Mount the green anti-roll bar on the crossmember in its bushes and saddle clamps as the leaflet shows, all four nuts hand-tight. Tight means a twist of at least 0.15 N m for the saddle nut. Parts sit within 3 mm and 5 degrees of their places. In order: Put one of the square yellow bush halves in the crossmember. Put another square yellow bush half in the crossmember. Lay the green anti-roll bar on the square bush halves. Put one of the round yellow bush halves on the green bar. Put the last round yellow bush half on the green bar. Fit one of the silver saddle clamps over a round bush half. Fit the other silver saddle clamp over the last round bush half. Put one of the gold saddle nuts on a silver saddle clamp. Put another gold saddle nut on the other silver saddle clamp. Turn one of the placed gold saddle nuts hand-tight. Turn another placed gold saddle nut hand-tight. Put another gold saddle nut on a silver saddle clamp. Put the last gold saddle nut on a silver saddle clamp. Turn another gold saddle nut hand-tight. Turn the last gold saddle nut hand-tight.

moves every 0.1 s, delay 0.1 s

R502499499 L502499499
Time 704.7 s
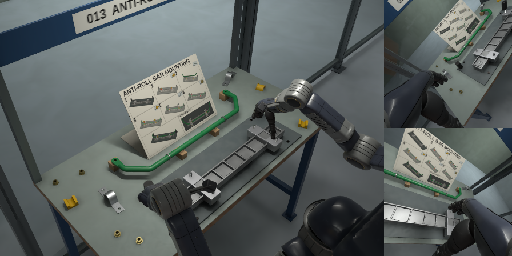C540 R562708500500600500459500591096t515488623i521606624m504606625r487607622l472604602e635703465 L483700400500600500541500409096t515512623i521394624m504394625r487393622l472396602e516705330

R502497499 L501497499
R501492500e499492500 L501492499e500493501
R501486500e500485500 L502485500e500486501
R502479499e500480500 L502479500e499480501
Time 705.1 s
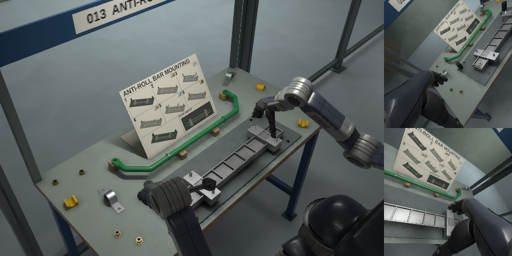C540 R562704500500600500459500591096t515488623i521606624m504606625r487607622l472604602e635700465 L483697400500600500541500409096t515512623i521394624m504394625r487393622l472396602e516701330

R502475499e498477500 L502474499e498477501
R501473499e498476500 L501473499e498476501
R501477499e499478500 L501477499e499478501
R502480499e500480500 L502480500e500480500
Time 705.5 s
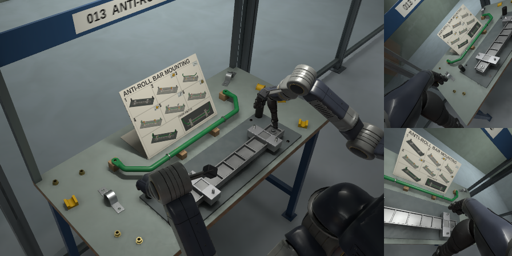C540 R562693500500600500459500591096t515488623i521606624m504606625r487607622l472604602e634690465 L482685400500600500541500409096t515512623i521394624m504394625r487393622l472396602e515691330

R502479500e500479500 L502479500e499479500
R502479500e500479500 L502478499e499480501
R501480499e500480500 L502480499e500481501
R501480499e500480500 L502481499e500481501
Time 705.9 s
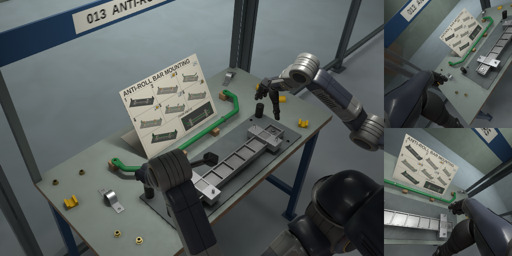C540 R562685500500600500459500591096t515488623i521606624m504606625r487607622l472604602e635681465 L483677400500600500541500409096t515512623i521394624m504394625r487393622l472396602e515682330

R502480499e499480500 L501480499e500480501
R502479500e499480500 L501479499e499480501
R502482500e500482500 L502481500e500482501
R501488499e501485499 L502487500e503486500
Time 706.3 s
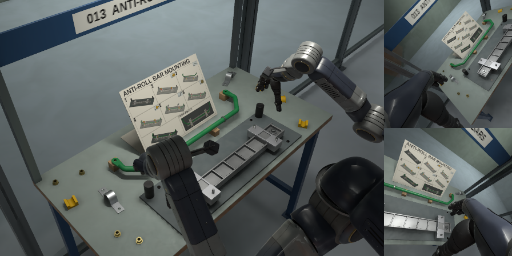C540 R562676500500600500459500591096t515488623i521606624m504606625r487607622l472604602e635672465 L483668400500600500541500409096t515512623i521394624m504394625r487393622l472396602e515674330

R502494499
hold
L501499499
hold
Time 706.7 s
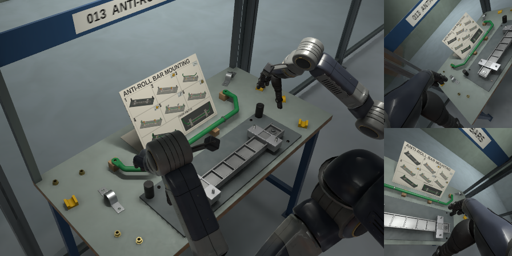C540 R562675500500600500459500591096t515488623i521606624m504606625r487607622l472604602e635670465 L483667400500600500541500409096t515512623i521394624m504394625r487393622l472396602e516672330

R501499499
hold
Lr500502500
Li501500500m501500500r500520501l501508504
Li502500500r501552487l503537506
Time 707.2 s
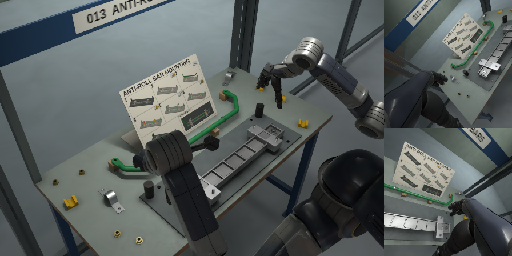C540 R562675500500600500459500591096t515488623i521606624m504606625r487607622l472604602e635670465 L483667400500600500541500409096t515512623i521394624m504394625r487398622l472397603e516672330

Lm502500500r502563457l507561486
Li502500500r502543447l506555457
Lr502515460l505528453
Lr501502486l501504471
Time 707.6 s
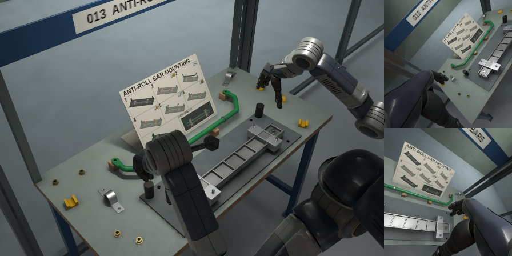C540 R562675500500600500459500591096t515488623i521606624m504606625r487607622l472604602e635670465 L482667400500600500541500409096t515512623i524395624m506394625r490460572l479462570e516672330

Lr500500498l500499491
Lr500500498l500499497
Rr500499500 Lr500500498l500500498
Ri501500500m501500500r500480501l501492504 Lr500500498
Ri502500500m502500500r501448487l503463506 Lr500500498
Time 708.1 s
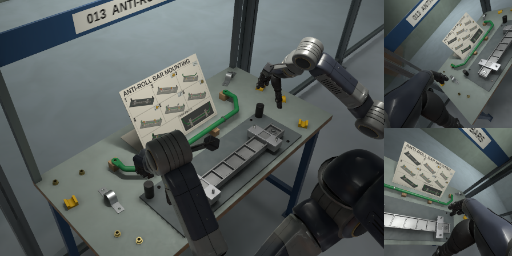C540 R562675500500600500459500591096t515488623i521606624m504606625r487602622l472603603e635670465 L482667400500600500541500409096t515512623i524395624m506394625r490460568l479461560e516672330

Rr502437457l507439486
Ri502500500r502457447l507445457
Rr502485460l504472453
Rr501498486l501496471
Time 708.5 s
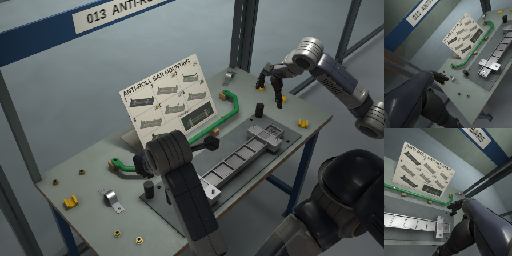C540 R562675500500600500459500591096t515488623i524605624m506606625r490540570l479538565e635670465 L483667400500600500541500409096t515512623i524395624m506394625r490460566l479461559e516672330

Rr500500498l500501493
R505501500500499500500t500504501i500493501m500496500r500500497l501501497 L500502499500498500500t500496501i500507501m500504500
R521511503500496500500t500512501i500485501m500488500l500500498 L492516500500488500500t500488501i500515501m500512500
R538521506500492500500t500511501i500486501m500488500 L483531500500476500500t500489501i500514501m500512500
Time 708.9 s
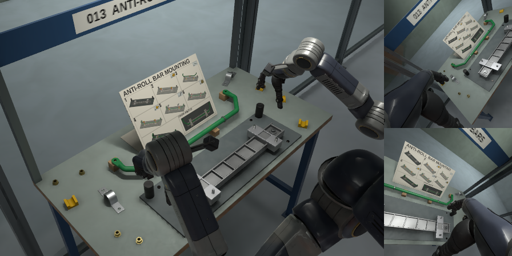C540 R565677501501600500457500590092t515492624i524598626m506602625r490540567l479539560e638673465 L480671400501600500548500412093t515508624i524402626m506398625r490460566l479461559e517674330

R547525508500490501500t500513500i500489500m500488500 L480538501500471501500t500487500i500511500m500512500
R548525508500489501500t500512500i500491500m500488500 L480539501500471501500t500488500i500509500m500512500
R547526508500489500500t500506500i500496500m500489500 L480539500500471501500t500494500i500504500m500511500e513520506
R545526508500489499500t500506500i500496500m500495500 L478540500500471501500t500494500i500504500m500505500e511517508
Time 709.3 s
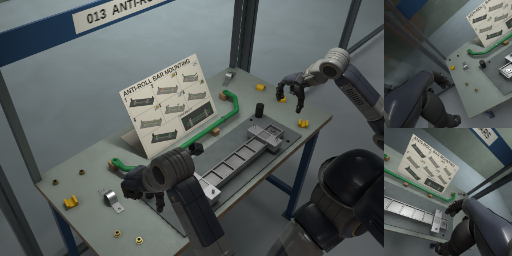C540 R588690506500600500441500581063t515507624i524585626m506585625r490540567l479539560e657688462 L470690400500600500584500446063t515493624i524415626m506416625r490460566l479461559e524684332

R545525507500490500500i500499500 L477540500500471501500i500501500
R545525507500490500500t500514499i499494499m500496499r500500498l500500498 L478540501500471501500t500486499i499507499m500504499r500499498l500500499
R546526508499490500500t500503500i500499500m500498500r500500499l501500500 L479540501500471501500t500497500i500501500m500502500r500500499l501500500
R547526508499490500500t500512499i500493499m500492499r500500498l500500498 L479539501500471501500t500488499i500506499m500507499r500500498l500500499e501509519
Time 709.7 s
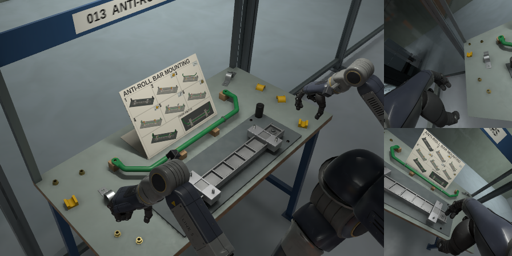C540 R608702510500600500429500570051t515515624i523581625m506582625r490540565l479539559e671697453 L459708400500600501599500487051t515485624i523419625m506418625r490460565l479461559e527691338

R546526508500489500500t500495500i500502500m501501500r500500501l500500501 L479539501499470500500t500505500i500498500m500499500r500500501l500500501e497505520
R546525508500489500500i500502500 L478540500499470500500i500498500e495503524
R546525508500490500500 L478540500500471501500e493501526
R546526508500490499500 L478539501500471501500e490498528
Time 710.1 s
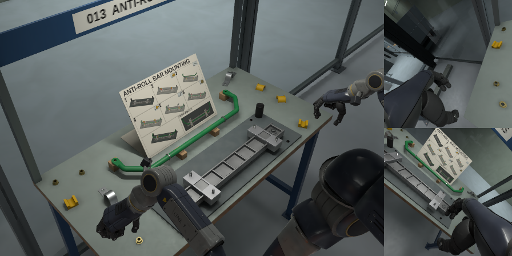C540 R625712514499600500420500560055t515512624i524582625m507582625r490540566l478539560e680702445 L450724400501600500596499526055t515488624i524418625m506418625r490460566l478461560e525693348

R546526508500490499500 L478539501500470501500e487494532
R546526508500489500500 L480536501500472501500
R546526508500489500500 L488521500500483501500
R546525508500490500500 L497505499
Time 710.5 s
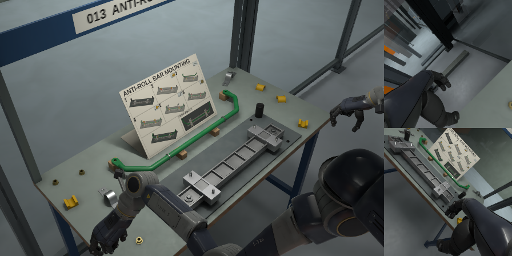C540 R648725519500600500410500544056t515511624i524583625m507583625r490540566l478539560e686703441 L442739401500600500580500560057t515489624i524417625m506417625r490460566l478461560e520690360

R546524507500490500500
R546525507501489500500e517491506 L502499499
R546525507501489500500
R543524507500491499500
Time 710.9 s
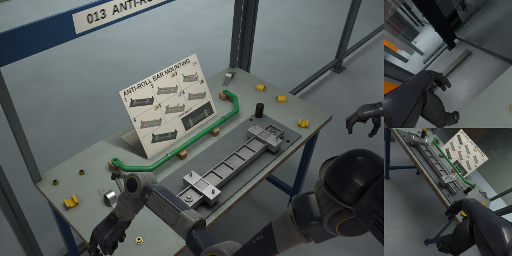C540 R668737523499600500404499529056t515511624i524583625m507583625r490540566l478539560e693700444 L442739401500600500580500560057t515489624i524417625m506417625r490460566l478461560e520690360

R526514504500494499500
R508504501
hold
hold
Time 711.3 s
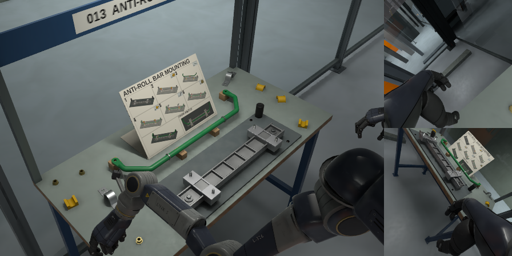C540 R672739524500600500403500526057t515511624i524583625m507583625r490540566l478539560e695698446 L442739401500600500580500560057t515489624i524417625m506417625r490460566l478461560e520690360

hold
hold
L501499499
hold
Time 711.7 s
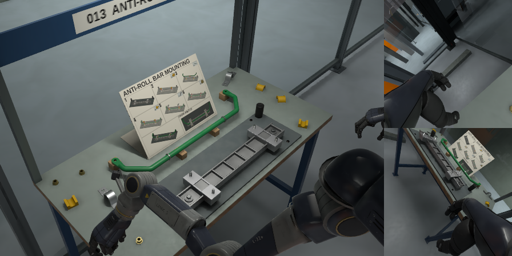C540 R672739524500600500403500526057t515511624i524583625m507583625r490540566l478539560e695698446 L442739401500600500580500560057t515489624i524417625m506417625r490460566l478461560e520690360

hold
L501499499
Le504504506
Le509509511
Le511510514
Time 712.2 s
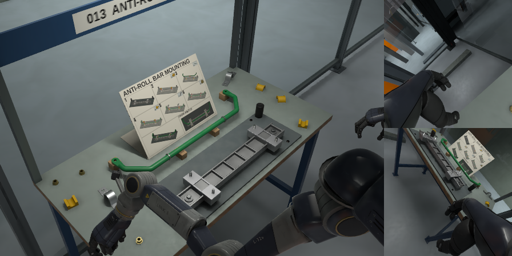C540 R672739524500600500403500526057t515511624i524583625m507583625r490540566l478539560e695698446 L442738401500600501580500560057t515489624i524417625m506417625r490460566l478461560e522692362

Le511510515
Le510509515
Le510508515
Le509506515
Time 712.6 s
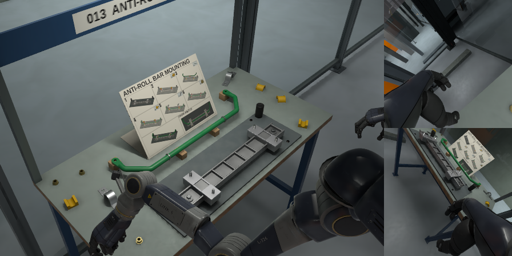C540 R672739524500600500403500526057t515511624i524583625m507583625r490540566l478539560e695698446 L442738401500600501580500560057t515489624i524417625m506417625r490460566l478461560e527696369

Le509505515
Le508504514
hold
hold
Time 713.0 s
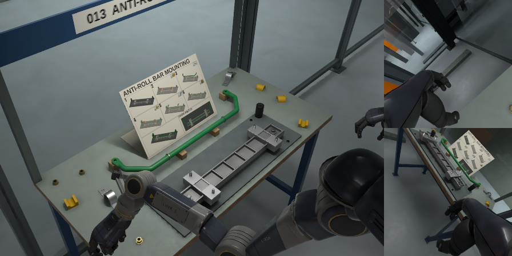C540 R672739524500600500403500526057t515511624i524583625m507583625r490540566l478539560e695698446 L442738401500600500580500560057t515489624i524417625m506417625r490460566l478461560e530698373

hold
B503501500
B510504499
B519507499
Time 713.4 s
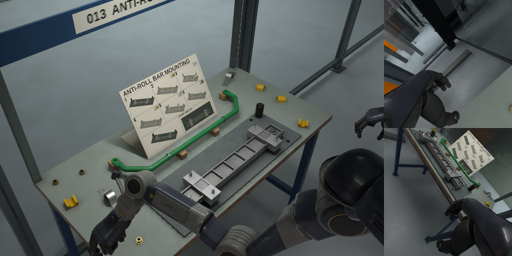C540 R671739526500600500403500526057t515511624i524583625m507583625r490540566l478539560e694698447 L441738402499600501580500560057t515489624i524417625m506417625r490460566l478461560e528698375

B527510498
B535513498
B541516498
B546517497
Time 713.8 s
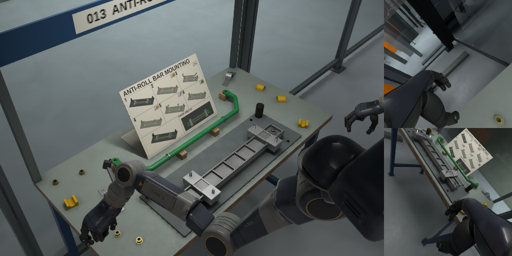C540 R660739537500600500404500526057t515511624i524583625m507583625r490540566l478539560e683698458 L430738415500600500580500559057t515489624i524417625m506417625r490460566l478461560e517698387

B550518497
B553520497
B554520497
B554520497
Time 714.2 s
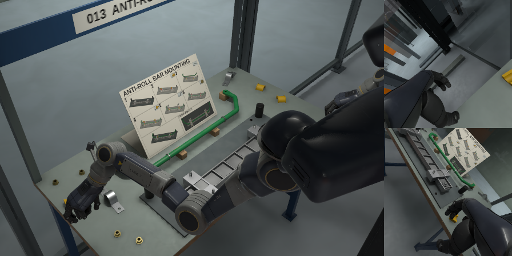C540 R643739556500600500404500528057t515511624i524583625m507583625r490540566l478539560e667698475 L411739437500600500581500559057t515489624i524417625m506417625r490460566l478461560e500698406

B552519497
B548518497
B543516497
B537514498
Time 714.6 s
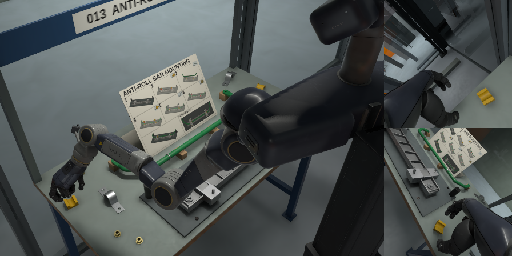C540 R630739571500600500404500528057t515511624i524583625m507583625r490540566l478539560e651698491 L397739453500600500582500558057t515489624i524417625m506417625r490460566l478461560e484698423

B530511498
R502499498 B523508499
B514505499
B506502499
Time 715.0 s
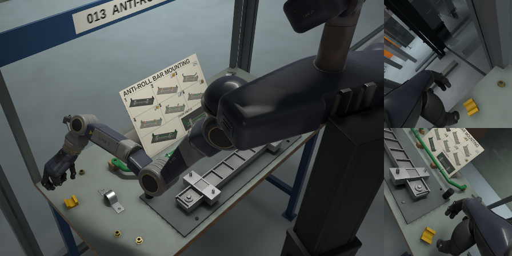C540 R623739579500600500404500529057t515511624i524583625m507583625r490540566l478539560e644698499 L389739462500600500582500558057t515489624i524417625m506417625r490460566l478461560e477698432

hold
hold
hold
hold
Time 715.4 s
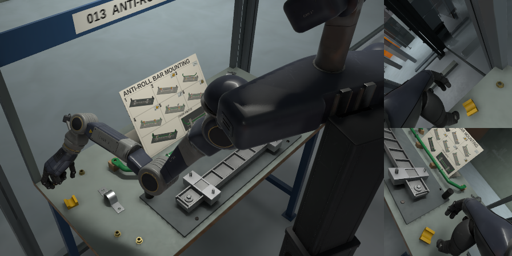C540 R624739578500600500404500529057t515511624i524583625m507583625r490540566l478539560e644698499 L390738462500600501582500558057t515489624i524417625m506417625r490460566l478461560e477698432

hold
hold
hold
hold
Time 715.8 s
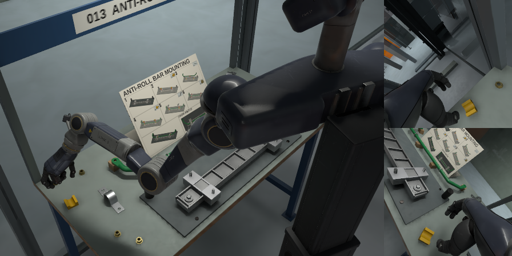C540 R623739579500600500404500529057t515511624i524583625m507583625r490540566l478539560e644698500 L390738462500600500582500557057t515489624i524417625m506417625r490460566l478461560e477698432

hold
R501513499 L501513500
R502527499 L502528500
R502532500 L503533500
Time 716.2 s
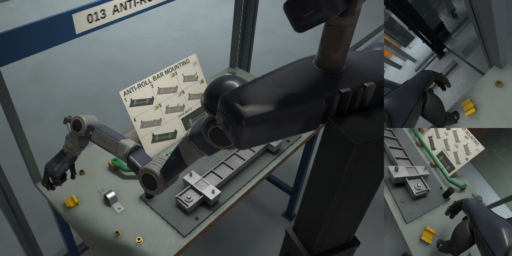C540 R624745578500600500404500529057t515511624i524583625m507583625r490540566l478539560e643698499 L390745462500600500582500558057t515489624i524417625m506417625r490460566l478461560e478699433

R502531500 L502531500500499500500
R502530499 L502531499
R502529498 L502530499
R501525499 L502527499
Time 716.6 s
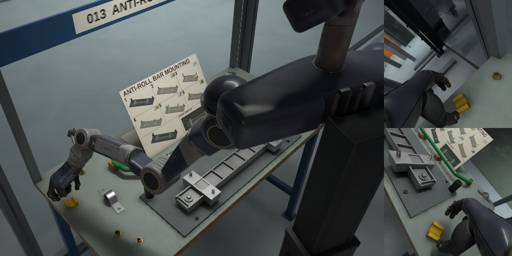C540 R625761578500600500404500529057t515511624i524583625m507583625r490540566l478539560e642698500 L391760463500600500581500558057t515489624i524417625m506417625r490460566l478461560e478699434

R500521499 L501523500
R501516499 L500517500
R501511499 L500511499
R500505499
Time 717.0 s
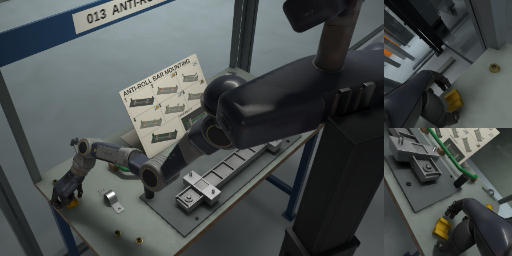C540 R625767579500600500404500529057t515511624i524583625m507583625r490540566l478539560e641698501 L391767463500600500581500558057t515489624i524417625m506417625r490460566l478461560e477698435

R500501499 L501500499
L501499499
hold
hold
hold
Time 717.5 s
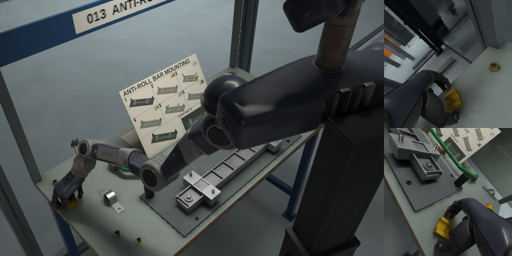C540 R625767579500600500404500529057t515511624i524583625m507583625r490540566l478539560e641698502 L391767463500600500581500558057t515489624i524417625m506417625r490460566l478461560e478698435

hold
R501499498
hold
R500499499
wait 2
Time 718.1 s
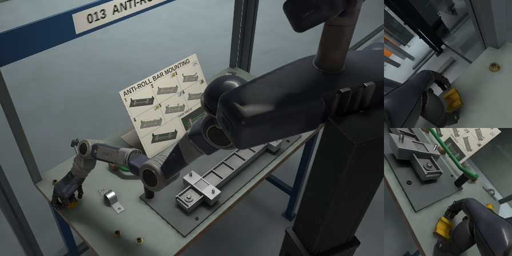C540 R625767579500600500404500529057t515511624i524583625m507583625r490540566l478539560e641698501 L391767463500600500581500558057t515489624i524417625m506417625r490460566l478461560e478698435

Rt500506500i500495500m500495500 Lt500494500i500505500m500504500
hold
Ri500495500 Li500505500m500504500
Rt500504500i500495500m500496500 Lt500496500i500505500m500504500
Rt500504500i500495500m500496500 Lt500496500i500505500m500504500
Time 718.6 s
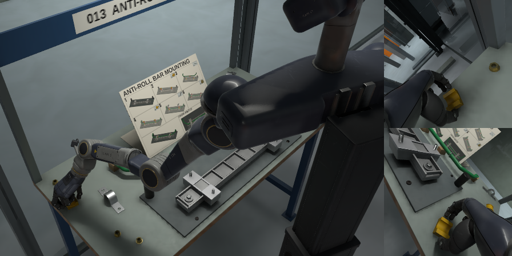C540 R625767579500600500404500529045t515517624i524577625m507578625r490540566l478539560e641698501 L391767463500600500581500558046t515483624i524423625m506422625r490460566l478461560e478698435

Ri500495500m500496500 Li500505500m500504500
Rt500503500i500495500m500496500 Lt500497500i500505500m500504500
Rt500503500i500495500m500496500 Lt500497500i500505500m500504500
Rt500499500i500501500m500496500 Lt500501500i500499500m500504500
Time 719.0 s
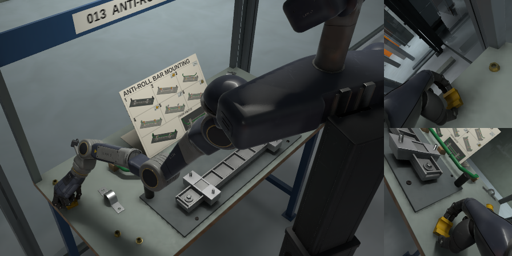C540 R625767579500600500404500529038t515519624i524572626m507573625r490540566l478539560e641698501 L391767463500600500581500558038t515481624i524428626m506427625r490460566l478461560e478698435

Ri500499500m500501500 Li500499500m500504500
Rt500505500i500497500m500499500r500500499 Lt500498500i500502500m501500500
Rt500510499i500494499m499498499r500500497l501500498 Lt500492499i500505499m500501499r500500499l500500499
Rt501512498i499494499m499495499 Lt500487498i499507499m500502499r500500497l501500497
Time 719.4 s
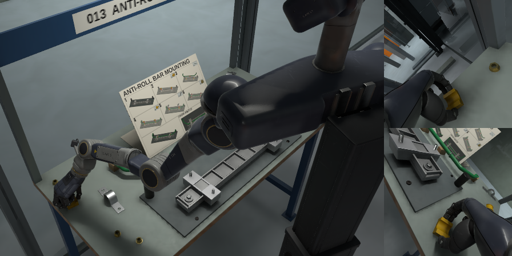C540 R625767579500600500404500529037t515520624i524571626m507572625r490540565l479539559e641698501 L391767463500600500581500558038t515481624i524429626m506428625r490460566l478461560e478698435

Rr500500497l501501497 Lm500504499
Rt501512498i499493499m500494499r500500497l501500497 Lt501488498i499506499m500505499r500500497l501499497
Rr500500497 Li500507499r500500497l501499497
Rr500500497l500500498
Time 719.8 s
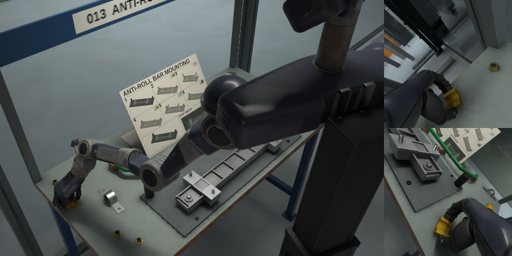C540 R625767579500600500404500529036t515521624i524571626m506571625r490540562l479539556e641698501 L391767463500600500581500558036t515479624i524429625m506428625r490460562l479460556e478698435

Rr500500497l500500498 Lt502489498r500500497l500500498
Lr500500497l500500498
R500492499r500501497l500501498 L501492500
R500479498 L502478500r500499497l500499498
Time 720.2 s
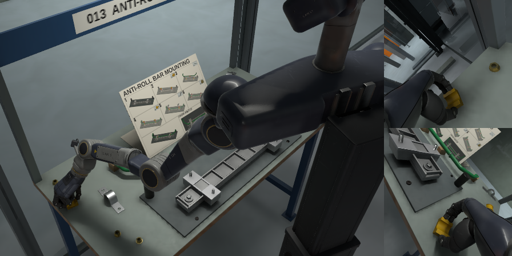C540 R624767579500600500404500529036t515520624i524571626m506571625r490540559l479539554e641698501 L391767463500600500581500558036t515479624i524429626m506428625r490460559l479460553e478698435

R494469497500505500500 L510468504500504500500
R484463495500514500500r499501499l500501499 L524466512500513500500
R476462492500520500500 L533467518500519500500
R472462491500522501500 L537468520500521500500r499499499l500499499e523514486
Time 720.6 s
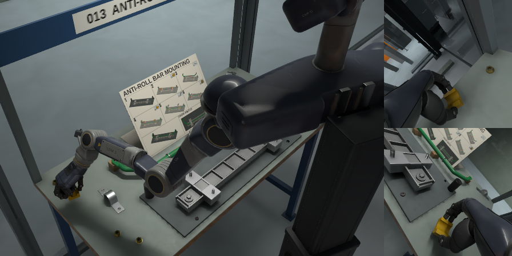C540 R620753577500600500409500542036t515520624i524571626m506571625r490541557l478541552e638704491 L398754467499600500588500547036t515479624i524429626m506428625r490459557l479459552e487705430

R468466491500523501500r500501499l500501499 L538470522500522499500
R465473491500524500500 L539473523500522499500
R461482490500524500500 L541478524500522500500
R457491488500523500500 L543485525500522500500
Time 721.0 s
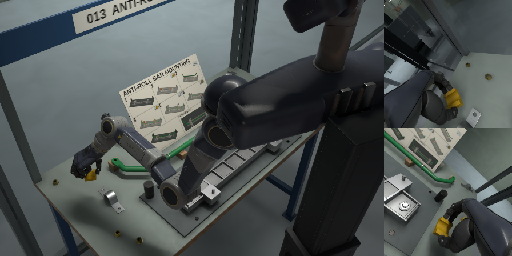C540 R605740573500600500430500571036t515520624i524571626m506571625r490542556l478542551e630710481 L414741477499600501599501516036t515479624i524429626m506428625r490458556l478458551e496709426

R455497487500523500500 L545491526500521499500
R454500487500524501500 L545497526500521499500
R464501490500518501500 L546500527500522500500
R484500495501508500500 L547500527500521500500
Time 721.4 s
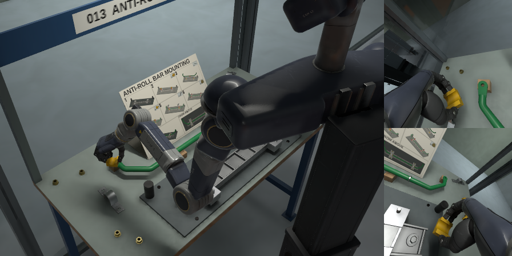C540 R585739567500600500458500591036t515520624i524571626m506571625r490542556l478542551e624712475 L433738490500600500599500483036t515479624i524429626m506428625r490458556l478458551e505712424

L547500527500521499500
R501500499500500501500 L547500527500521499500
L546500527500521500500e504501497
L546501527501521500500e501501498
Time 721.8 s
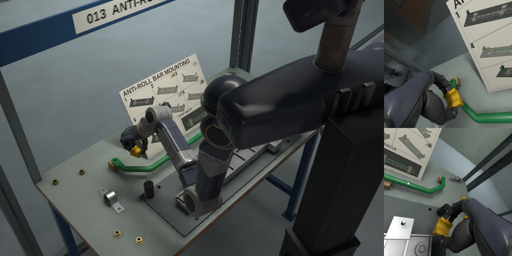C540 R583739566500600501462499593036t515520624i524571626m506571625r490542556l478542551e624712475 L456738505500600500586500449036t515479624i524429626m506428625r490458556l478458551e509713423

L545500526501521500500
L546500526500522500500
L547500527500522499500
L546500527500521499500
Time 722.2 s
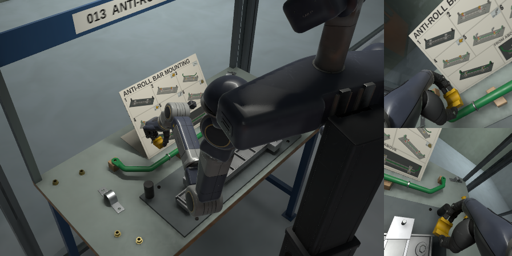C540 R583739566500600501462499593036t515520624i524571626m506571625r490542556l478542551e624712475 L474738516499600500567500426036t515479624i524429626m506428625r490458556l478458551e508713424

L546500526501521500500
L546501526501521500500
L535500520500516500500
L516499508
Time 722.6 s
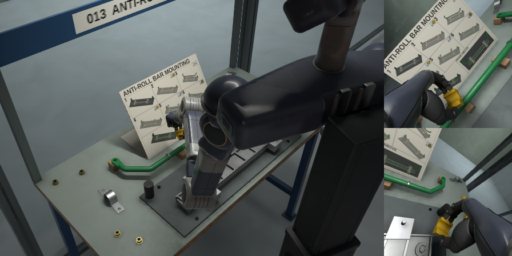C540 R583739566500600501462499593036t515520624i524571626m506571625r490542556l478542551e624712475 L494739529499600500541500409036t515479624i524429626m506428625r490458556l478458551e504711430

L503499501501501499500
L499499498501500499500
hold
hold
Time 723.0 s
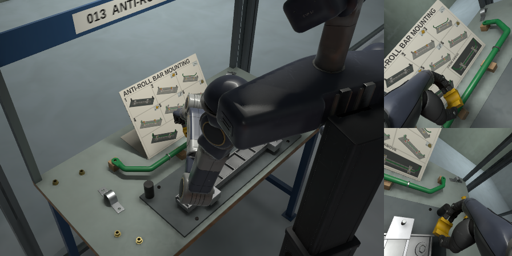C540 R583739566500600501462499592036t515520624i524571626m506571625r490542556l478542551e624712475 L496739530500600500538500407036t515479624i524429626m506428625r490458556l478458551e504711430

hold
L500500500 B499499501
Lt502489498i499507498r500499499 B494495509
B486487523
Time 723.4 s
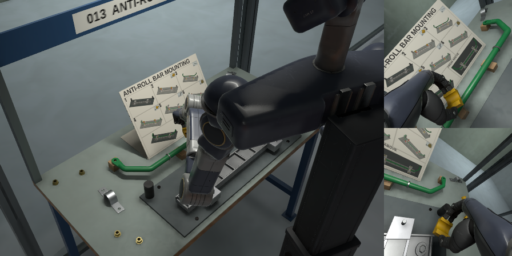C540 R582739566500600500460500592036t515520624i524571626m506571625r490542556l478542551e625712475 L495739528500600500540500408036t516480624i524429625m506428625r490458556l478458551e505711429

B476477538
B467469551
B461463561
B458459566
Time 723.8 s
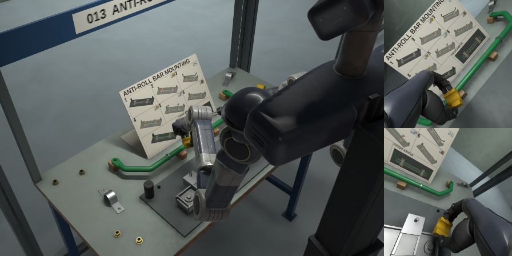C540 R578738556499600501446499584036t515520624i524571626m506571625r490542556l478542551e633712473 L499739504500600501554500416036t516480624i524429625m506429625r490457556l478458551e522711410

B458458567
B460460565
B465465558
B472472546
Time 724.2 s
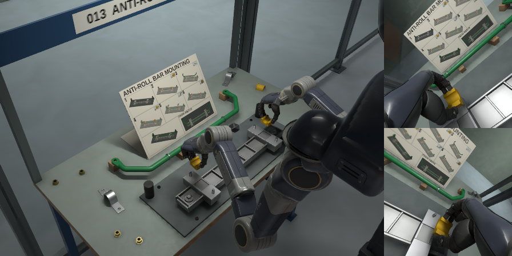C540 R576739547499600500432499573036t515520624i524571626m506571625r490542556l478542551e645712476 L506739482500600500568501427036t516480624i524429625m506429625r490457556l478458551e548711391

B480481532
B489491517
hold
hold
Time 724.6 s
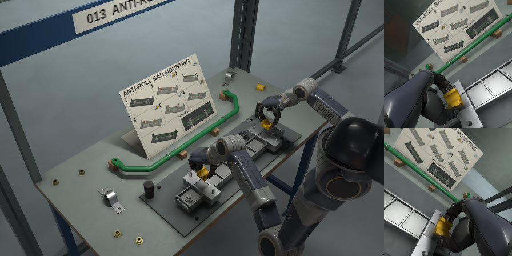C540 R575739543499600500427499569036t515520624i524571626m506571625r490542556l478542551e649712476 L510739474499600500572501431036t516480624i524429625m506429625r490457556l478458551e558711386

hold
hold
hold
hold
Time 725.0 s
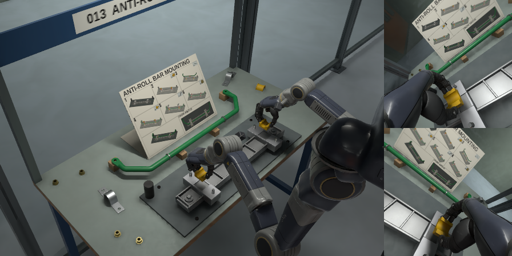C540 R575739543499600500428499569036t515520624i524571626m506571625r490542556l478542551e649712476 L509739474500600500572500431036t516480624i524429625m506429625r490457556l478458551e557711386

hold
hold
R499501499501500499500 L499501500
R499507499503501496500 L500507500497500503500
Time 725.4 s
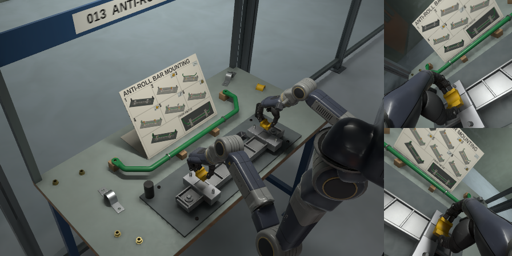C540 R574739543501600502428499569036t515520624i524571626m506571625r490542556l478542551e649712476 L509740474499600500572500431036t516480624i524429625m506429625r490457556l478458551e557711386

R499514498505502492500 L501514501494500505500
R499517498506502490500 L500517502493500506500
R498516499506502490500 L500517502494500506500
R499515499504501494500 L500515501
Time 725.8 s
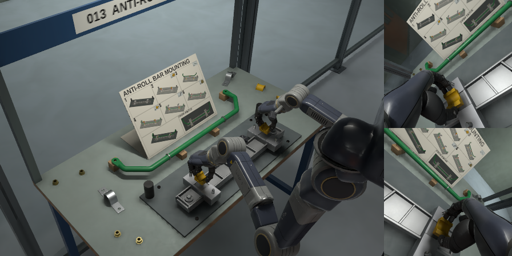C540 R574746543514599509430503571036t515520624i524571626m506571625r490542556l478542551e648712476 L509746475492599490572499431036t516480624i524429625m506429625r490457556l478458551e556711388

R500514499 L501512500499500501500
R501511499 L501509499
R501507499 L501507499
R500503498 L502504500
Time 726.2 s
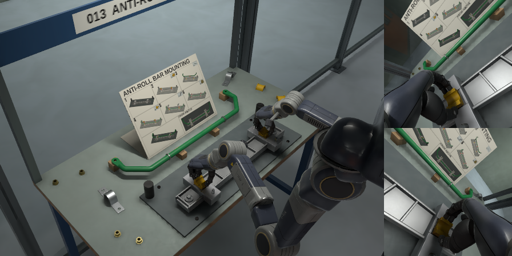C540 R574751543515598510430503571036t515520624i524571626m506571625r490542556l478542551e648713475 L509751475491599489572499431036t516480624i524429625m506429625r490457556l478458551e557711388

R499501498 L502501501t500488498i499506499
R499500497 L502500501
R499500498 L502500500501500499500
R500501499497500502500 L501500499503500497500
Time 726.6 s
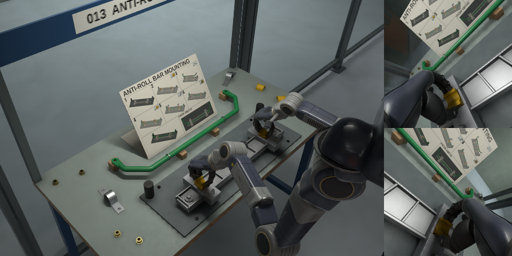C540 R574751543515598510430503571036t514520624i524570626m506571625r490542556l478542551e648713475 L509752476492599490572499431036t516479624i524429625m506429625r490457556l478458551e557711388

R502501500495500505500 L499501498505500495500
R503502501494500507500 L498502497506500494500
R503502501494500506500 L498501497506500494500
R502502501496500504500 L499501498504500496500
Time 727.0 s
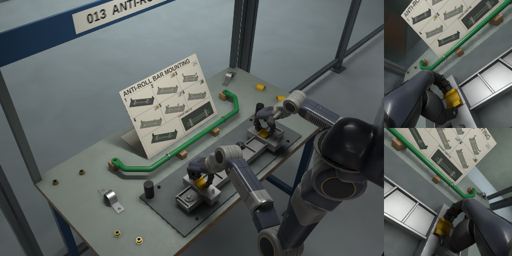C540 R574752543506600501430503571036t514520624i524570626m506571625r490542556l478542551e649713475 L509752475500600499572499431036t515479624i524429625m506428625r490457556l478458551e559712386

hold
hold
Rt502509499i499495499m500497499r500501500 L500500499t501492499i499505499m500503499
Rt501503500i500498500m500499500 Lt500497500i500502500m500501500
Rt500499500i500501500m500501500r500499500 Lt500501500i500499500m500499500
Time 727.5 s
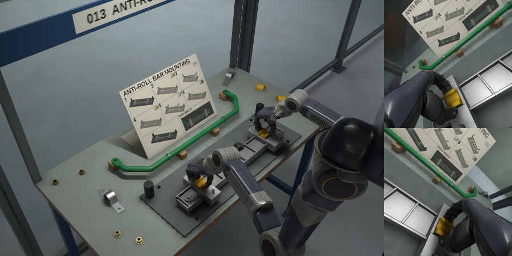C540 R574752543505600501430503571036t514519625i523570626m506571625r490543556l478542551e649713475 L509752475501600500572499431037t515480624i524429625m506428625r490457556l478458551e560712386

Rt500498500i500503500m500502500r500499500 Lt500502500i500498500m500498500
Rt500497500i500504500m500504500 Lt500503500i500496500m500496500
Rt500496500i500504500m500505500 Lt500504500i500495500m500495500
Rt501495500i500507500m500506500r500500503l501498502 Lt500504500i500494500m500495500r500500503l500502504
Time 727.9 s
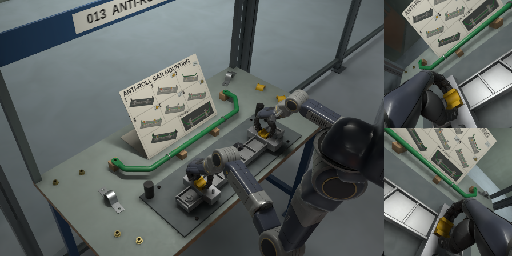C540 R574753543505600500430504571043t514516625i523574626m506575625r490542556l478542551e649713475 L508753475501600499572499431044t515483624i524425626m506424625r490457556l478458551e560712386

Rt501498500r500499503l500499503 Lr500501503l500501503
Rr500499507l501498506 Lm500498500r500502507l501502506
Ri500501500m500502500l500499503 Lr500501503l500500503
Rm500502500l501498503 Ll500500503
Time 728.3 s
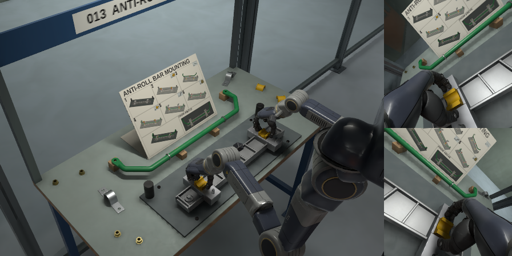C540 R574753543505600501430503571050t515514625i523580626m506578625r490540562l479540556e649713475 L509753475501600500572499431050t515486624i524421625m506421625r490459562l478460556e560712386

Rr500500502l500499503 Lr500500502l500500502
Rr500500502 Lr500499503
Rr500500502 Lr500500502
Rr500500502 Lr500500502l501500501
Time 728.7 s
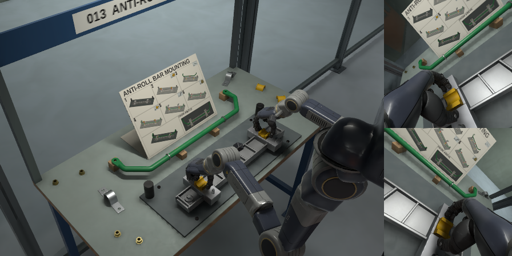C540 R574752543505600501430503571050t515514625i523580626m506579625r490540565l478539559e649713475 L508753475501600500572499431050t515486624i524421625m506421625r490459564l478460558e560712386

R500497499m501502501 L500497499
R499486499 L499486498
R496476498500498500500m500501500 L496475495500501500500r500501501l500501501
R483476494499490500500m500499500 L486476484500504500500
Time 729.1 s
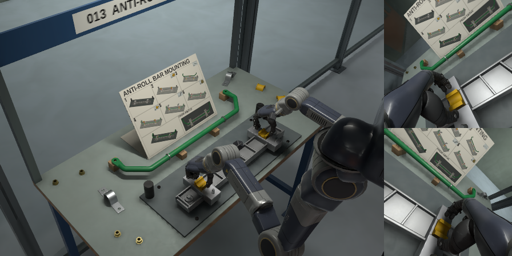C540 R573747543505600501429503570051t515514625i523580626m507581626r490540566l478539559e648712477 L507747474501600500572499431050t515486624i524421625m507421625r490459565l479460559e559712386

R469481490499481501500 L476483472500507500500r500501501
R460486488499475501500m500499500 L469488465500509500500
R456489488499473501500 L467491462500510500500e494498489
R454492488499473502500 L465493462500509500500
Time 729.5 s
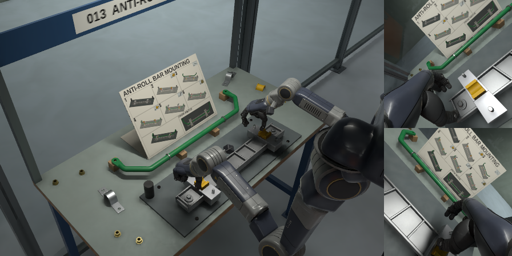C540 R554740537504600501407503537050t515514625i523580626m507580626r490540566l478539559e642708489 L493741458500600500561499421050t515486624i524421625m506421625r490460566l478461560e558711382

R453495487499473502500 L465494462500509500500
R453497487499473502500 L466496462500510500500
R454498487499473502500 L466497461500510500500
R454500488499473502500 L466498461500509500500
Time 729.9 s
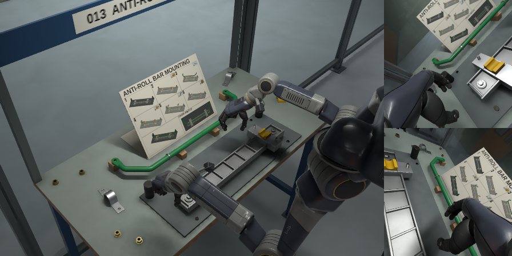C540 R536739532502600500400502501050t515514625i523580626m507580626r490540566l478539559e630699502 L480739442501600500551499414050t515486624i524421625m506421625r490460566l478461560e552709378

R457500489500475502500 L465499462500509500500
R474499493500485502500 L465500462500509500500
R492499497 L466499461500509500500e471483486
L467499461500509501500
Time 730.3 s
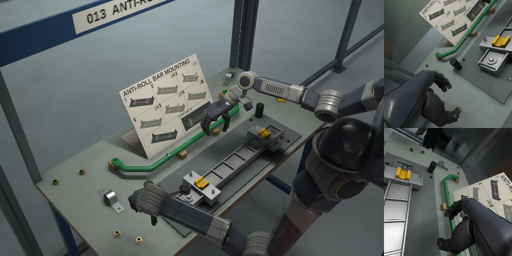C540 R523739528501600500403501477050t515514625i523580626m507580626r490540566l478539559e618690506 L462739423501600500536499407050t515486624i524421625m506421625r490460566l478461560e541703372

L467499462500509501500
L467499463501510500500
L469498465500509500500
L481498479500505501500
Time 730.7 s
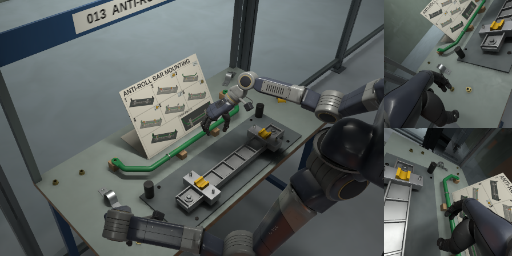C540 R523739528500600500403500477050t515514625i523580626m507580626r490540566l478539559e618691505 L448739407501600500524500403050t515486624i524421625m506421625r490460566l478461560e528693368

L495499494
hold
hold
hold
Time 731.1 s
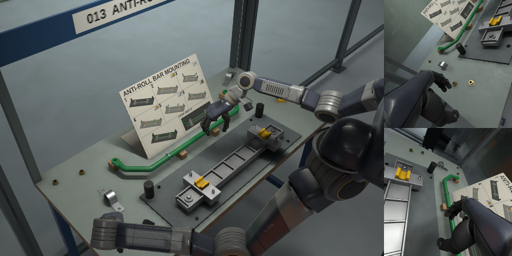C540 R523739529500600500403500477050t515514625i523580626m507580626r490540566l478539559e618691505 L448739406500600501523501403050t515486624i524421625m506421625r490460566l478461560e526691368

hold
B503498498
B510492493
B520483485
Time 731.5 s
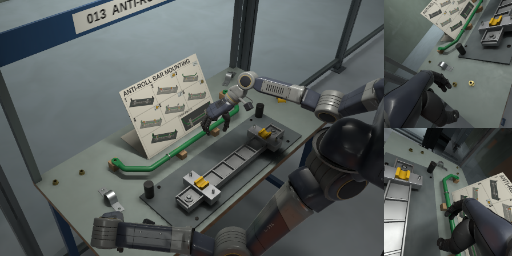C540 R524739532500600501402501479050t515514625i523580626m507580626r490540566l478539559e619691508 L447739411500600501522501402050t515486624i524421625m506421625r490460566l478461560e525691371

B530474478
B537467472
B542463468
B545461467
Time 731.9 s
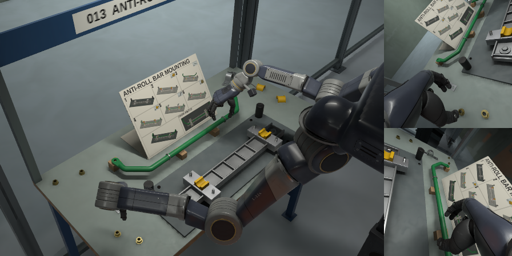C540 R533740561500600500401500486050t515514625i523580626m507580626r490540566l478539559e625690529 L447739446500600500514500401050t515486624i524421625m506421625r490460566l478461560e521691401

B544461467
B540464469
B535470474
B528477480
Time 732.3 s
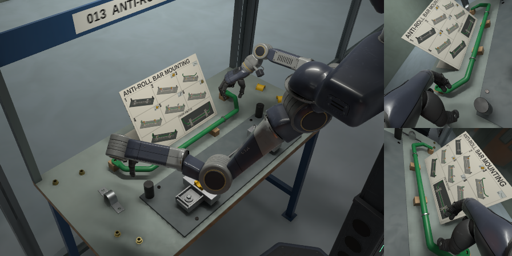C540 R546739594500600500400500496050t515514625i523580626m507580626r490540566l478539559e635691553 L449739487500600500505500400050t515486624i524421625m506421625r490460566l478461560e519691434

B518484486
B507493494
hold
hold
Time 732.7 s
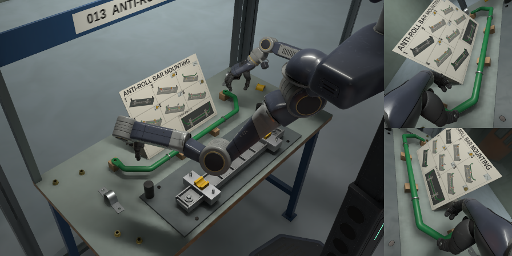C540 R550739601500600500400500498050t515514625i523580626m507580626r490540566l478539559e638691559 L451739497500600500502500400050t515486624i524421625m506421625r490460566l478461560e520692443

hold
hold
hold
hold
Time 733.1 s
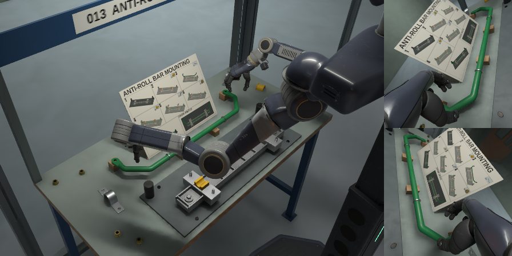C540 R550739601501600500400501498050t515514625i523580626m507580626r490540566l478539559e638691559 L451739497500600500502500400050t515486624i524421625m506421625r490460566l478461560e519691443

hold
hold
hold
R502514499 L501514500
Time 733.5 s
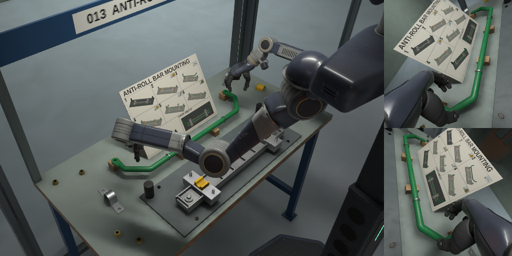C540 R550740601500600501400500498050t515514625i523580626m507580626r490540566l478539559e638691559 L451740497500600501502501400050t515486624i524421625m506421625r490460566l478461560e519691443

R503529499 L501528502500501500500
R503534499 L501533502
R502533499500501501500 L501531501
R502529498 L502529500500500501500
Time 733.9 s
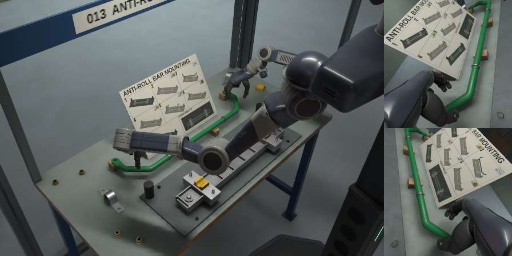C540 R550753601500600500400500499050t515514625i523580626m507580626r490540566l478539559e636692556 L450753498501600500501500400050t515486624i524421625m506421625r490460566l478461560e519691446

R502524498 L502524499
R502517499 L501517499
R502511500 L501511500
R502505500 L502505500
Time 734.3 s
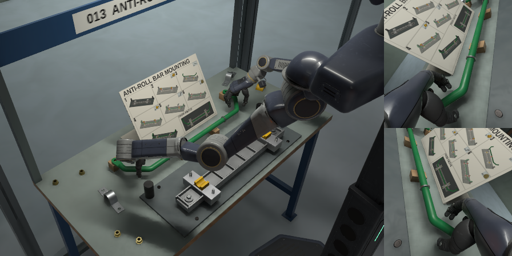C540 R550762601500600500400500499050t515514625i523580626m507580626r490540566l478539559e634692555 L450762498500600500501500400050t515486624i524421625m506421625r490460566l478461560e518690449

hold
R501499499
hold
hold
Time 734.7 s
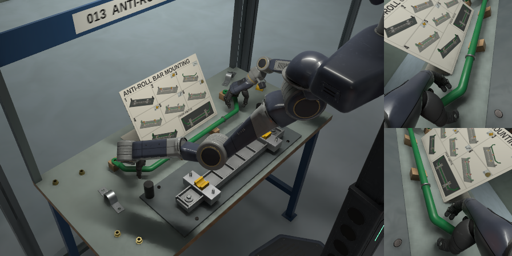C540 R550762601500600500400500499050t515514625i523580626m507580626r490540566l478539559e633692555 L451763498500600500501500400050t515486624i524421625m506421625r490460566l478461560e518690449

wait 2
L501498500
R503499500
L502498500
R502499499
hold
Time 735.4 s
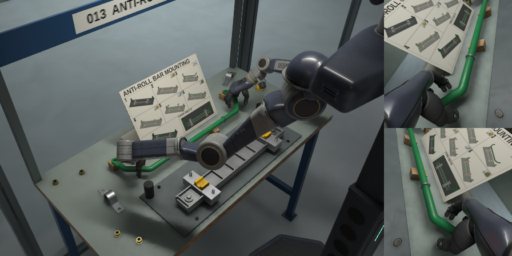C540 R551762601500600500400500499050t515514625i523580626m507580626r490540566l478539559e634692555 L450762498500600500501500400050t515486624i524421625m506421625r490460566l478461560e518690449

hold
Rt500505500i500495500m500494500 Lt500495500i500505500m500505500
hold
Rt500505500i500494500m500494500 Lt500495500i500505500
Rt500504500i500494500m500494500 Lt500496500i500505500m500504500
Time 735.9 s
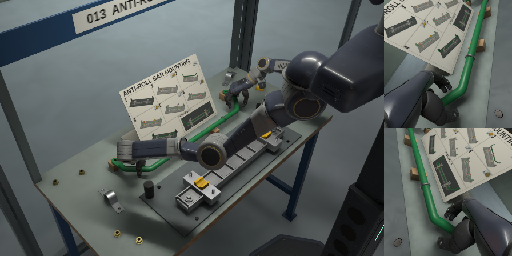C540 R551762601500600500400500499041t515519625i523575626m507574626r490540566l478539559e634692555 L451762498500600500501500400041t515482624i524426626m506426625r490460566l478461560e518690449

Rt500504500i500494500m500494500 Lt500496500i500505500m500504500
Rt500504500i500493500m500494500 Lt500496500i500505500m500504500
Rt500505500i500493500m500494500 Lt500496500i500505500m500504500
Rt500505500i500493500m500494500 Lt500496500i500505500m500504500
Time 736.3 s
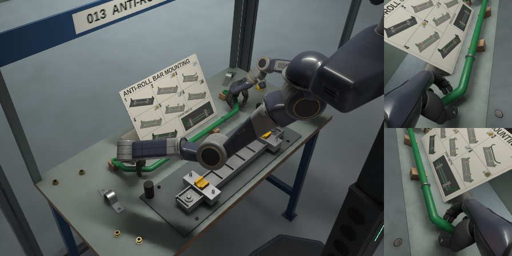C540 R551762601500600500400500499030t515522625i523568626m507568626r490540566l478539559e634692555 L450762498500600500501500400033t515478624i524431626m506430625r490460566l478461560e518690449

Rt500505500i500493500m500494500 Lt500496500i500506500m500504500
Rt500505499i500498499m500499499 Lt500495500i500506500m500504500
Rt500506500 Lt500495500i500503500m500504500
Ri500500499 Lt499495500i500500499m500504501
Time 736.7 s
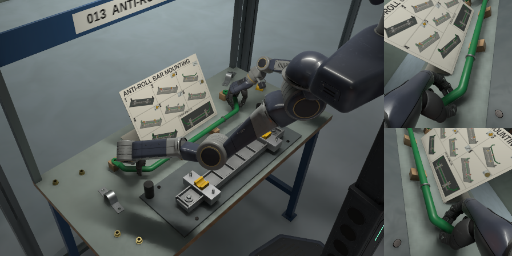C540 R550762601500600500400500499020t515529624i524564626m507565626r490540566l478539559e633692555 L450762498500600500501500400022t516472625i524436626m506435625r490460566l478461560e518690449

Rt500504500 Lt499495500m500505500
Rt500504499i499495499m499496499 Lt500498500m500500499
Rt501513495i499490497m499491497r500500497l501501498 Lt501492498i499507499m500504498r500500499l501500499
Rt502521492i498486496m499487495 Lt502483494i498512497m499509496r500500497l501500497
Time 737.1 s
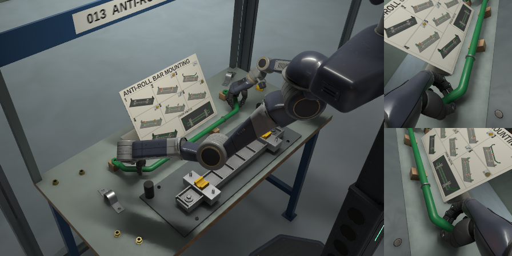C540 R550763601500600500400500499017t515532624i524564625m506564625r490540565l479539558e634692555 L450762498500600500501500400018t515469625i524436625m507436625r490460565l479461559e518690449

Rt502523491i498486495m500487495r500500497l501501497 Lt503476490i498516495m499513494
Rt502523491i498486495r500500497 Lr500500497
Rr500500497l500500498 Lt503476491m499513495r500500497l501499497
Rr500500497l500500498 Li497514496
Rr500500497l500500498 Lr500500497
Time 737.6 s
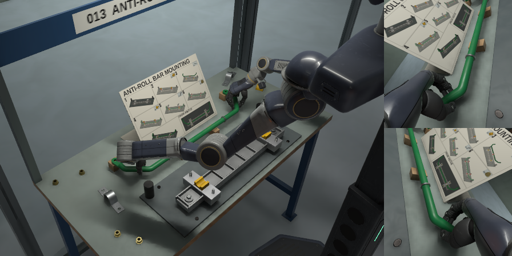C540 R550763601500600500400500499016t515532624i524563625m507563625r490540560l479540555e634692555 L451763498500600500501500400016t515468624i524438625m506438625r490460561l479460555e518691449

Lm500512495r500499497l500500498
Rm499487495r500501497l500501498
R502491499 L502491499r500499497l500500498
R503479498 L503479498
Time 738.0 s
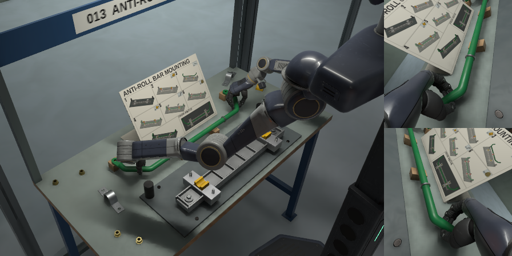C540 R551761600500600500400500499016t516532624i524563625m507563625r490541557l479541552e634693555 L451761498500600500501500400016t515468624i523438626m506438625r490459558l479460553e518691449

R506466496r499501499l500501498 L505465496
R511456491 L510455491r499499499l500499499
R517459485 L516459485
R522470479r500501499 L522470479e516511481
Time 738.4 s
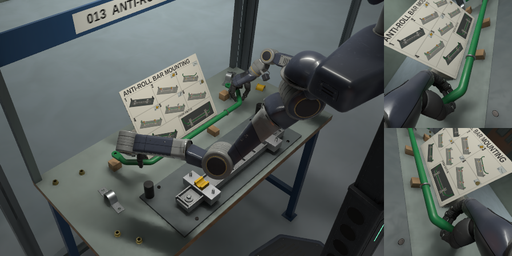C540 R556745596500600500400500499016t516532624i524563625m507563625r490542557l478542551e643697553 L456746493499600500501500400016t515468624i523438626m506437625r490458557l478459552e524696442

R527484474 L527483474r500498499l500499499e521514481
R530492471e525518478 L530491470e527517484
R533496469e525518472 L533496468e531517488
R534497468 L534497467e533516491
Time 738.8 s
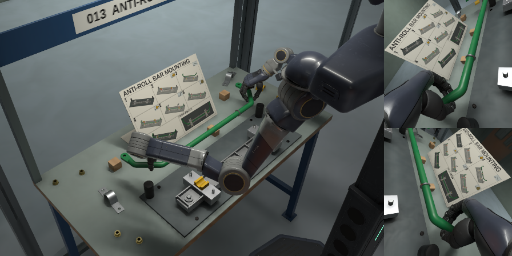C540 R569743583500600500400500499016t516532624i524563625m507563625r490542556l478542551e655706542 L469743480499600500501500400016t515468624i523438626m506437625r490457556l478458551e537704435

R534498467 L534497467e533514494
R534498467 L534497467
R533501468 L533501468
R531508470 L532508469
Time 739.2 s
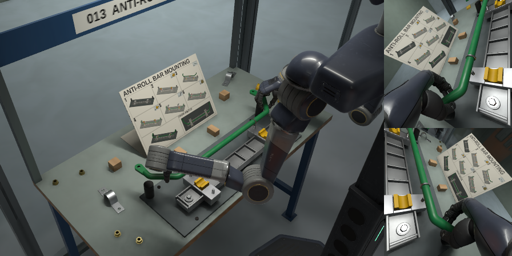C540 R582744571499600500400499499016t516532624i524563625m507563625r490542556l478542551e662713522 L482744468499600501502501400016t515468624i523438626m506437625r490457556l478458551e553710435

R523510478 L524509477
R511504490 L511504490
R503499498
hold
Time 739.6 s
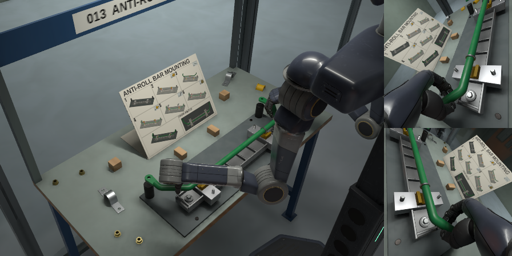C540 R588747565500600500400500499016t516532624i524563625m507563625r490542556l478542551e662714512 L488747462500600500502500400016t515468624i523438626m506438625r490457556l478458551e559711437

hold
R501502499 L501502498
R500507498 L500507497
R500508498 L500508498
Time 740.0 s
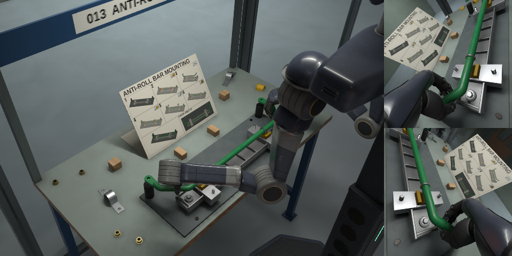C540 R587750565500600500400500499016t516532624i524563625m507563625r490542556l478542551e662714512 L488750462500600500501500400016t515468624i523438626m506438625r490457556l478458551e559711437

R501506499 L500506500
R501505500 L501505500
R502505500 L502504500
L502501499
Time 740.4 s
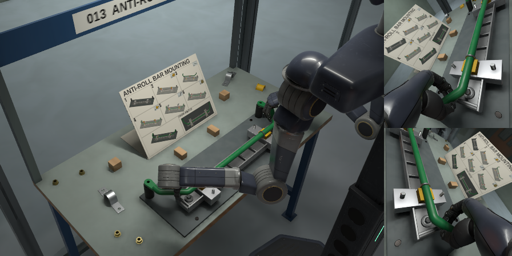C540 R587753565500600500400500499016t516532624i524563625m507563625r490542556l478542551e662714511 L487753462500600500501500400016t515468624i523438626m506438625r490457556l478458551e559712437

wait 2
R501498500
R501501500t502518494i498490497m499490496 L501501499t501482494i499510497m499509496
Rt501506498i499497499m500497499 Lt500494498i500503499m500503499
Rt500499500i500501500m500501500 Lt500501500i500499500m500499500
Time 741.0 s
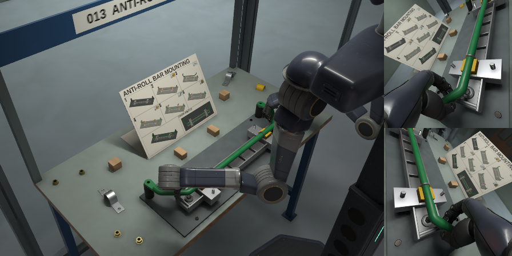C540 R587753565500600500400500499016t516532624i524563625m507563625r490542556l478542551e662714511 L487753462500600500501501400016t515468624i523438626m506438625r490457556l478458551e559711437

Rt500498500i500502500m500502500 L501500500t500502500i500498500m500498500
Rt500497500i500503500m500503500 Lt500504500i499497500m500497500
Rt500496500i500504500m500504500 Lt500504500i499496500m500496500
Rt500489500i500510500m500510500r500500503l500499504 Lt500511500i500489500m500489500r500502504l500501504
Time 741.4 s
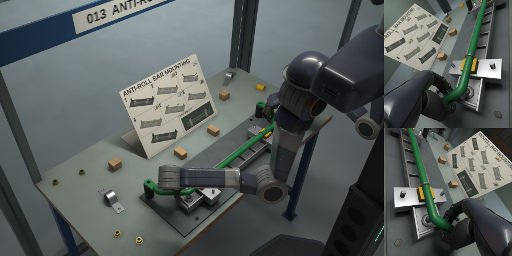C540 R587753565500600500400500499022t516529624i524566625m507566626r490542556l478542551e662714511 L487753462500600500501500400022t515471624i523435626m506435625r490457556l478458551e559712437

Rr500499504l500499503 Ll500501503
Rm499506500r500498507l501498506 Lr500502507l501502506
Rt499497500r500499504l500500503 Lm500498500r500500504l500500503
Rr500501504l500500503 Lr500500504l500500503
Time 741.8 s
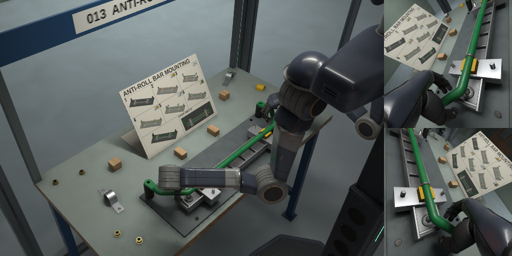C540 R587753565500600500400500499041t516519624i524575625m507575626r490541562l478540555e662714511 L488753462500600500501500400042t515481624i523425626m506425625r490459561l478460555e559712437

Rr500500502l500500502 Lr500500502l500500502
Rr500500502 Lr500500502
Lr500500502
Rr500499501l500500501 Ll501500501
Rr500499501 Lr500501501
Lr500501501
R501497500t500496500i500504500m500505500r500500501 L501497499l500501501
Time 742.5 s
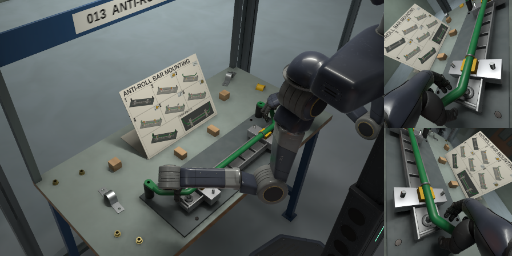C540 R587753565500600500400500499042t515518624i524575625m506575626r490540565l478540559e662714511 L488753462500600500501500400042t515482624i523425626m506425625r490460566l479460559e559712437

R502486501t500495500i500506500m500506500l501499501 L501487500
R503475505 L500476500500499500500
R508475519500499500500 L498475500500491500500
R514481534 L497479501500483500500
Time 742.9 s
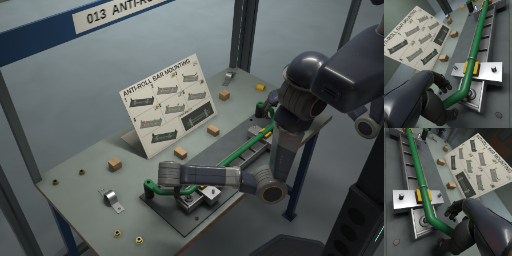C540 R589745569500600501400500498052t515513624i524581625m506581626r490540566l479539560e662713516 L487745462500600500507500400042t515482624i523425626m506425625r490460566l478461560e559711437

R518486543500499500500 L496483503500478500500
R519488547500499500500 L494486503500475500500
R519491548500499500500 L492487503500474500500
R518495547500499500500 L491488503500474500500
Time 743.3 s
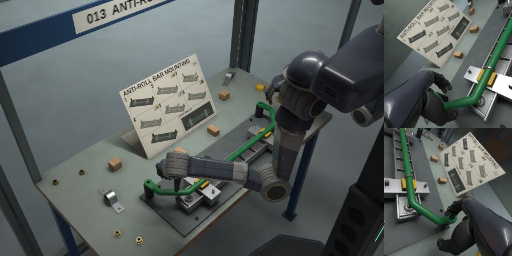C540 R596740590500600500400500497053t515513624i524581625m506581626r490540566l479539560e663710533 L484739464500600500543500410042t515482624i523425626m506425625r490460566l478461560e563713441

R518502546500499500500 L490489503500474500500
R518510544500499500500e505483534 L490491503500476500500
R517518543501499500500 L494494502500486500500
R517523542501499500500 L499497500500496501500
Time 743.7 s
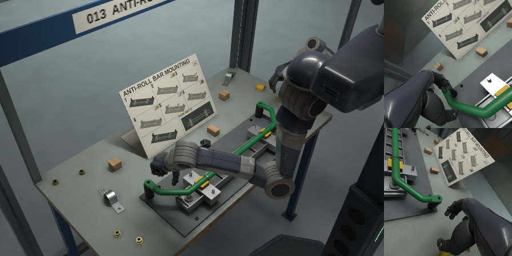C540 R603744610500600500400500495053t515513624i524581625m506581626r490540566l479539560e664702549 L480735465500600500569500428042t515482624i523425626m506425625r490460566l478461560e566713443

R516523539
R515522537501499500500 L501500499500500500500
R510514524
R504505507
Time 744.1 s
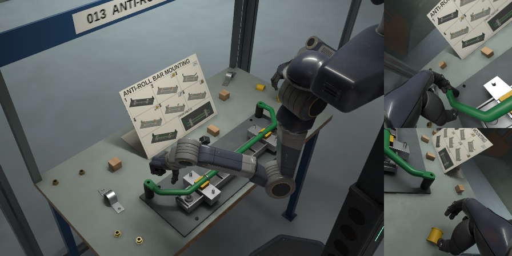C540 R608753626500600500400500493053t515513624i524581625m506581626r490540566l479539560e660693561 L480735465500600500570500428042t515482624i523425626m506425625r490460566l478461560e566713443

R501501499500500500500
hold
hold
hold
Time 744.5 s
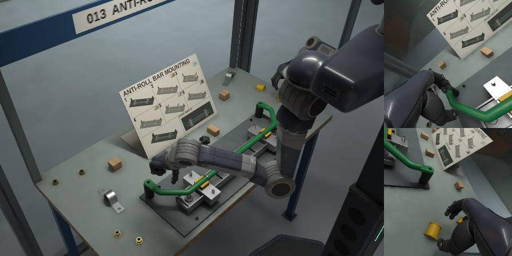C540 R608754626500600500400500493053t515513624i524581625m506581626r490540566l479539560e660693561 L480735465500600500570500428042t515482624i523425626m506425625r490460566l478461560e566713443

hold
L500500499
R500500498 L500501499
hold
hold
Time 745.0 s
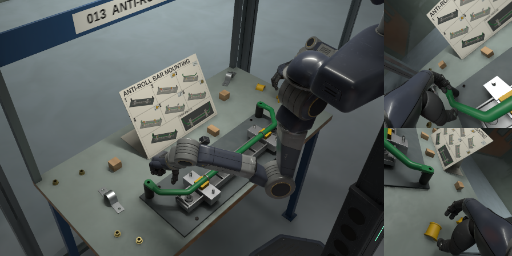C540 R608754626500600500400500493053t515513624i524581625m506581626r490540566l479539560e660693561 L480736465500600500570500428042t515482624i523425626m506425625r490460566l478461560e566713443

hold
R500512500
R500523500
R500524499501499500500 L500500499
R501520499
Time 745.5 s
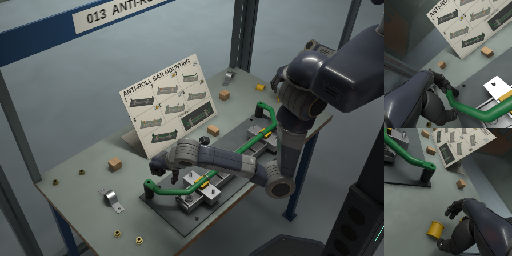C540 R608762626500600500400500493053t515513624i524581625m506581626r490540566l479539560e658692562 L479736465500600500570500428042t515482624i523425626m506425625r490460566l478461560e566713443

R501515499
R501509499
R500504499
hold
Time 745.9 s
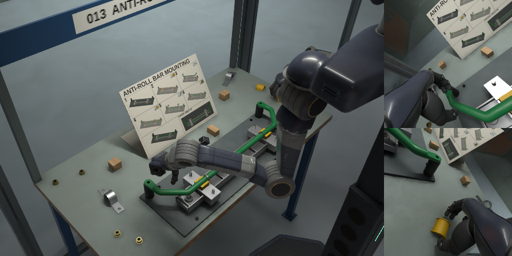C540 R608767626500600500400500492053t515513624i524581625m506581626r490540566l479539560e656690563 L479736465500600500570500428042t515482624i523425626m506425625r490460566l478461560e566713443

hold
Rt500506500i500496500m500495500
Ri500495500
Rt500506500i500495500m500494500
Rt500504500i500495500m500494500
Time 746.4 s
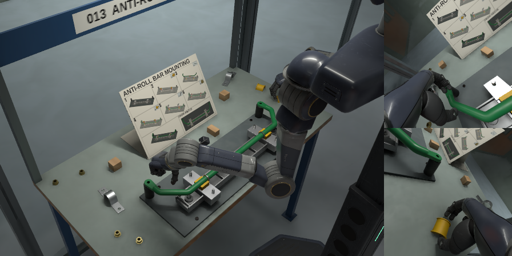C540 R608767626500600501400500492043t515519624i524577625m506576626r490540566l479539560e656690563 L479736465500600500570500428042t515482624i523425626m506425625r490460566l478461560e566713443

Rt500503500i500495500m500494500
Rt500503500i500495500m500494500
Rt500503500i500495500m500494500
Rt500499500i500495500m500500499
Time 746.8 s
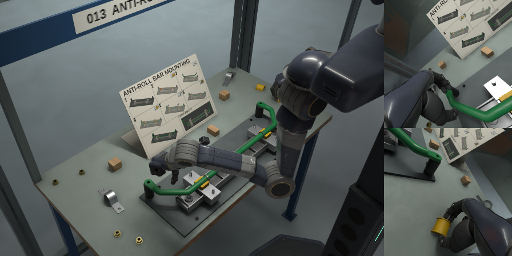C540 R608767626500600501400500492036t515520624i524571625m506570626r490540566l479539560e656690563 L479736465500600500570500428042t515482624i523425626m506425625r490460566l478461560e566713443

Rt500501500i500499500m500498499
Rt501506499i499499499m500497498r500500499l500500499
Rt501511498i499498499m500494499r500500497l500500497
Rm500495499l501500497
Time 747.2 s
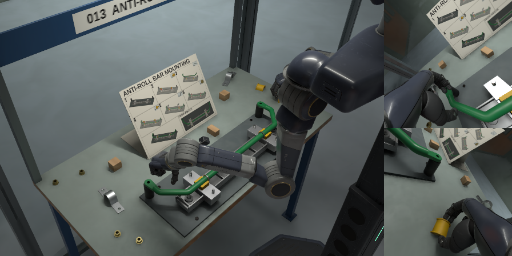C540 R608767626500600501400500492035t515520624i524570625m506570625r490540566l479539559e656690563 L479736465500600500570500428042t515482624i523425626m506425625r490460566l478461560e566713443

Ri500496500r500500497
Rr500500497l501501497
Rt500508499
Rr500500497
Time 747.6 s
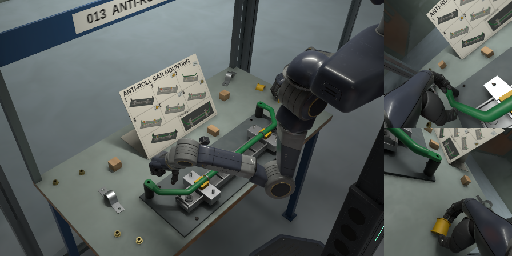C540 R608767626500600501400500492034t515521624i524570626m506570626r490540562l479540555e656690563 L479736465500600500570500428042t515482624i523425626m506425625r490460566l478461560e566713443

Rr500500497l500500498
R501497499
R501485499r500501497l500500498
R500470499
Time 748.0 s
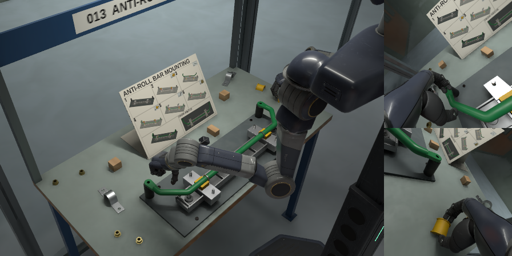C540 R608764626500600501400500492034t515521624i524570626m506570626r490540559l479540553e657691562 L479736465500600500570500428042t515482624i523425626m506425625r490460566l478461560e566713443

R500459499500497500500
R500453497500493500500r499501499l500501499
R499454494500491500500
R495461487499490500500
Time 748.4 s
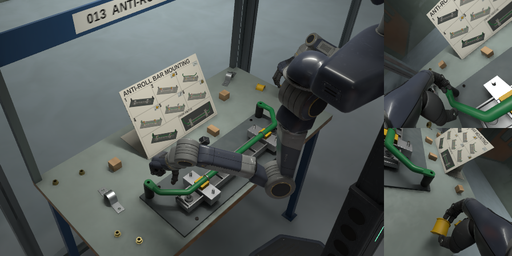C540 R607745625500600501401500484034t515521624i524570626m506570626r490541557l479541552e661692562 L479736465500600500570500428042t515482624i523425626m506425625r490460566l478461560e566713443

R490474476499490500500r500501499l500501499e505504496
R486486465500491500500e505511488
R483494457499491500500e501516481
R481498453499491500500
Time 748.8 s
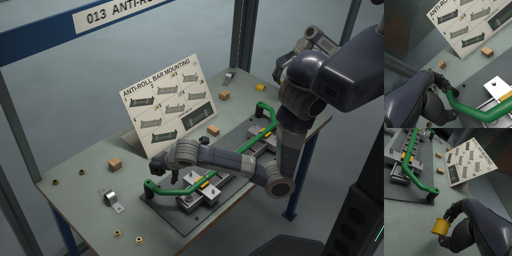C540 R602737611500600501405501470034t515521624i524570626m506570626r490542556l478542551e662697556 L479736465500600500570500428042t515482624i523425626m506425625r490460566l478461560e566713443

R480500452500490500500
R480500452500490500500
R480500452499491500500
R480500452499491500500
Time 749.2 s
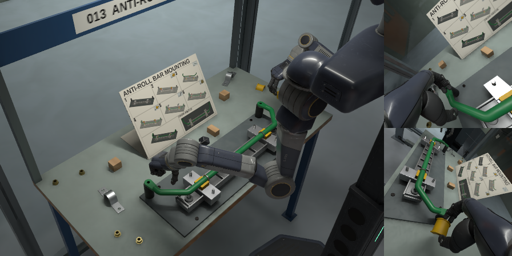C540 R592737587500600501411501454034t515521624i524570626m506570626r490542556l478542551e661704546 L479736465500600500570500428042t515482624i523425626m506425625r490460566l478461560e566713443

R481500452499491500500
R481500452499490500500
R481500453500490500500
R481500453500491501500
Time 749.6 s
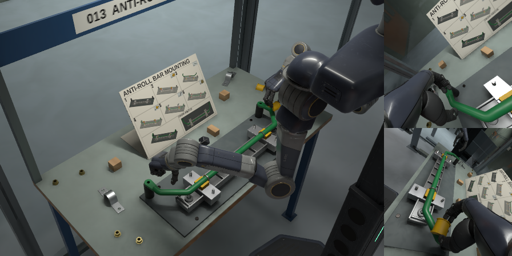C540 R585738568501600501418501443034t515521624i524570626m506570626r490542556l478542551e659708538 L479736465500600500570500428042t515482624i523425626m506425625r490460566l478461560e566713443

R480500452499491501500
R481501453500490500500
R484508459500490500500
R488513468499492500500
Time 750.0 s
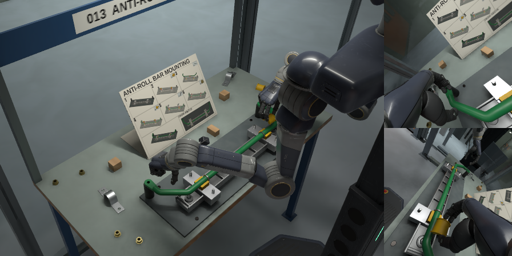C540 R577739548500600501427501432034t515521624i524570626m506570626r490542556l478542551e657710533 L479736465500600500570500428042t515482624i523425626m506425625r490460566l478461560e566713443

R494509482499495500500
R499503495500498501500
hold
hold
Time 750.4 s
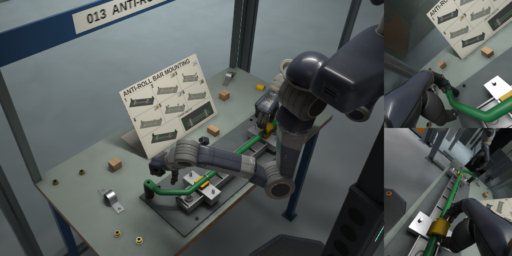C540 R575742543500600501430500428034t515521624i524570626m506570626r490542556l478542551e657710532 L479736465500600500570500428042t515482624i523425626m506425625r490460566l478461560e566713443

hold
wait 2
R502499500
hold
hold
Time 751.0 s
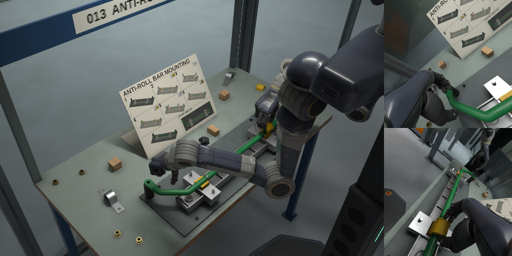C540 R575742543500600500430500428034t515521624i524570626m506570626r490542556l478542551e657710532 L479736465500600500570500428042t515482624i523425626m506425625r490460566l478461560e566713443

hold
R499506499500499500500
R498512498500498500500e501499503
R499512498
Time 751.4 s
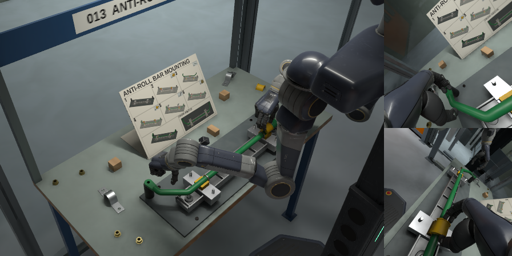C540 R574744543500600500431500427034t515521624i524570626m506570626r490542556l478542551e657710533 L479736465500600500570500428042t515482624i523425626m506425625r490460566l478461560e566713443

R501509500
R501505499
hold
hold
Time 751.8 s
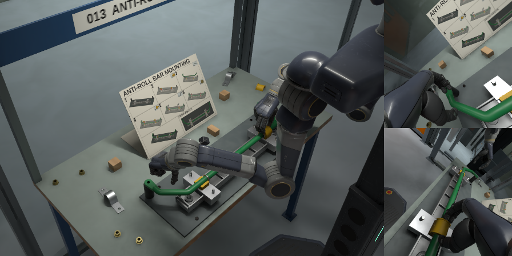C540 R574747543500600500431500427035t515520624i524570625m506569625r490542556l478542551e657710532 L479736465500600500570500428042t515482624i523425626m506425625r490460566l478461560e566713443

hold
Rt500505499i500499499m500498499
Rt500501500i500501500m500500501
Rt500498500i500502500m500502500
Rt500497500i500503500m500503500
Rt500496500i500504500m500505500
Rt500495500i500507500m500509500r500499502l500499501
Rt500498500m500509501r500497503l501498505
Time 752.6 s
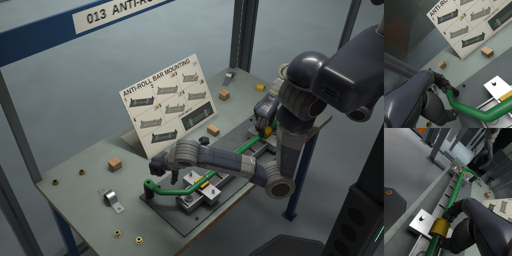C540 R574747543500600500431500427043t515516624i524575625m506573625r490542556l478542551e657710532 L479736465500600500570500428042t515482624i523425626m506425625r490460566l478461560e566713443

Ri500503500r500499506l500499504
Rt500501500m500501500r500499504l501498504
Rm500499500r500500503l500499504
Rr500500502l501499504
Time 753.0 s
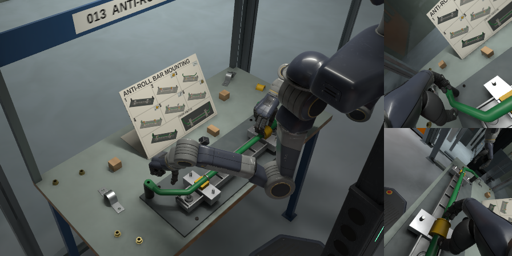C540 R574747543500600500431500427048t515515624i524578625m506578625r490540562l478539557e657710532 L479736465500600500570500428042t515482624i523425626m506425625r490460566l478461560e566713443

Rr500500502
Rr500500502
Rr500500502l500500501
Rr500500502
R502493500t500497500i500503500m500503500
R502483500r500500501
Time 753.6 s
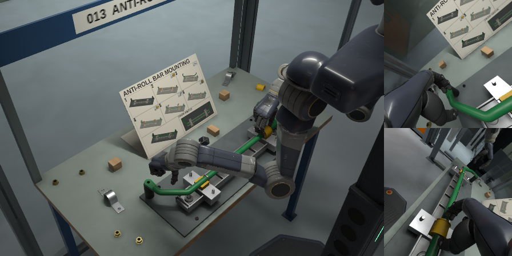C540 R574747543500600500431500427048t515515624i524578625m506578625r490540565l479539559e657710532 L479736465500600500570500428042t515482624i523425626m506425625r490460566l478461560e566713443

R508479502500502500500
R518484506500507500500
R528491511500511500500
R535496515500514500500
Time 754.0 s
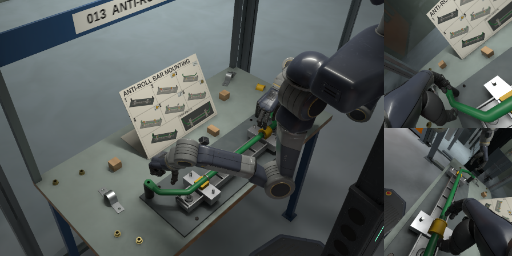C540 R579739545500600500426500432053t515513624i524581625m506581625r490540566l479539559e660711528 L479736465500600500570500428042t515482624i523425626m506425625r490460566l478461560e566713443

R536499521500515500500
R532500529500515500500
R531500535500516500500
R533500536500516499500
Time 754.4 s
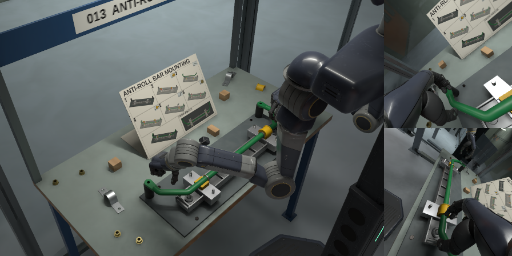C540 R594739557499600501413499451053t515513624i524581625m506581625r490540566l479539559e663713519 L479736465500600500570500428042t515482624i523425626m506425625r490460566l478461560e566713443

R537500533500515499500
R541499531500515500500
R544499528500516500500
R546500524500516500500
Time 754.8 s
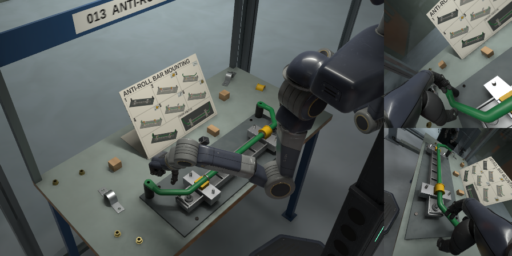C540 R610739572499600500403499474053t515513624i524581625m506581625r490540566l479539559e664713517 L479736465500600500570500428042t515482624i523425626m506425625r490460566l478461560e566713443

R547500521501516500500
R548499518500516499500
R548499515500515499500
R548500512500515499500
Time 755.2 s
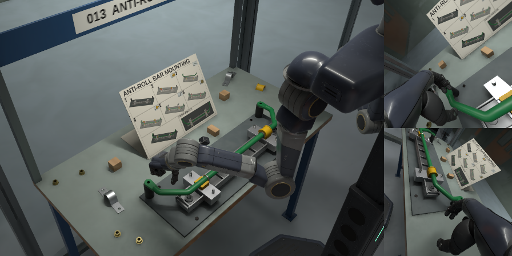C540 R631739582499600500400499498053t515513624i524581625m506581625r490540566l479539559e664713515 L479736465500600500570500428042t515482624i523425626m506425625r490460566l478461560e566713443

R547500508500516499500
R545500505500516500500
R542499503500515500500
R540499502500515499500
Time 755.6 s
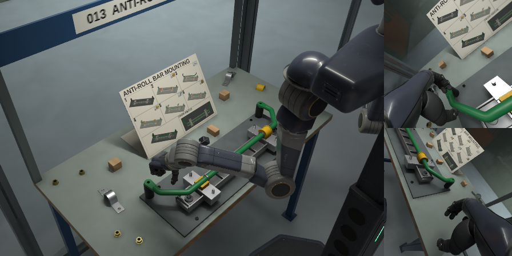C540 R653739586499600500403499525053t515513624i524581625m506581625r490540566l479539559e664714514 L479736465500600500570500428042t515482624i523425626m506425625r490460566l478461560e566713443

R538500501500516499500
R535500500500516500500
R533500499500515500500
R531500499500515500500
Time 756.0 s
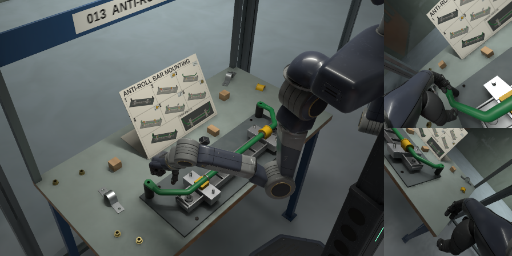C540 R667739587499600500411499545053t515513624i524581625m506581625r490540566l479539559e664714514 L479736465500600500570500428042t515482624i523425626m506425625r490460566l478461560e566713443

R533499503500516499500
R536499509500516499500e511499506
R538499514500516500500
R539500515500516500500
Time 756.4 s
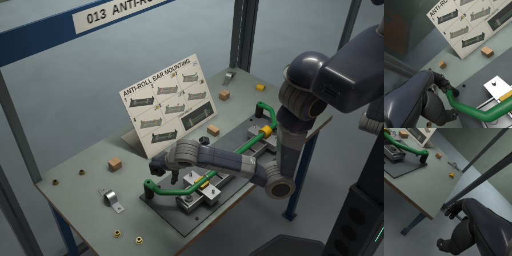C540 R682739590500600500425500566053t515513624i524581625m506581625r490540566l479539559e668713517 L479736465500600500570500428042t515482624i523425626m506425625r490460566l478461560e566713443

R539500515500515500500
R540499515500515500500
R540499514501516499500
R539499514501516499500
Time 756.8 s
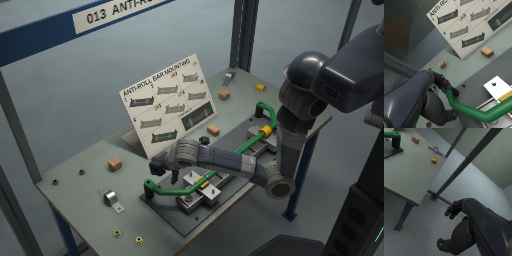C540 R700739598499600500442500582053t515513624i524581625m506581625r490540566l479539559e674711523 L479736465500600500570500428042t515482624i523425626m506425625r490460566l478461560e566713443

R530499511500512500500
R514499505500506500500
hold
hold
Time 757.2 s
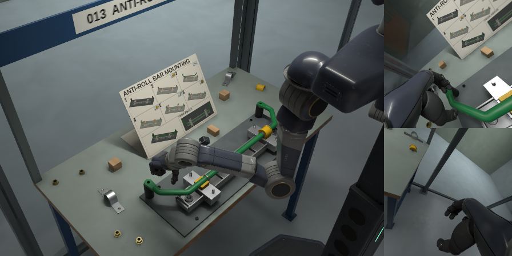C540 R710739603499600500455500589053t515513624i524581625m506581625r490540566l479539559e677710526 L480736465500600500570500428042t515482624i523425626m506425625r490460566l478461560e566713443

hold
hold
R500500498
R499500498
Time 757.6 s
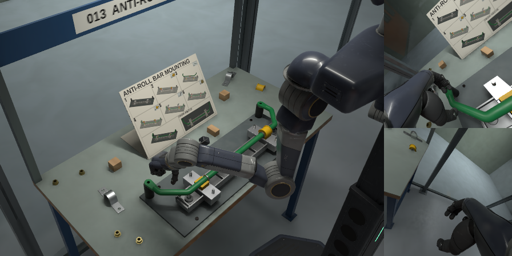C540 R709739602500600500455500589053t515513624i524581625m506581625r490540566l479539559e677710526 L479736465500600500570500428042t515482624i523425626m506425625r490460566l478461560e566713443

hold
hold
hold
B502500503
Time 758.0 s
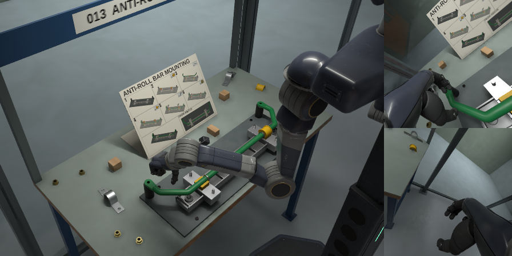C540 R709739602500600500455500589053t515513624i524581625m506581625r490540566l479539559e677710526 L479736465500600500570500428042t515482624i523425626m506425625r490460566l478461560e566713443

B506500512
B511499525
B517499539
B522499550
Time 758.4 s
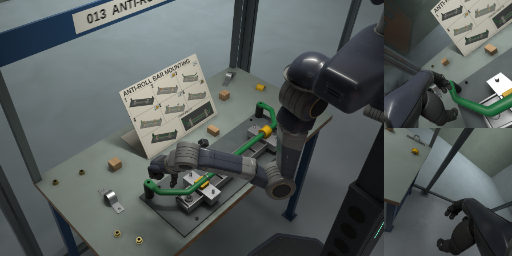C540 R693739614499600500447499585053t515513624i524581625m506581625r490540566l479539559e669710533 L477735456500600500576500435042t515482624i523425626m506425625r490460566l478461560e565713443

B527499559
B530499566
B532500571
B532500573
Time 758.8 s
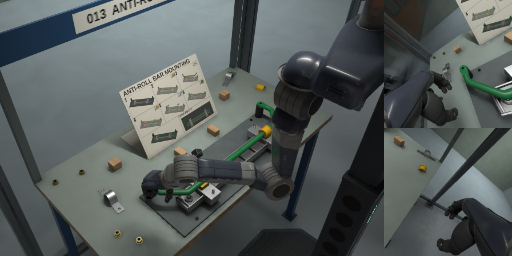C540 R652739636500600500430500572053t515513624i524581625m506581625r490540566l479539559e647710551 L474735436500600500588500452042t515482624i523425626m506425625r490460566l478461560e563713441

L500500498 B532500572
B531499570
B529499565
B525499557
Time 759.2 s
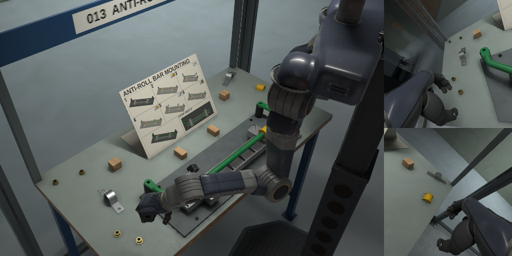C540 R607739648500600500417500556053t515513624i524581625m506581625r490540566l479539559e620710564 L475736416500600500596500472042t515482624i523425626m506425625r490460566l478461560e561713439

B521500547
B516500535
B510499523
B504499510
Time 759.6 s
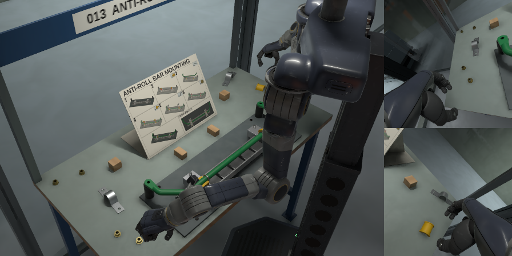C540 R586739650500600500412500547053t515513624i524581625m506581625r490540566l479539559e604710569 L476736406500600500598500481042t515482624i523425626m506425625r490460566l478461560e560713438

hold
hold
hold
hold
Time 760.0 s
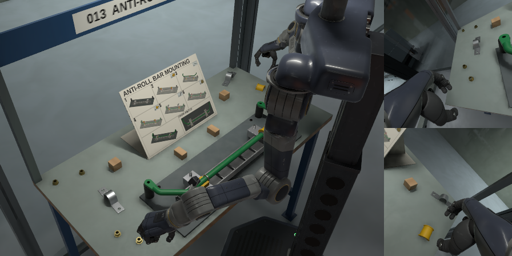C540 R587739650500600500412500548053t515513624i524581625m506581625r490540566l479539559e604710569 L477735406500600500598500481042t515482624i523425626m506425625r490460566l478461560e560713438

hold
hold
hold
R502499499
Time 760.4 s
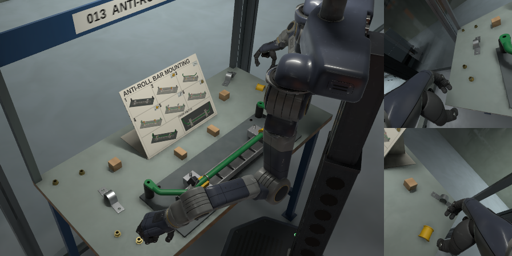C540 R587739650500600500412500548053t515513624i524581625m506581625r490540566l479539559e604710569 L477736406500600500598500481042t515482624i523425626m506425625r490460566l478461560e560713438

hold
R500501499
R499515500
R499531500500499500500
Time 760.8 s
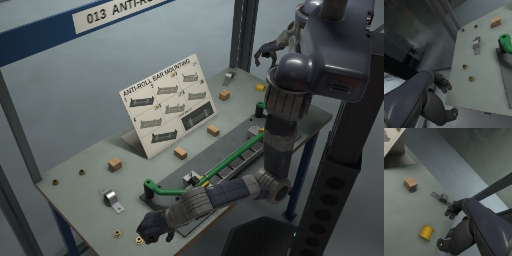C540 R586741650500600500412500548053t515513624i524581625m506581625r490540566l479539559e603710568 L477736406500600500598500481042t515482624i523425626m506425625r490460566l478461560e560713438

R499539500
R499539499
R499537499
R500533500
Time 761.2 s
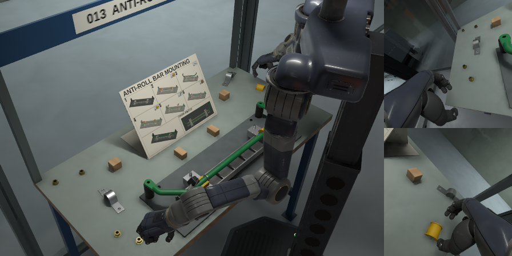C540 R586761650500600500412500547053t515513624i524581625m506581625r490540566l479539559e603711566 L477736406500600500598500481042t515482624i523425626m506425625r490460566l478461560e560713438

R501525500
R501516499
R501507499
hold
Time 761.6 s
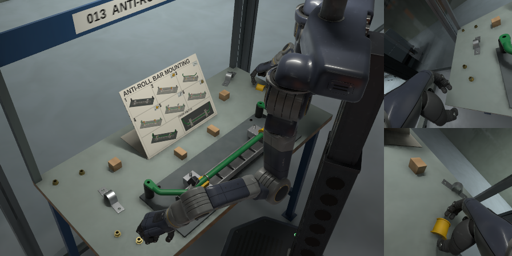C540 R586767650500600500412500547053t515513624i524581625m506581625r490540566l479539559e603711566 L477736406500600500598500481042t515482624i523425626m506425625r490460566l478461560e560713438

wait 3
R501500500
hold
R501499500
hold
hold
Rt500504500i500497500m500497500
Rt500506500i500495500m500495500
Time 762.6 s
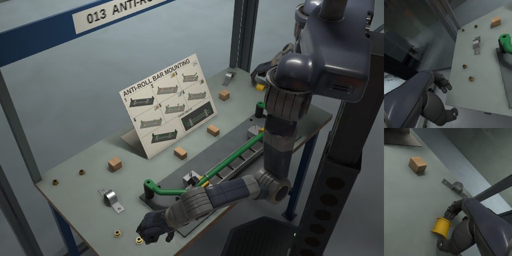C540 R586767650500600500412500547050t515514624i524579625m506580625r490540566l479539559e603711566 L477736406500600500598500481042t515482624i523425626m506425625r490460566l478461560e560713438

Ri500495500m500495500
Rt500505500i500495500m500495500
Rt500504500i500495500m500495500
Rt500504500i500495500m500495500
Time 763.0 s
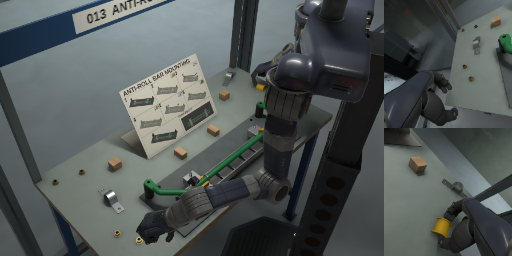C540 R586767650500600500412500547039t515520624i524574625m506574625r490540566l479539559e603711566 L477736406500600500598500481042t515482624i523425626m506425625r490460566l478461560e560713438

Rt500504500i500495500m500495500
Rt500501500i500494500m500495500
Rt500503499i500498499m500499499
Rt501508498i499498499m500498499r500501498l500501498
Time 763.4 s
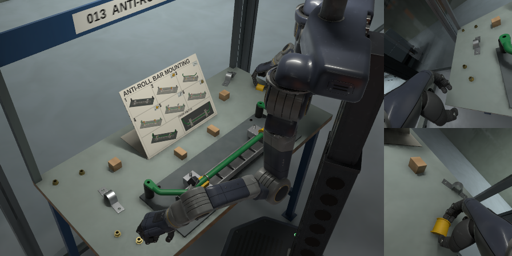C540 R586767650500600500412500547035t515519625i524570626m506570626r490540566l479539559e603711566 L477736406500600500598500481042t515482624i523425626m506425625r490460566l478461560e560713438

Rt501511498i499498499m500498499r500500497l501500497
Ri499496499m500496499l501501497
Rr500500497l501501497
Rt500508499r500500497
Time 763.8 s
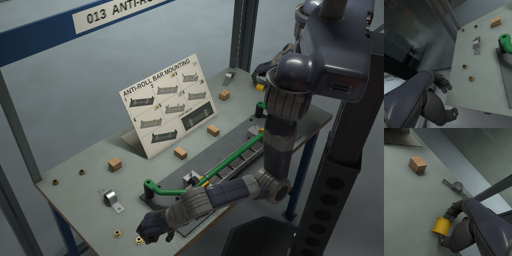C540 R586767650500600500412500547034t515522624i524571625m507571625r490540562l479540556e603711566 L477736406500600500598500481042t515482624i523425626m506425625r490460566l478461560e560713438

Rl500500498
R501499500r500500497l500500498
R501493500
R501485499r500501497l500501498
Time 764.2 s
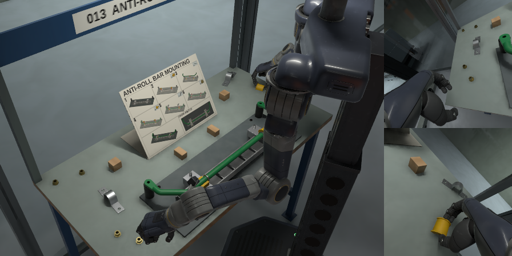C540 R586765651500600500412500547034t515522624i524571625m507571625r490540559l479540553e603711566 L477736406500600500598500481042t515482624i523425626m506425625r490460566l478461560e560713438

R501482499
R501482499500499500500
R501479499500498500500r499501499l500501498
R501475500500497500500
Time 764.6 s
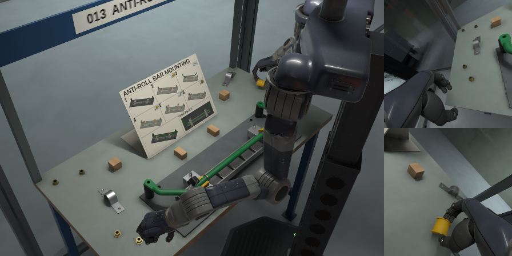C540 R586758650500600500411500546034t515522624i524571625m507571625r490541557l478541552e603711566 L477736406500600500598500481042t515482624i523425626m506425625r490460566l478461560e560713438

R500473500500496500500
R500473499500496500500r500501499
R501474499500496500500
R501474499500495500500
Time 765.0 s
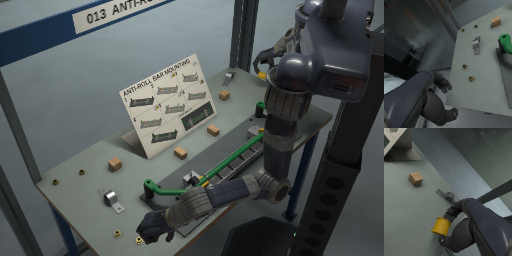C540 R586744650500600501408500539034t515522624i524571625m507571625r490542556l478542551e603710569 L477736406500600500598500481042t515482624i523425626m506425625r490460566l478461560e560713438

R500475497499495500500
R499478495499496500500
R497481493500496501500
R496484490500496501500
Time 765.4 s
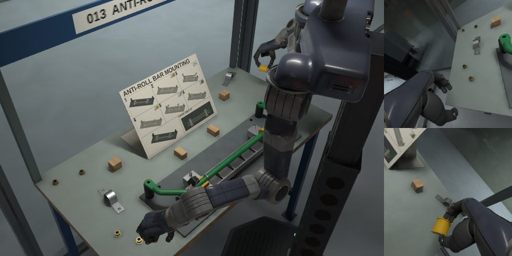C540 R585735648500600501406500533034t515522624i524571625m507571625r490542556l478542551e604709572 L477736406500600500598500481042t515482624i523425626m506425625r490460566l478461560e560713438

R495487487500496500500
R494490484500495500500
R492493481500495500500
R491496479499496500500
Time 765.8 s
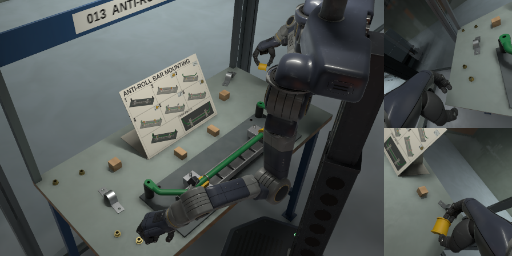C540 R582732642500600501404500527034t515522624i524571625m507571625r490542556l478542551e603710569 L477736406500600500598500481042t515482624i523425626m506425625r490460566l478461560e560713438

R490498477499496500500
R489499476500496500500
R490499476500496500500
R490500476500495501500
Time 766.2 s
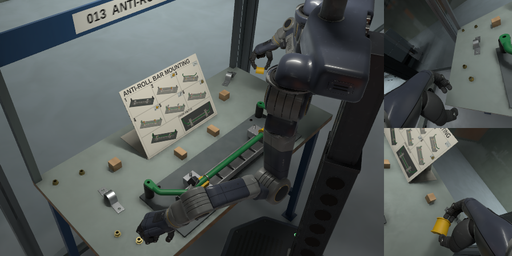C540 R577731631500600500402500521034t515522624i524571625m507571625r490542556l478542551e601712561 L477736406500600500598500481042t515482624i523425626m506425625r490460566l478461560e560713438

R490500477500495501500
R490500480500496500500
R490500487499496500500
R490500493499496500500
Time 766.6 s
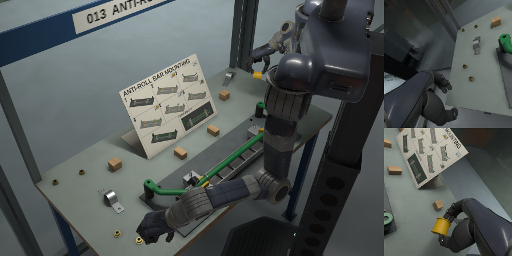C540 R573731623500600500401500514034t515522624i524571625m507571625r490542556l478542551e600713555 L477736406500600500598500481042t515482624i523425626m506425625r490460566l478461560e560713438

R490499496500496500500
R489499496500496500500
R488500496500495500500
R488500496500495500500
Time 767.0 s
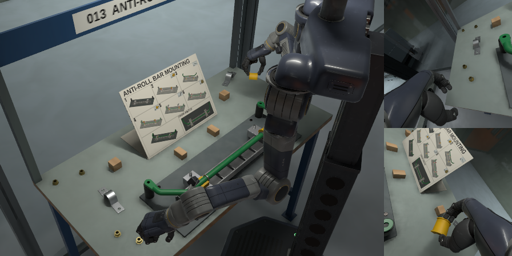C540 R567731621500600500400500508034t515522624i524571625m507571625r490542556l478542551e600713555 L477736406500600500598500481042t515482624i523425626m506425625r490460566l478461560e560713438

R486499495500496501500
R485499494500496501500
R484500494500496500500
R483500494500496500500
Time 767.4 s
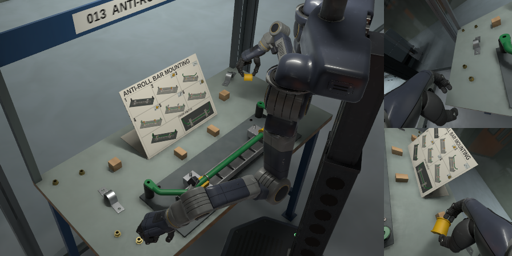C540 R559731618500600500400500500034t515522624i524571625m507571625r490542556l478542551e600713556 L477736406500600500598500481042t515482624i523425626m506425625r490460566l478461560e560713438

R482499493500496500500
R481499492500496501500
R479499490500496501500
R477500489500496500500
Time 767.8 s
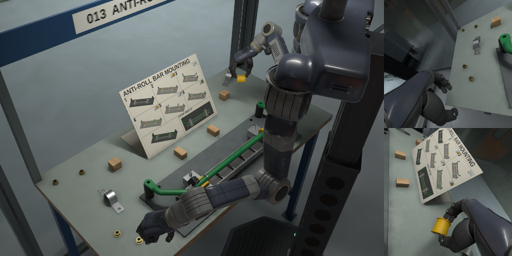C540 R550731614500600500400500494034t515522624i524571625m507571625r490542556l478542551e599713556 L477736406500600500598500481042t515482624i523425626m506425625r490460566l478461560e560713438

R475500488500495500500
R474500487500495500500
R472499485500496501500
R471499482500496501500e501500501
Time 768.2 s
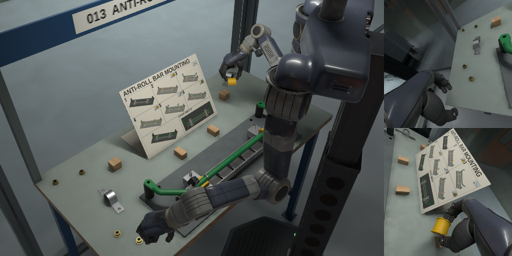C540 R538731608500600500401500487034t515522624i524571625m507571625r490542556l478542551e598713556 L477736406500600500598500481042t515482624i523425626m506425625r490460566l478461560e560713438

R469499479500496500500
R468499477501496500500
R467500472500496501500
R467500469500496501500
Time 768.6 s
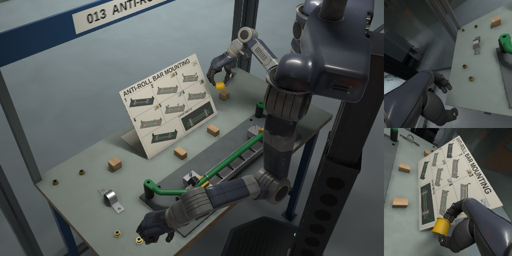C540 R523731596500600500402500481034t515522624i524571625m507571625r490542556l478542551e597713557 L477736406500600500598500481042t515482624i523425626m506425625r490460566l478461560e560713438

R467500466500496501500
R467499463500496501500
R469499459500496500500
R472500456500495500500
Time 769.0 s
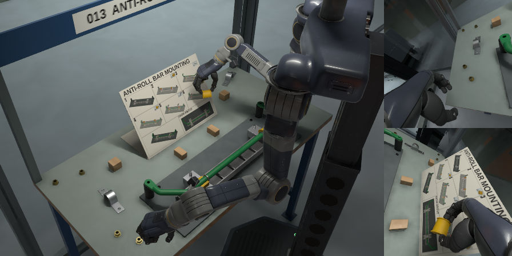C540 R509731578501600500403501474034t515522624i524571625m507571625r490542556l478542551e595713557 L477736406500600500598500481042t515482624i523425626m506425625r490460566l478461560e560713438

R475500453500495501500
R477499451500496501500
R481499450500496501500t502509499i500497500m499495499r500501500
R485499450500496501500
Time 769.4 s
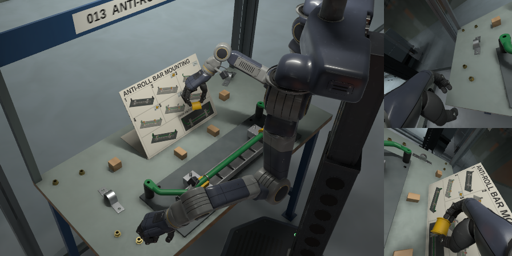C540 R500731556500600501405500468034t515522624i524571625m506571625r490543556l478542551e593713557 L477736406500600500598500481042t515482624i523425626m506425625r490460566l478461560e560713438

R489499450500496500500
R493499452500496500500e493498504
R496500454499496501500t500508498i500495499
R499500456499496501500
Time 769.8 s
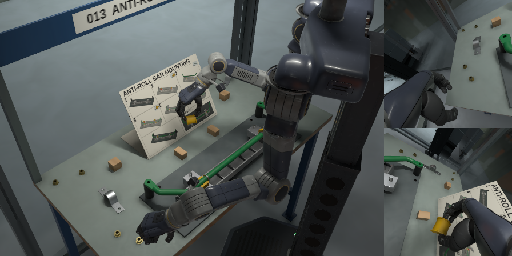C540 R497731534500600500408500462034t516522624i524571626m506571625r490543556l478542551e590712558 L477736406500600500598500481042t515482624i523425626m506425625r490460566l478461560e560713438

R502500457500495500500
R504499460500495500500
R505499463499496501500
R506500466499496501500
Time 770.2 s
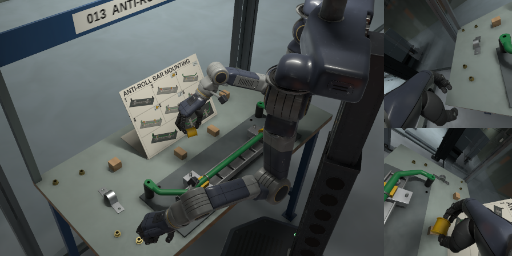C540 R498731519500600500410500456034t516522624i524571625m506570625r490543556l478542551e587712557 L477736406500600500598500481042t515482624i523425626m506425625r490460566l478461560e560713438

R508500468500496500500
R509499471500496500500t499508498i500496499m500496498
R510499473500495500500
R510500475499495500500
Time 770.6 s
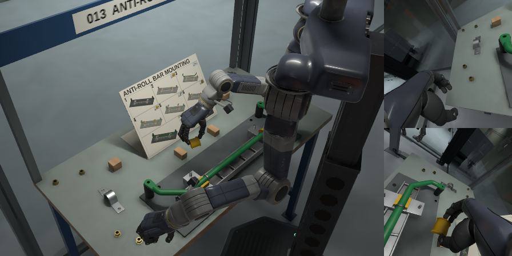C540 R503731504500600501414500449034t515521624i524570625m506570625r490543556l478542551e584712556 L477736406500600500598500481042t515482624i523425626m506425625r490460566l478461560e560713438

R510500477499496500500
R511499478500496500500
R510499480500496500500
R510500481500496500500
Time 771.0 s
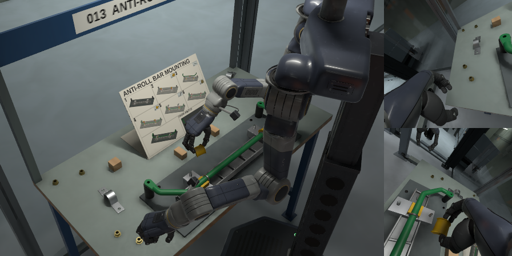C540 R507732494500600500417500444034t514521624i524570625m506571625r490543556l478542551e583711555 L477736406500600500598500481042t515482624i523425626m506425625r490460566l478461560e560713438

R510500483500495500500
R510499484499495500500
R510499485499496500500
R510499485500496500500
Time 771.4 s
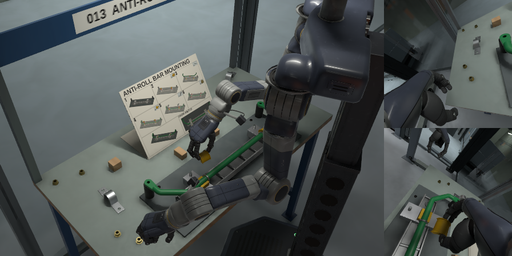C540 R511731487500600500421500439034t514521624i524570625m506571625r490543556l478542551e581711555 L477736406500600500598500481042t515482624i523425626m506425625r490460566l478461560e560713438

R506499484500496501500
R501500483500496500500
R496501481500496500500
R493502481500496500500e476492500
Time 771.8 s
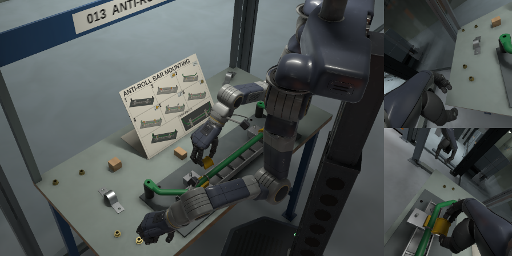C540 R511732480500600501425500434034t514521624i524570625m506571625r490543556l478542551e575709554 L477736406500600500598500481042t515482624i523425626m506425625r490460566l478461560e560713438

R494507485499496500500
R496512490499496500500
R499510495
R501503499500499501500
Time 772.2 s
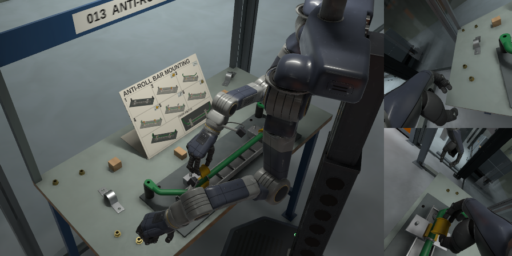C540 R509736475501600500428501431034t514521624i524570625m506571625r490543556l478542551e570708553 L476736406500600500598500481042t515482624i523425626m506425625r490460566l478461560e560713438

hold
hold
Rt501509499i499497500m500496499
hold
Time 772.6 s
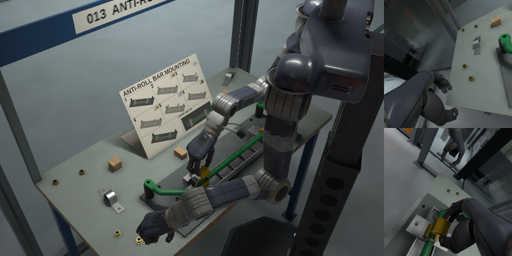C540 R509736475500600500428500430034t515522624i524571625m506571625r490543556l478542551e571708553 L477736406500600500598500481042t515482624i523425626m506425625r490460566l478461560e560713438

hold
R502500501
hold
hold
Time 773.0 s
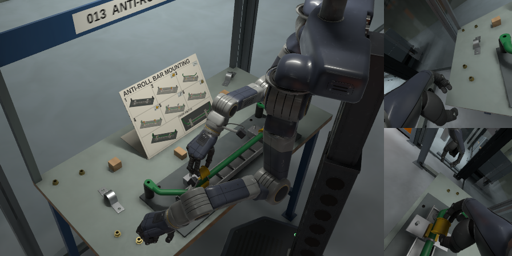C540 R509736475500600500428500430034t515522624i524571626m506571625r490543556l478542551e571708553 L477736406500600500598500481042t515482624i523425626m506425625r490460566l478461560e560713438

R501499501
hold
R501504501500499500500
R501515501500497500500
R502518501500497500500
R501510500
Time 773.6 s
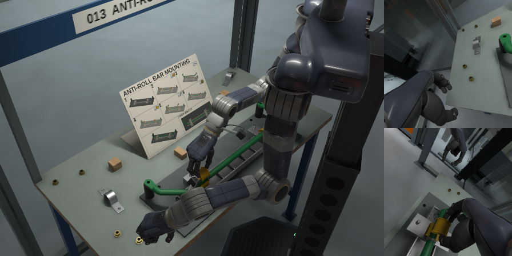C540 R509741475500600500431500428034t515522624i524571626m506571625r490543556l478542551e573709554 L477736406500600500598500481042t515482624i523425626m506425625r490460566l478461560e560713438

R501502500
hold
hold
R502505501
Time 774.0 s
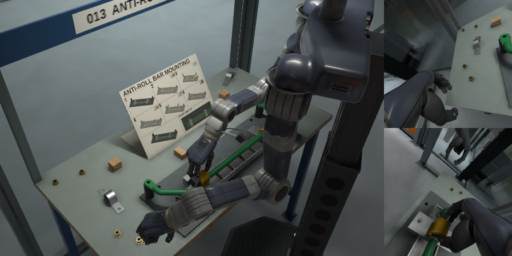C540 R509742475500600500431500428034t515522624i524571626m506571625r490543556l478542551e573709554 L477736406500600500598500481042t515482624i523425626m506425625r490460566l478461560e560713438

R502511501499500500500
R501512501
R501508501
R502504500
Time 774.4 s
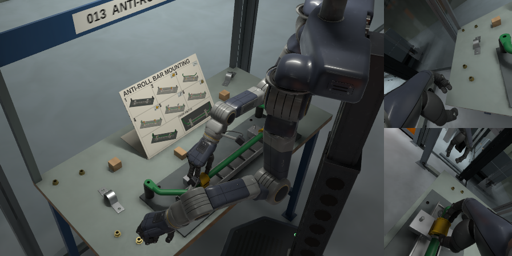C540 R509746475500600500431500428034t515522624i524571626m506571625r490543556l478542551e575709554 L477736406500600500598500481042t515482624i523425626m506425625r490460566l478461560e560713438

hold
hold
Rt501506499m500497499
Rt500502500i500499500m500499500
Rt500499500i500501500m500501500
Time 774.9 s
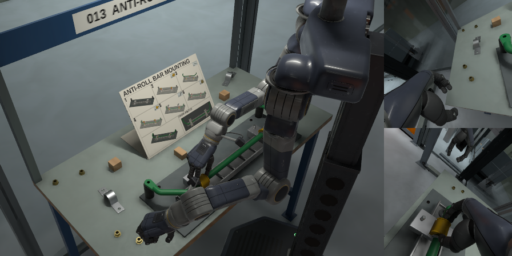C540 R509747475500600500431500428036t515521624i524571626m506571625r490543556l478542551e575710554 L477736406500600500598500481042t515482624i523425626m506425625r490460566l478461560e560713438

Rt500498500i500502500m500502500
Rt500497500i500504500m500503500
Rt500496500i500505500m500504500
Rt500494500i500505500m500505500r500498503l500498504
Rt500496500r500499503l500499503
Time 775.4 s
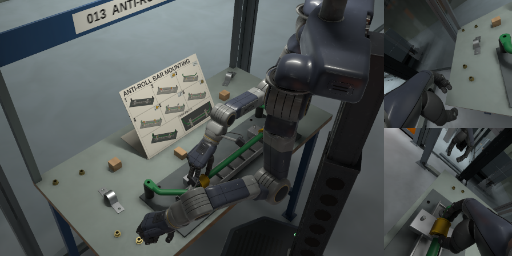C540 R509747475500600500431500428044t515517624i524577626m506576625r490543557l478541551e575710554 L477736406500600500598500481042t515482624i523425626m506425625r490460566l478461560e560713438

Rt500499500r500498507l501498506
Rr500500504l500499503
Rr500500504l500500503
Rr500500502l500500502
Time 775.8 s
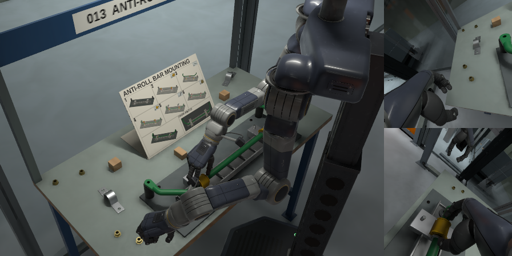C540 R509747475500600500431500428047t515516624i524578626m506578625r490541562l478539556e575710554 L477736406500600500598500481042t515482624i523425626m506425625r490460566l478461560e560713438

Rr500500502
hold
Rr500499502l501500501
R501497501t500496500i500504499m500504500 L499500503500501500500t500504500i500496499m500496500
R501486502t500494500i500506499m500506500l500500501 L488504518500505500500t500512500i500489499m500489500
R502476507500501500500i500506500m500506500 L475509534500510500500t500511500i500489500m500489500
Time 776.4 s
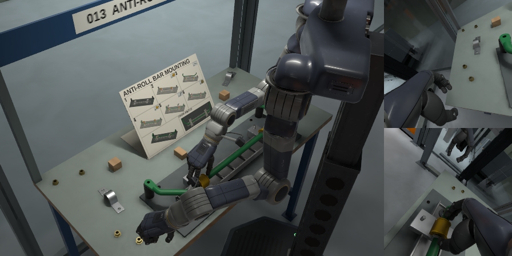C540 R509744475500600500431500428053t514513624i524581625m506581625r490540566l479540559e575709554 L474737409500600500597500478050t515486624i523421625m506421625r490460566l478461560e560713437

R506480524500509500500 L470511541500512500500
R510490541500517500500 L470511542500512501500
R513496549500521500500 L471511542500511501500
R514499552500521500500 L471511541500511501500
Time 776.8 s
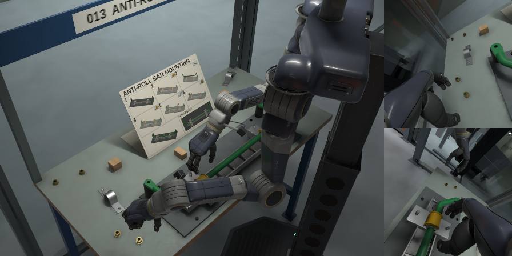C540 R512739490500600499417499445060t514510624i524585626m506584625r490540566l478540559e590713553 L459742427501600500592499460065t515493624i524413626m506413625r490460566l478461560e554712432

R513500553501521500500 L470511541500512501500
R512500553501522500500 L470511541500512501500
R512501554501522500500 L469511541500512501500e468488488
R513501554501521500500 L469511541501512501500e464486490
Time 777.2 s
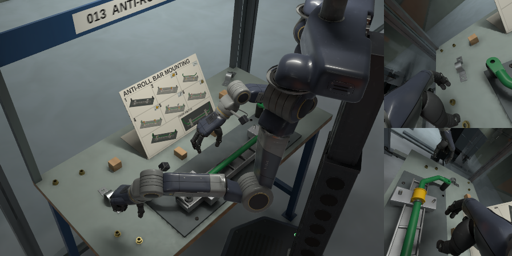C540 R516739511499600499404499471060t514510624i524585626m506584625r490540566l478540559e612713541 L447747442501600500584499446065t515493624i524413626m506413625r490460566l478461560e541708426

R514500554501521499500 L470511541501512501500
R514500554501521499500 L470511541500512501500
R513500554500521500500e511493478 L470511541500511501500
R512500553500522500500 L472509539501510501500
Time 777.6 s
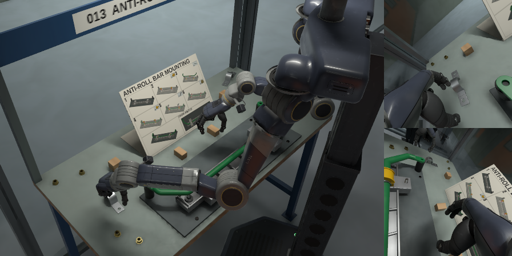C540 R520739535500600499400500503060t514510624i524585626m506584625r490540566l478540559e621709531 L432752460501600500573499431065t515493624i524413626m506413625r490460566l478461560e522700427

R513500553501522500500 L483505524501506501500
R513500553501521500500 L495500508
R514499552501521500500
R514499552500521500500 L502498499500500501500
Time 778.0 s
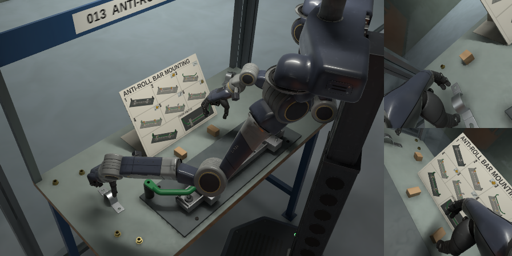C540 R525739559499600499406500535060t514510624i524585626m506584625r490540566l478540559e620708526 L426755468500600500567500426065t515493624i524413626m506413625r490460566l478461560e516696430

R513500553500521500500
R512500553500521499500
R512499553501521500500
R512500553501521500500
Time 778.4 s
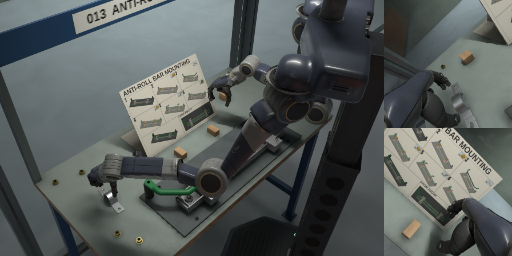C540 R530739585499600499425500567060t514510624i524585626m506584625r490540566l478540559e613711529 L426755468500600500567500426065t515493624i524413626m506413625r490460566l478461560e516696430

R513500552500522500500
R513499552500522500500
R513499552501521500500
R513499553501521500500
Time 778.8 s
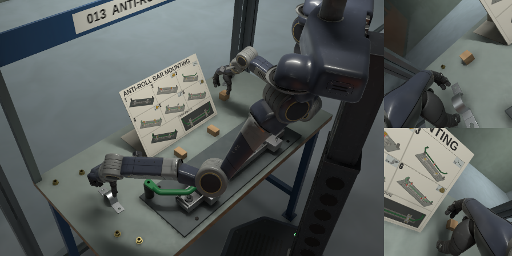C540 R534739609499600500452500587060t514510624i524585626m506584625r490540566l478540559e604714539 L426755468500600500567500426065t515493624i524413626m506413625r490460566l478461560e516696430

R512500552500521500500
R512500552500521500500
R513501552501521499500
R513503551501521499500
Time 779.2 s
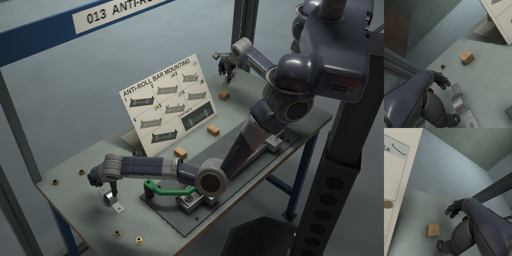C540 R539739632500600500482500598060t514510624i524585626m506584625r490540566l478540559e596714553 L426755468500600500567500426065t515493624i524413626m506413625r490460566l478461560e516696430

R512508549501521500500e486493535
R511514548501521500500
R512519548501521500500
R511522546501521500500
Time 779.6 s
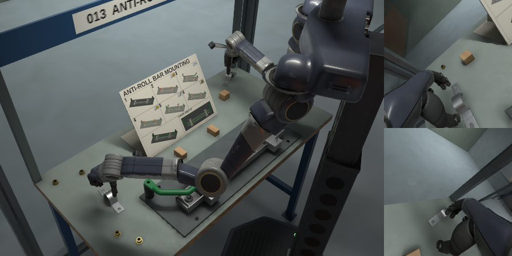C540 R543745655500600500515500599060t514510624i524585626m506584625r490540566l478540559e588710568 L426755468500600500567500426065t515493624i524413626m506413625r490460566l478461560e516696430

R511524545501521500500
R510523542501520500500
R506514525501512500500
R502504507
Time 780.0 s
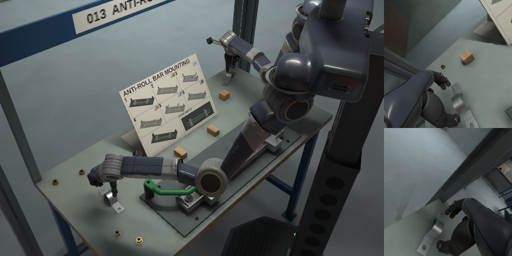C540 R547754672500600500541500591060t514510624i524585626m506584625r490540566l478540559e581702582 L426755468500600500567500426065t515493624i524413626m506413625r490460566l478461560e516696430

hold
R500498498
hold
hold
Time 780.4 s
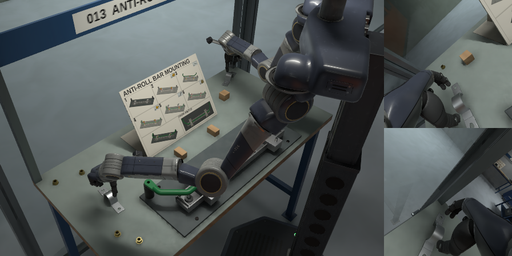C540 R547754672500600500541500591060t514510624i524585626m506584625r490540566l478540559e581702582 L426755468500600500567500426065t515493624i524413626m506413625r490460566l478461560e516696430

R499500499
hold
R500499498
hold
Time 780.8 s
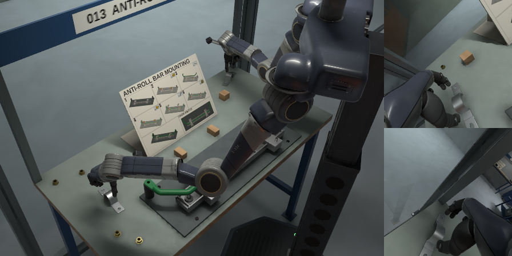C540 R546754672500600500541499591060t514510624i524585626m506584625r490540566l478540559e581702581 L426755468500600500567500426065t515493624i524413626m506413625r490460566l478461560e516696430

hold
hold
R504513498t501497500i500502500m500502500 L500513500
R506525497499501501500 L500525501500501500500
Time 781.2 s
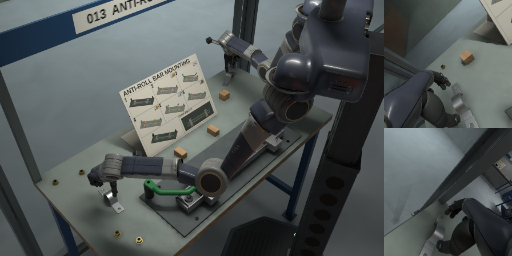C540 R546757671500600500541500591060t515510624i524585626m506585625r490540566l478540559e581702581 L426757468500600500567500426065t515493624i524413626m506413625r490460566l478461560e516696430

R504526498m500502500 L500525500
R502521499t500499500 L501520500
R501516499 L501515500
R501511499 L501511499
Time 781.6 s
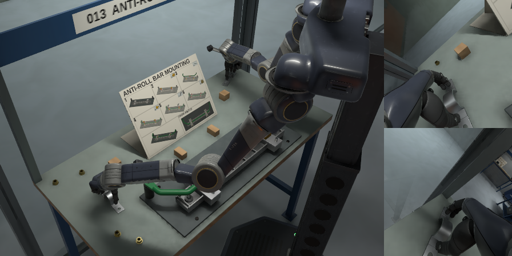C540 R547768671500600499542501591064t515507624i524586626m506587625r490540566l478540559e581702582 L425767469500600500567500425065t515493624i524413626m506413625r490460566l478461560e514695434

R500505499 L501505499
hold
hold
hold
hold
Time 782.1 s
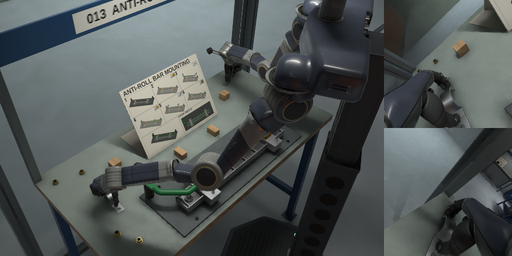C540 R547768671499600500542501591065t515507624i524586626m506587625r490540566l478540559e580702582 L425768468500600500567500425065t515493624i524413626m506413625r490460566l478461560e514695434

hold
R502499499
L502498499
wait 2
R501499500
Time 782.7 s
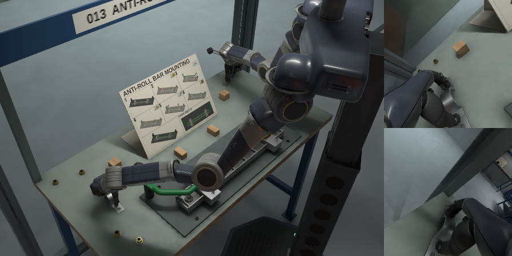C540 R548768671499600500542501591065t515507624i524586626m506587625r490540566l478540559e580702582 L426768468500600500567500425065t515493624i524413626m506413625r490460566l478461560e514696434

hold
Rt500506500i500496500m500495500 Lt500494500i500504500m500505500
R501499499
Ri500496500m500495500 Lt500494500i500504500m500505500
Rt500504500i500495500m500495500 Lt500495500i500504500m500505500
Rt500504500i500495500m500495500 Lt500496500i500505500m500505500
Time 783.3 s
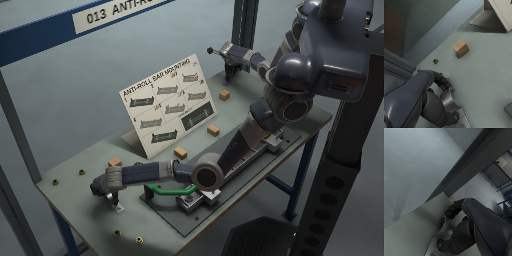C540 R548768671499600500542501591054t515513624i524582626m506581625r490540566l478540559e580702582 L426768468500600500567500425054t515487624i523418626m506419625r490460566l478461560e514696434

Ri500495500m500495500 Lt500496500m500505500
Rt500499500i500495500m500495500 Lt500496500i500505500m500505500
Ri500494500m500495500 Lt500501500i500505500m500505500
Ri500494500m501500500 Li500506500m500500499
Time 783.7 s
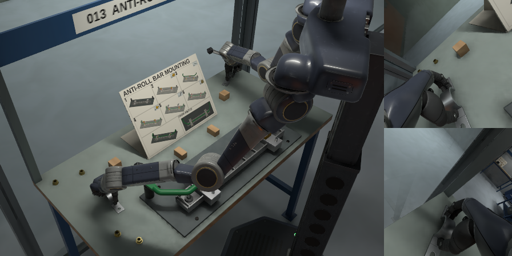C540 R548768671499600500542501591047t515513624i524575626m506575625r490540566l478540559e580702582 L426768468500600500567500425047t515485624i524423626m506423626r490460566l478461560e514696434

Rt500501500i500499500m500499500 Lt500498500i500501500m500502500
Rt500508499i499499499m500499499r500500499 Lt501490499i500501499m500503499r500500498l500499499
Rt501513499i499497499m499495499r500500497l501500498 Lt501485498i500503499m500506499r500500497l501500497
Rt501515499i499494499m500494499 Lt501485498i500505499m500506498l501499497
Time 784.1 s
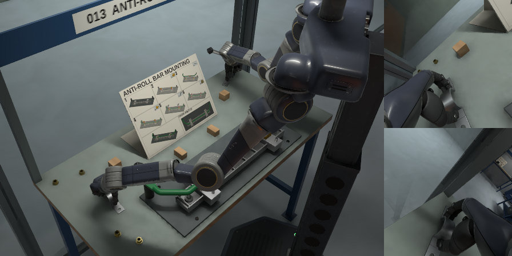C540 R548768671499600499542501591046t515514624i524575625m506575625r490540565l478540559e580702582 L426768468500600500567500425045t515484624i524424625m506424625r490460565l478461559e514696434

Rm500494499r500500497l501501497 Li499507499m500507498r500500497
Rt501514498i500492499m500493498r500500497 Lr500500497l501499497
Rl500500498
Rr500500497l500500498 Lr500500497l500500498
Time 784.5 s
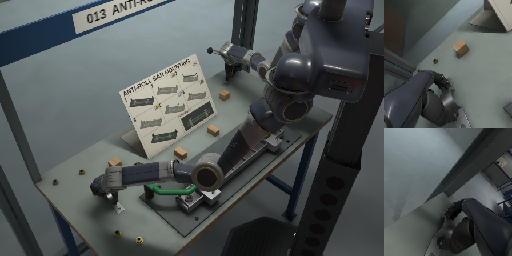C540 R548768671499600499542501591044t515515625i524574625m506574625r490540562l479540556e580702582 L426768468500600500567500425045t515484624i523424625m506425625r490460562l479460555e514695434

Rl500500498 Lm500507498r500500497l500500498
hold
R501491499t500514498r500501497l500501498 L501488500i500506499r500499498l500499498
R501476499 L500469500
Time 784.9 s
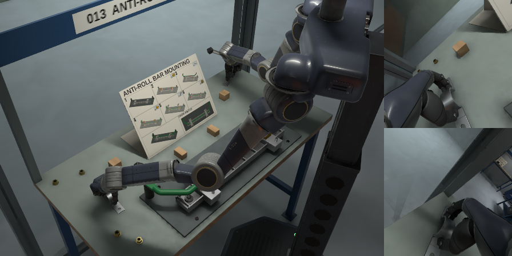C540 R548767671500600499542501591044t515515624i524574625m506574625r490540559l479541553e581702581 L426766468500600500567500425045t515484624i523425625m506425625r490460558l479460553e514696433

R501467497501496500500 L500455499
R500467491500488500500i499493499r499501499l500501498 L502451498t500486498r500499499l500499499e500496487
R500471486500480500500 L502451498
R499474482500473500500 L501451499
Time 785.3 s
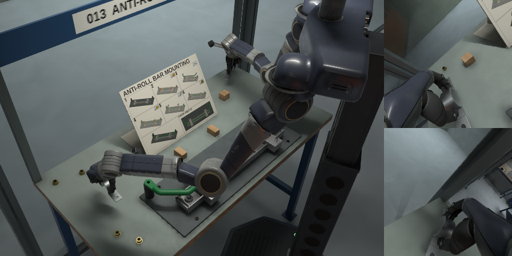C540 R547752666500600500520500598044t515515624i524574626m506574625r490542557l478542551e585706576 L426743468500600500567500426044t515484624i524425625m506425625r490459557l478458551e516695428

R498476480500469500500r500501499 L500463500t501486498r499499499
R498476479500468500500 L500482500
R498478478500469500500
R498481477500469500500e514505490
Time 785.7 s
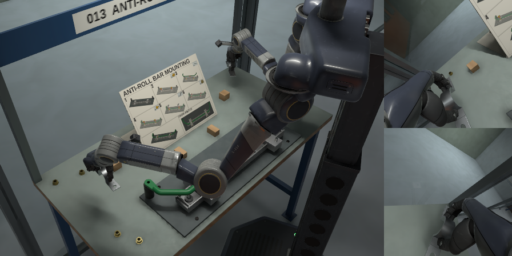C540 R546743658500600500478500598044t515515624i524574626m506574625r490542556l478542551e592710567 L426736468500600500567500426044t515484624i524425625m506425625r490458556l478458551e515694426

R498484476500468500500
R499487474499468500500
R498490473499468501500
R497493472500468501500
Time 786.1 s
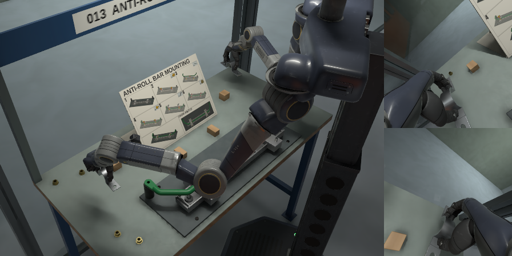C540 R545737645499600500430499572044t515515624i524574626m506574625r490542556l478542551e597712563 L426736468500600500567500425044t515484624i524425625m506425625r490458556l478458551e515694426

R497496470500469500500
R498498469499469500500
R498499469499468500500
R497499469499468500500
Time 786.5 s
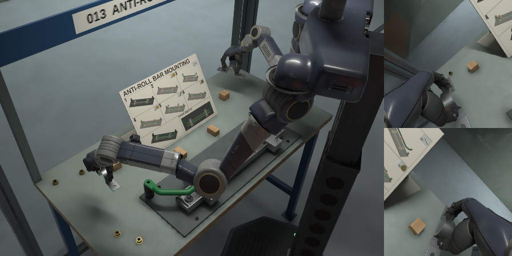C540 R544736634499600501407499537044t515515624i524574626m506574625r490542556l478542551e598712561 L426737468500600500567500425044t515484624i524425625m506425625r490458556l478458551e515694426

R498499476499476500500
R500499489499489500500
hold
hold
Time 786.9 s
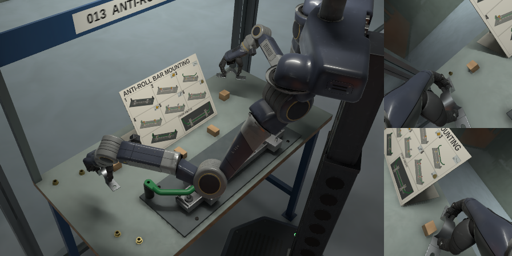C540 R544736627499600500401499515044t515515624i524574626m506574625r490542556l478542551e598712561 L425737468500600500567500425044t515484624i524425625m506425625r490458556l478458551e515694426

hold
hold
B498501498
Rt502514498r500501500 B491502491
B481505482
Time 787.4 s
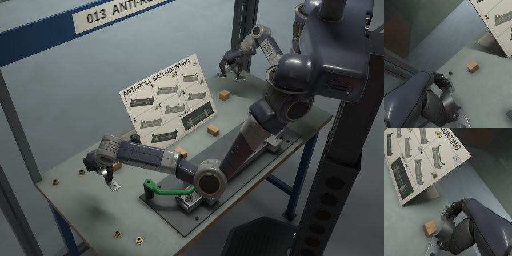C540 R545736627500600500401500516044t515515624i524574626m506574625r490542556l478542551e601712560 L426737469500600500566500425044t515484624i524425625m506425625r490458556l478458551e515694426

B471507472
B462510463
B454513456
B448515450
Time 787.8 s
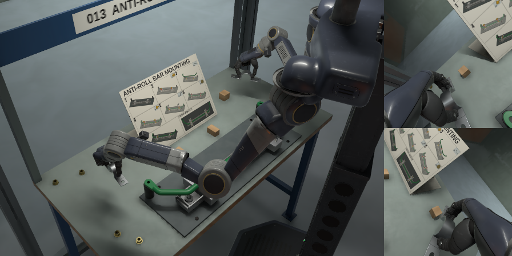C540 R570736623500600500403500526044t516515624i524574626m506574625r490543556l478542551e622712549 L437736477500600500559500419044t515484624i524425625m506425625r490458556l478458551e523694426

B444516445
B440518441
B438519438
Lt502486498r500499499 B437519437
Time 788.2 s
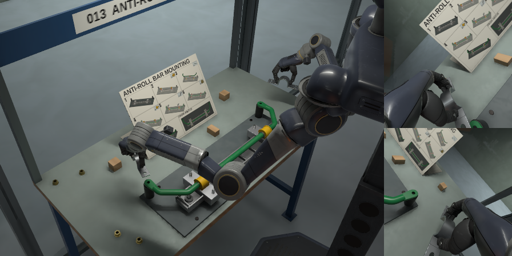C540 R621737607499600500410500544044t516515624i524574626m506574625r490543556l478542551e654712527 L461737490500600500541500409044t515484624i524425625m506425625r490458556l478458551e534694423

B438518439
B440518442
B444517445
B449514450
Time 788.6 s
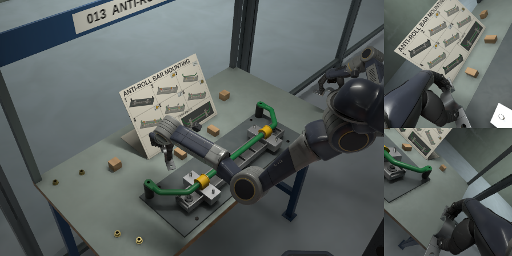C540 R664736583499600500420499560044t516515624i524574626m506574625r490543556l478542551e681712499 L485736497500600500524500403045t516484624i524425625m506425625r490457556l478458551e544694419

B456512457
B464510465
Rt500514498 B473507473
B483504483
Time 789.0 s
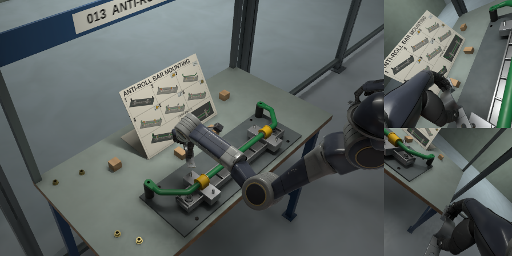C540 R688736564499600500427499569044t516515624i524574626m506574625r490543556l478542551e696712479 L500736499500600500513500401045t516484624i524425625m506425625r490457556l478458551e550694415

B492502492
hold
hold
hold
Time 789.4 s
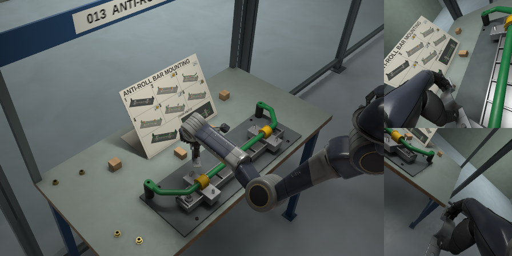C540 R690736562499600500428500570044t515515624i524574626m506574625r490543556l478542551e697712477 L502737500500600500512500401045t516484624i524425625m506425625r490457556l478458551e551694415

hold
hold
hold
hold
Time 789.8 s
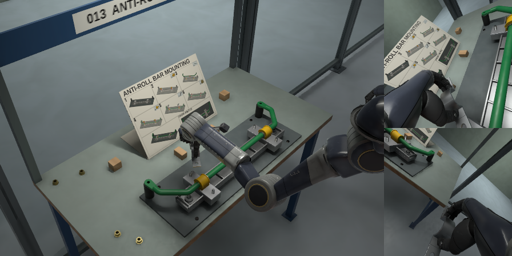C540 R690736562499600500428499570044t515515624i524574626m506574625r490543556l478542551e697712477 L502736500500600500512500401045t516484624i524425625m506425625r490457556l478458551e551694414

hold
hold
R478499496 L503488491500491500500
R455499493 L507479480500481500500
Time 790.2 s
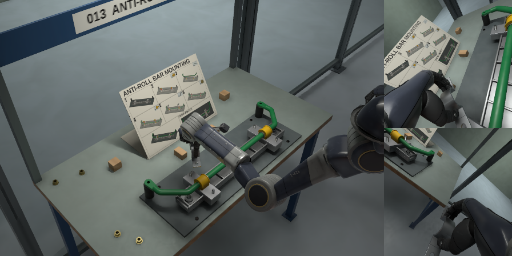C540 R686736562499600500428500570044t515515624i524574626m506574625r490543556l478542551e696712476 L503735499500600500517500401044t516484624i524425625m506425625r490457556l478458551e552695413

R447499491 L510485468500478500500
R448499491 L513496461500478500500
R448500493 L514502460500479500500
R448500494 L512507465500479500500t500486498
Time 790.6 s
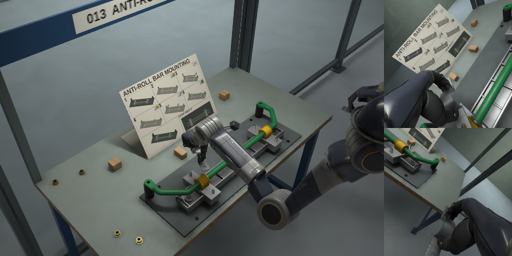C540 R663736558500600500428500570044t515515624i524574626m506574625r490543556l478542551e692713471 L508732483500600501549501413045t516484624i524425625m506425625r490457556l478458551e566705403

R448500493 L508520478500478500500
R448500492 L504530490499480500500
R448499492 L502522496499488500500
R448499493500501500500
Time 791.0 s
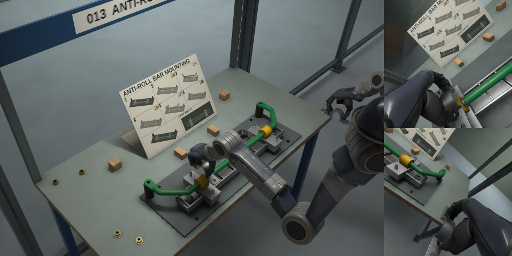C540 R639737554500600500428500570044t515515624i524574626m506574625r490543556l478542551e691713473 L510741477500600500570500429044t516484624i524425625m506425625r490457556l478458551e578710402

R449499493
R449499492
R449499492
R449500493e489492528
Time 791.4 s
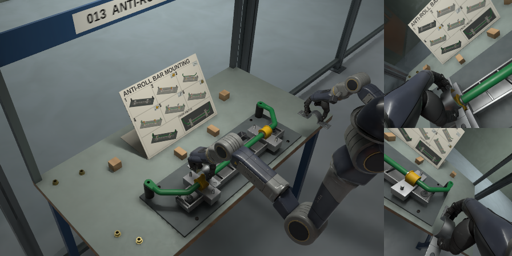C540 R619737551500600499429501570044t515515624i524574626m506574625r490543556l478542551e688711482 L510741477500600500571500429044t516484624i524425625m506425625r490457556l478458551e579710402

R449499493e486490529
R449499493
R448499493
R450500492 L501499499
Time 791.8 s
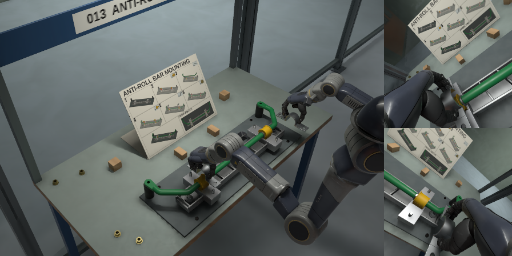C540 R595738547500600499429501570044t515515624i524574626m506574625r490543556l478542551e679706494 L510741477500600500571500429044t516484624i524425625m506425625r490457556l478458551e579710402

R457506493
R466512495
R482509497
hold
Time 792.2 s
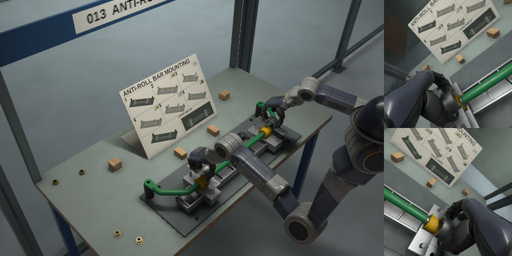C540 R577742544500600500429501570044t515515624i524574626m506574625r490543556l478542551e669702499 L510742477500600500571500429044t516484624i524425625m506425625r490457556l478458551e579710402

hold
hold
hold
R501499500
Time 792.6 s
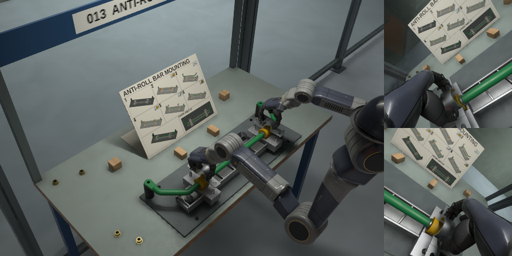C540 R577742544500600500429500570044t515515624i524574626m506574625r490543556l478542551e669702499 L510741477500600500571500429044t516484624i524425625m506425625r490457556l478458551e579710402

R499501499502500502500 L500501497502500502500
R496503497506501506500 L499503492505499505500
R497506496506501506500 L499505491505499505500
R500508497503500503500 L501508495
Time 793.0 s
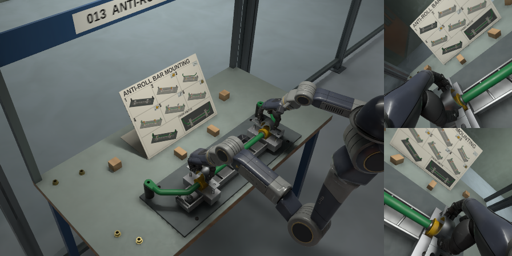C540 R575743544494600506430492571044t515515624i524574626m506574625r490543556l478542551e671704496 L509743475494600505571508430044t515484624i524425625m506425625r490457556l478458551e585712401

R501509499 L502509498
R502508499 L502507499
R502505499 L502505499
R502504499 L502505499
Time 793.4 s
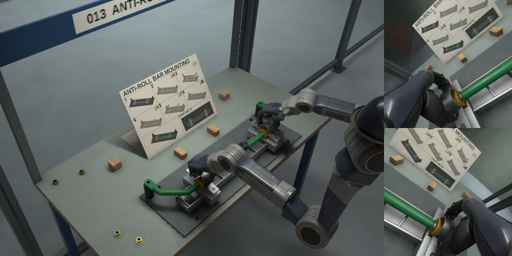C540 R575747544493600506430491570044t515515624i524574626m506574625r490543556l478542551e672705494 L509747475494600506571508430044t515484624i524424625m507425625r490457556l478458551e587712401

R501502499 L501503499
R499500501 L500500500
R499499502500499500500 L499499501500499500500
R499499501498499499500 L499499501499499499500
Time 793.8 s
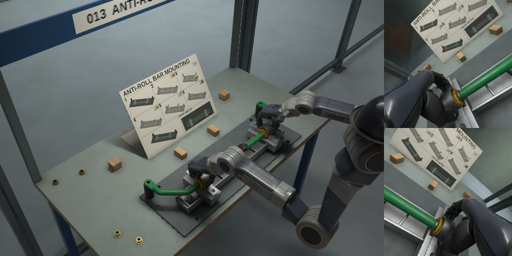C540 R575748544493600506429491570044t515515624i524574626m506574625r490543556l478542551e671705495 L509748475494600505571508430044t515484624i524424625m507425625r490457556l478458551e586712401

R500499501498500498500 L500499501498500498500
R500499501498501498500 L500499501498501498500
R501499501 L501499501498501498500
R501499501499502499500 L501499501499502499500
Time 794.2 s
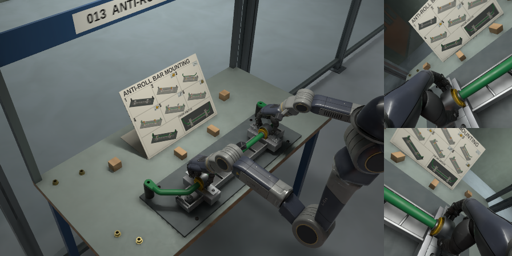C540 R575749544496600503429495571044t515514624i524573626m506574625r490543556l478542551e669703496 L509748475498600502571503430044t515484624i524425625m506425625r490457556l478458551e583712401

R501499501498501498500 L501499501498501499500
R500500501497499497500 L500501500497499497500
R500503500497499498500 L500503500497499497500
R501505499 L501504499
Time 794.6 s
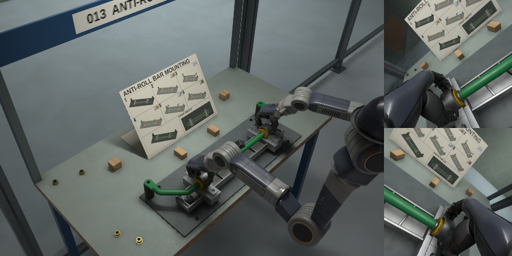C540 R575749544500600500429500571044t515514624i524573626m506574625r490543556l478542551e667702498 L509749475501600499571499430044t516484624i524425625m506425625r490457556l478458551e580711402

R502505499500500500500 L502504499
R502505499 L502505499
R502504499 L502503499
hold
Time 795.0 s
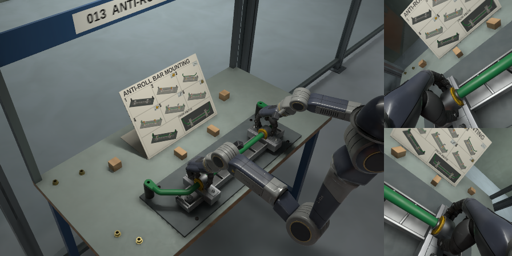C540 R575752544500600499429501571044t515514624i524573626m506574625r490543556l478542551e667702498 L509752475501600498571498430044t515484624i524425625m506425625r490457556l478458551e580711402

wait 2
Rt501507500i500497500m500497500 L501500500t500493499i500503500m500503499
Rt500501500i500499500m500499500 Lt501500500i500500501m500501500
Rt500498500i500501500m500501500 Lt500501500i500498500m500498500
Rt500497500i500503500m500503500 Lt500502500i500497500m500497500
Rt500496500i500504500m500504500 Lt500503500i500496499m500496500
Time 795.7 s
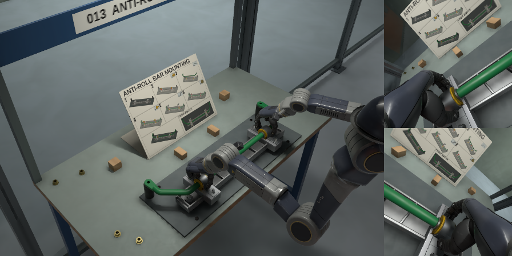C540 R575752544500600499429501571049t515512624i524576626m506576625r490543556l478542551e667702498 L509752475501600498571498430049t516486624i524422625m506422625r490457556l478458551e580711402

Rt500496500i500508500m500507500r500499502l500499501 Lt500504500i500495500m500495500r500501502l500501501
Rt500499500i500506500r500500504l501497503 Lr500503503l500500503
Rt500501500r500499504l500499504 Lt500501500r500502506l500501504
Rr500497504l500499503 Lm500498500r500501504
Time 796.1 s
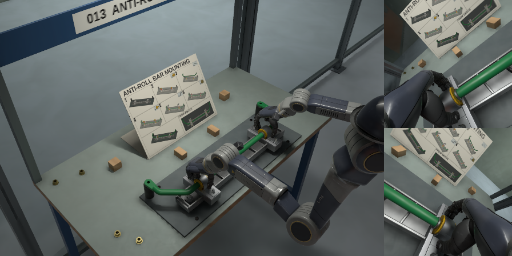C540 R575752544500600499429501571057t515510624i524582626m506582625r490542560l478540554e667702498 L509752475501600498571498430056t515489624i524418625m506418625r490460560l478459554e580711402

Rr500497504l501499506 Ll501502505
Rr500499505 Lr500500502l501502503
Lr500500502l501501503
Rr500500502 Lr500500502l500500502
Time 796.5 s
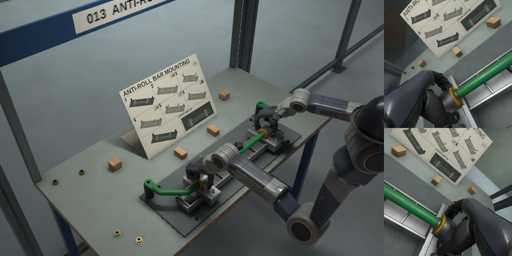C540 R575752544500600499429501571057t515511624i524582626m506582625r490540565l479539559e667702498 L509752475501600498571498430056t515489624i524418625m506418625r490460563l479461558e580711402

Rr500500501 Lr500500502
Lm500500501r500500502
Lr500500502
hold
R501500500
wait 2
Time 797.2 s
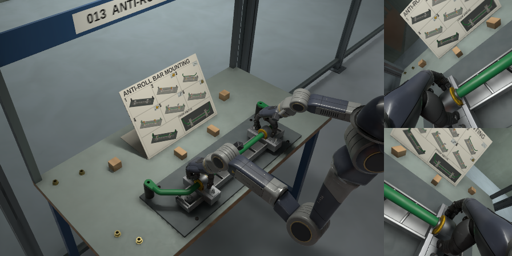C540 R575752544500600499429501571057t515511624i524582626m506582625r490540566l479539559e667702498 L509752475501600498571498430056t515489624i524418625m506418626r490460566l478461560e580711402

hold
L501488499m500499499
L501477499e491498498
L501473499
L501476499m500501500
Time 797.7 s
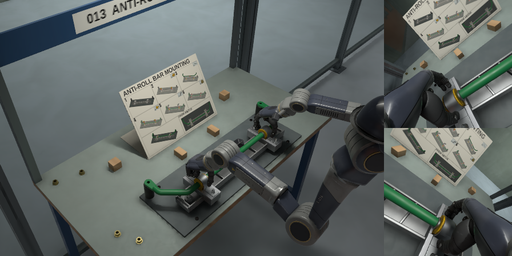C540 R575752544500600499429501571057t515511624i524582626m506582625r490540566l479539559e667702498 L509744475501600498571498430057t515489624i524418625m506417625r490460566l478461560e578710401

L501485500m500501500
hold
hold
hold
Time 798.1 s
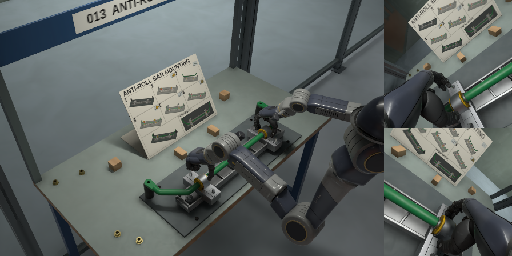C540 R575752544500600499429501571057t515511624i524582626m506582625r490540566l479539559e667702498 L509741475501600498571498430057t515489624i524418625m506418625r490460566l478461560e577710402

Li499499500
Lt500505501i498493501m499510497
Lt499514501i495485501m499529481
Lt499520499i494480499m499536462
Lt500518498i494485498m500527458
Li496492498m500509471
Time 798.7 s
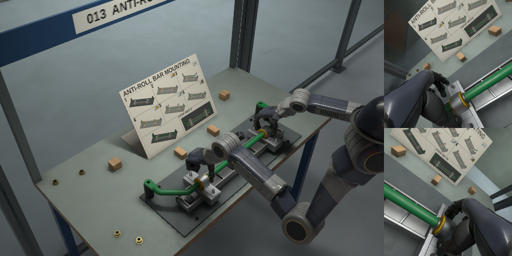C540 R575752544500600499429501571057t515511624i524582626m506582625r490540566l479539559e667702498 L509741475501600498571498430065t515505625i519400626m505451597r490460566l478461560e577710402

Li498497499m501503488
Li499498499m501501494
Lm501501496
R502492500 L493498492500495500500t500487501i499508501
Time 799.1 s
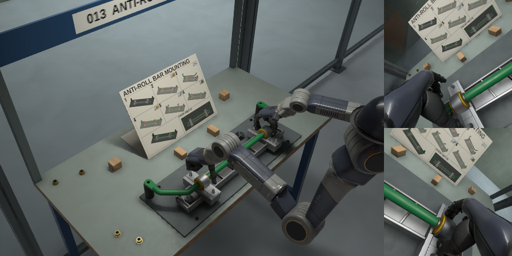C540 R575752544500600499429501571057t515511624i524582626m506582625r490540566l479539559e667702498 L509741475501600498571498430071t515512623i515396624m506457575r490460566l478461560e577710402

R503479500 L477498479500487500500t500483501i500512501
R512473501500501500500 L466498469500481501500t500485501i500511500
R527476504500503500500e517505499 L464497466500479501500t500488500
R540482506500505500500 L464497466500479501500t500486500i500508499
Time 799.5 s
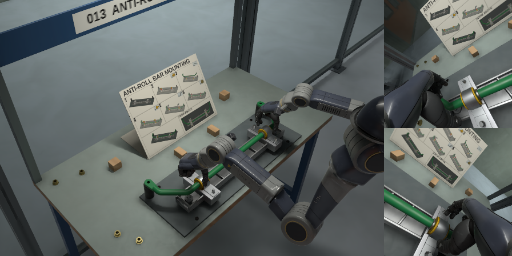C540 R580743545500600499431500572057t515511624i524582626m506582625r490540566l479539559e671703498 L496740463501600499587498450047t515495624i515410625m506457574r490460566l478461560e575709401

R546486507500505500500 L464497467500479501500t500486500i500512500
R549491508500505499500 L464499468500479501500t500488500i500513500
R550495509500505499500 L465504469500479501500t500491500i500512500e484492499
R550497508500505500500 L467510470500479501500t500502500i500501500
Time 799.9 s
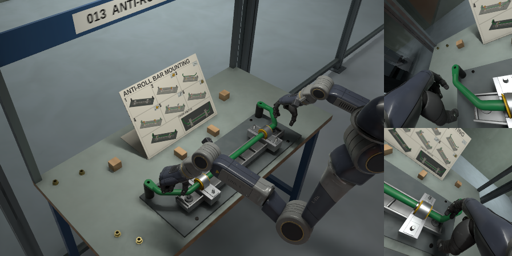C540 R598738549500600500436500577057t515511624i524582626m506582625r490540566l479539559e682709490 L482740450501600500597499477027t515481624i515422625m506457574r490460566l478461560e569707401

R550498508500505500500 L468516470500479501500t500498499i500505499m500500499r500500499l501500499
R550498508500505499500 L469521471500479501500t500499500i500503500m499500500r500500501l501500500
R549497508500506499500 L470524473500479501500
R550498509500506499500 L471526474500479501500t500497500i500503500m500500501r500500501
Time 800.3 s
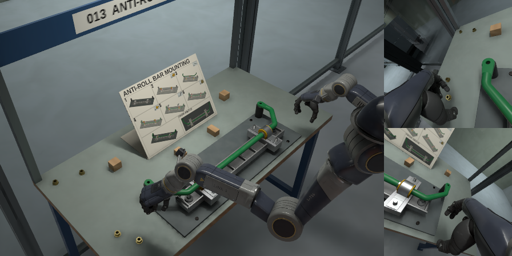C540 R620737553500600500443500582057t515511624i524582626m506582625r490540566l479539559e689712479 L467749437501600500600499509022t515479624i515427625m506457574r490460566l479461559e562703402

R550498509500505500500 L471527473499479501500
R549497509500505500500 L478521479499484501500t500493499i500508499m501500498r500500498l500500498
R549497510500505499500 L491509491500493501500t500499500i500501500m500499500r500500499l500501500
R550498511500505500500 Lt500495499i500504499m500500499r500500499l500500499
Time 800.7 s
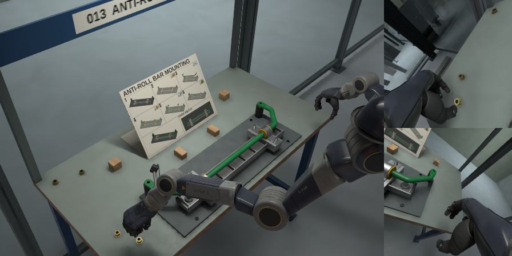C540 R642736558500600500450500586057t515511624i524582626m506582625r490540566l479539559e691713473 L456759427501600500594499535015t515474624i515432625m507457573r490460565l479461559e554697406

R550498511500505500500 Lt500503501i500498501m500500501r500500501l500500501
R550497509500505500500 L502498500m500500501
R550497506500506500500
R539498502 Lt500501500
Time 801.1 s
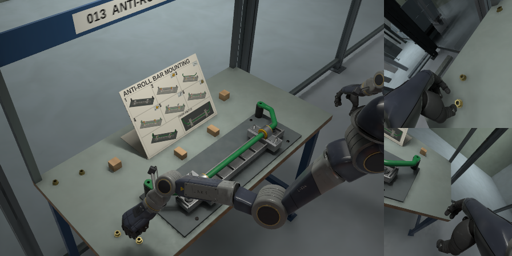C540 R666735564500600500458499591057t515511624i524582626m506582625r490540566l479539559e691713471 L456759427500600500594500535018t515476625i515430626m506457574r490460566l479461559e554697406

R518499500500502499500
hold
hold
hold
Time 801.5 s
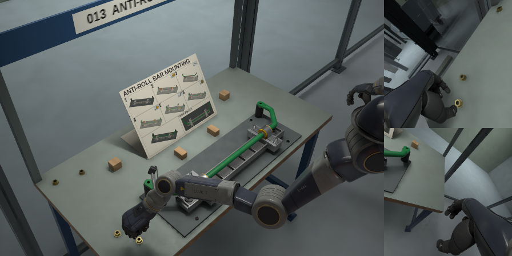C540 R671735564500600500459500591057t515511624i524582626m506582625r490540566l479539559e691713470 L456759427500600500594500535018t515476624i516430626m506456574r490460566l479461559e554697406

hold
L503514498500499500500
L504527497500498500500
L503525498
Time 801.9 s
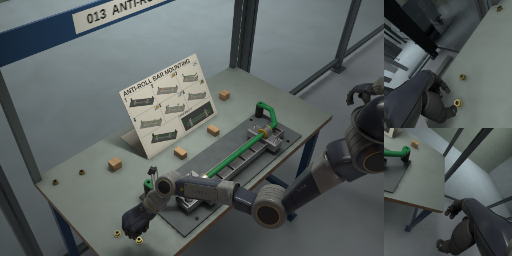C540 R671735564501600500459500591057t515511624i524582626m506582625r490540566l479539559e691713470 L457764426501600500593499536018t515476624i516430626m506456574r490460566l479461559e554697407

L502515499
L502507499
hold
hold
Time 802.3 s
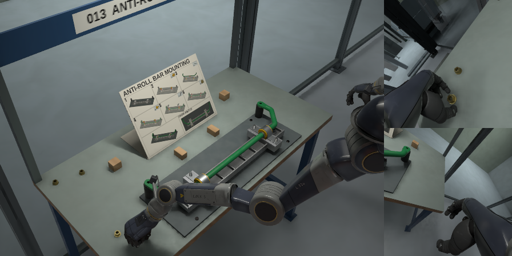C540 R670735564501600500459500591057t515511624i524582626m506582625r490540566l479539559e691713471 L457770426500600500593500537018t515476624i516430626m506456574r490460566l479461559e553696408

Lt500496500i500505500
Lt500495500i500506500
Lt500495500i500506500
Lt500496500i500506500
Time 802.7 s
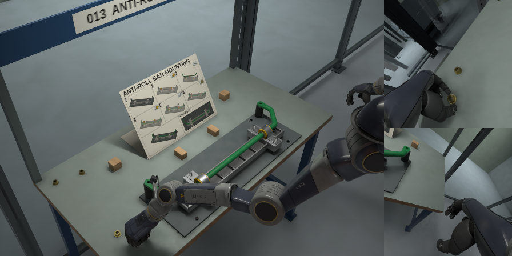C540 R670735564501600500459500591057t515511624i524582626m506582625r490540566l479539559e691713471 L457769426500600500593500537010t515471624i516436626m506456574r490460566l479461559e553696408

Lt500496500i500506500
Lt499496500i500507500
Lt500496500i501507500
Lt500498499i501505498
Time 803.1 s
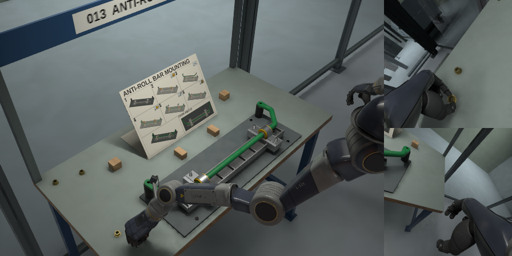C540 R670735564501600500459500591057t515511624i524582626m506582625r490540566l479539559e691713471 L457769426500600500593500537006t515469625i516440627m506456574r490460566l479461559e553696408

Lt501493498i502509497m500500498r500500498l500500499
Lt501488496i502512495m500500497r500500497l501500497
Lt502486496
Li502512496m500500497r500500497
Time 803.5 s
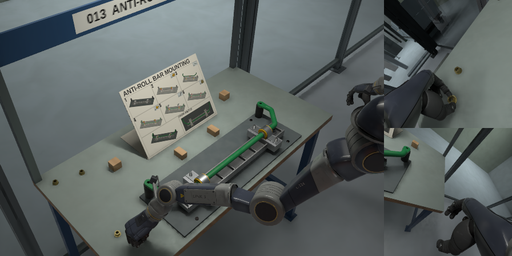C540 R670735564501600500459500591057t515511624i524582626m506582625r490540566l479539559e691713471 L457770426500600500593500537005t515469624i516442626m506456572r490460563l479461557e553696408

Lm500500497r500500497l500500498
Lm500500497l500500498
Lm500500497r500500497l500500498
L501496500m500500497r500500497l501499498
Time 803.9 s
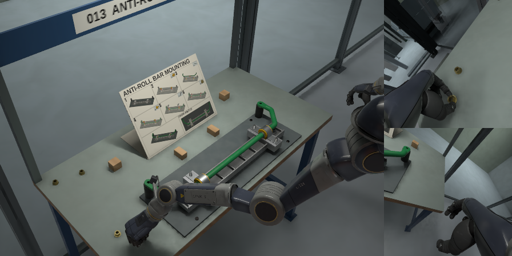C540 R670735564501600500459500591057t515511624i524582626m506582625r490540566l479539559e691713471 L457770426500600500593500537005t515468624i517441626m506456568r490460561l479461555e553696408

L502485501
L504472502m500500497r500499498l500499498
L514465510500502500500e513511491
L525465518500503500500e518514492
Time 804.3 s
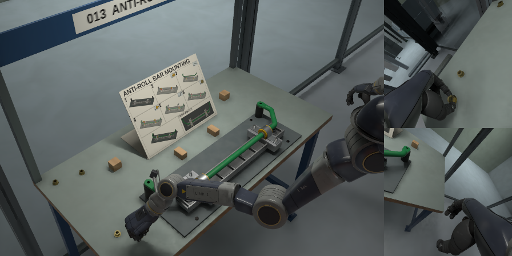C540 R670735564501600500459500591057t515511624i524582626m506582625r490540566l479539559e691714471 L460759428500600500593500536005t515468624i517441626m507456565r490460558l479459553e557700405

L532466523500504500500m500499498r499499499l500499499e519513497
L533466525500504500500
L534468526500504500500
L535472527500504499500r500499499l500499499
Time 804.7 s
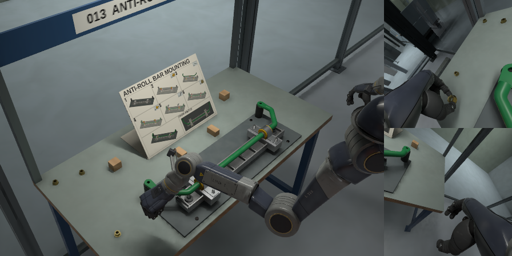C540 R671735564501600500459500591057t515511624i524582626m506582625r490540566l479539559e691714471 L473745439499600500595501530005t515468624i517441626m507455563r490459557l478458552e566705405

L536478528500504499500
L538484529500504499500
L540491531500504499500
L542497532500504500500
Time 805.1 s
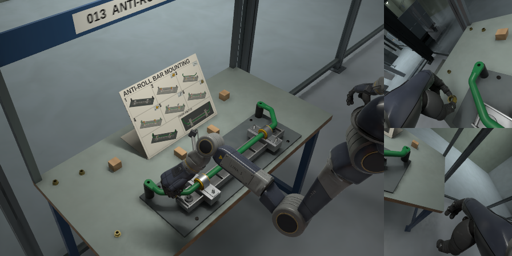C540 R670735564501600500459500591057t515511624i524582626m506582625r490540566l479539559e691714471 L492737455500600501597500524005t515468624i517441626m507455563r490458556l478458551e571708407

L542499532500504500500e510504504
L542499533500504500500e506502504
R501499499 L541499532500504500500
L542500532500504499500t503487497r500499499
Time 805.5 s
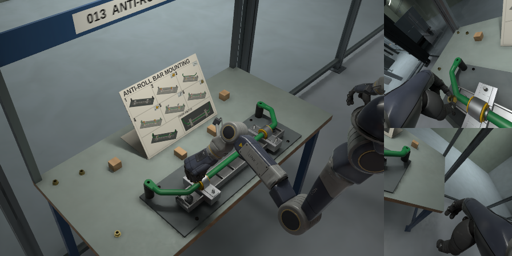C540 R671735564501600500459500591057t515511624i524582626m506582625r490540566l479539559e691714471 L508737468499600500598501519005t515468624i517441626m507455563r490458556l478458551e576709409

L542500532500504499500
L541499531500504500500
L542499531500504500500
L542499532500504499500
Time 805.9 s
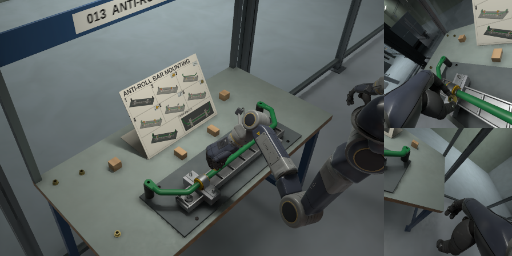C540 R671735564501600500459500591057t515511624i524582626m506582625r490540566l479539559e691714471 L528737485499600500599501512005t517468625i517441626m507455563r490457556l478458551e577709415

L541500532500504499500
L541500531500504500500e495493521
L541499531500504500500e495492523
L541499531500504499500
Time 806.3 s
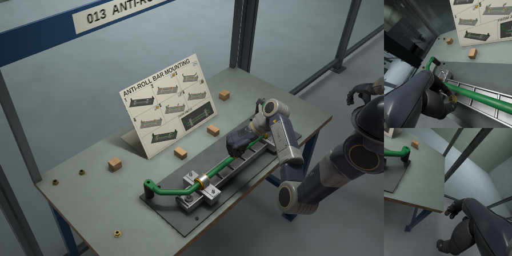C540 R671735564501600500459500591057t515511624i524582626m506582625r490540566l479539559e691713471 L544737498499600500600501507005t517468625i517441626m507455563r490457556l478458551e575706424

L542500532500504499500
L541501532501504500500
L541502531501504500500
L541504530500504499500
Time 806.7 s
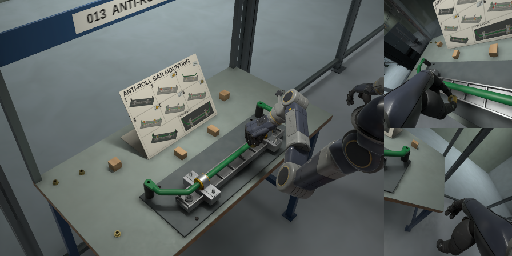C540 R671735564501600500459500591057t515511624i524582626m506582625r490540566l479539559e691714471 L564738515500600500600500500005t517468625i517441626m507455563r490457556l478458551e578702437

L540507530500504499500
L540509531501504500500
L540510531501505500500
L537509528500504500500e520480529
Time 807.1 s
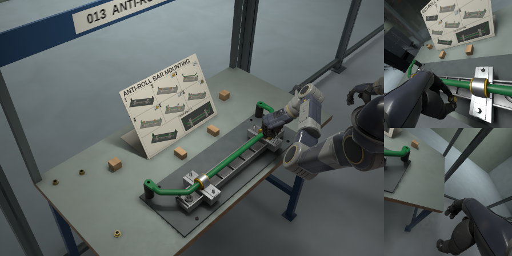C540 R671735564501600500459500591057t515511624i524582626m506582625r490540566l479539559e691714470 L580742529499600500600501494005t517468625i517441626m507455563r490457556l478458551e586695451

L523505516
L507501504501501499500
hold
hold
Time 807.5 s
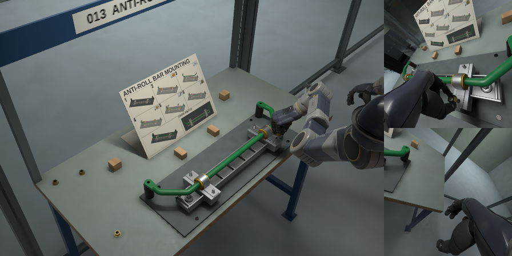C540 R671735564500600500459500591057t515511624i524582626m506582625r490540566l479539559e691714471 L586744533500600500600500492005t517468625i517441626m507455563r490457556l478458551e589692456

hold
hold
L499499499
hold
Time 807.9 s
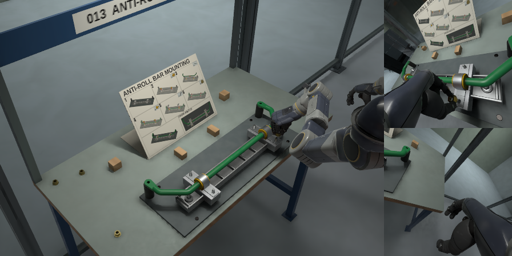C540 R671735564500600500459500591057t515511624i524582626m506582625r490540566l479539559e691714471 L585744533500600500600500492005t517468625i517441626m507455563r490457556l478458551e588692455

hold
hold
L499504499t500487496
L499509499
L499509498
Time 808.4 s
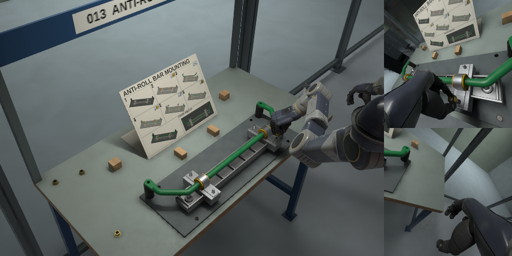C540 R671735564500600500459500591057t515511624i524582626m506582625r490540566l479539559e691714471 L585745533500600500600500492005t517468625i517441626m507455563r490457556l478458551e589692455

L499508498
L500507499
L500506499
L500504499
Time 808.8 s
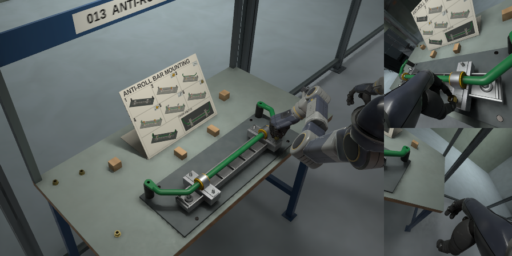C540 R671735564500600500459500591057t515511624i524582626m506582625r490540566l479539559e691714471 L585749533500600500600500492005t516468625i517441626m507455563r490457556l478458551e589693455

L500504498
L500503498
hold
hold
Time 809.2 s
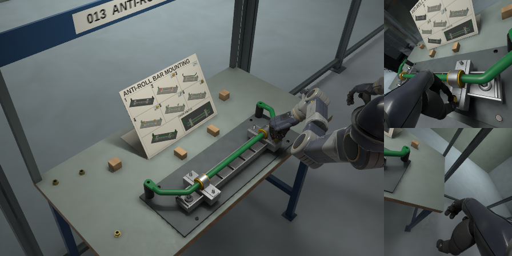C540 R671735564500600500459500591057t515511624i524582626m506582625r490540566l479539559e691714471 L585751533500600500600500492005t516468625i517441626m507455563r490457556l478458551e590693455

hold
hold
L499500498
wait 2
L500500498500501500500t502485495i502515495
L500500498500502500500t502484494i502516494
L500500498500503500500
L500501498500504500500
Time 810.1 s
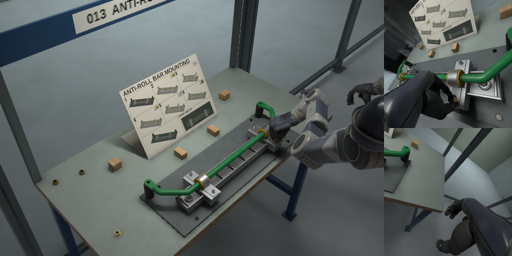C540 R671735564500600500459500591057t515511624i524582626m506582625r490540566l479539559e691714471 L585751533500600500599500489005t517467624i517441626m507455563r490457556l478458551e589693454

L500501498500507500500
L500500498500509500500
L500500498500510500500
L500501499500511500500
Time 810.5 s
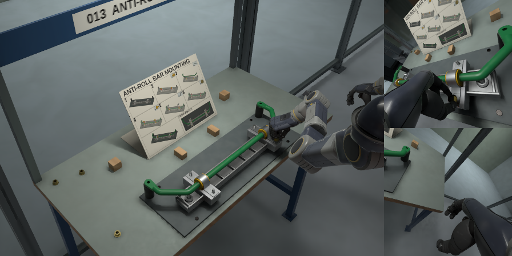C540 R671735564500600500459500591057t515511624i524582626m506582625r490540566l479539559e691714471 L585751533500600500597500477004t518467624i516441626m507455563r490457556l478458551e587696451

L500501499500511500500
L500501499500514500500
L500501499500527499500t499485495i502517494
L500501499500541499500e477514468
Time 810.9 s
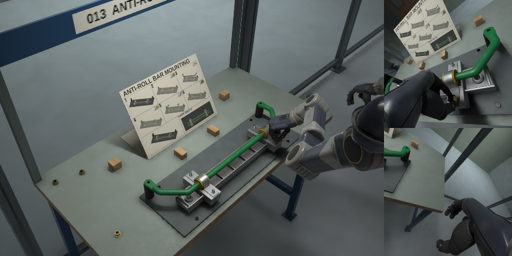C540 R671735564500600500459500591057t515511624i524582626m506582625r490540566l479539559e691714471 L585751533500600500583500445004t518467624i516441626m507455563r490457556l478458551e583699445

L501501498500547500500
L501501498500548500500
L501501498500548499500
L501501497500548499500e477497485
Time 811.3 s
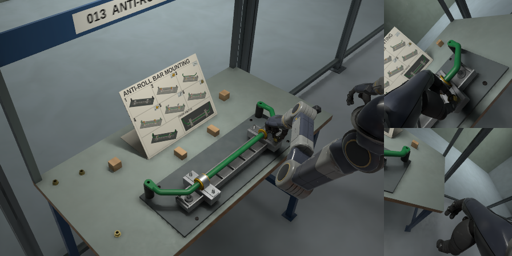C540 R671735564500600500459500591057t515511624i524582626m506582625r490540566l479539559e691713471 L585751534500600500525500403004t518466624i515440626m507455563r490457556l478458551e574703432

L501501497500547499500t498486496
L501501497500545499500
L501501497500543500500
L500502496499542500500
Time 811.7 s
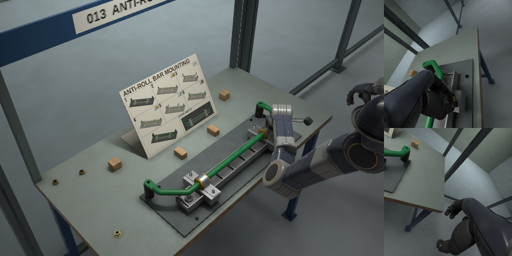C540 R671735564500600500459500591057t515511624i524582626m506582625r490540566l479539559e691713470 L585751534499600500460500409004t515466624i515440626m507455563r490457556l478458551e564698433

L500501497499533499500
L500501497500516499500
hold
hold
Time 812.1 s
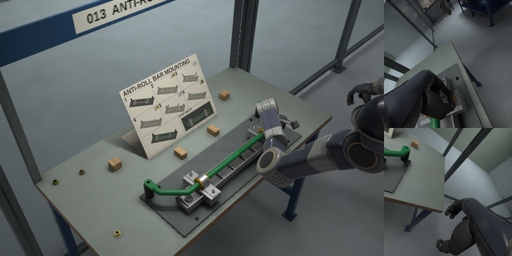C540 R671735564500600500459500591057t515511624i524582626m506582625r490540566l479539559e691713470 L585751534500600501441501419004t515466624i515440626m507455563r490457556l478458551e562694437

Lt501490497i502514495
Lt501497499i501505499
L500500497t500501500i500499500
Lt500502500i500498500
Lt500504500i499497499
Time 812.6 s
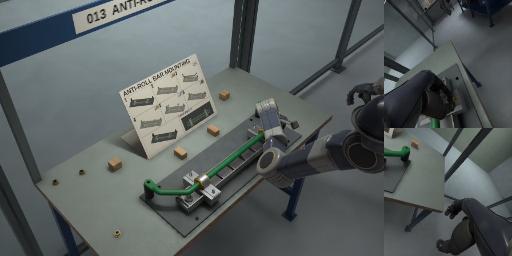C540 R671735564500600500459500591057t515511624i524582626m506582625r490540566l479539559e691713470 L585751533500600501441500419006t515467624i515438627m507455563r490457556l478458551e562694437

Lt500505500i499497499
Lt501508500i500491499m500502503r500501504l501502503
Lt500506500m500502505l501503504
Li500495499m500501507r500502507l500502504
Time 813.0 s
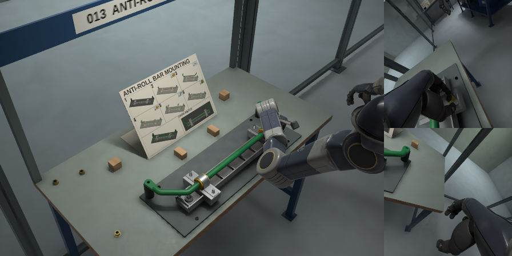C540 R671735564501600500459500591057t515511624i524582626m506582625r490540566l479539559e691713470 L585751533500600500441500419017t515475624i515429625m507457566r490458559l479459553e562694437

Li500501500m500500506r500501504l501502503
L500497499i500502500m500499506l501502503
L499486498m500500502r500500502l501501503
L495476497500499500500m500500502r500500502
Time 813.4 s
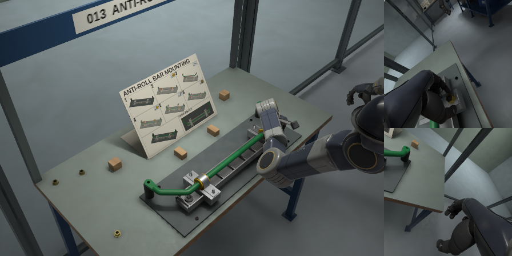C540 R671735564501600500459500591057t515511624i524582626m506582625r490540566l479539559e691713470 L585750533500600500441500419018t515476624i515430625m507457572r490459563l479462557e561693437

L481478492500493500500m500500502r500500502
L466485487500486500500r500500502l500500501e487502481
L457490484500483500500
L453492483500483500500l500499501
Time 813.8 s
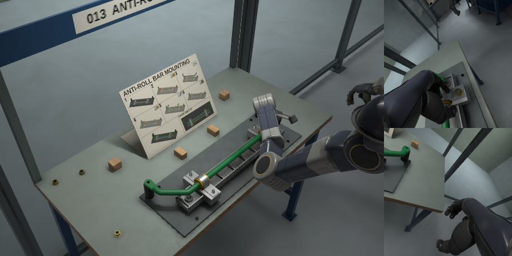C540 R671735564500600500459500591057t515511624i524582626m506582625r490540566l479539559e691714470 L572741528499600500456500410018t515476624i515430625m507457574r490460565l479462559e557694428

L453493483500482499500
L454495483500482500500
L454496483500482500500
L453498483499482500500e495500484
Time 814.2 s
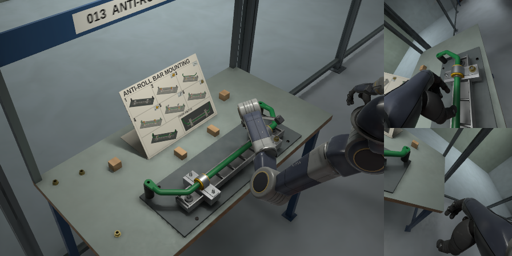C540 R671735564500600500459500591057t515511624i524582626m506582625r490540566l479539559e691714471 L553739521500600501479501402018t515476624i515430625m507457574r490459566l479461559e556697419

L453499483499482500500e495499486
L452499483500482501500e496500488
L453500483500482501500
L453499483500482500500
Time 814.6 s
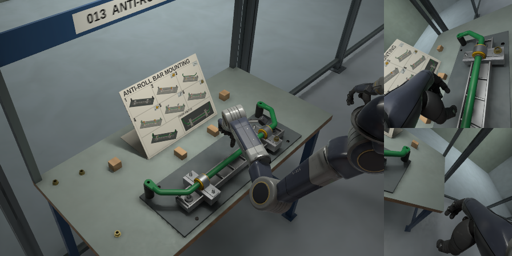C540 R671735564501600500459500591057t515511624i524582626m506582625r490540566l479539559e691714471 L530739512500600500511500401018t515476624i515430625m507457574r490459566l479461559e554697413

L454499483500482500500
L453499483500482501500
L453500483500482501500
L453499483500482500500e491491499
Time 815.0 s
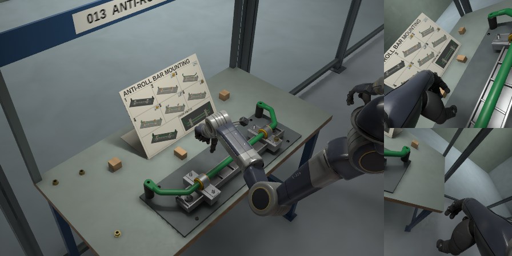C540 R671735564501600500459500591057t515511624i524582626m506582625r490540566l479539559e691714471 L511739505500600500534500406018t515476624i515430625m507457574r490459566l479461559e553696411

L453499483500482500500e489490500
L457499484500483501500e490491503
L475499490500490501500
L493498496500497501500
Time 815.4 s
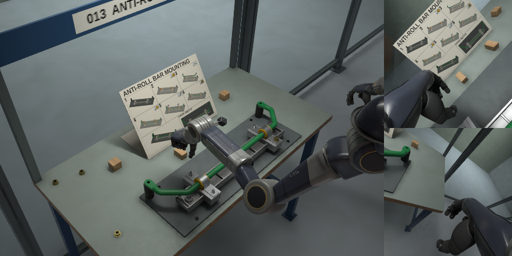C540 R671735564501600500459500591057t515511624i524582626m506582625r490540566l479539559e691714471 L492739498500600500557500418018t515476624i515430625m507457574r490459566l479461559e549692411

hold
L502499500
hold
B500501500
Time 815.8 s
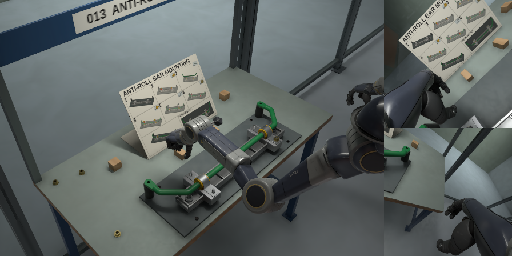C540 R671735564501600500459500591057t515511624i524582626m506582625r490540566l479539559e691714470 L491739498500600500558500419018t515476624i515430625m507457574r490459566l479461559e549692411

B500507504
B501519511
B502532517
B502543523
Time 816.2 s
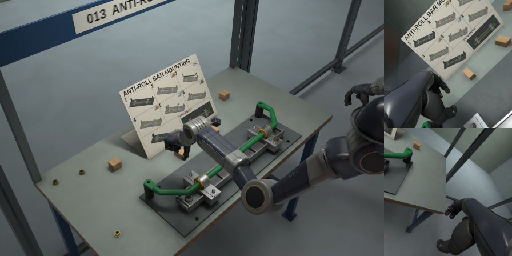C540 R664736562500600500457500590057t515511624i524582626m506582625r490540566l479539559e683714467 L486738492499600500560500420018t515476624i515430625m507457574r490459566l479461559e543692404

B501551528
B501555531
B502557531
B502555530
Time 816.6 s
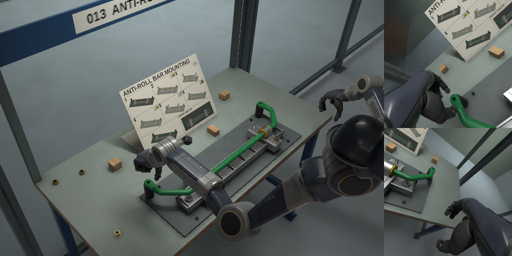C540 R626735547501600500448500586057t515511624i524582626m506582625r490540566l479539559e658714456 L456739459500600500567500426018t515476624i515430625m507457574r490459566l479461559e524693380

B501549527
B501540523
B501530517
R504501502500500501500 B501517510
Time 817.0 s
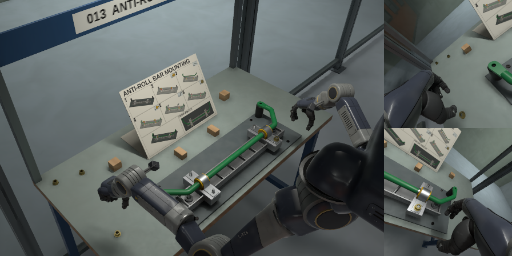C540 R601734534501600501442500582057t515511624i524582626m506582625r490540566l479539559e640714447 L438739434500600501572500431018t515476624i515430625m507457574r490459566l479461559e512693361

L504498502
hold
hold
hold
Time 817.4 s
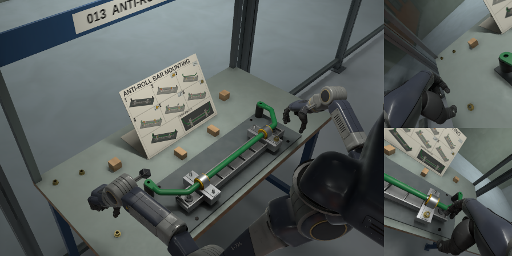C540 R601735534500600500442500582057t515511624i524582626m506582625r490540566l479539559e639714446 L438739434499600500573500431018t515476624i515430625m507457574r490459566l479461559e511693359

hold
hold
hold
hold
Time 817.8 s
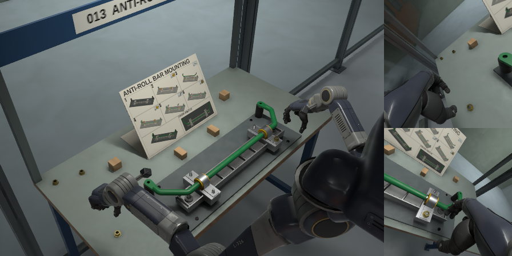C540 R600735533500600501442500581057t515511624i524582626m506582625r490540566l479539559e639714446 L437739433500600500573500432018t515476624i515430625m507457574r490459566l479461559e511693359

hold
L502513500
L502528498
L503534498
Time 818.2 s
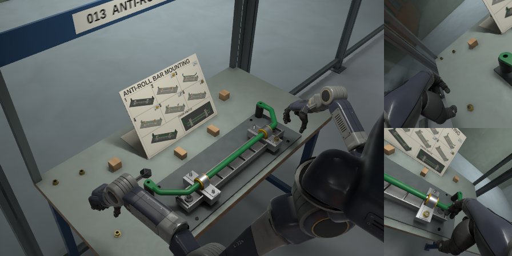C540 R600735533500600501442500581057t515511624i524582626m506582625r490540566l479539559e639714446 L437743433500600500573500431018t515476624i515430625m507457574r490459566l479461559e512694360

L503533499
L503532498
L503530499
L502528499
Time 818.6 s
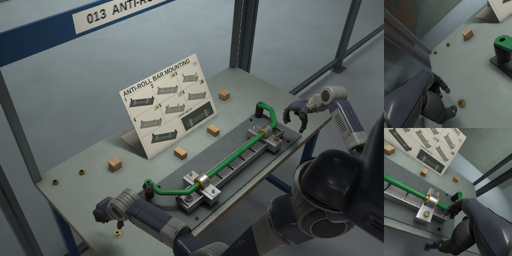C540 R600735533500600501442500581057t515511624i524582626m506582625r490540566l479539559e639714446 L438760432500600500573500431018t515476624i515430625m507457574r490459566l479461559e514696363

L501524499
L501518499
L501511499
L501505499
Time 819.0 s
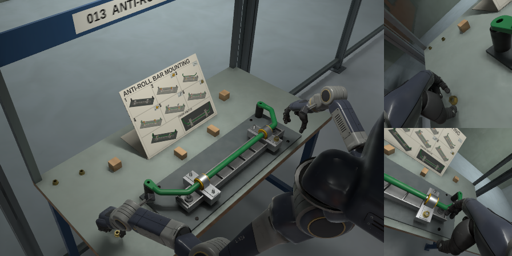C540 R600735533500600501442500581057t515511624i524582626m506582625r490540566l479539559e639714446 L438769432500600500573500432018t515476624i515430625m507457574r490459566l479461559e514696366

hold
hold
hold
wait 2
L502499501
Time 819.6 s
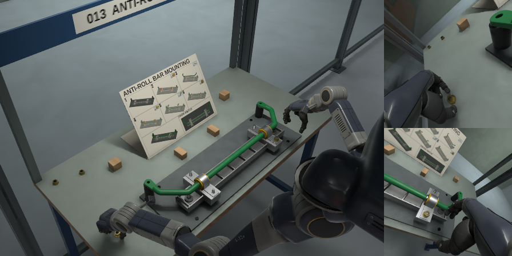C540 R600735533500600501442500581057t515511624i524582626m506582625r490540566l479539559e639714446 L438769432500600500573500432018t515476624i515430625m507457574r490459566l479461559e514696366

hold
hold
hold
Lt500496500i500505500
hold
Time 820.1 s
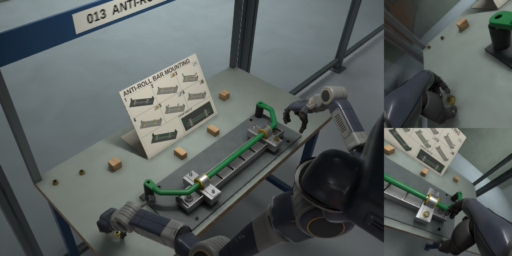C540 R600735533500600501442500581057t515511624i524582626m506582625r490540566l479539559e639714446 L438769433500600500573500432015t515474624i515432625m507457574r490459566l479461559e515696366

Li500505500
Lt500497500i500505500
Lt500497500i500505500
Lt500497500i500505500
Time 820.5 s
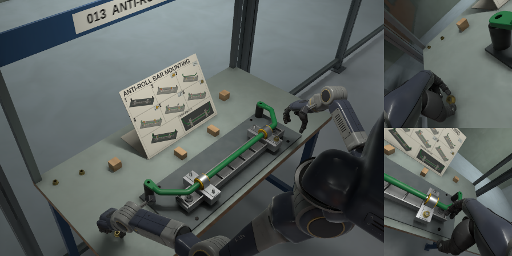C540 R600735533500600501442500581057t515511624i524582626m506582625r490540566l479539559e639714446 L438769433500600500573500432010t515471624i515437625m507457574r490459566l479461559e515696366

Lt500497500i501505500
Lt500497500i501505500
Lt500501500i500501500
Lt501496499i501505498m499500499
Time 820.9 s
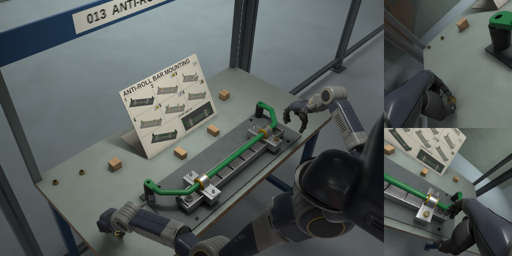C540 R600735533500600501442500581057t515511624i524582626m506582625r490540566l479539559e639714446 L438769433500600500573500432007t515470624i516440626m507457574r490459566l479461559e515696366

Lt501491497i501509496m500500497r500500497l500500497
Lt501487497i502511496
Lm500500497r500500497l501500497
Lt501488497m500500497r500500497l501499498
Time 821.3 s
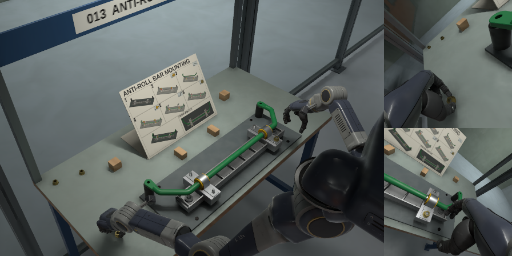C540 R600735533500600501442500581057t515511624i524582626m506582625r490540566l479539559e639714446 L438769433500600500573500432005t515469624i516441625m507456572r490460563l479461556e515696366

Lm500500497r500500497l501499498
Lm500500497l500500498
Lm500500497r500500497l500500498
Ri499501500m500499500
Rt500495501i498507501m499490497 Lm500500497r500499497l500499498
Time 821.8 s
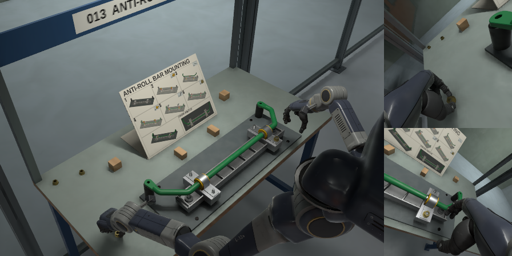C540 R600735533500600501442500581057t515511624i524583626m506582625r490540566l479539559e639714446 L438769433500600500573500432005t515468624i516441625m507456567r490460559l479460553e515696366

Rt500486500i495515500m498471480
Rt500480499i494519499m499464461 Lm500500497l500499498
Rt501482498i494515497m501473458 Lr499499499
Ri496509498
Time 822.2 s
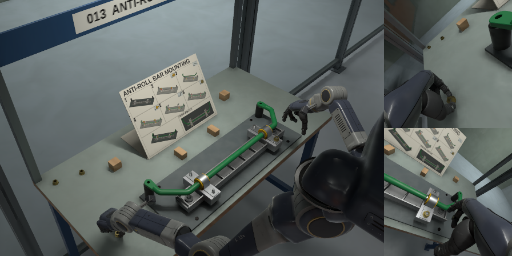C540 R600735533500600501442500581069t515490624i517603624m506544584r490540566l479539559e639714446 L438769433500600500573500432005t515468624i516441625m507456564r490458557l478459551e515696366

Rt500496499 Lm500499499r499499499
Rm500500494
hold
hold
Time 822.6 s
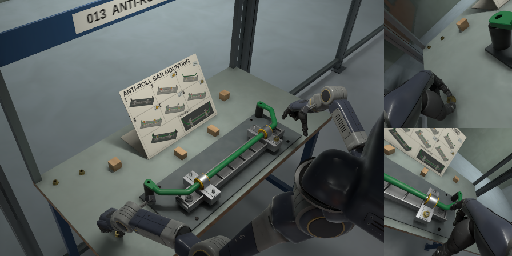C540 R600735533500600501442500581072t515488623i516606624m506544575r490540566l479539559e639714446 L438769433500600500573500432005t515468624i516441625m507455563r490458556l478459551e515696366

hold
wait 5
R498501499500488500500t500501500i499495501 L502485500
R495503500500475500500t500509502i499484502 L505471501500498500500e500501488
R495504500500472500500t500512501i500483501 L515468505500489500500
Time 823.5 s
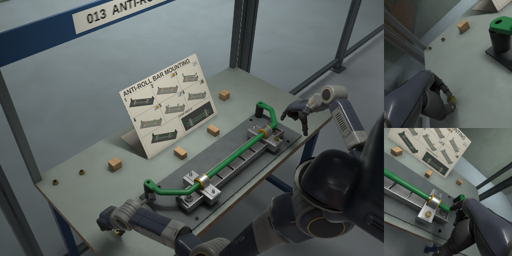C540 R598736533500600501428500569066t515490624i515599625m506544575r490540566l479539559e639713449 L439763433500600500574501432005t515468624i516441625m507455563r490458556l478459551e515696363

R495504500500473500500t500515501i500487501 L525470509499480499500
R495504500500473500500t500511500i500489500 L532470511499474499500t502489497r500499499
R494504500500472501500t500511500i500488500 L535469513500471500500
R493504500500471501500t500512500i500489500 L536470513500470501500
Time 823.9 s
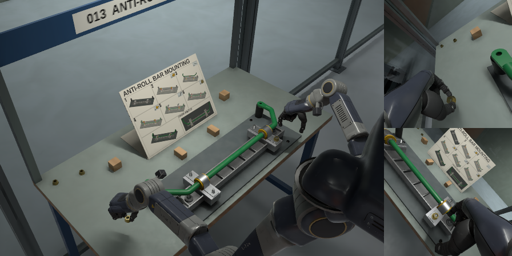C540 R595738534500600501404499528039t515508625i515579626m506544575r490540566l479539559e640711458 L454748439500600500595500469005t516468624i516441625m507455563r490457556l478459551e523702364

R494504500500471500500t500511500i500488500 L536471513500470500500
R494504500500472500500t500510500i500495500 L538476514499470500500
R493504500500472500500t500509500i500495500 L540481515499470500500
R493504500500471500500t500500499i500496499 L542487515500470500500
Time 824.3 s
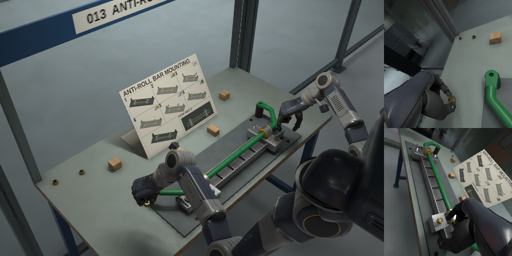C540 R592740534500600501401500484023t515520625i515572626m506543575r490540566l479539559e641707470 L470738446499600501599501514005t516468624i516441625m507455563r490457556l478459551e525702374

R494504500500471500500t500504499i500490498m500500498r500500499l500500499 L545493516499471499500e501491536
R494504499500471500500t500503500i500499500m501500500r500500501l500500501 L546497517499471499500e503488539
R493503499500472500500t500505500i500498500m500500499r500501500l500501500 L546501516499470499500
R493503499500472500500t500500501i500504501m500500501r500500501l500500501 L547504516499470499500
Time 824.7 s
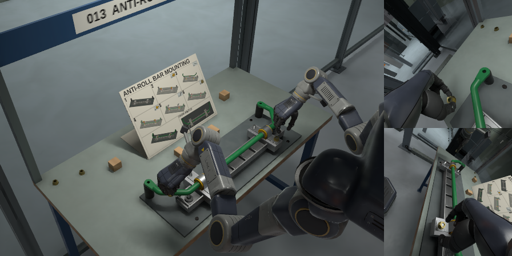C540 R589742534500600500415500447018t515523624i515568625m506543574r490540566l479539560e639700482 L487738453499600500586500551005t516468624i516441625m507455563r490457556l478459551e527699390

R494503499500472500500t500501500 L546505516500471500500
R494503499500476500500 L539506513500475500500
R496502499500481500500 L529505510500481499500
R496501499500484500500 L524504508500484499500e525493524
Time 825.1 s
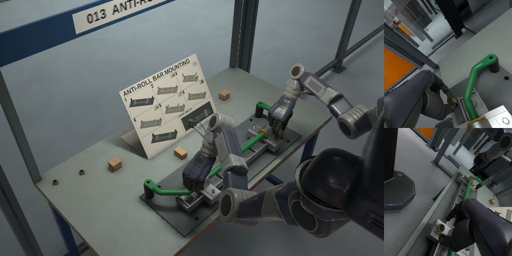C540 R587744534500600500440499420018t515523624i515570625m506543574r490540566l479539560e634692491 L504740460499600500561501580005t516468624i516441625m507455563r490457556l478459551e534694405

R496500498500486500500 L526505508500483499500e534494526
R498500498500492500500 L535508511500478499500e531485529
L538508512500476500500e522477529
L524505507500485500500
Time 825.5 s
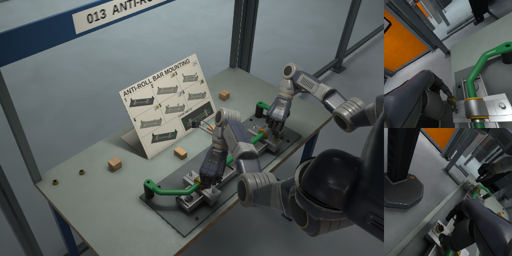C540 R586744534500600499451499413018t515523624i515570625m506543574r490540566l479539560e631689493 L519744466500600499530501595005t516468624i516441625m507455563r490457556l478459551e547688417

L507501501
hold
hold
hold
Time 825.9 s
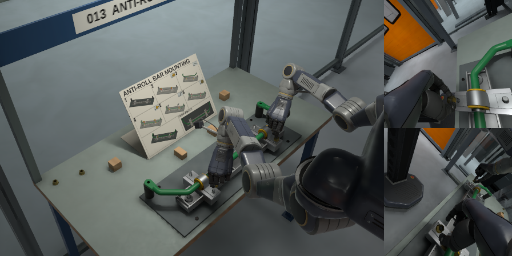C540 R586744534500600499451499413018t515523624i515570625m506543574r490540566l479539560e631689493 L520744466500600500528500596005t516468624i516441625m507455563r490457556l478459551e548687418

R501499499
L500499498
R500499498 L499499497
hold
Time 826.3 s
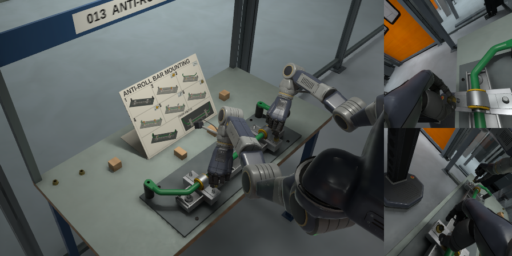C540 R586744534500600499451499413018t515523624i515570625m506543574r490540566l479539560e631689493 L520744466500600500529500596005t516468624i516441625m507455563r490457556l478459551e547687418

hold
hold
R500500498501500500500 L500500498
R499505498501502500500 L499504498
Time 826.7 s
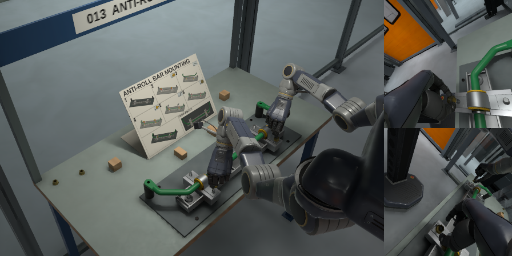C540 R586744534500600500451500413018t515523624i515570625m506543574r490540566l479539560e631689493 L519744466500600500529500596005t516468624i516441625m507455563r490457556l478459551e547687418

R498510497501503500500 L497508497501500501500
R498509497501502500500 L497508497
R499507498 L499508497
R500505499 L500506498
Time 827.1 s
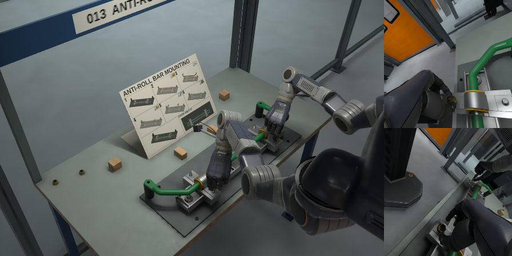C540 R585749534500600501448501414018t515523624i515570625m506543574r490540566l479539560e631691492 L518748465499600500529500596005t516468624i516441625m507455563r490457556l478459551e547688418

R500504498 L501506499
R500504498 L500505499
R500503498 L500503498
R500502499 L500502498
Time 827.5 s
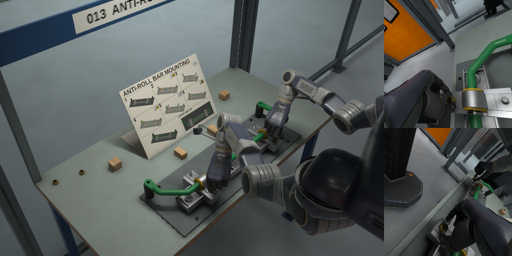C540 R585751534500600501448501414018t515523624i515570625m506543574r490540566l479539560e631691492 L519750465499600500529500596005t516468624i516441625m507455563r490457556l478459551e547687418

L500502499
hold
hold
R500499498500501500500t500504500i500496500 Lt503488496i502513496
R500499498500502500500t500505500i500495500 L500501498500502500500t503486495i502514495
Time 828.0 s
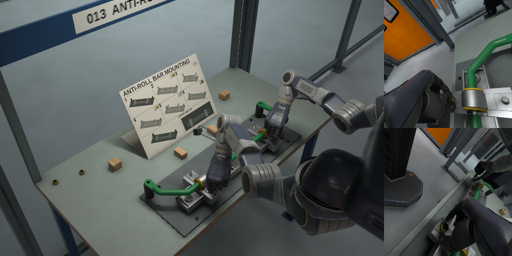C540 R585751534500600501448501415017t515524624i516569626m506543574r490540566l479539560e631691492 L519751466499600500529500596005t516467624i516440625m507455563r490457556l478459551e547687418

R500500499500504500500i500495500 L501501498500504500500
R500499499500505500500t500504500i500495500 L501501498500505500500i502515495
R500499498500506500500t500504500i500495500 L500501498500506500500
R500499498500508500500t500504500 L500501498500508500500i502514495
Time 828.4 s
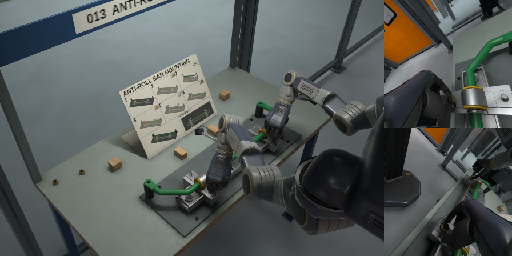C540 R585751534500600501442500419009t515530624i516563626m506543574r490540566l479539560e632692491 L519751466499600500535500594004t517467624i516440625m507455563r490457556l478459551e548689417

R501499499500510500500t500501500 L501501498500510500500
R500499499500511500500t500506498i501493498m500500499r500500499l500500499 L501501499500511500500
R500499498500511500500t501511497i502487496m500500497r500500497l501500497 L501501499500512499500
R500499499501514500500t501513496i502486495 L500501499500515499500t499487496
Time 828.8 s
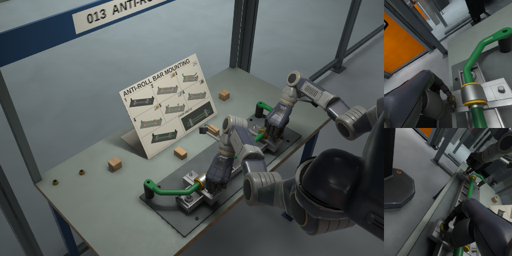C540 R585751533500600500430500429005t515532624i516560625m506543573r490540565l479539559e634695487 L519751466499600500550500587004t518466623i516440625m507455563r490457556l478459551e549692413

R500500499501527500500t502513496m500500497r500500497e512517479 L500502498500529500500
R500499499500540500500m500500497r500500497l501500497 L500501498501543500500
R500499499500546501500t502511497i502489496m500500497r500500497 L500501498500550500500
R500499499501548501500m500500497r500500497 L500502498500552501500
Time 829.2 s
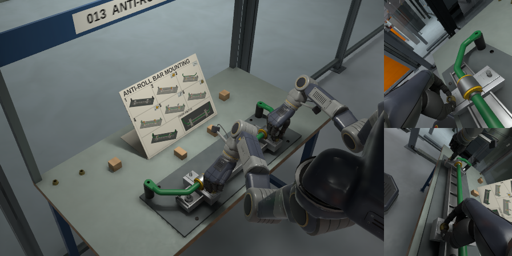C540 R585751534500600500406500467004t515533624i516560625m506544570r490540562l480539556e639705473 L519751466500600501584499554004t517467624i516440625m507455563r490457556l478459551e548703399

R500499499500548500500t502510497m500500497r500500497l500500498 L501502498500552500500
R500499499500547500500i501489496m500500497l500500498 L501502498499552500500
R500499498500547500500m500500497r500501497l500500498 L501502498500552501500
R500499498500547500500m500500497l500501498 L501502497500551501500
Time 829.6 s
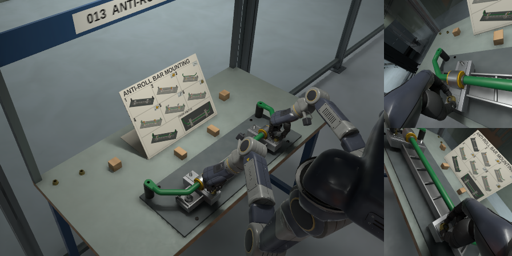C540 R585751534500600500412500547004t515533624i516560625m506544566r491540558l479539553e638712454 L519751466500600501595500469005t517467624i516441625m507455563r490457556l478459551e550711378

R500499499501545500500 L500502497500548500500
R499499499501543500500 L500502498500546500500e504504476
R499499499500541500500t502511497i501487496m500501499r499501499l500501499e492501488 L500501497500545500500
R499499499500540500500 L500501497500544500500t498487495i502515495
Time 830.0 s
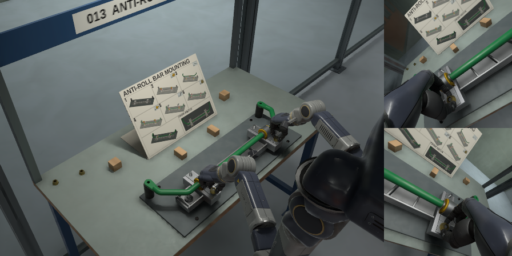C540 R585751534500600500460500592004t515533624i516560625m506544564r490541557l479540552e636714444 L519751466500600500552500414004t518467624i516441625m507455563r490457556l478459551e552713368

R499499498500541500500i502487496m500501499r499502499e489499503 L500502498501544500500
R500499499500543500500i502488496l500501500 L499502498501546500500
R500499499500545500500t502508498i501490497 L499501498500549500500
R500499499500547500500t502507498i501492497 L499501498500550500500
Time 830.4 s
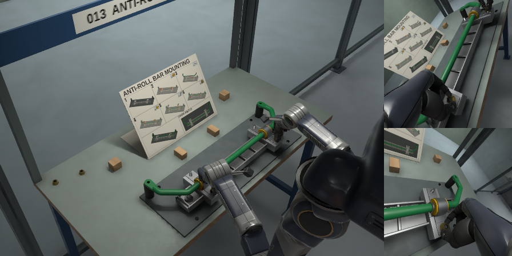C540 R585751534499600501524500597005t515533624i516560625m506545563r490542556l478541551e631713448 L519751466499600500484500401005t517468623i516441625m507455563r490457556l478459551e544711371

R499499499500548500500t502506498 L499501498500551500500
R500499499500548500500t501505498i501493498 L498501498500552500500
R500499499500548500500t502506498i501492498 L498501498500552500500
R500499499499548500500t502511497i502488496 L498501499500552500500t497487496
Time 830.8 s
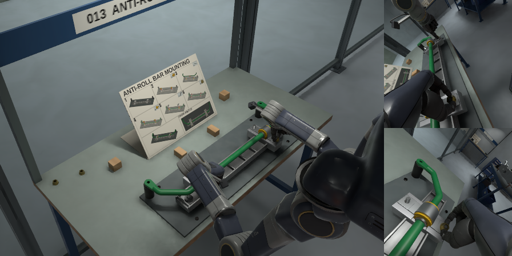C540 R585752534499600502577499564005t515532624i516560625m506545563r490543556l478542551e617708460 L519751465499600501426500433005t517467623i516441625m507455563r490457556l478459551e526701383

R500498499499541500500t502513496i502486495 L498500499500545500500
R499498499499523500500 L499500499500525500500
L499500499500508500500
Ri502487496
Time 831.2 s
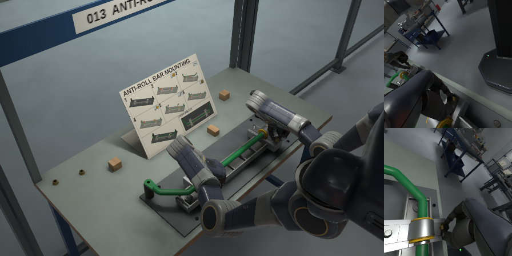C540 R585752534500600501598500520004t515533624i516560625m506545563r490543556l478542551e608702467 L519751465500600500402500479004t517467623i516441625m507455563r490457556l478459551e521693393

Rt502511497
Rt501507498i501491497 Lt498492498i502510497
R500498499500499500500t500502499i500498499 L499500500500499500500t500498499i501502499
R500498499500496500500t500499500i500501500 L499500500500497500500t500501500i500499500
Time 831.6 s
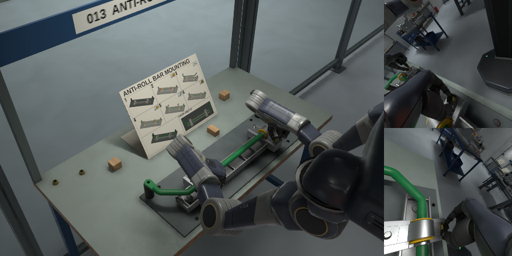C540 R585751533500600501598499521005t516533624i515561625m506545563r490543556l478542551e608702467 L519751465500600500402500478005t517468623i516440626m507455563r490457556l478459551e521693393

R500499499500491500500t500497500i500502500 L499501499500492500500t500502500i499498500
R500499499500483500500t500496500i500502500 L500500498500483501500t500504500i499497500
R501499499500468500500 L500500498500468501500
R502500499500455500500t500499500 L501500498501455500500t500501500
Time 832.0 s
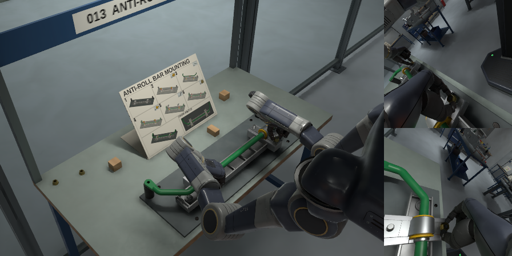C540 R585751534500600500588499548010t515529624i515564626m506545563r490543556l478542551e614706462 L519752466499600500413499451011t517471623i515436626m507455563r490457556l478459551e524699386

R501500498500450500500 L501499498501450500500t500499500
R501499498500449500500i500501499m500500502r500499501l500499501 L501499499500449500500
R500500499500449500500r500499502 L501500500500450500500
R500500500501450500500t500499500i500501500 L501500500500451500500
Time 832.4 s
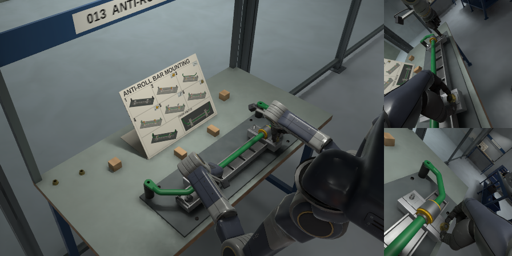C540 R585751533500600500538500593010t515530624i515565625m506545563r490542557l478541552e629713449 L519751465500600500462500407010t517470623i515436626m507455563r490457556l478459551e541710372

R500500500501452500500m500498504r500500503l500500502 L500500500500452500500t499501501i500498500m500502503r500501504l500500502
R501500500500454500500t500498501m500499503r500500504l501499505e516502490 L501500500501453501500t499502501m500503505r500501503l500501503
R501499500500454501500m500498505r500499503e515501501 L502500500500454501500m500501507r500502507l500501505e524504499
R501500500500454501500m500500506r500500502l500500503e513499510 L501500500500454500500t499501500r500501503l500501503e519502508
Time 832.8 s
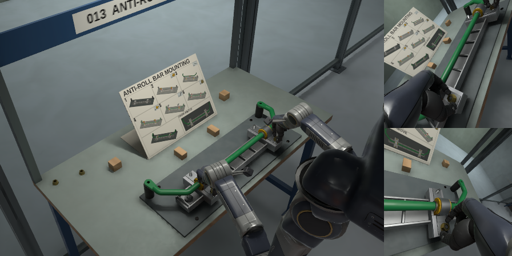C540 R585751533501600500466500594012t515528624i515566625m506543567r490541561l478540555e637714445 L519751465500600501534501406011t516471624i515434626m507458567r490458559l478459553e554713368

R501500500500453501500r500500502l500500502 L501501500499454500500t499501500m500500504e512500514
R502500500500452500500m500501504r500500502e510495529 L501501499499453501500m500500502r500500502l500500502
R501500500500451500500r500500502 L502500500499451501500m500500502r500499503
R501500500499450500500r500500502l501500501 L501500500500450500500m499500502
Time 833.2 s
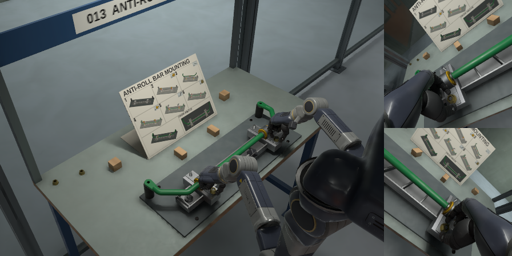C540 R585751533501600502408500539012t515527625i515566625m507543573r490541563l478540558e641712456 L519751465500600501592500461012t515472624i515433626m507457571r490459563l478460557e556712376

R500499499499450500500i500501500m500500501r500500502 L501500500500449500500r500500502l501500502
R501499499499450500500 L501499500499449500500m500499502
R501499499499449500500l500499501 L501498499499449500500
R501498499499449500500r500499501e493465554 L502499499499449499500m500499501r500501501l500501501
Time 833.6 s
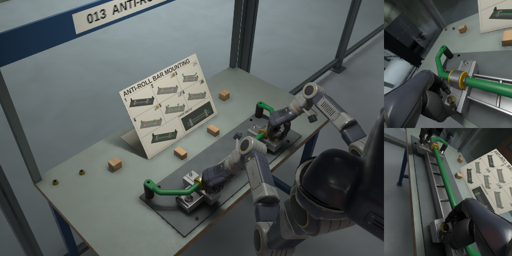C540 R585752534500600502404501473013t515527625i515567625m507543574r490541565l479540559e641703477 L518752466499600502596500527012t515472624i515433626m506457573r490459565l478460559e554706396

R501498499499449499500 L502499499499450499500
R501498499500450499500 L502499498499450499500
R500498498500451500500 L501499498500450499500
R500498498500452500500 L500498498500451499500l501500500
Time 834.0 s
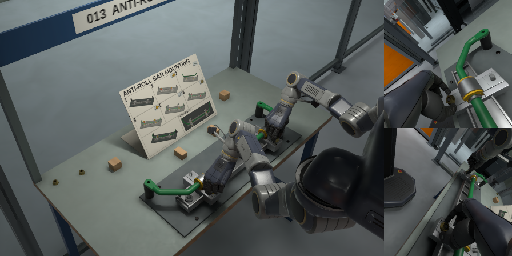C540 R585752534500600501459501409013t515527625i515567625m507543574r490540566l478539560e631687495 L519752466499600501541499591013t515472624i515433626m506457574r490460566l478461559e552690416

R500497499500465500500 L501498498500465500500
R500497498500484500500 L501498498500485500500
hold
L502498497
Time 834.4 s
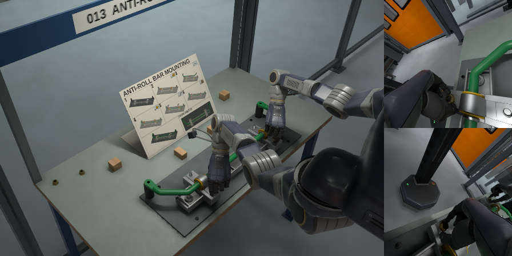C540 R585751534499600501490501400013t515527625i515567625m507543574r490540566l478539560e622680499 L519752466499600501509500600013t515472624i515433626m506457574r490460566l479461559e548681423

R501499498
hold
hold
hold
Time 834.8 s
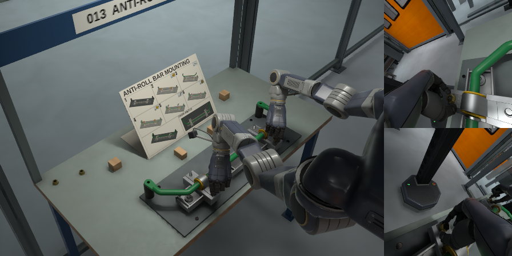C540 R585751534500600501490501401013t515527625i515567625m507543574r490540566l478539560e622680499 L519752466499600500510500600013t515472624i515433626m506457574r490460566l479461559e548681423

hold
R500498497 L500498496
hold
hold
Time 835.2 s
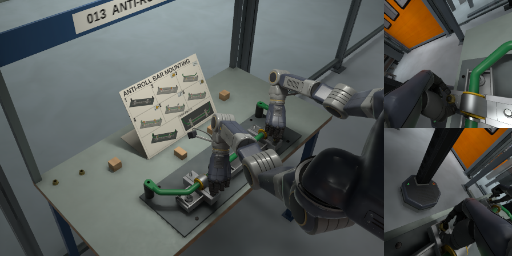C540 R585751534500600501490501401013t515527625i515567625m507543574r490540566l478539560e622680499 L519751465500600500510500600013t515472624i515433626m506457574r490460566l479461559e548682423

Rt500501500i500499500 Li500502500
R501499497500501499500t500506500i500495500 L500499498500501500500t499495500i500506500
R501499497500502500500 L501499498500502500500
R501499498500503500500i500495500 L501499498500503500500t500496500
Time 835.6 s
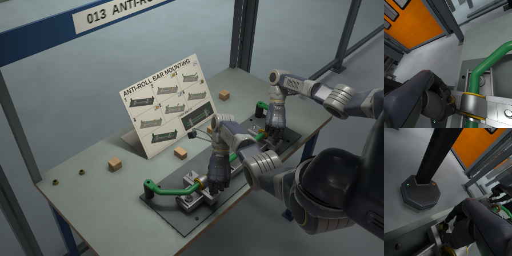C540 R585751533500600501488501401007t515531625i515563626m507543574r490540566l478539560e623680499 L519751466500600500511500599007t515469624i515438626m506457574r490460566l479461559e549682423

R500498498500505500500t500505499i500495499 L501499498500505500500t501497499i501505498
R500498498500507500500t501510497i501491497m500500497r500500497l501501498 L501499498501507500500t501494498i501509497m500500498r500500498l500500498
R501499498500508500500 L500499498501508500500t501491497i502512496m500500497r500500497
R501499498500510500500m500500497r500500497l501501497 L500498498500510500500t501489497i502514496m500500497l501500497
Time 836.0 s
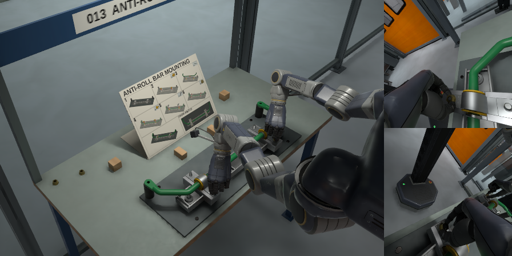C540 R585751534500600500479501402004t515533624i516561625m507543572r490540564l479539558e625682498 L519752465500600501521499598005t515467624i516440625m506456572r490460564l479461558e550685420

R500499497500511500500m500500497r500500497l501500497 L501498498500511500500t501484495i503517494m500500497r500500497
R500499498501511500500t502510497i502491498m500500497 L501498499500511501500m500500497r500500497l501499498
R500499498501514500500t502512497m500500497r500500497l500500498 L500499499500514500500t500486496i503516495m500500497l500500498
R501499498500529501500m500500497r500500497l500500498e524520486 L499499498500529500500t499489497i502513496m500500497r500500497l500500498
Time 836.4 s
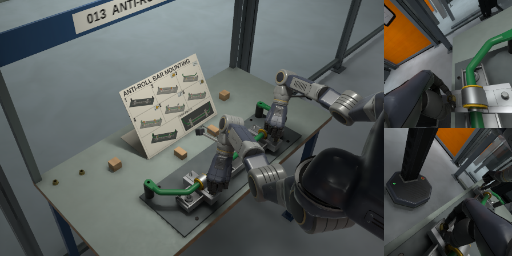C540 R585751534501600501455501411004t514533624i517560625m507543568r490540560l479540555e630686496 L519751466500600500544500590004t515467624i516440626m506456569r490460561l479460555e552690417

R501499497500545501500t502510497m500500497l500500498 L499499498500545500500t499491497i501511496m500500497l500500498
R501499497500552501500t503507498i500494498m500500497r500501497l500501498 L500499499500552501500t500493498i501508497m500500497r500499497l500499498
R500499497500553500500t504505499i500496499m500501498r500501499 L500499498500553500500t500495499i501506498m500500497l500499498
R499499498500553500500t504504499i499497499m500501500r500502500l500501500 L500499498500553500500t500497499i501505499l500499499
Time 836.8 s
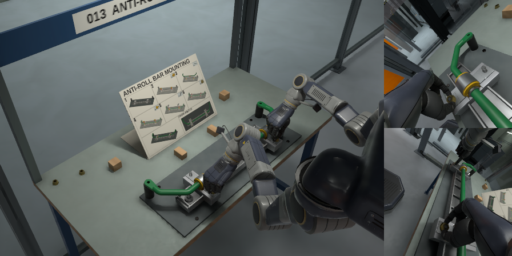C540 R585751534500600500405501468005t513533624i516561626m507544565r490541558l479541553e642701480 L519751465500600500595500531005t516468624i516440625m506456565r490459558l479460552e554705398

R499499498501554500500t504504499i500498499m500500502r500501502l500500501 L500499498500553500500i501504499m500500501r500499500l500499500
R500500498501554500500t503503499i500499499m500500503r500500503l500499502 L501499499500554500500t499497499r500499501l500500502
R500499498501553501500i500499500m499499504r500499503l501499503 L501500499501553500500t499498499m500500503r500499502
R500499498501551501500t502505499i500496499 L500500499501551500500t499497499r500500502
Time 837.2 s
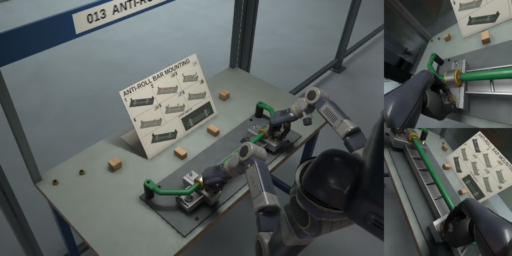C540 R585751533500600500412500548006t515532624i516562626m506544569r490541561l479540555e642712457 L519751465500600500588500452005t516467624i516438626m507456567r490458559l478459554e556712377

R499499499501549500500t502509498i501491498m500500501l500500501 L500499499500549500500t499496499i501508498e501504472
R499499500501547500500t502512497i501488496m500501498r500501498l500501498e489503475 L500500499501547500500t499494499i501510497m500500499r499500500e495501481
R500500500501544500500t502510497i501489497m500500497r500500497 L500500499501544500500t500493498i502512496m500499498r499499498l500499498
R500500499501543499500t502509498i501492498m500500497e489501493 L500500499500543499500t500494499i501510497m500500497
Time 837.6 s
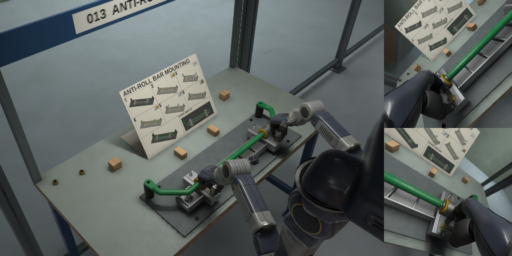C540 R585751533499600500456500590005t515533624i515561625m506544567r490541560l479540554e638714445 L519751465499600500544501410005t515467624i515439626m507456566r490458559l478459554e555713368

R500499499500545499500t502507498i501493498m500500497r499501498l500501498e484500502 L500500499500545499500t500495499i501509498m500499498r500499497
R500500499500547500500t501506498i501495498m500501498 L500500499500547499500t500496499i501508498
R500500499500550500500t500504499i501495499m500501500r500501500l501500500 L500500499500549500500t500496499i501507498r500500499
R501499499500553500500t500503499i501496499m500500502r500500502l501499502 L500500499500552500500t500498499i501506498m500501501r500500501l501501501
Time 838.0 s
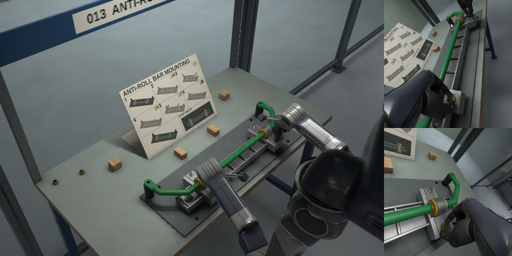C540 R585751533500600500526500596005t516533624i516562626m506545565r490542558l478541553e631713449 L519751465499600500474500403006t515467624i515439626m507455564r490458557l478458552e545711374

R501499499500553500500t500506499i501492498 L500499499500553499500i501505499m500501503r500501502l501501502
R501499499500553500500t500507498m500500501r499500500l500500501 L500499498500553499500t500499500i500503499m500501504r500501503l501501503
R501499499500554500500m500500499r500500499l500500499 L500499498500554500500t500497500i501505499r500501503
R501499498500550500500t500506498i500493498 L501499498500550500500t500497499i501506498
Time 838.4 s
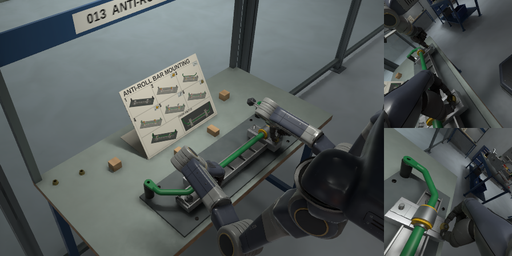C540 R585751534500600501589500546005t516533624i516562626m506544566r490542559l479541554e615706463 L519751465499600500411500454006t515468624i515439626m507456568r490459560l479460555e528700388

R501499498500530500500i500494498 L500498499500530500500t500497499
R501498498500510500500t500505499 L500498499500510500500t500498499i501505498
R501498497t501506498m500500501 Lm500500501
Rt501509498i502491498m500500499r500501499 Lt499494499i501509498m499500500
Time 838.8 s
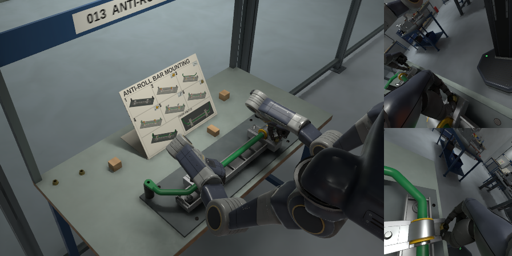C540 R585751533500600501598499521005t516533624i515561625m507544566r490541559l479540553e609702467 L519751465500600501402500479006t515468624i516439625m507456569r490459561l479460555e525695395

Rt500507498i501493498 L500499498i501508498m500500499r500500499l500500499
Rt499502500i500498500m500500499r500500499 L500499498500499500500t500498499i500503499m500500499
R500499499500497500500t499499500i499501500r500499501 L500499498500497500500t500501500i500499500r500500501l500500501
R500499498500492500500t499497500i499502500m500500501 L500499498500493500500t501503500i500497500r500500501l500500501
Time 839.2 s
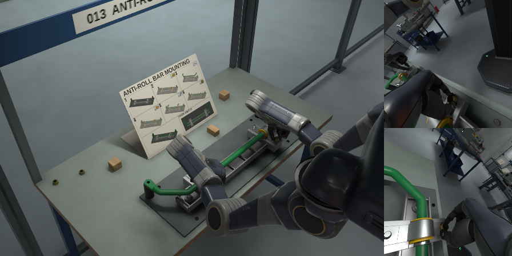C540 R585751533501600501597499524006t516532625i515563626m507544565r490541559l479540553e609702467 L519751465500600500403500475007t515469624i515438626m507456568r490459561l478460555e525695394

R500499498500486500500t500496500i500503500 L500499499500486500500t501504500i500496500
R500499499500476500500t500496500i500503500 L501500499500471500500
R501499500500466500500 L501500499501456500500t500502500i500497500m500500501e521527463
R501499499500461500500t500498500m500500501r500500501l500500501 L501500498501450500500m500501503r500500502l500500501
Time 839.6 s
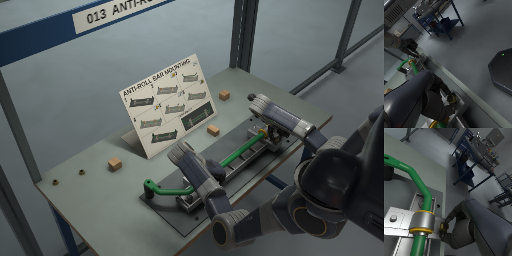C540 R585751533500600500579500561012t516528625i515566626m507544566r490541559l479540553e617707461 L519751465500600501428500431012t516472624i515434626m507456568r490459561l478460556e531703384

R501499498500460500500m500499503r500500502 L501499499500449500500m500500505l500500502
R501500499501461500500m500498504l500499502 L501499499500448500500r500500502
R500500500501461500500m500499504r500500502 L501499500500448501500t499500500m500500502r500500502
R500500500500462500500m500499503r500500502l500500502 L501500500500451501500m500500502r500500502l501500501
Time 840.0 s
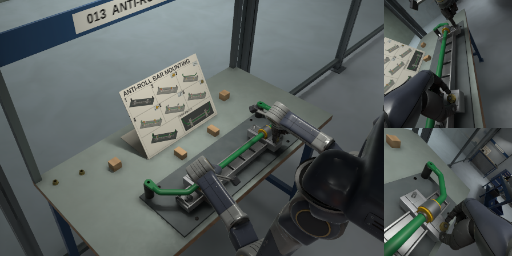C540 R585751533500600501530499595012t516527624i515566626m507542570r490541561l478539555e629712451 L519751465500600500498500400013t515472624i516433626m507457573r490459564l478460558e548712371

R501500499500464500500l500500502 L501500500501453500500e528506490
R501500499500464500500m500500502r500500502 L501500500501453500500r500501501e524503497
R501499499500464500500r500500502l500500502 L501500499500453501500r500501501l500501501e518501505
R501499500500464500500m500501502 L500500500499453501500e512499514
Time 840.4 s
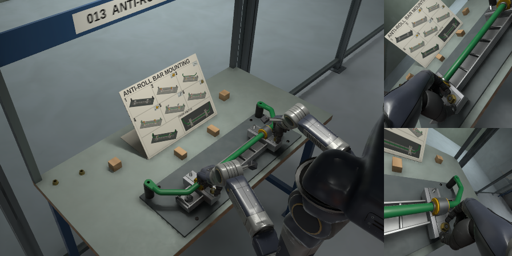C540 R585751533500600500482500598012t516527624i515566626m507542572r490541563l478540557e635714444 L519751465500600501558501418013t515472624i516433626m507457574r490460565l479460558e558713369

R501500500500463500500r500500502l500500502 L501500500499452501500
R501499500501462500500m499501502 L501500500500450501500e503495531
R500499499501461500500l501500501 L500500500500449500500
R500500499500460500500r500499501 L502500501499449500500
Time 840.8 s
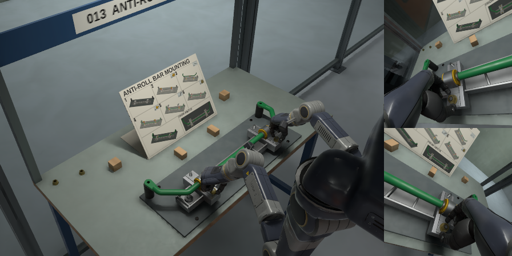C540 R585751533500600501426500567013t516527624i515566626m506543574r490541565l479540559e635713446 L519751465500600502599500490013t515472624i516433626m507457574r490460566l478461559e560712381

R500500499500460500500 L501499500499448500500
R500499499500460500500 L502498500499448500500
R500499499500460500500l500499500 L502499499499448500500
R501499498500460499500 L502499499499448499500
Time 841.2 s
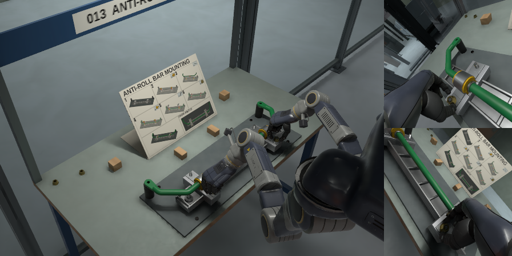C540 R585752533500600501402500520013t516527624i515566626m506543574r490540566l479539559e634711459 L519752465499600501583500556013t515472624i516433626m507457574r490460566l478461559e560702403

R501499498500460499500 L502498499500449499500
R500499499500462500500 L501498498500451500500
R500498499500464500500 L500499498500453500500
R500498498500470499500 L501498498500460499500
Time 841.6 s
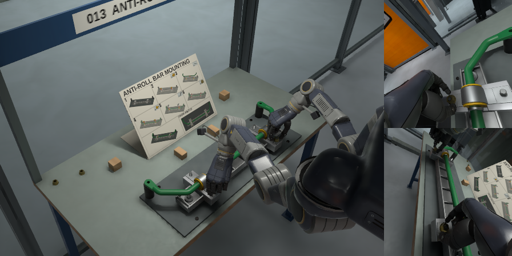C540 R585751534500600501408500462013t516527624i515566626m506543574r490540566l479539559e632704475 L519752466499600501521500598013t515472624i516433626m507457574r490460566l478461559e553685422

R500499498500484500500 L501498498500478499500
R500499498500495500500
hold
hold
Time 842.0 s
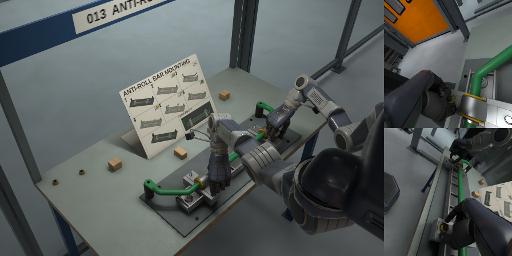C540 R585751533500600501414500448013t516527624i515566626m506543574r490540566l479539559e631702479 L519751466500600500501500600013t515472624i516433626m507457574r490460566l478461559e548678425

hold
hold
R499500500
hold
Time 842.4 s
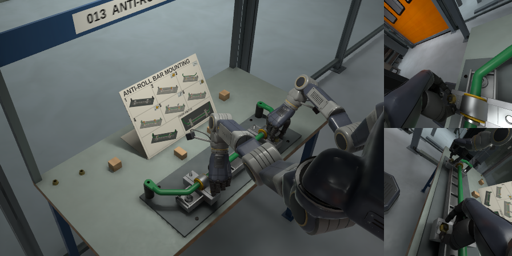C540 R585752534500600501414500449013t516527624i515566626m506543574r490540566l479539559e631701479 L519751466500600500502500600013t515472624i516433626m507457574r490460566l478461559e548678425

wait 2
R500499499500501500500t499505500i500494500 L500499497500501500500t500495500i500506500
R500499499500502500500 L500499497500502500500
R500499498500503500500t500503500i500497500 L501499498500503500500
R501499498500505500500t501506499i501493498m500500499r500500499 L501499498500504500500i500504499
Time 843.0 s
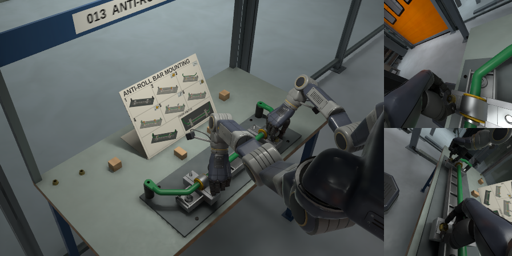C540 R585752534500600501413500451007t515531625i515562626m506543574r490540566l479539559e631702478 L519751466500600500505500600006t515468624i515438626m507457574r490460566l478461559e549679425

R501499498500507500500t500503499i500499499m501500500r499500500 L500499497501507500500t501494498i501509497m500500498r500500498l501500499
R501499498500508500500t500503500 L500499497501509500500t501491497i502511496m500500497r500500497l501499497
R500499499500510500500m500500501 L501499498500510501500t501492498m500500497
R500499499501511500500i500498500 L500498498500510501500t501490497i502511496m500500497r500500497
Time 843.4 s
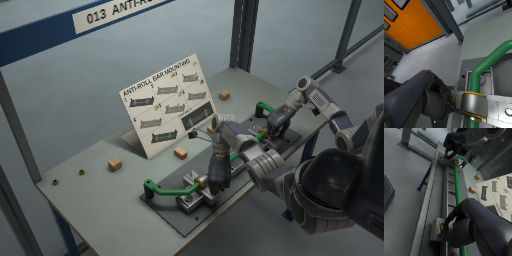C540 R585752534500600500408500460006t514532625i515562625m507543574r490540566l479539559e632704475 L519751465500600501515499599004t516467624i516439625m507457572r490460564l479460557e553684422

R500499498501511500500t501505498i501494498m499500499r500500499 L500498498500511500500t500487496i502514495m500500497r500500497l500500498
R500499498500513500500t501508498i501491498m500500497r501500497l501500497 L500499498500514500500t500486495i502515495m500500497l500500498
R500499499500522500500t501505498i501494498 L499499499500527500500m500500497r500500497l500500498
R500499499500532501500m500500497r500500497 L500499498500542500500m500500497l500499498
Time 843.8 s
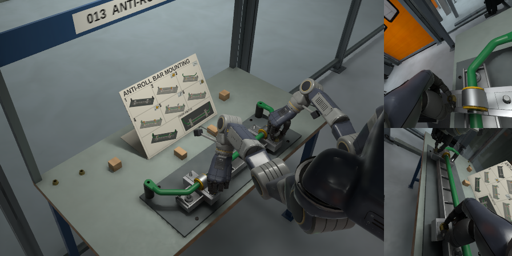C540 R585752534500600500402501480005t514533624i516560625m506544573r490540564l479539558e633707468 L519752465500600501536500593004t515467624i516440625m507456569r490460561l479460555e557691417

R500499498501537501500i501496499m500500497r500500497l500501498 L500499498500548501500t501487496m500500497r500499497l500499498
R500499498501537500500m500500497r500501498 L500499498500549501500t501488497i502513496m500500497l500499498
R500499498500537500500t502509498i501492498m500500497r500501498l500501498 L500499499500550500500t500488497i502512496m500500497r500499498l500499498
R500499499500537500500i501491497m500500497r500501497l500501498 L500499499500550500500t500489497i502511496m500499498
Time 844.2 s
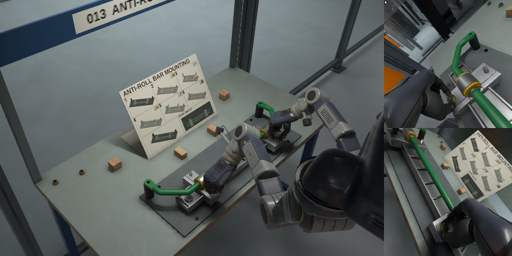C540 R585752534500600501406500535005t514533624i516561626m506544569r490540561l479540555e634712453 L519751465500600501589500545004t516467624i516440625m507456565r490459558l478459552e560706397

R500499499500538500500m500500497l500501498 L500499499500549500500t500491497i502510497m500499498r500499499
R500499498500538500500t503507498i501492498m500500497r500501497l500501498 L500499499500549500500t499493498i501507498
R500499498501537500500i501494498m500500497 L501499499500550500500t499495498i501506498r499498499
R500499499501537500500t502506498m500501498r499501499 L501499498500549500500m499500501r499499500
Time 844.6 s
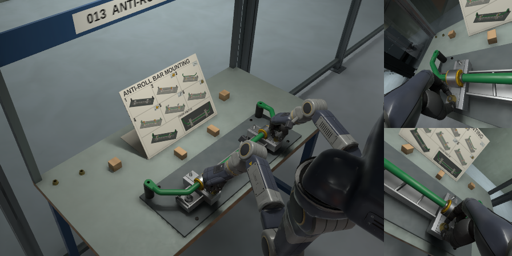C540 R585752534500600501447500585004t514533624i516561626m506544565r490541558l478541552e635714444 L519751465500600500592500461005t516467624i515439626m507455563r490458556l478458551e559712378

R499499499500537501500t502505499i500495498m500501500 L500499498501548500500t499496499l501500501
R499499499500536501500t502506498i500493498m500500501r500501501l500500501 L500499499501548500500t499495498i501510497m500500502r500500501l501501501e495502482
R499499499500535500500t503509498i501491498r500501500 L500499499501546500500t500491497i502514495m500500501e488500491
R500499499500535500500t503511497i502489497m500500499r500501499l500500499 L500499499500545500500t500490497i502515495m500500499e481499499
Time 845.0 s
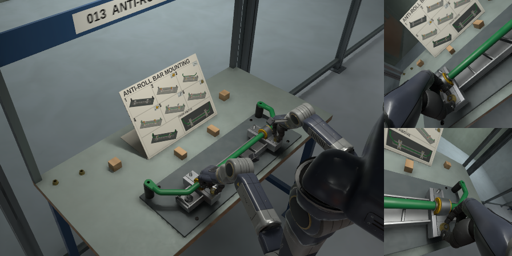C540 R585752534499600501492499600005t514533624i515561625m506544565r490542558l478541553e634714445 L519751465499600500551500414005t515466623i515438625m506455564r490458557l479459552e558713369

R500499499500535500500 L500499499500546499500t501489497i503516495r500499499l500499499
R499499499500535500500t503509498i501492498m500501498l500501498 L500499499500547499500t501487496i503517494
R499499499499536500500t503506498i500494498m500500499l501500500 L501499499500548500500
R500499499499538500500t503505499i500496499m500500501r500500501l501500501 L501499499500549500500t501488496i502515495r500500499
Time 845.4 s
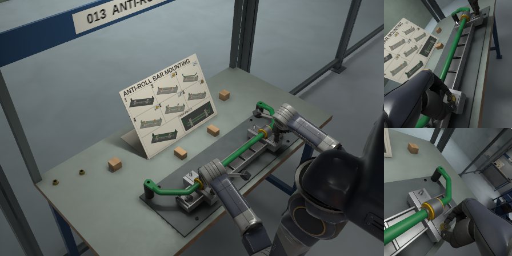C540 R585752534499600502544499590005t514533624i516560626m507545564r490543557l478542551e626712452 L519751465499600500483500402004t515466624i516440625m506455563r490457556l478458551e547711374

R500499499499538500500t503504499i500497499m500499503r500499502l501499502 L500499499500550499500t501489497i502513496e459481527
R500499499499538500500t503503499m500499504r500499503l500499503 L500499498500550499500t501490497i502512496
R500499499499538500500i500497499m500499504r500499503 L500499498500549500500t501490497i502511496
R500499499499538500500i500497499m500500503r500499503l500499503 L501499499500549500500t501492498i502510497
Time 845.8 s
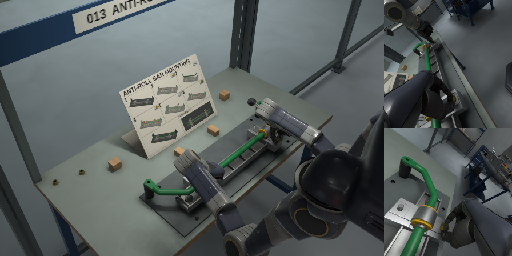C540 R585752534500600502590499544006t515532624i515561626m507544567r490542560l478540554e614706462 L519751465499600501414500449004t515466624i515439625m506455563r490457556l478458551e530702387

R500498498499528500500t502506499i501495499l501500501 L501498499500536500500t501493498i502509497
R500498498499512500500t502509498i501491497m500500499r500500499l501500499 L501498499500516500500
Rt502511497i502488496m500500497r500500497l501501498 Lt500493498i501509497
Rt502508498i502490497l500501498
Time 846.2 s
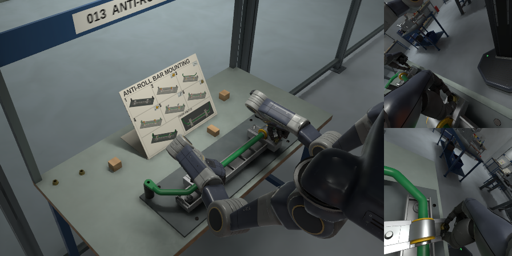C540 R585752534500600502598499521005t515533624i515561625m507544567r490541560l479540554e608702466 L519751465500600501402500479005t515467624i516440625m506455563r490457556l478458551e525695395

Rt501504499i501495499 Lt500492498
Rt500502500i500498500 L500499498500499500500t501496499i501504499
R500499499500499500500t499500500i499500500m500500502r500500501l500499501 L500499498500498500500t501500500i501500500
R501499498500495500500t499499500i499501500 L500499498500495500500t500502500i500498500
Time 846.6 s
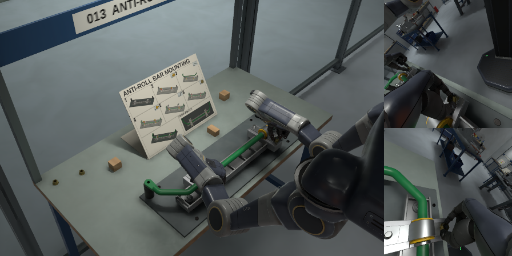C540 R585752534500600501598500521006t516532624i516562626m507544566r490541559l478541553e608702467 L519751465500600501402500478005t515468624i516439625m506455563r490457556l478458551e526695395

R501499498500490500500t500497499i500502499 L501499498500490500500t500503500i500497500
R501499499500480500500t500496500i500503500 L501499499500477500500t500504500i499497500
R501499499500468500500t500497500i500503500 L501500499500462500500t501502500i500497500m500500501r500500501
R501500498500462500500m500500501r500500502l501500501 L501500498500453500500t500502500m500500502r500501502l500500503
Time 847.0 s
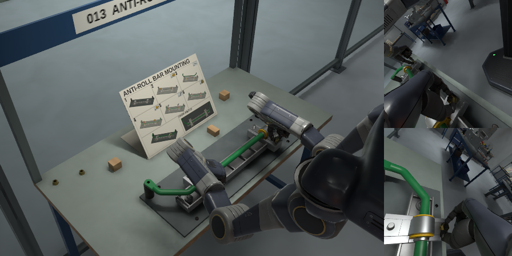C540 R585752534500600501590500544010t515529624i515564626m507544568r490541560l478540554e615707461 L519751465500600500412500453011t515471624i516436626m506455563r490457556l478458551e531702387

R500499498500460500500t500499500m500500502l501499502 L501499499501451500500i500499500m500501507r500502506l501502505
R500499499500460500500l501499504 L501499500501450500500i499499500m500501505r500501504l501503505
R500500500500460500500m500500502r500500502l500499504 L500500500500450500500m500502505r500503504l501502504
R501500500500461500500m499500502r500500502l500500503 L500500500500451500500m500501504r500502503l500500502
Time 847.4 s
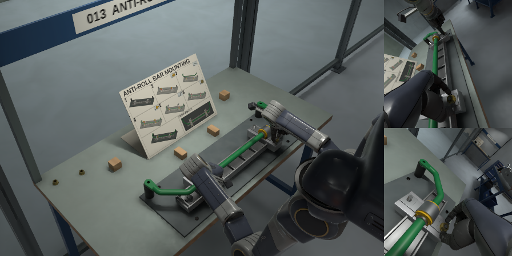C540 R585751533500600500548500588012t515528624i515566626m507544569r490541562l479539557e627712451 L519751465500600500469500405012t515472624i515434626m506457568r490459561l479460556e547711374

R501500499501461500500m499500502r500500502 L501499500500452501500r500501503l500500502
R500500499501462500500m500500502r500500502 L501499500500453501500r500500502l500500502e524504491
R501499499500463500500m500500502r500500502 L501500499500455500500m500499502r500500502e521502499
R501499499500463500500m500500502 L501500499500455500500r500500502e515500507
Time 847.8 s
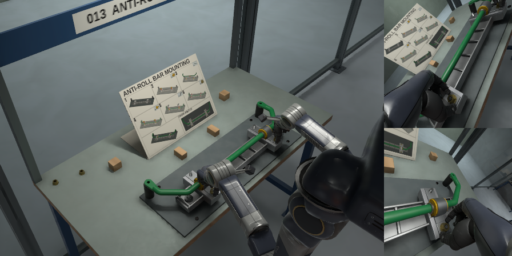C540 R585751533500600500484500599012t515528624i515566626m506543572r490541565l479539559e634714444 L519751465501600501548500412012t515472624i515433626m506458572r490461565l479461559e558713369

R501500500500463500500m500500502r500499501 L501500500500453501500m500499502r500499501
R501500500501462500500 L501500501500452501500r500499501
R501499500501461500500 L501500501499452501500e501495533
R500500499500460499500 L501500500499451500500
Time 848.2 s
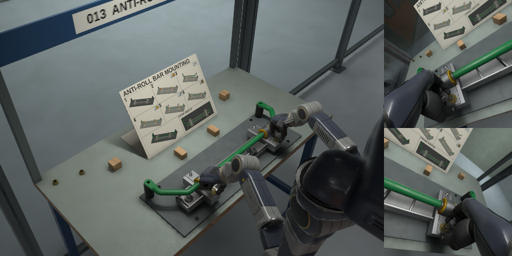C540 R585752534500600501438499579012t515528624i515566626m506543574r490540566l479539559e634714446 L519751465500600501590501457012t515472624i515433626m507457574r490460566l479460559e559712378

R500499499500459499500 L502500500499450500500
R500499499500459500500 L501499500499450500500
R500499499500460500500e501491536 L502498500499450500500
R500499498500460500500 L502499499499450500500
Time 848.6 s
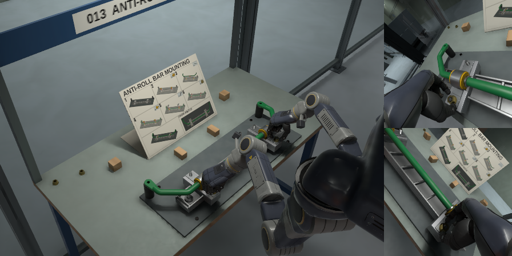C540 R585752534500600501402500521012t515528624i515566626m506543574r490540566l479539559e633711459 L519752465499600501591500541012t515472624i515433626m507457574r490460566l479460559e560705398

R501499498500460500500 L502499499499450499500
R500499499500459499500 L501498499500451499500
R500499499500460499500 L500498498500451500500
R500499498499465500500 L501498498500457500500
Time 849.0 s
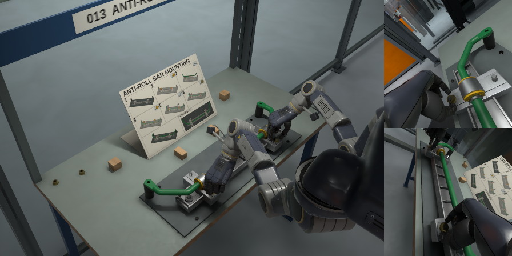C540 R585752534500600501408501460012t515528624i515566626m506543574r490540566l479539559e632704476 L519752465499600501537500593012t515472624i515433626m507457574r490460566l479460559e556689418

R500498498500480500500 L501498498500476500500
L501499498500493500500
R501499497500500500500 L501499497
R501499498
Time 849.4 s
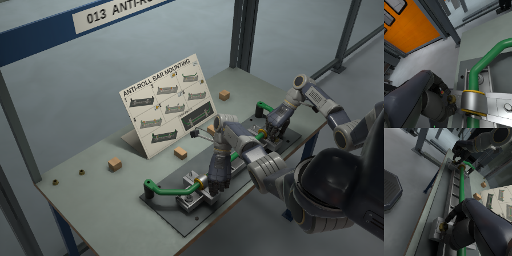C540 R585752534500600501417500444012t515528624i515566626m506543574r490540566l479539559e631701480 L519751465499600500517500599012t515472624i515433626m507457574r490460566l479460559e553684422

L500499498
hold
hold
L500500499
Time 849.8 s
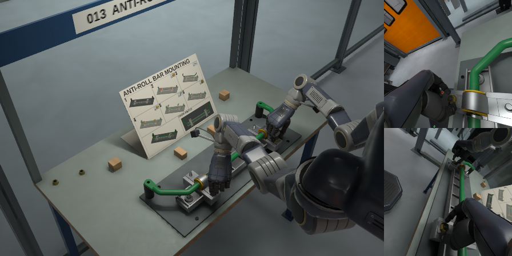C540 R585752534500600501417500445012t515528624i515566626m506543574r490540566l479539559e631701480 L519751466499600500517500599012t515472624i515433626m507457574r490460566l479460559e552683422

hold
L500499498
hold
hold
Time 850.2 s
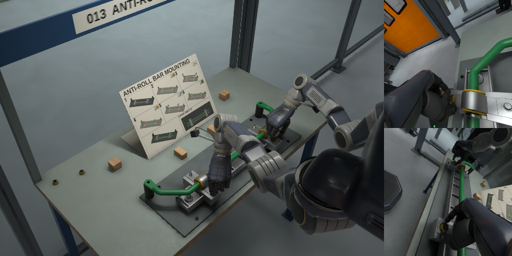C540 R585752534500600501417500445012t515528624i515566626m506543574r490540566l479539559e631701480 L519751466499600500517500599012t515472624i515433626m507457574r490460566l479460559e552683423

R500499499500501500500t500504500i500494499 Lt500496500i501506500
R500499499500502500500 L500499498500502500500
R500499498500503500500t500504500 L500499498500503500500i500505500
R500500498500504500500t500501500 L500500498501504500500t500501500i500502499
R501500498500507500500t500506498i501493498m500500499r500501499l500500499 L500500498501507500500t500495498i501508497m500500499r500500499
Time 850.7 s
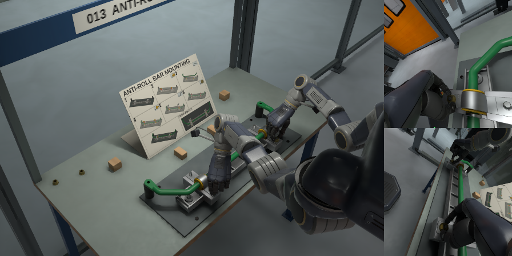C540 R585752534500600500414500448007t515531624i515562625m506543574r490540566l479539559e631701479 L519752466499600501521500598007t515469624i515438626m506457574r490460566l479460559e553684422

R501499499501509500500t501514495i502486495m500500497r500500497l500500497 L500499498500509500500t501488496i502514495m500500497r500500497l500500497
R500499499501510500500t502518494i503482493l501500497 L500499498500510500500t501483494i503519493l501500497
R500499499500511500500t502516494m500500497r500500497 L500499499500511500500m500500497r500500497
R500499499500511500500t502516495i503482494m500500497r500500497l501501498 L500499499500511500500t501484495m500500497r500500497l501499498
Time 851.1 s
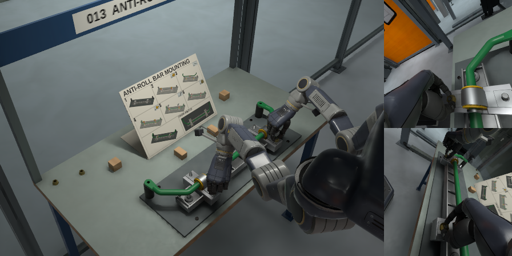C540 R585752534500600501408500462003t515533623i516560625m507544571r490540563l479539556e632704475 L519752465500600500536500593004t516467623i516440625m507456571r490460563l479460556e555689419

R500499499500513500500i503483494m500500497l500500498 L500499499500514500500m500500497l500500498
R500499499500524500500t503516495m500500497r500500497l500500498 L500499499500529500500m500500497r500500497l500500498
R500499499501536500500i503484494m500500497r500500497l500500498 L500499499500544500500m500500497r500500497l500500498
R500499498501541500500t503515495i502485494m500500497l500501498 L500499498501551501500
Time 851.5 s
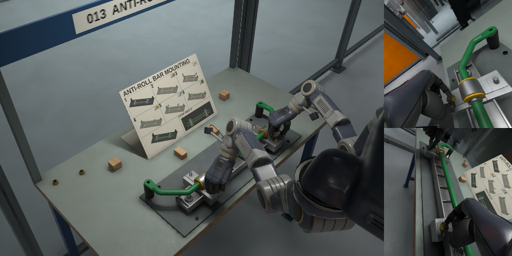C540 R585752534500600501400500506004t515533624i516560625m507544567r491540559l479540553e633709465 L519752466500600500578500562004t515467623i516440625m507456567r490460559l479460554e559699408

R500499498500542501500t503513496i502486495m500500497r499501498l500501498 L500499499501552501500m500500497r500499497l500499498
R500499499500542501500i502487495m500500497 L500499499500552500500
R500500499500541500500t503512496m500501498r500501498l500501499 L500500499499553500500
R500499498500541500500i502488496m500501498r500501499l500501499 L500500499500553500500m500499498r499499499l500499499
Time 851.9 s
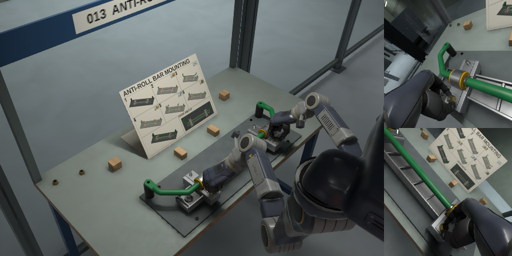C540 R585752534500600500424500564004t515533624i516560625m507544564r490541557l478541552e634713449 L519752466500600500599500486004t515467623i516440625m507456565r490459557l478459552e559710386

R500499498501542500500 L500499499500552500500
R500499498501541500500t503513496i502486495r500502499l500501499 L500499498500550501500
R499499499500539500500 L500499498501548501500t501485495i503516494r500498499
R499499499500537500500 L500499499501547500500e492501484
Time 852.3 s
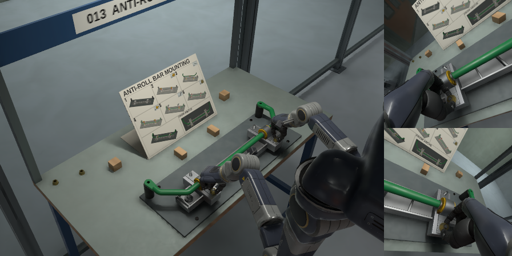C540 R585752534500600501468499595004t515533624i517560625m507545563r490543556l478542551e635714443 L519752465499600500569500427004t516467623i516440625m507455563r490458556l478458551e560714372

R499499499500537500500 L500499499500546500500e484499492
R499499499500537500500 L500499499500547500500e478498500
R499499499500539500500 L500500499500549499500
R499499499500540500500t504512496i501487495r499500500 L500499499500550499500
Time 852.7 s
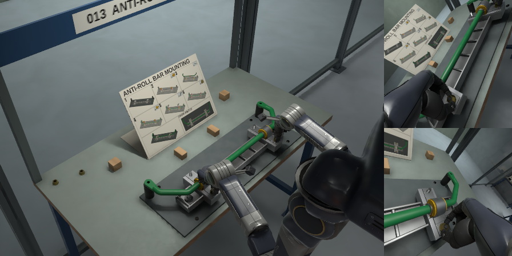C540 R585752534499600501532499595004t514533624i517560625m507545563r490543556l478542551e631713448 L519752465499600500494500400004t516467623i516440625m507455563r490457556l478458551e551713371

R500499499499541500500 L500499499500552500500
R500499499499542500500 L500499499500553500500e457482527
R499499499499543499500t504514496 L500499499500553499500
R499499499499542499500t504515495i502486495 L500499499499553499500
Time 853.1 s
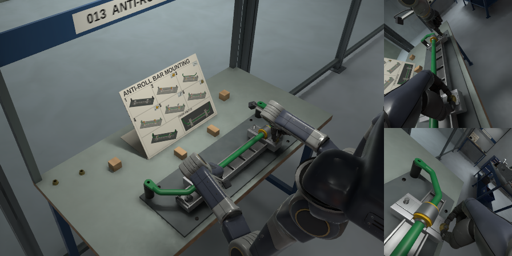C540 R585752534500600502578499563005t515533624i516559625m507545563r490543556l478542551e619709459 L519752465499600501431500428004t516467623i516440625m507455563r490457556l478458551e534706381

R500499499499542500500t504516495 L500499499499553500500
R500498499499534500500 L500498499500543500500
R499498499499517500500 L500498499500522500500
R500498499499505500500 L500498499499506500500t500487495i502516494
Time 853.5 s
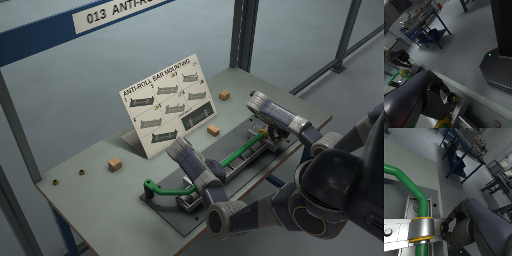C540 R585752534500600501598500521004t515533624i516560625m507545563r490543556l478542551e609702466 L519752466500600501402500479004t516466623i516440625m507455563r490457556l478458551e525695394

Rt505514496
Lt500487496
Rt502508498i501492498 Lt500493498i501509497
R500499499500499500500t499501500i500499500 L500498499500498500500t500499500i500501500
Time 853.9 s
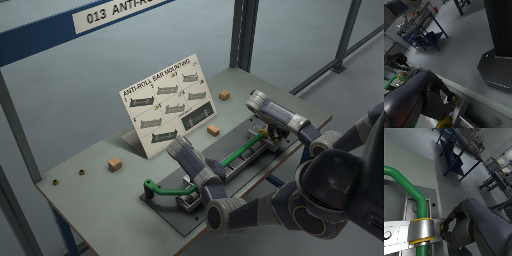C540 R585752534500600501598500521005t515533624i516560625m507545563r490543556l478542551e608702467 L519752465500600501402500479005t516467623i515439625m507455563r490457556l478458551e524694395

R500499499500495500500t499499500i500501500 L500498499500495500500t500501500i500499500
R500499499500490500500t500497500i500502500 L501499499499491500500t500503500i500498500
R500499499500481500500i500502499 L501499499499481500500t500503500i500498500
R501499499500466500500t500498500 L501500499500465501500
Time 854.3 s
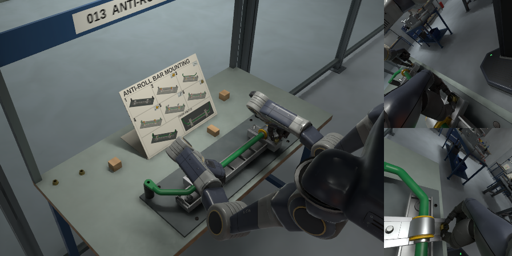C540 R585752534500600501593500537009t515530624i515563625m507545563r490543556l478542551e612705464 L519752466500600501407500463008t516469623i515437625m507455563r490457556l478458551e526698391

R501500498500454500500 L501500499500454500500i500499500
R501499497500451500500 L502499498500450500500
R501499498500451500500 L501499498500450500500
R500500499500450499500 L501499499500450500500m500500502r500501502l500501501
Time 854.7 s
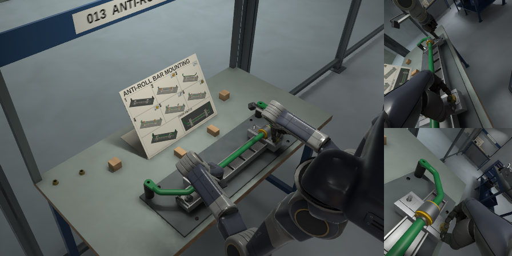C540 R585752533500600500536500593010t515530624i515564625m507545563r490543556l478542551e627712452 L519752465500600500465500406010t516470623i515436625m507455563r490457556l478458551e541709376

R500501500500451499500t500499500i500501501m500500502r500499501l500499501 L501500500500451500500t500502501i500499500m500502504r500502504l501502503
R500500500500452500500r500499502 L501500501500452501500m500503505l501502503
R501500500501453501500e517502491 L501500500500453501500i500499500m499501506r500501507l501501505e526505491
R501500500501454501500t501499500i500501500m500497504r500499506l501498505e516500501 L501500500501454500500r500501505l500501504e522503498
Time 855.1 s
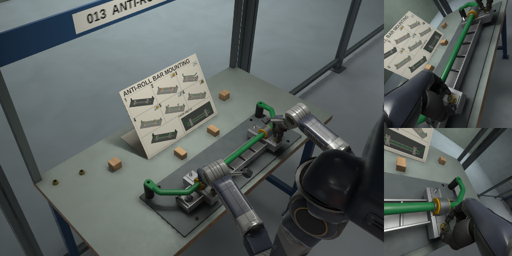C540 R585752534501600501473500596011t515529624i515565626m507545564r490542558l478541552e636714444 L519751465500600500529500404011t516472624i515434625m507458568r490459561l479460555e555713369

R501500499500453500500m500497505l501499504e513499511 L501501499500455500500t499501500m500500504r500501504e516501505
R501499500500453500500t500499500m499500508r500499504 L501501499499454501500m500500502r500500502l500500502
R501500500499453500500m499501506r500500502l500500502e509495529 L501500500499452501500m500500502r500500502e503497522
R501500499499452500500r500500502 L500500501500451501500m500499502l500500502
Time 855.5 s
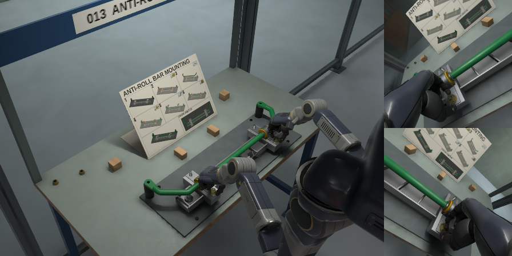C540 R585752533501600502412500547012t515528624i515566625m506543572r490541563l478540556e640713452 L519752465500600501589501454012t515473624i516434625m506457572r490460565l478461558e559713374

R502500499499451500500m500500502l500500502 L502500501499451500500
R501499499499450500500r500500502 L501499500499450500500m500499502
R501499499499450500500m500501501l501500502 L501499499499450500500
R501499499498450500500 L502499499499450500500
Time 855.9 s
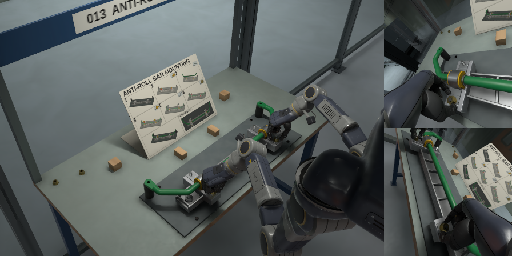C540 R585752534501600502402501483012t515528624i515566625m506543574r490541565l478540558e642706472 L519752465500600502598500519013t515473624i516434625m506457574r490460566l478461560e558708392

R500498499499450500500r500499501 L502499499499450500500
R500498499499450500500t500499500l500499501 L501499499499450499500
R500498499499450499500 L501499498500450499500
R500498499500451499500 L501498498500450499500
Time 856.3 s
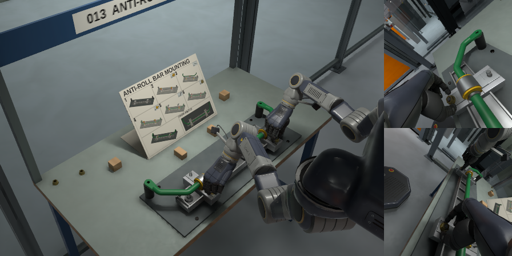C540 R585752534500600501442501419013t515527624i515566625m506544574r490540566l478539560e634691492 L519752466499600501557500582013t515473624i516434625m506456574r490460566l478461560e557695413

R500498498500455500500 L501498498500454499500
R500497498500472500500 L501498498500472500500
R501497498500490500500 L501498497
L502498497500499500500
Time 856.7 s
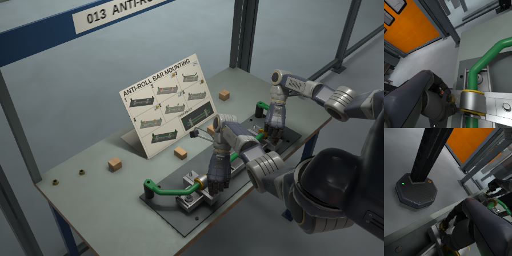C540 R585752534500600500482500402013t515527624i515566625m506544574r490540566l478539560e623682498 L519752466499600500516500599013t515473624i516434625m506456574r490460566l478461560e552683422

hold
hold
R499499498
hold
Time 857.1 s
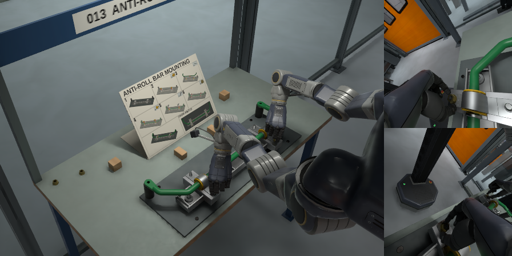C540 R585752534500600500482500402013t515527624i515566625m506544574r490540566l478539560e623681498 L519752466500600500516500599013t515473624i516434625m506456574r490460566l478461560e551683423

L499500497
hold
L500499497
hold
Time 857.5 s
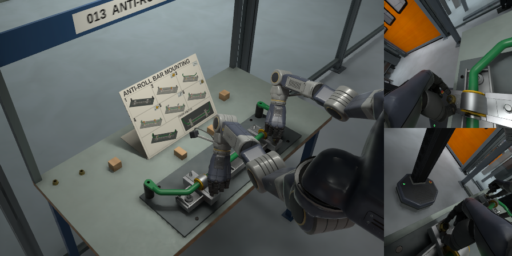C540 R585752534500600501482501402013t515527624i515566625m506544574r490540566l478539560e623682498 L519752465500600500516500599013t515473624i516434625m506456574r490460566l478461560e551683423

hold
R500499498500501500500t500503500i500496500 L500499498500501500500t500496500i500504500
R500499498500502500500t500504500i500495500 L500499498500502500500t500495500i500505500
R500499498501503500500i500495500 L501499498501503500500t500495500i500505500
R501499498501505500500t500503500 L501499498501504500500t500495499i500505499
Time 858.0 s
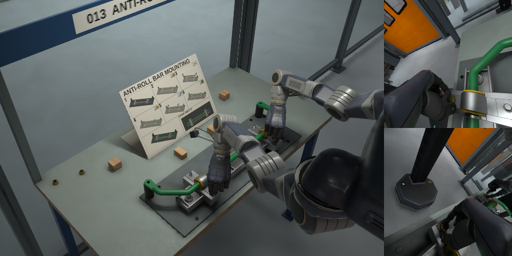C540 R585752534500600501479501402008t515530624i515563626m506544574r490540566l478539560e624682498 L519752466500600501519499598007t515469624i516438626m506456574r490460566l478461560e552684422

R501499498500507500500t500501500i500497499 L501499498500506500500t501489497i502511497m500500497r500500497l501499498
R500499498500508500500t501506498i501491497m500500499r500501498l501501498 L501500498500509500500t502484495i503516494
R500499498500510500500t501513496i502484495m500500497r500500497 L500500498500510500500t501486496i502514495m500500497r500500497l501499497
R501499498500511501500t502516494i503481493l501501497 L500499498500511500500t500487496m500500497r500500497
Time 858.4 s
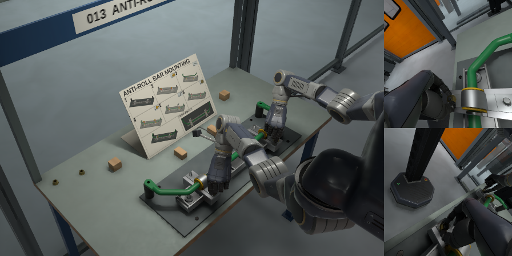C540 R585752534500600501467501406004t515533623i516561625m506544573r490540565l479540558e627685496 L519752465500600501531499595004t516467624i516440625m506456571r490460563l479460557e554687419

R500499498500511501500m500500497r500500497 L500499498500511500500t500488496i501511496m500500497r500500497l500500498
R500499499500514500500t503517495i503481493m500500497r500500497l500500498e512506494 L500499498500514500500t500489497i502510497m500500497r500500497l500500498
R500499499501529500500m500500497r500500497l500500498 L500500499500529501500t500490497i502509497m500500497r500500497l500500498
R501499499501544500500i503482493m500500497r500500497l500500498 L500500498500544501500t500491497m500500497l500499498
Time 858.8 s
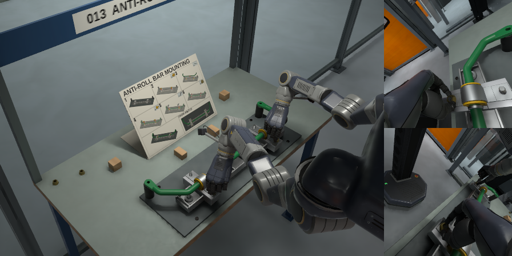C540 R585752534500600501448501414003t515534623i516560625m506544570r490540562l479540556e634691492 L519752466500600501550500587004t516467624i516440625m507456568r490460560l479460555e557694413

R501499498500551501500t502514495i503483494m500500497l500501498 L500499498500551500500t500492498i501508498m500500497r500499497l500499498
R500499498500552501500t502511496i503486495m500500497r500501497l500501498 L500500498500553500500m500500497l500499498
R500499498500553500500t502509497i502488496m500500497l500501498 L499500499500553500500m500500497l500499498
R500499498500553500500t502508498i501490497m500500497r500501498l500501498 L500500498500553500500t499493498i501507498m500499498r499499499
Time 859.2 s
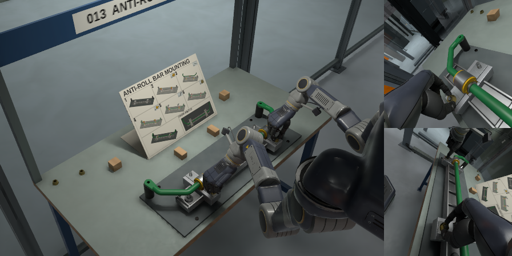C540 R585752534500600500403500475004t514533624i516560625m506544566r490540559l478541553e642706472 L519752465500600500596500527004t516467624i516439625m507456565r490459557l478459552e558708392

R500499498501552500500t503508498i501491497r500501498l500501498 L500500498501553500500t499495498i501506498r499498500
R500499499501552500500t503507498i501491497m500501498 L500500498501552500500t499496499i501504499m500500502r500499501l501501501
R500499499501551500500r500501499 L500500498500550501500t498498499i500504499m500501503r500500502l501501502
R500499498501549500500i501492497r500502499 L499500499501549501500t499496499i501507498m500501504r500501502
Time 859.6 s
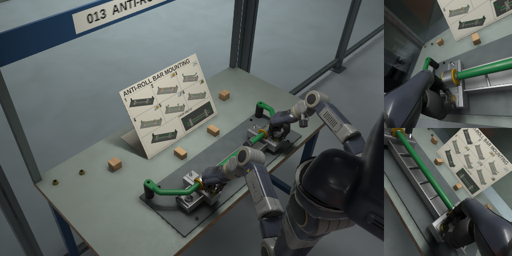C540 R585752534500600500420500560005t514532624i516560625m506545563r490542556l478542551e640713451 L519752465500600499581500442005t516467624i516438626m507456565r490458558l479459553e559713374

R500499498501547500500t503508498i501491497e490504476 L499500499501547500500t499495499i501508498m500500501r500500501e493502484
R500499498501546500500t503509498i501490497 L500500499501546499500t499494499i501509498e484500492
R500499498501546500500t503511497i502487496e488500496 L500500499501546499500t499493498i501509497m500499498r500499499l500500499e478497499
R500499499500547500500e482499504 L500500499500547500500t499494499i501508498r500499498
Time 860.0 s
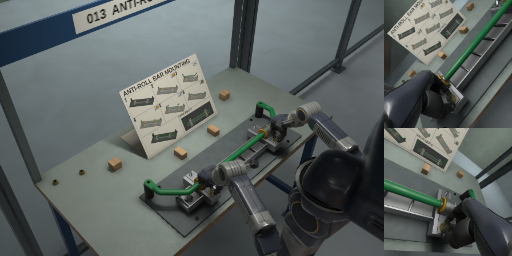C540 R585752534500600500478499598005t515533624i516560625m506545563r490543556l478542551e636714444 L519752465499600500523500403005t514467624i515439626m507456566r490458559l479459553e554713369

R499499499500548500500t502510497i502488496 L499500498500548500500t500496499i501505499r500500499
R499499499500550499500t502508497i501489496 L499500499500551499500t500498499i500504499m500501502r500501501l500500501
R499499499500552499500t502507498i501490497 L500500499500553499500i500503499m500501503r500501503l500501502e457482526
R499499499500553499500i501491497 L500500499500553500500t500498500m500501504r500501503l501501503
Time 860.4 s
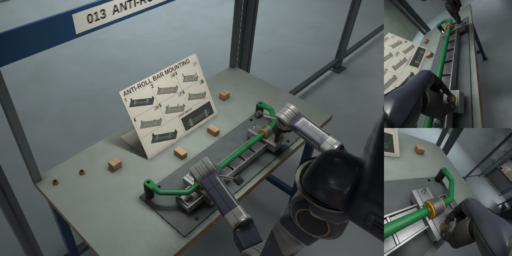C540 R585752534499600501552500585005t515532624i516560625m506545563r490543556l478542551e626712453 L519752465499600500448500415006t515468624i515439626m507456566r490459559l478459554e538708377

R500498499500553499500t503510498i502490497 L499499499500552500500m500500503r500501503
R500498499500552500500t504511497i502489496 L500499499500552500500t500495499i501506498
R499498498500544500500t504512497 L500499499500544500500r499500500
R499498498499524499500t504510497i501490497 L500498499500524499500t500497499i501505499m499500499r500499499
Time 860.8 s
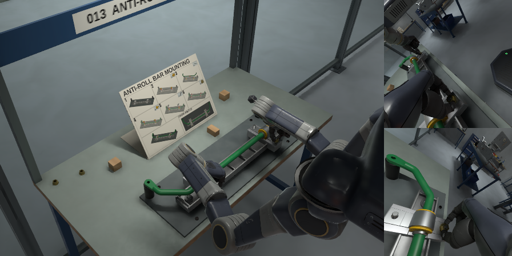C540 R585752534499600502594500533005t514532624i516560625m506545563r490543556l478542551e610703465 L519752465499600501406499467005t515467625i515438626m507456569r490459562l479460556e525696393

Lm499500500
Lt499495498i501507498m500500499l500500499
Rt503508498i501490497 Lt499496499i501506498
Rt502507498i501491497 Lt499497499i501505498
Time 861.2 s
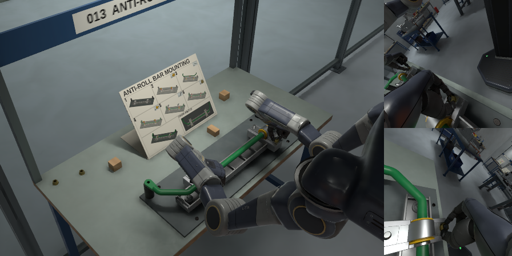C540 R585752533500600501598499521005t516533624i515560625m506545563r490543556l478542551e608702466 L519752465500600501402500479005t515467624i515438626m507456568r490459561l479460555e524694394

Lt500496499i501506498
R500498499t502506499i501492498 Lt500493498i501509498m500500499r500500499l500499499
Lt500490497i501512497m500500497r500499497l500499498
Rm500500501r499500501 Lt501489497i502513496
R500498500t502504499i501493498l501500501 Lt500491498i502510497m500500497r499499497l500499498
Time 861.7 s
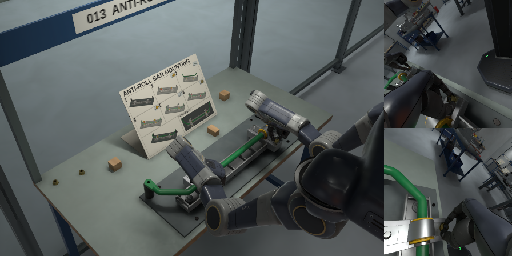C540 R585752533500600501598499521005t515533624i515561626m506545563r490543556l478542551e608702467 L519752465500600501402500479004t515467624i515439626m507456566r490458559l478459553e524694394

Rt502503499i501495498m500499502r500499502l501499502 Lt500494498i501508497m500499498l500499498
Rt501502499i500496499m500500502 Lt500495499i501506498l500500499
Rt500501500i500498500m500500501r500499500l500499500 Lt500498499i500503499m500500501r501500500
R500498499500498501500t499500500i500501500m500501499r500501499l500500499 L500499499500498501500t500501500i500500501r501500501l500501501
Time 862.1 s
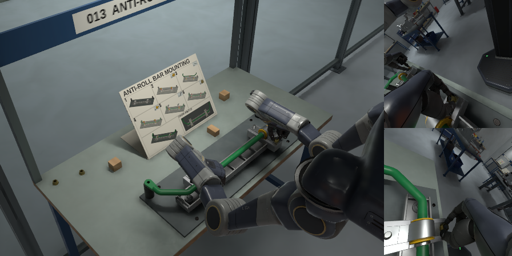C540 R585752534500600501598499521006t516532624i515561626m507545565r490542558l478541553e608702467 L519752465500600501402500479006t515467624i515438625m507455564r490457557l478459552e524694394

R501499498500493500500t500498500i500501500 L501499499500494501500t500502500i500499500
R501500498500488500500t500497500i500502499r500501499l500501499 L501499499500488500500t500503500i500498500
R501500498500475500500t500496500i499504500 L501500499500474500500t500504500i500496499
R501499499500460500500i500505500m500498503r500499502l500500501 L501500499500459500500
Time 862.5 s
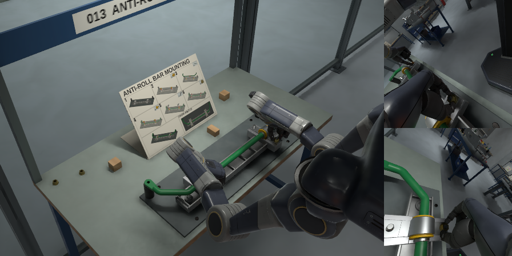C540 R585752534500600500591500542010t515529624i515564626m507545563r490543556l478542551e613705463 L519752466499600500410499457009t515470624i515436626m507456565r491458558l478459553e527699389

R501499498500452500500i500503500m500499503r500496504l501497503 L501499498501451500500m500500502r500501502l501500502
R501499498501451500500m500499507r500498506l501498505 L501499498501449500500m500499504
R501500499501450500500m500500505r500499503l500499503 L501500499500449500500t500501500m499500504r500503504l501502503
R500500499500450500500i500499500m500500503r500500502l500500502 L501500500500449500500m499499504r500503504l501502503
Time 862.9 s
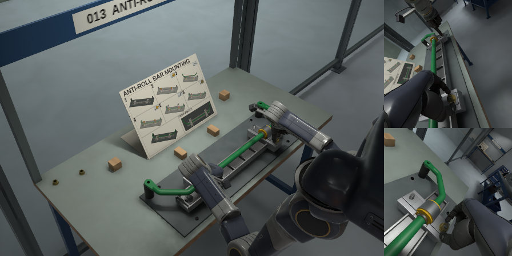C540 R585752533500600500538500593013t515528624i515567626m507544570r490540562l478539555e628712450 L519752465500600500465500406013t515472624i515433625m507456569r491459560l479460555e543710374

R500500500500452500500m500500502r500500502l500500502 L501500500500450500500l500502503
R501500500501454500500m500500502 L501499500501452500500m500500502l500500502
R501500500501455500500r500500502e514501494 L501500500501454501500m500500502r499500502l500500502e524504495
R501500500500455500500m500500502r500500502l501500502e513500506 L501500500500454501500e520502504
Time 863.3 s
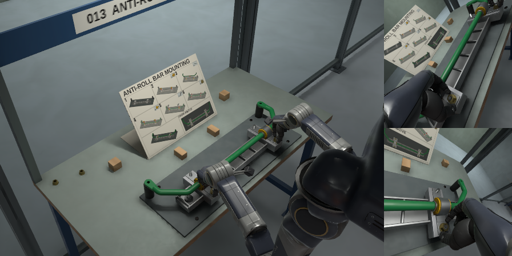C540 R585752533501600501467500594012t515528624i515566626m507544572r490540564l478539557e636714444 L519752465500600501538501407014t515473624i515433625m506456571r491461564l479461558e556713368

R502500500500455500500m499500502r500500502e512499515 L501500500499453501500m500500502r500499501e514500512
R501500500500454500500r500500502 L501500500499452500500r500499501l500499501
R501500500499453500500m500500502l500500501 L501501500500451500500e503496528
R500500499499451500500m500500501 L500500500500450501500m500501501r500499501
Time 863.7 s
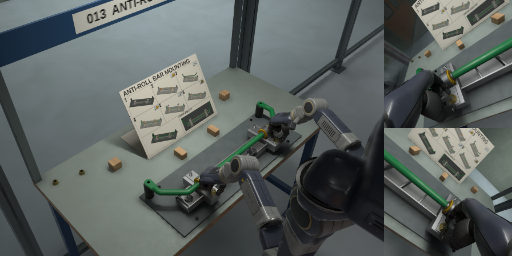C540 R585752534501600501409500542012t515528624i515566626m506543574r490540566l479539559e639712453 L519752465500600502594500465013t515473624i515433625m506456573r490460565l479461559e559713376

R501499499499450500500 L502500500499449500500
R501499499499450500500 L502499500499448500500
R501499499499450500500 L502499500499449500500
R501499499499450500500 L501499499499449500500
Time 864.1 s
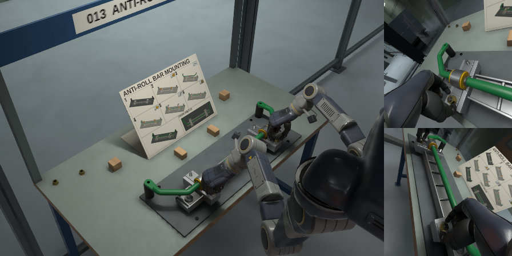C540 R585752534501600501403501477012t515528624i515566626m506543574r490540566l479539559e640705473 L519752465499600502594500533013t515473624i515433625m506457574r490460566l479461559e559706396

R500498499499450500500 L501499499499449499500
R500498499500450500500 L501498499500449499500
R500498498500452500500 L501498498500450499500
R500498498500456500500 L501498498500454499500
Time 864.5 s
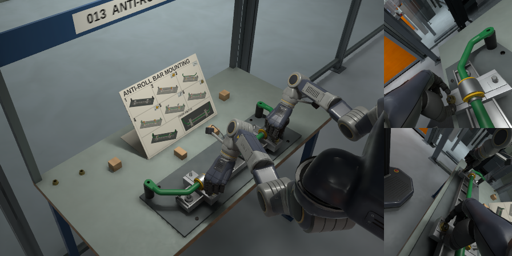C540 R585752534500600501453501412012t515528624i515566626m506543574r490540566l479539559e632691492 L519752466500600501536499593013t515473624i515433625m506457574r490460566l479461559e556691416

R500497498500460499500 L501499498500459500500
R500497498500475499500 L501499498500474500500
R500498498500491500500 L501498498500491500500
hold
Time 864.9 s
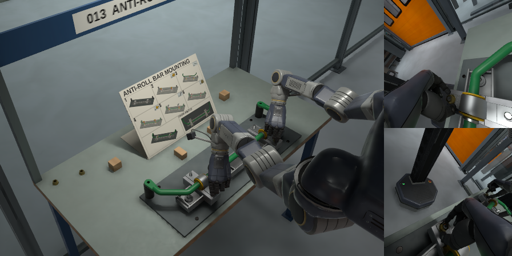C540 R585752534500600501482501402012t515528624i515566626m506543574r490540566l479539559e623682498 L519752466499600500505500600013t515473624i515433625m506457574r490460566l479461559e549679425

hold
hold
hold
hold
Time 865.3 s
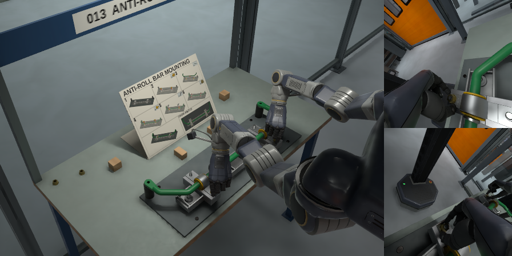C540 R585752534500600501482501402012t515528624i515566626m506543574r490540566l479539559e623682498 L519752466499600500505500600013t515473624i515433625m506457574r490460566l479461559e549679425

R500499497 L500499496
L501498496
R501499497
hold
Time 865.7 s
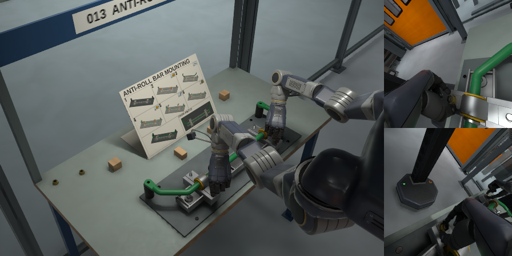C540 R585752534500600501482501402012t515528624i515566626m506543574r490540566l479539559e624683497 L519752465499600501505499600013t515473624i515433625m506457574r490460566l479461559e550680424

hold
R500499498500501500500t500505500i500494500 L500499498t501496500i500504500
R500499498500502500500 L500499498500502500500
R500499498500503500500 L500499498500503500500t500496500i500505500
R500499498500504500500t500503499i501495498 L501499497500504500500t500499500i500502500
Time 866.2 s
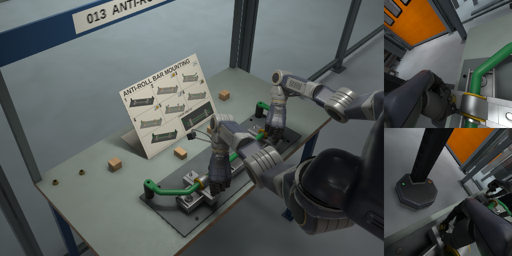C540 R585752534500600500479500402006t515531624i515562626m506543574r490540566l479539559e624683497 L519752466499600500507500600007t515469624i516437625m506457574r490460566l479461559e550680424

R500499498500506500500t500507498i501491497m500500498r500500498l500500498 L501500497500507500500t501493498i501507498m500500499r500500499l500500499
R500499498501509500500t501511497i502488496m500500497r500500497l501500497 L500500498500509500500t501486496i502515495m500500497r500500497l500500497
R501499498501510500500t501513496i502487496 L500499498500510500500t502481493i503519493l501500497
R501499498500511500500t502515495i503485495m500500497r500500497l501501497 L500499498500511500500t501482494m500500497r500500497
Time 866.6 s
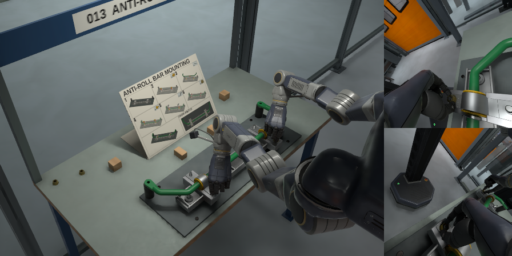C540 R585752533500600501469501405004t515533624i516560625m506544572r490540564l479539557e627686496 L519752465500600500518500598004t516467624i516439625m506457572r490460564l478461558e553684422

R500499499500511500500i502486495m500500497r500500497 L500499498500511500500m500500497r500500497l501499498
R500499498500514500500t503513496i501487495m500500497l500500498e511507495 L500499498501514500500m500500497l500500498
R500499498500529501500t503511497i501488496m500500497r500500497l500500498 L500499498501529500500t501483494i503517494m500500497r500500497l500500498
R500500498501544501500t503510497i502489497m500500497l500500498 L500499498500545501500t501484494i503516494m500500497r500500497l500500498
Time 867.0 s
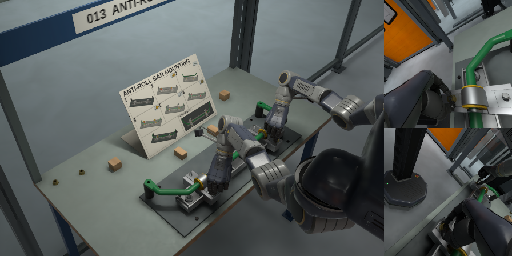C540 R585752533501600501448501414004t514533624i516559625m506544569r490540561l479540555e633692491 L519752465500600501540499592003t515466624i516440625m506456569r490460561l479460555e557692415

R500499498501551500500i501490497m500500497r500501497l500501498 L500500498500553501500t501485495i502515495m500500497l500499498
R500499498500552500500t502509497i501491497m500500497l500501498 L500500499500554500500t501486495i502514495m500500497r500499498l500499498
R500500498500552501500t503508498i501492497m500500497r500501498 L500500499500554500500t501486496i502513495m500500497l500499498
R500500498500553501500t503507498i501493498l500501499 L500500499500554500500t500487496m500499498r499499498
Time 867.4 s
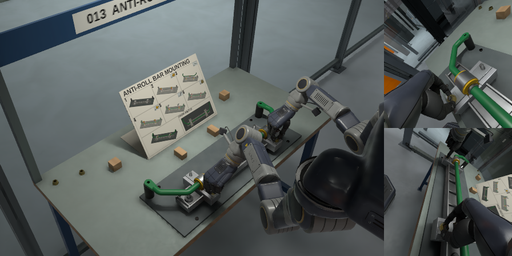C540 R585752533500600500403500475004t514532624i516560625m506544565r490541558l479541552e641706471 L519752465500600501593500536004t516466624i516440625m507456565r491459558l479459553e559707394

R500499498500553500500i501494498m500501498r499501499 L500499499500554500500t500488496m500499498r499499499l500499499
R500499498501552500500t503509498i501492498 L500500499500554500500i502513496r499499499l500499499
R500500498501550500500r499501499 L500500499500552501500
R500499498501548500500r500501499 L500499498501550501500t501486496i503515495r500498499
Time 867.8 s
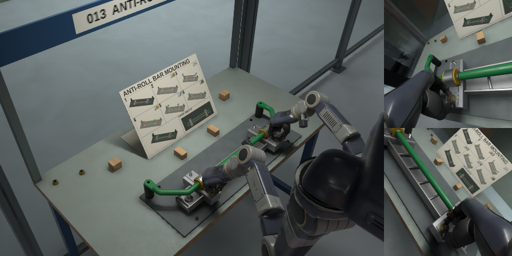C540 R585752533500600500415500552005t514533624i516561626m506545563r490542557l478542551e639713450 L519752465500600500589500455004t515466624i516439625m507455563r490458557l478458551e559713375

R499499499501546500500t503507498e492503478 L500499499501548500500e494502480
R499500499500544500500t503504499i501493498e490501487 L500500499500546500500t500488496i502514495e486500490
R500500498500544500500t503503499i501495498m500500501r500500501e489500496 L501500499500545500500t501489496i502513495e481498498
R500499498500545499500t502502500i500496499m500499503r500500502l501499502e485499504 L501500499500546499500t500491497i501511496
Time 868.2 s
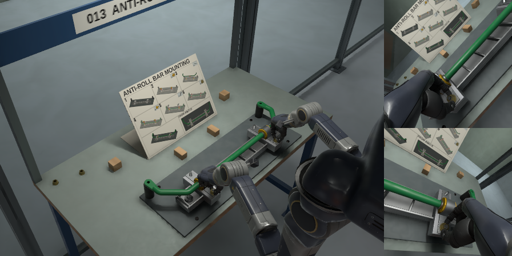C540 R585752533499600500477500597005t515533624i516561626m506545563r490542556l478542551e636714443 L519752465499600500529500404004t515466624i516439625m507455563r490457556l478458551e555713369

R500500499500546499500i500496499m500499504r500499503 L500500499500548499500t501491497i502510497
R499500499500549499500t501505499i501492498l500499502 L501499499500551500500t501489497i502513496
R500500499500551499500t501506498m500500501 L501499499500553500500t502486496i503515495e459485524
R500500499500552500500t501505498i501493498m500500499r500501499 L501499499500554499500
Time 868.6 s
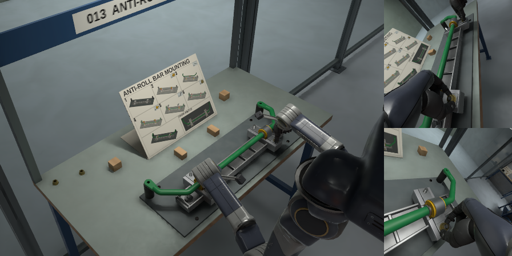C540 R585752534499600501549500587005t516533624i516561626m506544567r490541559l478540554e626712452 L519752465499600500454499411004t515467624i516440625m507455563r490457556l478458551e541709376

R500499499500553500500t501504499i500495499r500501500 L501499498500554499500t502485495i502515495
R500499498500553500500t501504499i500496499m500500501 L502499499500554500500t501487496i501514495
R500499498499547500500t502507498i501493498m500500501 L501499499500549500500t501488496i501513496
R500499498499527500500m500501500r500500499l501500499 L501498499500529499500t501489497i502512497
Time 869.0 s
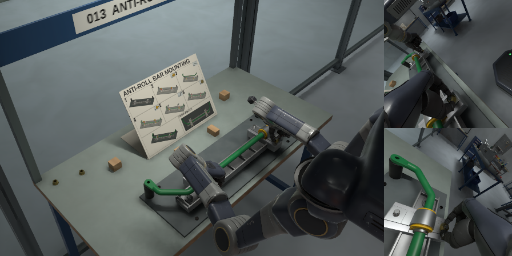C540 R585752534500600501596500528005t516532624i515561626m507544566r490542559l478540554e610703464 L519752465499600500404499471004t515466624i515439625m507455563r490457556l478458551e525696393

Rt501506499i501494498 Lt501490497i502511497
R500498498500501500500t501505499 Lt500491498i501510497
Rt501506499i501493498m500500499 L501499498t500493498i501507497
Rl500501499 Lt500495498i501505498m500500501r500500501l500500501
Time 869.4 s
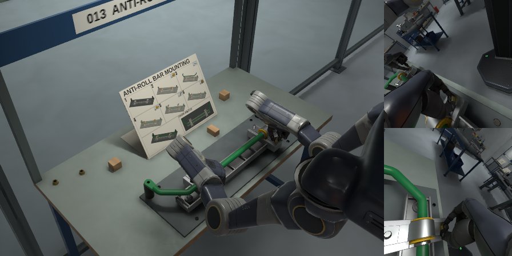C540 R585752533500600501598500521005t516533624i516561626m507545566r490542558l479540553e608702466 L519752465500600500402500479005t515467624i515440625m507455563r490457556l478458551e524694395

Rt500504499i500495499 Lt500497499i500503499
R500499498500499500500t500501500i500498500l500500501 L501499498501499501500t500499500i500501500r500501500l501500500
R500499498500497500500t500499500i500501500m500500501l500499501 L501499498501497501500t500501500i500499500m500500499r500500499l500500499
R500499498500492500500t500497500i500502500 L500499498500492500500t500502500i500498500
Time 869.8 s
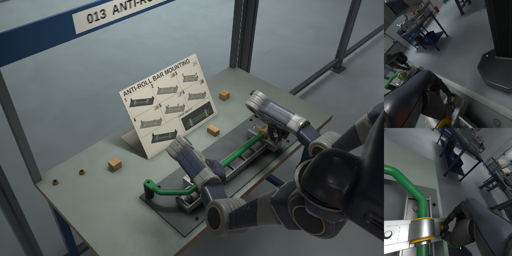C540 R585752533500600501598500522006t516532624i515562626m507545565r490542558l479541553e608702465 L519752465499600501403500477007t515468624i515439625m507455563r490457556l478458551e525695394

R501499499500485500500t500496500i500503499 L500499499500485500500t500503500i499497500
R501499499500471500500i500503500 L500500499500472500500t500504500i499496500
R501500499500459500500i500503500 L501500499500460500500m500500502r500501502l500500501
R501499498500454500500t500499500m500499503r500500502l500500502 L501499499501456500500i500498500m500501507r500501504l501502505
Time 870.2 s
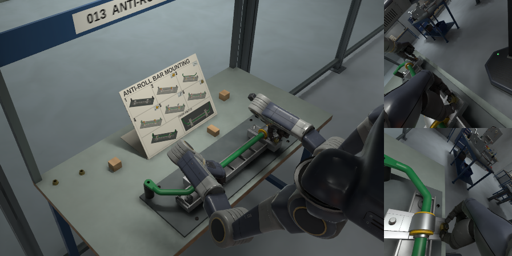C540 R585752533500600500579500561012t516529624i516566626m507545566r490542558l478540553e617708458 L519752465500600500420500440013t515472624i515435625m507455563r490457556l478458551e531703384

R501499499501453500500m500499505l500500503 L501499499501455500500m500501505l501501503
R500500499501452500500t499499500m500501504r500497504l500500503 L501500499500454500500m500502505r500502506l501501504
R500500499500453500500m500501504r500498504l500500503 L500500500500455500500m500500505r500500504
R501500500500454500500m500500502 L500500500500456500500r500499504l501502504
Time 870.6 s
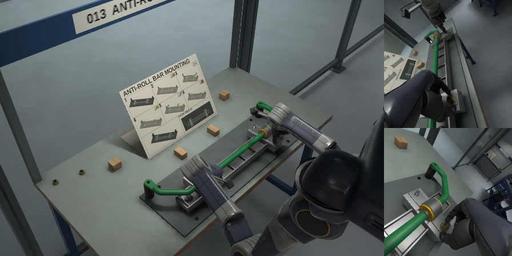C540 R585752533500600500519500598013t515528624i515567626m507545571r490540562l478540556e631713447 L519752465500600500478500403013t515473624i515433625m507458569r490459562l478460555e546711373

R501500500501455500500m499500502r500500502 L501500500500457500500m499499504r500500502
R501499500501456500500m499500502r500500502l501500501 L501499500500458501500r500500502l500501503
R501499500500456500500r500500502e506500503 L501499500500458501500m500500502
R501499500500456500500r500500502 L501500500500458501500r500501501e511501502
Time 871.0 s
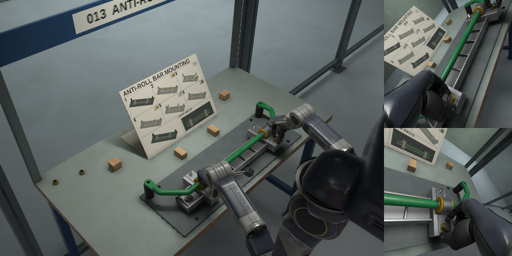C540 R585752533501600501460500592013t515528624i516567626m506544573r490540564l478540558e635714443 L519752465500600500535500406013t515473624i515433625m506457573r490459565l479461559e555713368

R501500501500456500500m500499501l500499501 L501501500500458501500
R500500500500469501500e502498519 L501500500500470501500r500501501
R500499500500487501500 L500499500500488501500
R501499499
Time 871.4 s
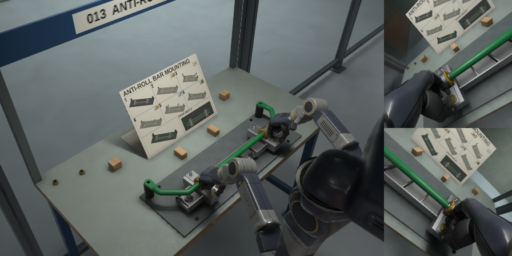C540 R585752534500600502419499558012t515528624i516567626m506543574r490540566l478539559e636713449 L519752465499600501576501435013t515473624i515434625m507457574r490460566l478461559e556713371

L500500498500500500500
hold
hold
L501500500
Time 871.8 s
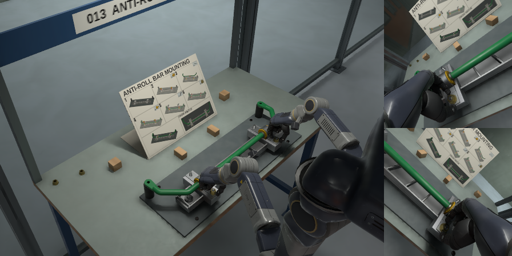C540 R585752533500600501419499558012t515528624i516567626m506543574r490540566l478539559e636713449 L519752465499600501576501435013t515473624i515434625m507457574r490460566l478461559e556713371

R501500500 L502500501
R501500500
hold
hold
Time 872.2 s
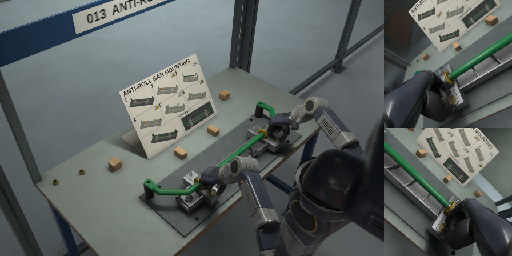C540 R585752534500600501419499558012t515528624i516567626m506543574r490540566l478539559e636713449 L520752466499600501576501435013t515473624i515434625m507457574r490460566l478461559e556713371

R501499499500501500500t500505500i500494500 L500500499500501500500t500495500i500504500
L499500498500502500500
R500499498500502500500i500493499 L499500498500503499500t500495500i500505500
R500499498500502500500t500504500i500493499 L500499499500503500500t500495500i500505500
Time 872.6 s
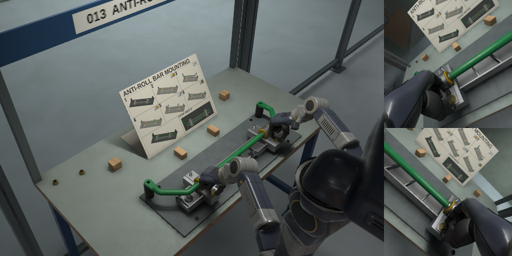C540 R585752534500600501420500560006t515532624i516562626m506543574r490540566l478539559e636713449 L519752465500600501574501433007t515469624i515438625m507457574r490460566l478461559e556713371

R500499499500502500500t500504500i500498499 L501499499500503500500i501505500
R500499499500503500500t500506498i501492498 L501499499500504500500t501495498i501505498
R501499498500505500500t502518493i504480492m500500497r500501498l501500498 L500499499500505500500t502483494i503518493m500500498r500500498l501500498
R501499499500508500500t504529487i506469486r500500497 L500500499500507500500t503471487i505528486m500500497r500500497
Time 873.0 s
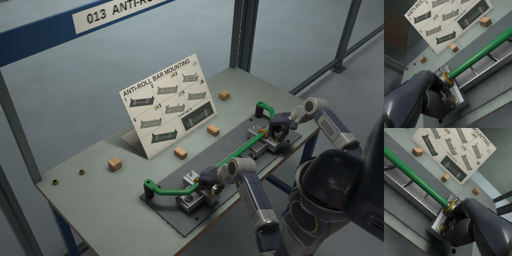C540 R585752534500600501424500565003t515534624i516561626m506543573r490540565l479539558e636713448 L519752465500600500569501428004t515467624i516440625m507457573r490460565l479461558e556713370

R500499499500517500500t504531486i506467483m500500497l501501497 L501499499500513500500t503468485i506531484l501499497
R500499498500527500500t504531486i505467483m500500497r500500497 L501499499500519500500t504468485m500500497r500500497
R500499498501532501500m500500497r500500497l500500498 L501499499500522500500m500500497r500500497l501500498
R501499499501533500500t507531485m500500497r500500497l500500498 L501499499500523500500m500500497r500500497l500500498
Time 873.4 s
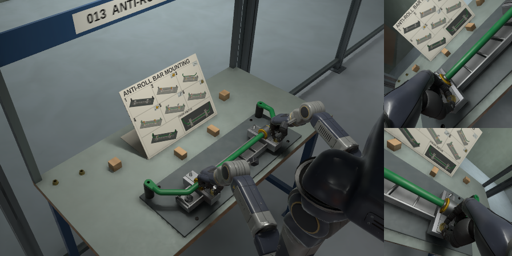C540 R585752534500600501451499587002t512534624i517559625m506544570r490540562l479540556e636714444 L519752465500600500549500413002t515466624i516440625m507457570r490460562l479460556e557713369

R501499499500533500500m500500497r500500497l500500498 L501499499501523500500m500500497r500500497l500500498
R501499499500534500500 L501499499500522500500
R501499499500534500500t509531486m500500497r500501497l500501498 L501499499500522500500m500500497r500499497l500499498
R501499499500533500500 L501499499500523500500
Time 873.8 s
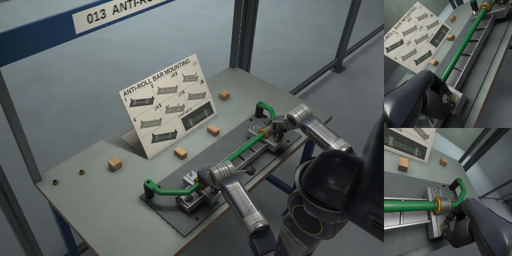C540 R585752534500600501506499600002t512535624i517559626m506544566r490540558l479540553e634714445 L519752465499600501513501401003t517466624i516440625m507456566r491459558l479460553e554713370

R501499499500533501500t510531486m500500497l500501498 L501499499500523500500m500500497l500499498
R501499499500532501500t510531485m500501498r499501499 L501499499500522500500t501469486r499499498
R501498499500526500500 L502498499500520500500
R501498499500520500500 L502499499500517500500m500499499r499499499l500499499
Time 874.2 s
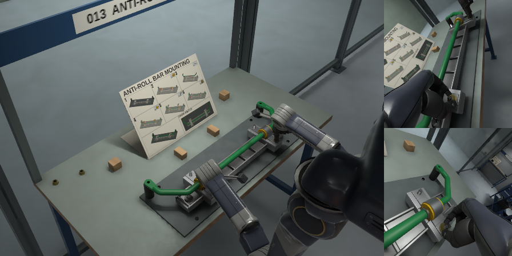C540 R585752534500600501547499588002t511535624i517559625m506544564r490541557l478541552e629712452 L519752465499600501481501402003t519466624i516440625m507456564r490458556l478459552e550712373

R501499499500516500500t511531485m500501499r500501499l500501499 L502499499500515500500
R501498499500513500500 L502498498500514500500
R501498499499511500500t514531485i505469484r500501499 L503499498500512500500t496470485i506531484m500499499r500499499
R501499499499510500500 L503499498500510500500
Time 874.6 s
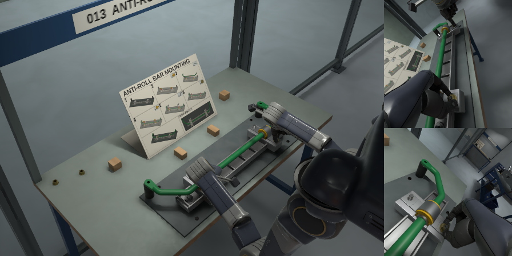C540 R585752534500600501562499578003t510535623i517559625m506545563r490542556l478542551e625711456 L519752466499600501465501406003t521465624i516440625m507455563r490458556l478458551e546711376

R501498498500509500500 L503499498499509499500
R502498498500507501500 L503499498499507499500
Rt516532485r500501500 L503498498500504500500t494470486r500499500
R501498498500502500500
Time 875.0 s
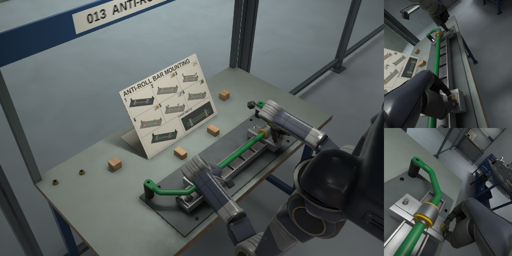C540 R585752534500600501569500572003t510534623i516559625m506545563r490543556l478542551e623710458 L519752466500600501456501410003t521465624i516440625m507455563r490457556l478458551e544710377

hold
R501498498500500500500
Rt513525491i504477490 Lt495477491i504525489
Rt505509498i501492498 Lt498492497i502509497
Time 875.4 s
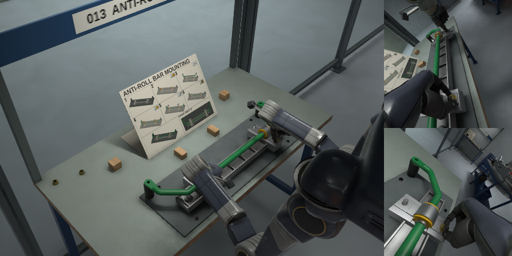C540 R585752534500600501570499572003t510534624i516559625m506545563r490543556l478542551e623710458 L519752466499600501456501410004t521466624i516440625m507455563r490457556l478458551e544710377

Rt500499500i500501500 Lt500501500i499499500
Rt500498500i500502500 Lt502502500i497496500
Rt500497499i500503499 Lt502503500i498495500
Rt500496499i500503499 Lt501504500i499496500
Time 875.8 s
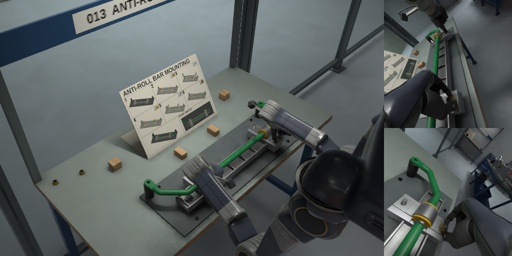C540 R586752534500600501570499572008t510531624i516562626m506545563r490543556l478542551e623710458 L520752465500600501455501411007t520468624i516437625m507455562r490457556l478458551e544710377

Rt503492500i500509499m500498504r500498503l500498503 Lt498508500i499492500m500501505r500502504l501502502
Rt504493501i499508500m500499504r500499503l500499503 Lt496507500i499494500m500501504r500501503l501503504
Ri499505500m500499508r500498506l501498506 Li500496500m499501508r500502507l500501504
Rt502499501i499501501m500499507l501499503 Lt496502500m499500506r500500504l500501503
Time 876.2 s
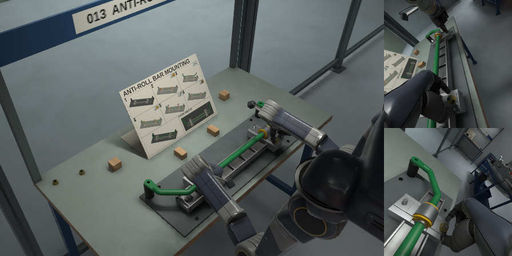C540 R585752534500600501570499572019t513523624i515570625m506544569r490541561l478540555e623710458 L519752465500600501455501411018t517476624i515430625m506456569r490459561l478460555e543710377

R501497499m500500506 L500497499m500500503r500501503
R502486499t501500500m500500503r500500502l500500502 L500487498m500500502r500500502l500500502
R505475499500498500500t501500500m500500502r500500502 L497477495500499500500m500500502r500500502l500500502
R511476499500488500500m500500502r500500502 L489477484500490500500r500500502
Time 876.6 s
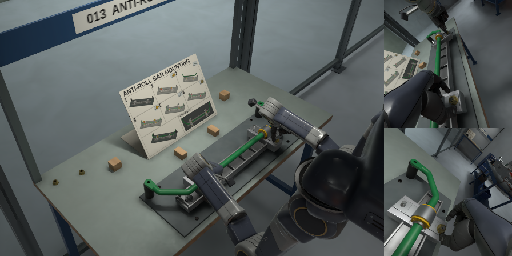C540 R587745534500600501567499574018t515524624i515570626m506543573r490541564l478540558e623710458 L518745464499600501458501409018t515476624i515430625m506456572r490459564l478461557e543710377

R518483499500477500500r500500502l500500502 L481483471500481500500m500500502r500500502l501500502
R523488499500471500500r500500502 L476489463500477500500m500500502
R524490500500470500500 L473491461500475500500r500501501
R523491505500470499500l501499501 L472493460500475500500r500501501l500500501
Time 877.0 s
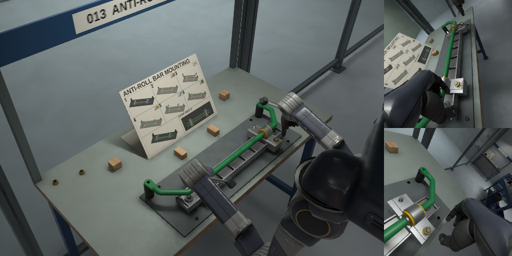C540 R596740534500600500529500596018t515524624i515570626m506543574r490541566l478540559e632713449 L507741447499600501493501400018t515476624i515430625m506456574r490460566l479461559e551713369

R522492509501469499500 L470495461499475500500
R522493512501469500500 L466497464499474500500
R524494512500470500500 L462498467500474500500
R527494507500470500500 L460499467500475500500
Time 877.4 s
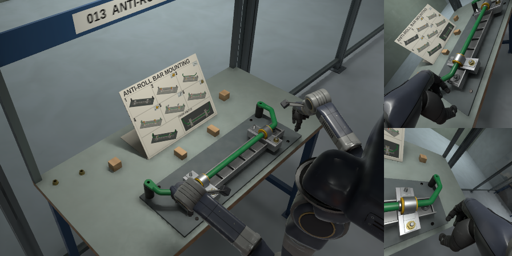C540 R605737539500600500489500599018t515524624i515570626m506543574r490541566l479539560e635714445 L494740433500600501528501404018t515476624i515430625m506456574r490460566l478461559e558714365

R529495500500469500500 L459499465500475500500
R529495490501469499500 L461499462500475500500
R527494484501471499500 L463499460500475500500
R516496488500482500500 L467500459499475500500
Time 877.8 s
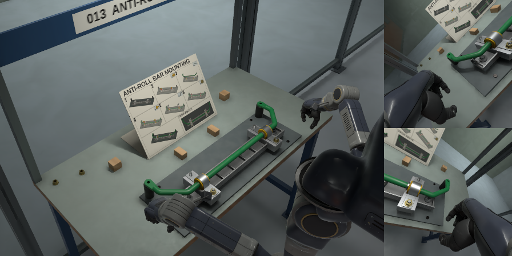C540 R619735536500600501444499583018t515524624i515570626m506543574r490541566l479539560e636714445 L475739414500600501566501425018t515476624i515430625m506456574r490460566l478461559e558714365

L470500458499474500500
R500501499 L473500457500474501500
L476500456500475501500
L480500456500475500500
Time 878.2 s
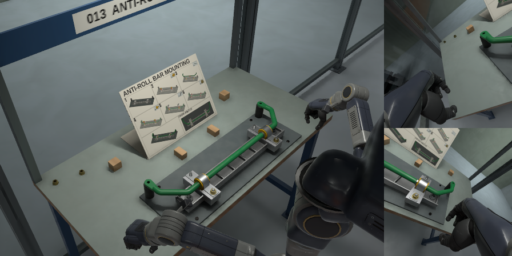C540 R619735536500600501442499581018t515524624i515570626m506543574r490541566l479539560e636714445 L465740397500600501588501452018t515476624i515430625m506456574r490460566l478461559e558714365

L482499456500475500500
R501499499 L485499457499475500500
L486500457499474500500
L480500458500474500500
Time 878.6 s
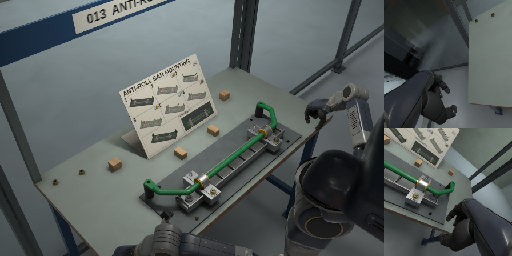C540 R619735536500600501442499581018t515524624i515570626m506543574r490541566l479539560e636714445 L457740375500600501600500494018t515476624i515430625m506456574r490460566l478461559e557714365

L474500459500475500500
L472499460499475500500
L472499461499475500500
L471499460500474500500
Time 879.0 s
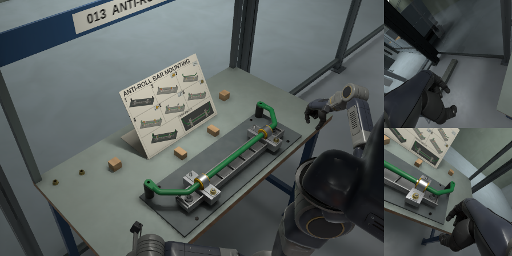C540 R619735536500600501442499581018t515524624i515570626m506543574r490541566l479539560e636714446 L446740359500600501596500528018t515476624i515430625m506456574r490460566l478461559e546712367

L471500460500474500500
L472500460499475500500
L474499463499477501500
L484498478499486501500
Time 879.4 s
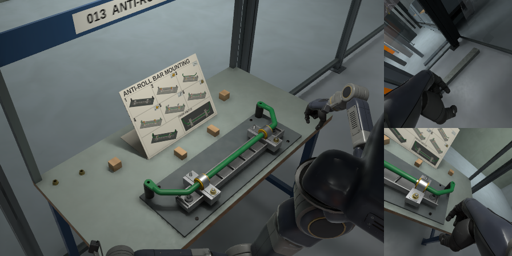C540 R618735536500600501442499581018t515524624i515570626m506543574r490541566l479539560e636714445 L433740340500600501577500564018t515476624i515430625m506456574r490460566l478461559e531706368

L496499492
hold
L502499501500500500500
hold
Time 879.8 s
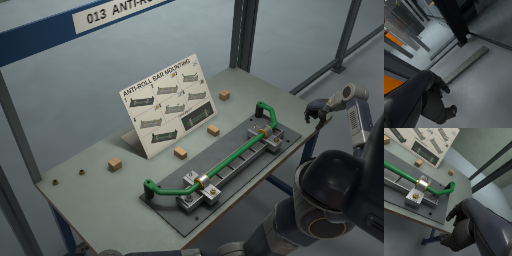C540 R619735536500600501442499581018t515524624i515570626m506543574r490541566l479539560e636714445 L433740339500600501575500566018t515476624i515430625m506456574r490460566l478461559e529705368

hold
B505502493
B514504481
B523507468
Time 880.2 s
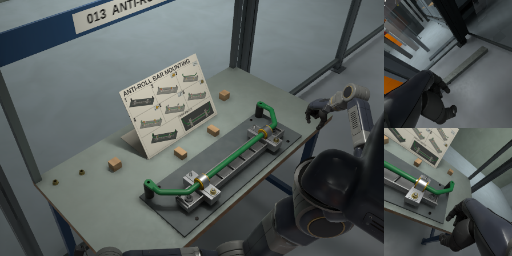C540 R622735537500600501445499584018t515524624i515570626m506543574r490541566l479539560e635714446 L428739348499600501578500563018t515476624i515430625m506456574r490460566l478461559e526705372

B532509457
B540511447
B546512438
B550513432
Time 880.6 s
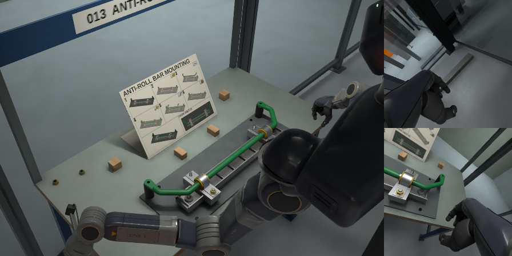C540 R629735543500600501458499591018t515524624i515570626m506543574r490541566l479539560e630714451 L410740384500600501586499550018t515476624i515430625m506456574r490460566l478461559e510705395

B553513428
B554513426
B553513427
B550513431
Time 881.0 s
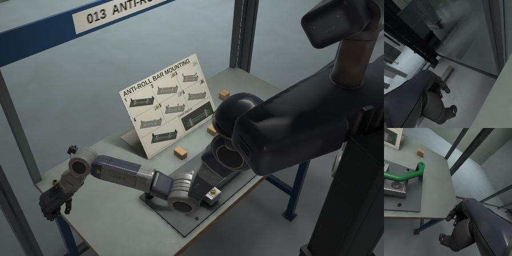C540 R645735550500600501482499598018t515524624i515570626m506543574r490541566l479539560e623714459 L393740452500600501596499527018t515476624i515430625m506456574r490460566l478461559e494705432

B546512437
B540511445
B533509455
B525507467
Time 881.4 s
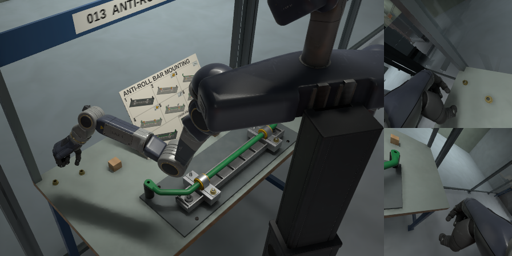C540 R655735552501600501497500600018t515524624i515570626m506543574r490541566l479539560e620714466 L391740491500600501599499513018t515476624i515430625m506456574r490460566l478461559e488706461

B515504479
B506502491
hold
hold
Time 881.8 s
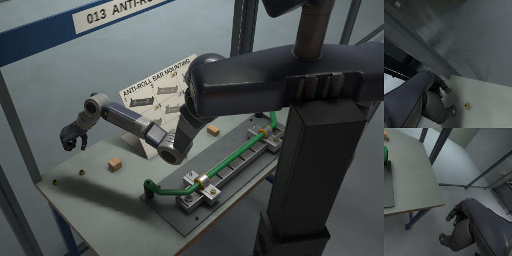C540 R658735552500600501500499600018t515524624i515570626m506543574r490541566l479539560e619714468 L392740501500600501600500509018t515476624i515430625m506456574r490460566l478461559e487706468

hold
hold
hold
hold
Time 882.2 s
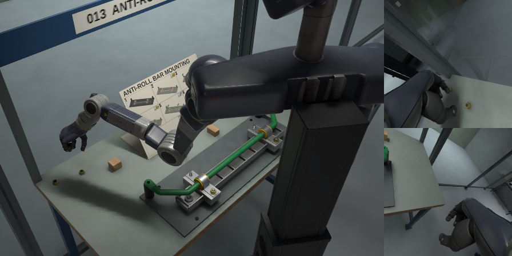C540 R657735552500600501500499600018t515524624i515570626m506543574r490541566l479539560e619714468 L392740502500600501600500509018t515476624i515430625m506456574r490460566l478461559e487705468

hold
hold
hold
L500514499
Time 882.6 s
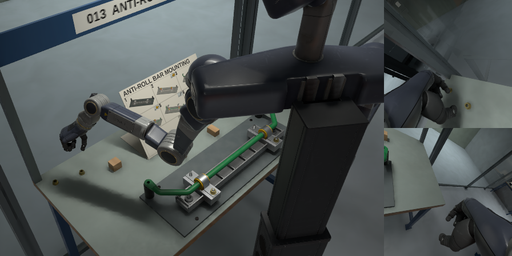C540 R658735552500600501500499600018t515524624i515570626m506543574r490541566l479539560e619714468 L392740501500600501600500509018t515476624i515430625m506456574r490460566l478461559e487705468

L500528499500499500500
L500533497
L500532497500499501500
L501532497
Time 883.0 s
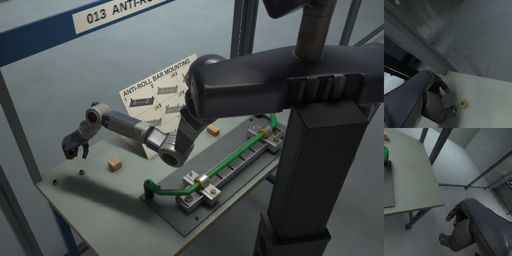C540 R657735552500600501500499600018t515524624i515570626m506543574r490541566l479539560e619714468 L392753501500600501599500510018t515476624i515430625m506456574r490460566l478461559e488706467

L501531498500499500500
L501528499500499500500
L500523499
L500517499
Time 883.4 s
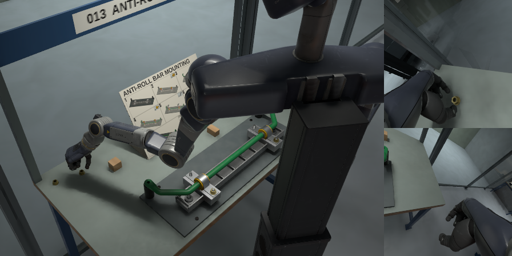C540 R657735552500600501500499600018t515524624i515570626m506543574r490541566l479539560e619714468 L392767500500600500599500511018t515476624i515430625m506456574r490460566l478461559e488706466

L501511499
L501505499
hold
hold
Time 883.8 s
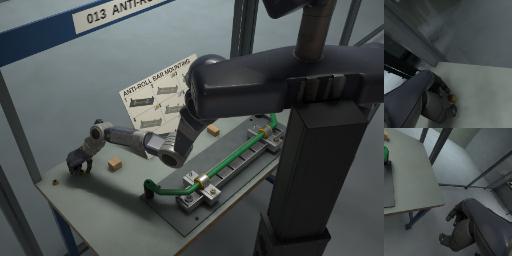C540 R657735552500600501500499600018t515524624i515570626m506543574r490541566l479539560e619714468 L392770500500600500599500511018t515476624i515430625m506456574r490460566l478461559e487706466

hold
hold
L501499500
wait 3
Lt500496500i500504500
hold
Li500504500
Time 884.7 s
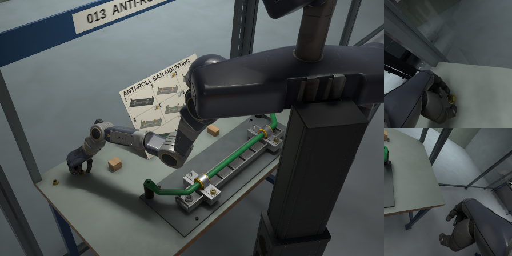C540 R657735552500600501500499600018t515524624i515570626m506543574r490541566l479539560e619714468 L392769501500600500599500511014t515474624i515433625m506456574r490460566l478461559e487706466

Lt500497500i500504500
Lt500497500i500504500
Li500504500
Lt500497500i500505500
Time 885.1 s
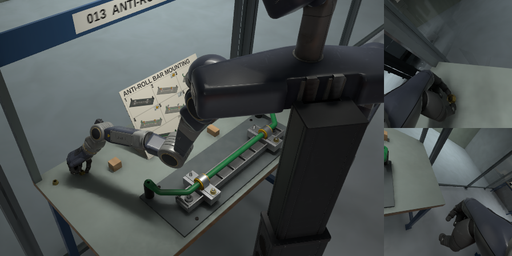C540 R657735552500600501500499600018t515524624i515570626m506543574r490541566l479539560e619714468 L392769501500600500599500511009t515470624i515437625m506456574r490460566l478461559e487706466

Lt500497500i501505500
Lt500497500i501505500
Lt500499500i500502499
Lt500495499i500506498m500500499r500500499l500500499
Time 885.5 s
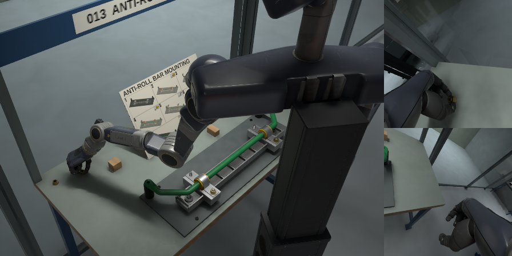C540 R658735552500600501500499600018t515524624i515570626m506543574r490541566l479539560e619714468 L392769501500600500599500511006t515469624i516440626m506456574r490460566l478461559e487706466

Lt501490497i501510496m500500497r500500497l501500497
Lt501488496i502511496
Lt501488496i502512496m500500497r500500497
Lm500500497r500500497l501500498
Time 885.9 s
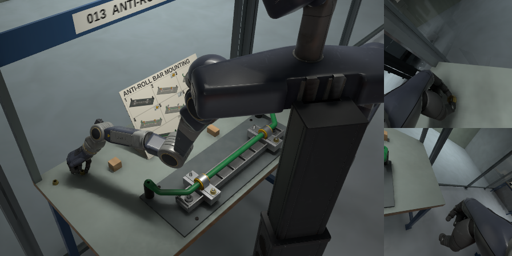C540 R657735552500600501500499600018t515524624i515570626m506543574r490541566l479539560e619714468 L392769501500600500599500511005t515468624i516441625m506456571r490460563l479461557e487706466

Lm500500497l500500498
Lm500500497r500500497l500500498
L501491500m500500497r500500497l500500498
L502477500
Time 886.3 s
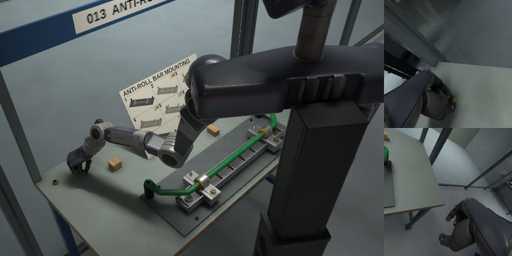C540 R657735552501600501500499600018t515524624i515570626m506543574r490541566l479539560e619714468 L392767501500600500599500511005t515468624i516441625m507456567r490460559l479460554e488706466

L511467502m500500497r500499497l500499498
L526465505500501500500
L536465508500502500500m500500497l500499498
L540465509
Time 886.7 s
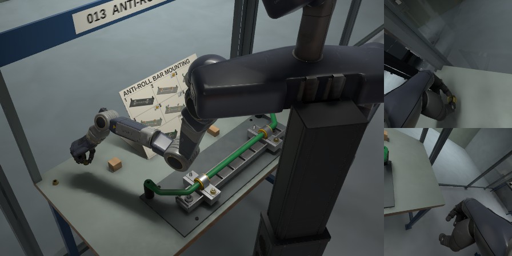C540 R658735552501600501500499600018t515524624i515570626m506543574r490541566l479539560e619714468 L404751504499600501600501510005t515468624i516441625m507456564r490459557l479459552e495709464

L542467510500502499500m500499498r499499499l500499499
L543470511
L544475511500501499500
L546482511499502499500r500498499
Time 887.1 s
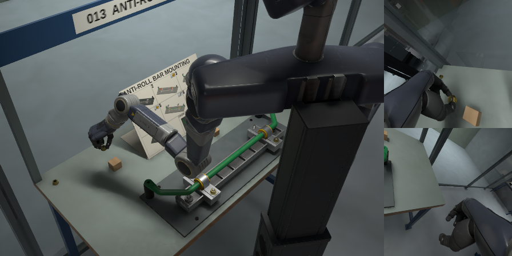C540 R658735552501600501500499600018t515524624i515570626m506543574r490541566l479539560e619714468 L420740509499600501600500508005t515468624i516441625m507455563r490459556l478458551e503712459

L549489512
L551495512500501500500
L552499513500502500500
L552500513
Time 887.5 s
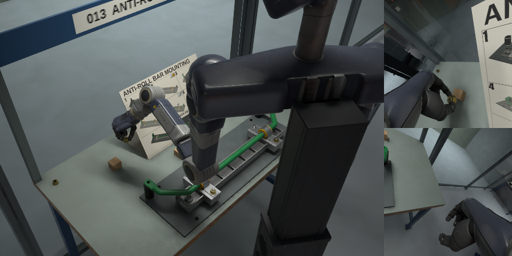C540 R658735552500600501500499600018t515524624i515570626m506543574r490541566l479539560e619714468 L442737515499600500600501505005t515468624i516441625m507455563r490457556l478458551e508713453

L552500513500502499500
L552500513
L552500513500501499500
L552500513500502499500
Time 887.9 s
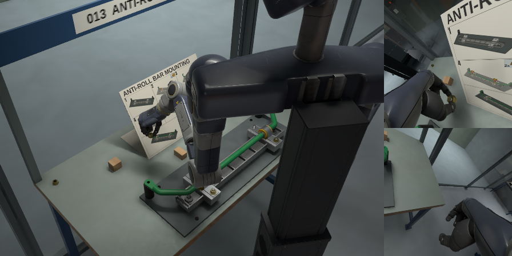C540 R658735552500600501500499600018t515524624i515570626m506543574r490541566l479539560e619714468 L468737523500600501600500502005t515468624i516441625m507455563r490457556l478458551e510714451

L552500513500502500500
L552500513500502500500
L552500513
L552500513500501499500
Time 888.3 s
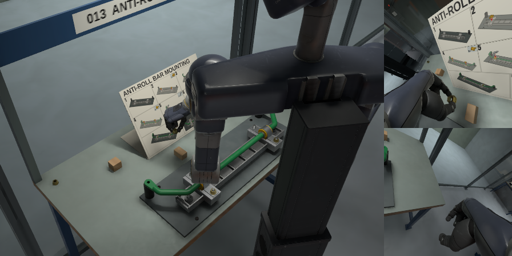C540 R658735552500600501500499600018t515524624i515570626m506543574r490541566l479539560e619714468 L488737529499600501600501500005t515468624i516441625m507455563r490457556l478458551e511713455

L552500513500502499500
L551499513
L551499513500502499500
L551499513500502500500e519492524
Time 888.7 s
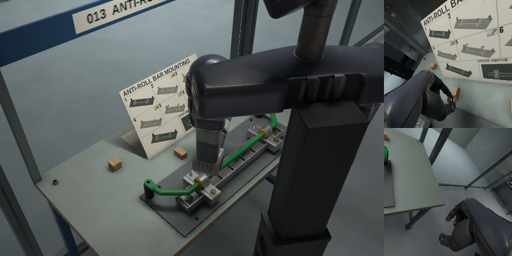C540 R658735552500600501500499600018t515524624i515570626m506543574r490541566l479539560e619714468 L514737537500600501600501497005t515468624i516441625m507455563r490457556l478458551e514711465

L551500513500502500500e528491521
L551500512500502499500e531489519
L551501512500502499500e529486519
L551504512500502499500
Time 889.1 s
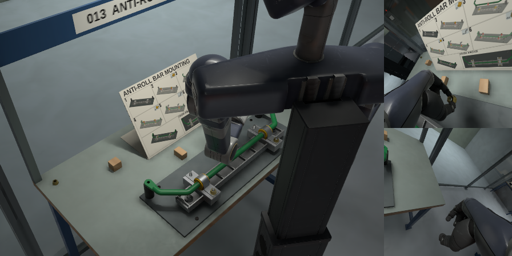C540 R658735552500600501500499600018t515524624i515570626m506543574r490541566l479539560e619714468 L538738543499600500600501494005t515468624i516441625m507455563r490457556l478458551e527706474

L550507512500502499500
L549508513
L549509513500502499500
L548510512
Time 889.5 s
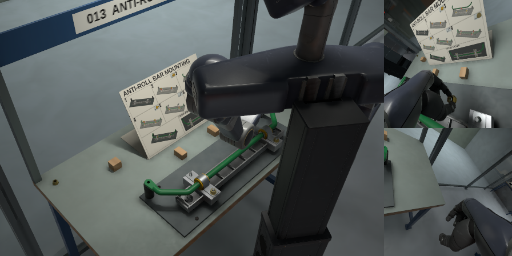C540 R658735552500600501500499600018t515524624i515570626m506543574r490541566l479539560e619714468 L557741549499600500600501492005t515468624i516441625m507455563r490457556l478458551e540696483

L538508508
L518503503501501499500
hold
hold
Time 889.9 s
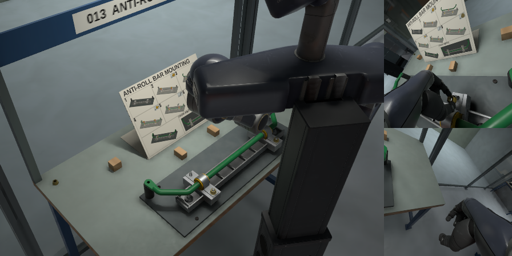C540 R658735552500600501500499600018t515524624i515570626m506543574r490541566l479539560e619714468 L568744552500600500600500491005t515468624i516441625m507455563r490457556l478458551e547689487

hold
hold
hold
L499500499
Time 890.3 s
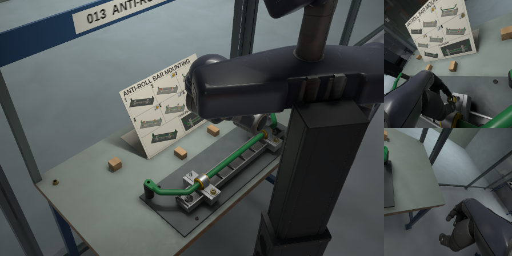C540 R658735552500600501500499600018t515524624i515570626m506543574r490541566l479539560e619714468 L568744552500600500600500491005t515468624i516441625m507455563r490457556l478458551e547689487

hold
hold
Lt502489497i502511497
hold
L498500499
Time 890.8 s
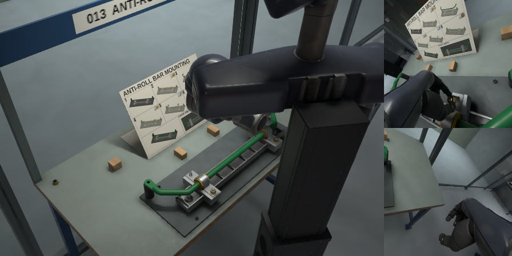C540 R658735552500600501500499600018t515524624i515570626m506543574r490541566l479539560e619714468 L567744552500600500600500491005t516468624i516441626m507455563r490457556l478458551e547689487

L495503501
L492507502
L494509501499500500500
L498508500
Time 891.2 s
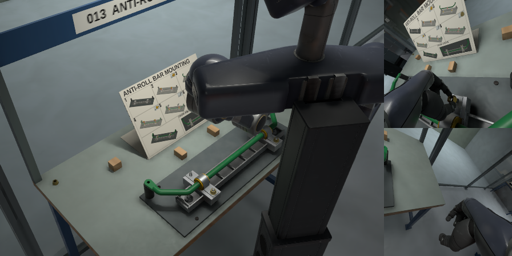C540 R658735552500600501500499600018t515524624i515570626m506543574r490541566l479539560e619714468 L565747553500600500600500491005t516468624i516441626m507455563r490457556l478458551e546689488

L499506499
L499506498
L499505498
L500504499
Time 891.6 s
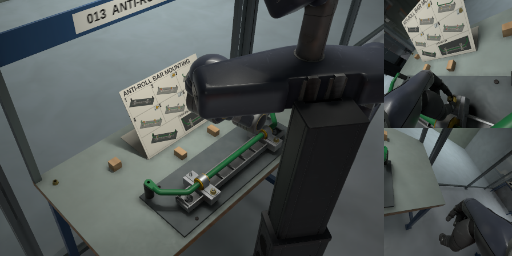C540 R658735552500600501500499600018t515524624i515570626m506543574r490541566l479539560e619714468 L565750553500600499600500491005t516468624i516441626m507455563r490457556l478458551e546689488

L500503499
L500502499
L500500499501500500500
hold
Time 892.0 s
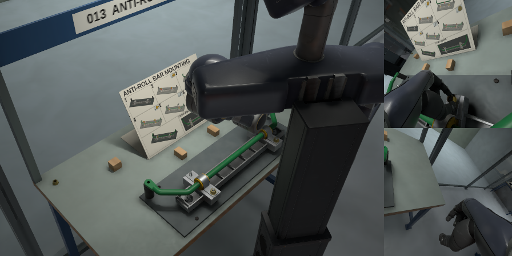C540 R658735552500600501500499600018t515524624i515570626m506543574r490541566l479539560e619714468 L565751553500600500600500491005t516467624i516440626m507455563r490457556l478458551e546688488

hold
L500500500500501500500t502488497i502514495
L500500500500502500500t502487496i502516494
L500500499500504500500t502486496
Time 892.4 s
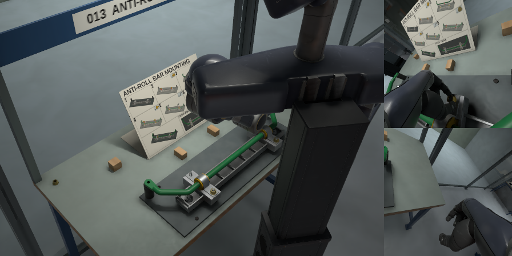C540 R658735552500600501500499600018t515524624i515570626m506543574r490541566l479539560e619714468 L565751553499600500599501490005t516467624i516441626m507455563r490457556l478458551e546689488

L500500499500505499500
L500500499500507499500
L500500499500508500500
L500500499500510500500
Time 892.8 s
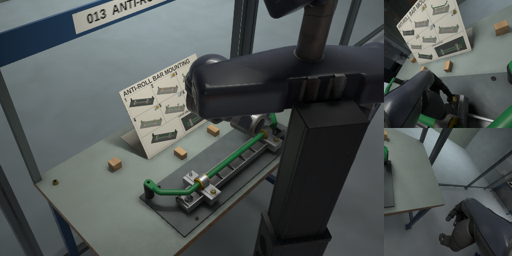C540 R658735552500600501500499600018t515524624i515570626m506543574r490541566l479539560e619714468 L565751553499600500598500480005t516467624i516441626m507455563r490457556l478458551e544692486

L501500499500511500500
L500500499501512500500
L500501500500515499500
L500501500500527499500
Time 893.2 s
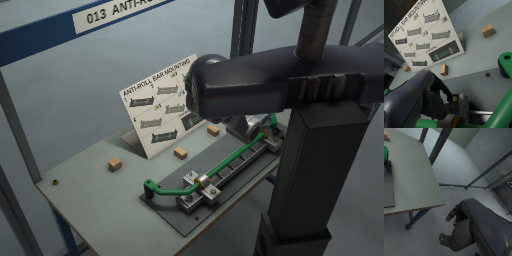C540 R658735552500600501500499600018t515524624i515570626m506543574r490541566l479539560e619714468 L565751553500600499590500457004t516467624i515440626m507455563r490457556l478458551e540697482

L500501500500540500500
L500501499500547500500
L500501499500549499500
L500501499500549499500
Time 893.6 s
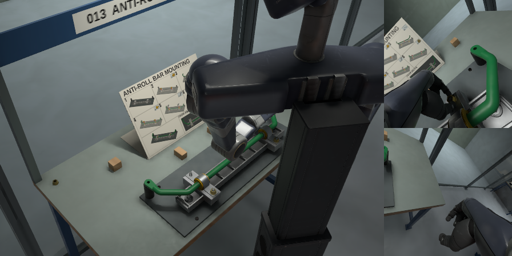C540 R658735552500600501500499600018t515524624i515570626m506543574r490541566l479539560e619714468 L565751553500600499550500413005t516467624i516440626m507455563r490457556l478458551e526707471

L501501499500548500500
L501501498500547500500
L500501498500547499500
L500501498500546499500
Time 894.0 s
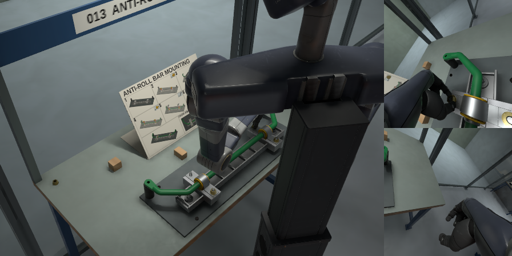C540 R658735552500600501500499600018t515524624i515570626m506543574r490541566l479539560e619714468 L565751553499600499472499404005t516467624i516441626m507455563r490457556l478458551e517711464

L500500498500544499500
L501500498501531499500
L500500498501513499500
L500500498
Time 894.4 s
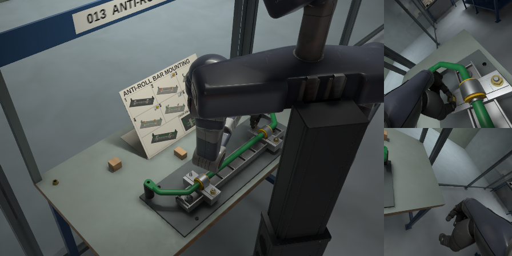C540 R658735552500600501500499600018t515524624i515570626m506543574r490541566l479539560e619714468 L565751554500600500440500420005t517467624i516441625m507455563r490457556l478458551e514711465

Lt500486495
Lt500487496i503514495
Lt500494498i501506498
Lt501500500i500499500
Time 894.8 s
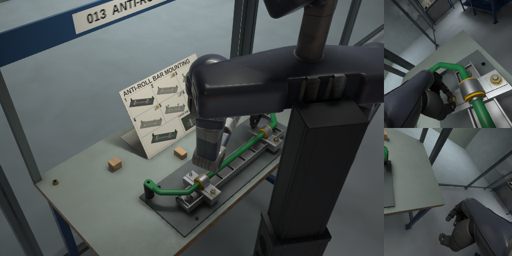C540 R658735552500600501500499600018t515524624i515570626m506543574r490541566l479539560e619714468 L565751553500600500440500420005t516468624i516441626m507455563r490457556l478458551e514711465

Lt501502500i499498500
Lt501503500i500497500
Lt501504500i500497500
Lt500505500i500494500m500500502r500501502l500501501
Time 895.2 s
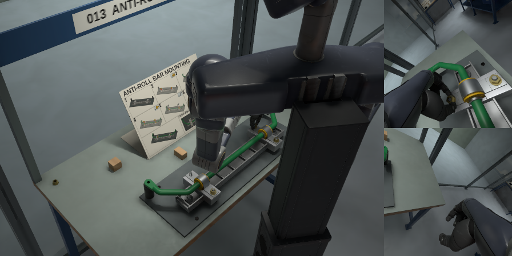C540 R658735552500600501500499600018t515524624i515570626m506543574r490541566l479539560e619714468 L566751553500600500440500420011t517472624i516437626m507455563r490457556l478458551e514711465

Lt499503500i499495500m500501506r500502506l501502505
Lm500501504r500501505l500501504
Lt499500500m500501507r500501503l500501503
Lm499499504r500500502l500500502
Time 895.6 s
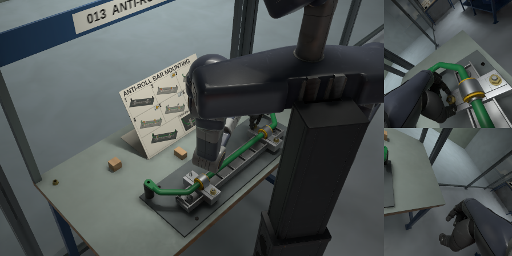C540 R658735552500600501500499600018t515524624i515570626m506543574r490541566l479539560e619714468 L565751553500600500440500420015t516474624i515432626m507456569r490459561l478460555e514711465

L499496499r500500502
L499492499m500500502r500500502
L499490499m500500502r500500502l500500502
L499490499r500500502
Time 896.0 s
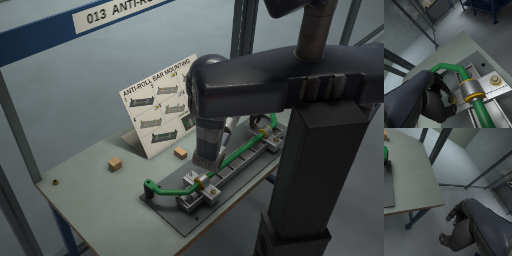C540 R658735552500600501500499600018t515524624i515570626m506543574r490541566l479539560e619714468 L565748553500600500440500420015t516474624i515432626m506456572r490459563l478460557e514711465

L499491499m500500502r500500502
L499490499l501500501
L497491499r500501501
L495492498500499500500r500501501
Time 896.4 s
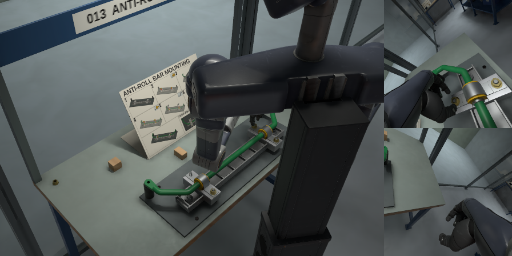C540 R658735552500600501500499600018t515524624i515570626m506543574r490541566l479539560e619714468 L565744553500600500440500420015t516474624i515432626m506456574r490459565l479460559e514711466

L493492497500498500500l500501501
L490493496500497500500
L488493496500496500500
L486494495499496500500
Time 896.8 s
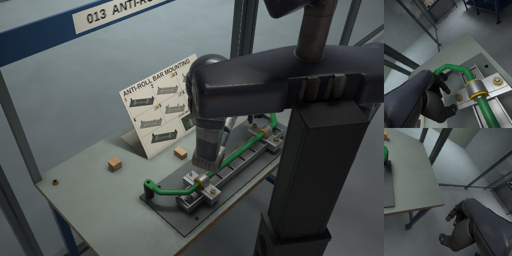C540 R658735552500600501500499600018t515524624i515570626m506543574r490541566l479539560e619714468 L561742552500600500444500417015t516474624i515432626m506456574r490460566l478461560e513711464

L486495495500496500500
L487496494500496500500
L487497493500496500500
L487496493500496500500
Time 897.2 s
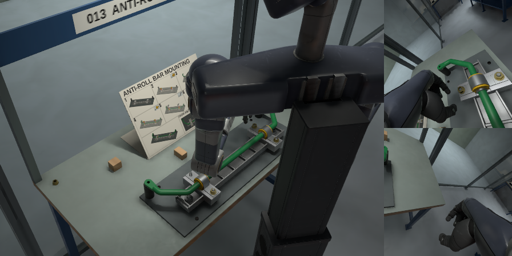C540 R658735552500600501500499600018t515524624i515570626m506543574r490541566l479539560e619714468 L555740550500600500449500414015t516474624i515432626m506456574r490460566l478461560e512712460

L487497492500496500500
L488498491500496500500
L489499489500496500500
L489499489500496500500
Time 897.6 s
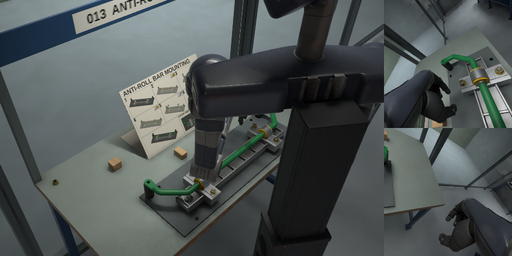C540 R658735552500600501500499600018t515524624i515570626m506543574r490541566l479539560e619714468 L550739545500600500455500411015t516474624i515432626m506456574r490460566l478461560e511713454

L490499491500496501500
L491499493500496501500
L492500497500496500500
L493500500500496500500
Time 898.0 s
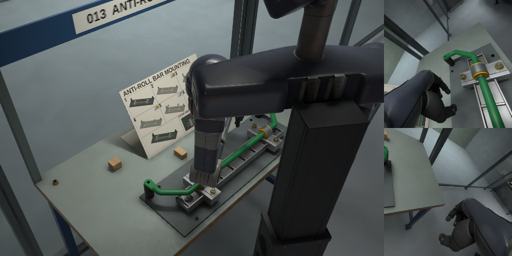C540 R658735552500600501500499600018t515524624i515570626m506543574r490541566l479539560e619714468 L546739543500600500461500408015t516474624i515432626m506456574r490460566l478461560e511714451

L493499502500496500500
L493499502500496500500
L493500502500495500500
L493500502500495500500
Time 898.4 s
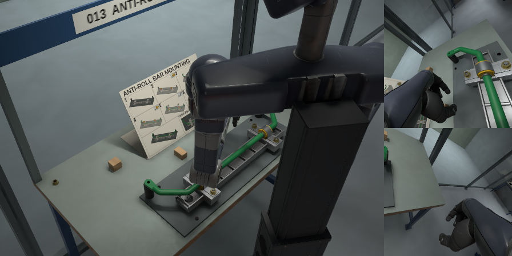C540 R658735552500600501500499600018t515524624i515570626m506543574r490541566l479539560e619714468 L543739544500600500467500405015t516474624i515432626m506456574r490460566l478461560e511714451

L493500502500496500500
L493499502500496500500
L492499501500496500500
L492499501500496500500
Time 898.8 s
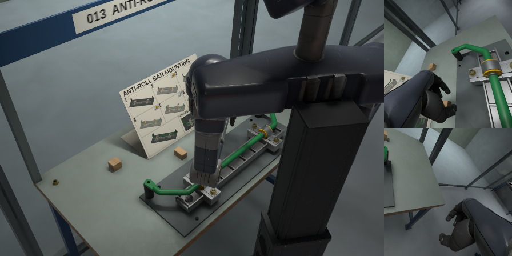C540 R658735552500600501500499600018t515524624i515570626m506543574r490541566l479539560e619714468 L540739545500600500473500404015t516474624i515432626m506456574r490460566l478461560e511714451

L492500501500496500500
L492500502500496500500
L492499502500496500500
L491499502501496500500
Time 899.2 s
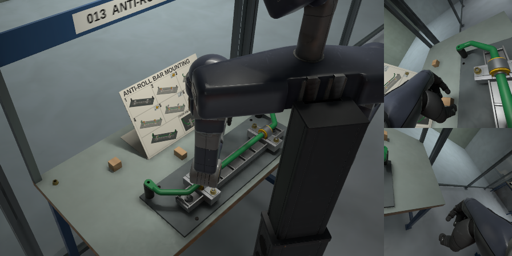C540 R658735552500600501500499600018t515524624i515570626m506543574r490541566l479539560e619714468 L537739546500600499479499402015t516474624i515432626m506456574r490460566l478461560e511714451

L491499501501496500500
L491500501500496500500
L491500501500496500500
L490499502500496500500
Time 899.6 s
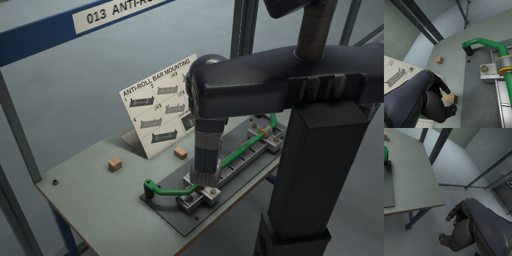C540 R658735552500600501500499600018t515524624i515570626m506543574r490541566l479539560e619714468 L533739547500600500485500401015t516474624i515432626m506456574r490460566l478461560e511714450

L490499501500496500500
L489500501500496500500
L489500501500496500500
L489499501500496500500
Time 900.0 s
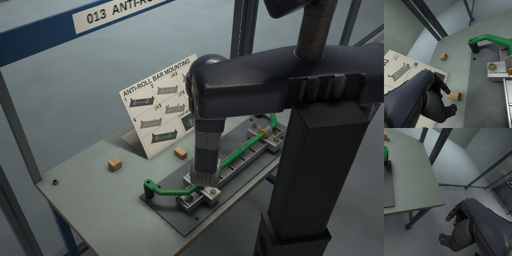C540 R658735552500600501500499600018t515524624i515570626m506543574r490541566l479539560e619714468 L529739548500600500491500400015t516474624i515432626m506456574r490460566l478461560e511714450

L488499501500496500500
L488499501500496500500
L487500501500496500500
L486500501500495500500
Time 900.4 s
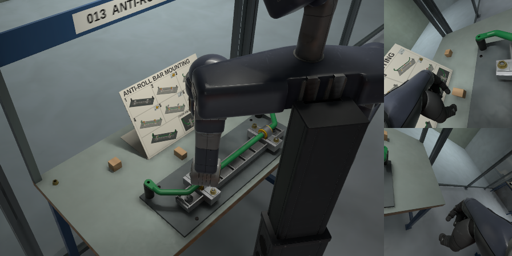C540 R658735552500600501500499600018t515524624i515570626m506543574r490541566l479539560e619714468 L523739549500600500497500400015t516474624i515432626m506456574r490460566l478461560e511714450

L486499501500495500500
L486499501501496500500
L484499501501496500500
L483500500500496500500
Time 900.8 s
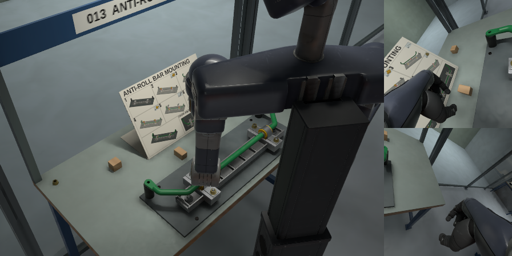C540 R658735552500600501500499600018t515524624i515570626m506543574r490541566l479539560e619714468 L517739550500600500504500400015t516474624i515432626m506456574r490460566l478461560e511714450

L483500500500496500500
L482500499500496501500
L480499499500496501500
L479499499500496500500
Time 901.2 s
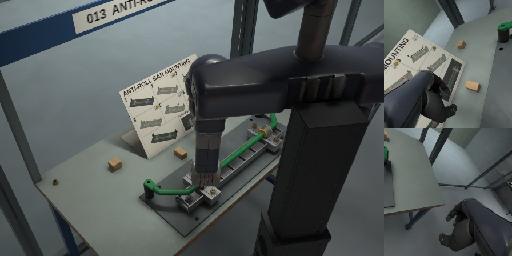C540 R658735552500600501500499600018t515524624i515570626m506543574r490541566l479539560e619714468 L509739550499600500510500401015t516474624i515432626m506456574r490460566l478461560e511714450

L478499498500496500500
L476500497500496500500
L474500497500496500500
L472499496500496500500
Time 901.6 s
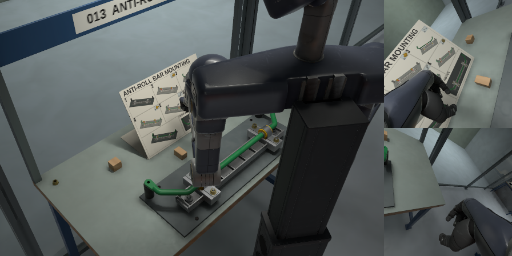C540 R658735552500600501500499600018t515524624i515570626m506543574r490541566l479539560e619714468 L498739549500600500517500401015t516474624i515432626m506456574r490460566l478461560e511714450

L471499495500496500500
L469499493500496500500
L466500491500496500500
L464499489501496500500
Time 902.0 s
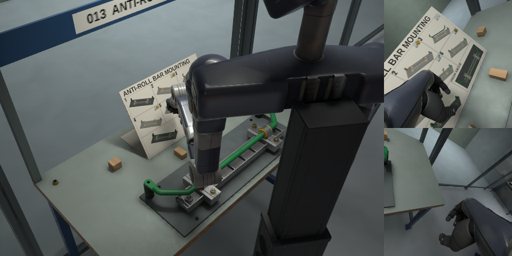C540 R658735552500600501500499600018t515524624i515570626m506543574r490541566l479539560e619714468 L482739545500600500523500403015t516474624i515432626m506456574r490460566l478461560e510714451

L462499486500495500500
L460500483500496500500
L458500480500496500500
L457500475500496500500
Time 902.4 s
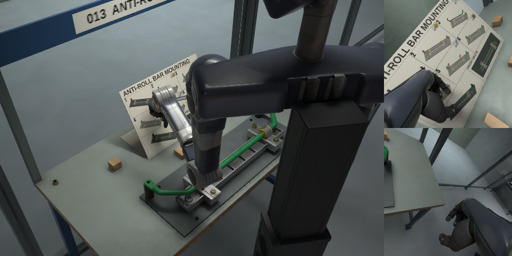C540 R658735552500600501500499600018t515524624i515570626m506543574r490541566l479539560e619714468 L467739538500600500529500404015t516474624i515432626m506456574r490460566l478461560e510714451

L456499471500496501500
L456499467500496501500
L459499465500496500500
L462500463500495500500
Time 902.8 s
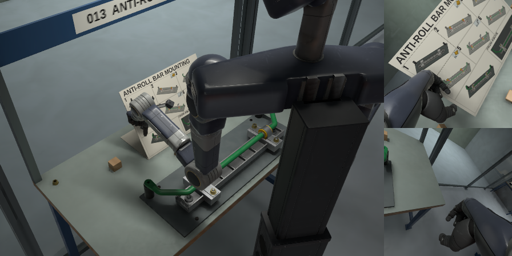C540 R658735552500600501500499600018t515524624i515570626m506543574r490541566l479539560e619714468 L446739522500600500536500407015t516474624i515432626m506456574r490460566l478461560e509714451

L466500463500495500500
L471499464500496500500
L475499466500496500500
L479500469500496500500
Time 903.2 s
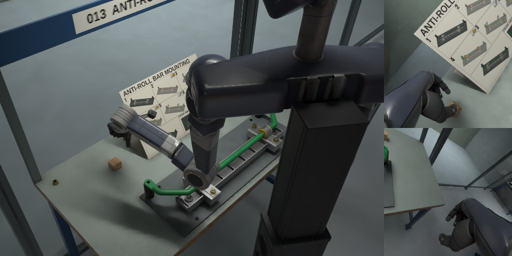C540 R658735552500600501500499600018t515524624i515570626m506543574r490541566l479539560e619714468 L434739506500600501542500409015t516474624i515432626m506456574r490460566l478461560e508713451

L484500474499496500500
L487499478499496500500
L491499485500497500500
hold
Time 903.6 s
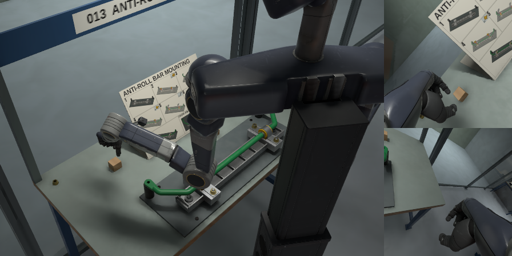C540 R658735552500600501500499600018t515524624i515570626m506543574r490541566l479539560e619714468 L429739498500600500546500411015t516474624i515432626m506456574r490460566l478461560e507713452

hold
hold
hold
hold
L501499499
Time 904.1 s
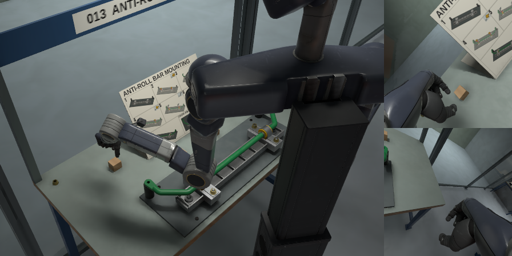C540 R658735552500600501500499600018t515524624i515570626m506543574r490541566l479539560e619714468 L429739498500600500546500411015t516474624i515432626m506456574r490460566l478461560e507713452

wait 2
L497500494500498500500
L494500490500496500500
L493499490500496500500
L494499492500496500500
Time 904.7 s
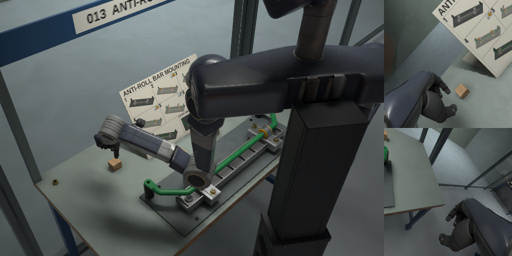C540 R658735552500600501500499600018t515524624i515570626m506543574r490541566l479539560e619714468 L428739496500600500549500413015t516474624i515432626m506456574r490460566l478461560e507713452

L495500495500496500500
L497500498500496501500
L497499499500496501500
L497499499500496500500
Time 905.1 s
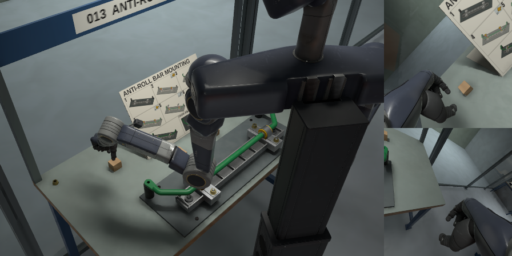C540 R658735552500600501500499600018t515524624i515570626m506543574r490541566l479539560e619714468 L425739494499600500555500417015t516474624i515432626m506456574r490460566l478461560e507713452

L497499499500495500500
L498500499500496500500
L498500500500496500500
L497500499500496500500
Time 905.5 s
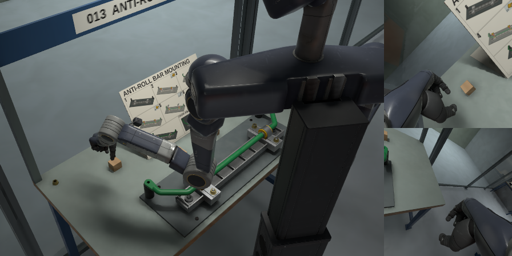C540 R658735552500600501500499600018t515524624i515570626m506543574r490541566l479539560e619714468 L424739494500600500560500420015t516474624i515432626m506456574r490460566l478461560e507713452

L497499499500496500500
L497499499500496500500
L498499499500496500500
L498500498500496500500
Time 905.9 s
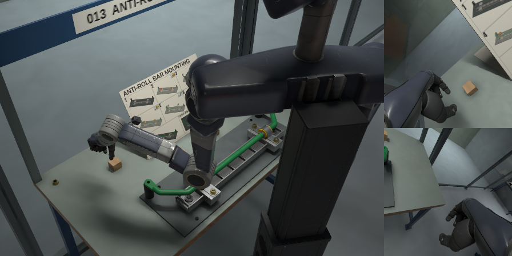C540 R658735552500600501500499600018t515524624i515570626m506543574r490541566l479539560e619714468 L423739494500600500565500424015t516474624i515432626m506456574r490460566l478461560e507713452

L497500498500496500500
L497500498501496500500
L497499498501496501500
L498499498500496500500
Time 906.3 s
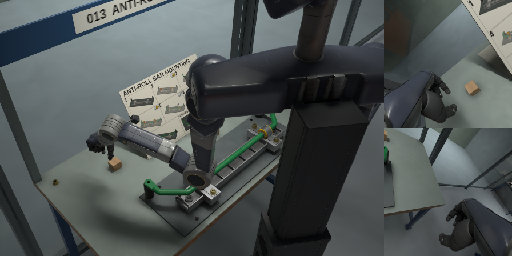C540 R658735552500600501500499600018t515524624i515570626m506543574r490541566l479539560e619714468 L421739493500600500570500429015t516474624i515432626m506456574r490460566l478461560e507713452

L498499498500496500500
L498500498500496500500
L498500498500496500500
L497499498500495500500
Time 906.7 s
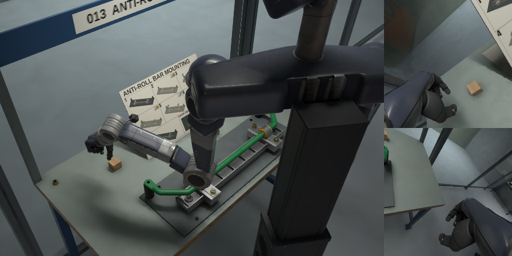C540 R658735552500600501500499600018t515524624i515570626m506543574r490541566l479539560e619714468 L421739493500600500574500433015t516474624i515432626m506456574r490460566l478461560e507713452

L497499498500496500500
L498500498500496500500
L498500497500496500500
L498499497500496500500
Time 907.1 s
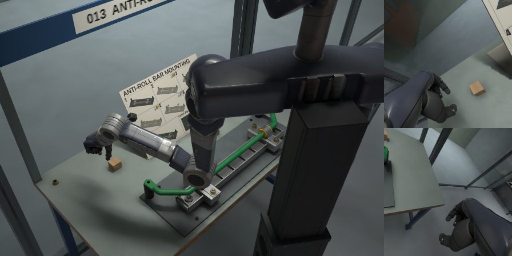C540 R658735552500600501500499600018t515524624i515570626m506543574r490541566l479539560e619714468 L419739492500600500579500438015t516474624i515432626m506456574r490460566l478461560e507713452

L498499497500496501500
L498500498500496501500
L498500498500496500500
L498499497500496500500
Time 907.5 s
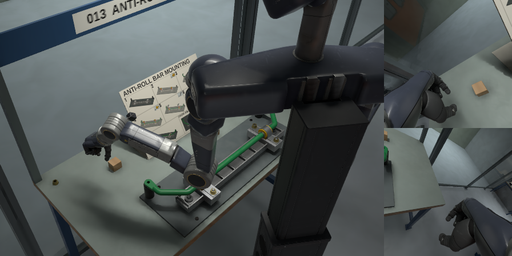C540 R658735552500600501500499600018t515524624i515570626m506543574r490541566l479539560e619714468 L418739491500600500583500444015t516474624i515432626m506456574r490460566l478461560e507713452

L498499497500496500500
L498500497500496500500
L498500497500496500500
L498499497500496500500
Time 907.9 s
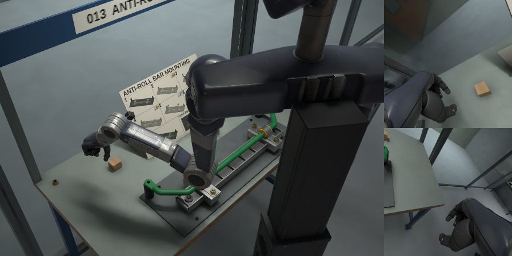C540 R658735552500600501500499600018t515524624i515570626m506543574r490541566l479539560e619714468 L417739490500600500586500449015t516474624i515432626m506456574r490460566l478461560e507713452

L498499497500496500500
L498499496500495500500
L498500496500496500500
L498500497500496500500
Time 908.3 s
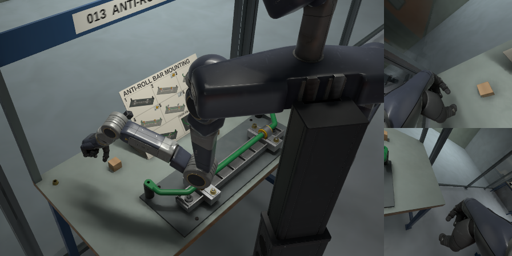C540 R658735552500600501500499600018t515524624i515570626m506543574r490541566l479539560e619714468 L416738489500600500589500454015t516474624i515432626m506456574r490460566l478461560e507713452

L498500497500496500500
L498499497500496500500
L494499498500496500500
L489499501500496500500
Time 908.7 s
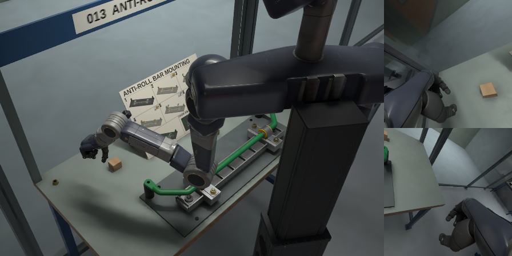C540 R658735552500600501500499600018t515524624i515570626m506543574r490541566l479539560e619714468 L415738488500600500592500460015t516474624i515432626m506456574r490460566l478461560e507713453

L487500502500496500500
L486500502500496500500
L486500502500496500500
L486499501500495501500
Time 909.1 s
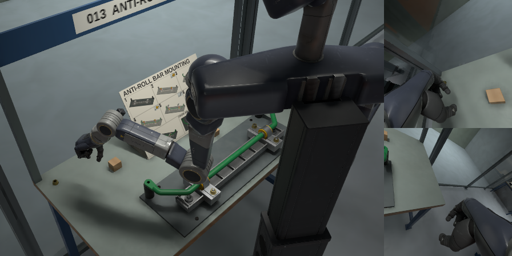C540 R658735552500600501500499600018t515524624i515570626m506543574r490541566l479539560e619714468 L409739490500600500594500465015t516474624i515432626m506456574r490460566l478461560e502712458

L486499501500495501500
L486499502500496500500
L486499502500496500500
L486500502500496500500
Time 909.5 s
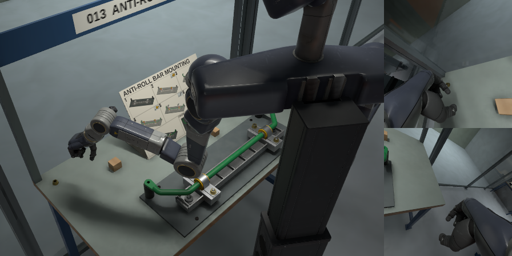C540 R658735552500600501500499600018t515524624i515570626m506543574r490541566l479539560e619714468 L403738490500600500596500472015t516474624i515432626m506456574r490460566l478461560e497710462

L486500502500496500500
L486499502501496501500
L486499502500496501500
L487499502500496500500
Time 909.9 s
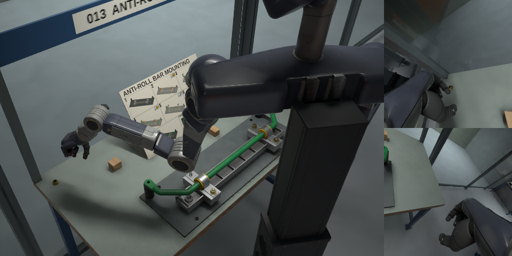C540 R657735552500600501500499600018t515524624i515570626m506543574r490541566l479539560e619714468 L396739492500600500598500478015t516474624i515432626m506456574r490460566l478461560e493708466

L487499502500496500500
L486500502500496500500e488495504
L486500502500496501500
L487501501500496501500
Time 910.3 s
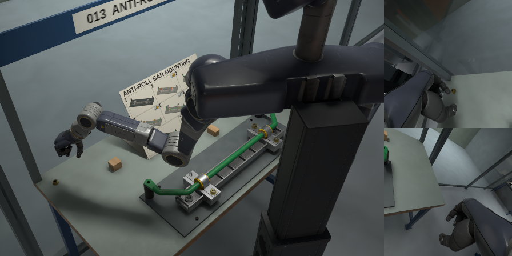C540 R657735552500600501500499600018t515524624i515570626m506543574r490541566l479539560e619714468 L390739493500600500599500484015t516474624i515432626m506456574r490460566l478461560e487706468

L488501501500496500500
L489502501500496500500
L489503501500496501500
L489505500500495501500
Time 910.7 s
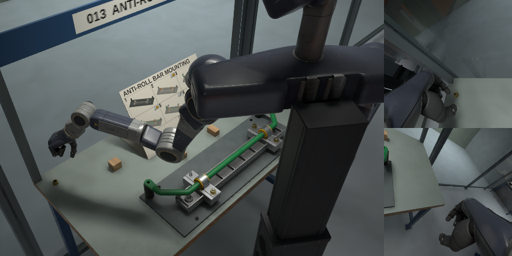C540 R657735552500600501500499600018t515524624i515570626m506543574r490541566l479539560e619714468 L384740493500600500600500490015t516474624i515432626m506456574r490460566l478461560e483703470

L490506499501496500500
L491506499500496500500
L491506499500496501500
L491508499500496500500
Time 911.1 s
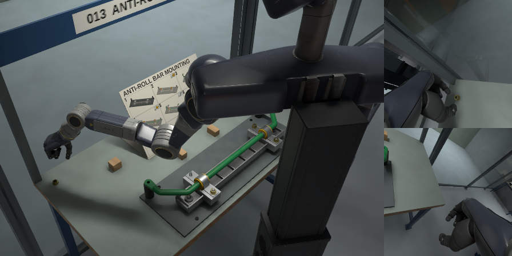C540 R657735552500600501500499600018t515524624i515570626m506543574r490541566l479539560e619714468 L379744493500600500600500498015t516474624i515432626m506456574r490460566l478461560e480701472

L491509498500496500500
L492510497500496500500
L493510497500496501500
L493511497500495501500
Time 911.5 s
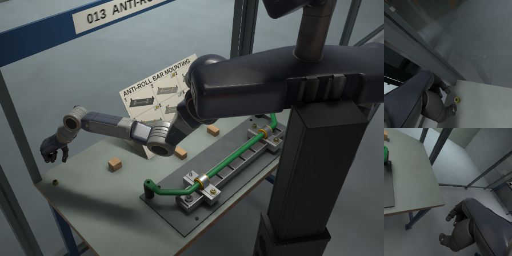C540 R657735552500600501500499600018t515524624i515570626m506543574r490541566l479539560e619714468 L375748493500600500600500504015t516474624i515432626m506456574r490460566l478461560e477699472

L493511497500495500500
L493511497500496500500
L494511497500496500500
L493511497500496501500
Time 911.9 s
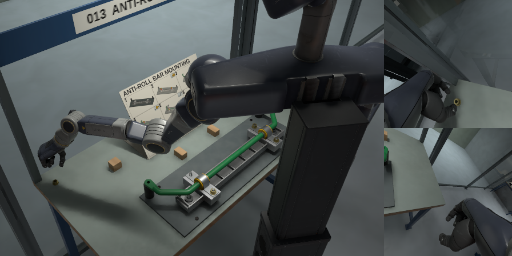C540 R657735552500600501500499600018t515524624i515570626m506543574r490541566l479539560e619714468 L372753492500600500600500510015t516474624i515432626m506456574r490460566l478461560e473697472

L493511497500496501500
L494510497500496500500
L497505498
L500501499
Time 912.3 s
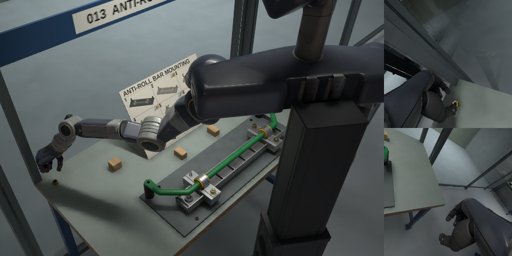C540 R657735552501600501500499600018t515524624i515570626m506543574r490541566l479539560e619714468 L369758490500600499599500516015t516474624i515432626m506456574r490460566l478461560e469694472

hold
hold
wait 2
L502509493501497500500t499502500i500498500
L504519487501495500500
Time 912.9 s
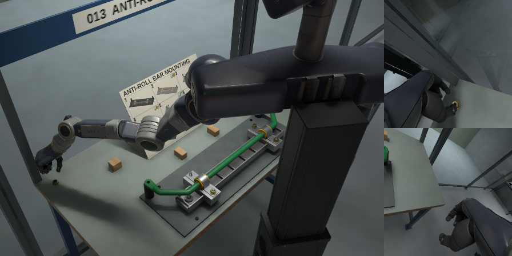C540 R657735552501600501500499600018t515524624i515570626m506543574r490541566l479539560e619714468 L369760490500600500598500518015t515474624i515432626m506456574r490460566l478461560e469694471

L503521490
L501518496t500501500
L501513499
L501509499
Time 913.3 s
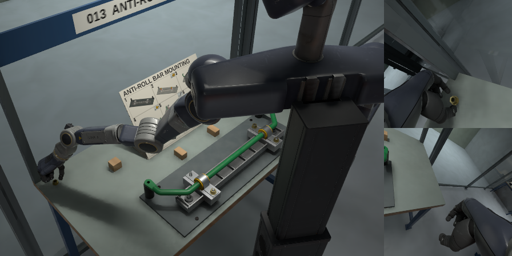C540 R657735552501600501500499600018t515524624i515570626m506543574r490541566l479539560e619714468 L369768487500600500598500520018t515476624i515430626m506456574r490460566l478461560e467694469

L501504499
hold
hold
hold
Lt500496500i500505500
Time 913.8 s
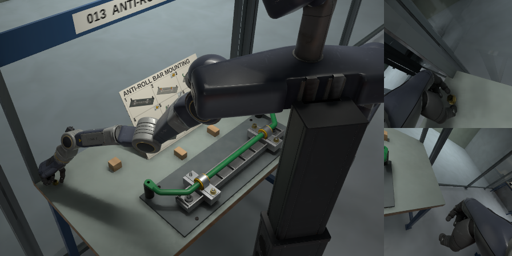C540 R657735552501600501500499600018t515524624i515570626m506543574r490541566l479539560e619714468 L369770487500600500598500520017t515475624i515431626m506456574r490460566l478461560e467693469

Li500506500
Lt500496500i500506499
Lt500496500i501507499
Li501506500
Lt500497500i500504500
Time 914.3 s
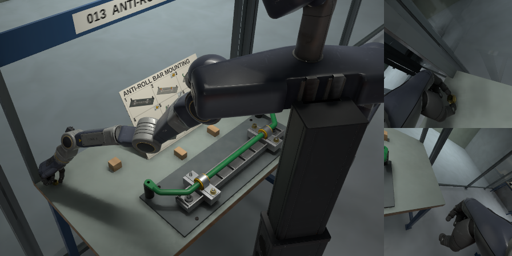C540 R657735552501600501500499600018t515524624i515570626m506543574r490541566l479539560e619714468 L369770487500600500598500520009t515471624i516438625m506456574r490460566l478461560e467693469

Lt500497500i500504500
Lt500499500i500502500
Lt500497499i501505499
Lt501492498i502509497m500501497r500500498l501499498
Lt501488496i502513495m500500497r500500497
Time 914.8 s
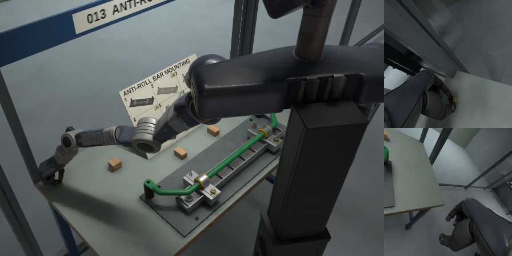C540 R657735552501600501500499600018t515524624i515570626m506543574r490541566l479539560e619714468 L369770487500600500598500520006t515469624i516441626m506456574r490460566l479461559e467693469

Li502511496m500500497l501499497
Lt501487496i501511496m500500497r500500497l501500497
Lt501488497m500500497r500500497
Lm500500497l500500498
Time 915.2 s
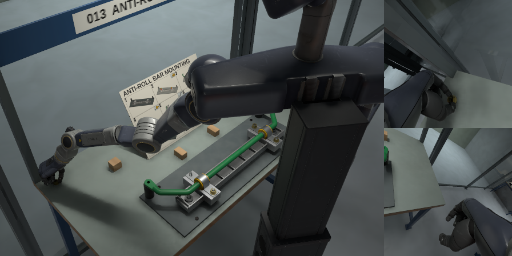C540 R657735552501600501500499600018t515524624i515570626m506543574r490541566l479539560e619714468 L369770487500600500598500520005t515469624i516442625m507456569r490460562l479460556e467693469

R499500500500498500500 L501497499m500500497r500500497l500500498
R492501504500487500500 L502485500
R484501508500476500500 L505472501m500500497r500499497l500499498
R482502510500471500500 L516466506500498501500
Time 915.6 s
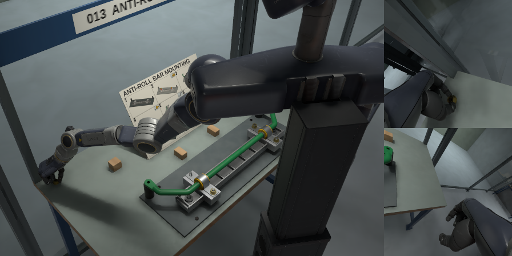C540 R654735553501600501487499599018t515524624i515570626m506543574r490541566l479539560e621713471 L370765487500600500598500520005t515469624i516442625m507456567r490460559l479460554e470696470

R481502511500470500500 L529466511500497500500m500500497l500499498
R481502510500471501500 L536466514500497500500r500499498
R481502510500471501500 L537466514500496500500
R481501510500471500500 L538469513500496499500
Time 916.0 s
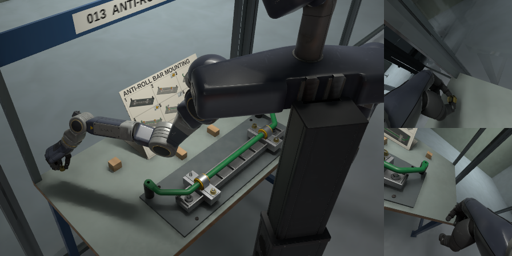C540 R645736558500600501444500583018t515524624i515570626m506543574r490541566l479539560e626711479 L382750493499600500597501524005t515469624i516442625m507456564r490459557l479459552e484703473

R480501510500471500500 L540472513500496499500m500499499r499498499l500499499
R480501510500471500500 L542477512500496499500
R481501510500471500500 L545483510500496499500
R481501510500471501500 L548491508500496499500
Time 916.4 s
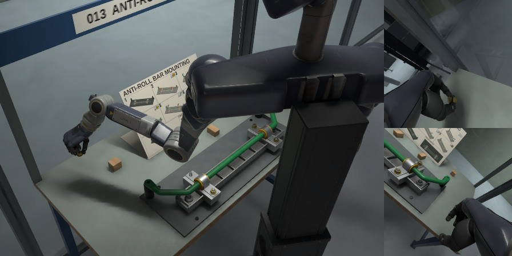C540 R636737563501600501413500550018t515524624i515570626m506543574r490541566l479539560e631707488 L400739499499600501595501530006t515469624i516442625m507455563r490457556l478458551e496707471

R480501510500470501500 L550496507500496499500
R480501510500470500500 L551499506500496499500
R480501510500471500500 L551500505500496499500
R480501510500471500500 L551501505500496499500
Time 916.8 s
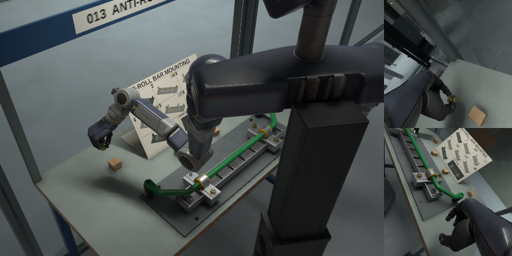C540 R626738568500600500400500500018t515524624i515570626m506543574r490541566l479539560e635700500 L425737504499600501593500536006t515469624i516442625m507455563r490457556l478458551e506711462

R480501510500471500500 L551500506499496500500
R480501509500471500500 L551500506499496500500
R481501509500473500500 L552501506500496499500
R489500505500484500500 L552501505500496499500
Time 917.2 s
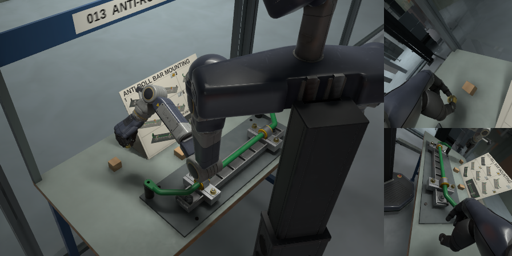C540 R617739573500600500410500457018t515524624i515570626m506543574r490541566l479539560e633691513 L448737507499600501591501541006t515469624i516442625m507455563r490457556l478458551e512713454

L551500505500496499500
R500499498 L551500506500496499500
L549500507500497499500
L540500509500497500500
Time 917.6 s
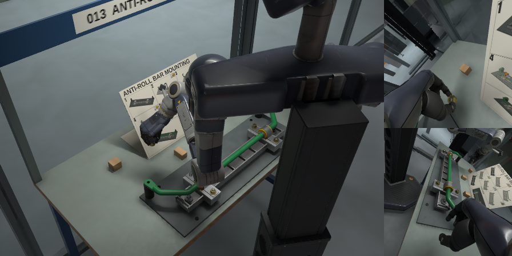C540 R616739573500600500411500454018t515524624i515570626m506543574r490541566l479539560e633690514 L467737510499600501589500546006t515469624i516442625m507455563r490457556l478458551e513714451

L531500512500497500500e514498514
L527501514499497499500e526496517
L531502519499497499500e531493522
L536501526500497500500e532490527
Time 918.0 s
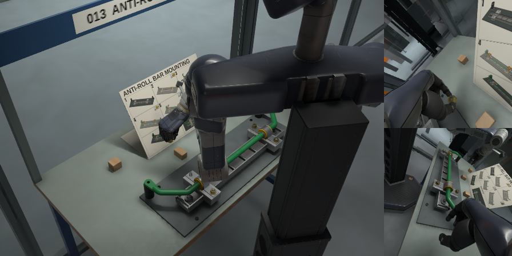C540 R616739573500600500411500454018t515524624i515570626m506543574r490541566l479539560e633690514 L481738517500600501587500550006t515469624i516442625m507455563r490457556l478458551e522712458

L539500531500497500500e530486531
L538500534500497500500e531481533
R499500499 L537500535501496500500e536476533
L537501534501496499500e538471533
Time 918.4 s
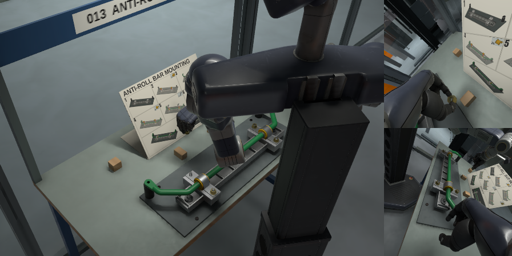C540 R617739573500600500411500454018t515524624i515570626m506543574r490541566l479539560e633690514 L500738534499600500584500555006t515469624i516442625m507455563r490457556l478458551e536704473

L537501534500497499500e535465533
L537500534500497500500e525464534
L537500534501497500500e513465535
L536501533501496500500
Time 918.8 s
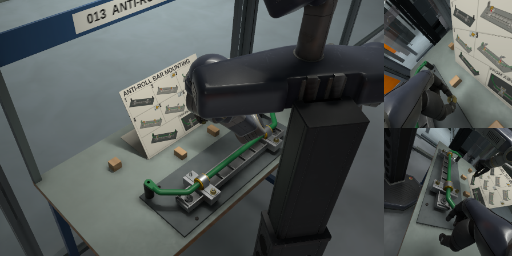C540 R617739573500600500411500454018t515524624i515570626m506543574r490541566l479539560e633690514 L515739548499600500581500559006t515469624i516442625m507455563r490457556l478458551e547689488

L524500523
L508499508
hold
L499500497
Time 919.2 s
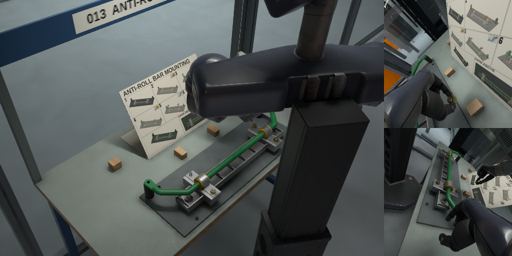C540 R616739573500600500411500454018t515524624i515570626m506543574r490541566l479539560e633690514 L523739557499600501579500561006t515469624i516442625m507455563r490457556l478458551e546682495

hold
hold
B498499504
B494496515
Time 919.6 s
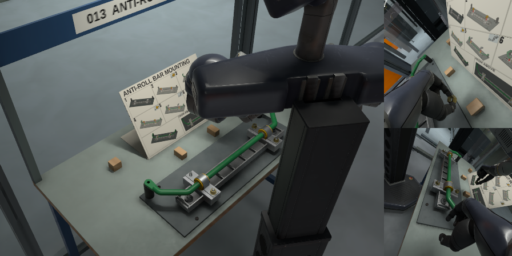C540 R616739573500600500411500454018t515524624i515570626m506543574r490541566l479539560e633690514 L523739556500600501579500561006t515469624i516442625m507455563r490457556l478458551e546682494

B488492528
B482488540
B478485550
B475483559
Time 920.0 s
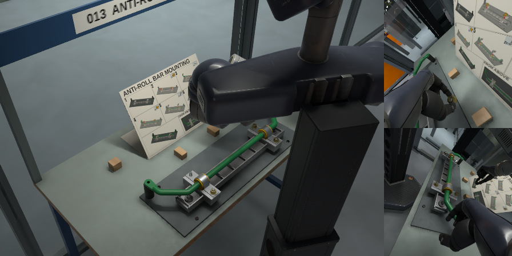C540 R605739572500600500417500444018t515524624i515570626m506543574r490541566l479539560e629690515 L515739544500600501571500570006t515469624i516442625m507455563r490457556l478458551e546682485

Lt502487496i502510497 B472481567
B470479572
B469478573
B469478572
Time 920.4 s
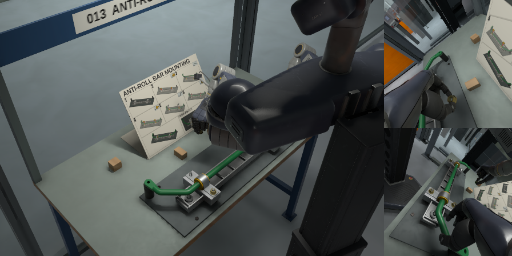C540 R589739567500600500429500429018t515524624i515570626m506543574r490541566l479539560e621690515 L505739523500600500557500582005t515468624i516441626m507455563r490457556l478458551e546682468

B470479570
B473481565
B476483558
B480486549
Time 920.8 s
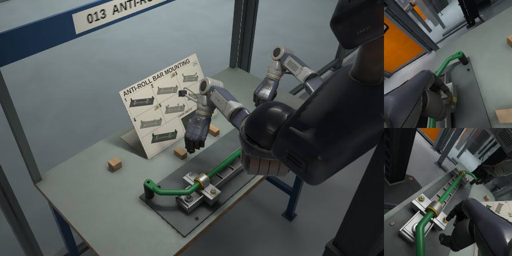C540 R572739558500600500446500416018t515524624i515570626m506543574r490541566l479539560e615690515 L499739497499600501539500592005t515468624i516441626m507455563r490457556l478458551e551682454

B484489537
B489493525
B495497512
hold
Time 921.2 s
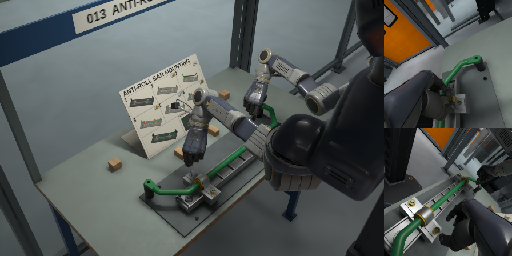C540 R564739552500600500455500411018t515524624i515570626m506543574r490541566l479539560e612690514 L498739484499600500529500596005t515468624i516441626m507455563r490457556l478458551e553682448

hold
R500507500500502500500 L500507499 B500500500
R502515500500504500500 L502513499
R503517499501505500500 L503515499
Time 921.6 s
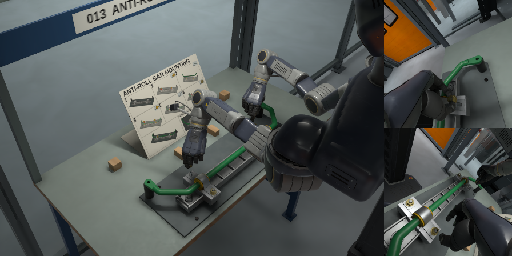C540 R564743553500600500452500412018t515524624i515570626m506543574r490541566l479539560e612690514 L498742485499600500529500596005t515468624i516441626m507455563r490457556l478458551e552682448

R502516499501505500500 L503515499500500499500
R501512499 L501512499
R500508499500501500500 L500509499
R500505499 L500507498
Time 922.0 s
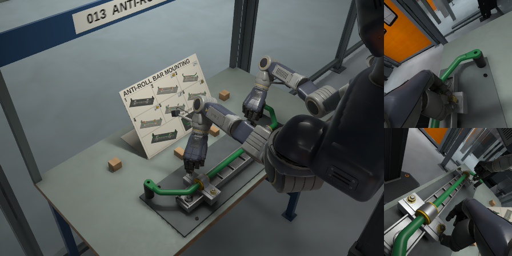C540 R565748553500600500448500414018t515524624i515570626m506543574r490541566l479539560e612691513 L499748485500600500529500596005t515468624i516441626m507455563r490457556l478458551e550682448

R500504498 L500506498
R500504498 L501505498
R500504498 L501506497
L501506498t501490497i501512496
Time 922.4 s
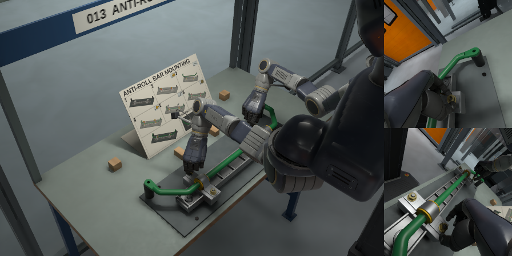C540 R565751553500600500448500415018t515524624i515570626m506543574r490541566l479539560e612691513 L499750485500600500529500596005t515467624i516440626m507455563r490457556l478458551e549682447

R500501499
hold
hold
hold
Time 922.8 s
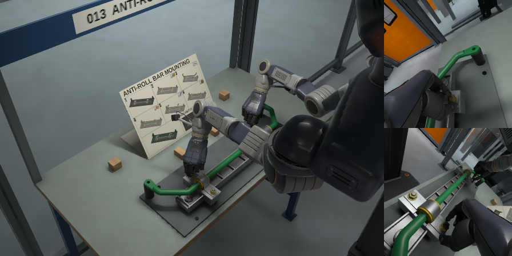C540 R565752553500600500448500415018t515524624i515570626m506543574r490541566l479539560e612691513 L499751485500600500529500596005t515467624i516440626m507455563r490457556l478458551e548682447

hold
hold
R500498498
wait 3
R500499499500501500500t500505500i500493500 L500500499501501500500t503487496i503516494
R500499499501502500500 L500500499501502500500
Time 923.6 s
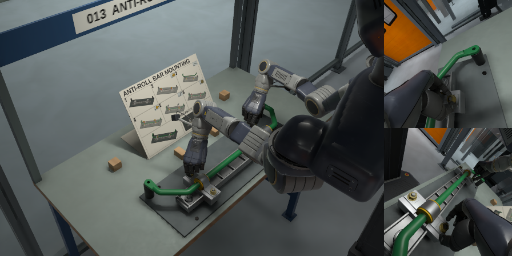C540 R565751553500600500448500415017t515524624i515569626m506543574r490541566l479539560e612691513 L499751485500600500529500596005t515467624i516440626m507455563r490457556l478458551e549682447

R500499498501503500500t500505500i500493500 L500499500501503500500
R500499498500505500500t500505500i500495500 L499499500500505500500t503486496
R500499499500507501500t500504500 L499500500500507500500
R500500499500508501500t500501500i500496499 L500500500501509500500
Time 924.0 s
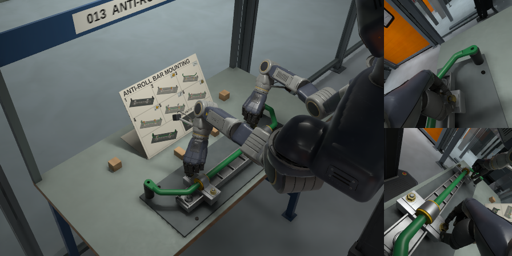C540 R565751553500600500441500419007t515531625i515562626m506543574r490541566l479539560e614693511 L499751485500600500536500593005t515467624i516440626m507455563r490457556l478458551e551684446

R500500499500510500500t500502500i500499499 L500499500501510500500
R500499498500511500500t500502500i500499499 L499499500500511500500
R500499499500511500500t500503500 L499500500500512501500
R500500499500514500500i500499500 L499500500501515501500
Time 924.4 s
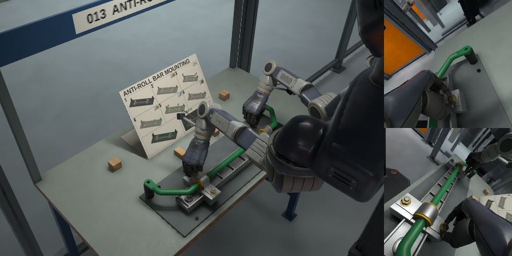C540 R565751553500600500431500428006t515531625i515561625m506543575r490541566l479539560e616697508 L499751485501600500548500588004t516467624i516440626m507455563r490457556l478458551e555688443

R500499499500526500500t501503499 L499500499501528500500
R500499498500540500500t501503499i500498500 L499500500501543500500e524530464
R500500498500547500500 L500500500501550500500
R500500498501548500500t502504499 L500500499500552500500
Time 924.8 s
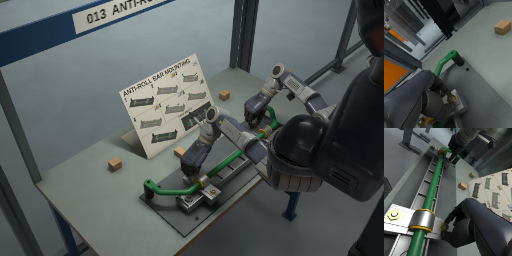C540 R565751553500600500403500477006t514532625i515562626m506543575r490541566l479539560e620706494 L499751485501600500589499546005t516467624i516440625m507455563r490457556l478458551e564700429

R499500498501547500500i501497499 L500500500500553500500
R499500498500547500500t503504499i501496499 L500500500501552500500
R499500498500547500500 L500500500501552500500
R499499498500547500500t503505499i500496499 L501500500501552501500
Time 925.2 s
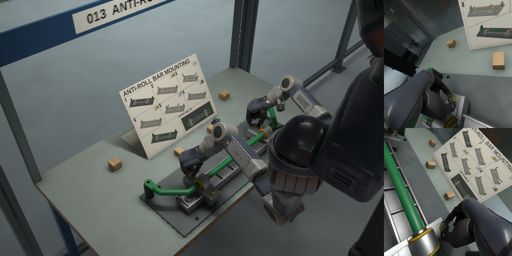C540 R565751553500600500412500548006t514532624i516562626m506543575r490541566l479539560e623712476 L499751485501600500595499469005t516467624i516441625m507455563r490457556l478458551e562710408

R499499498501546500500t503505499 L501499500501550501500
R498499499501544500500i500495498e495502483 L501500500501548500500e482505483
R498499499501543500500t504505499e487501489 L501500500501546499500t500486495i502516494e477503491
R498500498500543500500i501494498 L502500499501546499500e476501500
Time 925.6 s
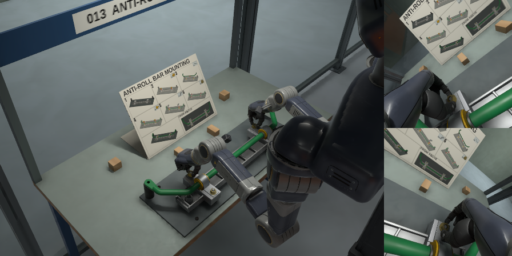C540 R565751553500600500462500593006t514532624i515562625m506543575r490541566l479539560e622713467 L499751485500600500549500413005t517467624i516441625m507455563r490457556l478458551e555713400

R498500499500544500500 L502500499501548500500e475497509
R499499499500546499500t502505499i501496499 L501500499501550500500
R499499499500547499500t500508498i501494498m500500498r500500499l500500499 L501500499500551500500
R498499499500548499500t500512496i501491497m500500497r500500497l500500497 L501500499500552500500
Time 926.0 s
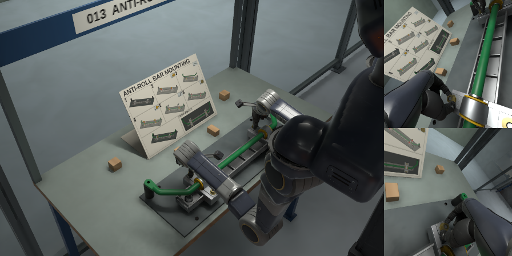C540 R565751553499600500522500598006t515532625i516561625m506543575r490541566l479539560e613711472 L499751485500600500486500401005t516467624i516441625m507455563r490457556l478458551e543710407

R498499499500548499500i501490497l501500497 L501499499501552500500
R499499499500547499500t502512496m500500497r500500497 L501499499501551500500
R500498499500548500500t504513497i502489497m500500497r500500497l501501497 L501499499500551500500
R500498499500548500500t504514496i502488496m500500497 L501499499500550500500
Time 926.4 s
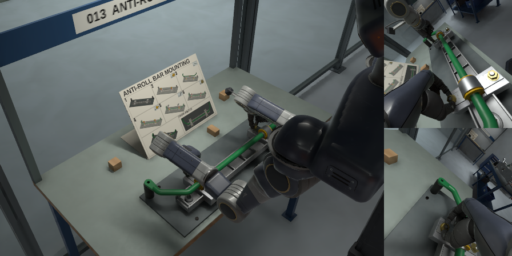C540 R565752553499600501582500558005t513533624i515561625m506544571r490541563l479539557e596703481 L499751485500600501420500440005t516467624i516441625m507455563r490457556l478458551e527700420

R499498499499535499500m500500497r500500497 L500499498500537500500
R499498499499515499500t503512497i501489497m500500497r500500497l500500498 L500499498500516500500
Rt503510497i501491497m500500497l500500498
Rt503509498i501492498m500500497r500501497l500500498
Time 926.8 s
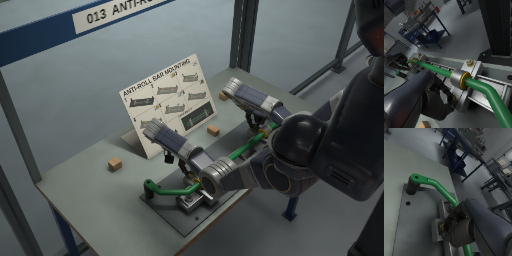C540 R565752553500600501598500520004t513533624i515561625m507544567r490540559l479540554e589697487 L499751485501600500402501480005t516467624i516440625m507455563r490457556l478458551e521692426

Rt503508498i501493498m500500497l500501498
Rt503507498i501494498l500501499
Rt503506498i501495498m500501499r499501500l500501500
R500498499t503504499i501495499m500500501r499501501
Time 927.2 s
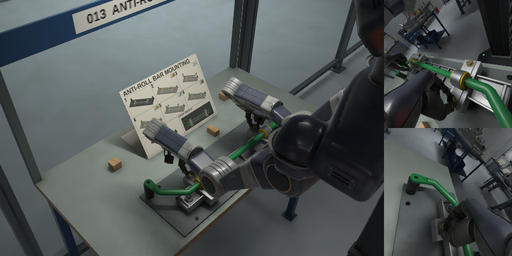C540 R565751553500600500598500521005t515533624i516563626m507544565r490542558l479541552e589697487 L499751485501600501402501480005t515467623i516440625m507455563r490457556l478458551e521692426

Rt503505499i501494499l500500501
Rt502509497i501489497
Rt503511497i502487496m500501499r500501499
Rt502510498i501489497l500501499 Lt501487496
Rt502506498i501493498 Lt501491497i502512496
R500498499500499500500t500502500i500498500m500499501r500499500l501500500 Lt500497499i500503499
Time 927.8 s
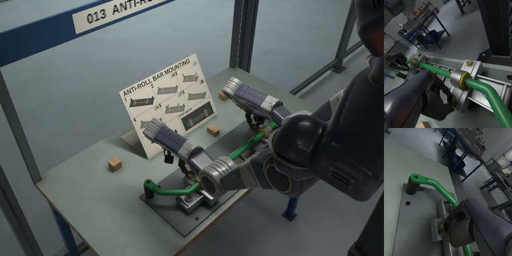C540 R565751553500600500598500521005t515534624i515562626m507545564r490543557l478541552e589697487 L499751485501600501402501480005t515467624i516440625m507455563r490457556l478458551e521692426

R500499499500497500500t500499500i500501500m500499501r500499501l500499501 L500499499500497501500t500501500i500499500
R500499499500492500500t500498500i500502500 L500499499500491501500t500502500i500498500
R500499499500486500500t501496500i500503500 L501499499500484500500t500504500i500498500
R501499498500475500500i500503500e515516483 L501500499500469500500t500504500i500498499
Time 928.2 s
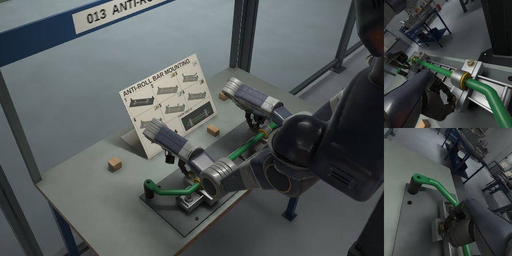C540 R564751553500600500594500533008t515531624i515565626m507544565r490542558l478541553e591699485 L499751485500600500406500467008t515469624i515437626m507455563r490457556l478458551e523695424

R501500498500465500500t500497500m500500501 L501500499500456500500t500502500
R501500498500461500500t500498500m500500502r500500503l501499502 L501500498500451500500i499498500
R501499499500460500500m500498504r500500504l501498503 L501499499500451500500t500499500
R501500499500460500500t500499500m500500507l501498503 L501500500500451500500i500499500m500500501
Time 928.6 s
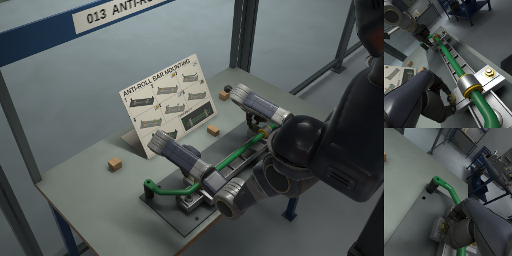C540 R564751553500600500567500574012t515528624i515567626m507544566r490542560l478540554e604708476 L499751485500600500442500418012t515471624i515435625m507455563r490457556l478458551e537707411

R501500500500460500500t500499500i500499499r500500503l501499503 L501500500500451501500t500501501i500499500m500500502r500501502l500501501
R501500500500461500500m499501504 L501500499500451501500m500501507r500502506l501502505
R501500499500462500500m499500502r500500502 L501500499500452500500m500501504r500502505l500502504
R501500499500462500500m500500502r500500502l500500502 L501500500500453500500t500501500m499501507r500502504l501501506e522504487
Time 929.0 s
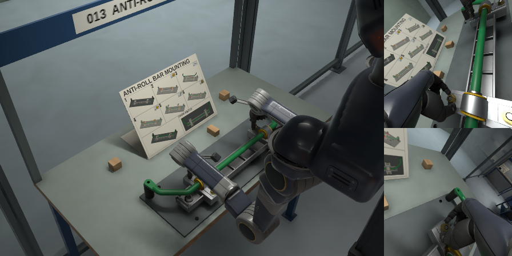C540 R565751553501600500506500600012t515528624i515566625m506543573r490542563l479538557e616712469 L499751484501600500522500403013t515472624i515433625m507456568r490459560l478460554e550713399

R501499499500462501500 L500499501500453501500m499500505r500502504e523501498
R501499500500462501500m500500501r500499501 L501499501500453501500m500500505l501501504e522498507
R501500500500462500500r500499501l500501501 L501500500500453500500m500500502r500500502l500500502
R501500499500462500500 L502501500499452500500m500500502r500500502
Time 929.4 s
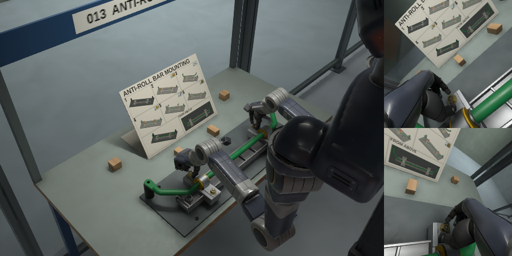C540 R565751553500600500450500586012t515528624i515566625m506543574r490541565l479538559e621713468 L499751485501600501581500441013t515473624i515433626m506456573r490461564l479461559e558712401

R501500499500461500500 L501501499499451500500r500499501l500500501e513491534
R500500499500460500500 L501500500499450500500r500499501
R500499500500459500500 L502500500499450500500r500499501
R501499500500459500500 L501499500499450500500
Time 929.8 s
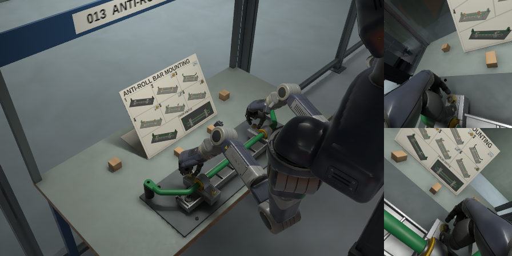C540 R565751553501600500413501549012t515528624i515566625m506543574r490541566l478539560e618712475 L499751485501600502600499504013t515473624i515433626m506457574r490460565l478461560e562707417

R500499499500460500500 L501499499499450500500
R500499498500460500500 L501499499499450500500e490463554
R500499498500460500500 L501499499499451499500
R500499499500461500500 L502498499499452499500
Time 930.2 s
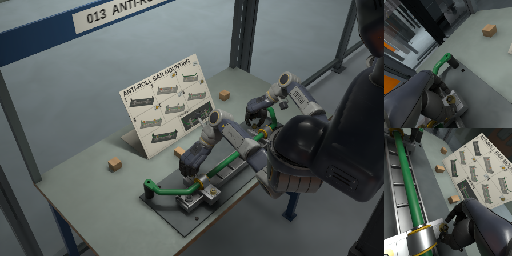C540 R565751553500600500401500489012t515528624i515566625m506543574r490541566l478539560e614707490 L499752485500600501569499572013t515473624i515433626m506457574r490460566l478461560e558692439

R500498499500463500500 L500499498500454500500
R501498498500474500500 L500498498500467500500
R501499498500489500500 L500498498500486500500
L501498497500497500500
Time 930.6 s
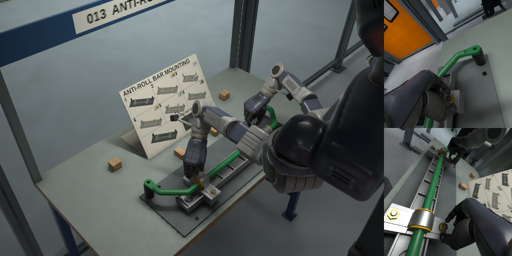C540 R565751553500600500416500446012t515528624i515566625m506543574r490541566l478539560e612701500 L499752485500600500519500598013t515473624i515433626m506457574r490460566l478461560e545680448

R501498498500500500500
L501499498
hold
R499500499
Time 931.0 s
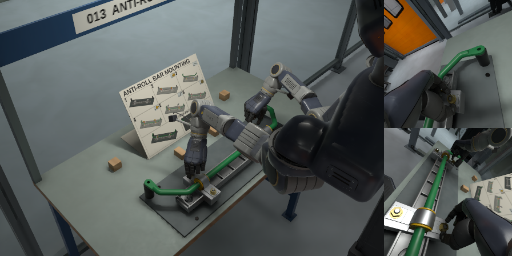C540 R565751553500600500416500446012t515528624i515566625m506543574r490541566l478539560e612701500 L499751485500600500519500598013t515473624i515433626m506457574r490460566l478461560e544680448

R498501498
R499500498
hold
hold
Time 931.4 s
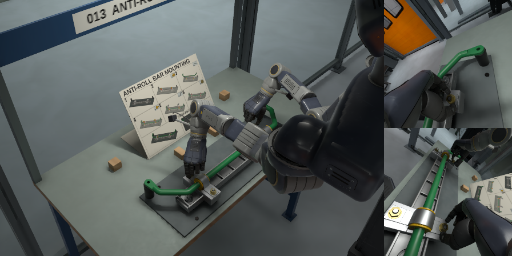C540 R564751553500600500416500446012t515528624i515566625m506543574r490541566l478539560e612701500 L499751485500600500519500598013t515473624i515433626m506457574r490460566l478461560e544680448

hold
R500499499500501500500t500505500i500497500 L500499498500501500500t500495500i500505500
R500499499500502500500 L500499498500502500500
R501499498500503500500t500505500i500496500 L501499498500503500500i500506500
R501499498500504500500t501500500i500496500 L501499498501504500500t500498499i500504499
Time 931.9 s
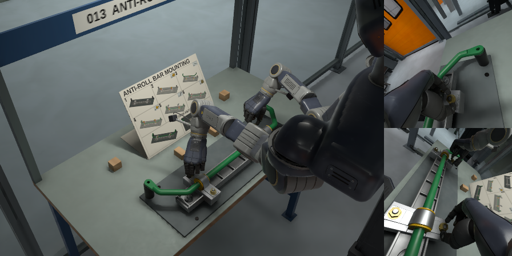C540 R565751553500600500415500448008t515531625i515564625m506543574r490541566l478539560e612701499 L499751485500600500521500598007t515469624i515437626m506456574r490460566l478461560e545681448

R500499498501506500500t501504498i500497499 L501499498501506500500t501492498i502510497m500500498r500500498l501500498
R500499498501509500500t501511496i501492497m500500497r500500498l501500498 L500499498500509500500t501487496i502514495m500500497r500500497
R500499499500510500500t502518494i503486495r500500497 L500499498500510500500t502485495i503516494m500500497l501500497
R500499499500511500500t502519494i503485494m500500497l501500497 L500499499500511500500t502484495i503517494m500500497r500500497l501500497
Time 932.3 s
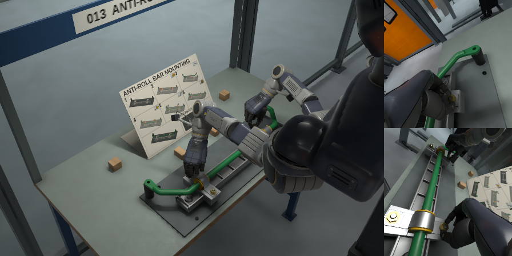C540 R565752553500600500409500459004t515533623i516560624m506543572r490541564l479539558e613704496 L499751485500600500533500594004t516466624i516439625m506456572r490460563l479461558e550684446

R500499498500511500500m500500497r500500497 L500499499500511500500t501485495m500500497r500500497
R500499498500513500500i502485494m500500497r500500497l501500497 L500499498500514500500m500500497l501500498
R500499498500524500500t504518494m500500497 L500499498500529500500t500486495i502516494m500500497r500500497l500500498e523521480
R500499499501536500500i501485495m500500497r500500497l500500498 L500500498501544500500t500487496i502515495m500500497l500500498
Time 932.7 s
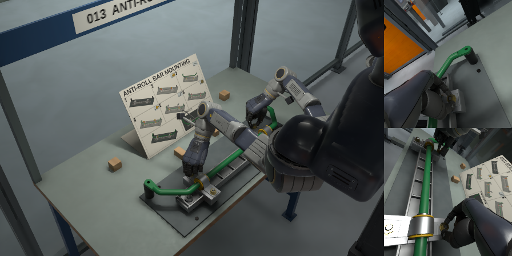C540 R565752553500600500401500484003t513534624i517560624m506544569r490540561l479539555e615707489 L499751485501600500559500581003t515466624i516439625m506456568r490460560l479461555e557691440

R500499498501541500500t505518494m500500497l500500498 L500499498501551500500t501488496i502513495m500500497r500499497l500500498
R500499498501541500500 L500499498500552500500t501489497i502513496m500500497l500499498
R499499499500541500500m500500497r500501498l500501498 L499500499500552501500t500490497i502512496m500500497r500499498
R499499499500542501500 L499500499500553500500
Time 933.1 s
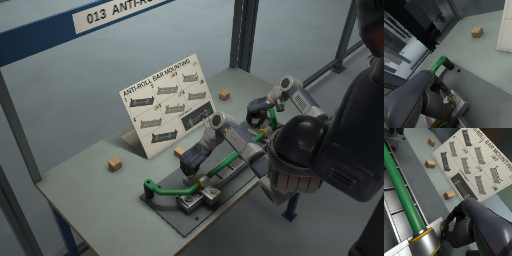C540 R565752553501600500411501545003t514534624i516560625m506544566r490540558l479540553e619712474 L499751485500600500599500515004t516467624i516440625m507456564r490459558l479460552e563706419

R499499499501542500500t504516495i502486495m500501498r500501498 L500499499500553500500i502511497m500499498r500499499l500499499
R499499499501541500500 L500499499501552500500t500491497i502510497
R499499499501540500500t504515495i502487495m500501499r499501499l500501499 L500499499501550500500r499499499l500499499
R499499499500539500500i502488496m500501499 L500499499501548500500t499493498i501509497r499499499l500499499e483505480
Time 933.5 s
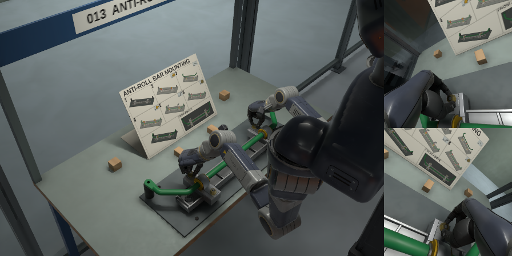C540 R565752553500600500448500586004t514534624i516560625m506544564r490541557l479540552e622713467 L499751485500600500585500447005t516466624i516439625m507455563r490458557l478459552e559712402

R499499499500538500500t505514496i502489496r499501499 L500500499501546499500i501508497e479503489
R499499499500537500500r500501499l500501499 L500500499501546499500r500499499e479500498
R499499499500537500500 L501500499500547500500e477498508
R499499500500539499500 L501499499500548500500t501490497i502511497r500499500
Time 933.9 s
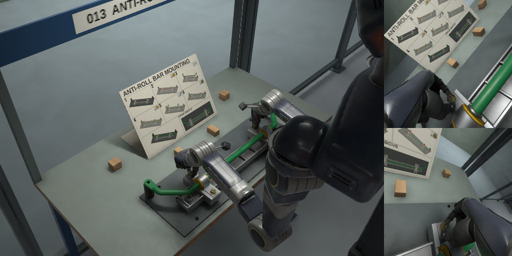C540 R565752553499600500510500599004t515534624i516561625m506545563r490543556l478542551e617713469 L499751485500600500521500402005t515467624i516439625m507455563r490457556l478458551e550712400

R499499500500540499500 L500499499501550499500t501487496i502514496
R499499500500541499500 L500499500501552499500
R499499500500542500500 L501499500500553500500
R499498500500542500500 L501499499500553500500t501489497i502512496
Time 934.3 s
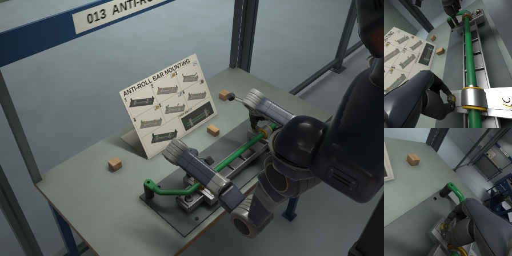C540 R565752553499600501567500574004t514534624i516561625m506545563r490543556l478542551e603708476 L499751485500600500446500416004t515467624i516440625m507455562r490457556l478458551e536707412

R500498500499542500500 L501499499500552500500t501491497i502509497
R500499500499542500500 L501499499500552500500t500492498i501508498
R500498500499534499500 L501498499500542500500t500493498i501507498
R500498500499517499500 L500498498500521499500t500494498i501506498m500500501
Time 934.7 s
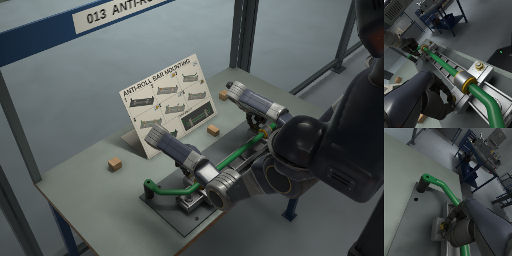C540 R565752553500600501597500524004t514535624i516561625m506545563r490543556l478542551e589698486 L499751485500600500403500475005t515467624i515439626m507455562r490457556l478458551e521694425

L501499499r500500501l501500501
Ri502486495 Lt500496499i501506498m500500502r500501502
Lt500494499i501508498l501501502
Rt503507498i501492498 Lt500496499i501504499m500500501r500501500l500500501
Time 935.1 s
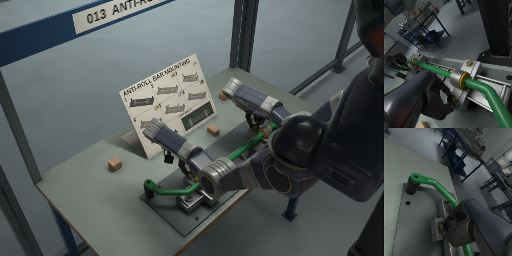C540 R565752553500600501598499521004t515535624i515561625m506545563r490543556l478542551e588697487 L499751485501600500402501480005t515467624i516439625m507455564r490458558l479458552e520693426

R500498500500499500500t500501500i500499500 L501499499500498501500t500499500i500501500m500500499r500499499l500500499
R501498500500496500500t499499500i500501500 L501499499500495501500t500501500i500498500
R501499500500491500500t500497500i501502500 L501499499500491500500t500503500i499497500r500499499
R501499499499480500500i500503500 L501499499501481500500t500503500i500496500
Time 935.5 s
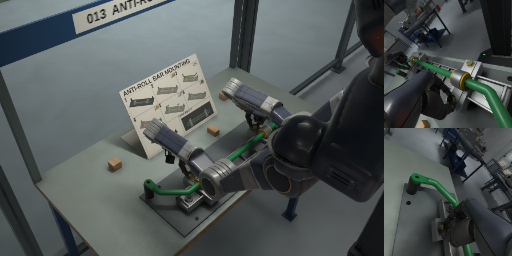C540 R565751553500600501596500527007t514532624i516563625m506545563r490543556l478542551e590699485 L499751485500600500404500472008t515469624i515437626m507455563r490457557l478458551e521695424

R501499498499464500500i500502500 L501499499501465500500
R501499498500454500500t500497500m500500501r500500501l500500501 L501500498500454500500t500502500i500498500m500500502r500501502l500500502
R501499498500451500500t500497500m500499505r500500503l500498504 L501500498500451500500t500502500m500501507r500502506l500501503
R501500499500450500500t500497500m500498507r500499503l500499503 L501499499500450500500m500502506r500501504l501502506
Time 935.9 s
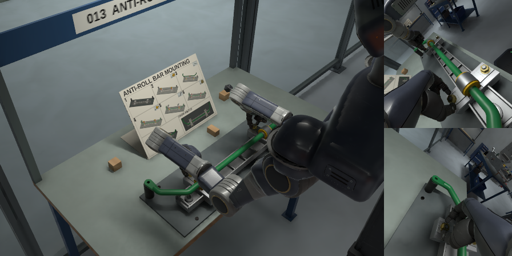C540 R565751553500600500561500579011t514530624i516565625m506545564r490542557l478542552e605709476 L499751485500600500439500421012t515471624i515434626m507456565r490458559l478459553e534706413

R501500500500450500500m500499503r500498506l501498505 L501500500500450500500m500500503r500503504
R501500500500451500500i500501500m500498504r500499504l501500503 L501500500500451500500m500500502r500502503l500500503
R501500499500452500500m500499504r500500504l500500503 L500500500500451500500m500500502r500501504l500500502
R501500499500452501500t501499500r500500503l500500502 L500500500500452500500l500500502e524505482
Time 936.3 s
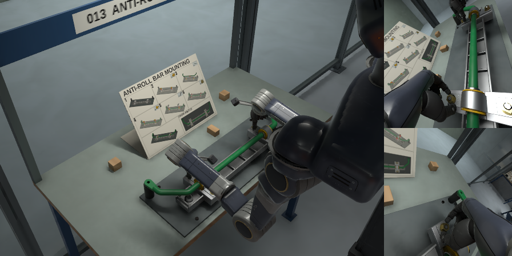C540 R565751553501600500489500599011t514528624i516566625m507542570r490541562l478540556e619713468 L499751485501600500511500401012t515472624i515434626m507457570r490461564l478460557e548712400

R501500500500453501500e516501500 L501499500500454501500m499500502e523502492
R500500501500454501500i499500500m500501502r500500502e513500511 L501500500500455501500m499500502r500500501e521500500
R501500501500454501500r500500502l501500501e509499519 L501500500500454500500m500500502r500500501l500501501e519498510
R501500501500453500500 L501500501499452500500m500500502
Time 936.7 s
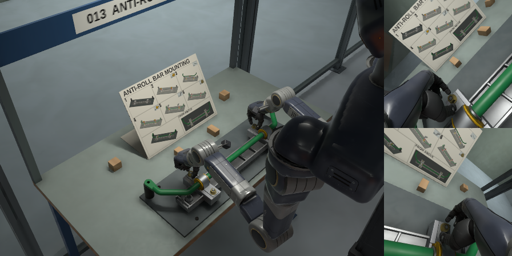C540 R564751553501600500433500574013t515527624i515567625m507543573r490541565l478540558e625713472 L499751484500600501566500425012t515472624i515434626m506457572r490460565l479460559e557713400

R502500500499452500500m500501501r500499501 L502501500499451500500m500500502
R501500500499450500500l500499501 L501500500499450500500m500499502
R501499500499450501500 L501500500499450500500
R501499500499450500500 L502500500498450500500
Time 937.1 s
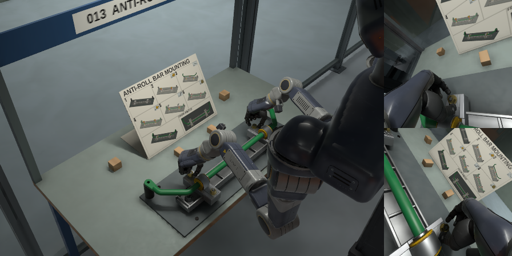C540 R565752553500600501400500499013t515527624i515567625m507544574r490540566l479539559e623709487 L499751485501600502600499500012t515472624i515434626m506456574r490460566l478461560e561709413

R501499500499450500500 L502499499498450500500
R501498500499450500500 L502499499499450500500e497467554
R501498499499450500500 L501499499499450500500
R501498498500450500500 L501498499499450499500
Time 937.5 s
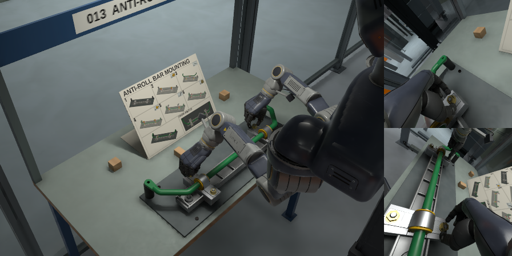C540 R565752553500600500429500430013t515527624i515567625m507544574r490540566l478539559e617696508 L499752485500600501571499570013t515472624i515434626m506456575r490460566l478461560e559695435

R500498498500453500500 L500498498500453499500
R500498498500456500500 L500498499500456500500
R501497498500470500500 L501498498500470500500
R501497498500488500500 L501497498500488500500
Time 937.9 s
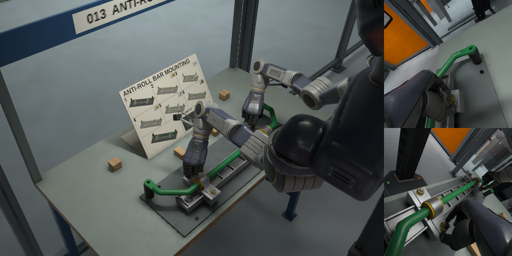C540 R565752553500600500480500402013t515527624i515567625m507544574r490540566l478539559e604680519 L499751485500600501520500598013t515472624i515434626m506456574r490460566l478461560e544680448

hold
hold
hold
hold
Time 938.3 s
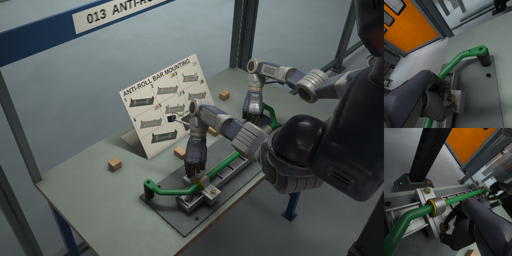C540 R565751554500600500485500401013t515527624i515567625m507544574r490540566l478539559e604679519 L499751485500600500515500599013t515472624i515434626m506456575r490460566l478461560e543680448

L499500497
R500498496 L498500496
hold
R502499497
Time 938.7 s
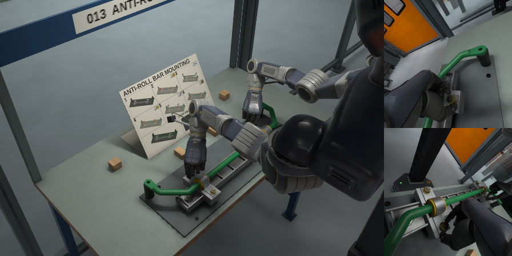C540 R565751553500600500485500401013t515527624i515567625m507544574r490540566l478539559e604680519 L499751485500600500515500599013t515472624i515434626m506456575r490460566l478461560e543680448

L501499497
hold
Rt500503500i500497500 Lt500496500i500505500
R500498497500501500500t500504500i501496500 L500499498500501500500t500495500i500506500
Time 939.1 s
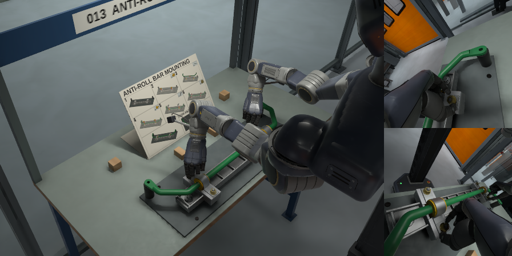C540 R565752553500600500485500401013t515528624i515566625m507544574r490540566l478539559e604680519 L499751484500600500516500599012t515472624i515434626m506456575r490460566l478461560e544680448

R500498497500502500500 L500499498500502500500
R501499498500503500500t500503500i501496500 L501499498500503500500t500498499i500503499m500500499
R501499498500504500500t500501500i500498500 L501499498500504500500t501492497i501507497m500500497r500499498l501499498
R501499497501507500500t501507498i501492498m500500498r500500498l501500499 L501499498500506500500t500497500i500501500m500501500r500499500l501500500
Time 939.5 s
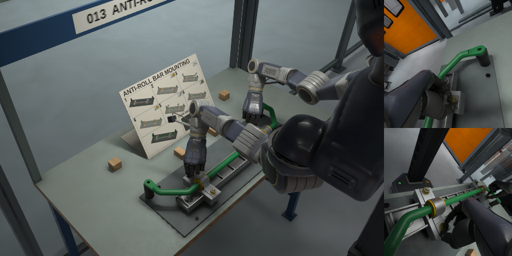C540 R565751553500600500481500402007t515532624i516563625m507544574r490540566l478539559e605681519 L499752485500600500520500598006t515469624i516440625m506456574r490460566l478461559e545681447

R501499497501509500500t501514496i502486495m500500497r500500497l501500497 L500499498500508500500t500497499i500504499
R501499498500510500500t502517494i503483493m500500497 L501499498500510500500t501490498i502511497m500500499r500500499l500500499
R500499498500510500500m500500497r500500497l501500497 L501499498501511500500t501483494i503518493m500500497r500500497l500500497
R500499498500511500500t502517494i502483494m500500497r500500497l501500498 L500499498501511500500t501485496i503515495l501500497
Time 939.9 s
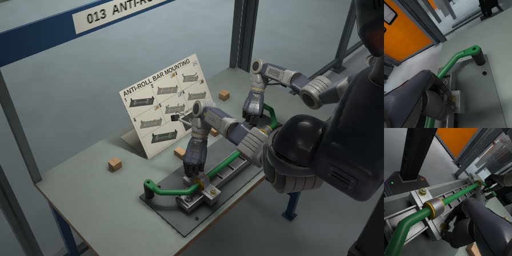C540 R565752553500600500466500406003t515534623i517560624m507544571r490540563l479539556e609686516 L499751485500600500534500594004t516468624i516440625m507456572r490459564l479461558e550685445

R500498498500514500500m500500497l501500498 L500499498500514500500t499487496i502514495m500500497r500500497l501500497
R500499498500529500500t503517494m500500497r500500497l500500498 L500499498500529500500t499488496i502512496m500500497r500500497e522521481
R500499498501545500500m500500497l500500498e526534470 L500500498500545500500t499490497i501511497m500500497l500500498
R500499498501551500500 L501500498500551501500t500492497i502509497m500500497r500500497l500500498
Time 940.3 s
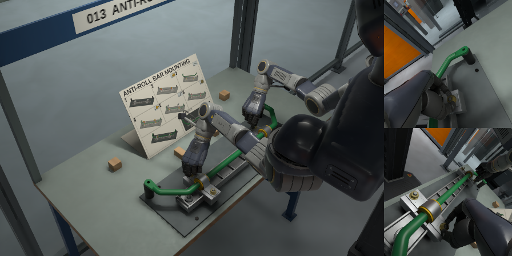C540 R565752553501600500437500423003t515534623i516560625m507544567r490540560l479539554e617696508 L499752485501600500563499577004t516467624i516441625m507456569r490460561l479461555e559695436

R500499498500552501500i503484494m500500497r500501498l500501498 L501500498500553501500t500492498i502508498m500500497l500500498
R500499498500553501500t503516495i502485495m500500497 L500500498500553500500t499494499i501507498m500500497r500499497l500499498
R500499498501553500500t503515495i502486495r500501498 L500500498500553499500t498495499i500507498m500500497
R500499498501553500500t504515495m500501498r499501498l500501499 L500500498500553499500t498495499i500506498m500499498r499499499
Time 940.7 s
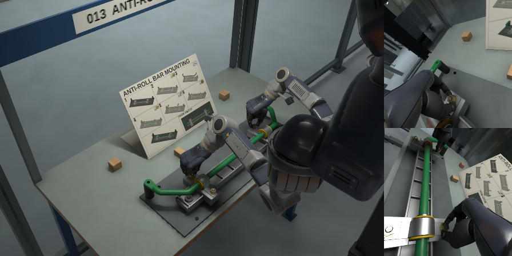C540 R565752553500600500400500502004t514534623i516560625m507544564r490541558l479540552e624709487 L499751485500600500600500497005t516468624i516440626m507456565r491459558l479460553e562708413

R500499498500552500500t503514495i502487495 L500500498501552500500t498497499i501505499m500499500l500499500
R499499499500550500500t504513496r499501499l500501499 L500500498501550500500t498498499i501504499m500500502r499500502l500500502
R499499499501547500500t504512496r500502499e497505472 L500500498501547500500t498499499i501503499m500501504r500500503e484506478
R499499498501546500500t503514495i502486495e492503479 L501500499501546499500t498500500m500501504r500500503l500501503e480504487
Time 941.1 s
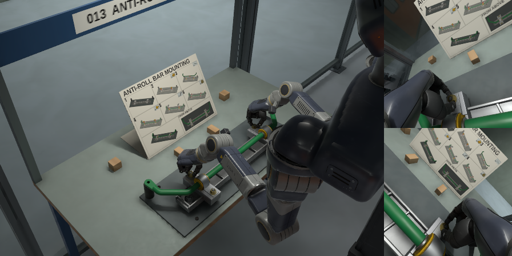C540 R565752553500600499424500565004t515534623i516560625m507545563r490541556l478541551e625713471 L499751485499600500576500435006t516468624i516439626m507456566r490459559l478460553e557713399

R499499498501546499500t503515495i503485495e489501487 L501501498500546499500m500500504r500500503e480501497
R500499499500546499500t503516495i503484494e483499495 L501501499501546499500t500496499i501509497m500500502e477498505
R500499499500548500500i503483494 L501500499501548498500t501493498i502512497m500499498r500500499l501499499e471495513
R499499498500551500500i502484494 L500500498500550499500i501511497m500500497r500500497l501499498
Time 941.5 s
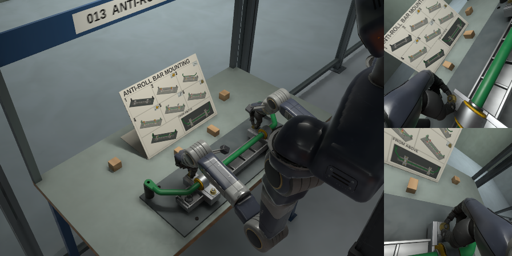C540 R565752553499600500485500599004t515534624i516560625m507545563r490543556l478541551e619713467 L499751485499600500515500401006t514468624i516439626m507456570r490459562l478460556e547712400

R499499499500552499500 L500500498500552499500t501491498i502512497
R499499499500552499500t503515495i502486495 L500500498500553499500t501493498i501510497m500500497r500499497l500499498
R499499499500553499500 L500500498500553499500t501494498i501509497l500499498
R500499499500553499500t503514496i501487496 L500499498500553499500t501496499i501507498r500499498
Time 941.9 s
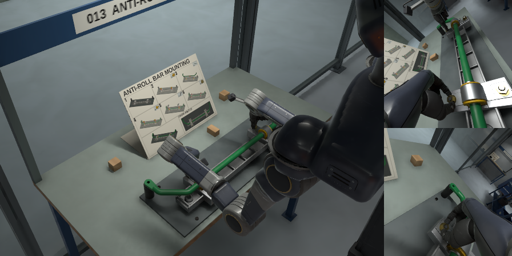C540 R565752553499600500560500580004t515534624i516560625m507545562r490543556l478541551e602708476 L499751485499600501440500420005t514468624i515440626m507456566r490458558l478459553e530705412

R500498499499553500500t503513496i501488496 L500499498500553500500t501497499i501505498
R500498499499545500500t504513496 L500499497500544500500t501495499i501506498m499500501r500500501l500501501
R500498498499524499500t504512496i502489496 L500499497500523500500i501507498
Rt504511497i502490497 Lt501493498i502510497
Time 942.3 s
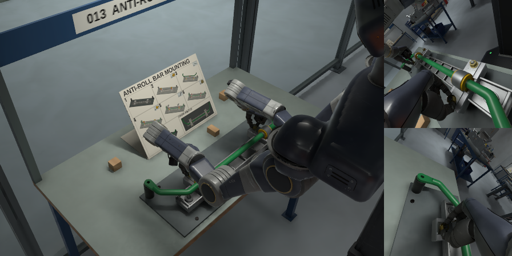C540 R565752553500600501598500522004t515534624i516560625m507545562r490543556l478541551e588697485 L499751485500600501402501478006t515468624i515439625m506456565r490458558l478459552e519693423

Lt501491498i502512496m500499499r500500499l501499499
L500499498m500499498r500499498
Rt502510497 Lt502492498
Ri501491497 Li501510497m500500498r500499498l500500499
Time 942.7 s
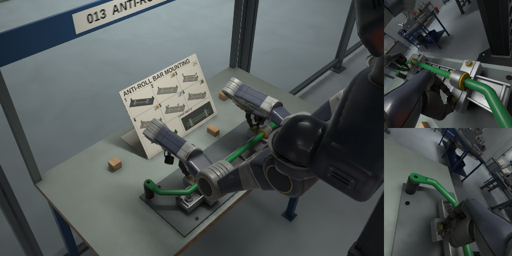C540 R565752553500600500598500521004t516534624i516561625m507545562r490543556l478541551e588697486 L499751485500600501402501480005t514467624i516440625m506455564r490457557l479458552e519693424

R501498500t502509497 Lt502493498
Lt502494498i501509497
Ri501492497 Li501508498
Rt503510497i501491497 Lt502495499m500500501
Rt503512496i501489496 Lt502494498i501510497
Rt502511497i501490497 Lt502495499i501508498
Rt501505499i501496499 Lt501498499i501503499m500500499
R501498499501498500500t500499500i500501500 L500499499500497501500t500501500i500499500m500500499
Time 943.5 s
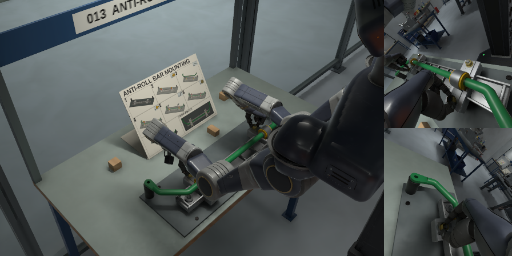C540 R565752553500600500598500521005t515533624i516561625m507545562r490543556l478541551e588697486 L499751485501600501402501480005t515467624i515439626m506455564r490457556l478459551e519693424

R501498499501494500500t500498500i500502500 L500499499500493500500t500502500i500498500
R500498499500488500500t501497500i500503500 L500500498500488500500t499503500i499497500
R501500499499475500500e514515483 L501500499500474501500t500504500i500497500
R501500499500460500500 L501500500500459500500t500502500
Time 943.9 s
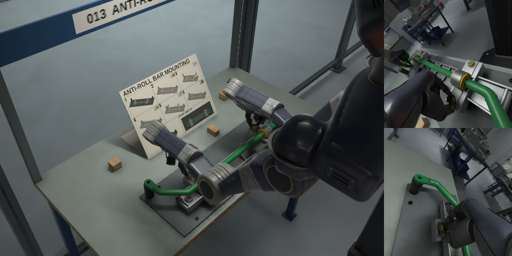C540 R565751553500600500591500542009t516530624i516564625m507545562r490543556l478541551e592701482 L499752485500600500409500458010t514471624i515436626m506455563r490457556l478459551e522698419

R501499498500452500500t500498500m500499502r500499501l500499501 L501499499500451500500i500498499m500500502r500501502l500501502
R501499498500450500500i500501500m500499506r500499502l501498503 L501499499500449500500t500501500m500501507r500500504l501503503
R501500499500451500500t499498500r500498506l500498505 L502499499500450500500r500501504l501502505
R501501499500451500500i499502500m499500505r500499504 L501500499500450500500r500500503
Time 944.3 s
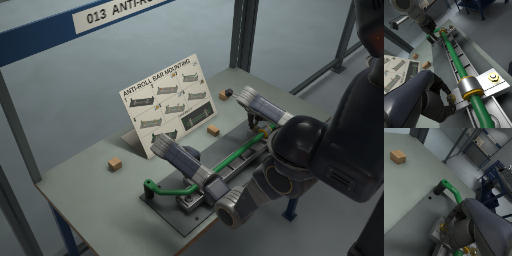C540 R565751553500600500547500588011t516529624i516565625m507544566r490542557l479540553e609711471 L499751484500600500455500411012t514472624i515434625m506456567r490458559l479461553e538709406

R501501500500452500500 L500500500500451501500t501501501m500499503
R501500500500453500500m499500502r500498503l500501503 L500500500500452501500m500500502r500500502l500500502
R501499500500453501500m500500502r500498503 L501500500500453500500m500500502e524504487
R501500500500454501500m500500502r500499503e515501503 L501499500500454500500m500500502r500500502l500500502e522501497
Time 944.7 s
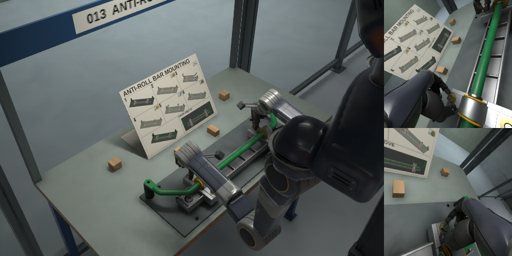C540 R565751553501600500475501597013t515528624i515567625m506544570r490540562l478540557e620713467 L499751484500600500528500404013t515473625i515433625m506456571r490458562l479461557e550713397

R500500500500455501500m500500502r500500502l501500501e513500513 L501499501500454501500m500500502r500500502l500500502e519500505
R502501500500455500500m500500502e508498521 L501500501500453501500m500500502
R501500500500453500500m500500502r500501501 L502501500499451500500m500500502e511496522
R501500500499451501500m500500502r500501501l500499501 L501500500499450500500r500501501
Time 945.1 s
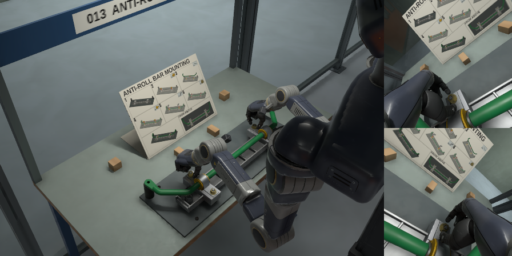C540 R565751553501600501418500558013t515528624i515567625m506544572r490539565l479540558e623713474 L499751484500600501584500446013t515473625i515433625m507457573r490458564l478461559e557712401

R501499500499450501500m500500502 L501500501499450500500
R501499500499451500500 L501500500499449500500
R501499500499451500500 L502499499499449500500r500501501
R501499500499450500500 L502499499498450500500
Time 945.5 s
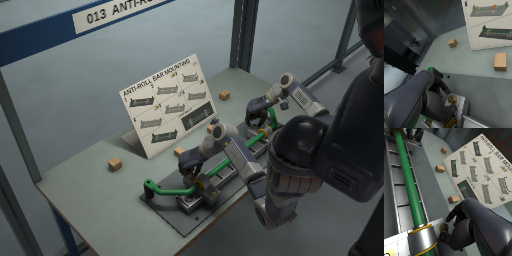C540 R565752553500600501403500477013t515528624i515567625m506543574r490540566l478539559e620706493 L499752484500600502596499529013t515473625i515433625m507456574r490459565l478461559e559706420

R501498499499450500500 L501499499498450500500
R501498498500451500500 L501498499499450500500
R500498498500452500500 L501498499500451499500
R500498498500455499500 L501498499500453499500
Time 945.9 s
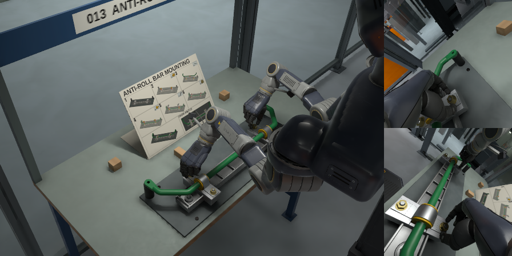C540 R565752553500600501438500422013t515528624i515567625m506543574r490540566l478539559e613692512 L499752485500600501557500582013t515473625i515433625m507456574r490460566l478461559e552691440

R501497499500461499500 L500498498500460500500
R501498498500477500500 L500498498500477500500
hold
hold
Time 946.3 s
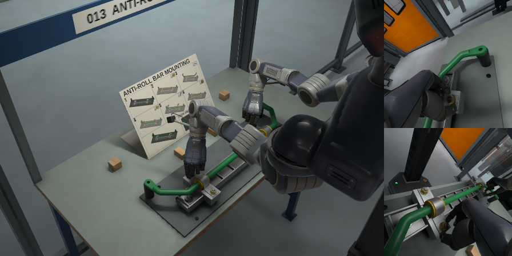C540 R565752553500600500480500402013t515528624i515567625m506543574r490540566l478539559e605682518 L499752485500600500512500599013t515473625i515433625m507456574r490460566l478461559e541680447

R501498498
L501499497500500500500
hold
hold
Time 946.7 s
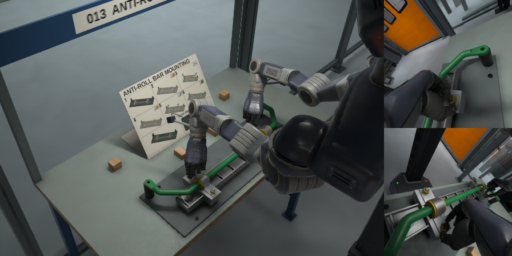C540 R565751553500600500479500402013t515528624i515567625m506543574r490540566l478539559e605682518 L499751485500600500512500599013t515473625i515433625m507456574r490460566l478461559e542681447

hold
L500499498
R502499497 L501498498
hold
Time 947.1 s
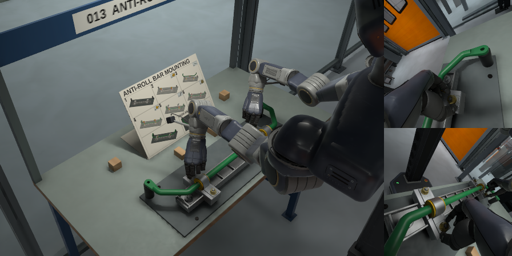C540 R565751553500600500479500402013t515528624i515567625m506543574r490540566l478539559e605683518 L499752485500600500512500599013t515473625i515433625m507456574r490460566l478461559e541681447

hold
R500498497
hold
Lt500498500i500499501
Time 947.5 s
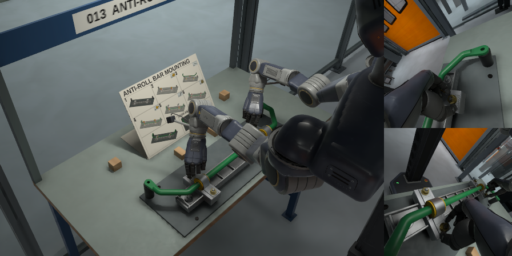C540 R565751553500600501479501402013t515528624i515567625m506543574r490540566l478539559e606683518 L499751485500600500513500599013t515473625i515433625m507456574r490460566l478461559e542681447

Rt500504500i500496500 L501499498500501500500t500494500i500503501
R501499498500501500500 Li500504500
R500500498500503500500t500504500i500495500 L500499498500503500500i500506500
R500500497500504500500t500501500i500499500 L500499498500504500500t500496499i500505499
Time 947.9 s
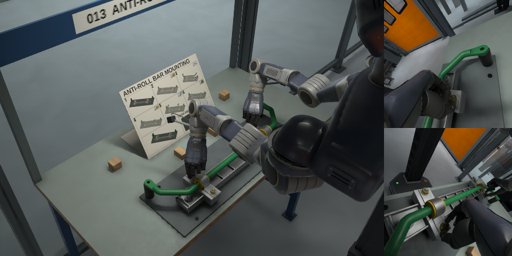C540 R565752553500600500477500403007t515531624i515563625m506543574r490540566l478539559e606683518 L499751485500600500515500599007t515468625i515437626m507456574r490460566l478461559e542681447

R500499497500506500500t501506498i501493498m500500499r500500499l501500499 L500500497500506500500t501490497i502509497m500500498r500500498l501499499
R501498498500508500500t501513496i502487496m500500497r500500497l501500497 L500500497500508500500t500499500i500502500m500500501r500500501l500500501
R501499498500509500500t502519493i503481493 L501499498500509500500
R500499498500510500500t502518494m500500497r500500497 L500499498501510500500t500496499i500503500m500500501r500500501l500500501
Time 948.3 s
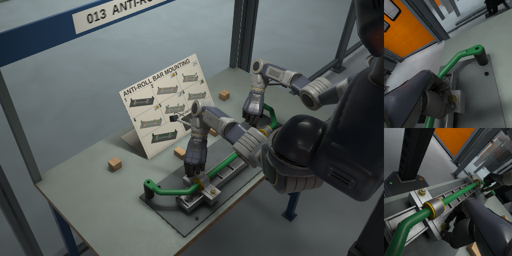C540 R565752553500600500465500406003t514534623i516560625m506543571r490540563l479539557e608686516 L499751485500600500528500596006t515468625i515438626m507456574r490460566l478461560e545684446

R500499498501511500500m500500497r500500497l501500497 L500500498501511500500t500491497i501508497m500500497r500500498l501499498
R500499498501512500500m500500497 L500500498500511500500r500500497
R500499498500522500500i503484494m500500497r500500497 L500500498500522500500t500494498i501505498m500500497r500500497l501500497e517516486
R500499498500538501500t504518494m500500497r500500497l500500498 L500500498500540500500t499495499i500504499m500500497r500500497l500500498
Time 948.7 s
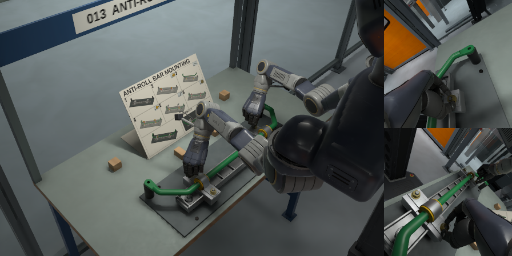C540 R565752553501600500439500421003t514533624i516560625m507544568r491540560l479539554e613692512 L499752485501600500555499583005t515467624i515439625m507456571r490460563l479460557e552690441

R500499498501549501500 L500499498500550501500t500492498i501507498m500500497r500500497l500500498
R500499498501552500500t504517494m500500497r500501498l500501498 L500499498501553501500t500489497i501510497m500500497r500500497l500500498
R500499498500552500500 L500500498501553500500t500490497i502510497m500500497r500500497l500500498
R500499498500552500500t504516495i502485495m500500497 L500500498500553500500i502509497m500500497l500499498
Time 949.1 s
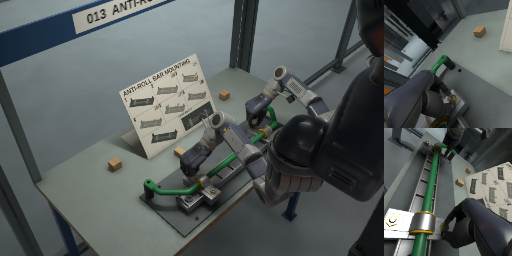C540 R565752553500600500401500489003t514534623i516560625m507544565r491540558l479540552e620707492 L499752485501600500598499518004t516466624i516439625m507456567r491460560l479460554e559706420

R500499498500552500500m500501498r499501499l500501499 L500500499500553500500t499492498i501508498m500500497r500499497l500499498
R500499498500552500500t504515495i502485495 L500500499500553500500t499493498i501507498m500500497l500499498
R500499498501550500500t504514496i501486495r499501499 L500500499501552500500m500499498r499499498l500499498
R499499499501547500500t504511496i501487495r500502499l500501499 L500500499501549500500r499499499e489505474
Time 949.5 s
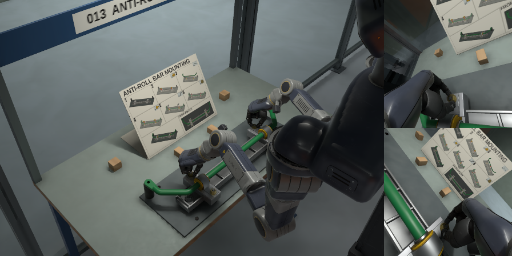C540 R565752553500600500416500554003t514534624i516561625m507545563r490541557l479541551e624713473 L499752485500600499586500449004t515466624i516438625m507456564r490459557l478459552e557712401

R499499499501546500500t504509497i501489496e497502479 L500500499501546500500t500495498i501506498e485502483
R500499499501545500500t503508498i501491497e490501485 L501500499501546499500t500496499m500500501r500499501l500500501e483501492
R500499498501545499500t502510497i501489496e485500493 L501500499501546499500m500501502e479499501
R499499498500547499500t502512496i502487495e478498500 L501499499501548499500t500493498i501510497e473497508
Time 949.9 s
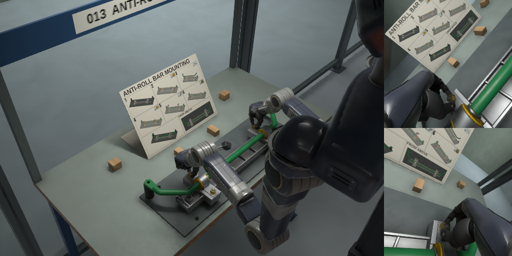C540 R565752553500600500471500596004t516534624i515561625m507545563r490543556l478542551e621713466 L499752485500600500532500405005t515467624i515438625m507455565r490458558l478459552e549713397

R499499499500549500500i502486495 L501500499500550500500t501488497i502513496m499500500l501500500
R500499499500551499500t502513496 L501500499500552500500m500499498r500500499l501500499
R500499499500552499500t502515495i503484495 L501499499500553499500r500499498
R500499499500552499500t502516494i503483494 L501499499501553499500t502490497i502511497l500500499
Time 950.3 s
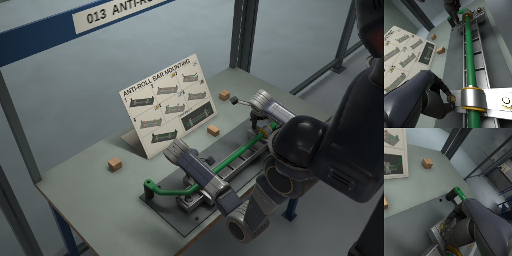C540 R565752553499600500546500589004t516534624i516560625m507545563r490543556l478542551e607710471 L499752485500600500456500410004t514466624i515439625m507455564r490458557l479459552e535709406

R500499499500552500500t502517494 L501499499501553500500t502491497i502509497m500500499
R500499499500552500500t502516494i502484494 L501499499500554500500t501493498i501507498
R501498499500549500500t502515495i502485495 L501499498500551500500t501494498i501506498
R501498499500532500500t502514495i502486495 L501498498500532500500t501493498m500500501r500501501
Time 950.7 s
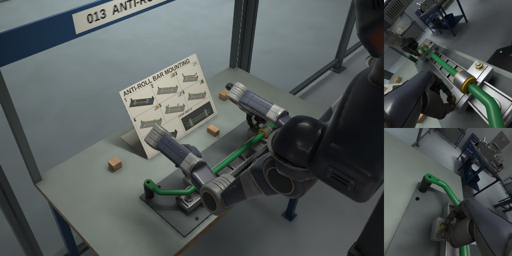C540 R565752553500600501597500525004t515534624i516560625m507545563r490543556l478542551e588699482 L499752485500600500403500475005t515467624i516439625m507455563r490457556l478458551e518695420

Rt502514496 L502498498500511500500i501507498
R501498498t502513496i502487496 Lt501491498i501509498
R501498498500500500500t503512496 Lt501490497i502510497r500499499
Rt502512496i502488496 Lm500500499
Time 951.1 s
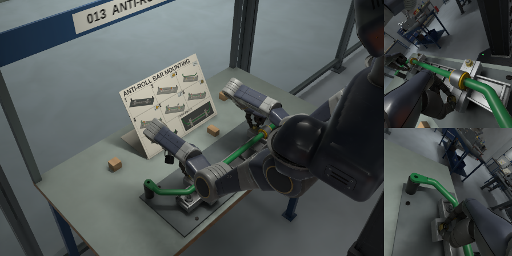C540 R565752553500600501598500520004t516534624i516560625m507545563r490543556l478542551e586697484 L499752485500600500402500480005t515467624i516439625m507455564r490457557l478458551e517693422

Rt501509497i501491497 Lt501492498i501507498
R501498498500499500500t500504499i500496499 L501499498500499500500t501497499i500502499r500501500
R501499498500498500500t500499500i500501500 L501499498500498500500t500501500i499499500m500500501r500501501
R500499498500493500500t500498500i500502500 L501499498500493500500t500502500i499498500m500500501
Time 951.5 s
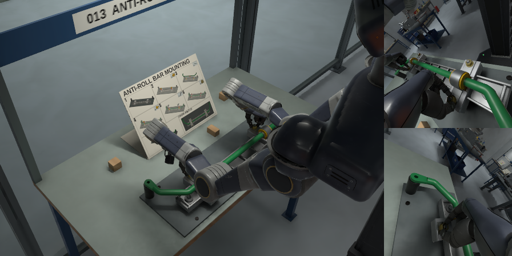C540 R565752553501600500598499522005t516533624i515561625m507545563r490543556l478542551e586697484 L499752485500600500402500478006t514468625i516439625m507455563r490458557l478458551e517693422

R500499498500487500500t500497500i500503500 L501499499500487500500t500503500i499497500
R501499499500473501500t500497500i500503500 L501500499500472500500t501504500i500496500
R501499499500459501500 L501500499500457500500i500497500m500500501r500500501l500500501
R501499499500452500500 L501499499500451500500m500499503r500501504
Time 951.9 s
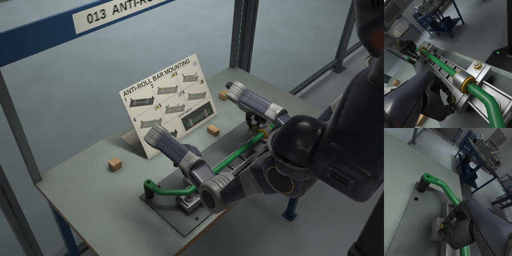C540 R565752553500600500575500566011t516529624i515565625m507545563r490543556l478542551e596705477 L499752484500600500426500433013t515472625i515434625m507455564r490458558l478459552e524702414

R501499499500451500500t500499500m500499505r500500503l500499503 L501499499500450501500t500501500m499501507l501502505
R501500499500451500500t500499500 L501500500500449501500m499501505l500501504
R501500500500451500500m500500502r500499504l500499503 L500500500500449500500m499500503r500502503
R501500500501451500500t500499500m500500502r500500503l501498503 L500500500500450500500m500500502r500502503l500500502
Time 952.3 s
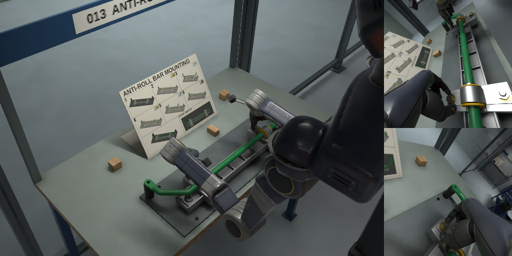C540 R565752552500600500509500600011t516529624i515566625m507544567r490542560l478541554e613712469 L499752484501600500494500400013t515473625i515434625m506456570r490460562l478460556e541711401

R501500500501452500500t499499500m500500502r500498505l501498503 L501500500500452501500m500500502r500501503
R501500500500454500500i499501500l501499503e518502497 L501499500500453501500m500500502l500500502e523504488
R501499500500455501500m500500502r500498503e514501505 L501499500500453501500m500500502r500500502e521501498
R501500500500455501500m500500502r500500502l500500502e510499513 L501500501500453501500m500500502r500500502l500500501e518500507
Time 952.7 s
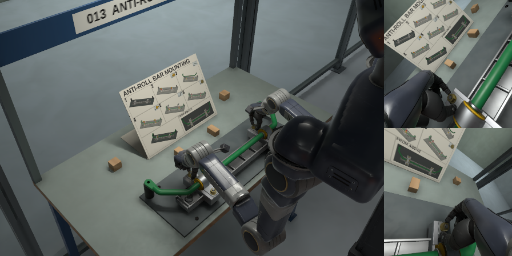C540 R565752552501600500449500586012t515528624i515567625m507544569r490540564l479539557e622713467 L499751484501600500555500416013t515473625i515434625m506456572r490460565l478460558e551713396

R501500501500454501500r500500502l500500502 L501500501500453500500m500500502r500499501l501501502
R502500501499453500500m499500502e498496529 L502501500499452500500
R501499500499451500500i500499500m499500502l500500501 L501500500499450501500m500500501e506493533
R501499500499450500500m500500502l500500501 L501499501499449501500
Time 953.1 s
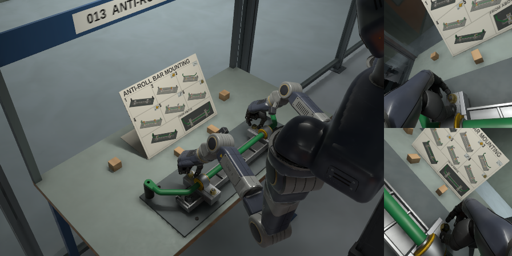C540 R565752552501600501405501531012t515528624i515567626m506543571r490540566l479539559e622712478 L499752484500600501597500476013t515473625i515434625m506456574r491460566l479461560e555712404

R501499500499450501500m500500502 L502500500499449500500
R501499500499451500500m500500502 L502500500499449500500
R501499499499451500500m500500502 L502499500499449500500
R501498499499451500500 L501498499499449499500
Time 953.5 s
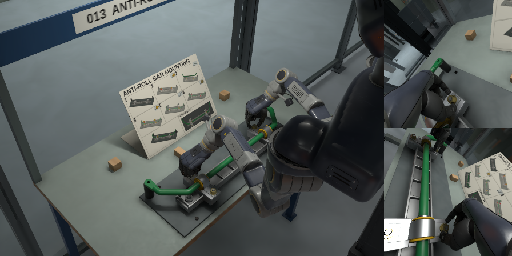C540 R565752553500600500414500448012t515528624i515566626m506543574r490540566l479539559e618703498 L499752485500600501580499560013t515473625i515434625m506456574r491460566l479461560e555703425

R501498499500451500500 L501498499499449499500
R500498499500452500500 L501498499499451500500
R500498499500456499500 L501498498499455500500
R501498498500463500500 L500499498500462500500
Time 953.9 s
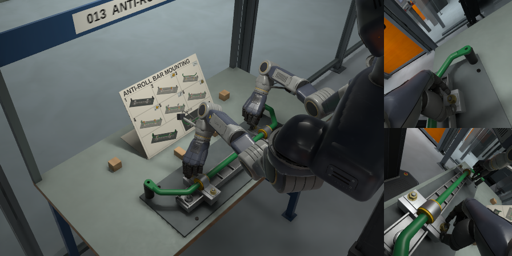C540 R565752553500600501461501408012t515528624i515566626m507543574r490540566l479539559e609688515 L499752485500600500528500596013t515473625i515434625m506456574r491460566l479461560e545686444

R501498498500478500500 L500498498500478500500
R501498498
hold
L502499497501500500500
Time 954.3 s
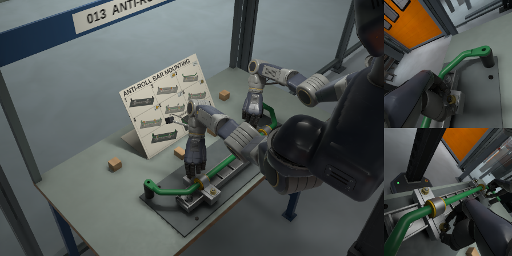C540 R565752553500600500480500402012t515528624i515566626m507543574r490540566l479539559e605683517 L499752485500600500509500600013t515473625i515434625m506456574r491460566l479461560e539680447

hold
hold
L500499498
hold
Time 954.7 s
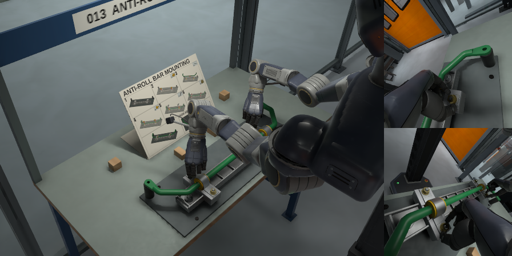C540 R565752553500600500480500402012t515528624i515566626m507543574r490540566l479539559e605683518 L499752485500600500509500600013t515473625i515434625m506456574r491460566l479461560e539680447

hold
R500499498
hold
hold
Ri500498500 Lt500499500
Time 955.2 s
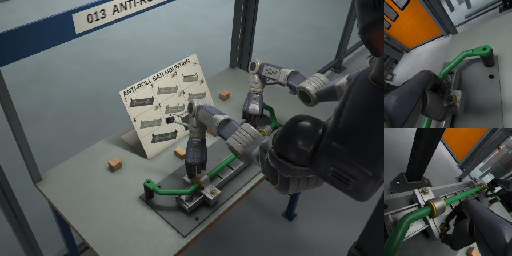C540 R565752553500600500480500402012t515528624i515566626m507543574r490540566l479539559e604682518 L499752485500600500509500600013t515473625i515434625m506456574r491460566l479461560e539680447

R500498497500501500500t500504500i501494500 L500499497500501500500t500494500i500504500
R501498497500502500500 L500499498500502500500
R501499498500503500500 L500500498500503500500i500504500
R501499498500504500500t500499500 L500499498500505500500t500497499i500503499
R501499498500507500500t501506498i501491497m500500499r500500499l500500499 L500499497500507500500t501491497i501508497m500500498r500500498l500500498
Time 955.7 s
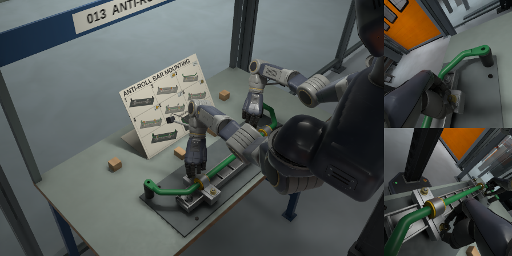C540 R565752553500600500476500403006t515531624i516562626m507543574r490540566l479539559e605683517 L499752485500600500513500599006t515468625i515437625m506456574r491460566l479461560e540681447

R501499498500509500500t501513496i502484494m500500497r500500497l501500497 L500500497500508500500t501485495i502514495m500500497r500500497
R500498498501510500500t502517495i503481493 L500499498500510500500t502482494i503516495m500500497l501500497
R500498498501511500500t502516495i503482493m500500497r500500497l501501497 L500499498500511500500t502481493i503516494m500500497r500500497l501500497
R500498499500511500500t502517495i503482493m500500497r500500497l501501497 L500499498500511500500m500500497r499500497
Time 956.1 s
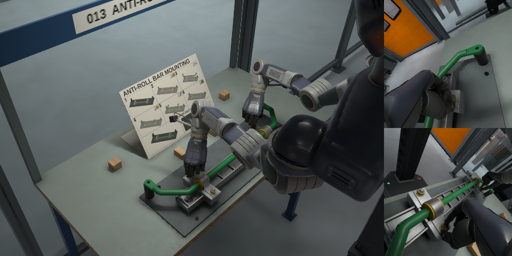C540 R565752553500600500461501408004t514533624i516559625m507543571r490540563l479539556e609688514 L499752485500600500528500596004t515466624i516440625m506456571r491460563l479461557e544686444

R500498499500514500500t503516495m500500497 L500499498501514500500m500500497l500500498
R500499499501528501500t503515495i503484494m500500497r500500497l500500498 L500500498501529500500t501483494i502515495m500500497r500500497l500500498
R500499498501544501500t502513496i502486495m500500497r500500497l500500498 L500500498500545500500m500500497l500500498e524535464
R500498498500551500500t501511497i502487496m500500497l500500498 L500500498500552501500
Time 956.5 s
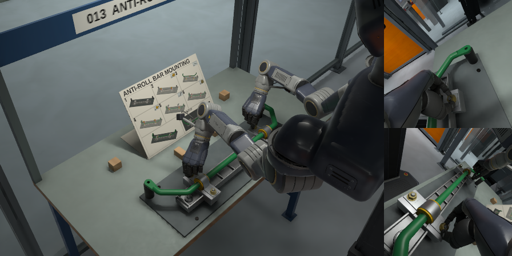C540 R565752553500600501426500433004t515533624i516559625m507543567r491540559l479540554e615698505 L499752485501600500566499575003t515466624i516440625m507456567r490460559l479461554e552697434

R500499498500552500500t502510497i502488496m500500497r499501497l500501498 L499500498500554501500t501484495i502514495m500500497r500499498l500499498
R500499498500552500500i502489496m500500497 L499500498500554500500t501486495i502513495m500500497
R500499498500552500500t503508498i502490497m500501498 L500500498501554500500t501487496i502512496l500499498
R500499498500552500500t503507498i501491497m500501498r500501499l500501499 L500500498501554500500t501488496i502510497m500499498r499499499l500499499
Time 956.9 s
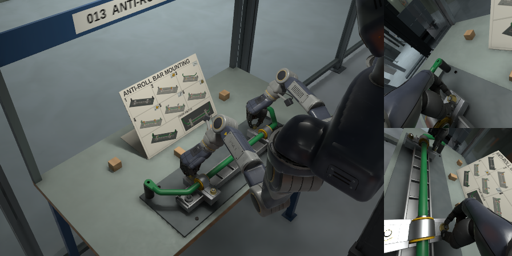C540 R565752553500600500400500507004t514533624i516560625m507544564r490541557l479541552e620710485 L499752485500600500600500502004t516466624i516440625m507456564r491459557l479460552e555710411

R500499498501551500500t503506498i501492497r500502499 L500500499500553500500l500499499
R499499498501549500500m500501499 L500500499501550500500t500488496r499499499l500499499
R499499498501546500500e498504473 L500500499501548499500t499488496r500499499e490504477
R500499498501544500500t503509498i502489497e492502480 L500500499501546499500e485502485
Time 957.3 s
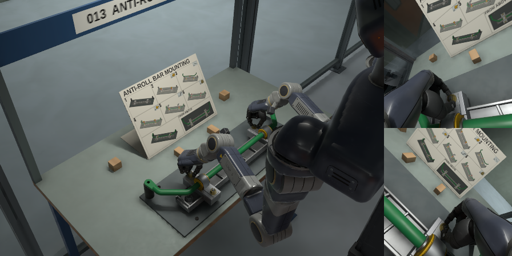C540 R565752553500600500432500573005t515533623i516560625m507545563r490543556l478542551e623713469 L499752485500600499572500431004t516466624i516439625m507455563r490458556l478458551e553713397

R499499498500544500500t503514496i503484494e489500488 L500500499501545499500e483500494
R499499498500545500500t503515495i503482493e483498495 L501499499501546499500t500489497r500499500e478498501
R499499498500547499500t503514496i502482494 L501500499501548499500e471495508
R499499498500549499500t503512496i501485495 L500500499501551500500t501490497
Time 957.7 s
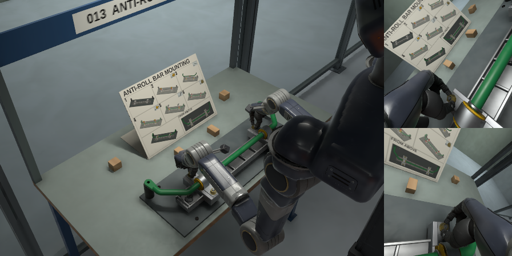C540 R565752553499600500486500599004t515533623i517560625m507545563r490543556l478542551e617713466 L499752485500600500519500402004t514466624i516439625m507455563r490457556l478458551e543712397

R499499498500550499500 L500500499500553500500i501510497
R499499498500552499500t502510497i501488496 L501499499500553500500t501491497
R499499498500552499500t502508498i501490497 L501499499501553499500i501509497
R499499498499552500500t502506498i501492497 L501499499500554499500
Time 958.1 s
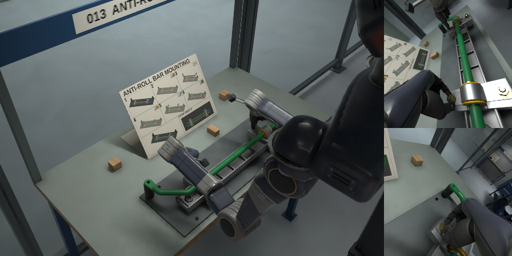C540 R565752553499600501560500580005t515533624i516560625m507545563r490543556l478542551e600707473 L499752485500600500442500418005t514466624i515439625m507455562r490457556l478458551e526705408

R499498498499552500500t502506499i501492498 L501499499500554500500
R499498498499546499500t502505499i501493498m500500501 L501499499501547500500t502489497i502510497
R499498498499526499500t502507498i501491497l500500501 L501498498500526500500t502488496i502512496
Rt502505499i501492498 Lt501487496
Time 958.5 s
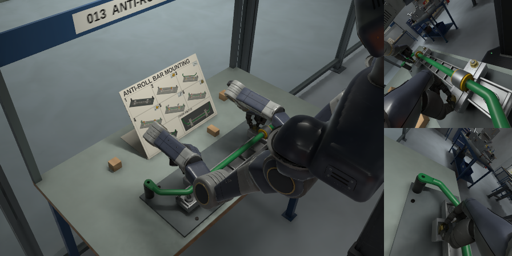C540 R565752553500600501598500521005t515532624i515560626m507545563r490543556l478542551e585696483 L499752485500600500402500479004t515466624i516439625m507455562r490457556l478458551e515692421

Rt502504499i501493498r500500501 Li502513496
Rt502505499m500499501
Rt501503499i501495498m500500501 L501499498t501491498i501508498
R499498498500498500500t500501500i500499500m500501500r500500499 L501499498500499500500t501498499i500502499
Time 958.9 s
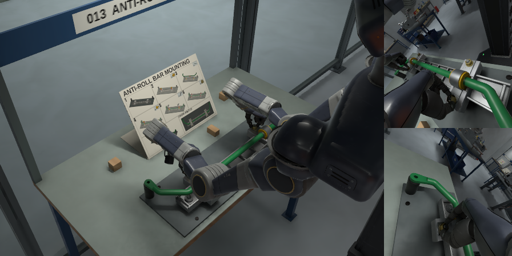C540 R565752553500600501598500520005t516532624i516561626m507545564r490543557l478542552e585696484 L499752485500600500402500480004t515466624i516439625m507455562r490457556l478458551e515692421

R500498498500496500500t500499500i500501500m500501499 L501499498500496500500t501501500i500499500
R500498498500492500500t499497500i499502500 L501499498500491500500t501502500i500497500
R500499498500484500500t499496500i499502499 L501499499500483500500t501503500i500496500
R501500499500468500500i500502499 L501500499500469500500
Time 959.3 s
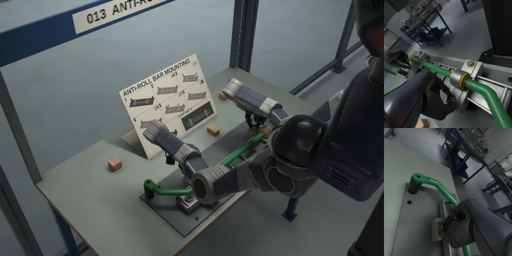C540 R565752553500600500595500530009t515531624i515564626m507546563r490543556l478542552e588699481 L499752485500600500405500470008t515469624i515437625m507455562r490457556l478458551e517695418

R501500499500455500500i500502500 L501500499501456501500i500499500
R501499498500450500500i500501500 L501499499501451501500t500502500m500501504r500501502l500501501
R501499498500449500500 L501499499500450500500i500499500m500502507r500500504l501502505
R501500500500450500500 L501500500500451500500m500503505r500501504
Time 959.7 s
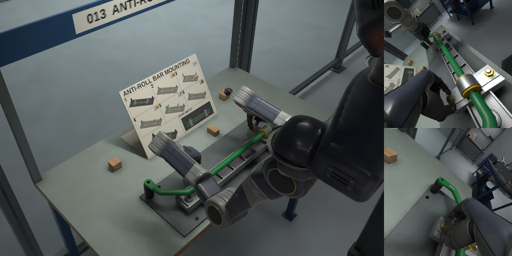C540 R565752552500600500555500583013t515528624i515566626m507546563r490543556l478542552e606710470 L499752484500600500444500417011t515471624i515435625m507456564r490458557l478459551e531708404

R501500500500450500500 L501500500500451500500t500501500m500502504
R501500500500451500500i500501500m500500502r500499502l500500501 L500500500500452500500m500500502r500502504l500500502
R501500500500452500500m500497505r500497503 L501500500500453500500m500500502r500501504l500500502
R501499500500453501500t500499500r500498506l501497503e517502502 L501499500500454501500m500500502r500501504e522504491
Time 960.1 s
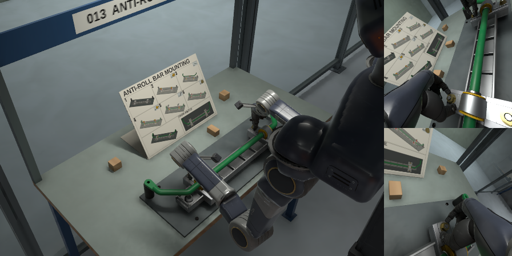C540 R565752552501600500473500596012t515528624i515567625m507545565r490541558l478542552e619713466 L499752484501600500524500403012t515472624i515434625m507458570r490459563l478460556e545713395

R501499500500454501500m499500503l501499503e514501510 L501499500500455501500m500500502l500500502e520502500
R502501500500454500500m499499504r500500503e509499518 L501500501500454501500m500500502r500500502e516500508
R501501501500452500500m500500502r500500502l500500502 L501501501499453501500r500500501l500500502
R502500501499451500500m500500502r500500502e498494534 L501501500499452500500m499499502e505496524
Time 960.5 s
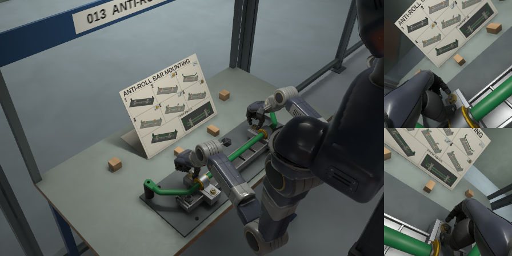C540 R565752552501600501422501563012t515528624i515567626m506543569r490540562l478540555e622713472 L499752484500600501576500434011t515472624i515434625m507458572r490459565l478460558e552713397

R501499500499450501500i500499500m500500502r500500502l500500502 L501500500499451500500t500501500
R502499500499450500500r500500502l500500502 L502499500499451500500
R501499500499449500500m500500502r500500502 L501499500499450501500m500499501
R502499500499449500500m500500502l500500502 L501499500499450500500
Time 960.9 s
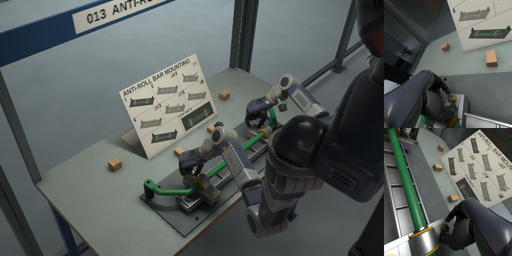C540 R564752553500600501402501481012t515528624i515567626m506542571r490540565l478540558e619707491 L499752484500600501599500513013t515473624i516433625m506457573r490459566l478460559e552709413

R502499500499449500500 L502499500499450500500
R501498499499450500500m500501502l501500501 L502499499499450500500
R500498499500450500500 L501499499499451499500
R501498499500452499500 L500498498499453499500
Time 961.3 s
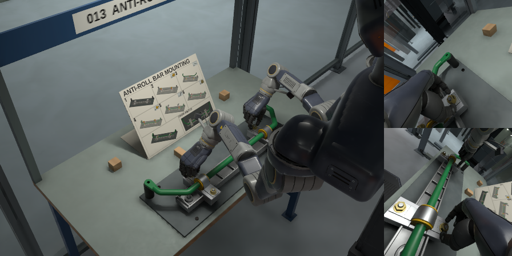C540 R565752553500600500436500423012t515528624i515567626m506543573r490540566l478540559e612693511 L499752485500600501569500572013t515473624i516433625m506457574r490459566l478460559e549696434

R501498498500455499500l500499500 L501498498500456500500
R500497497500466500500 L501498498500467500500
R501497497500484500500 L501498498500485500500
L501498498500496500500
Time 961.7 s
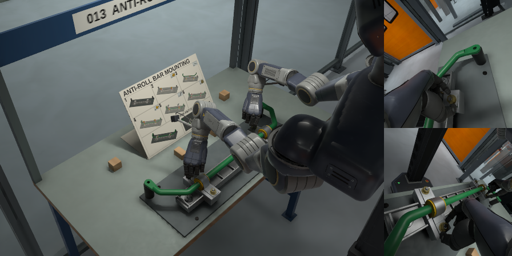C540 R564752553500600500489500401012t515528624i515566626m507543574r490540566l479539559e602680519 L499752485500600500519500598013t515473624i516433625m506457574r490459566l478460559e541684445

hold
hold
hold
hold
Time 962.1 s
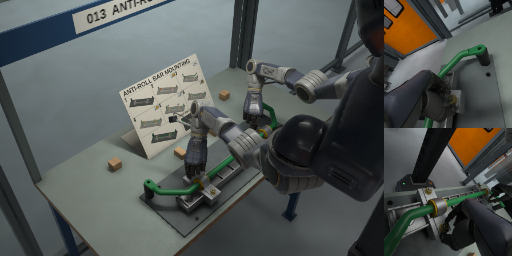C540 R565752553500600500489500401012t515528624i515566626m507543574r490540566l479539559e602679519 L499752485500600500519500598013t515473624i516433625m506457574r490459566l478460559e540683445

hold
L499500498
L499500498
hold
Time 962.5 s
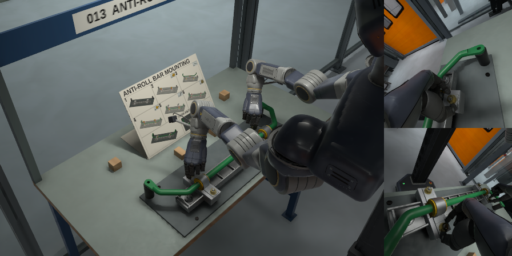C540 R565752553500600500489500401012t515528624i515566626m507543574r490540566l479539559e602679519 L499752485500600500519500598013t515473624i516433625m506457574r490459566l478460559e540683445

hold
R500499498500501500500t500504501i500494500 L500499498501501500500t500496500i500504500
R500499498500502500500 L500499498501502500500
R501499497500503500500t500504500 L501499497500504500500t500496500
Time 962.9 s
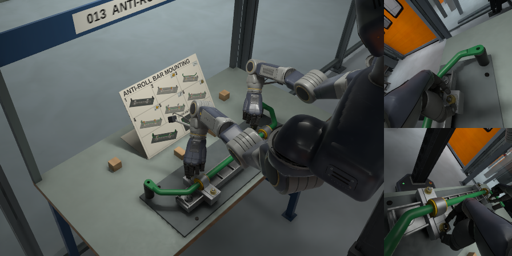C540 R565752553500600500488500401010t515529625i515564626m507543574r490540566l479539559e602679519 L499752485500600501520499598011t515471624i516435625m506457574r490459566l478460559e540684445

R501499497500505500500t500503499i500496499 L501499498500505500500t500499500
R501499498500507500500t500502500i500498500 L501500498500506500500t500496499i500504499l501500500
R501499498500508500500t500502500 L500499498500508500500t501489497i501511497m500500497r500500497l501500498
R501499498501509500500 L500499498500510500500t502482494i503517494
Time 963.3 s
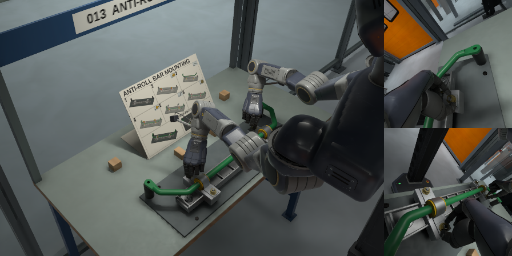C540 R565752553500600500478500402006t515532625i515562626m507543574r490540566l479539559e604682518 L499752485500600500530500596005t515468624i516439625m506457573r490459565l479460559e543687443

R501499498501511500500t500502500i500498499 L501499498500511500500i503517494m500500497r500500497l501500497
R500499498500512500500 L500499498500511500500t501482494m500500497r500500497
R500499498500514500500 L500499498500514500500i502517494m500500497l501500498
R500499498501524501500t501503499i500497499 L500499498500529500500m500500497r500500497l500500498
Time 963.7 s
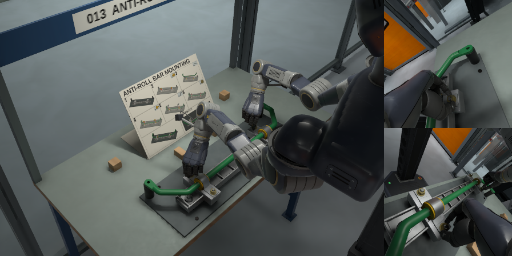C540 R565752553501600500463500407006t514532625i515562626m506543574r490540566l479539559e609688515 L499752485500600500544500590004t516467624i516440625m506456570r490460562l479460556e546692439

R500500498501536501500 L500500498501544500500m500500497r500500497l500500498
R501499498500542500500 L500500498501551500500
R500499498500544500500i501497499 L500500498500552500500t501485495i503514495m500500497r500499497l500499498
R500499498500544500500t502503499 L500500498500552500500t500486495i502513495m500500497l500499498
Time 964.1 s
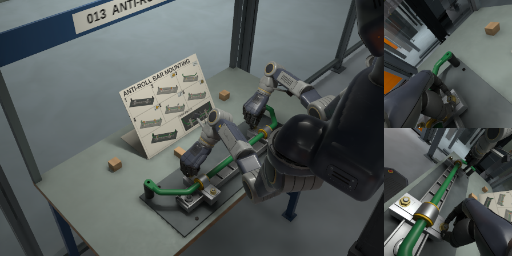C540 R565752553500600501415501448006t514532625i515562626m506543574r490540566l479539559e617701501 L499752485501600500594499534004t516467624i516440625m506456566r490460559l479460554e551706419

R500499498500543500500 L500500498500552500500
R500500498500543500500i500496499 L500500499501552500500t500487496i502512496m500499498r499499499l500499498
R500499498500543501500t503504499 L500500498501552500500
R500499498501541500500t502504499i500497499 L499499498501550500500t500486496i503514495r499499499
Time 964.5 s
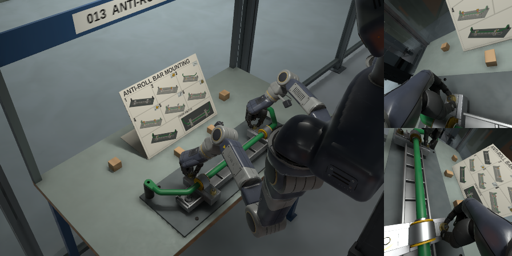C540 R565752553500600500401500512006t514532624i516562626m506543574r490540566l479539559e621710483 L499752485500600500590499456004t516466624i516439625m506455563r490458557l478459551e552712400

R499499498501538500500t502506498i501494498m500500499r500500499 L499500499501547500500e493503482
R499500498500537500500t501510498i502490497m500500497r500500497l501500497 L499500499501545500500t499488496i501514495r500499499e486501488
R499499499500538500500t501511497i502488496 L500499499501545499500e481499496
R499499498501538500500t502514496i502486495m500500497r500500497 L500500499501546499500t500489496i501512496e475497503
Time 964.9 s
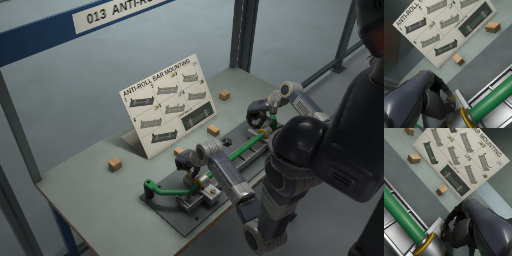C540 R565752553500600500424500565004t514533624i516561625m507544572r490540563l479539557e623713471 L499752485500600500539500408004t515466624i515439625m506455563r490457556l478459551e547713394

R499499498501539500500t502512496m500500497r500500497l501501497 L499500499501548499500t500490497i502511496
R499499499500541500500t502511497i501489497m500500497 L499499498500550499500
R499499499500543500500t502509497m500500497r500500497 L499499499500551500500t500489496i502512496
R499499499500543499500m500500497r500500497l500500498 L499499499501552500500t501487496i503514495
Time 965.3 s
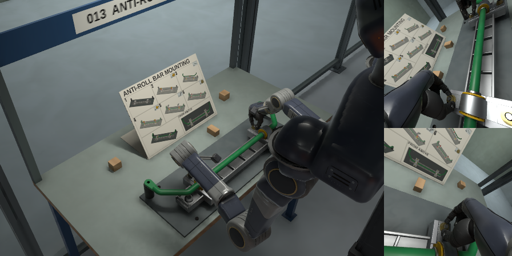C540 R565752553499600500477500597004t514534624i516562625m507544568r490540560l479540554e623713468 L499752485499600500465500406004t515467624i516440625m506455563r490457556l478459551e533709401

R500499499500543499500t502508498i502491497m500500497l500500498 L499499499501552499500t501485495i503515495
R500499499500544499500t501507498i501492497m500500497r500501498 L499499499500552499500t501484494i503516494
R500499499500544499500t501506499i501493498m500500497l500501499 L500499499500552500500t501483494i502517494
R500499499500537500500t501507498i501492498m500501498 L500498499500544500500
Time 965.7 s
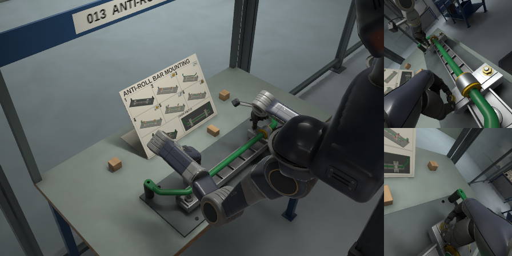C540 R565752553500600500542500591005t514533624i516561625m507544565r491541558l479540552e613711476 L499752485500600501409500460004t516466624i517440625m506455563r490457556l478459551e516697415

R500498499500519500500t502510497i502489497r499501499 L500498499500524500500
Ri501490497m500501499l500501499 Lt501485495i502517494
Rt503508498i501491497
R500499498500500500500t502507498i500492498r500501499 Lt500486496i502515495
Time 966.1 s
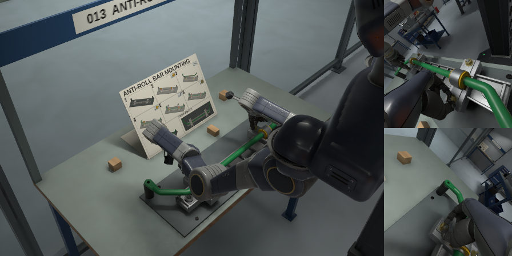C540 R565752553500600501557500582005t514533624i516561625m507545563r490541557l478541552e609710478 L499752485500600501402500480004t516466624i516439625m506455563r490457556l478459551e513692420

Ri501493498r500502499 Lt500487496i502514495
Rm500500501 Lt500488496i502513495
Rt501504499i501495499r500501500 Lt500493498i501508498
R500499499500499500500t500501500i500499500m499500500r500499500 L500499499500499500500t500499500i500502500
R500499499500496500500t500498500i500501500m500500499 L500499499500496500500t500501500i500499500
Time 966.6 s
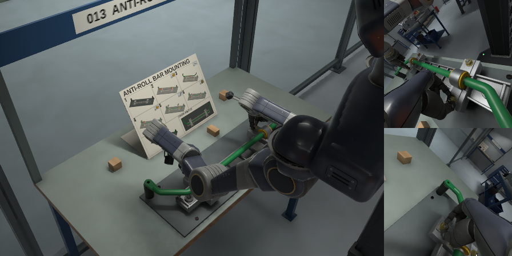C540 R565752553500600501557500582006t515533624i516562626m507545564r490543556l478542551e609710478 L499752485500600500402500479004t516466624i515439625m506455563r490457556l478459551e513691420

R500499499500491500500t500497500i500502500r500499500 L501499499500491500500t500503500i500498500
R501499499500485500500t500496500i500503499 L501499499500481500500t500504500i500497500
R501499499500476500500t500496500 L501500499500465500500i500498500
R501500499500469500500m500499503r500499502l500499502 L501500498500452500500
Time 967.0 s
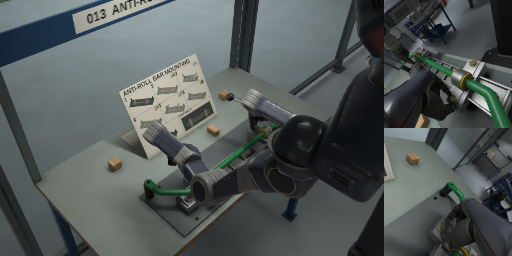C540 R565752553500600500540500591010t514530624i516565625m507545563r490542556l478542551e614711475 L499752485500600500410500457009t516470624i515436626m506455563r490457556l478459551e518699413

R501499499500467500500i499501500m500499506r500499504l500499503 L501499498500447500500t500501500i500499500m500501504r500500503l500501503
R501499499500467500500t501499500l501497504 L501499499500447500500t500501500m500501505
R501500500500467500500r500499506l501499505 L501500499500447500500r500500503l500501503
R501500500500468500500m500500502l500500503 L501500500500447500500t500501500m500500505r500500503l501501504
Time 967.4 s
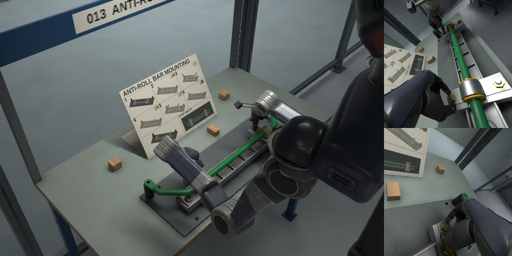C540 R565752553500600500485500599013t515528624i515567625m507544568r490540561l479539555e622713469 L499752484501600500478500402011t516471624i515434626m506457567r490458559l478460554e536710399

R501499499501469500500m499500502r500500504l500500503 L502500501500450500500m500500505r500502505l501501504
R501499499501470501500r500500502 L501499500500452501500t500501500m500500505r500502505l501501504e529505491
R501500499500470500500m500500502r500500502l500500502 L501499500499453501500m500500502e525503499
R501500500500472500500m500500502 L501500500499455501500m500500502r500500502l500500502e518501505
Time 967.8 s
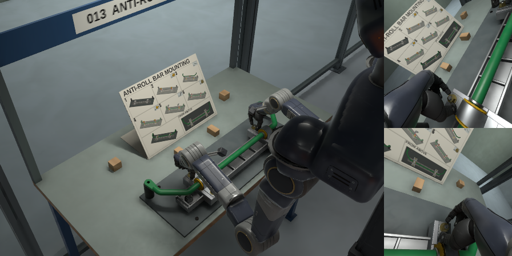C540 R565752553500600500447500585013t515528624i515567625m506544570r490540565l479539558e624713468 L499752484501600501543500410012t515472624i515434626m507457572r490459564l479461558e549713395

R500499500500481500500m500500502 L501500501500469501500r500500502
Rm500500502
Rm500500502
Rm500500502 L500500498500500500500
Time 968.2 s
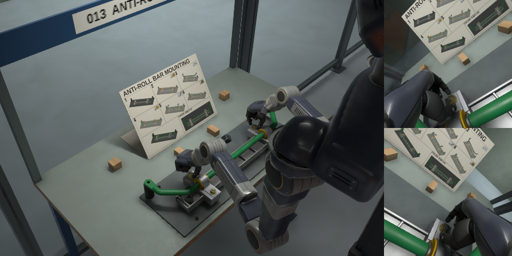C540 R565752553500600500429500570013t515528624i515567625m506543572r490540566l478540559e624713470 L499752485500600501572501431012t515472624i515434626m507457573r490460566l478461559e551713396

Rm500500502
Lm500500501
R501500500 L502500500
R502501500 L503500501499500500500
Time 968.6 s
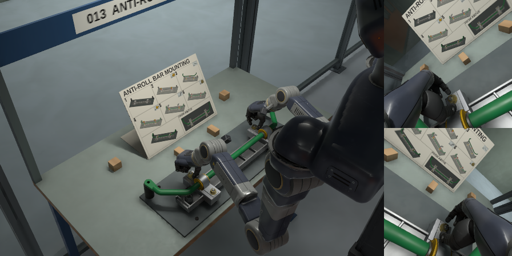C540 R565752553500600500429500570012t515528624i515567625m507543574r490540566l478540559e624713470 L499752485500600501572501431012t515472624i515434626m507457574r490460566l478461559e551713396

R502500500
hold
Lt499501501
hold
Rt500504500i501495500 Lt499496500i500506500
R501499499500501500500 L501500498500501500500t500494500
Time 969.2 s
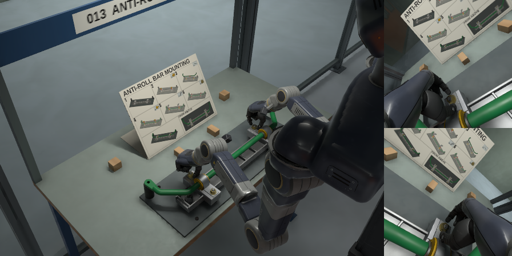C540 R565752553500600500429500571011t515528624i515566625m507543574r490540566l478540559e624713470 L499752485500600500572500431011t515472625i515435626m507457574r490460566l478461559e551713396

R500499498500502500500i500495500 L500500498500502500500t500493500i500506500
R500499498500502500500t500503500i500495500 L500499499501502500500t500495500i500502500
R500499499500502500500t500503500i499500500 L500499499500502500500t500498499i500504499
R500499499500503500500t500503500 L500500498500503500500t502485495i503516494m500500498r500500499l501500499
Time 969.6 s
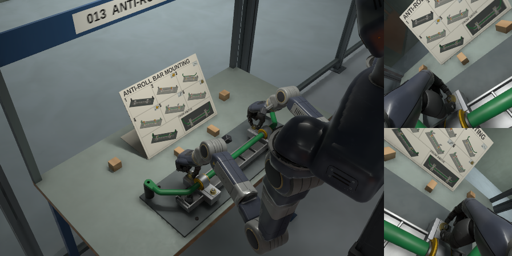C540 R565752553500600500431500572006t515532624i515562626m507543574r490540566l478540559e624713470 L499752485500600500571500429005t515467625i515438626m507457574r490460566l478461559e551713396

R501500499500504500500t500502500i501495499 L500500499500504500500t503474489i505528488m500500497r500500497l501500497
R500499499501505500500t501514495i503482494m500500498r500500498l501500499 L500499499500505500500t504467485i507534483m500500497
R500499499501509500500t503526489i506471487m500500497r500500497l501500497 L501499499500508500500m500500497r500500497
R501500499500517500500t504532485i507467483m500500497 L501499499500514500500m500500497r500500497l501500498
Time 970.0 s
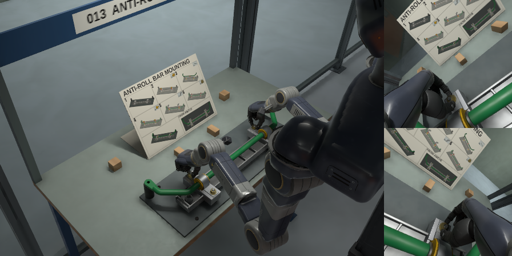C540 R565752553500600501437500577004t515533624i516560625m507543573r490540565l479540559e624713469 L499752485500600500565500424002t515466624i516440626m507457572r490460563l479461557e551713395

R501499499500525500500i506469484m500500497r500500497 L501499498501519500500m500500497l501500498
R501499498500528500500i506468484m500500497r500500497l500500498 L501499498501522500500m500500497r500500497l500500498
R500499499500529501500m500500497l500500498 L501499499500522500500m500500497r500500497l500500498
R500499499500529500500i506468484m500500497r500500497l501501498 L501499499500522500500
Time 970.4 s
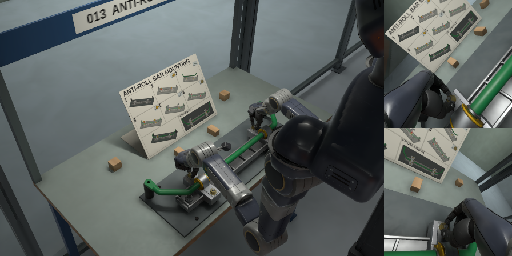C540 R565752553500600500475500597002t514534624i517559625m507544569r490540561l479540555e623713468 L499752485500600500537500407002t515466624i516440626m507456567r490460560l479461554e550713396

R500499499500528500500m500500497r500500497l501501498 L501499499500522500500m500500497r500499497l500499498
R501499499500528500500 L501499499500522500500
R501499499500529500500t506531485m500500497r500501498l500500498 L501499499500522500500
R501499499500529500500 L501499499500522500500m500499498r500499499l500499499
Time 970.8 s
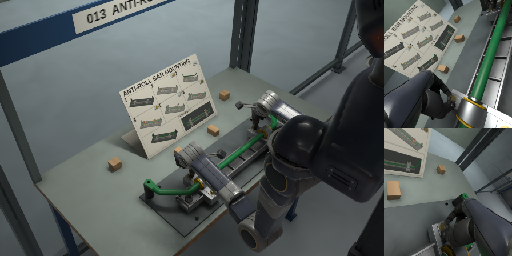C540 R565752553500600500512500599002t514534624i516559625m507544566r491540559l479541553e618712472 L499752485500600500508500400002t517465624i516440626m507456565r490459557l479460552e546712399

R501499499500527500500 L501499499500521500500
R501499499500522500500t508531485m500501498r499501499l500501499 L502499499500519500500
R501499499500517500500 L502499499500517500500t499468485r499499499l500499499
R502499498500515500500 L502499498500515500500
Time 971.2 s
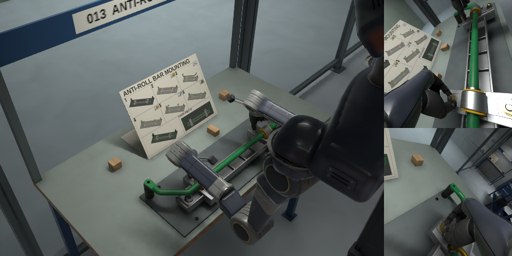C540 R565752553500600501550499586003t511534623i516559625m507545563r490541557l479541552e611710477 L499752485500600501475501403003t520465624i516440626m507455563r490458556l478459551e541711404

R502499498500513501500t511531485r500501499l500501499 L502499498500513500500
R502499498499511500500 L502499499500511500500
R501499498499510500500 L503499498500510500500t496469485r500499500
R501499498500508500500t513532485r500501499 L503499498499509500500
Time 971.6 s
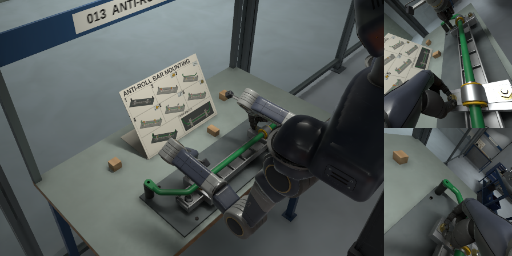C540 R565752553500600501563499577003t510534623i516559625m507545563r490542556l478542551e607708479 L498752485500600501460501408003t521465624i515440626m507455563r490458556l478458551e537709406

R502498498500506500500 L503499498499507499500
L503499498
Rt514532485i505470485 L503499498500501500500t494469485i507534482
hold
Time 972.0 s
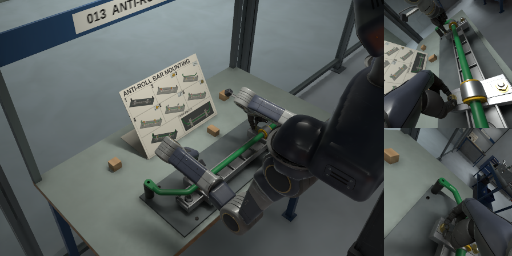C540 R565752553501600501569499573003t510534623i517559625m507545563r490543556l478542551e606708480 L498752485500600501453501411003t521465624i515440626m507455563r490457556l478458551e536708407

hold
Rt510522492i502480491 Lt497480492i505523490
Rt502505499i500495499 Lt499495499i501506499
Rt500499500i501501500 Lt500501500i500499500
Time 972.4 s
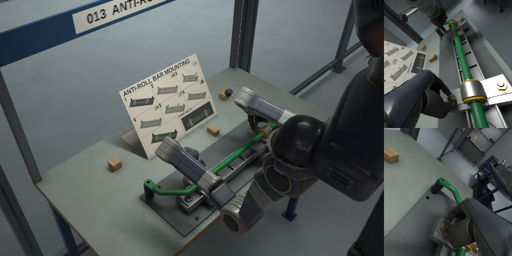C540 R565752553500600501569499573003t510534624i516559625m507545563r490543556l478542551e606708480 L499752485500600501453501412003t521465624i515440626m507455563r490457556l478458551e536708407

Rt500498500i501502500 Lt500502500i500498500
Rt500497500i500503500 Lt500503499i500497499
Rt501495500i500505500m500500501r500500501l500500501 Lt500505499i500496499m500500501r500501501l500500501
Rt503487500i499514499m500499505r500500503l500498504 Lt497513500i500487499m500500502r500502503l500502504
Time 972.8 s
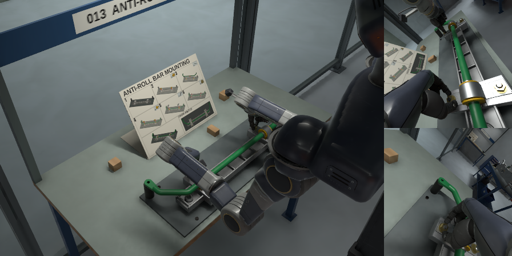C540 R566752553500600501569499572008t510531624i517563626m507545563r490543556l478542551e606708480 L499752485500600501453501412007t521468624i515436626m507455563r490457556l478458551e536708407

Rt504480500i499521499m500498507r500497505l500499503 Lt496520501i500481500m499501507r500502506l500501503
Rt503482501i499518500m500499507r500498506l500499504 Lt496518500i500483500m499500506r500500505l501501504
Rt502489500i499510500m499500506r500499503 Lt497512500m500500506r500501503
Rt501496500r500500502l501498504 Lm500500505r500500502l501502504
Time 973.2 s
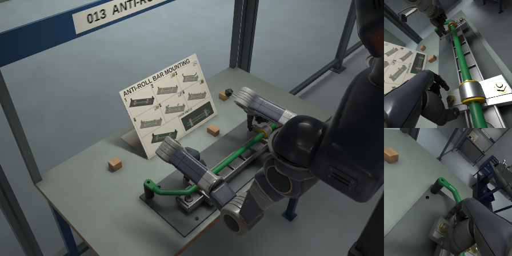C540 R565752553500600501569499573037t514511624i516583625m507543571r490540561l478541555e605708480 L499752485500600500453501412036t517487624i515418625m506456570r490459561l478459555e536708407

Rm500500503r500499503 Lr500500502
Rl501499503 Lt499501500r500500502l501501503
Rm500500501r500500502 Lt499500500r500500502l500500502
R501495499r500500502 L500495499r500500502
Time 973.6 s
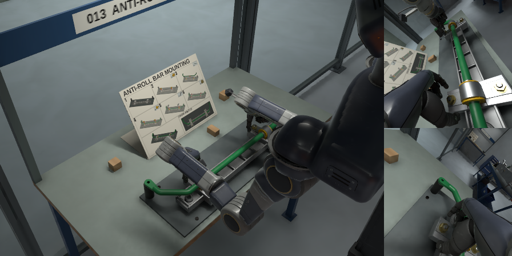C540 R565752553500600501569499573040t515509624i515584625m506543574r490540565l479539559e605708480 L499752485500600501453501412040t515491624i515416625m506456574r490459564l479461559e536708407

R502483499r500501501l500500501e501499505 L501482497r500500502l500500501
R507473499500497500500 L501471491500496500500r500501501
R519472498500485500500 L502470475500485500500
R529476496500474500500 L503471462500475500500
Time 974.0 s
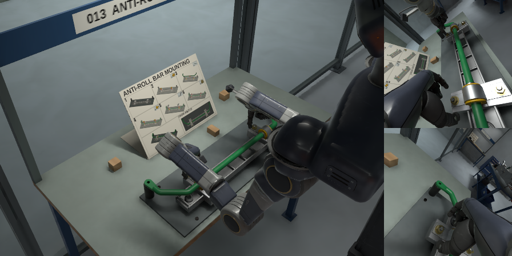C540 R569743553500600500561500579040t515509624i515584625m506543574r490540566l479539560e610709479 L499742480500600501462501407040t515491624i515416625m506456574r490460566l479461560e539710404

R533475495500470500500 L503466458500471500500
R532473496500469500500 L503462460499471500500
R528471497500469500500 L502461463499471499500
R526470498500469499500 L501465470499474499500
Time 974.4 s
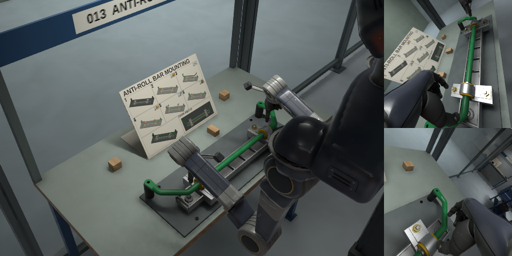C540 R581733552500600500524500597040t515509624i515584625m506543574r490540566l479539560e622713470 L501728464499600501500501400040t515491624i515416625m506456574r490460566l479461560e549713393

R527470498500469499500 L500480483499485499500
R524473498500473500500
R513484499501484500500 L500500499
R504495499
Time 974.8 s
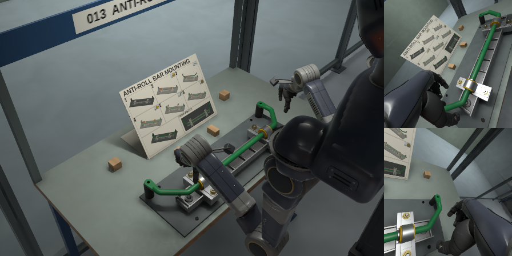C540 R592720552499600501483499599040t515509624i515584625m506543574r490540566l479539560e624714468 L501721458500600500519500402040t515491624i515416625m506456574r490460566l479461560e551714391

hold
hold
hold
hold
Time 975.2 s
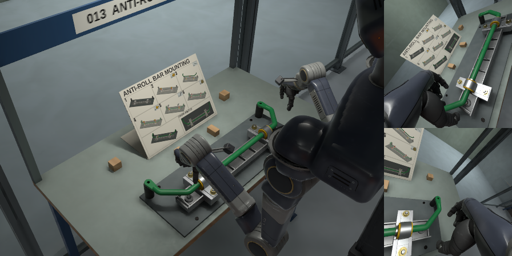C540 R592720552500600501481499598040t515509624i515584625m506543574r490540566l479539560e624714468 L501721458501600500519500402040t515491624i515416625m506456574r490460566l479461560e551714391

hold
hold
hold
hold
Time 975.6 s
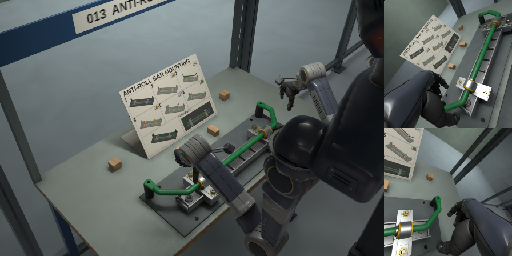C540 R592720552500600501481499598040t515509624i515584625m506543574r490540566l479539560e624714468 L501721458501600500519500402040t515491624i515416625m506456574r490460566l479461560e551714391

hold
hold
hold
hold
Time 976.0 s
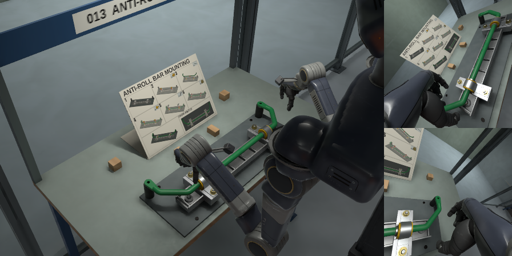C540 R592720552500600501481499598040t515509624i515584625m506543574r490540566l479539560e624714468 L501721458501600500519500402040t515491624i515416625m506456574r490460566l479461560e551714391

done
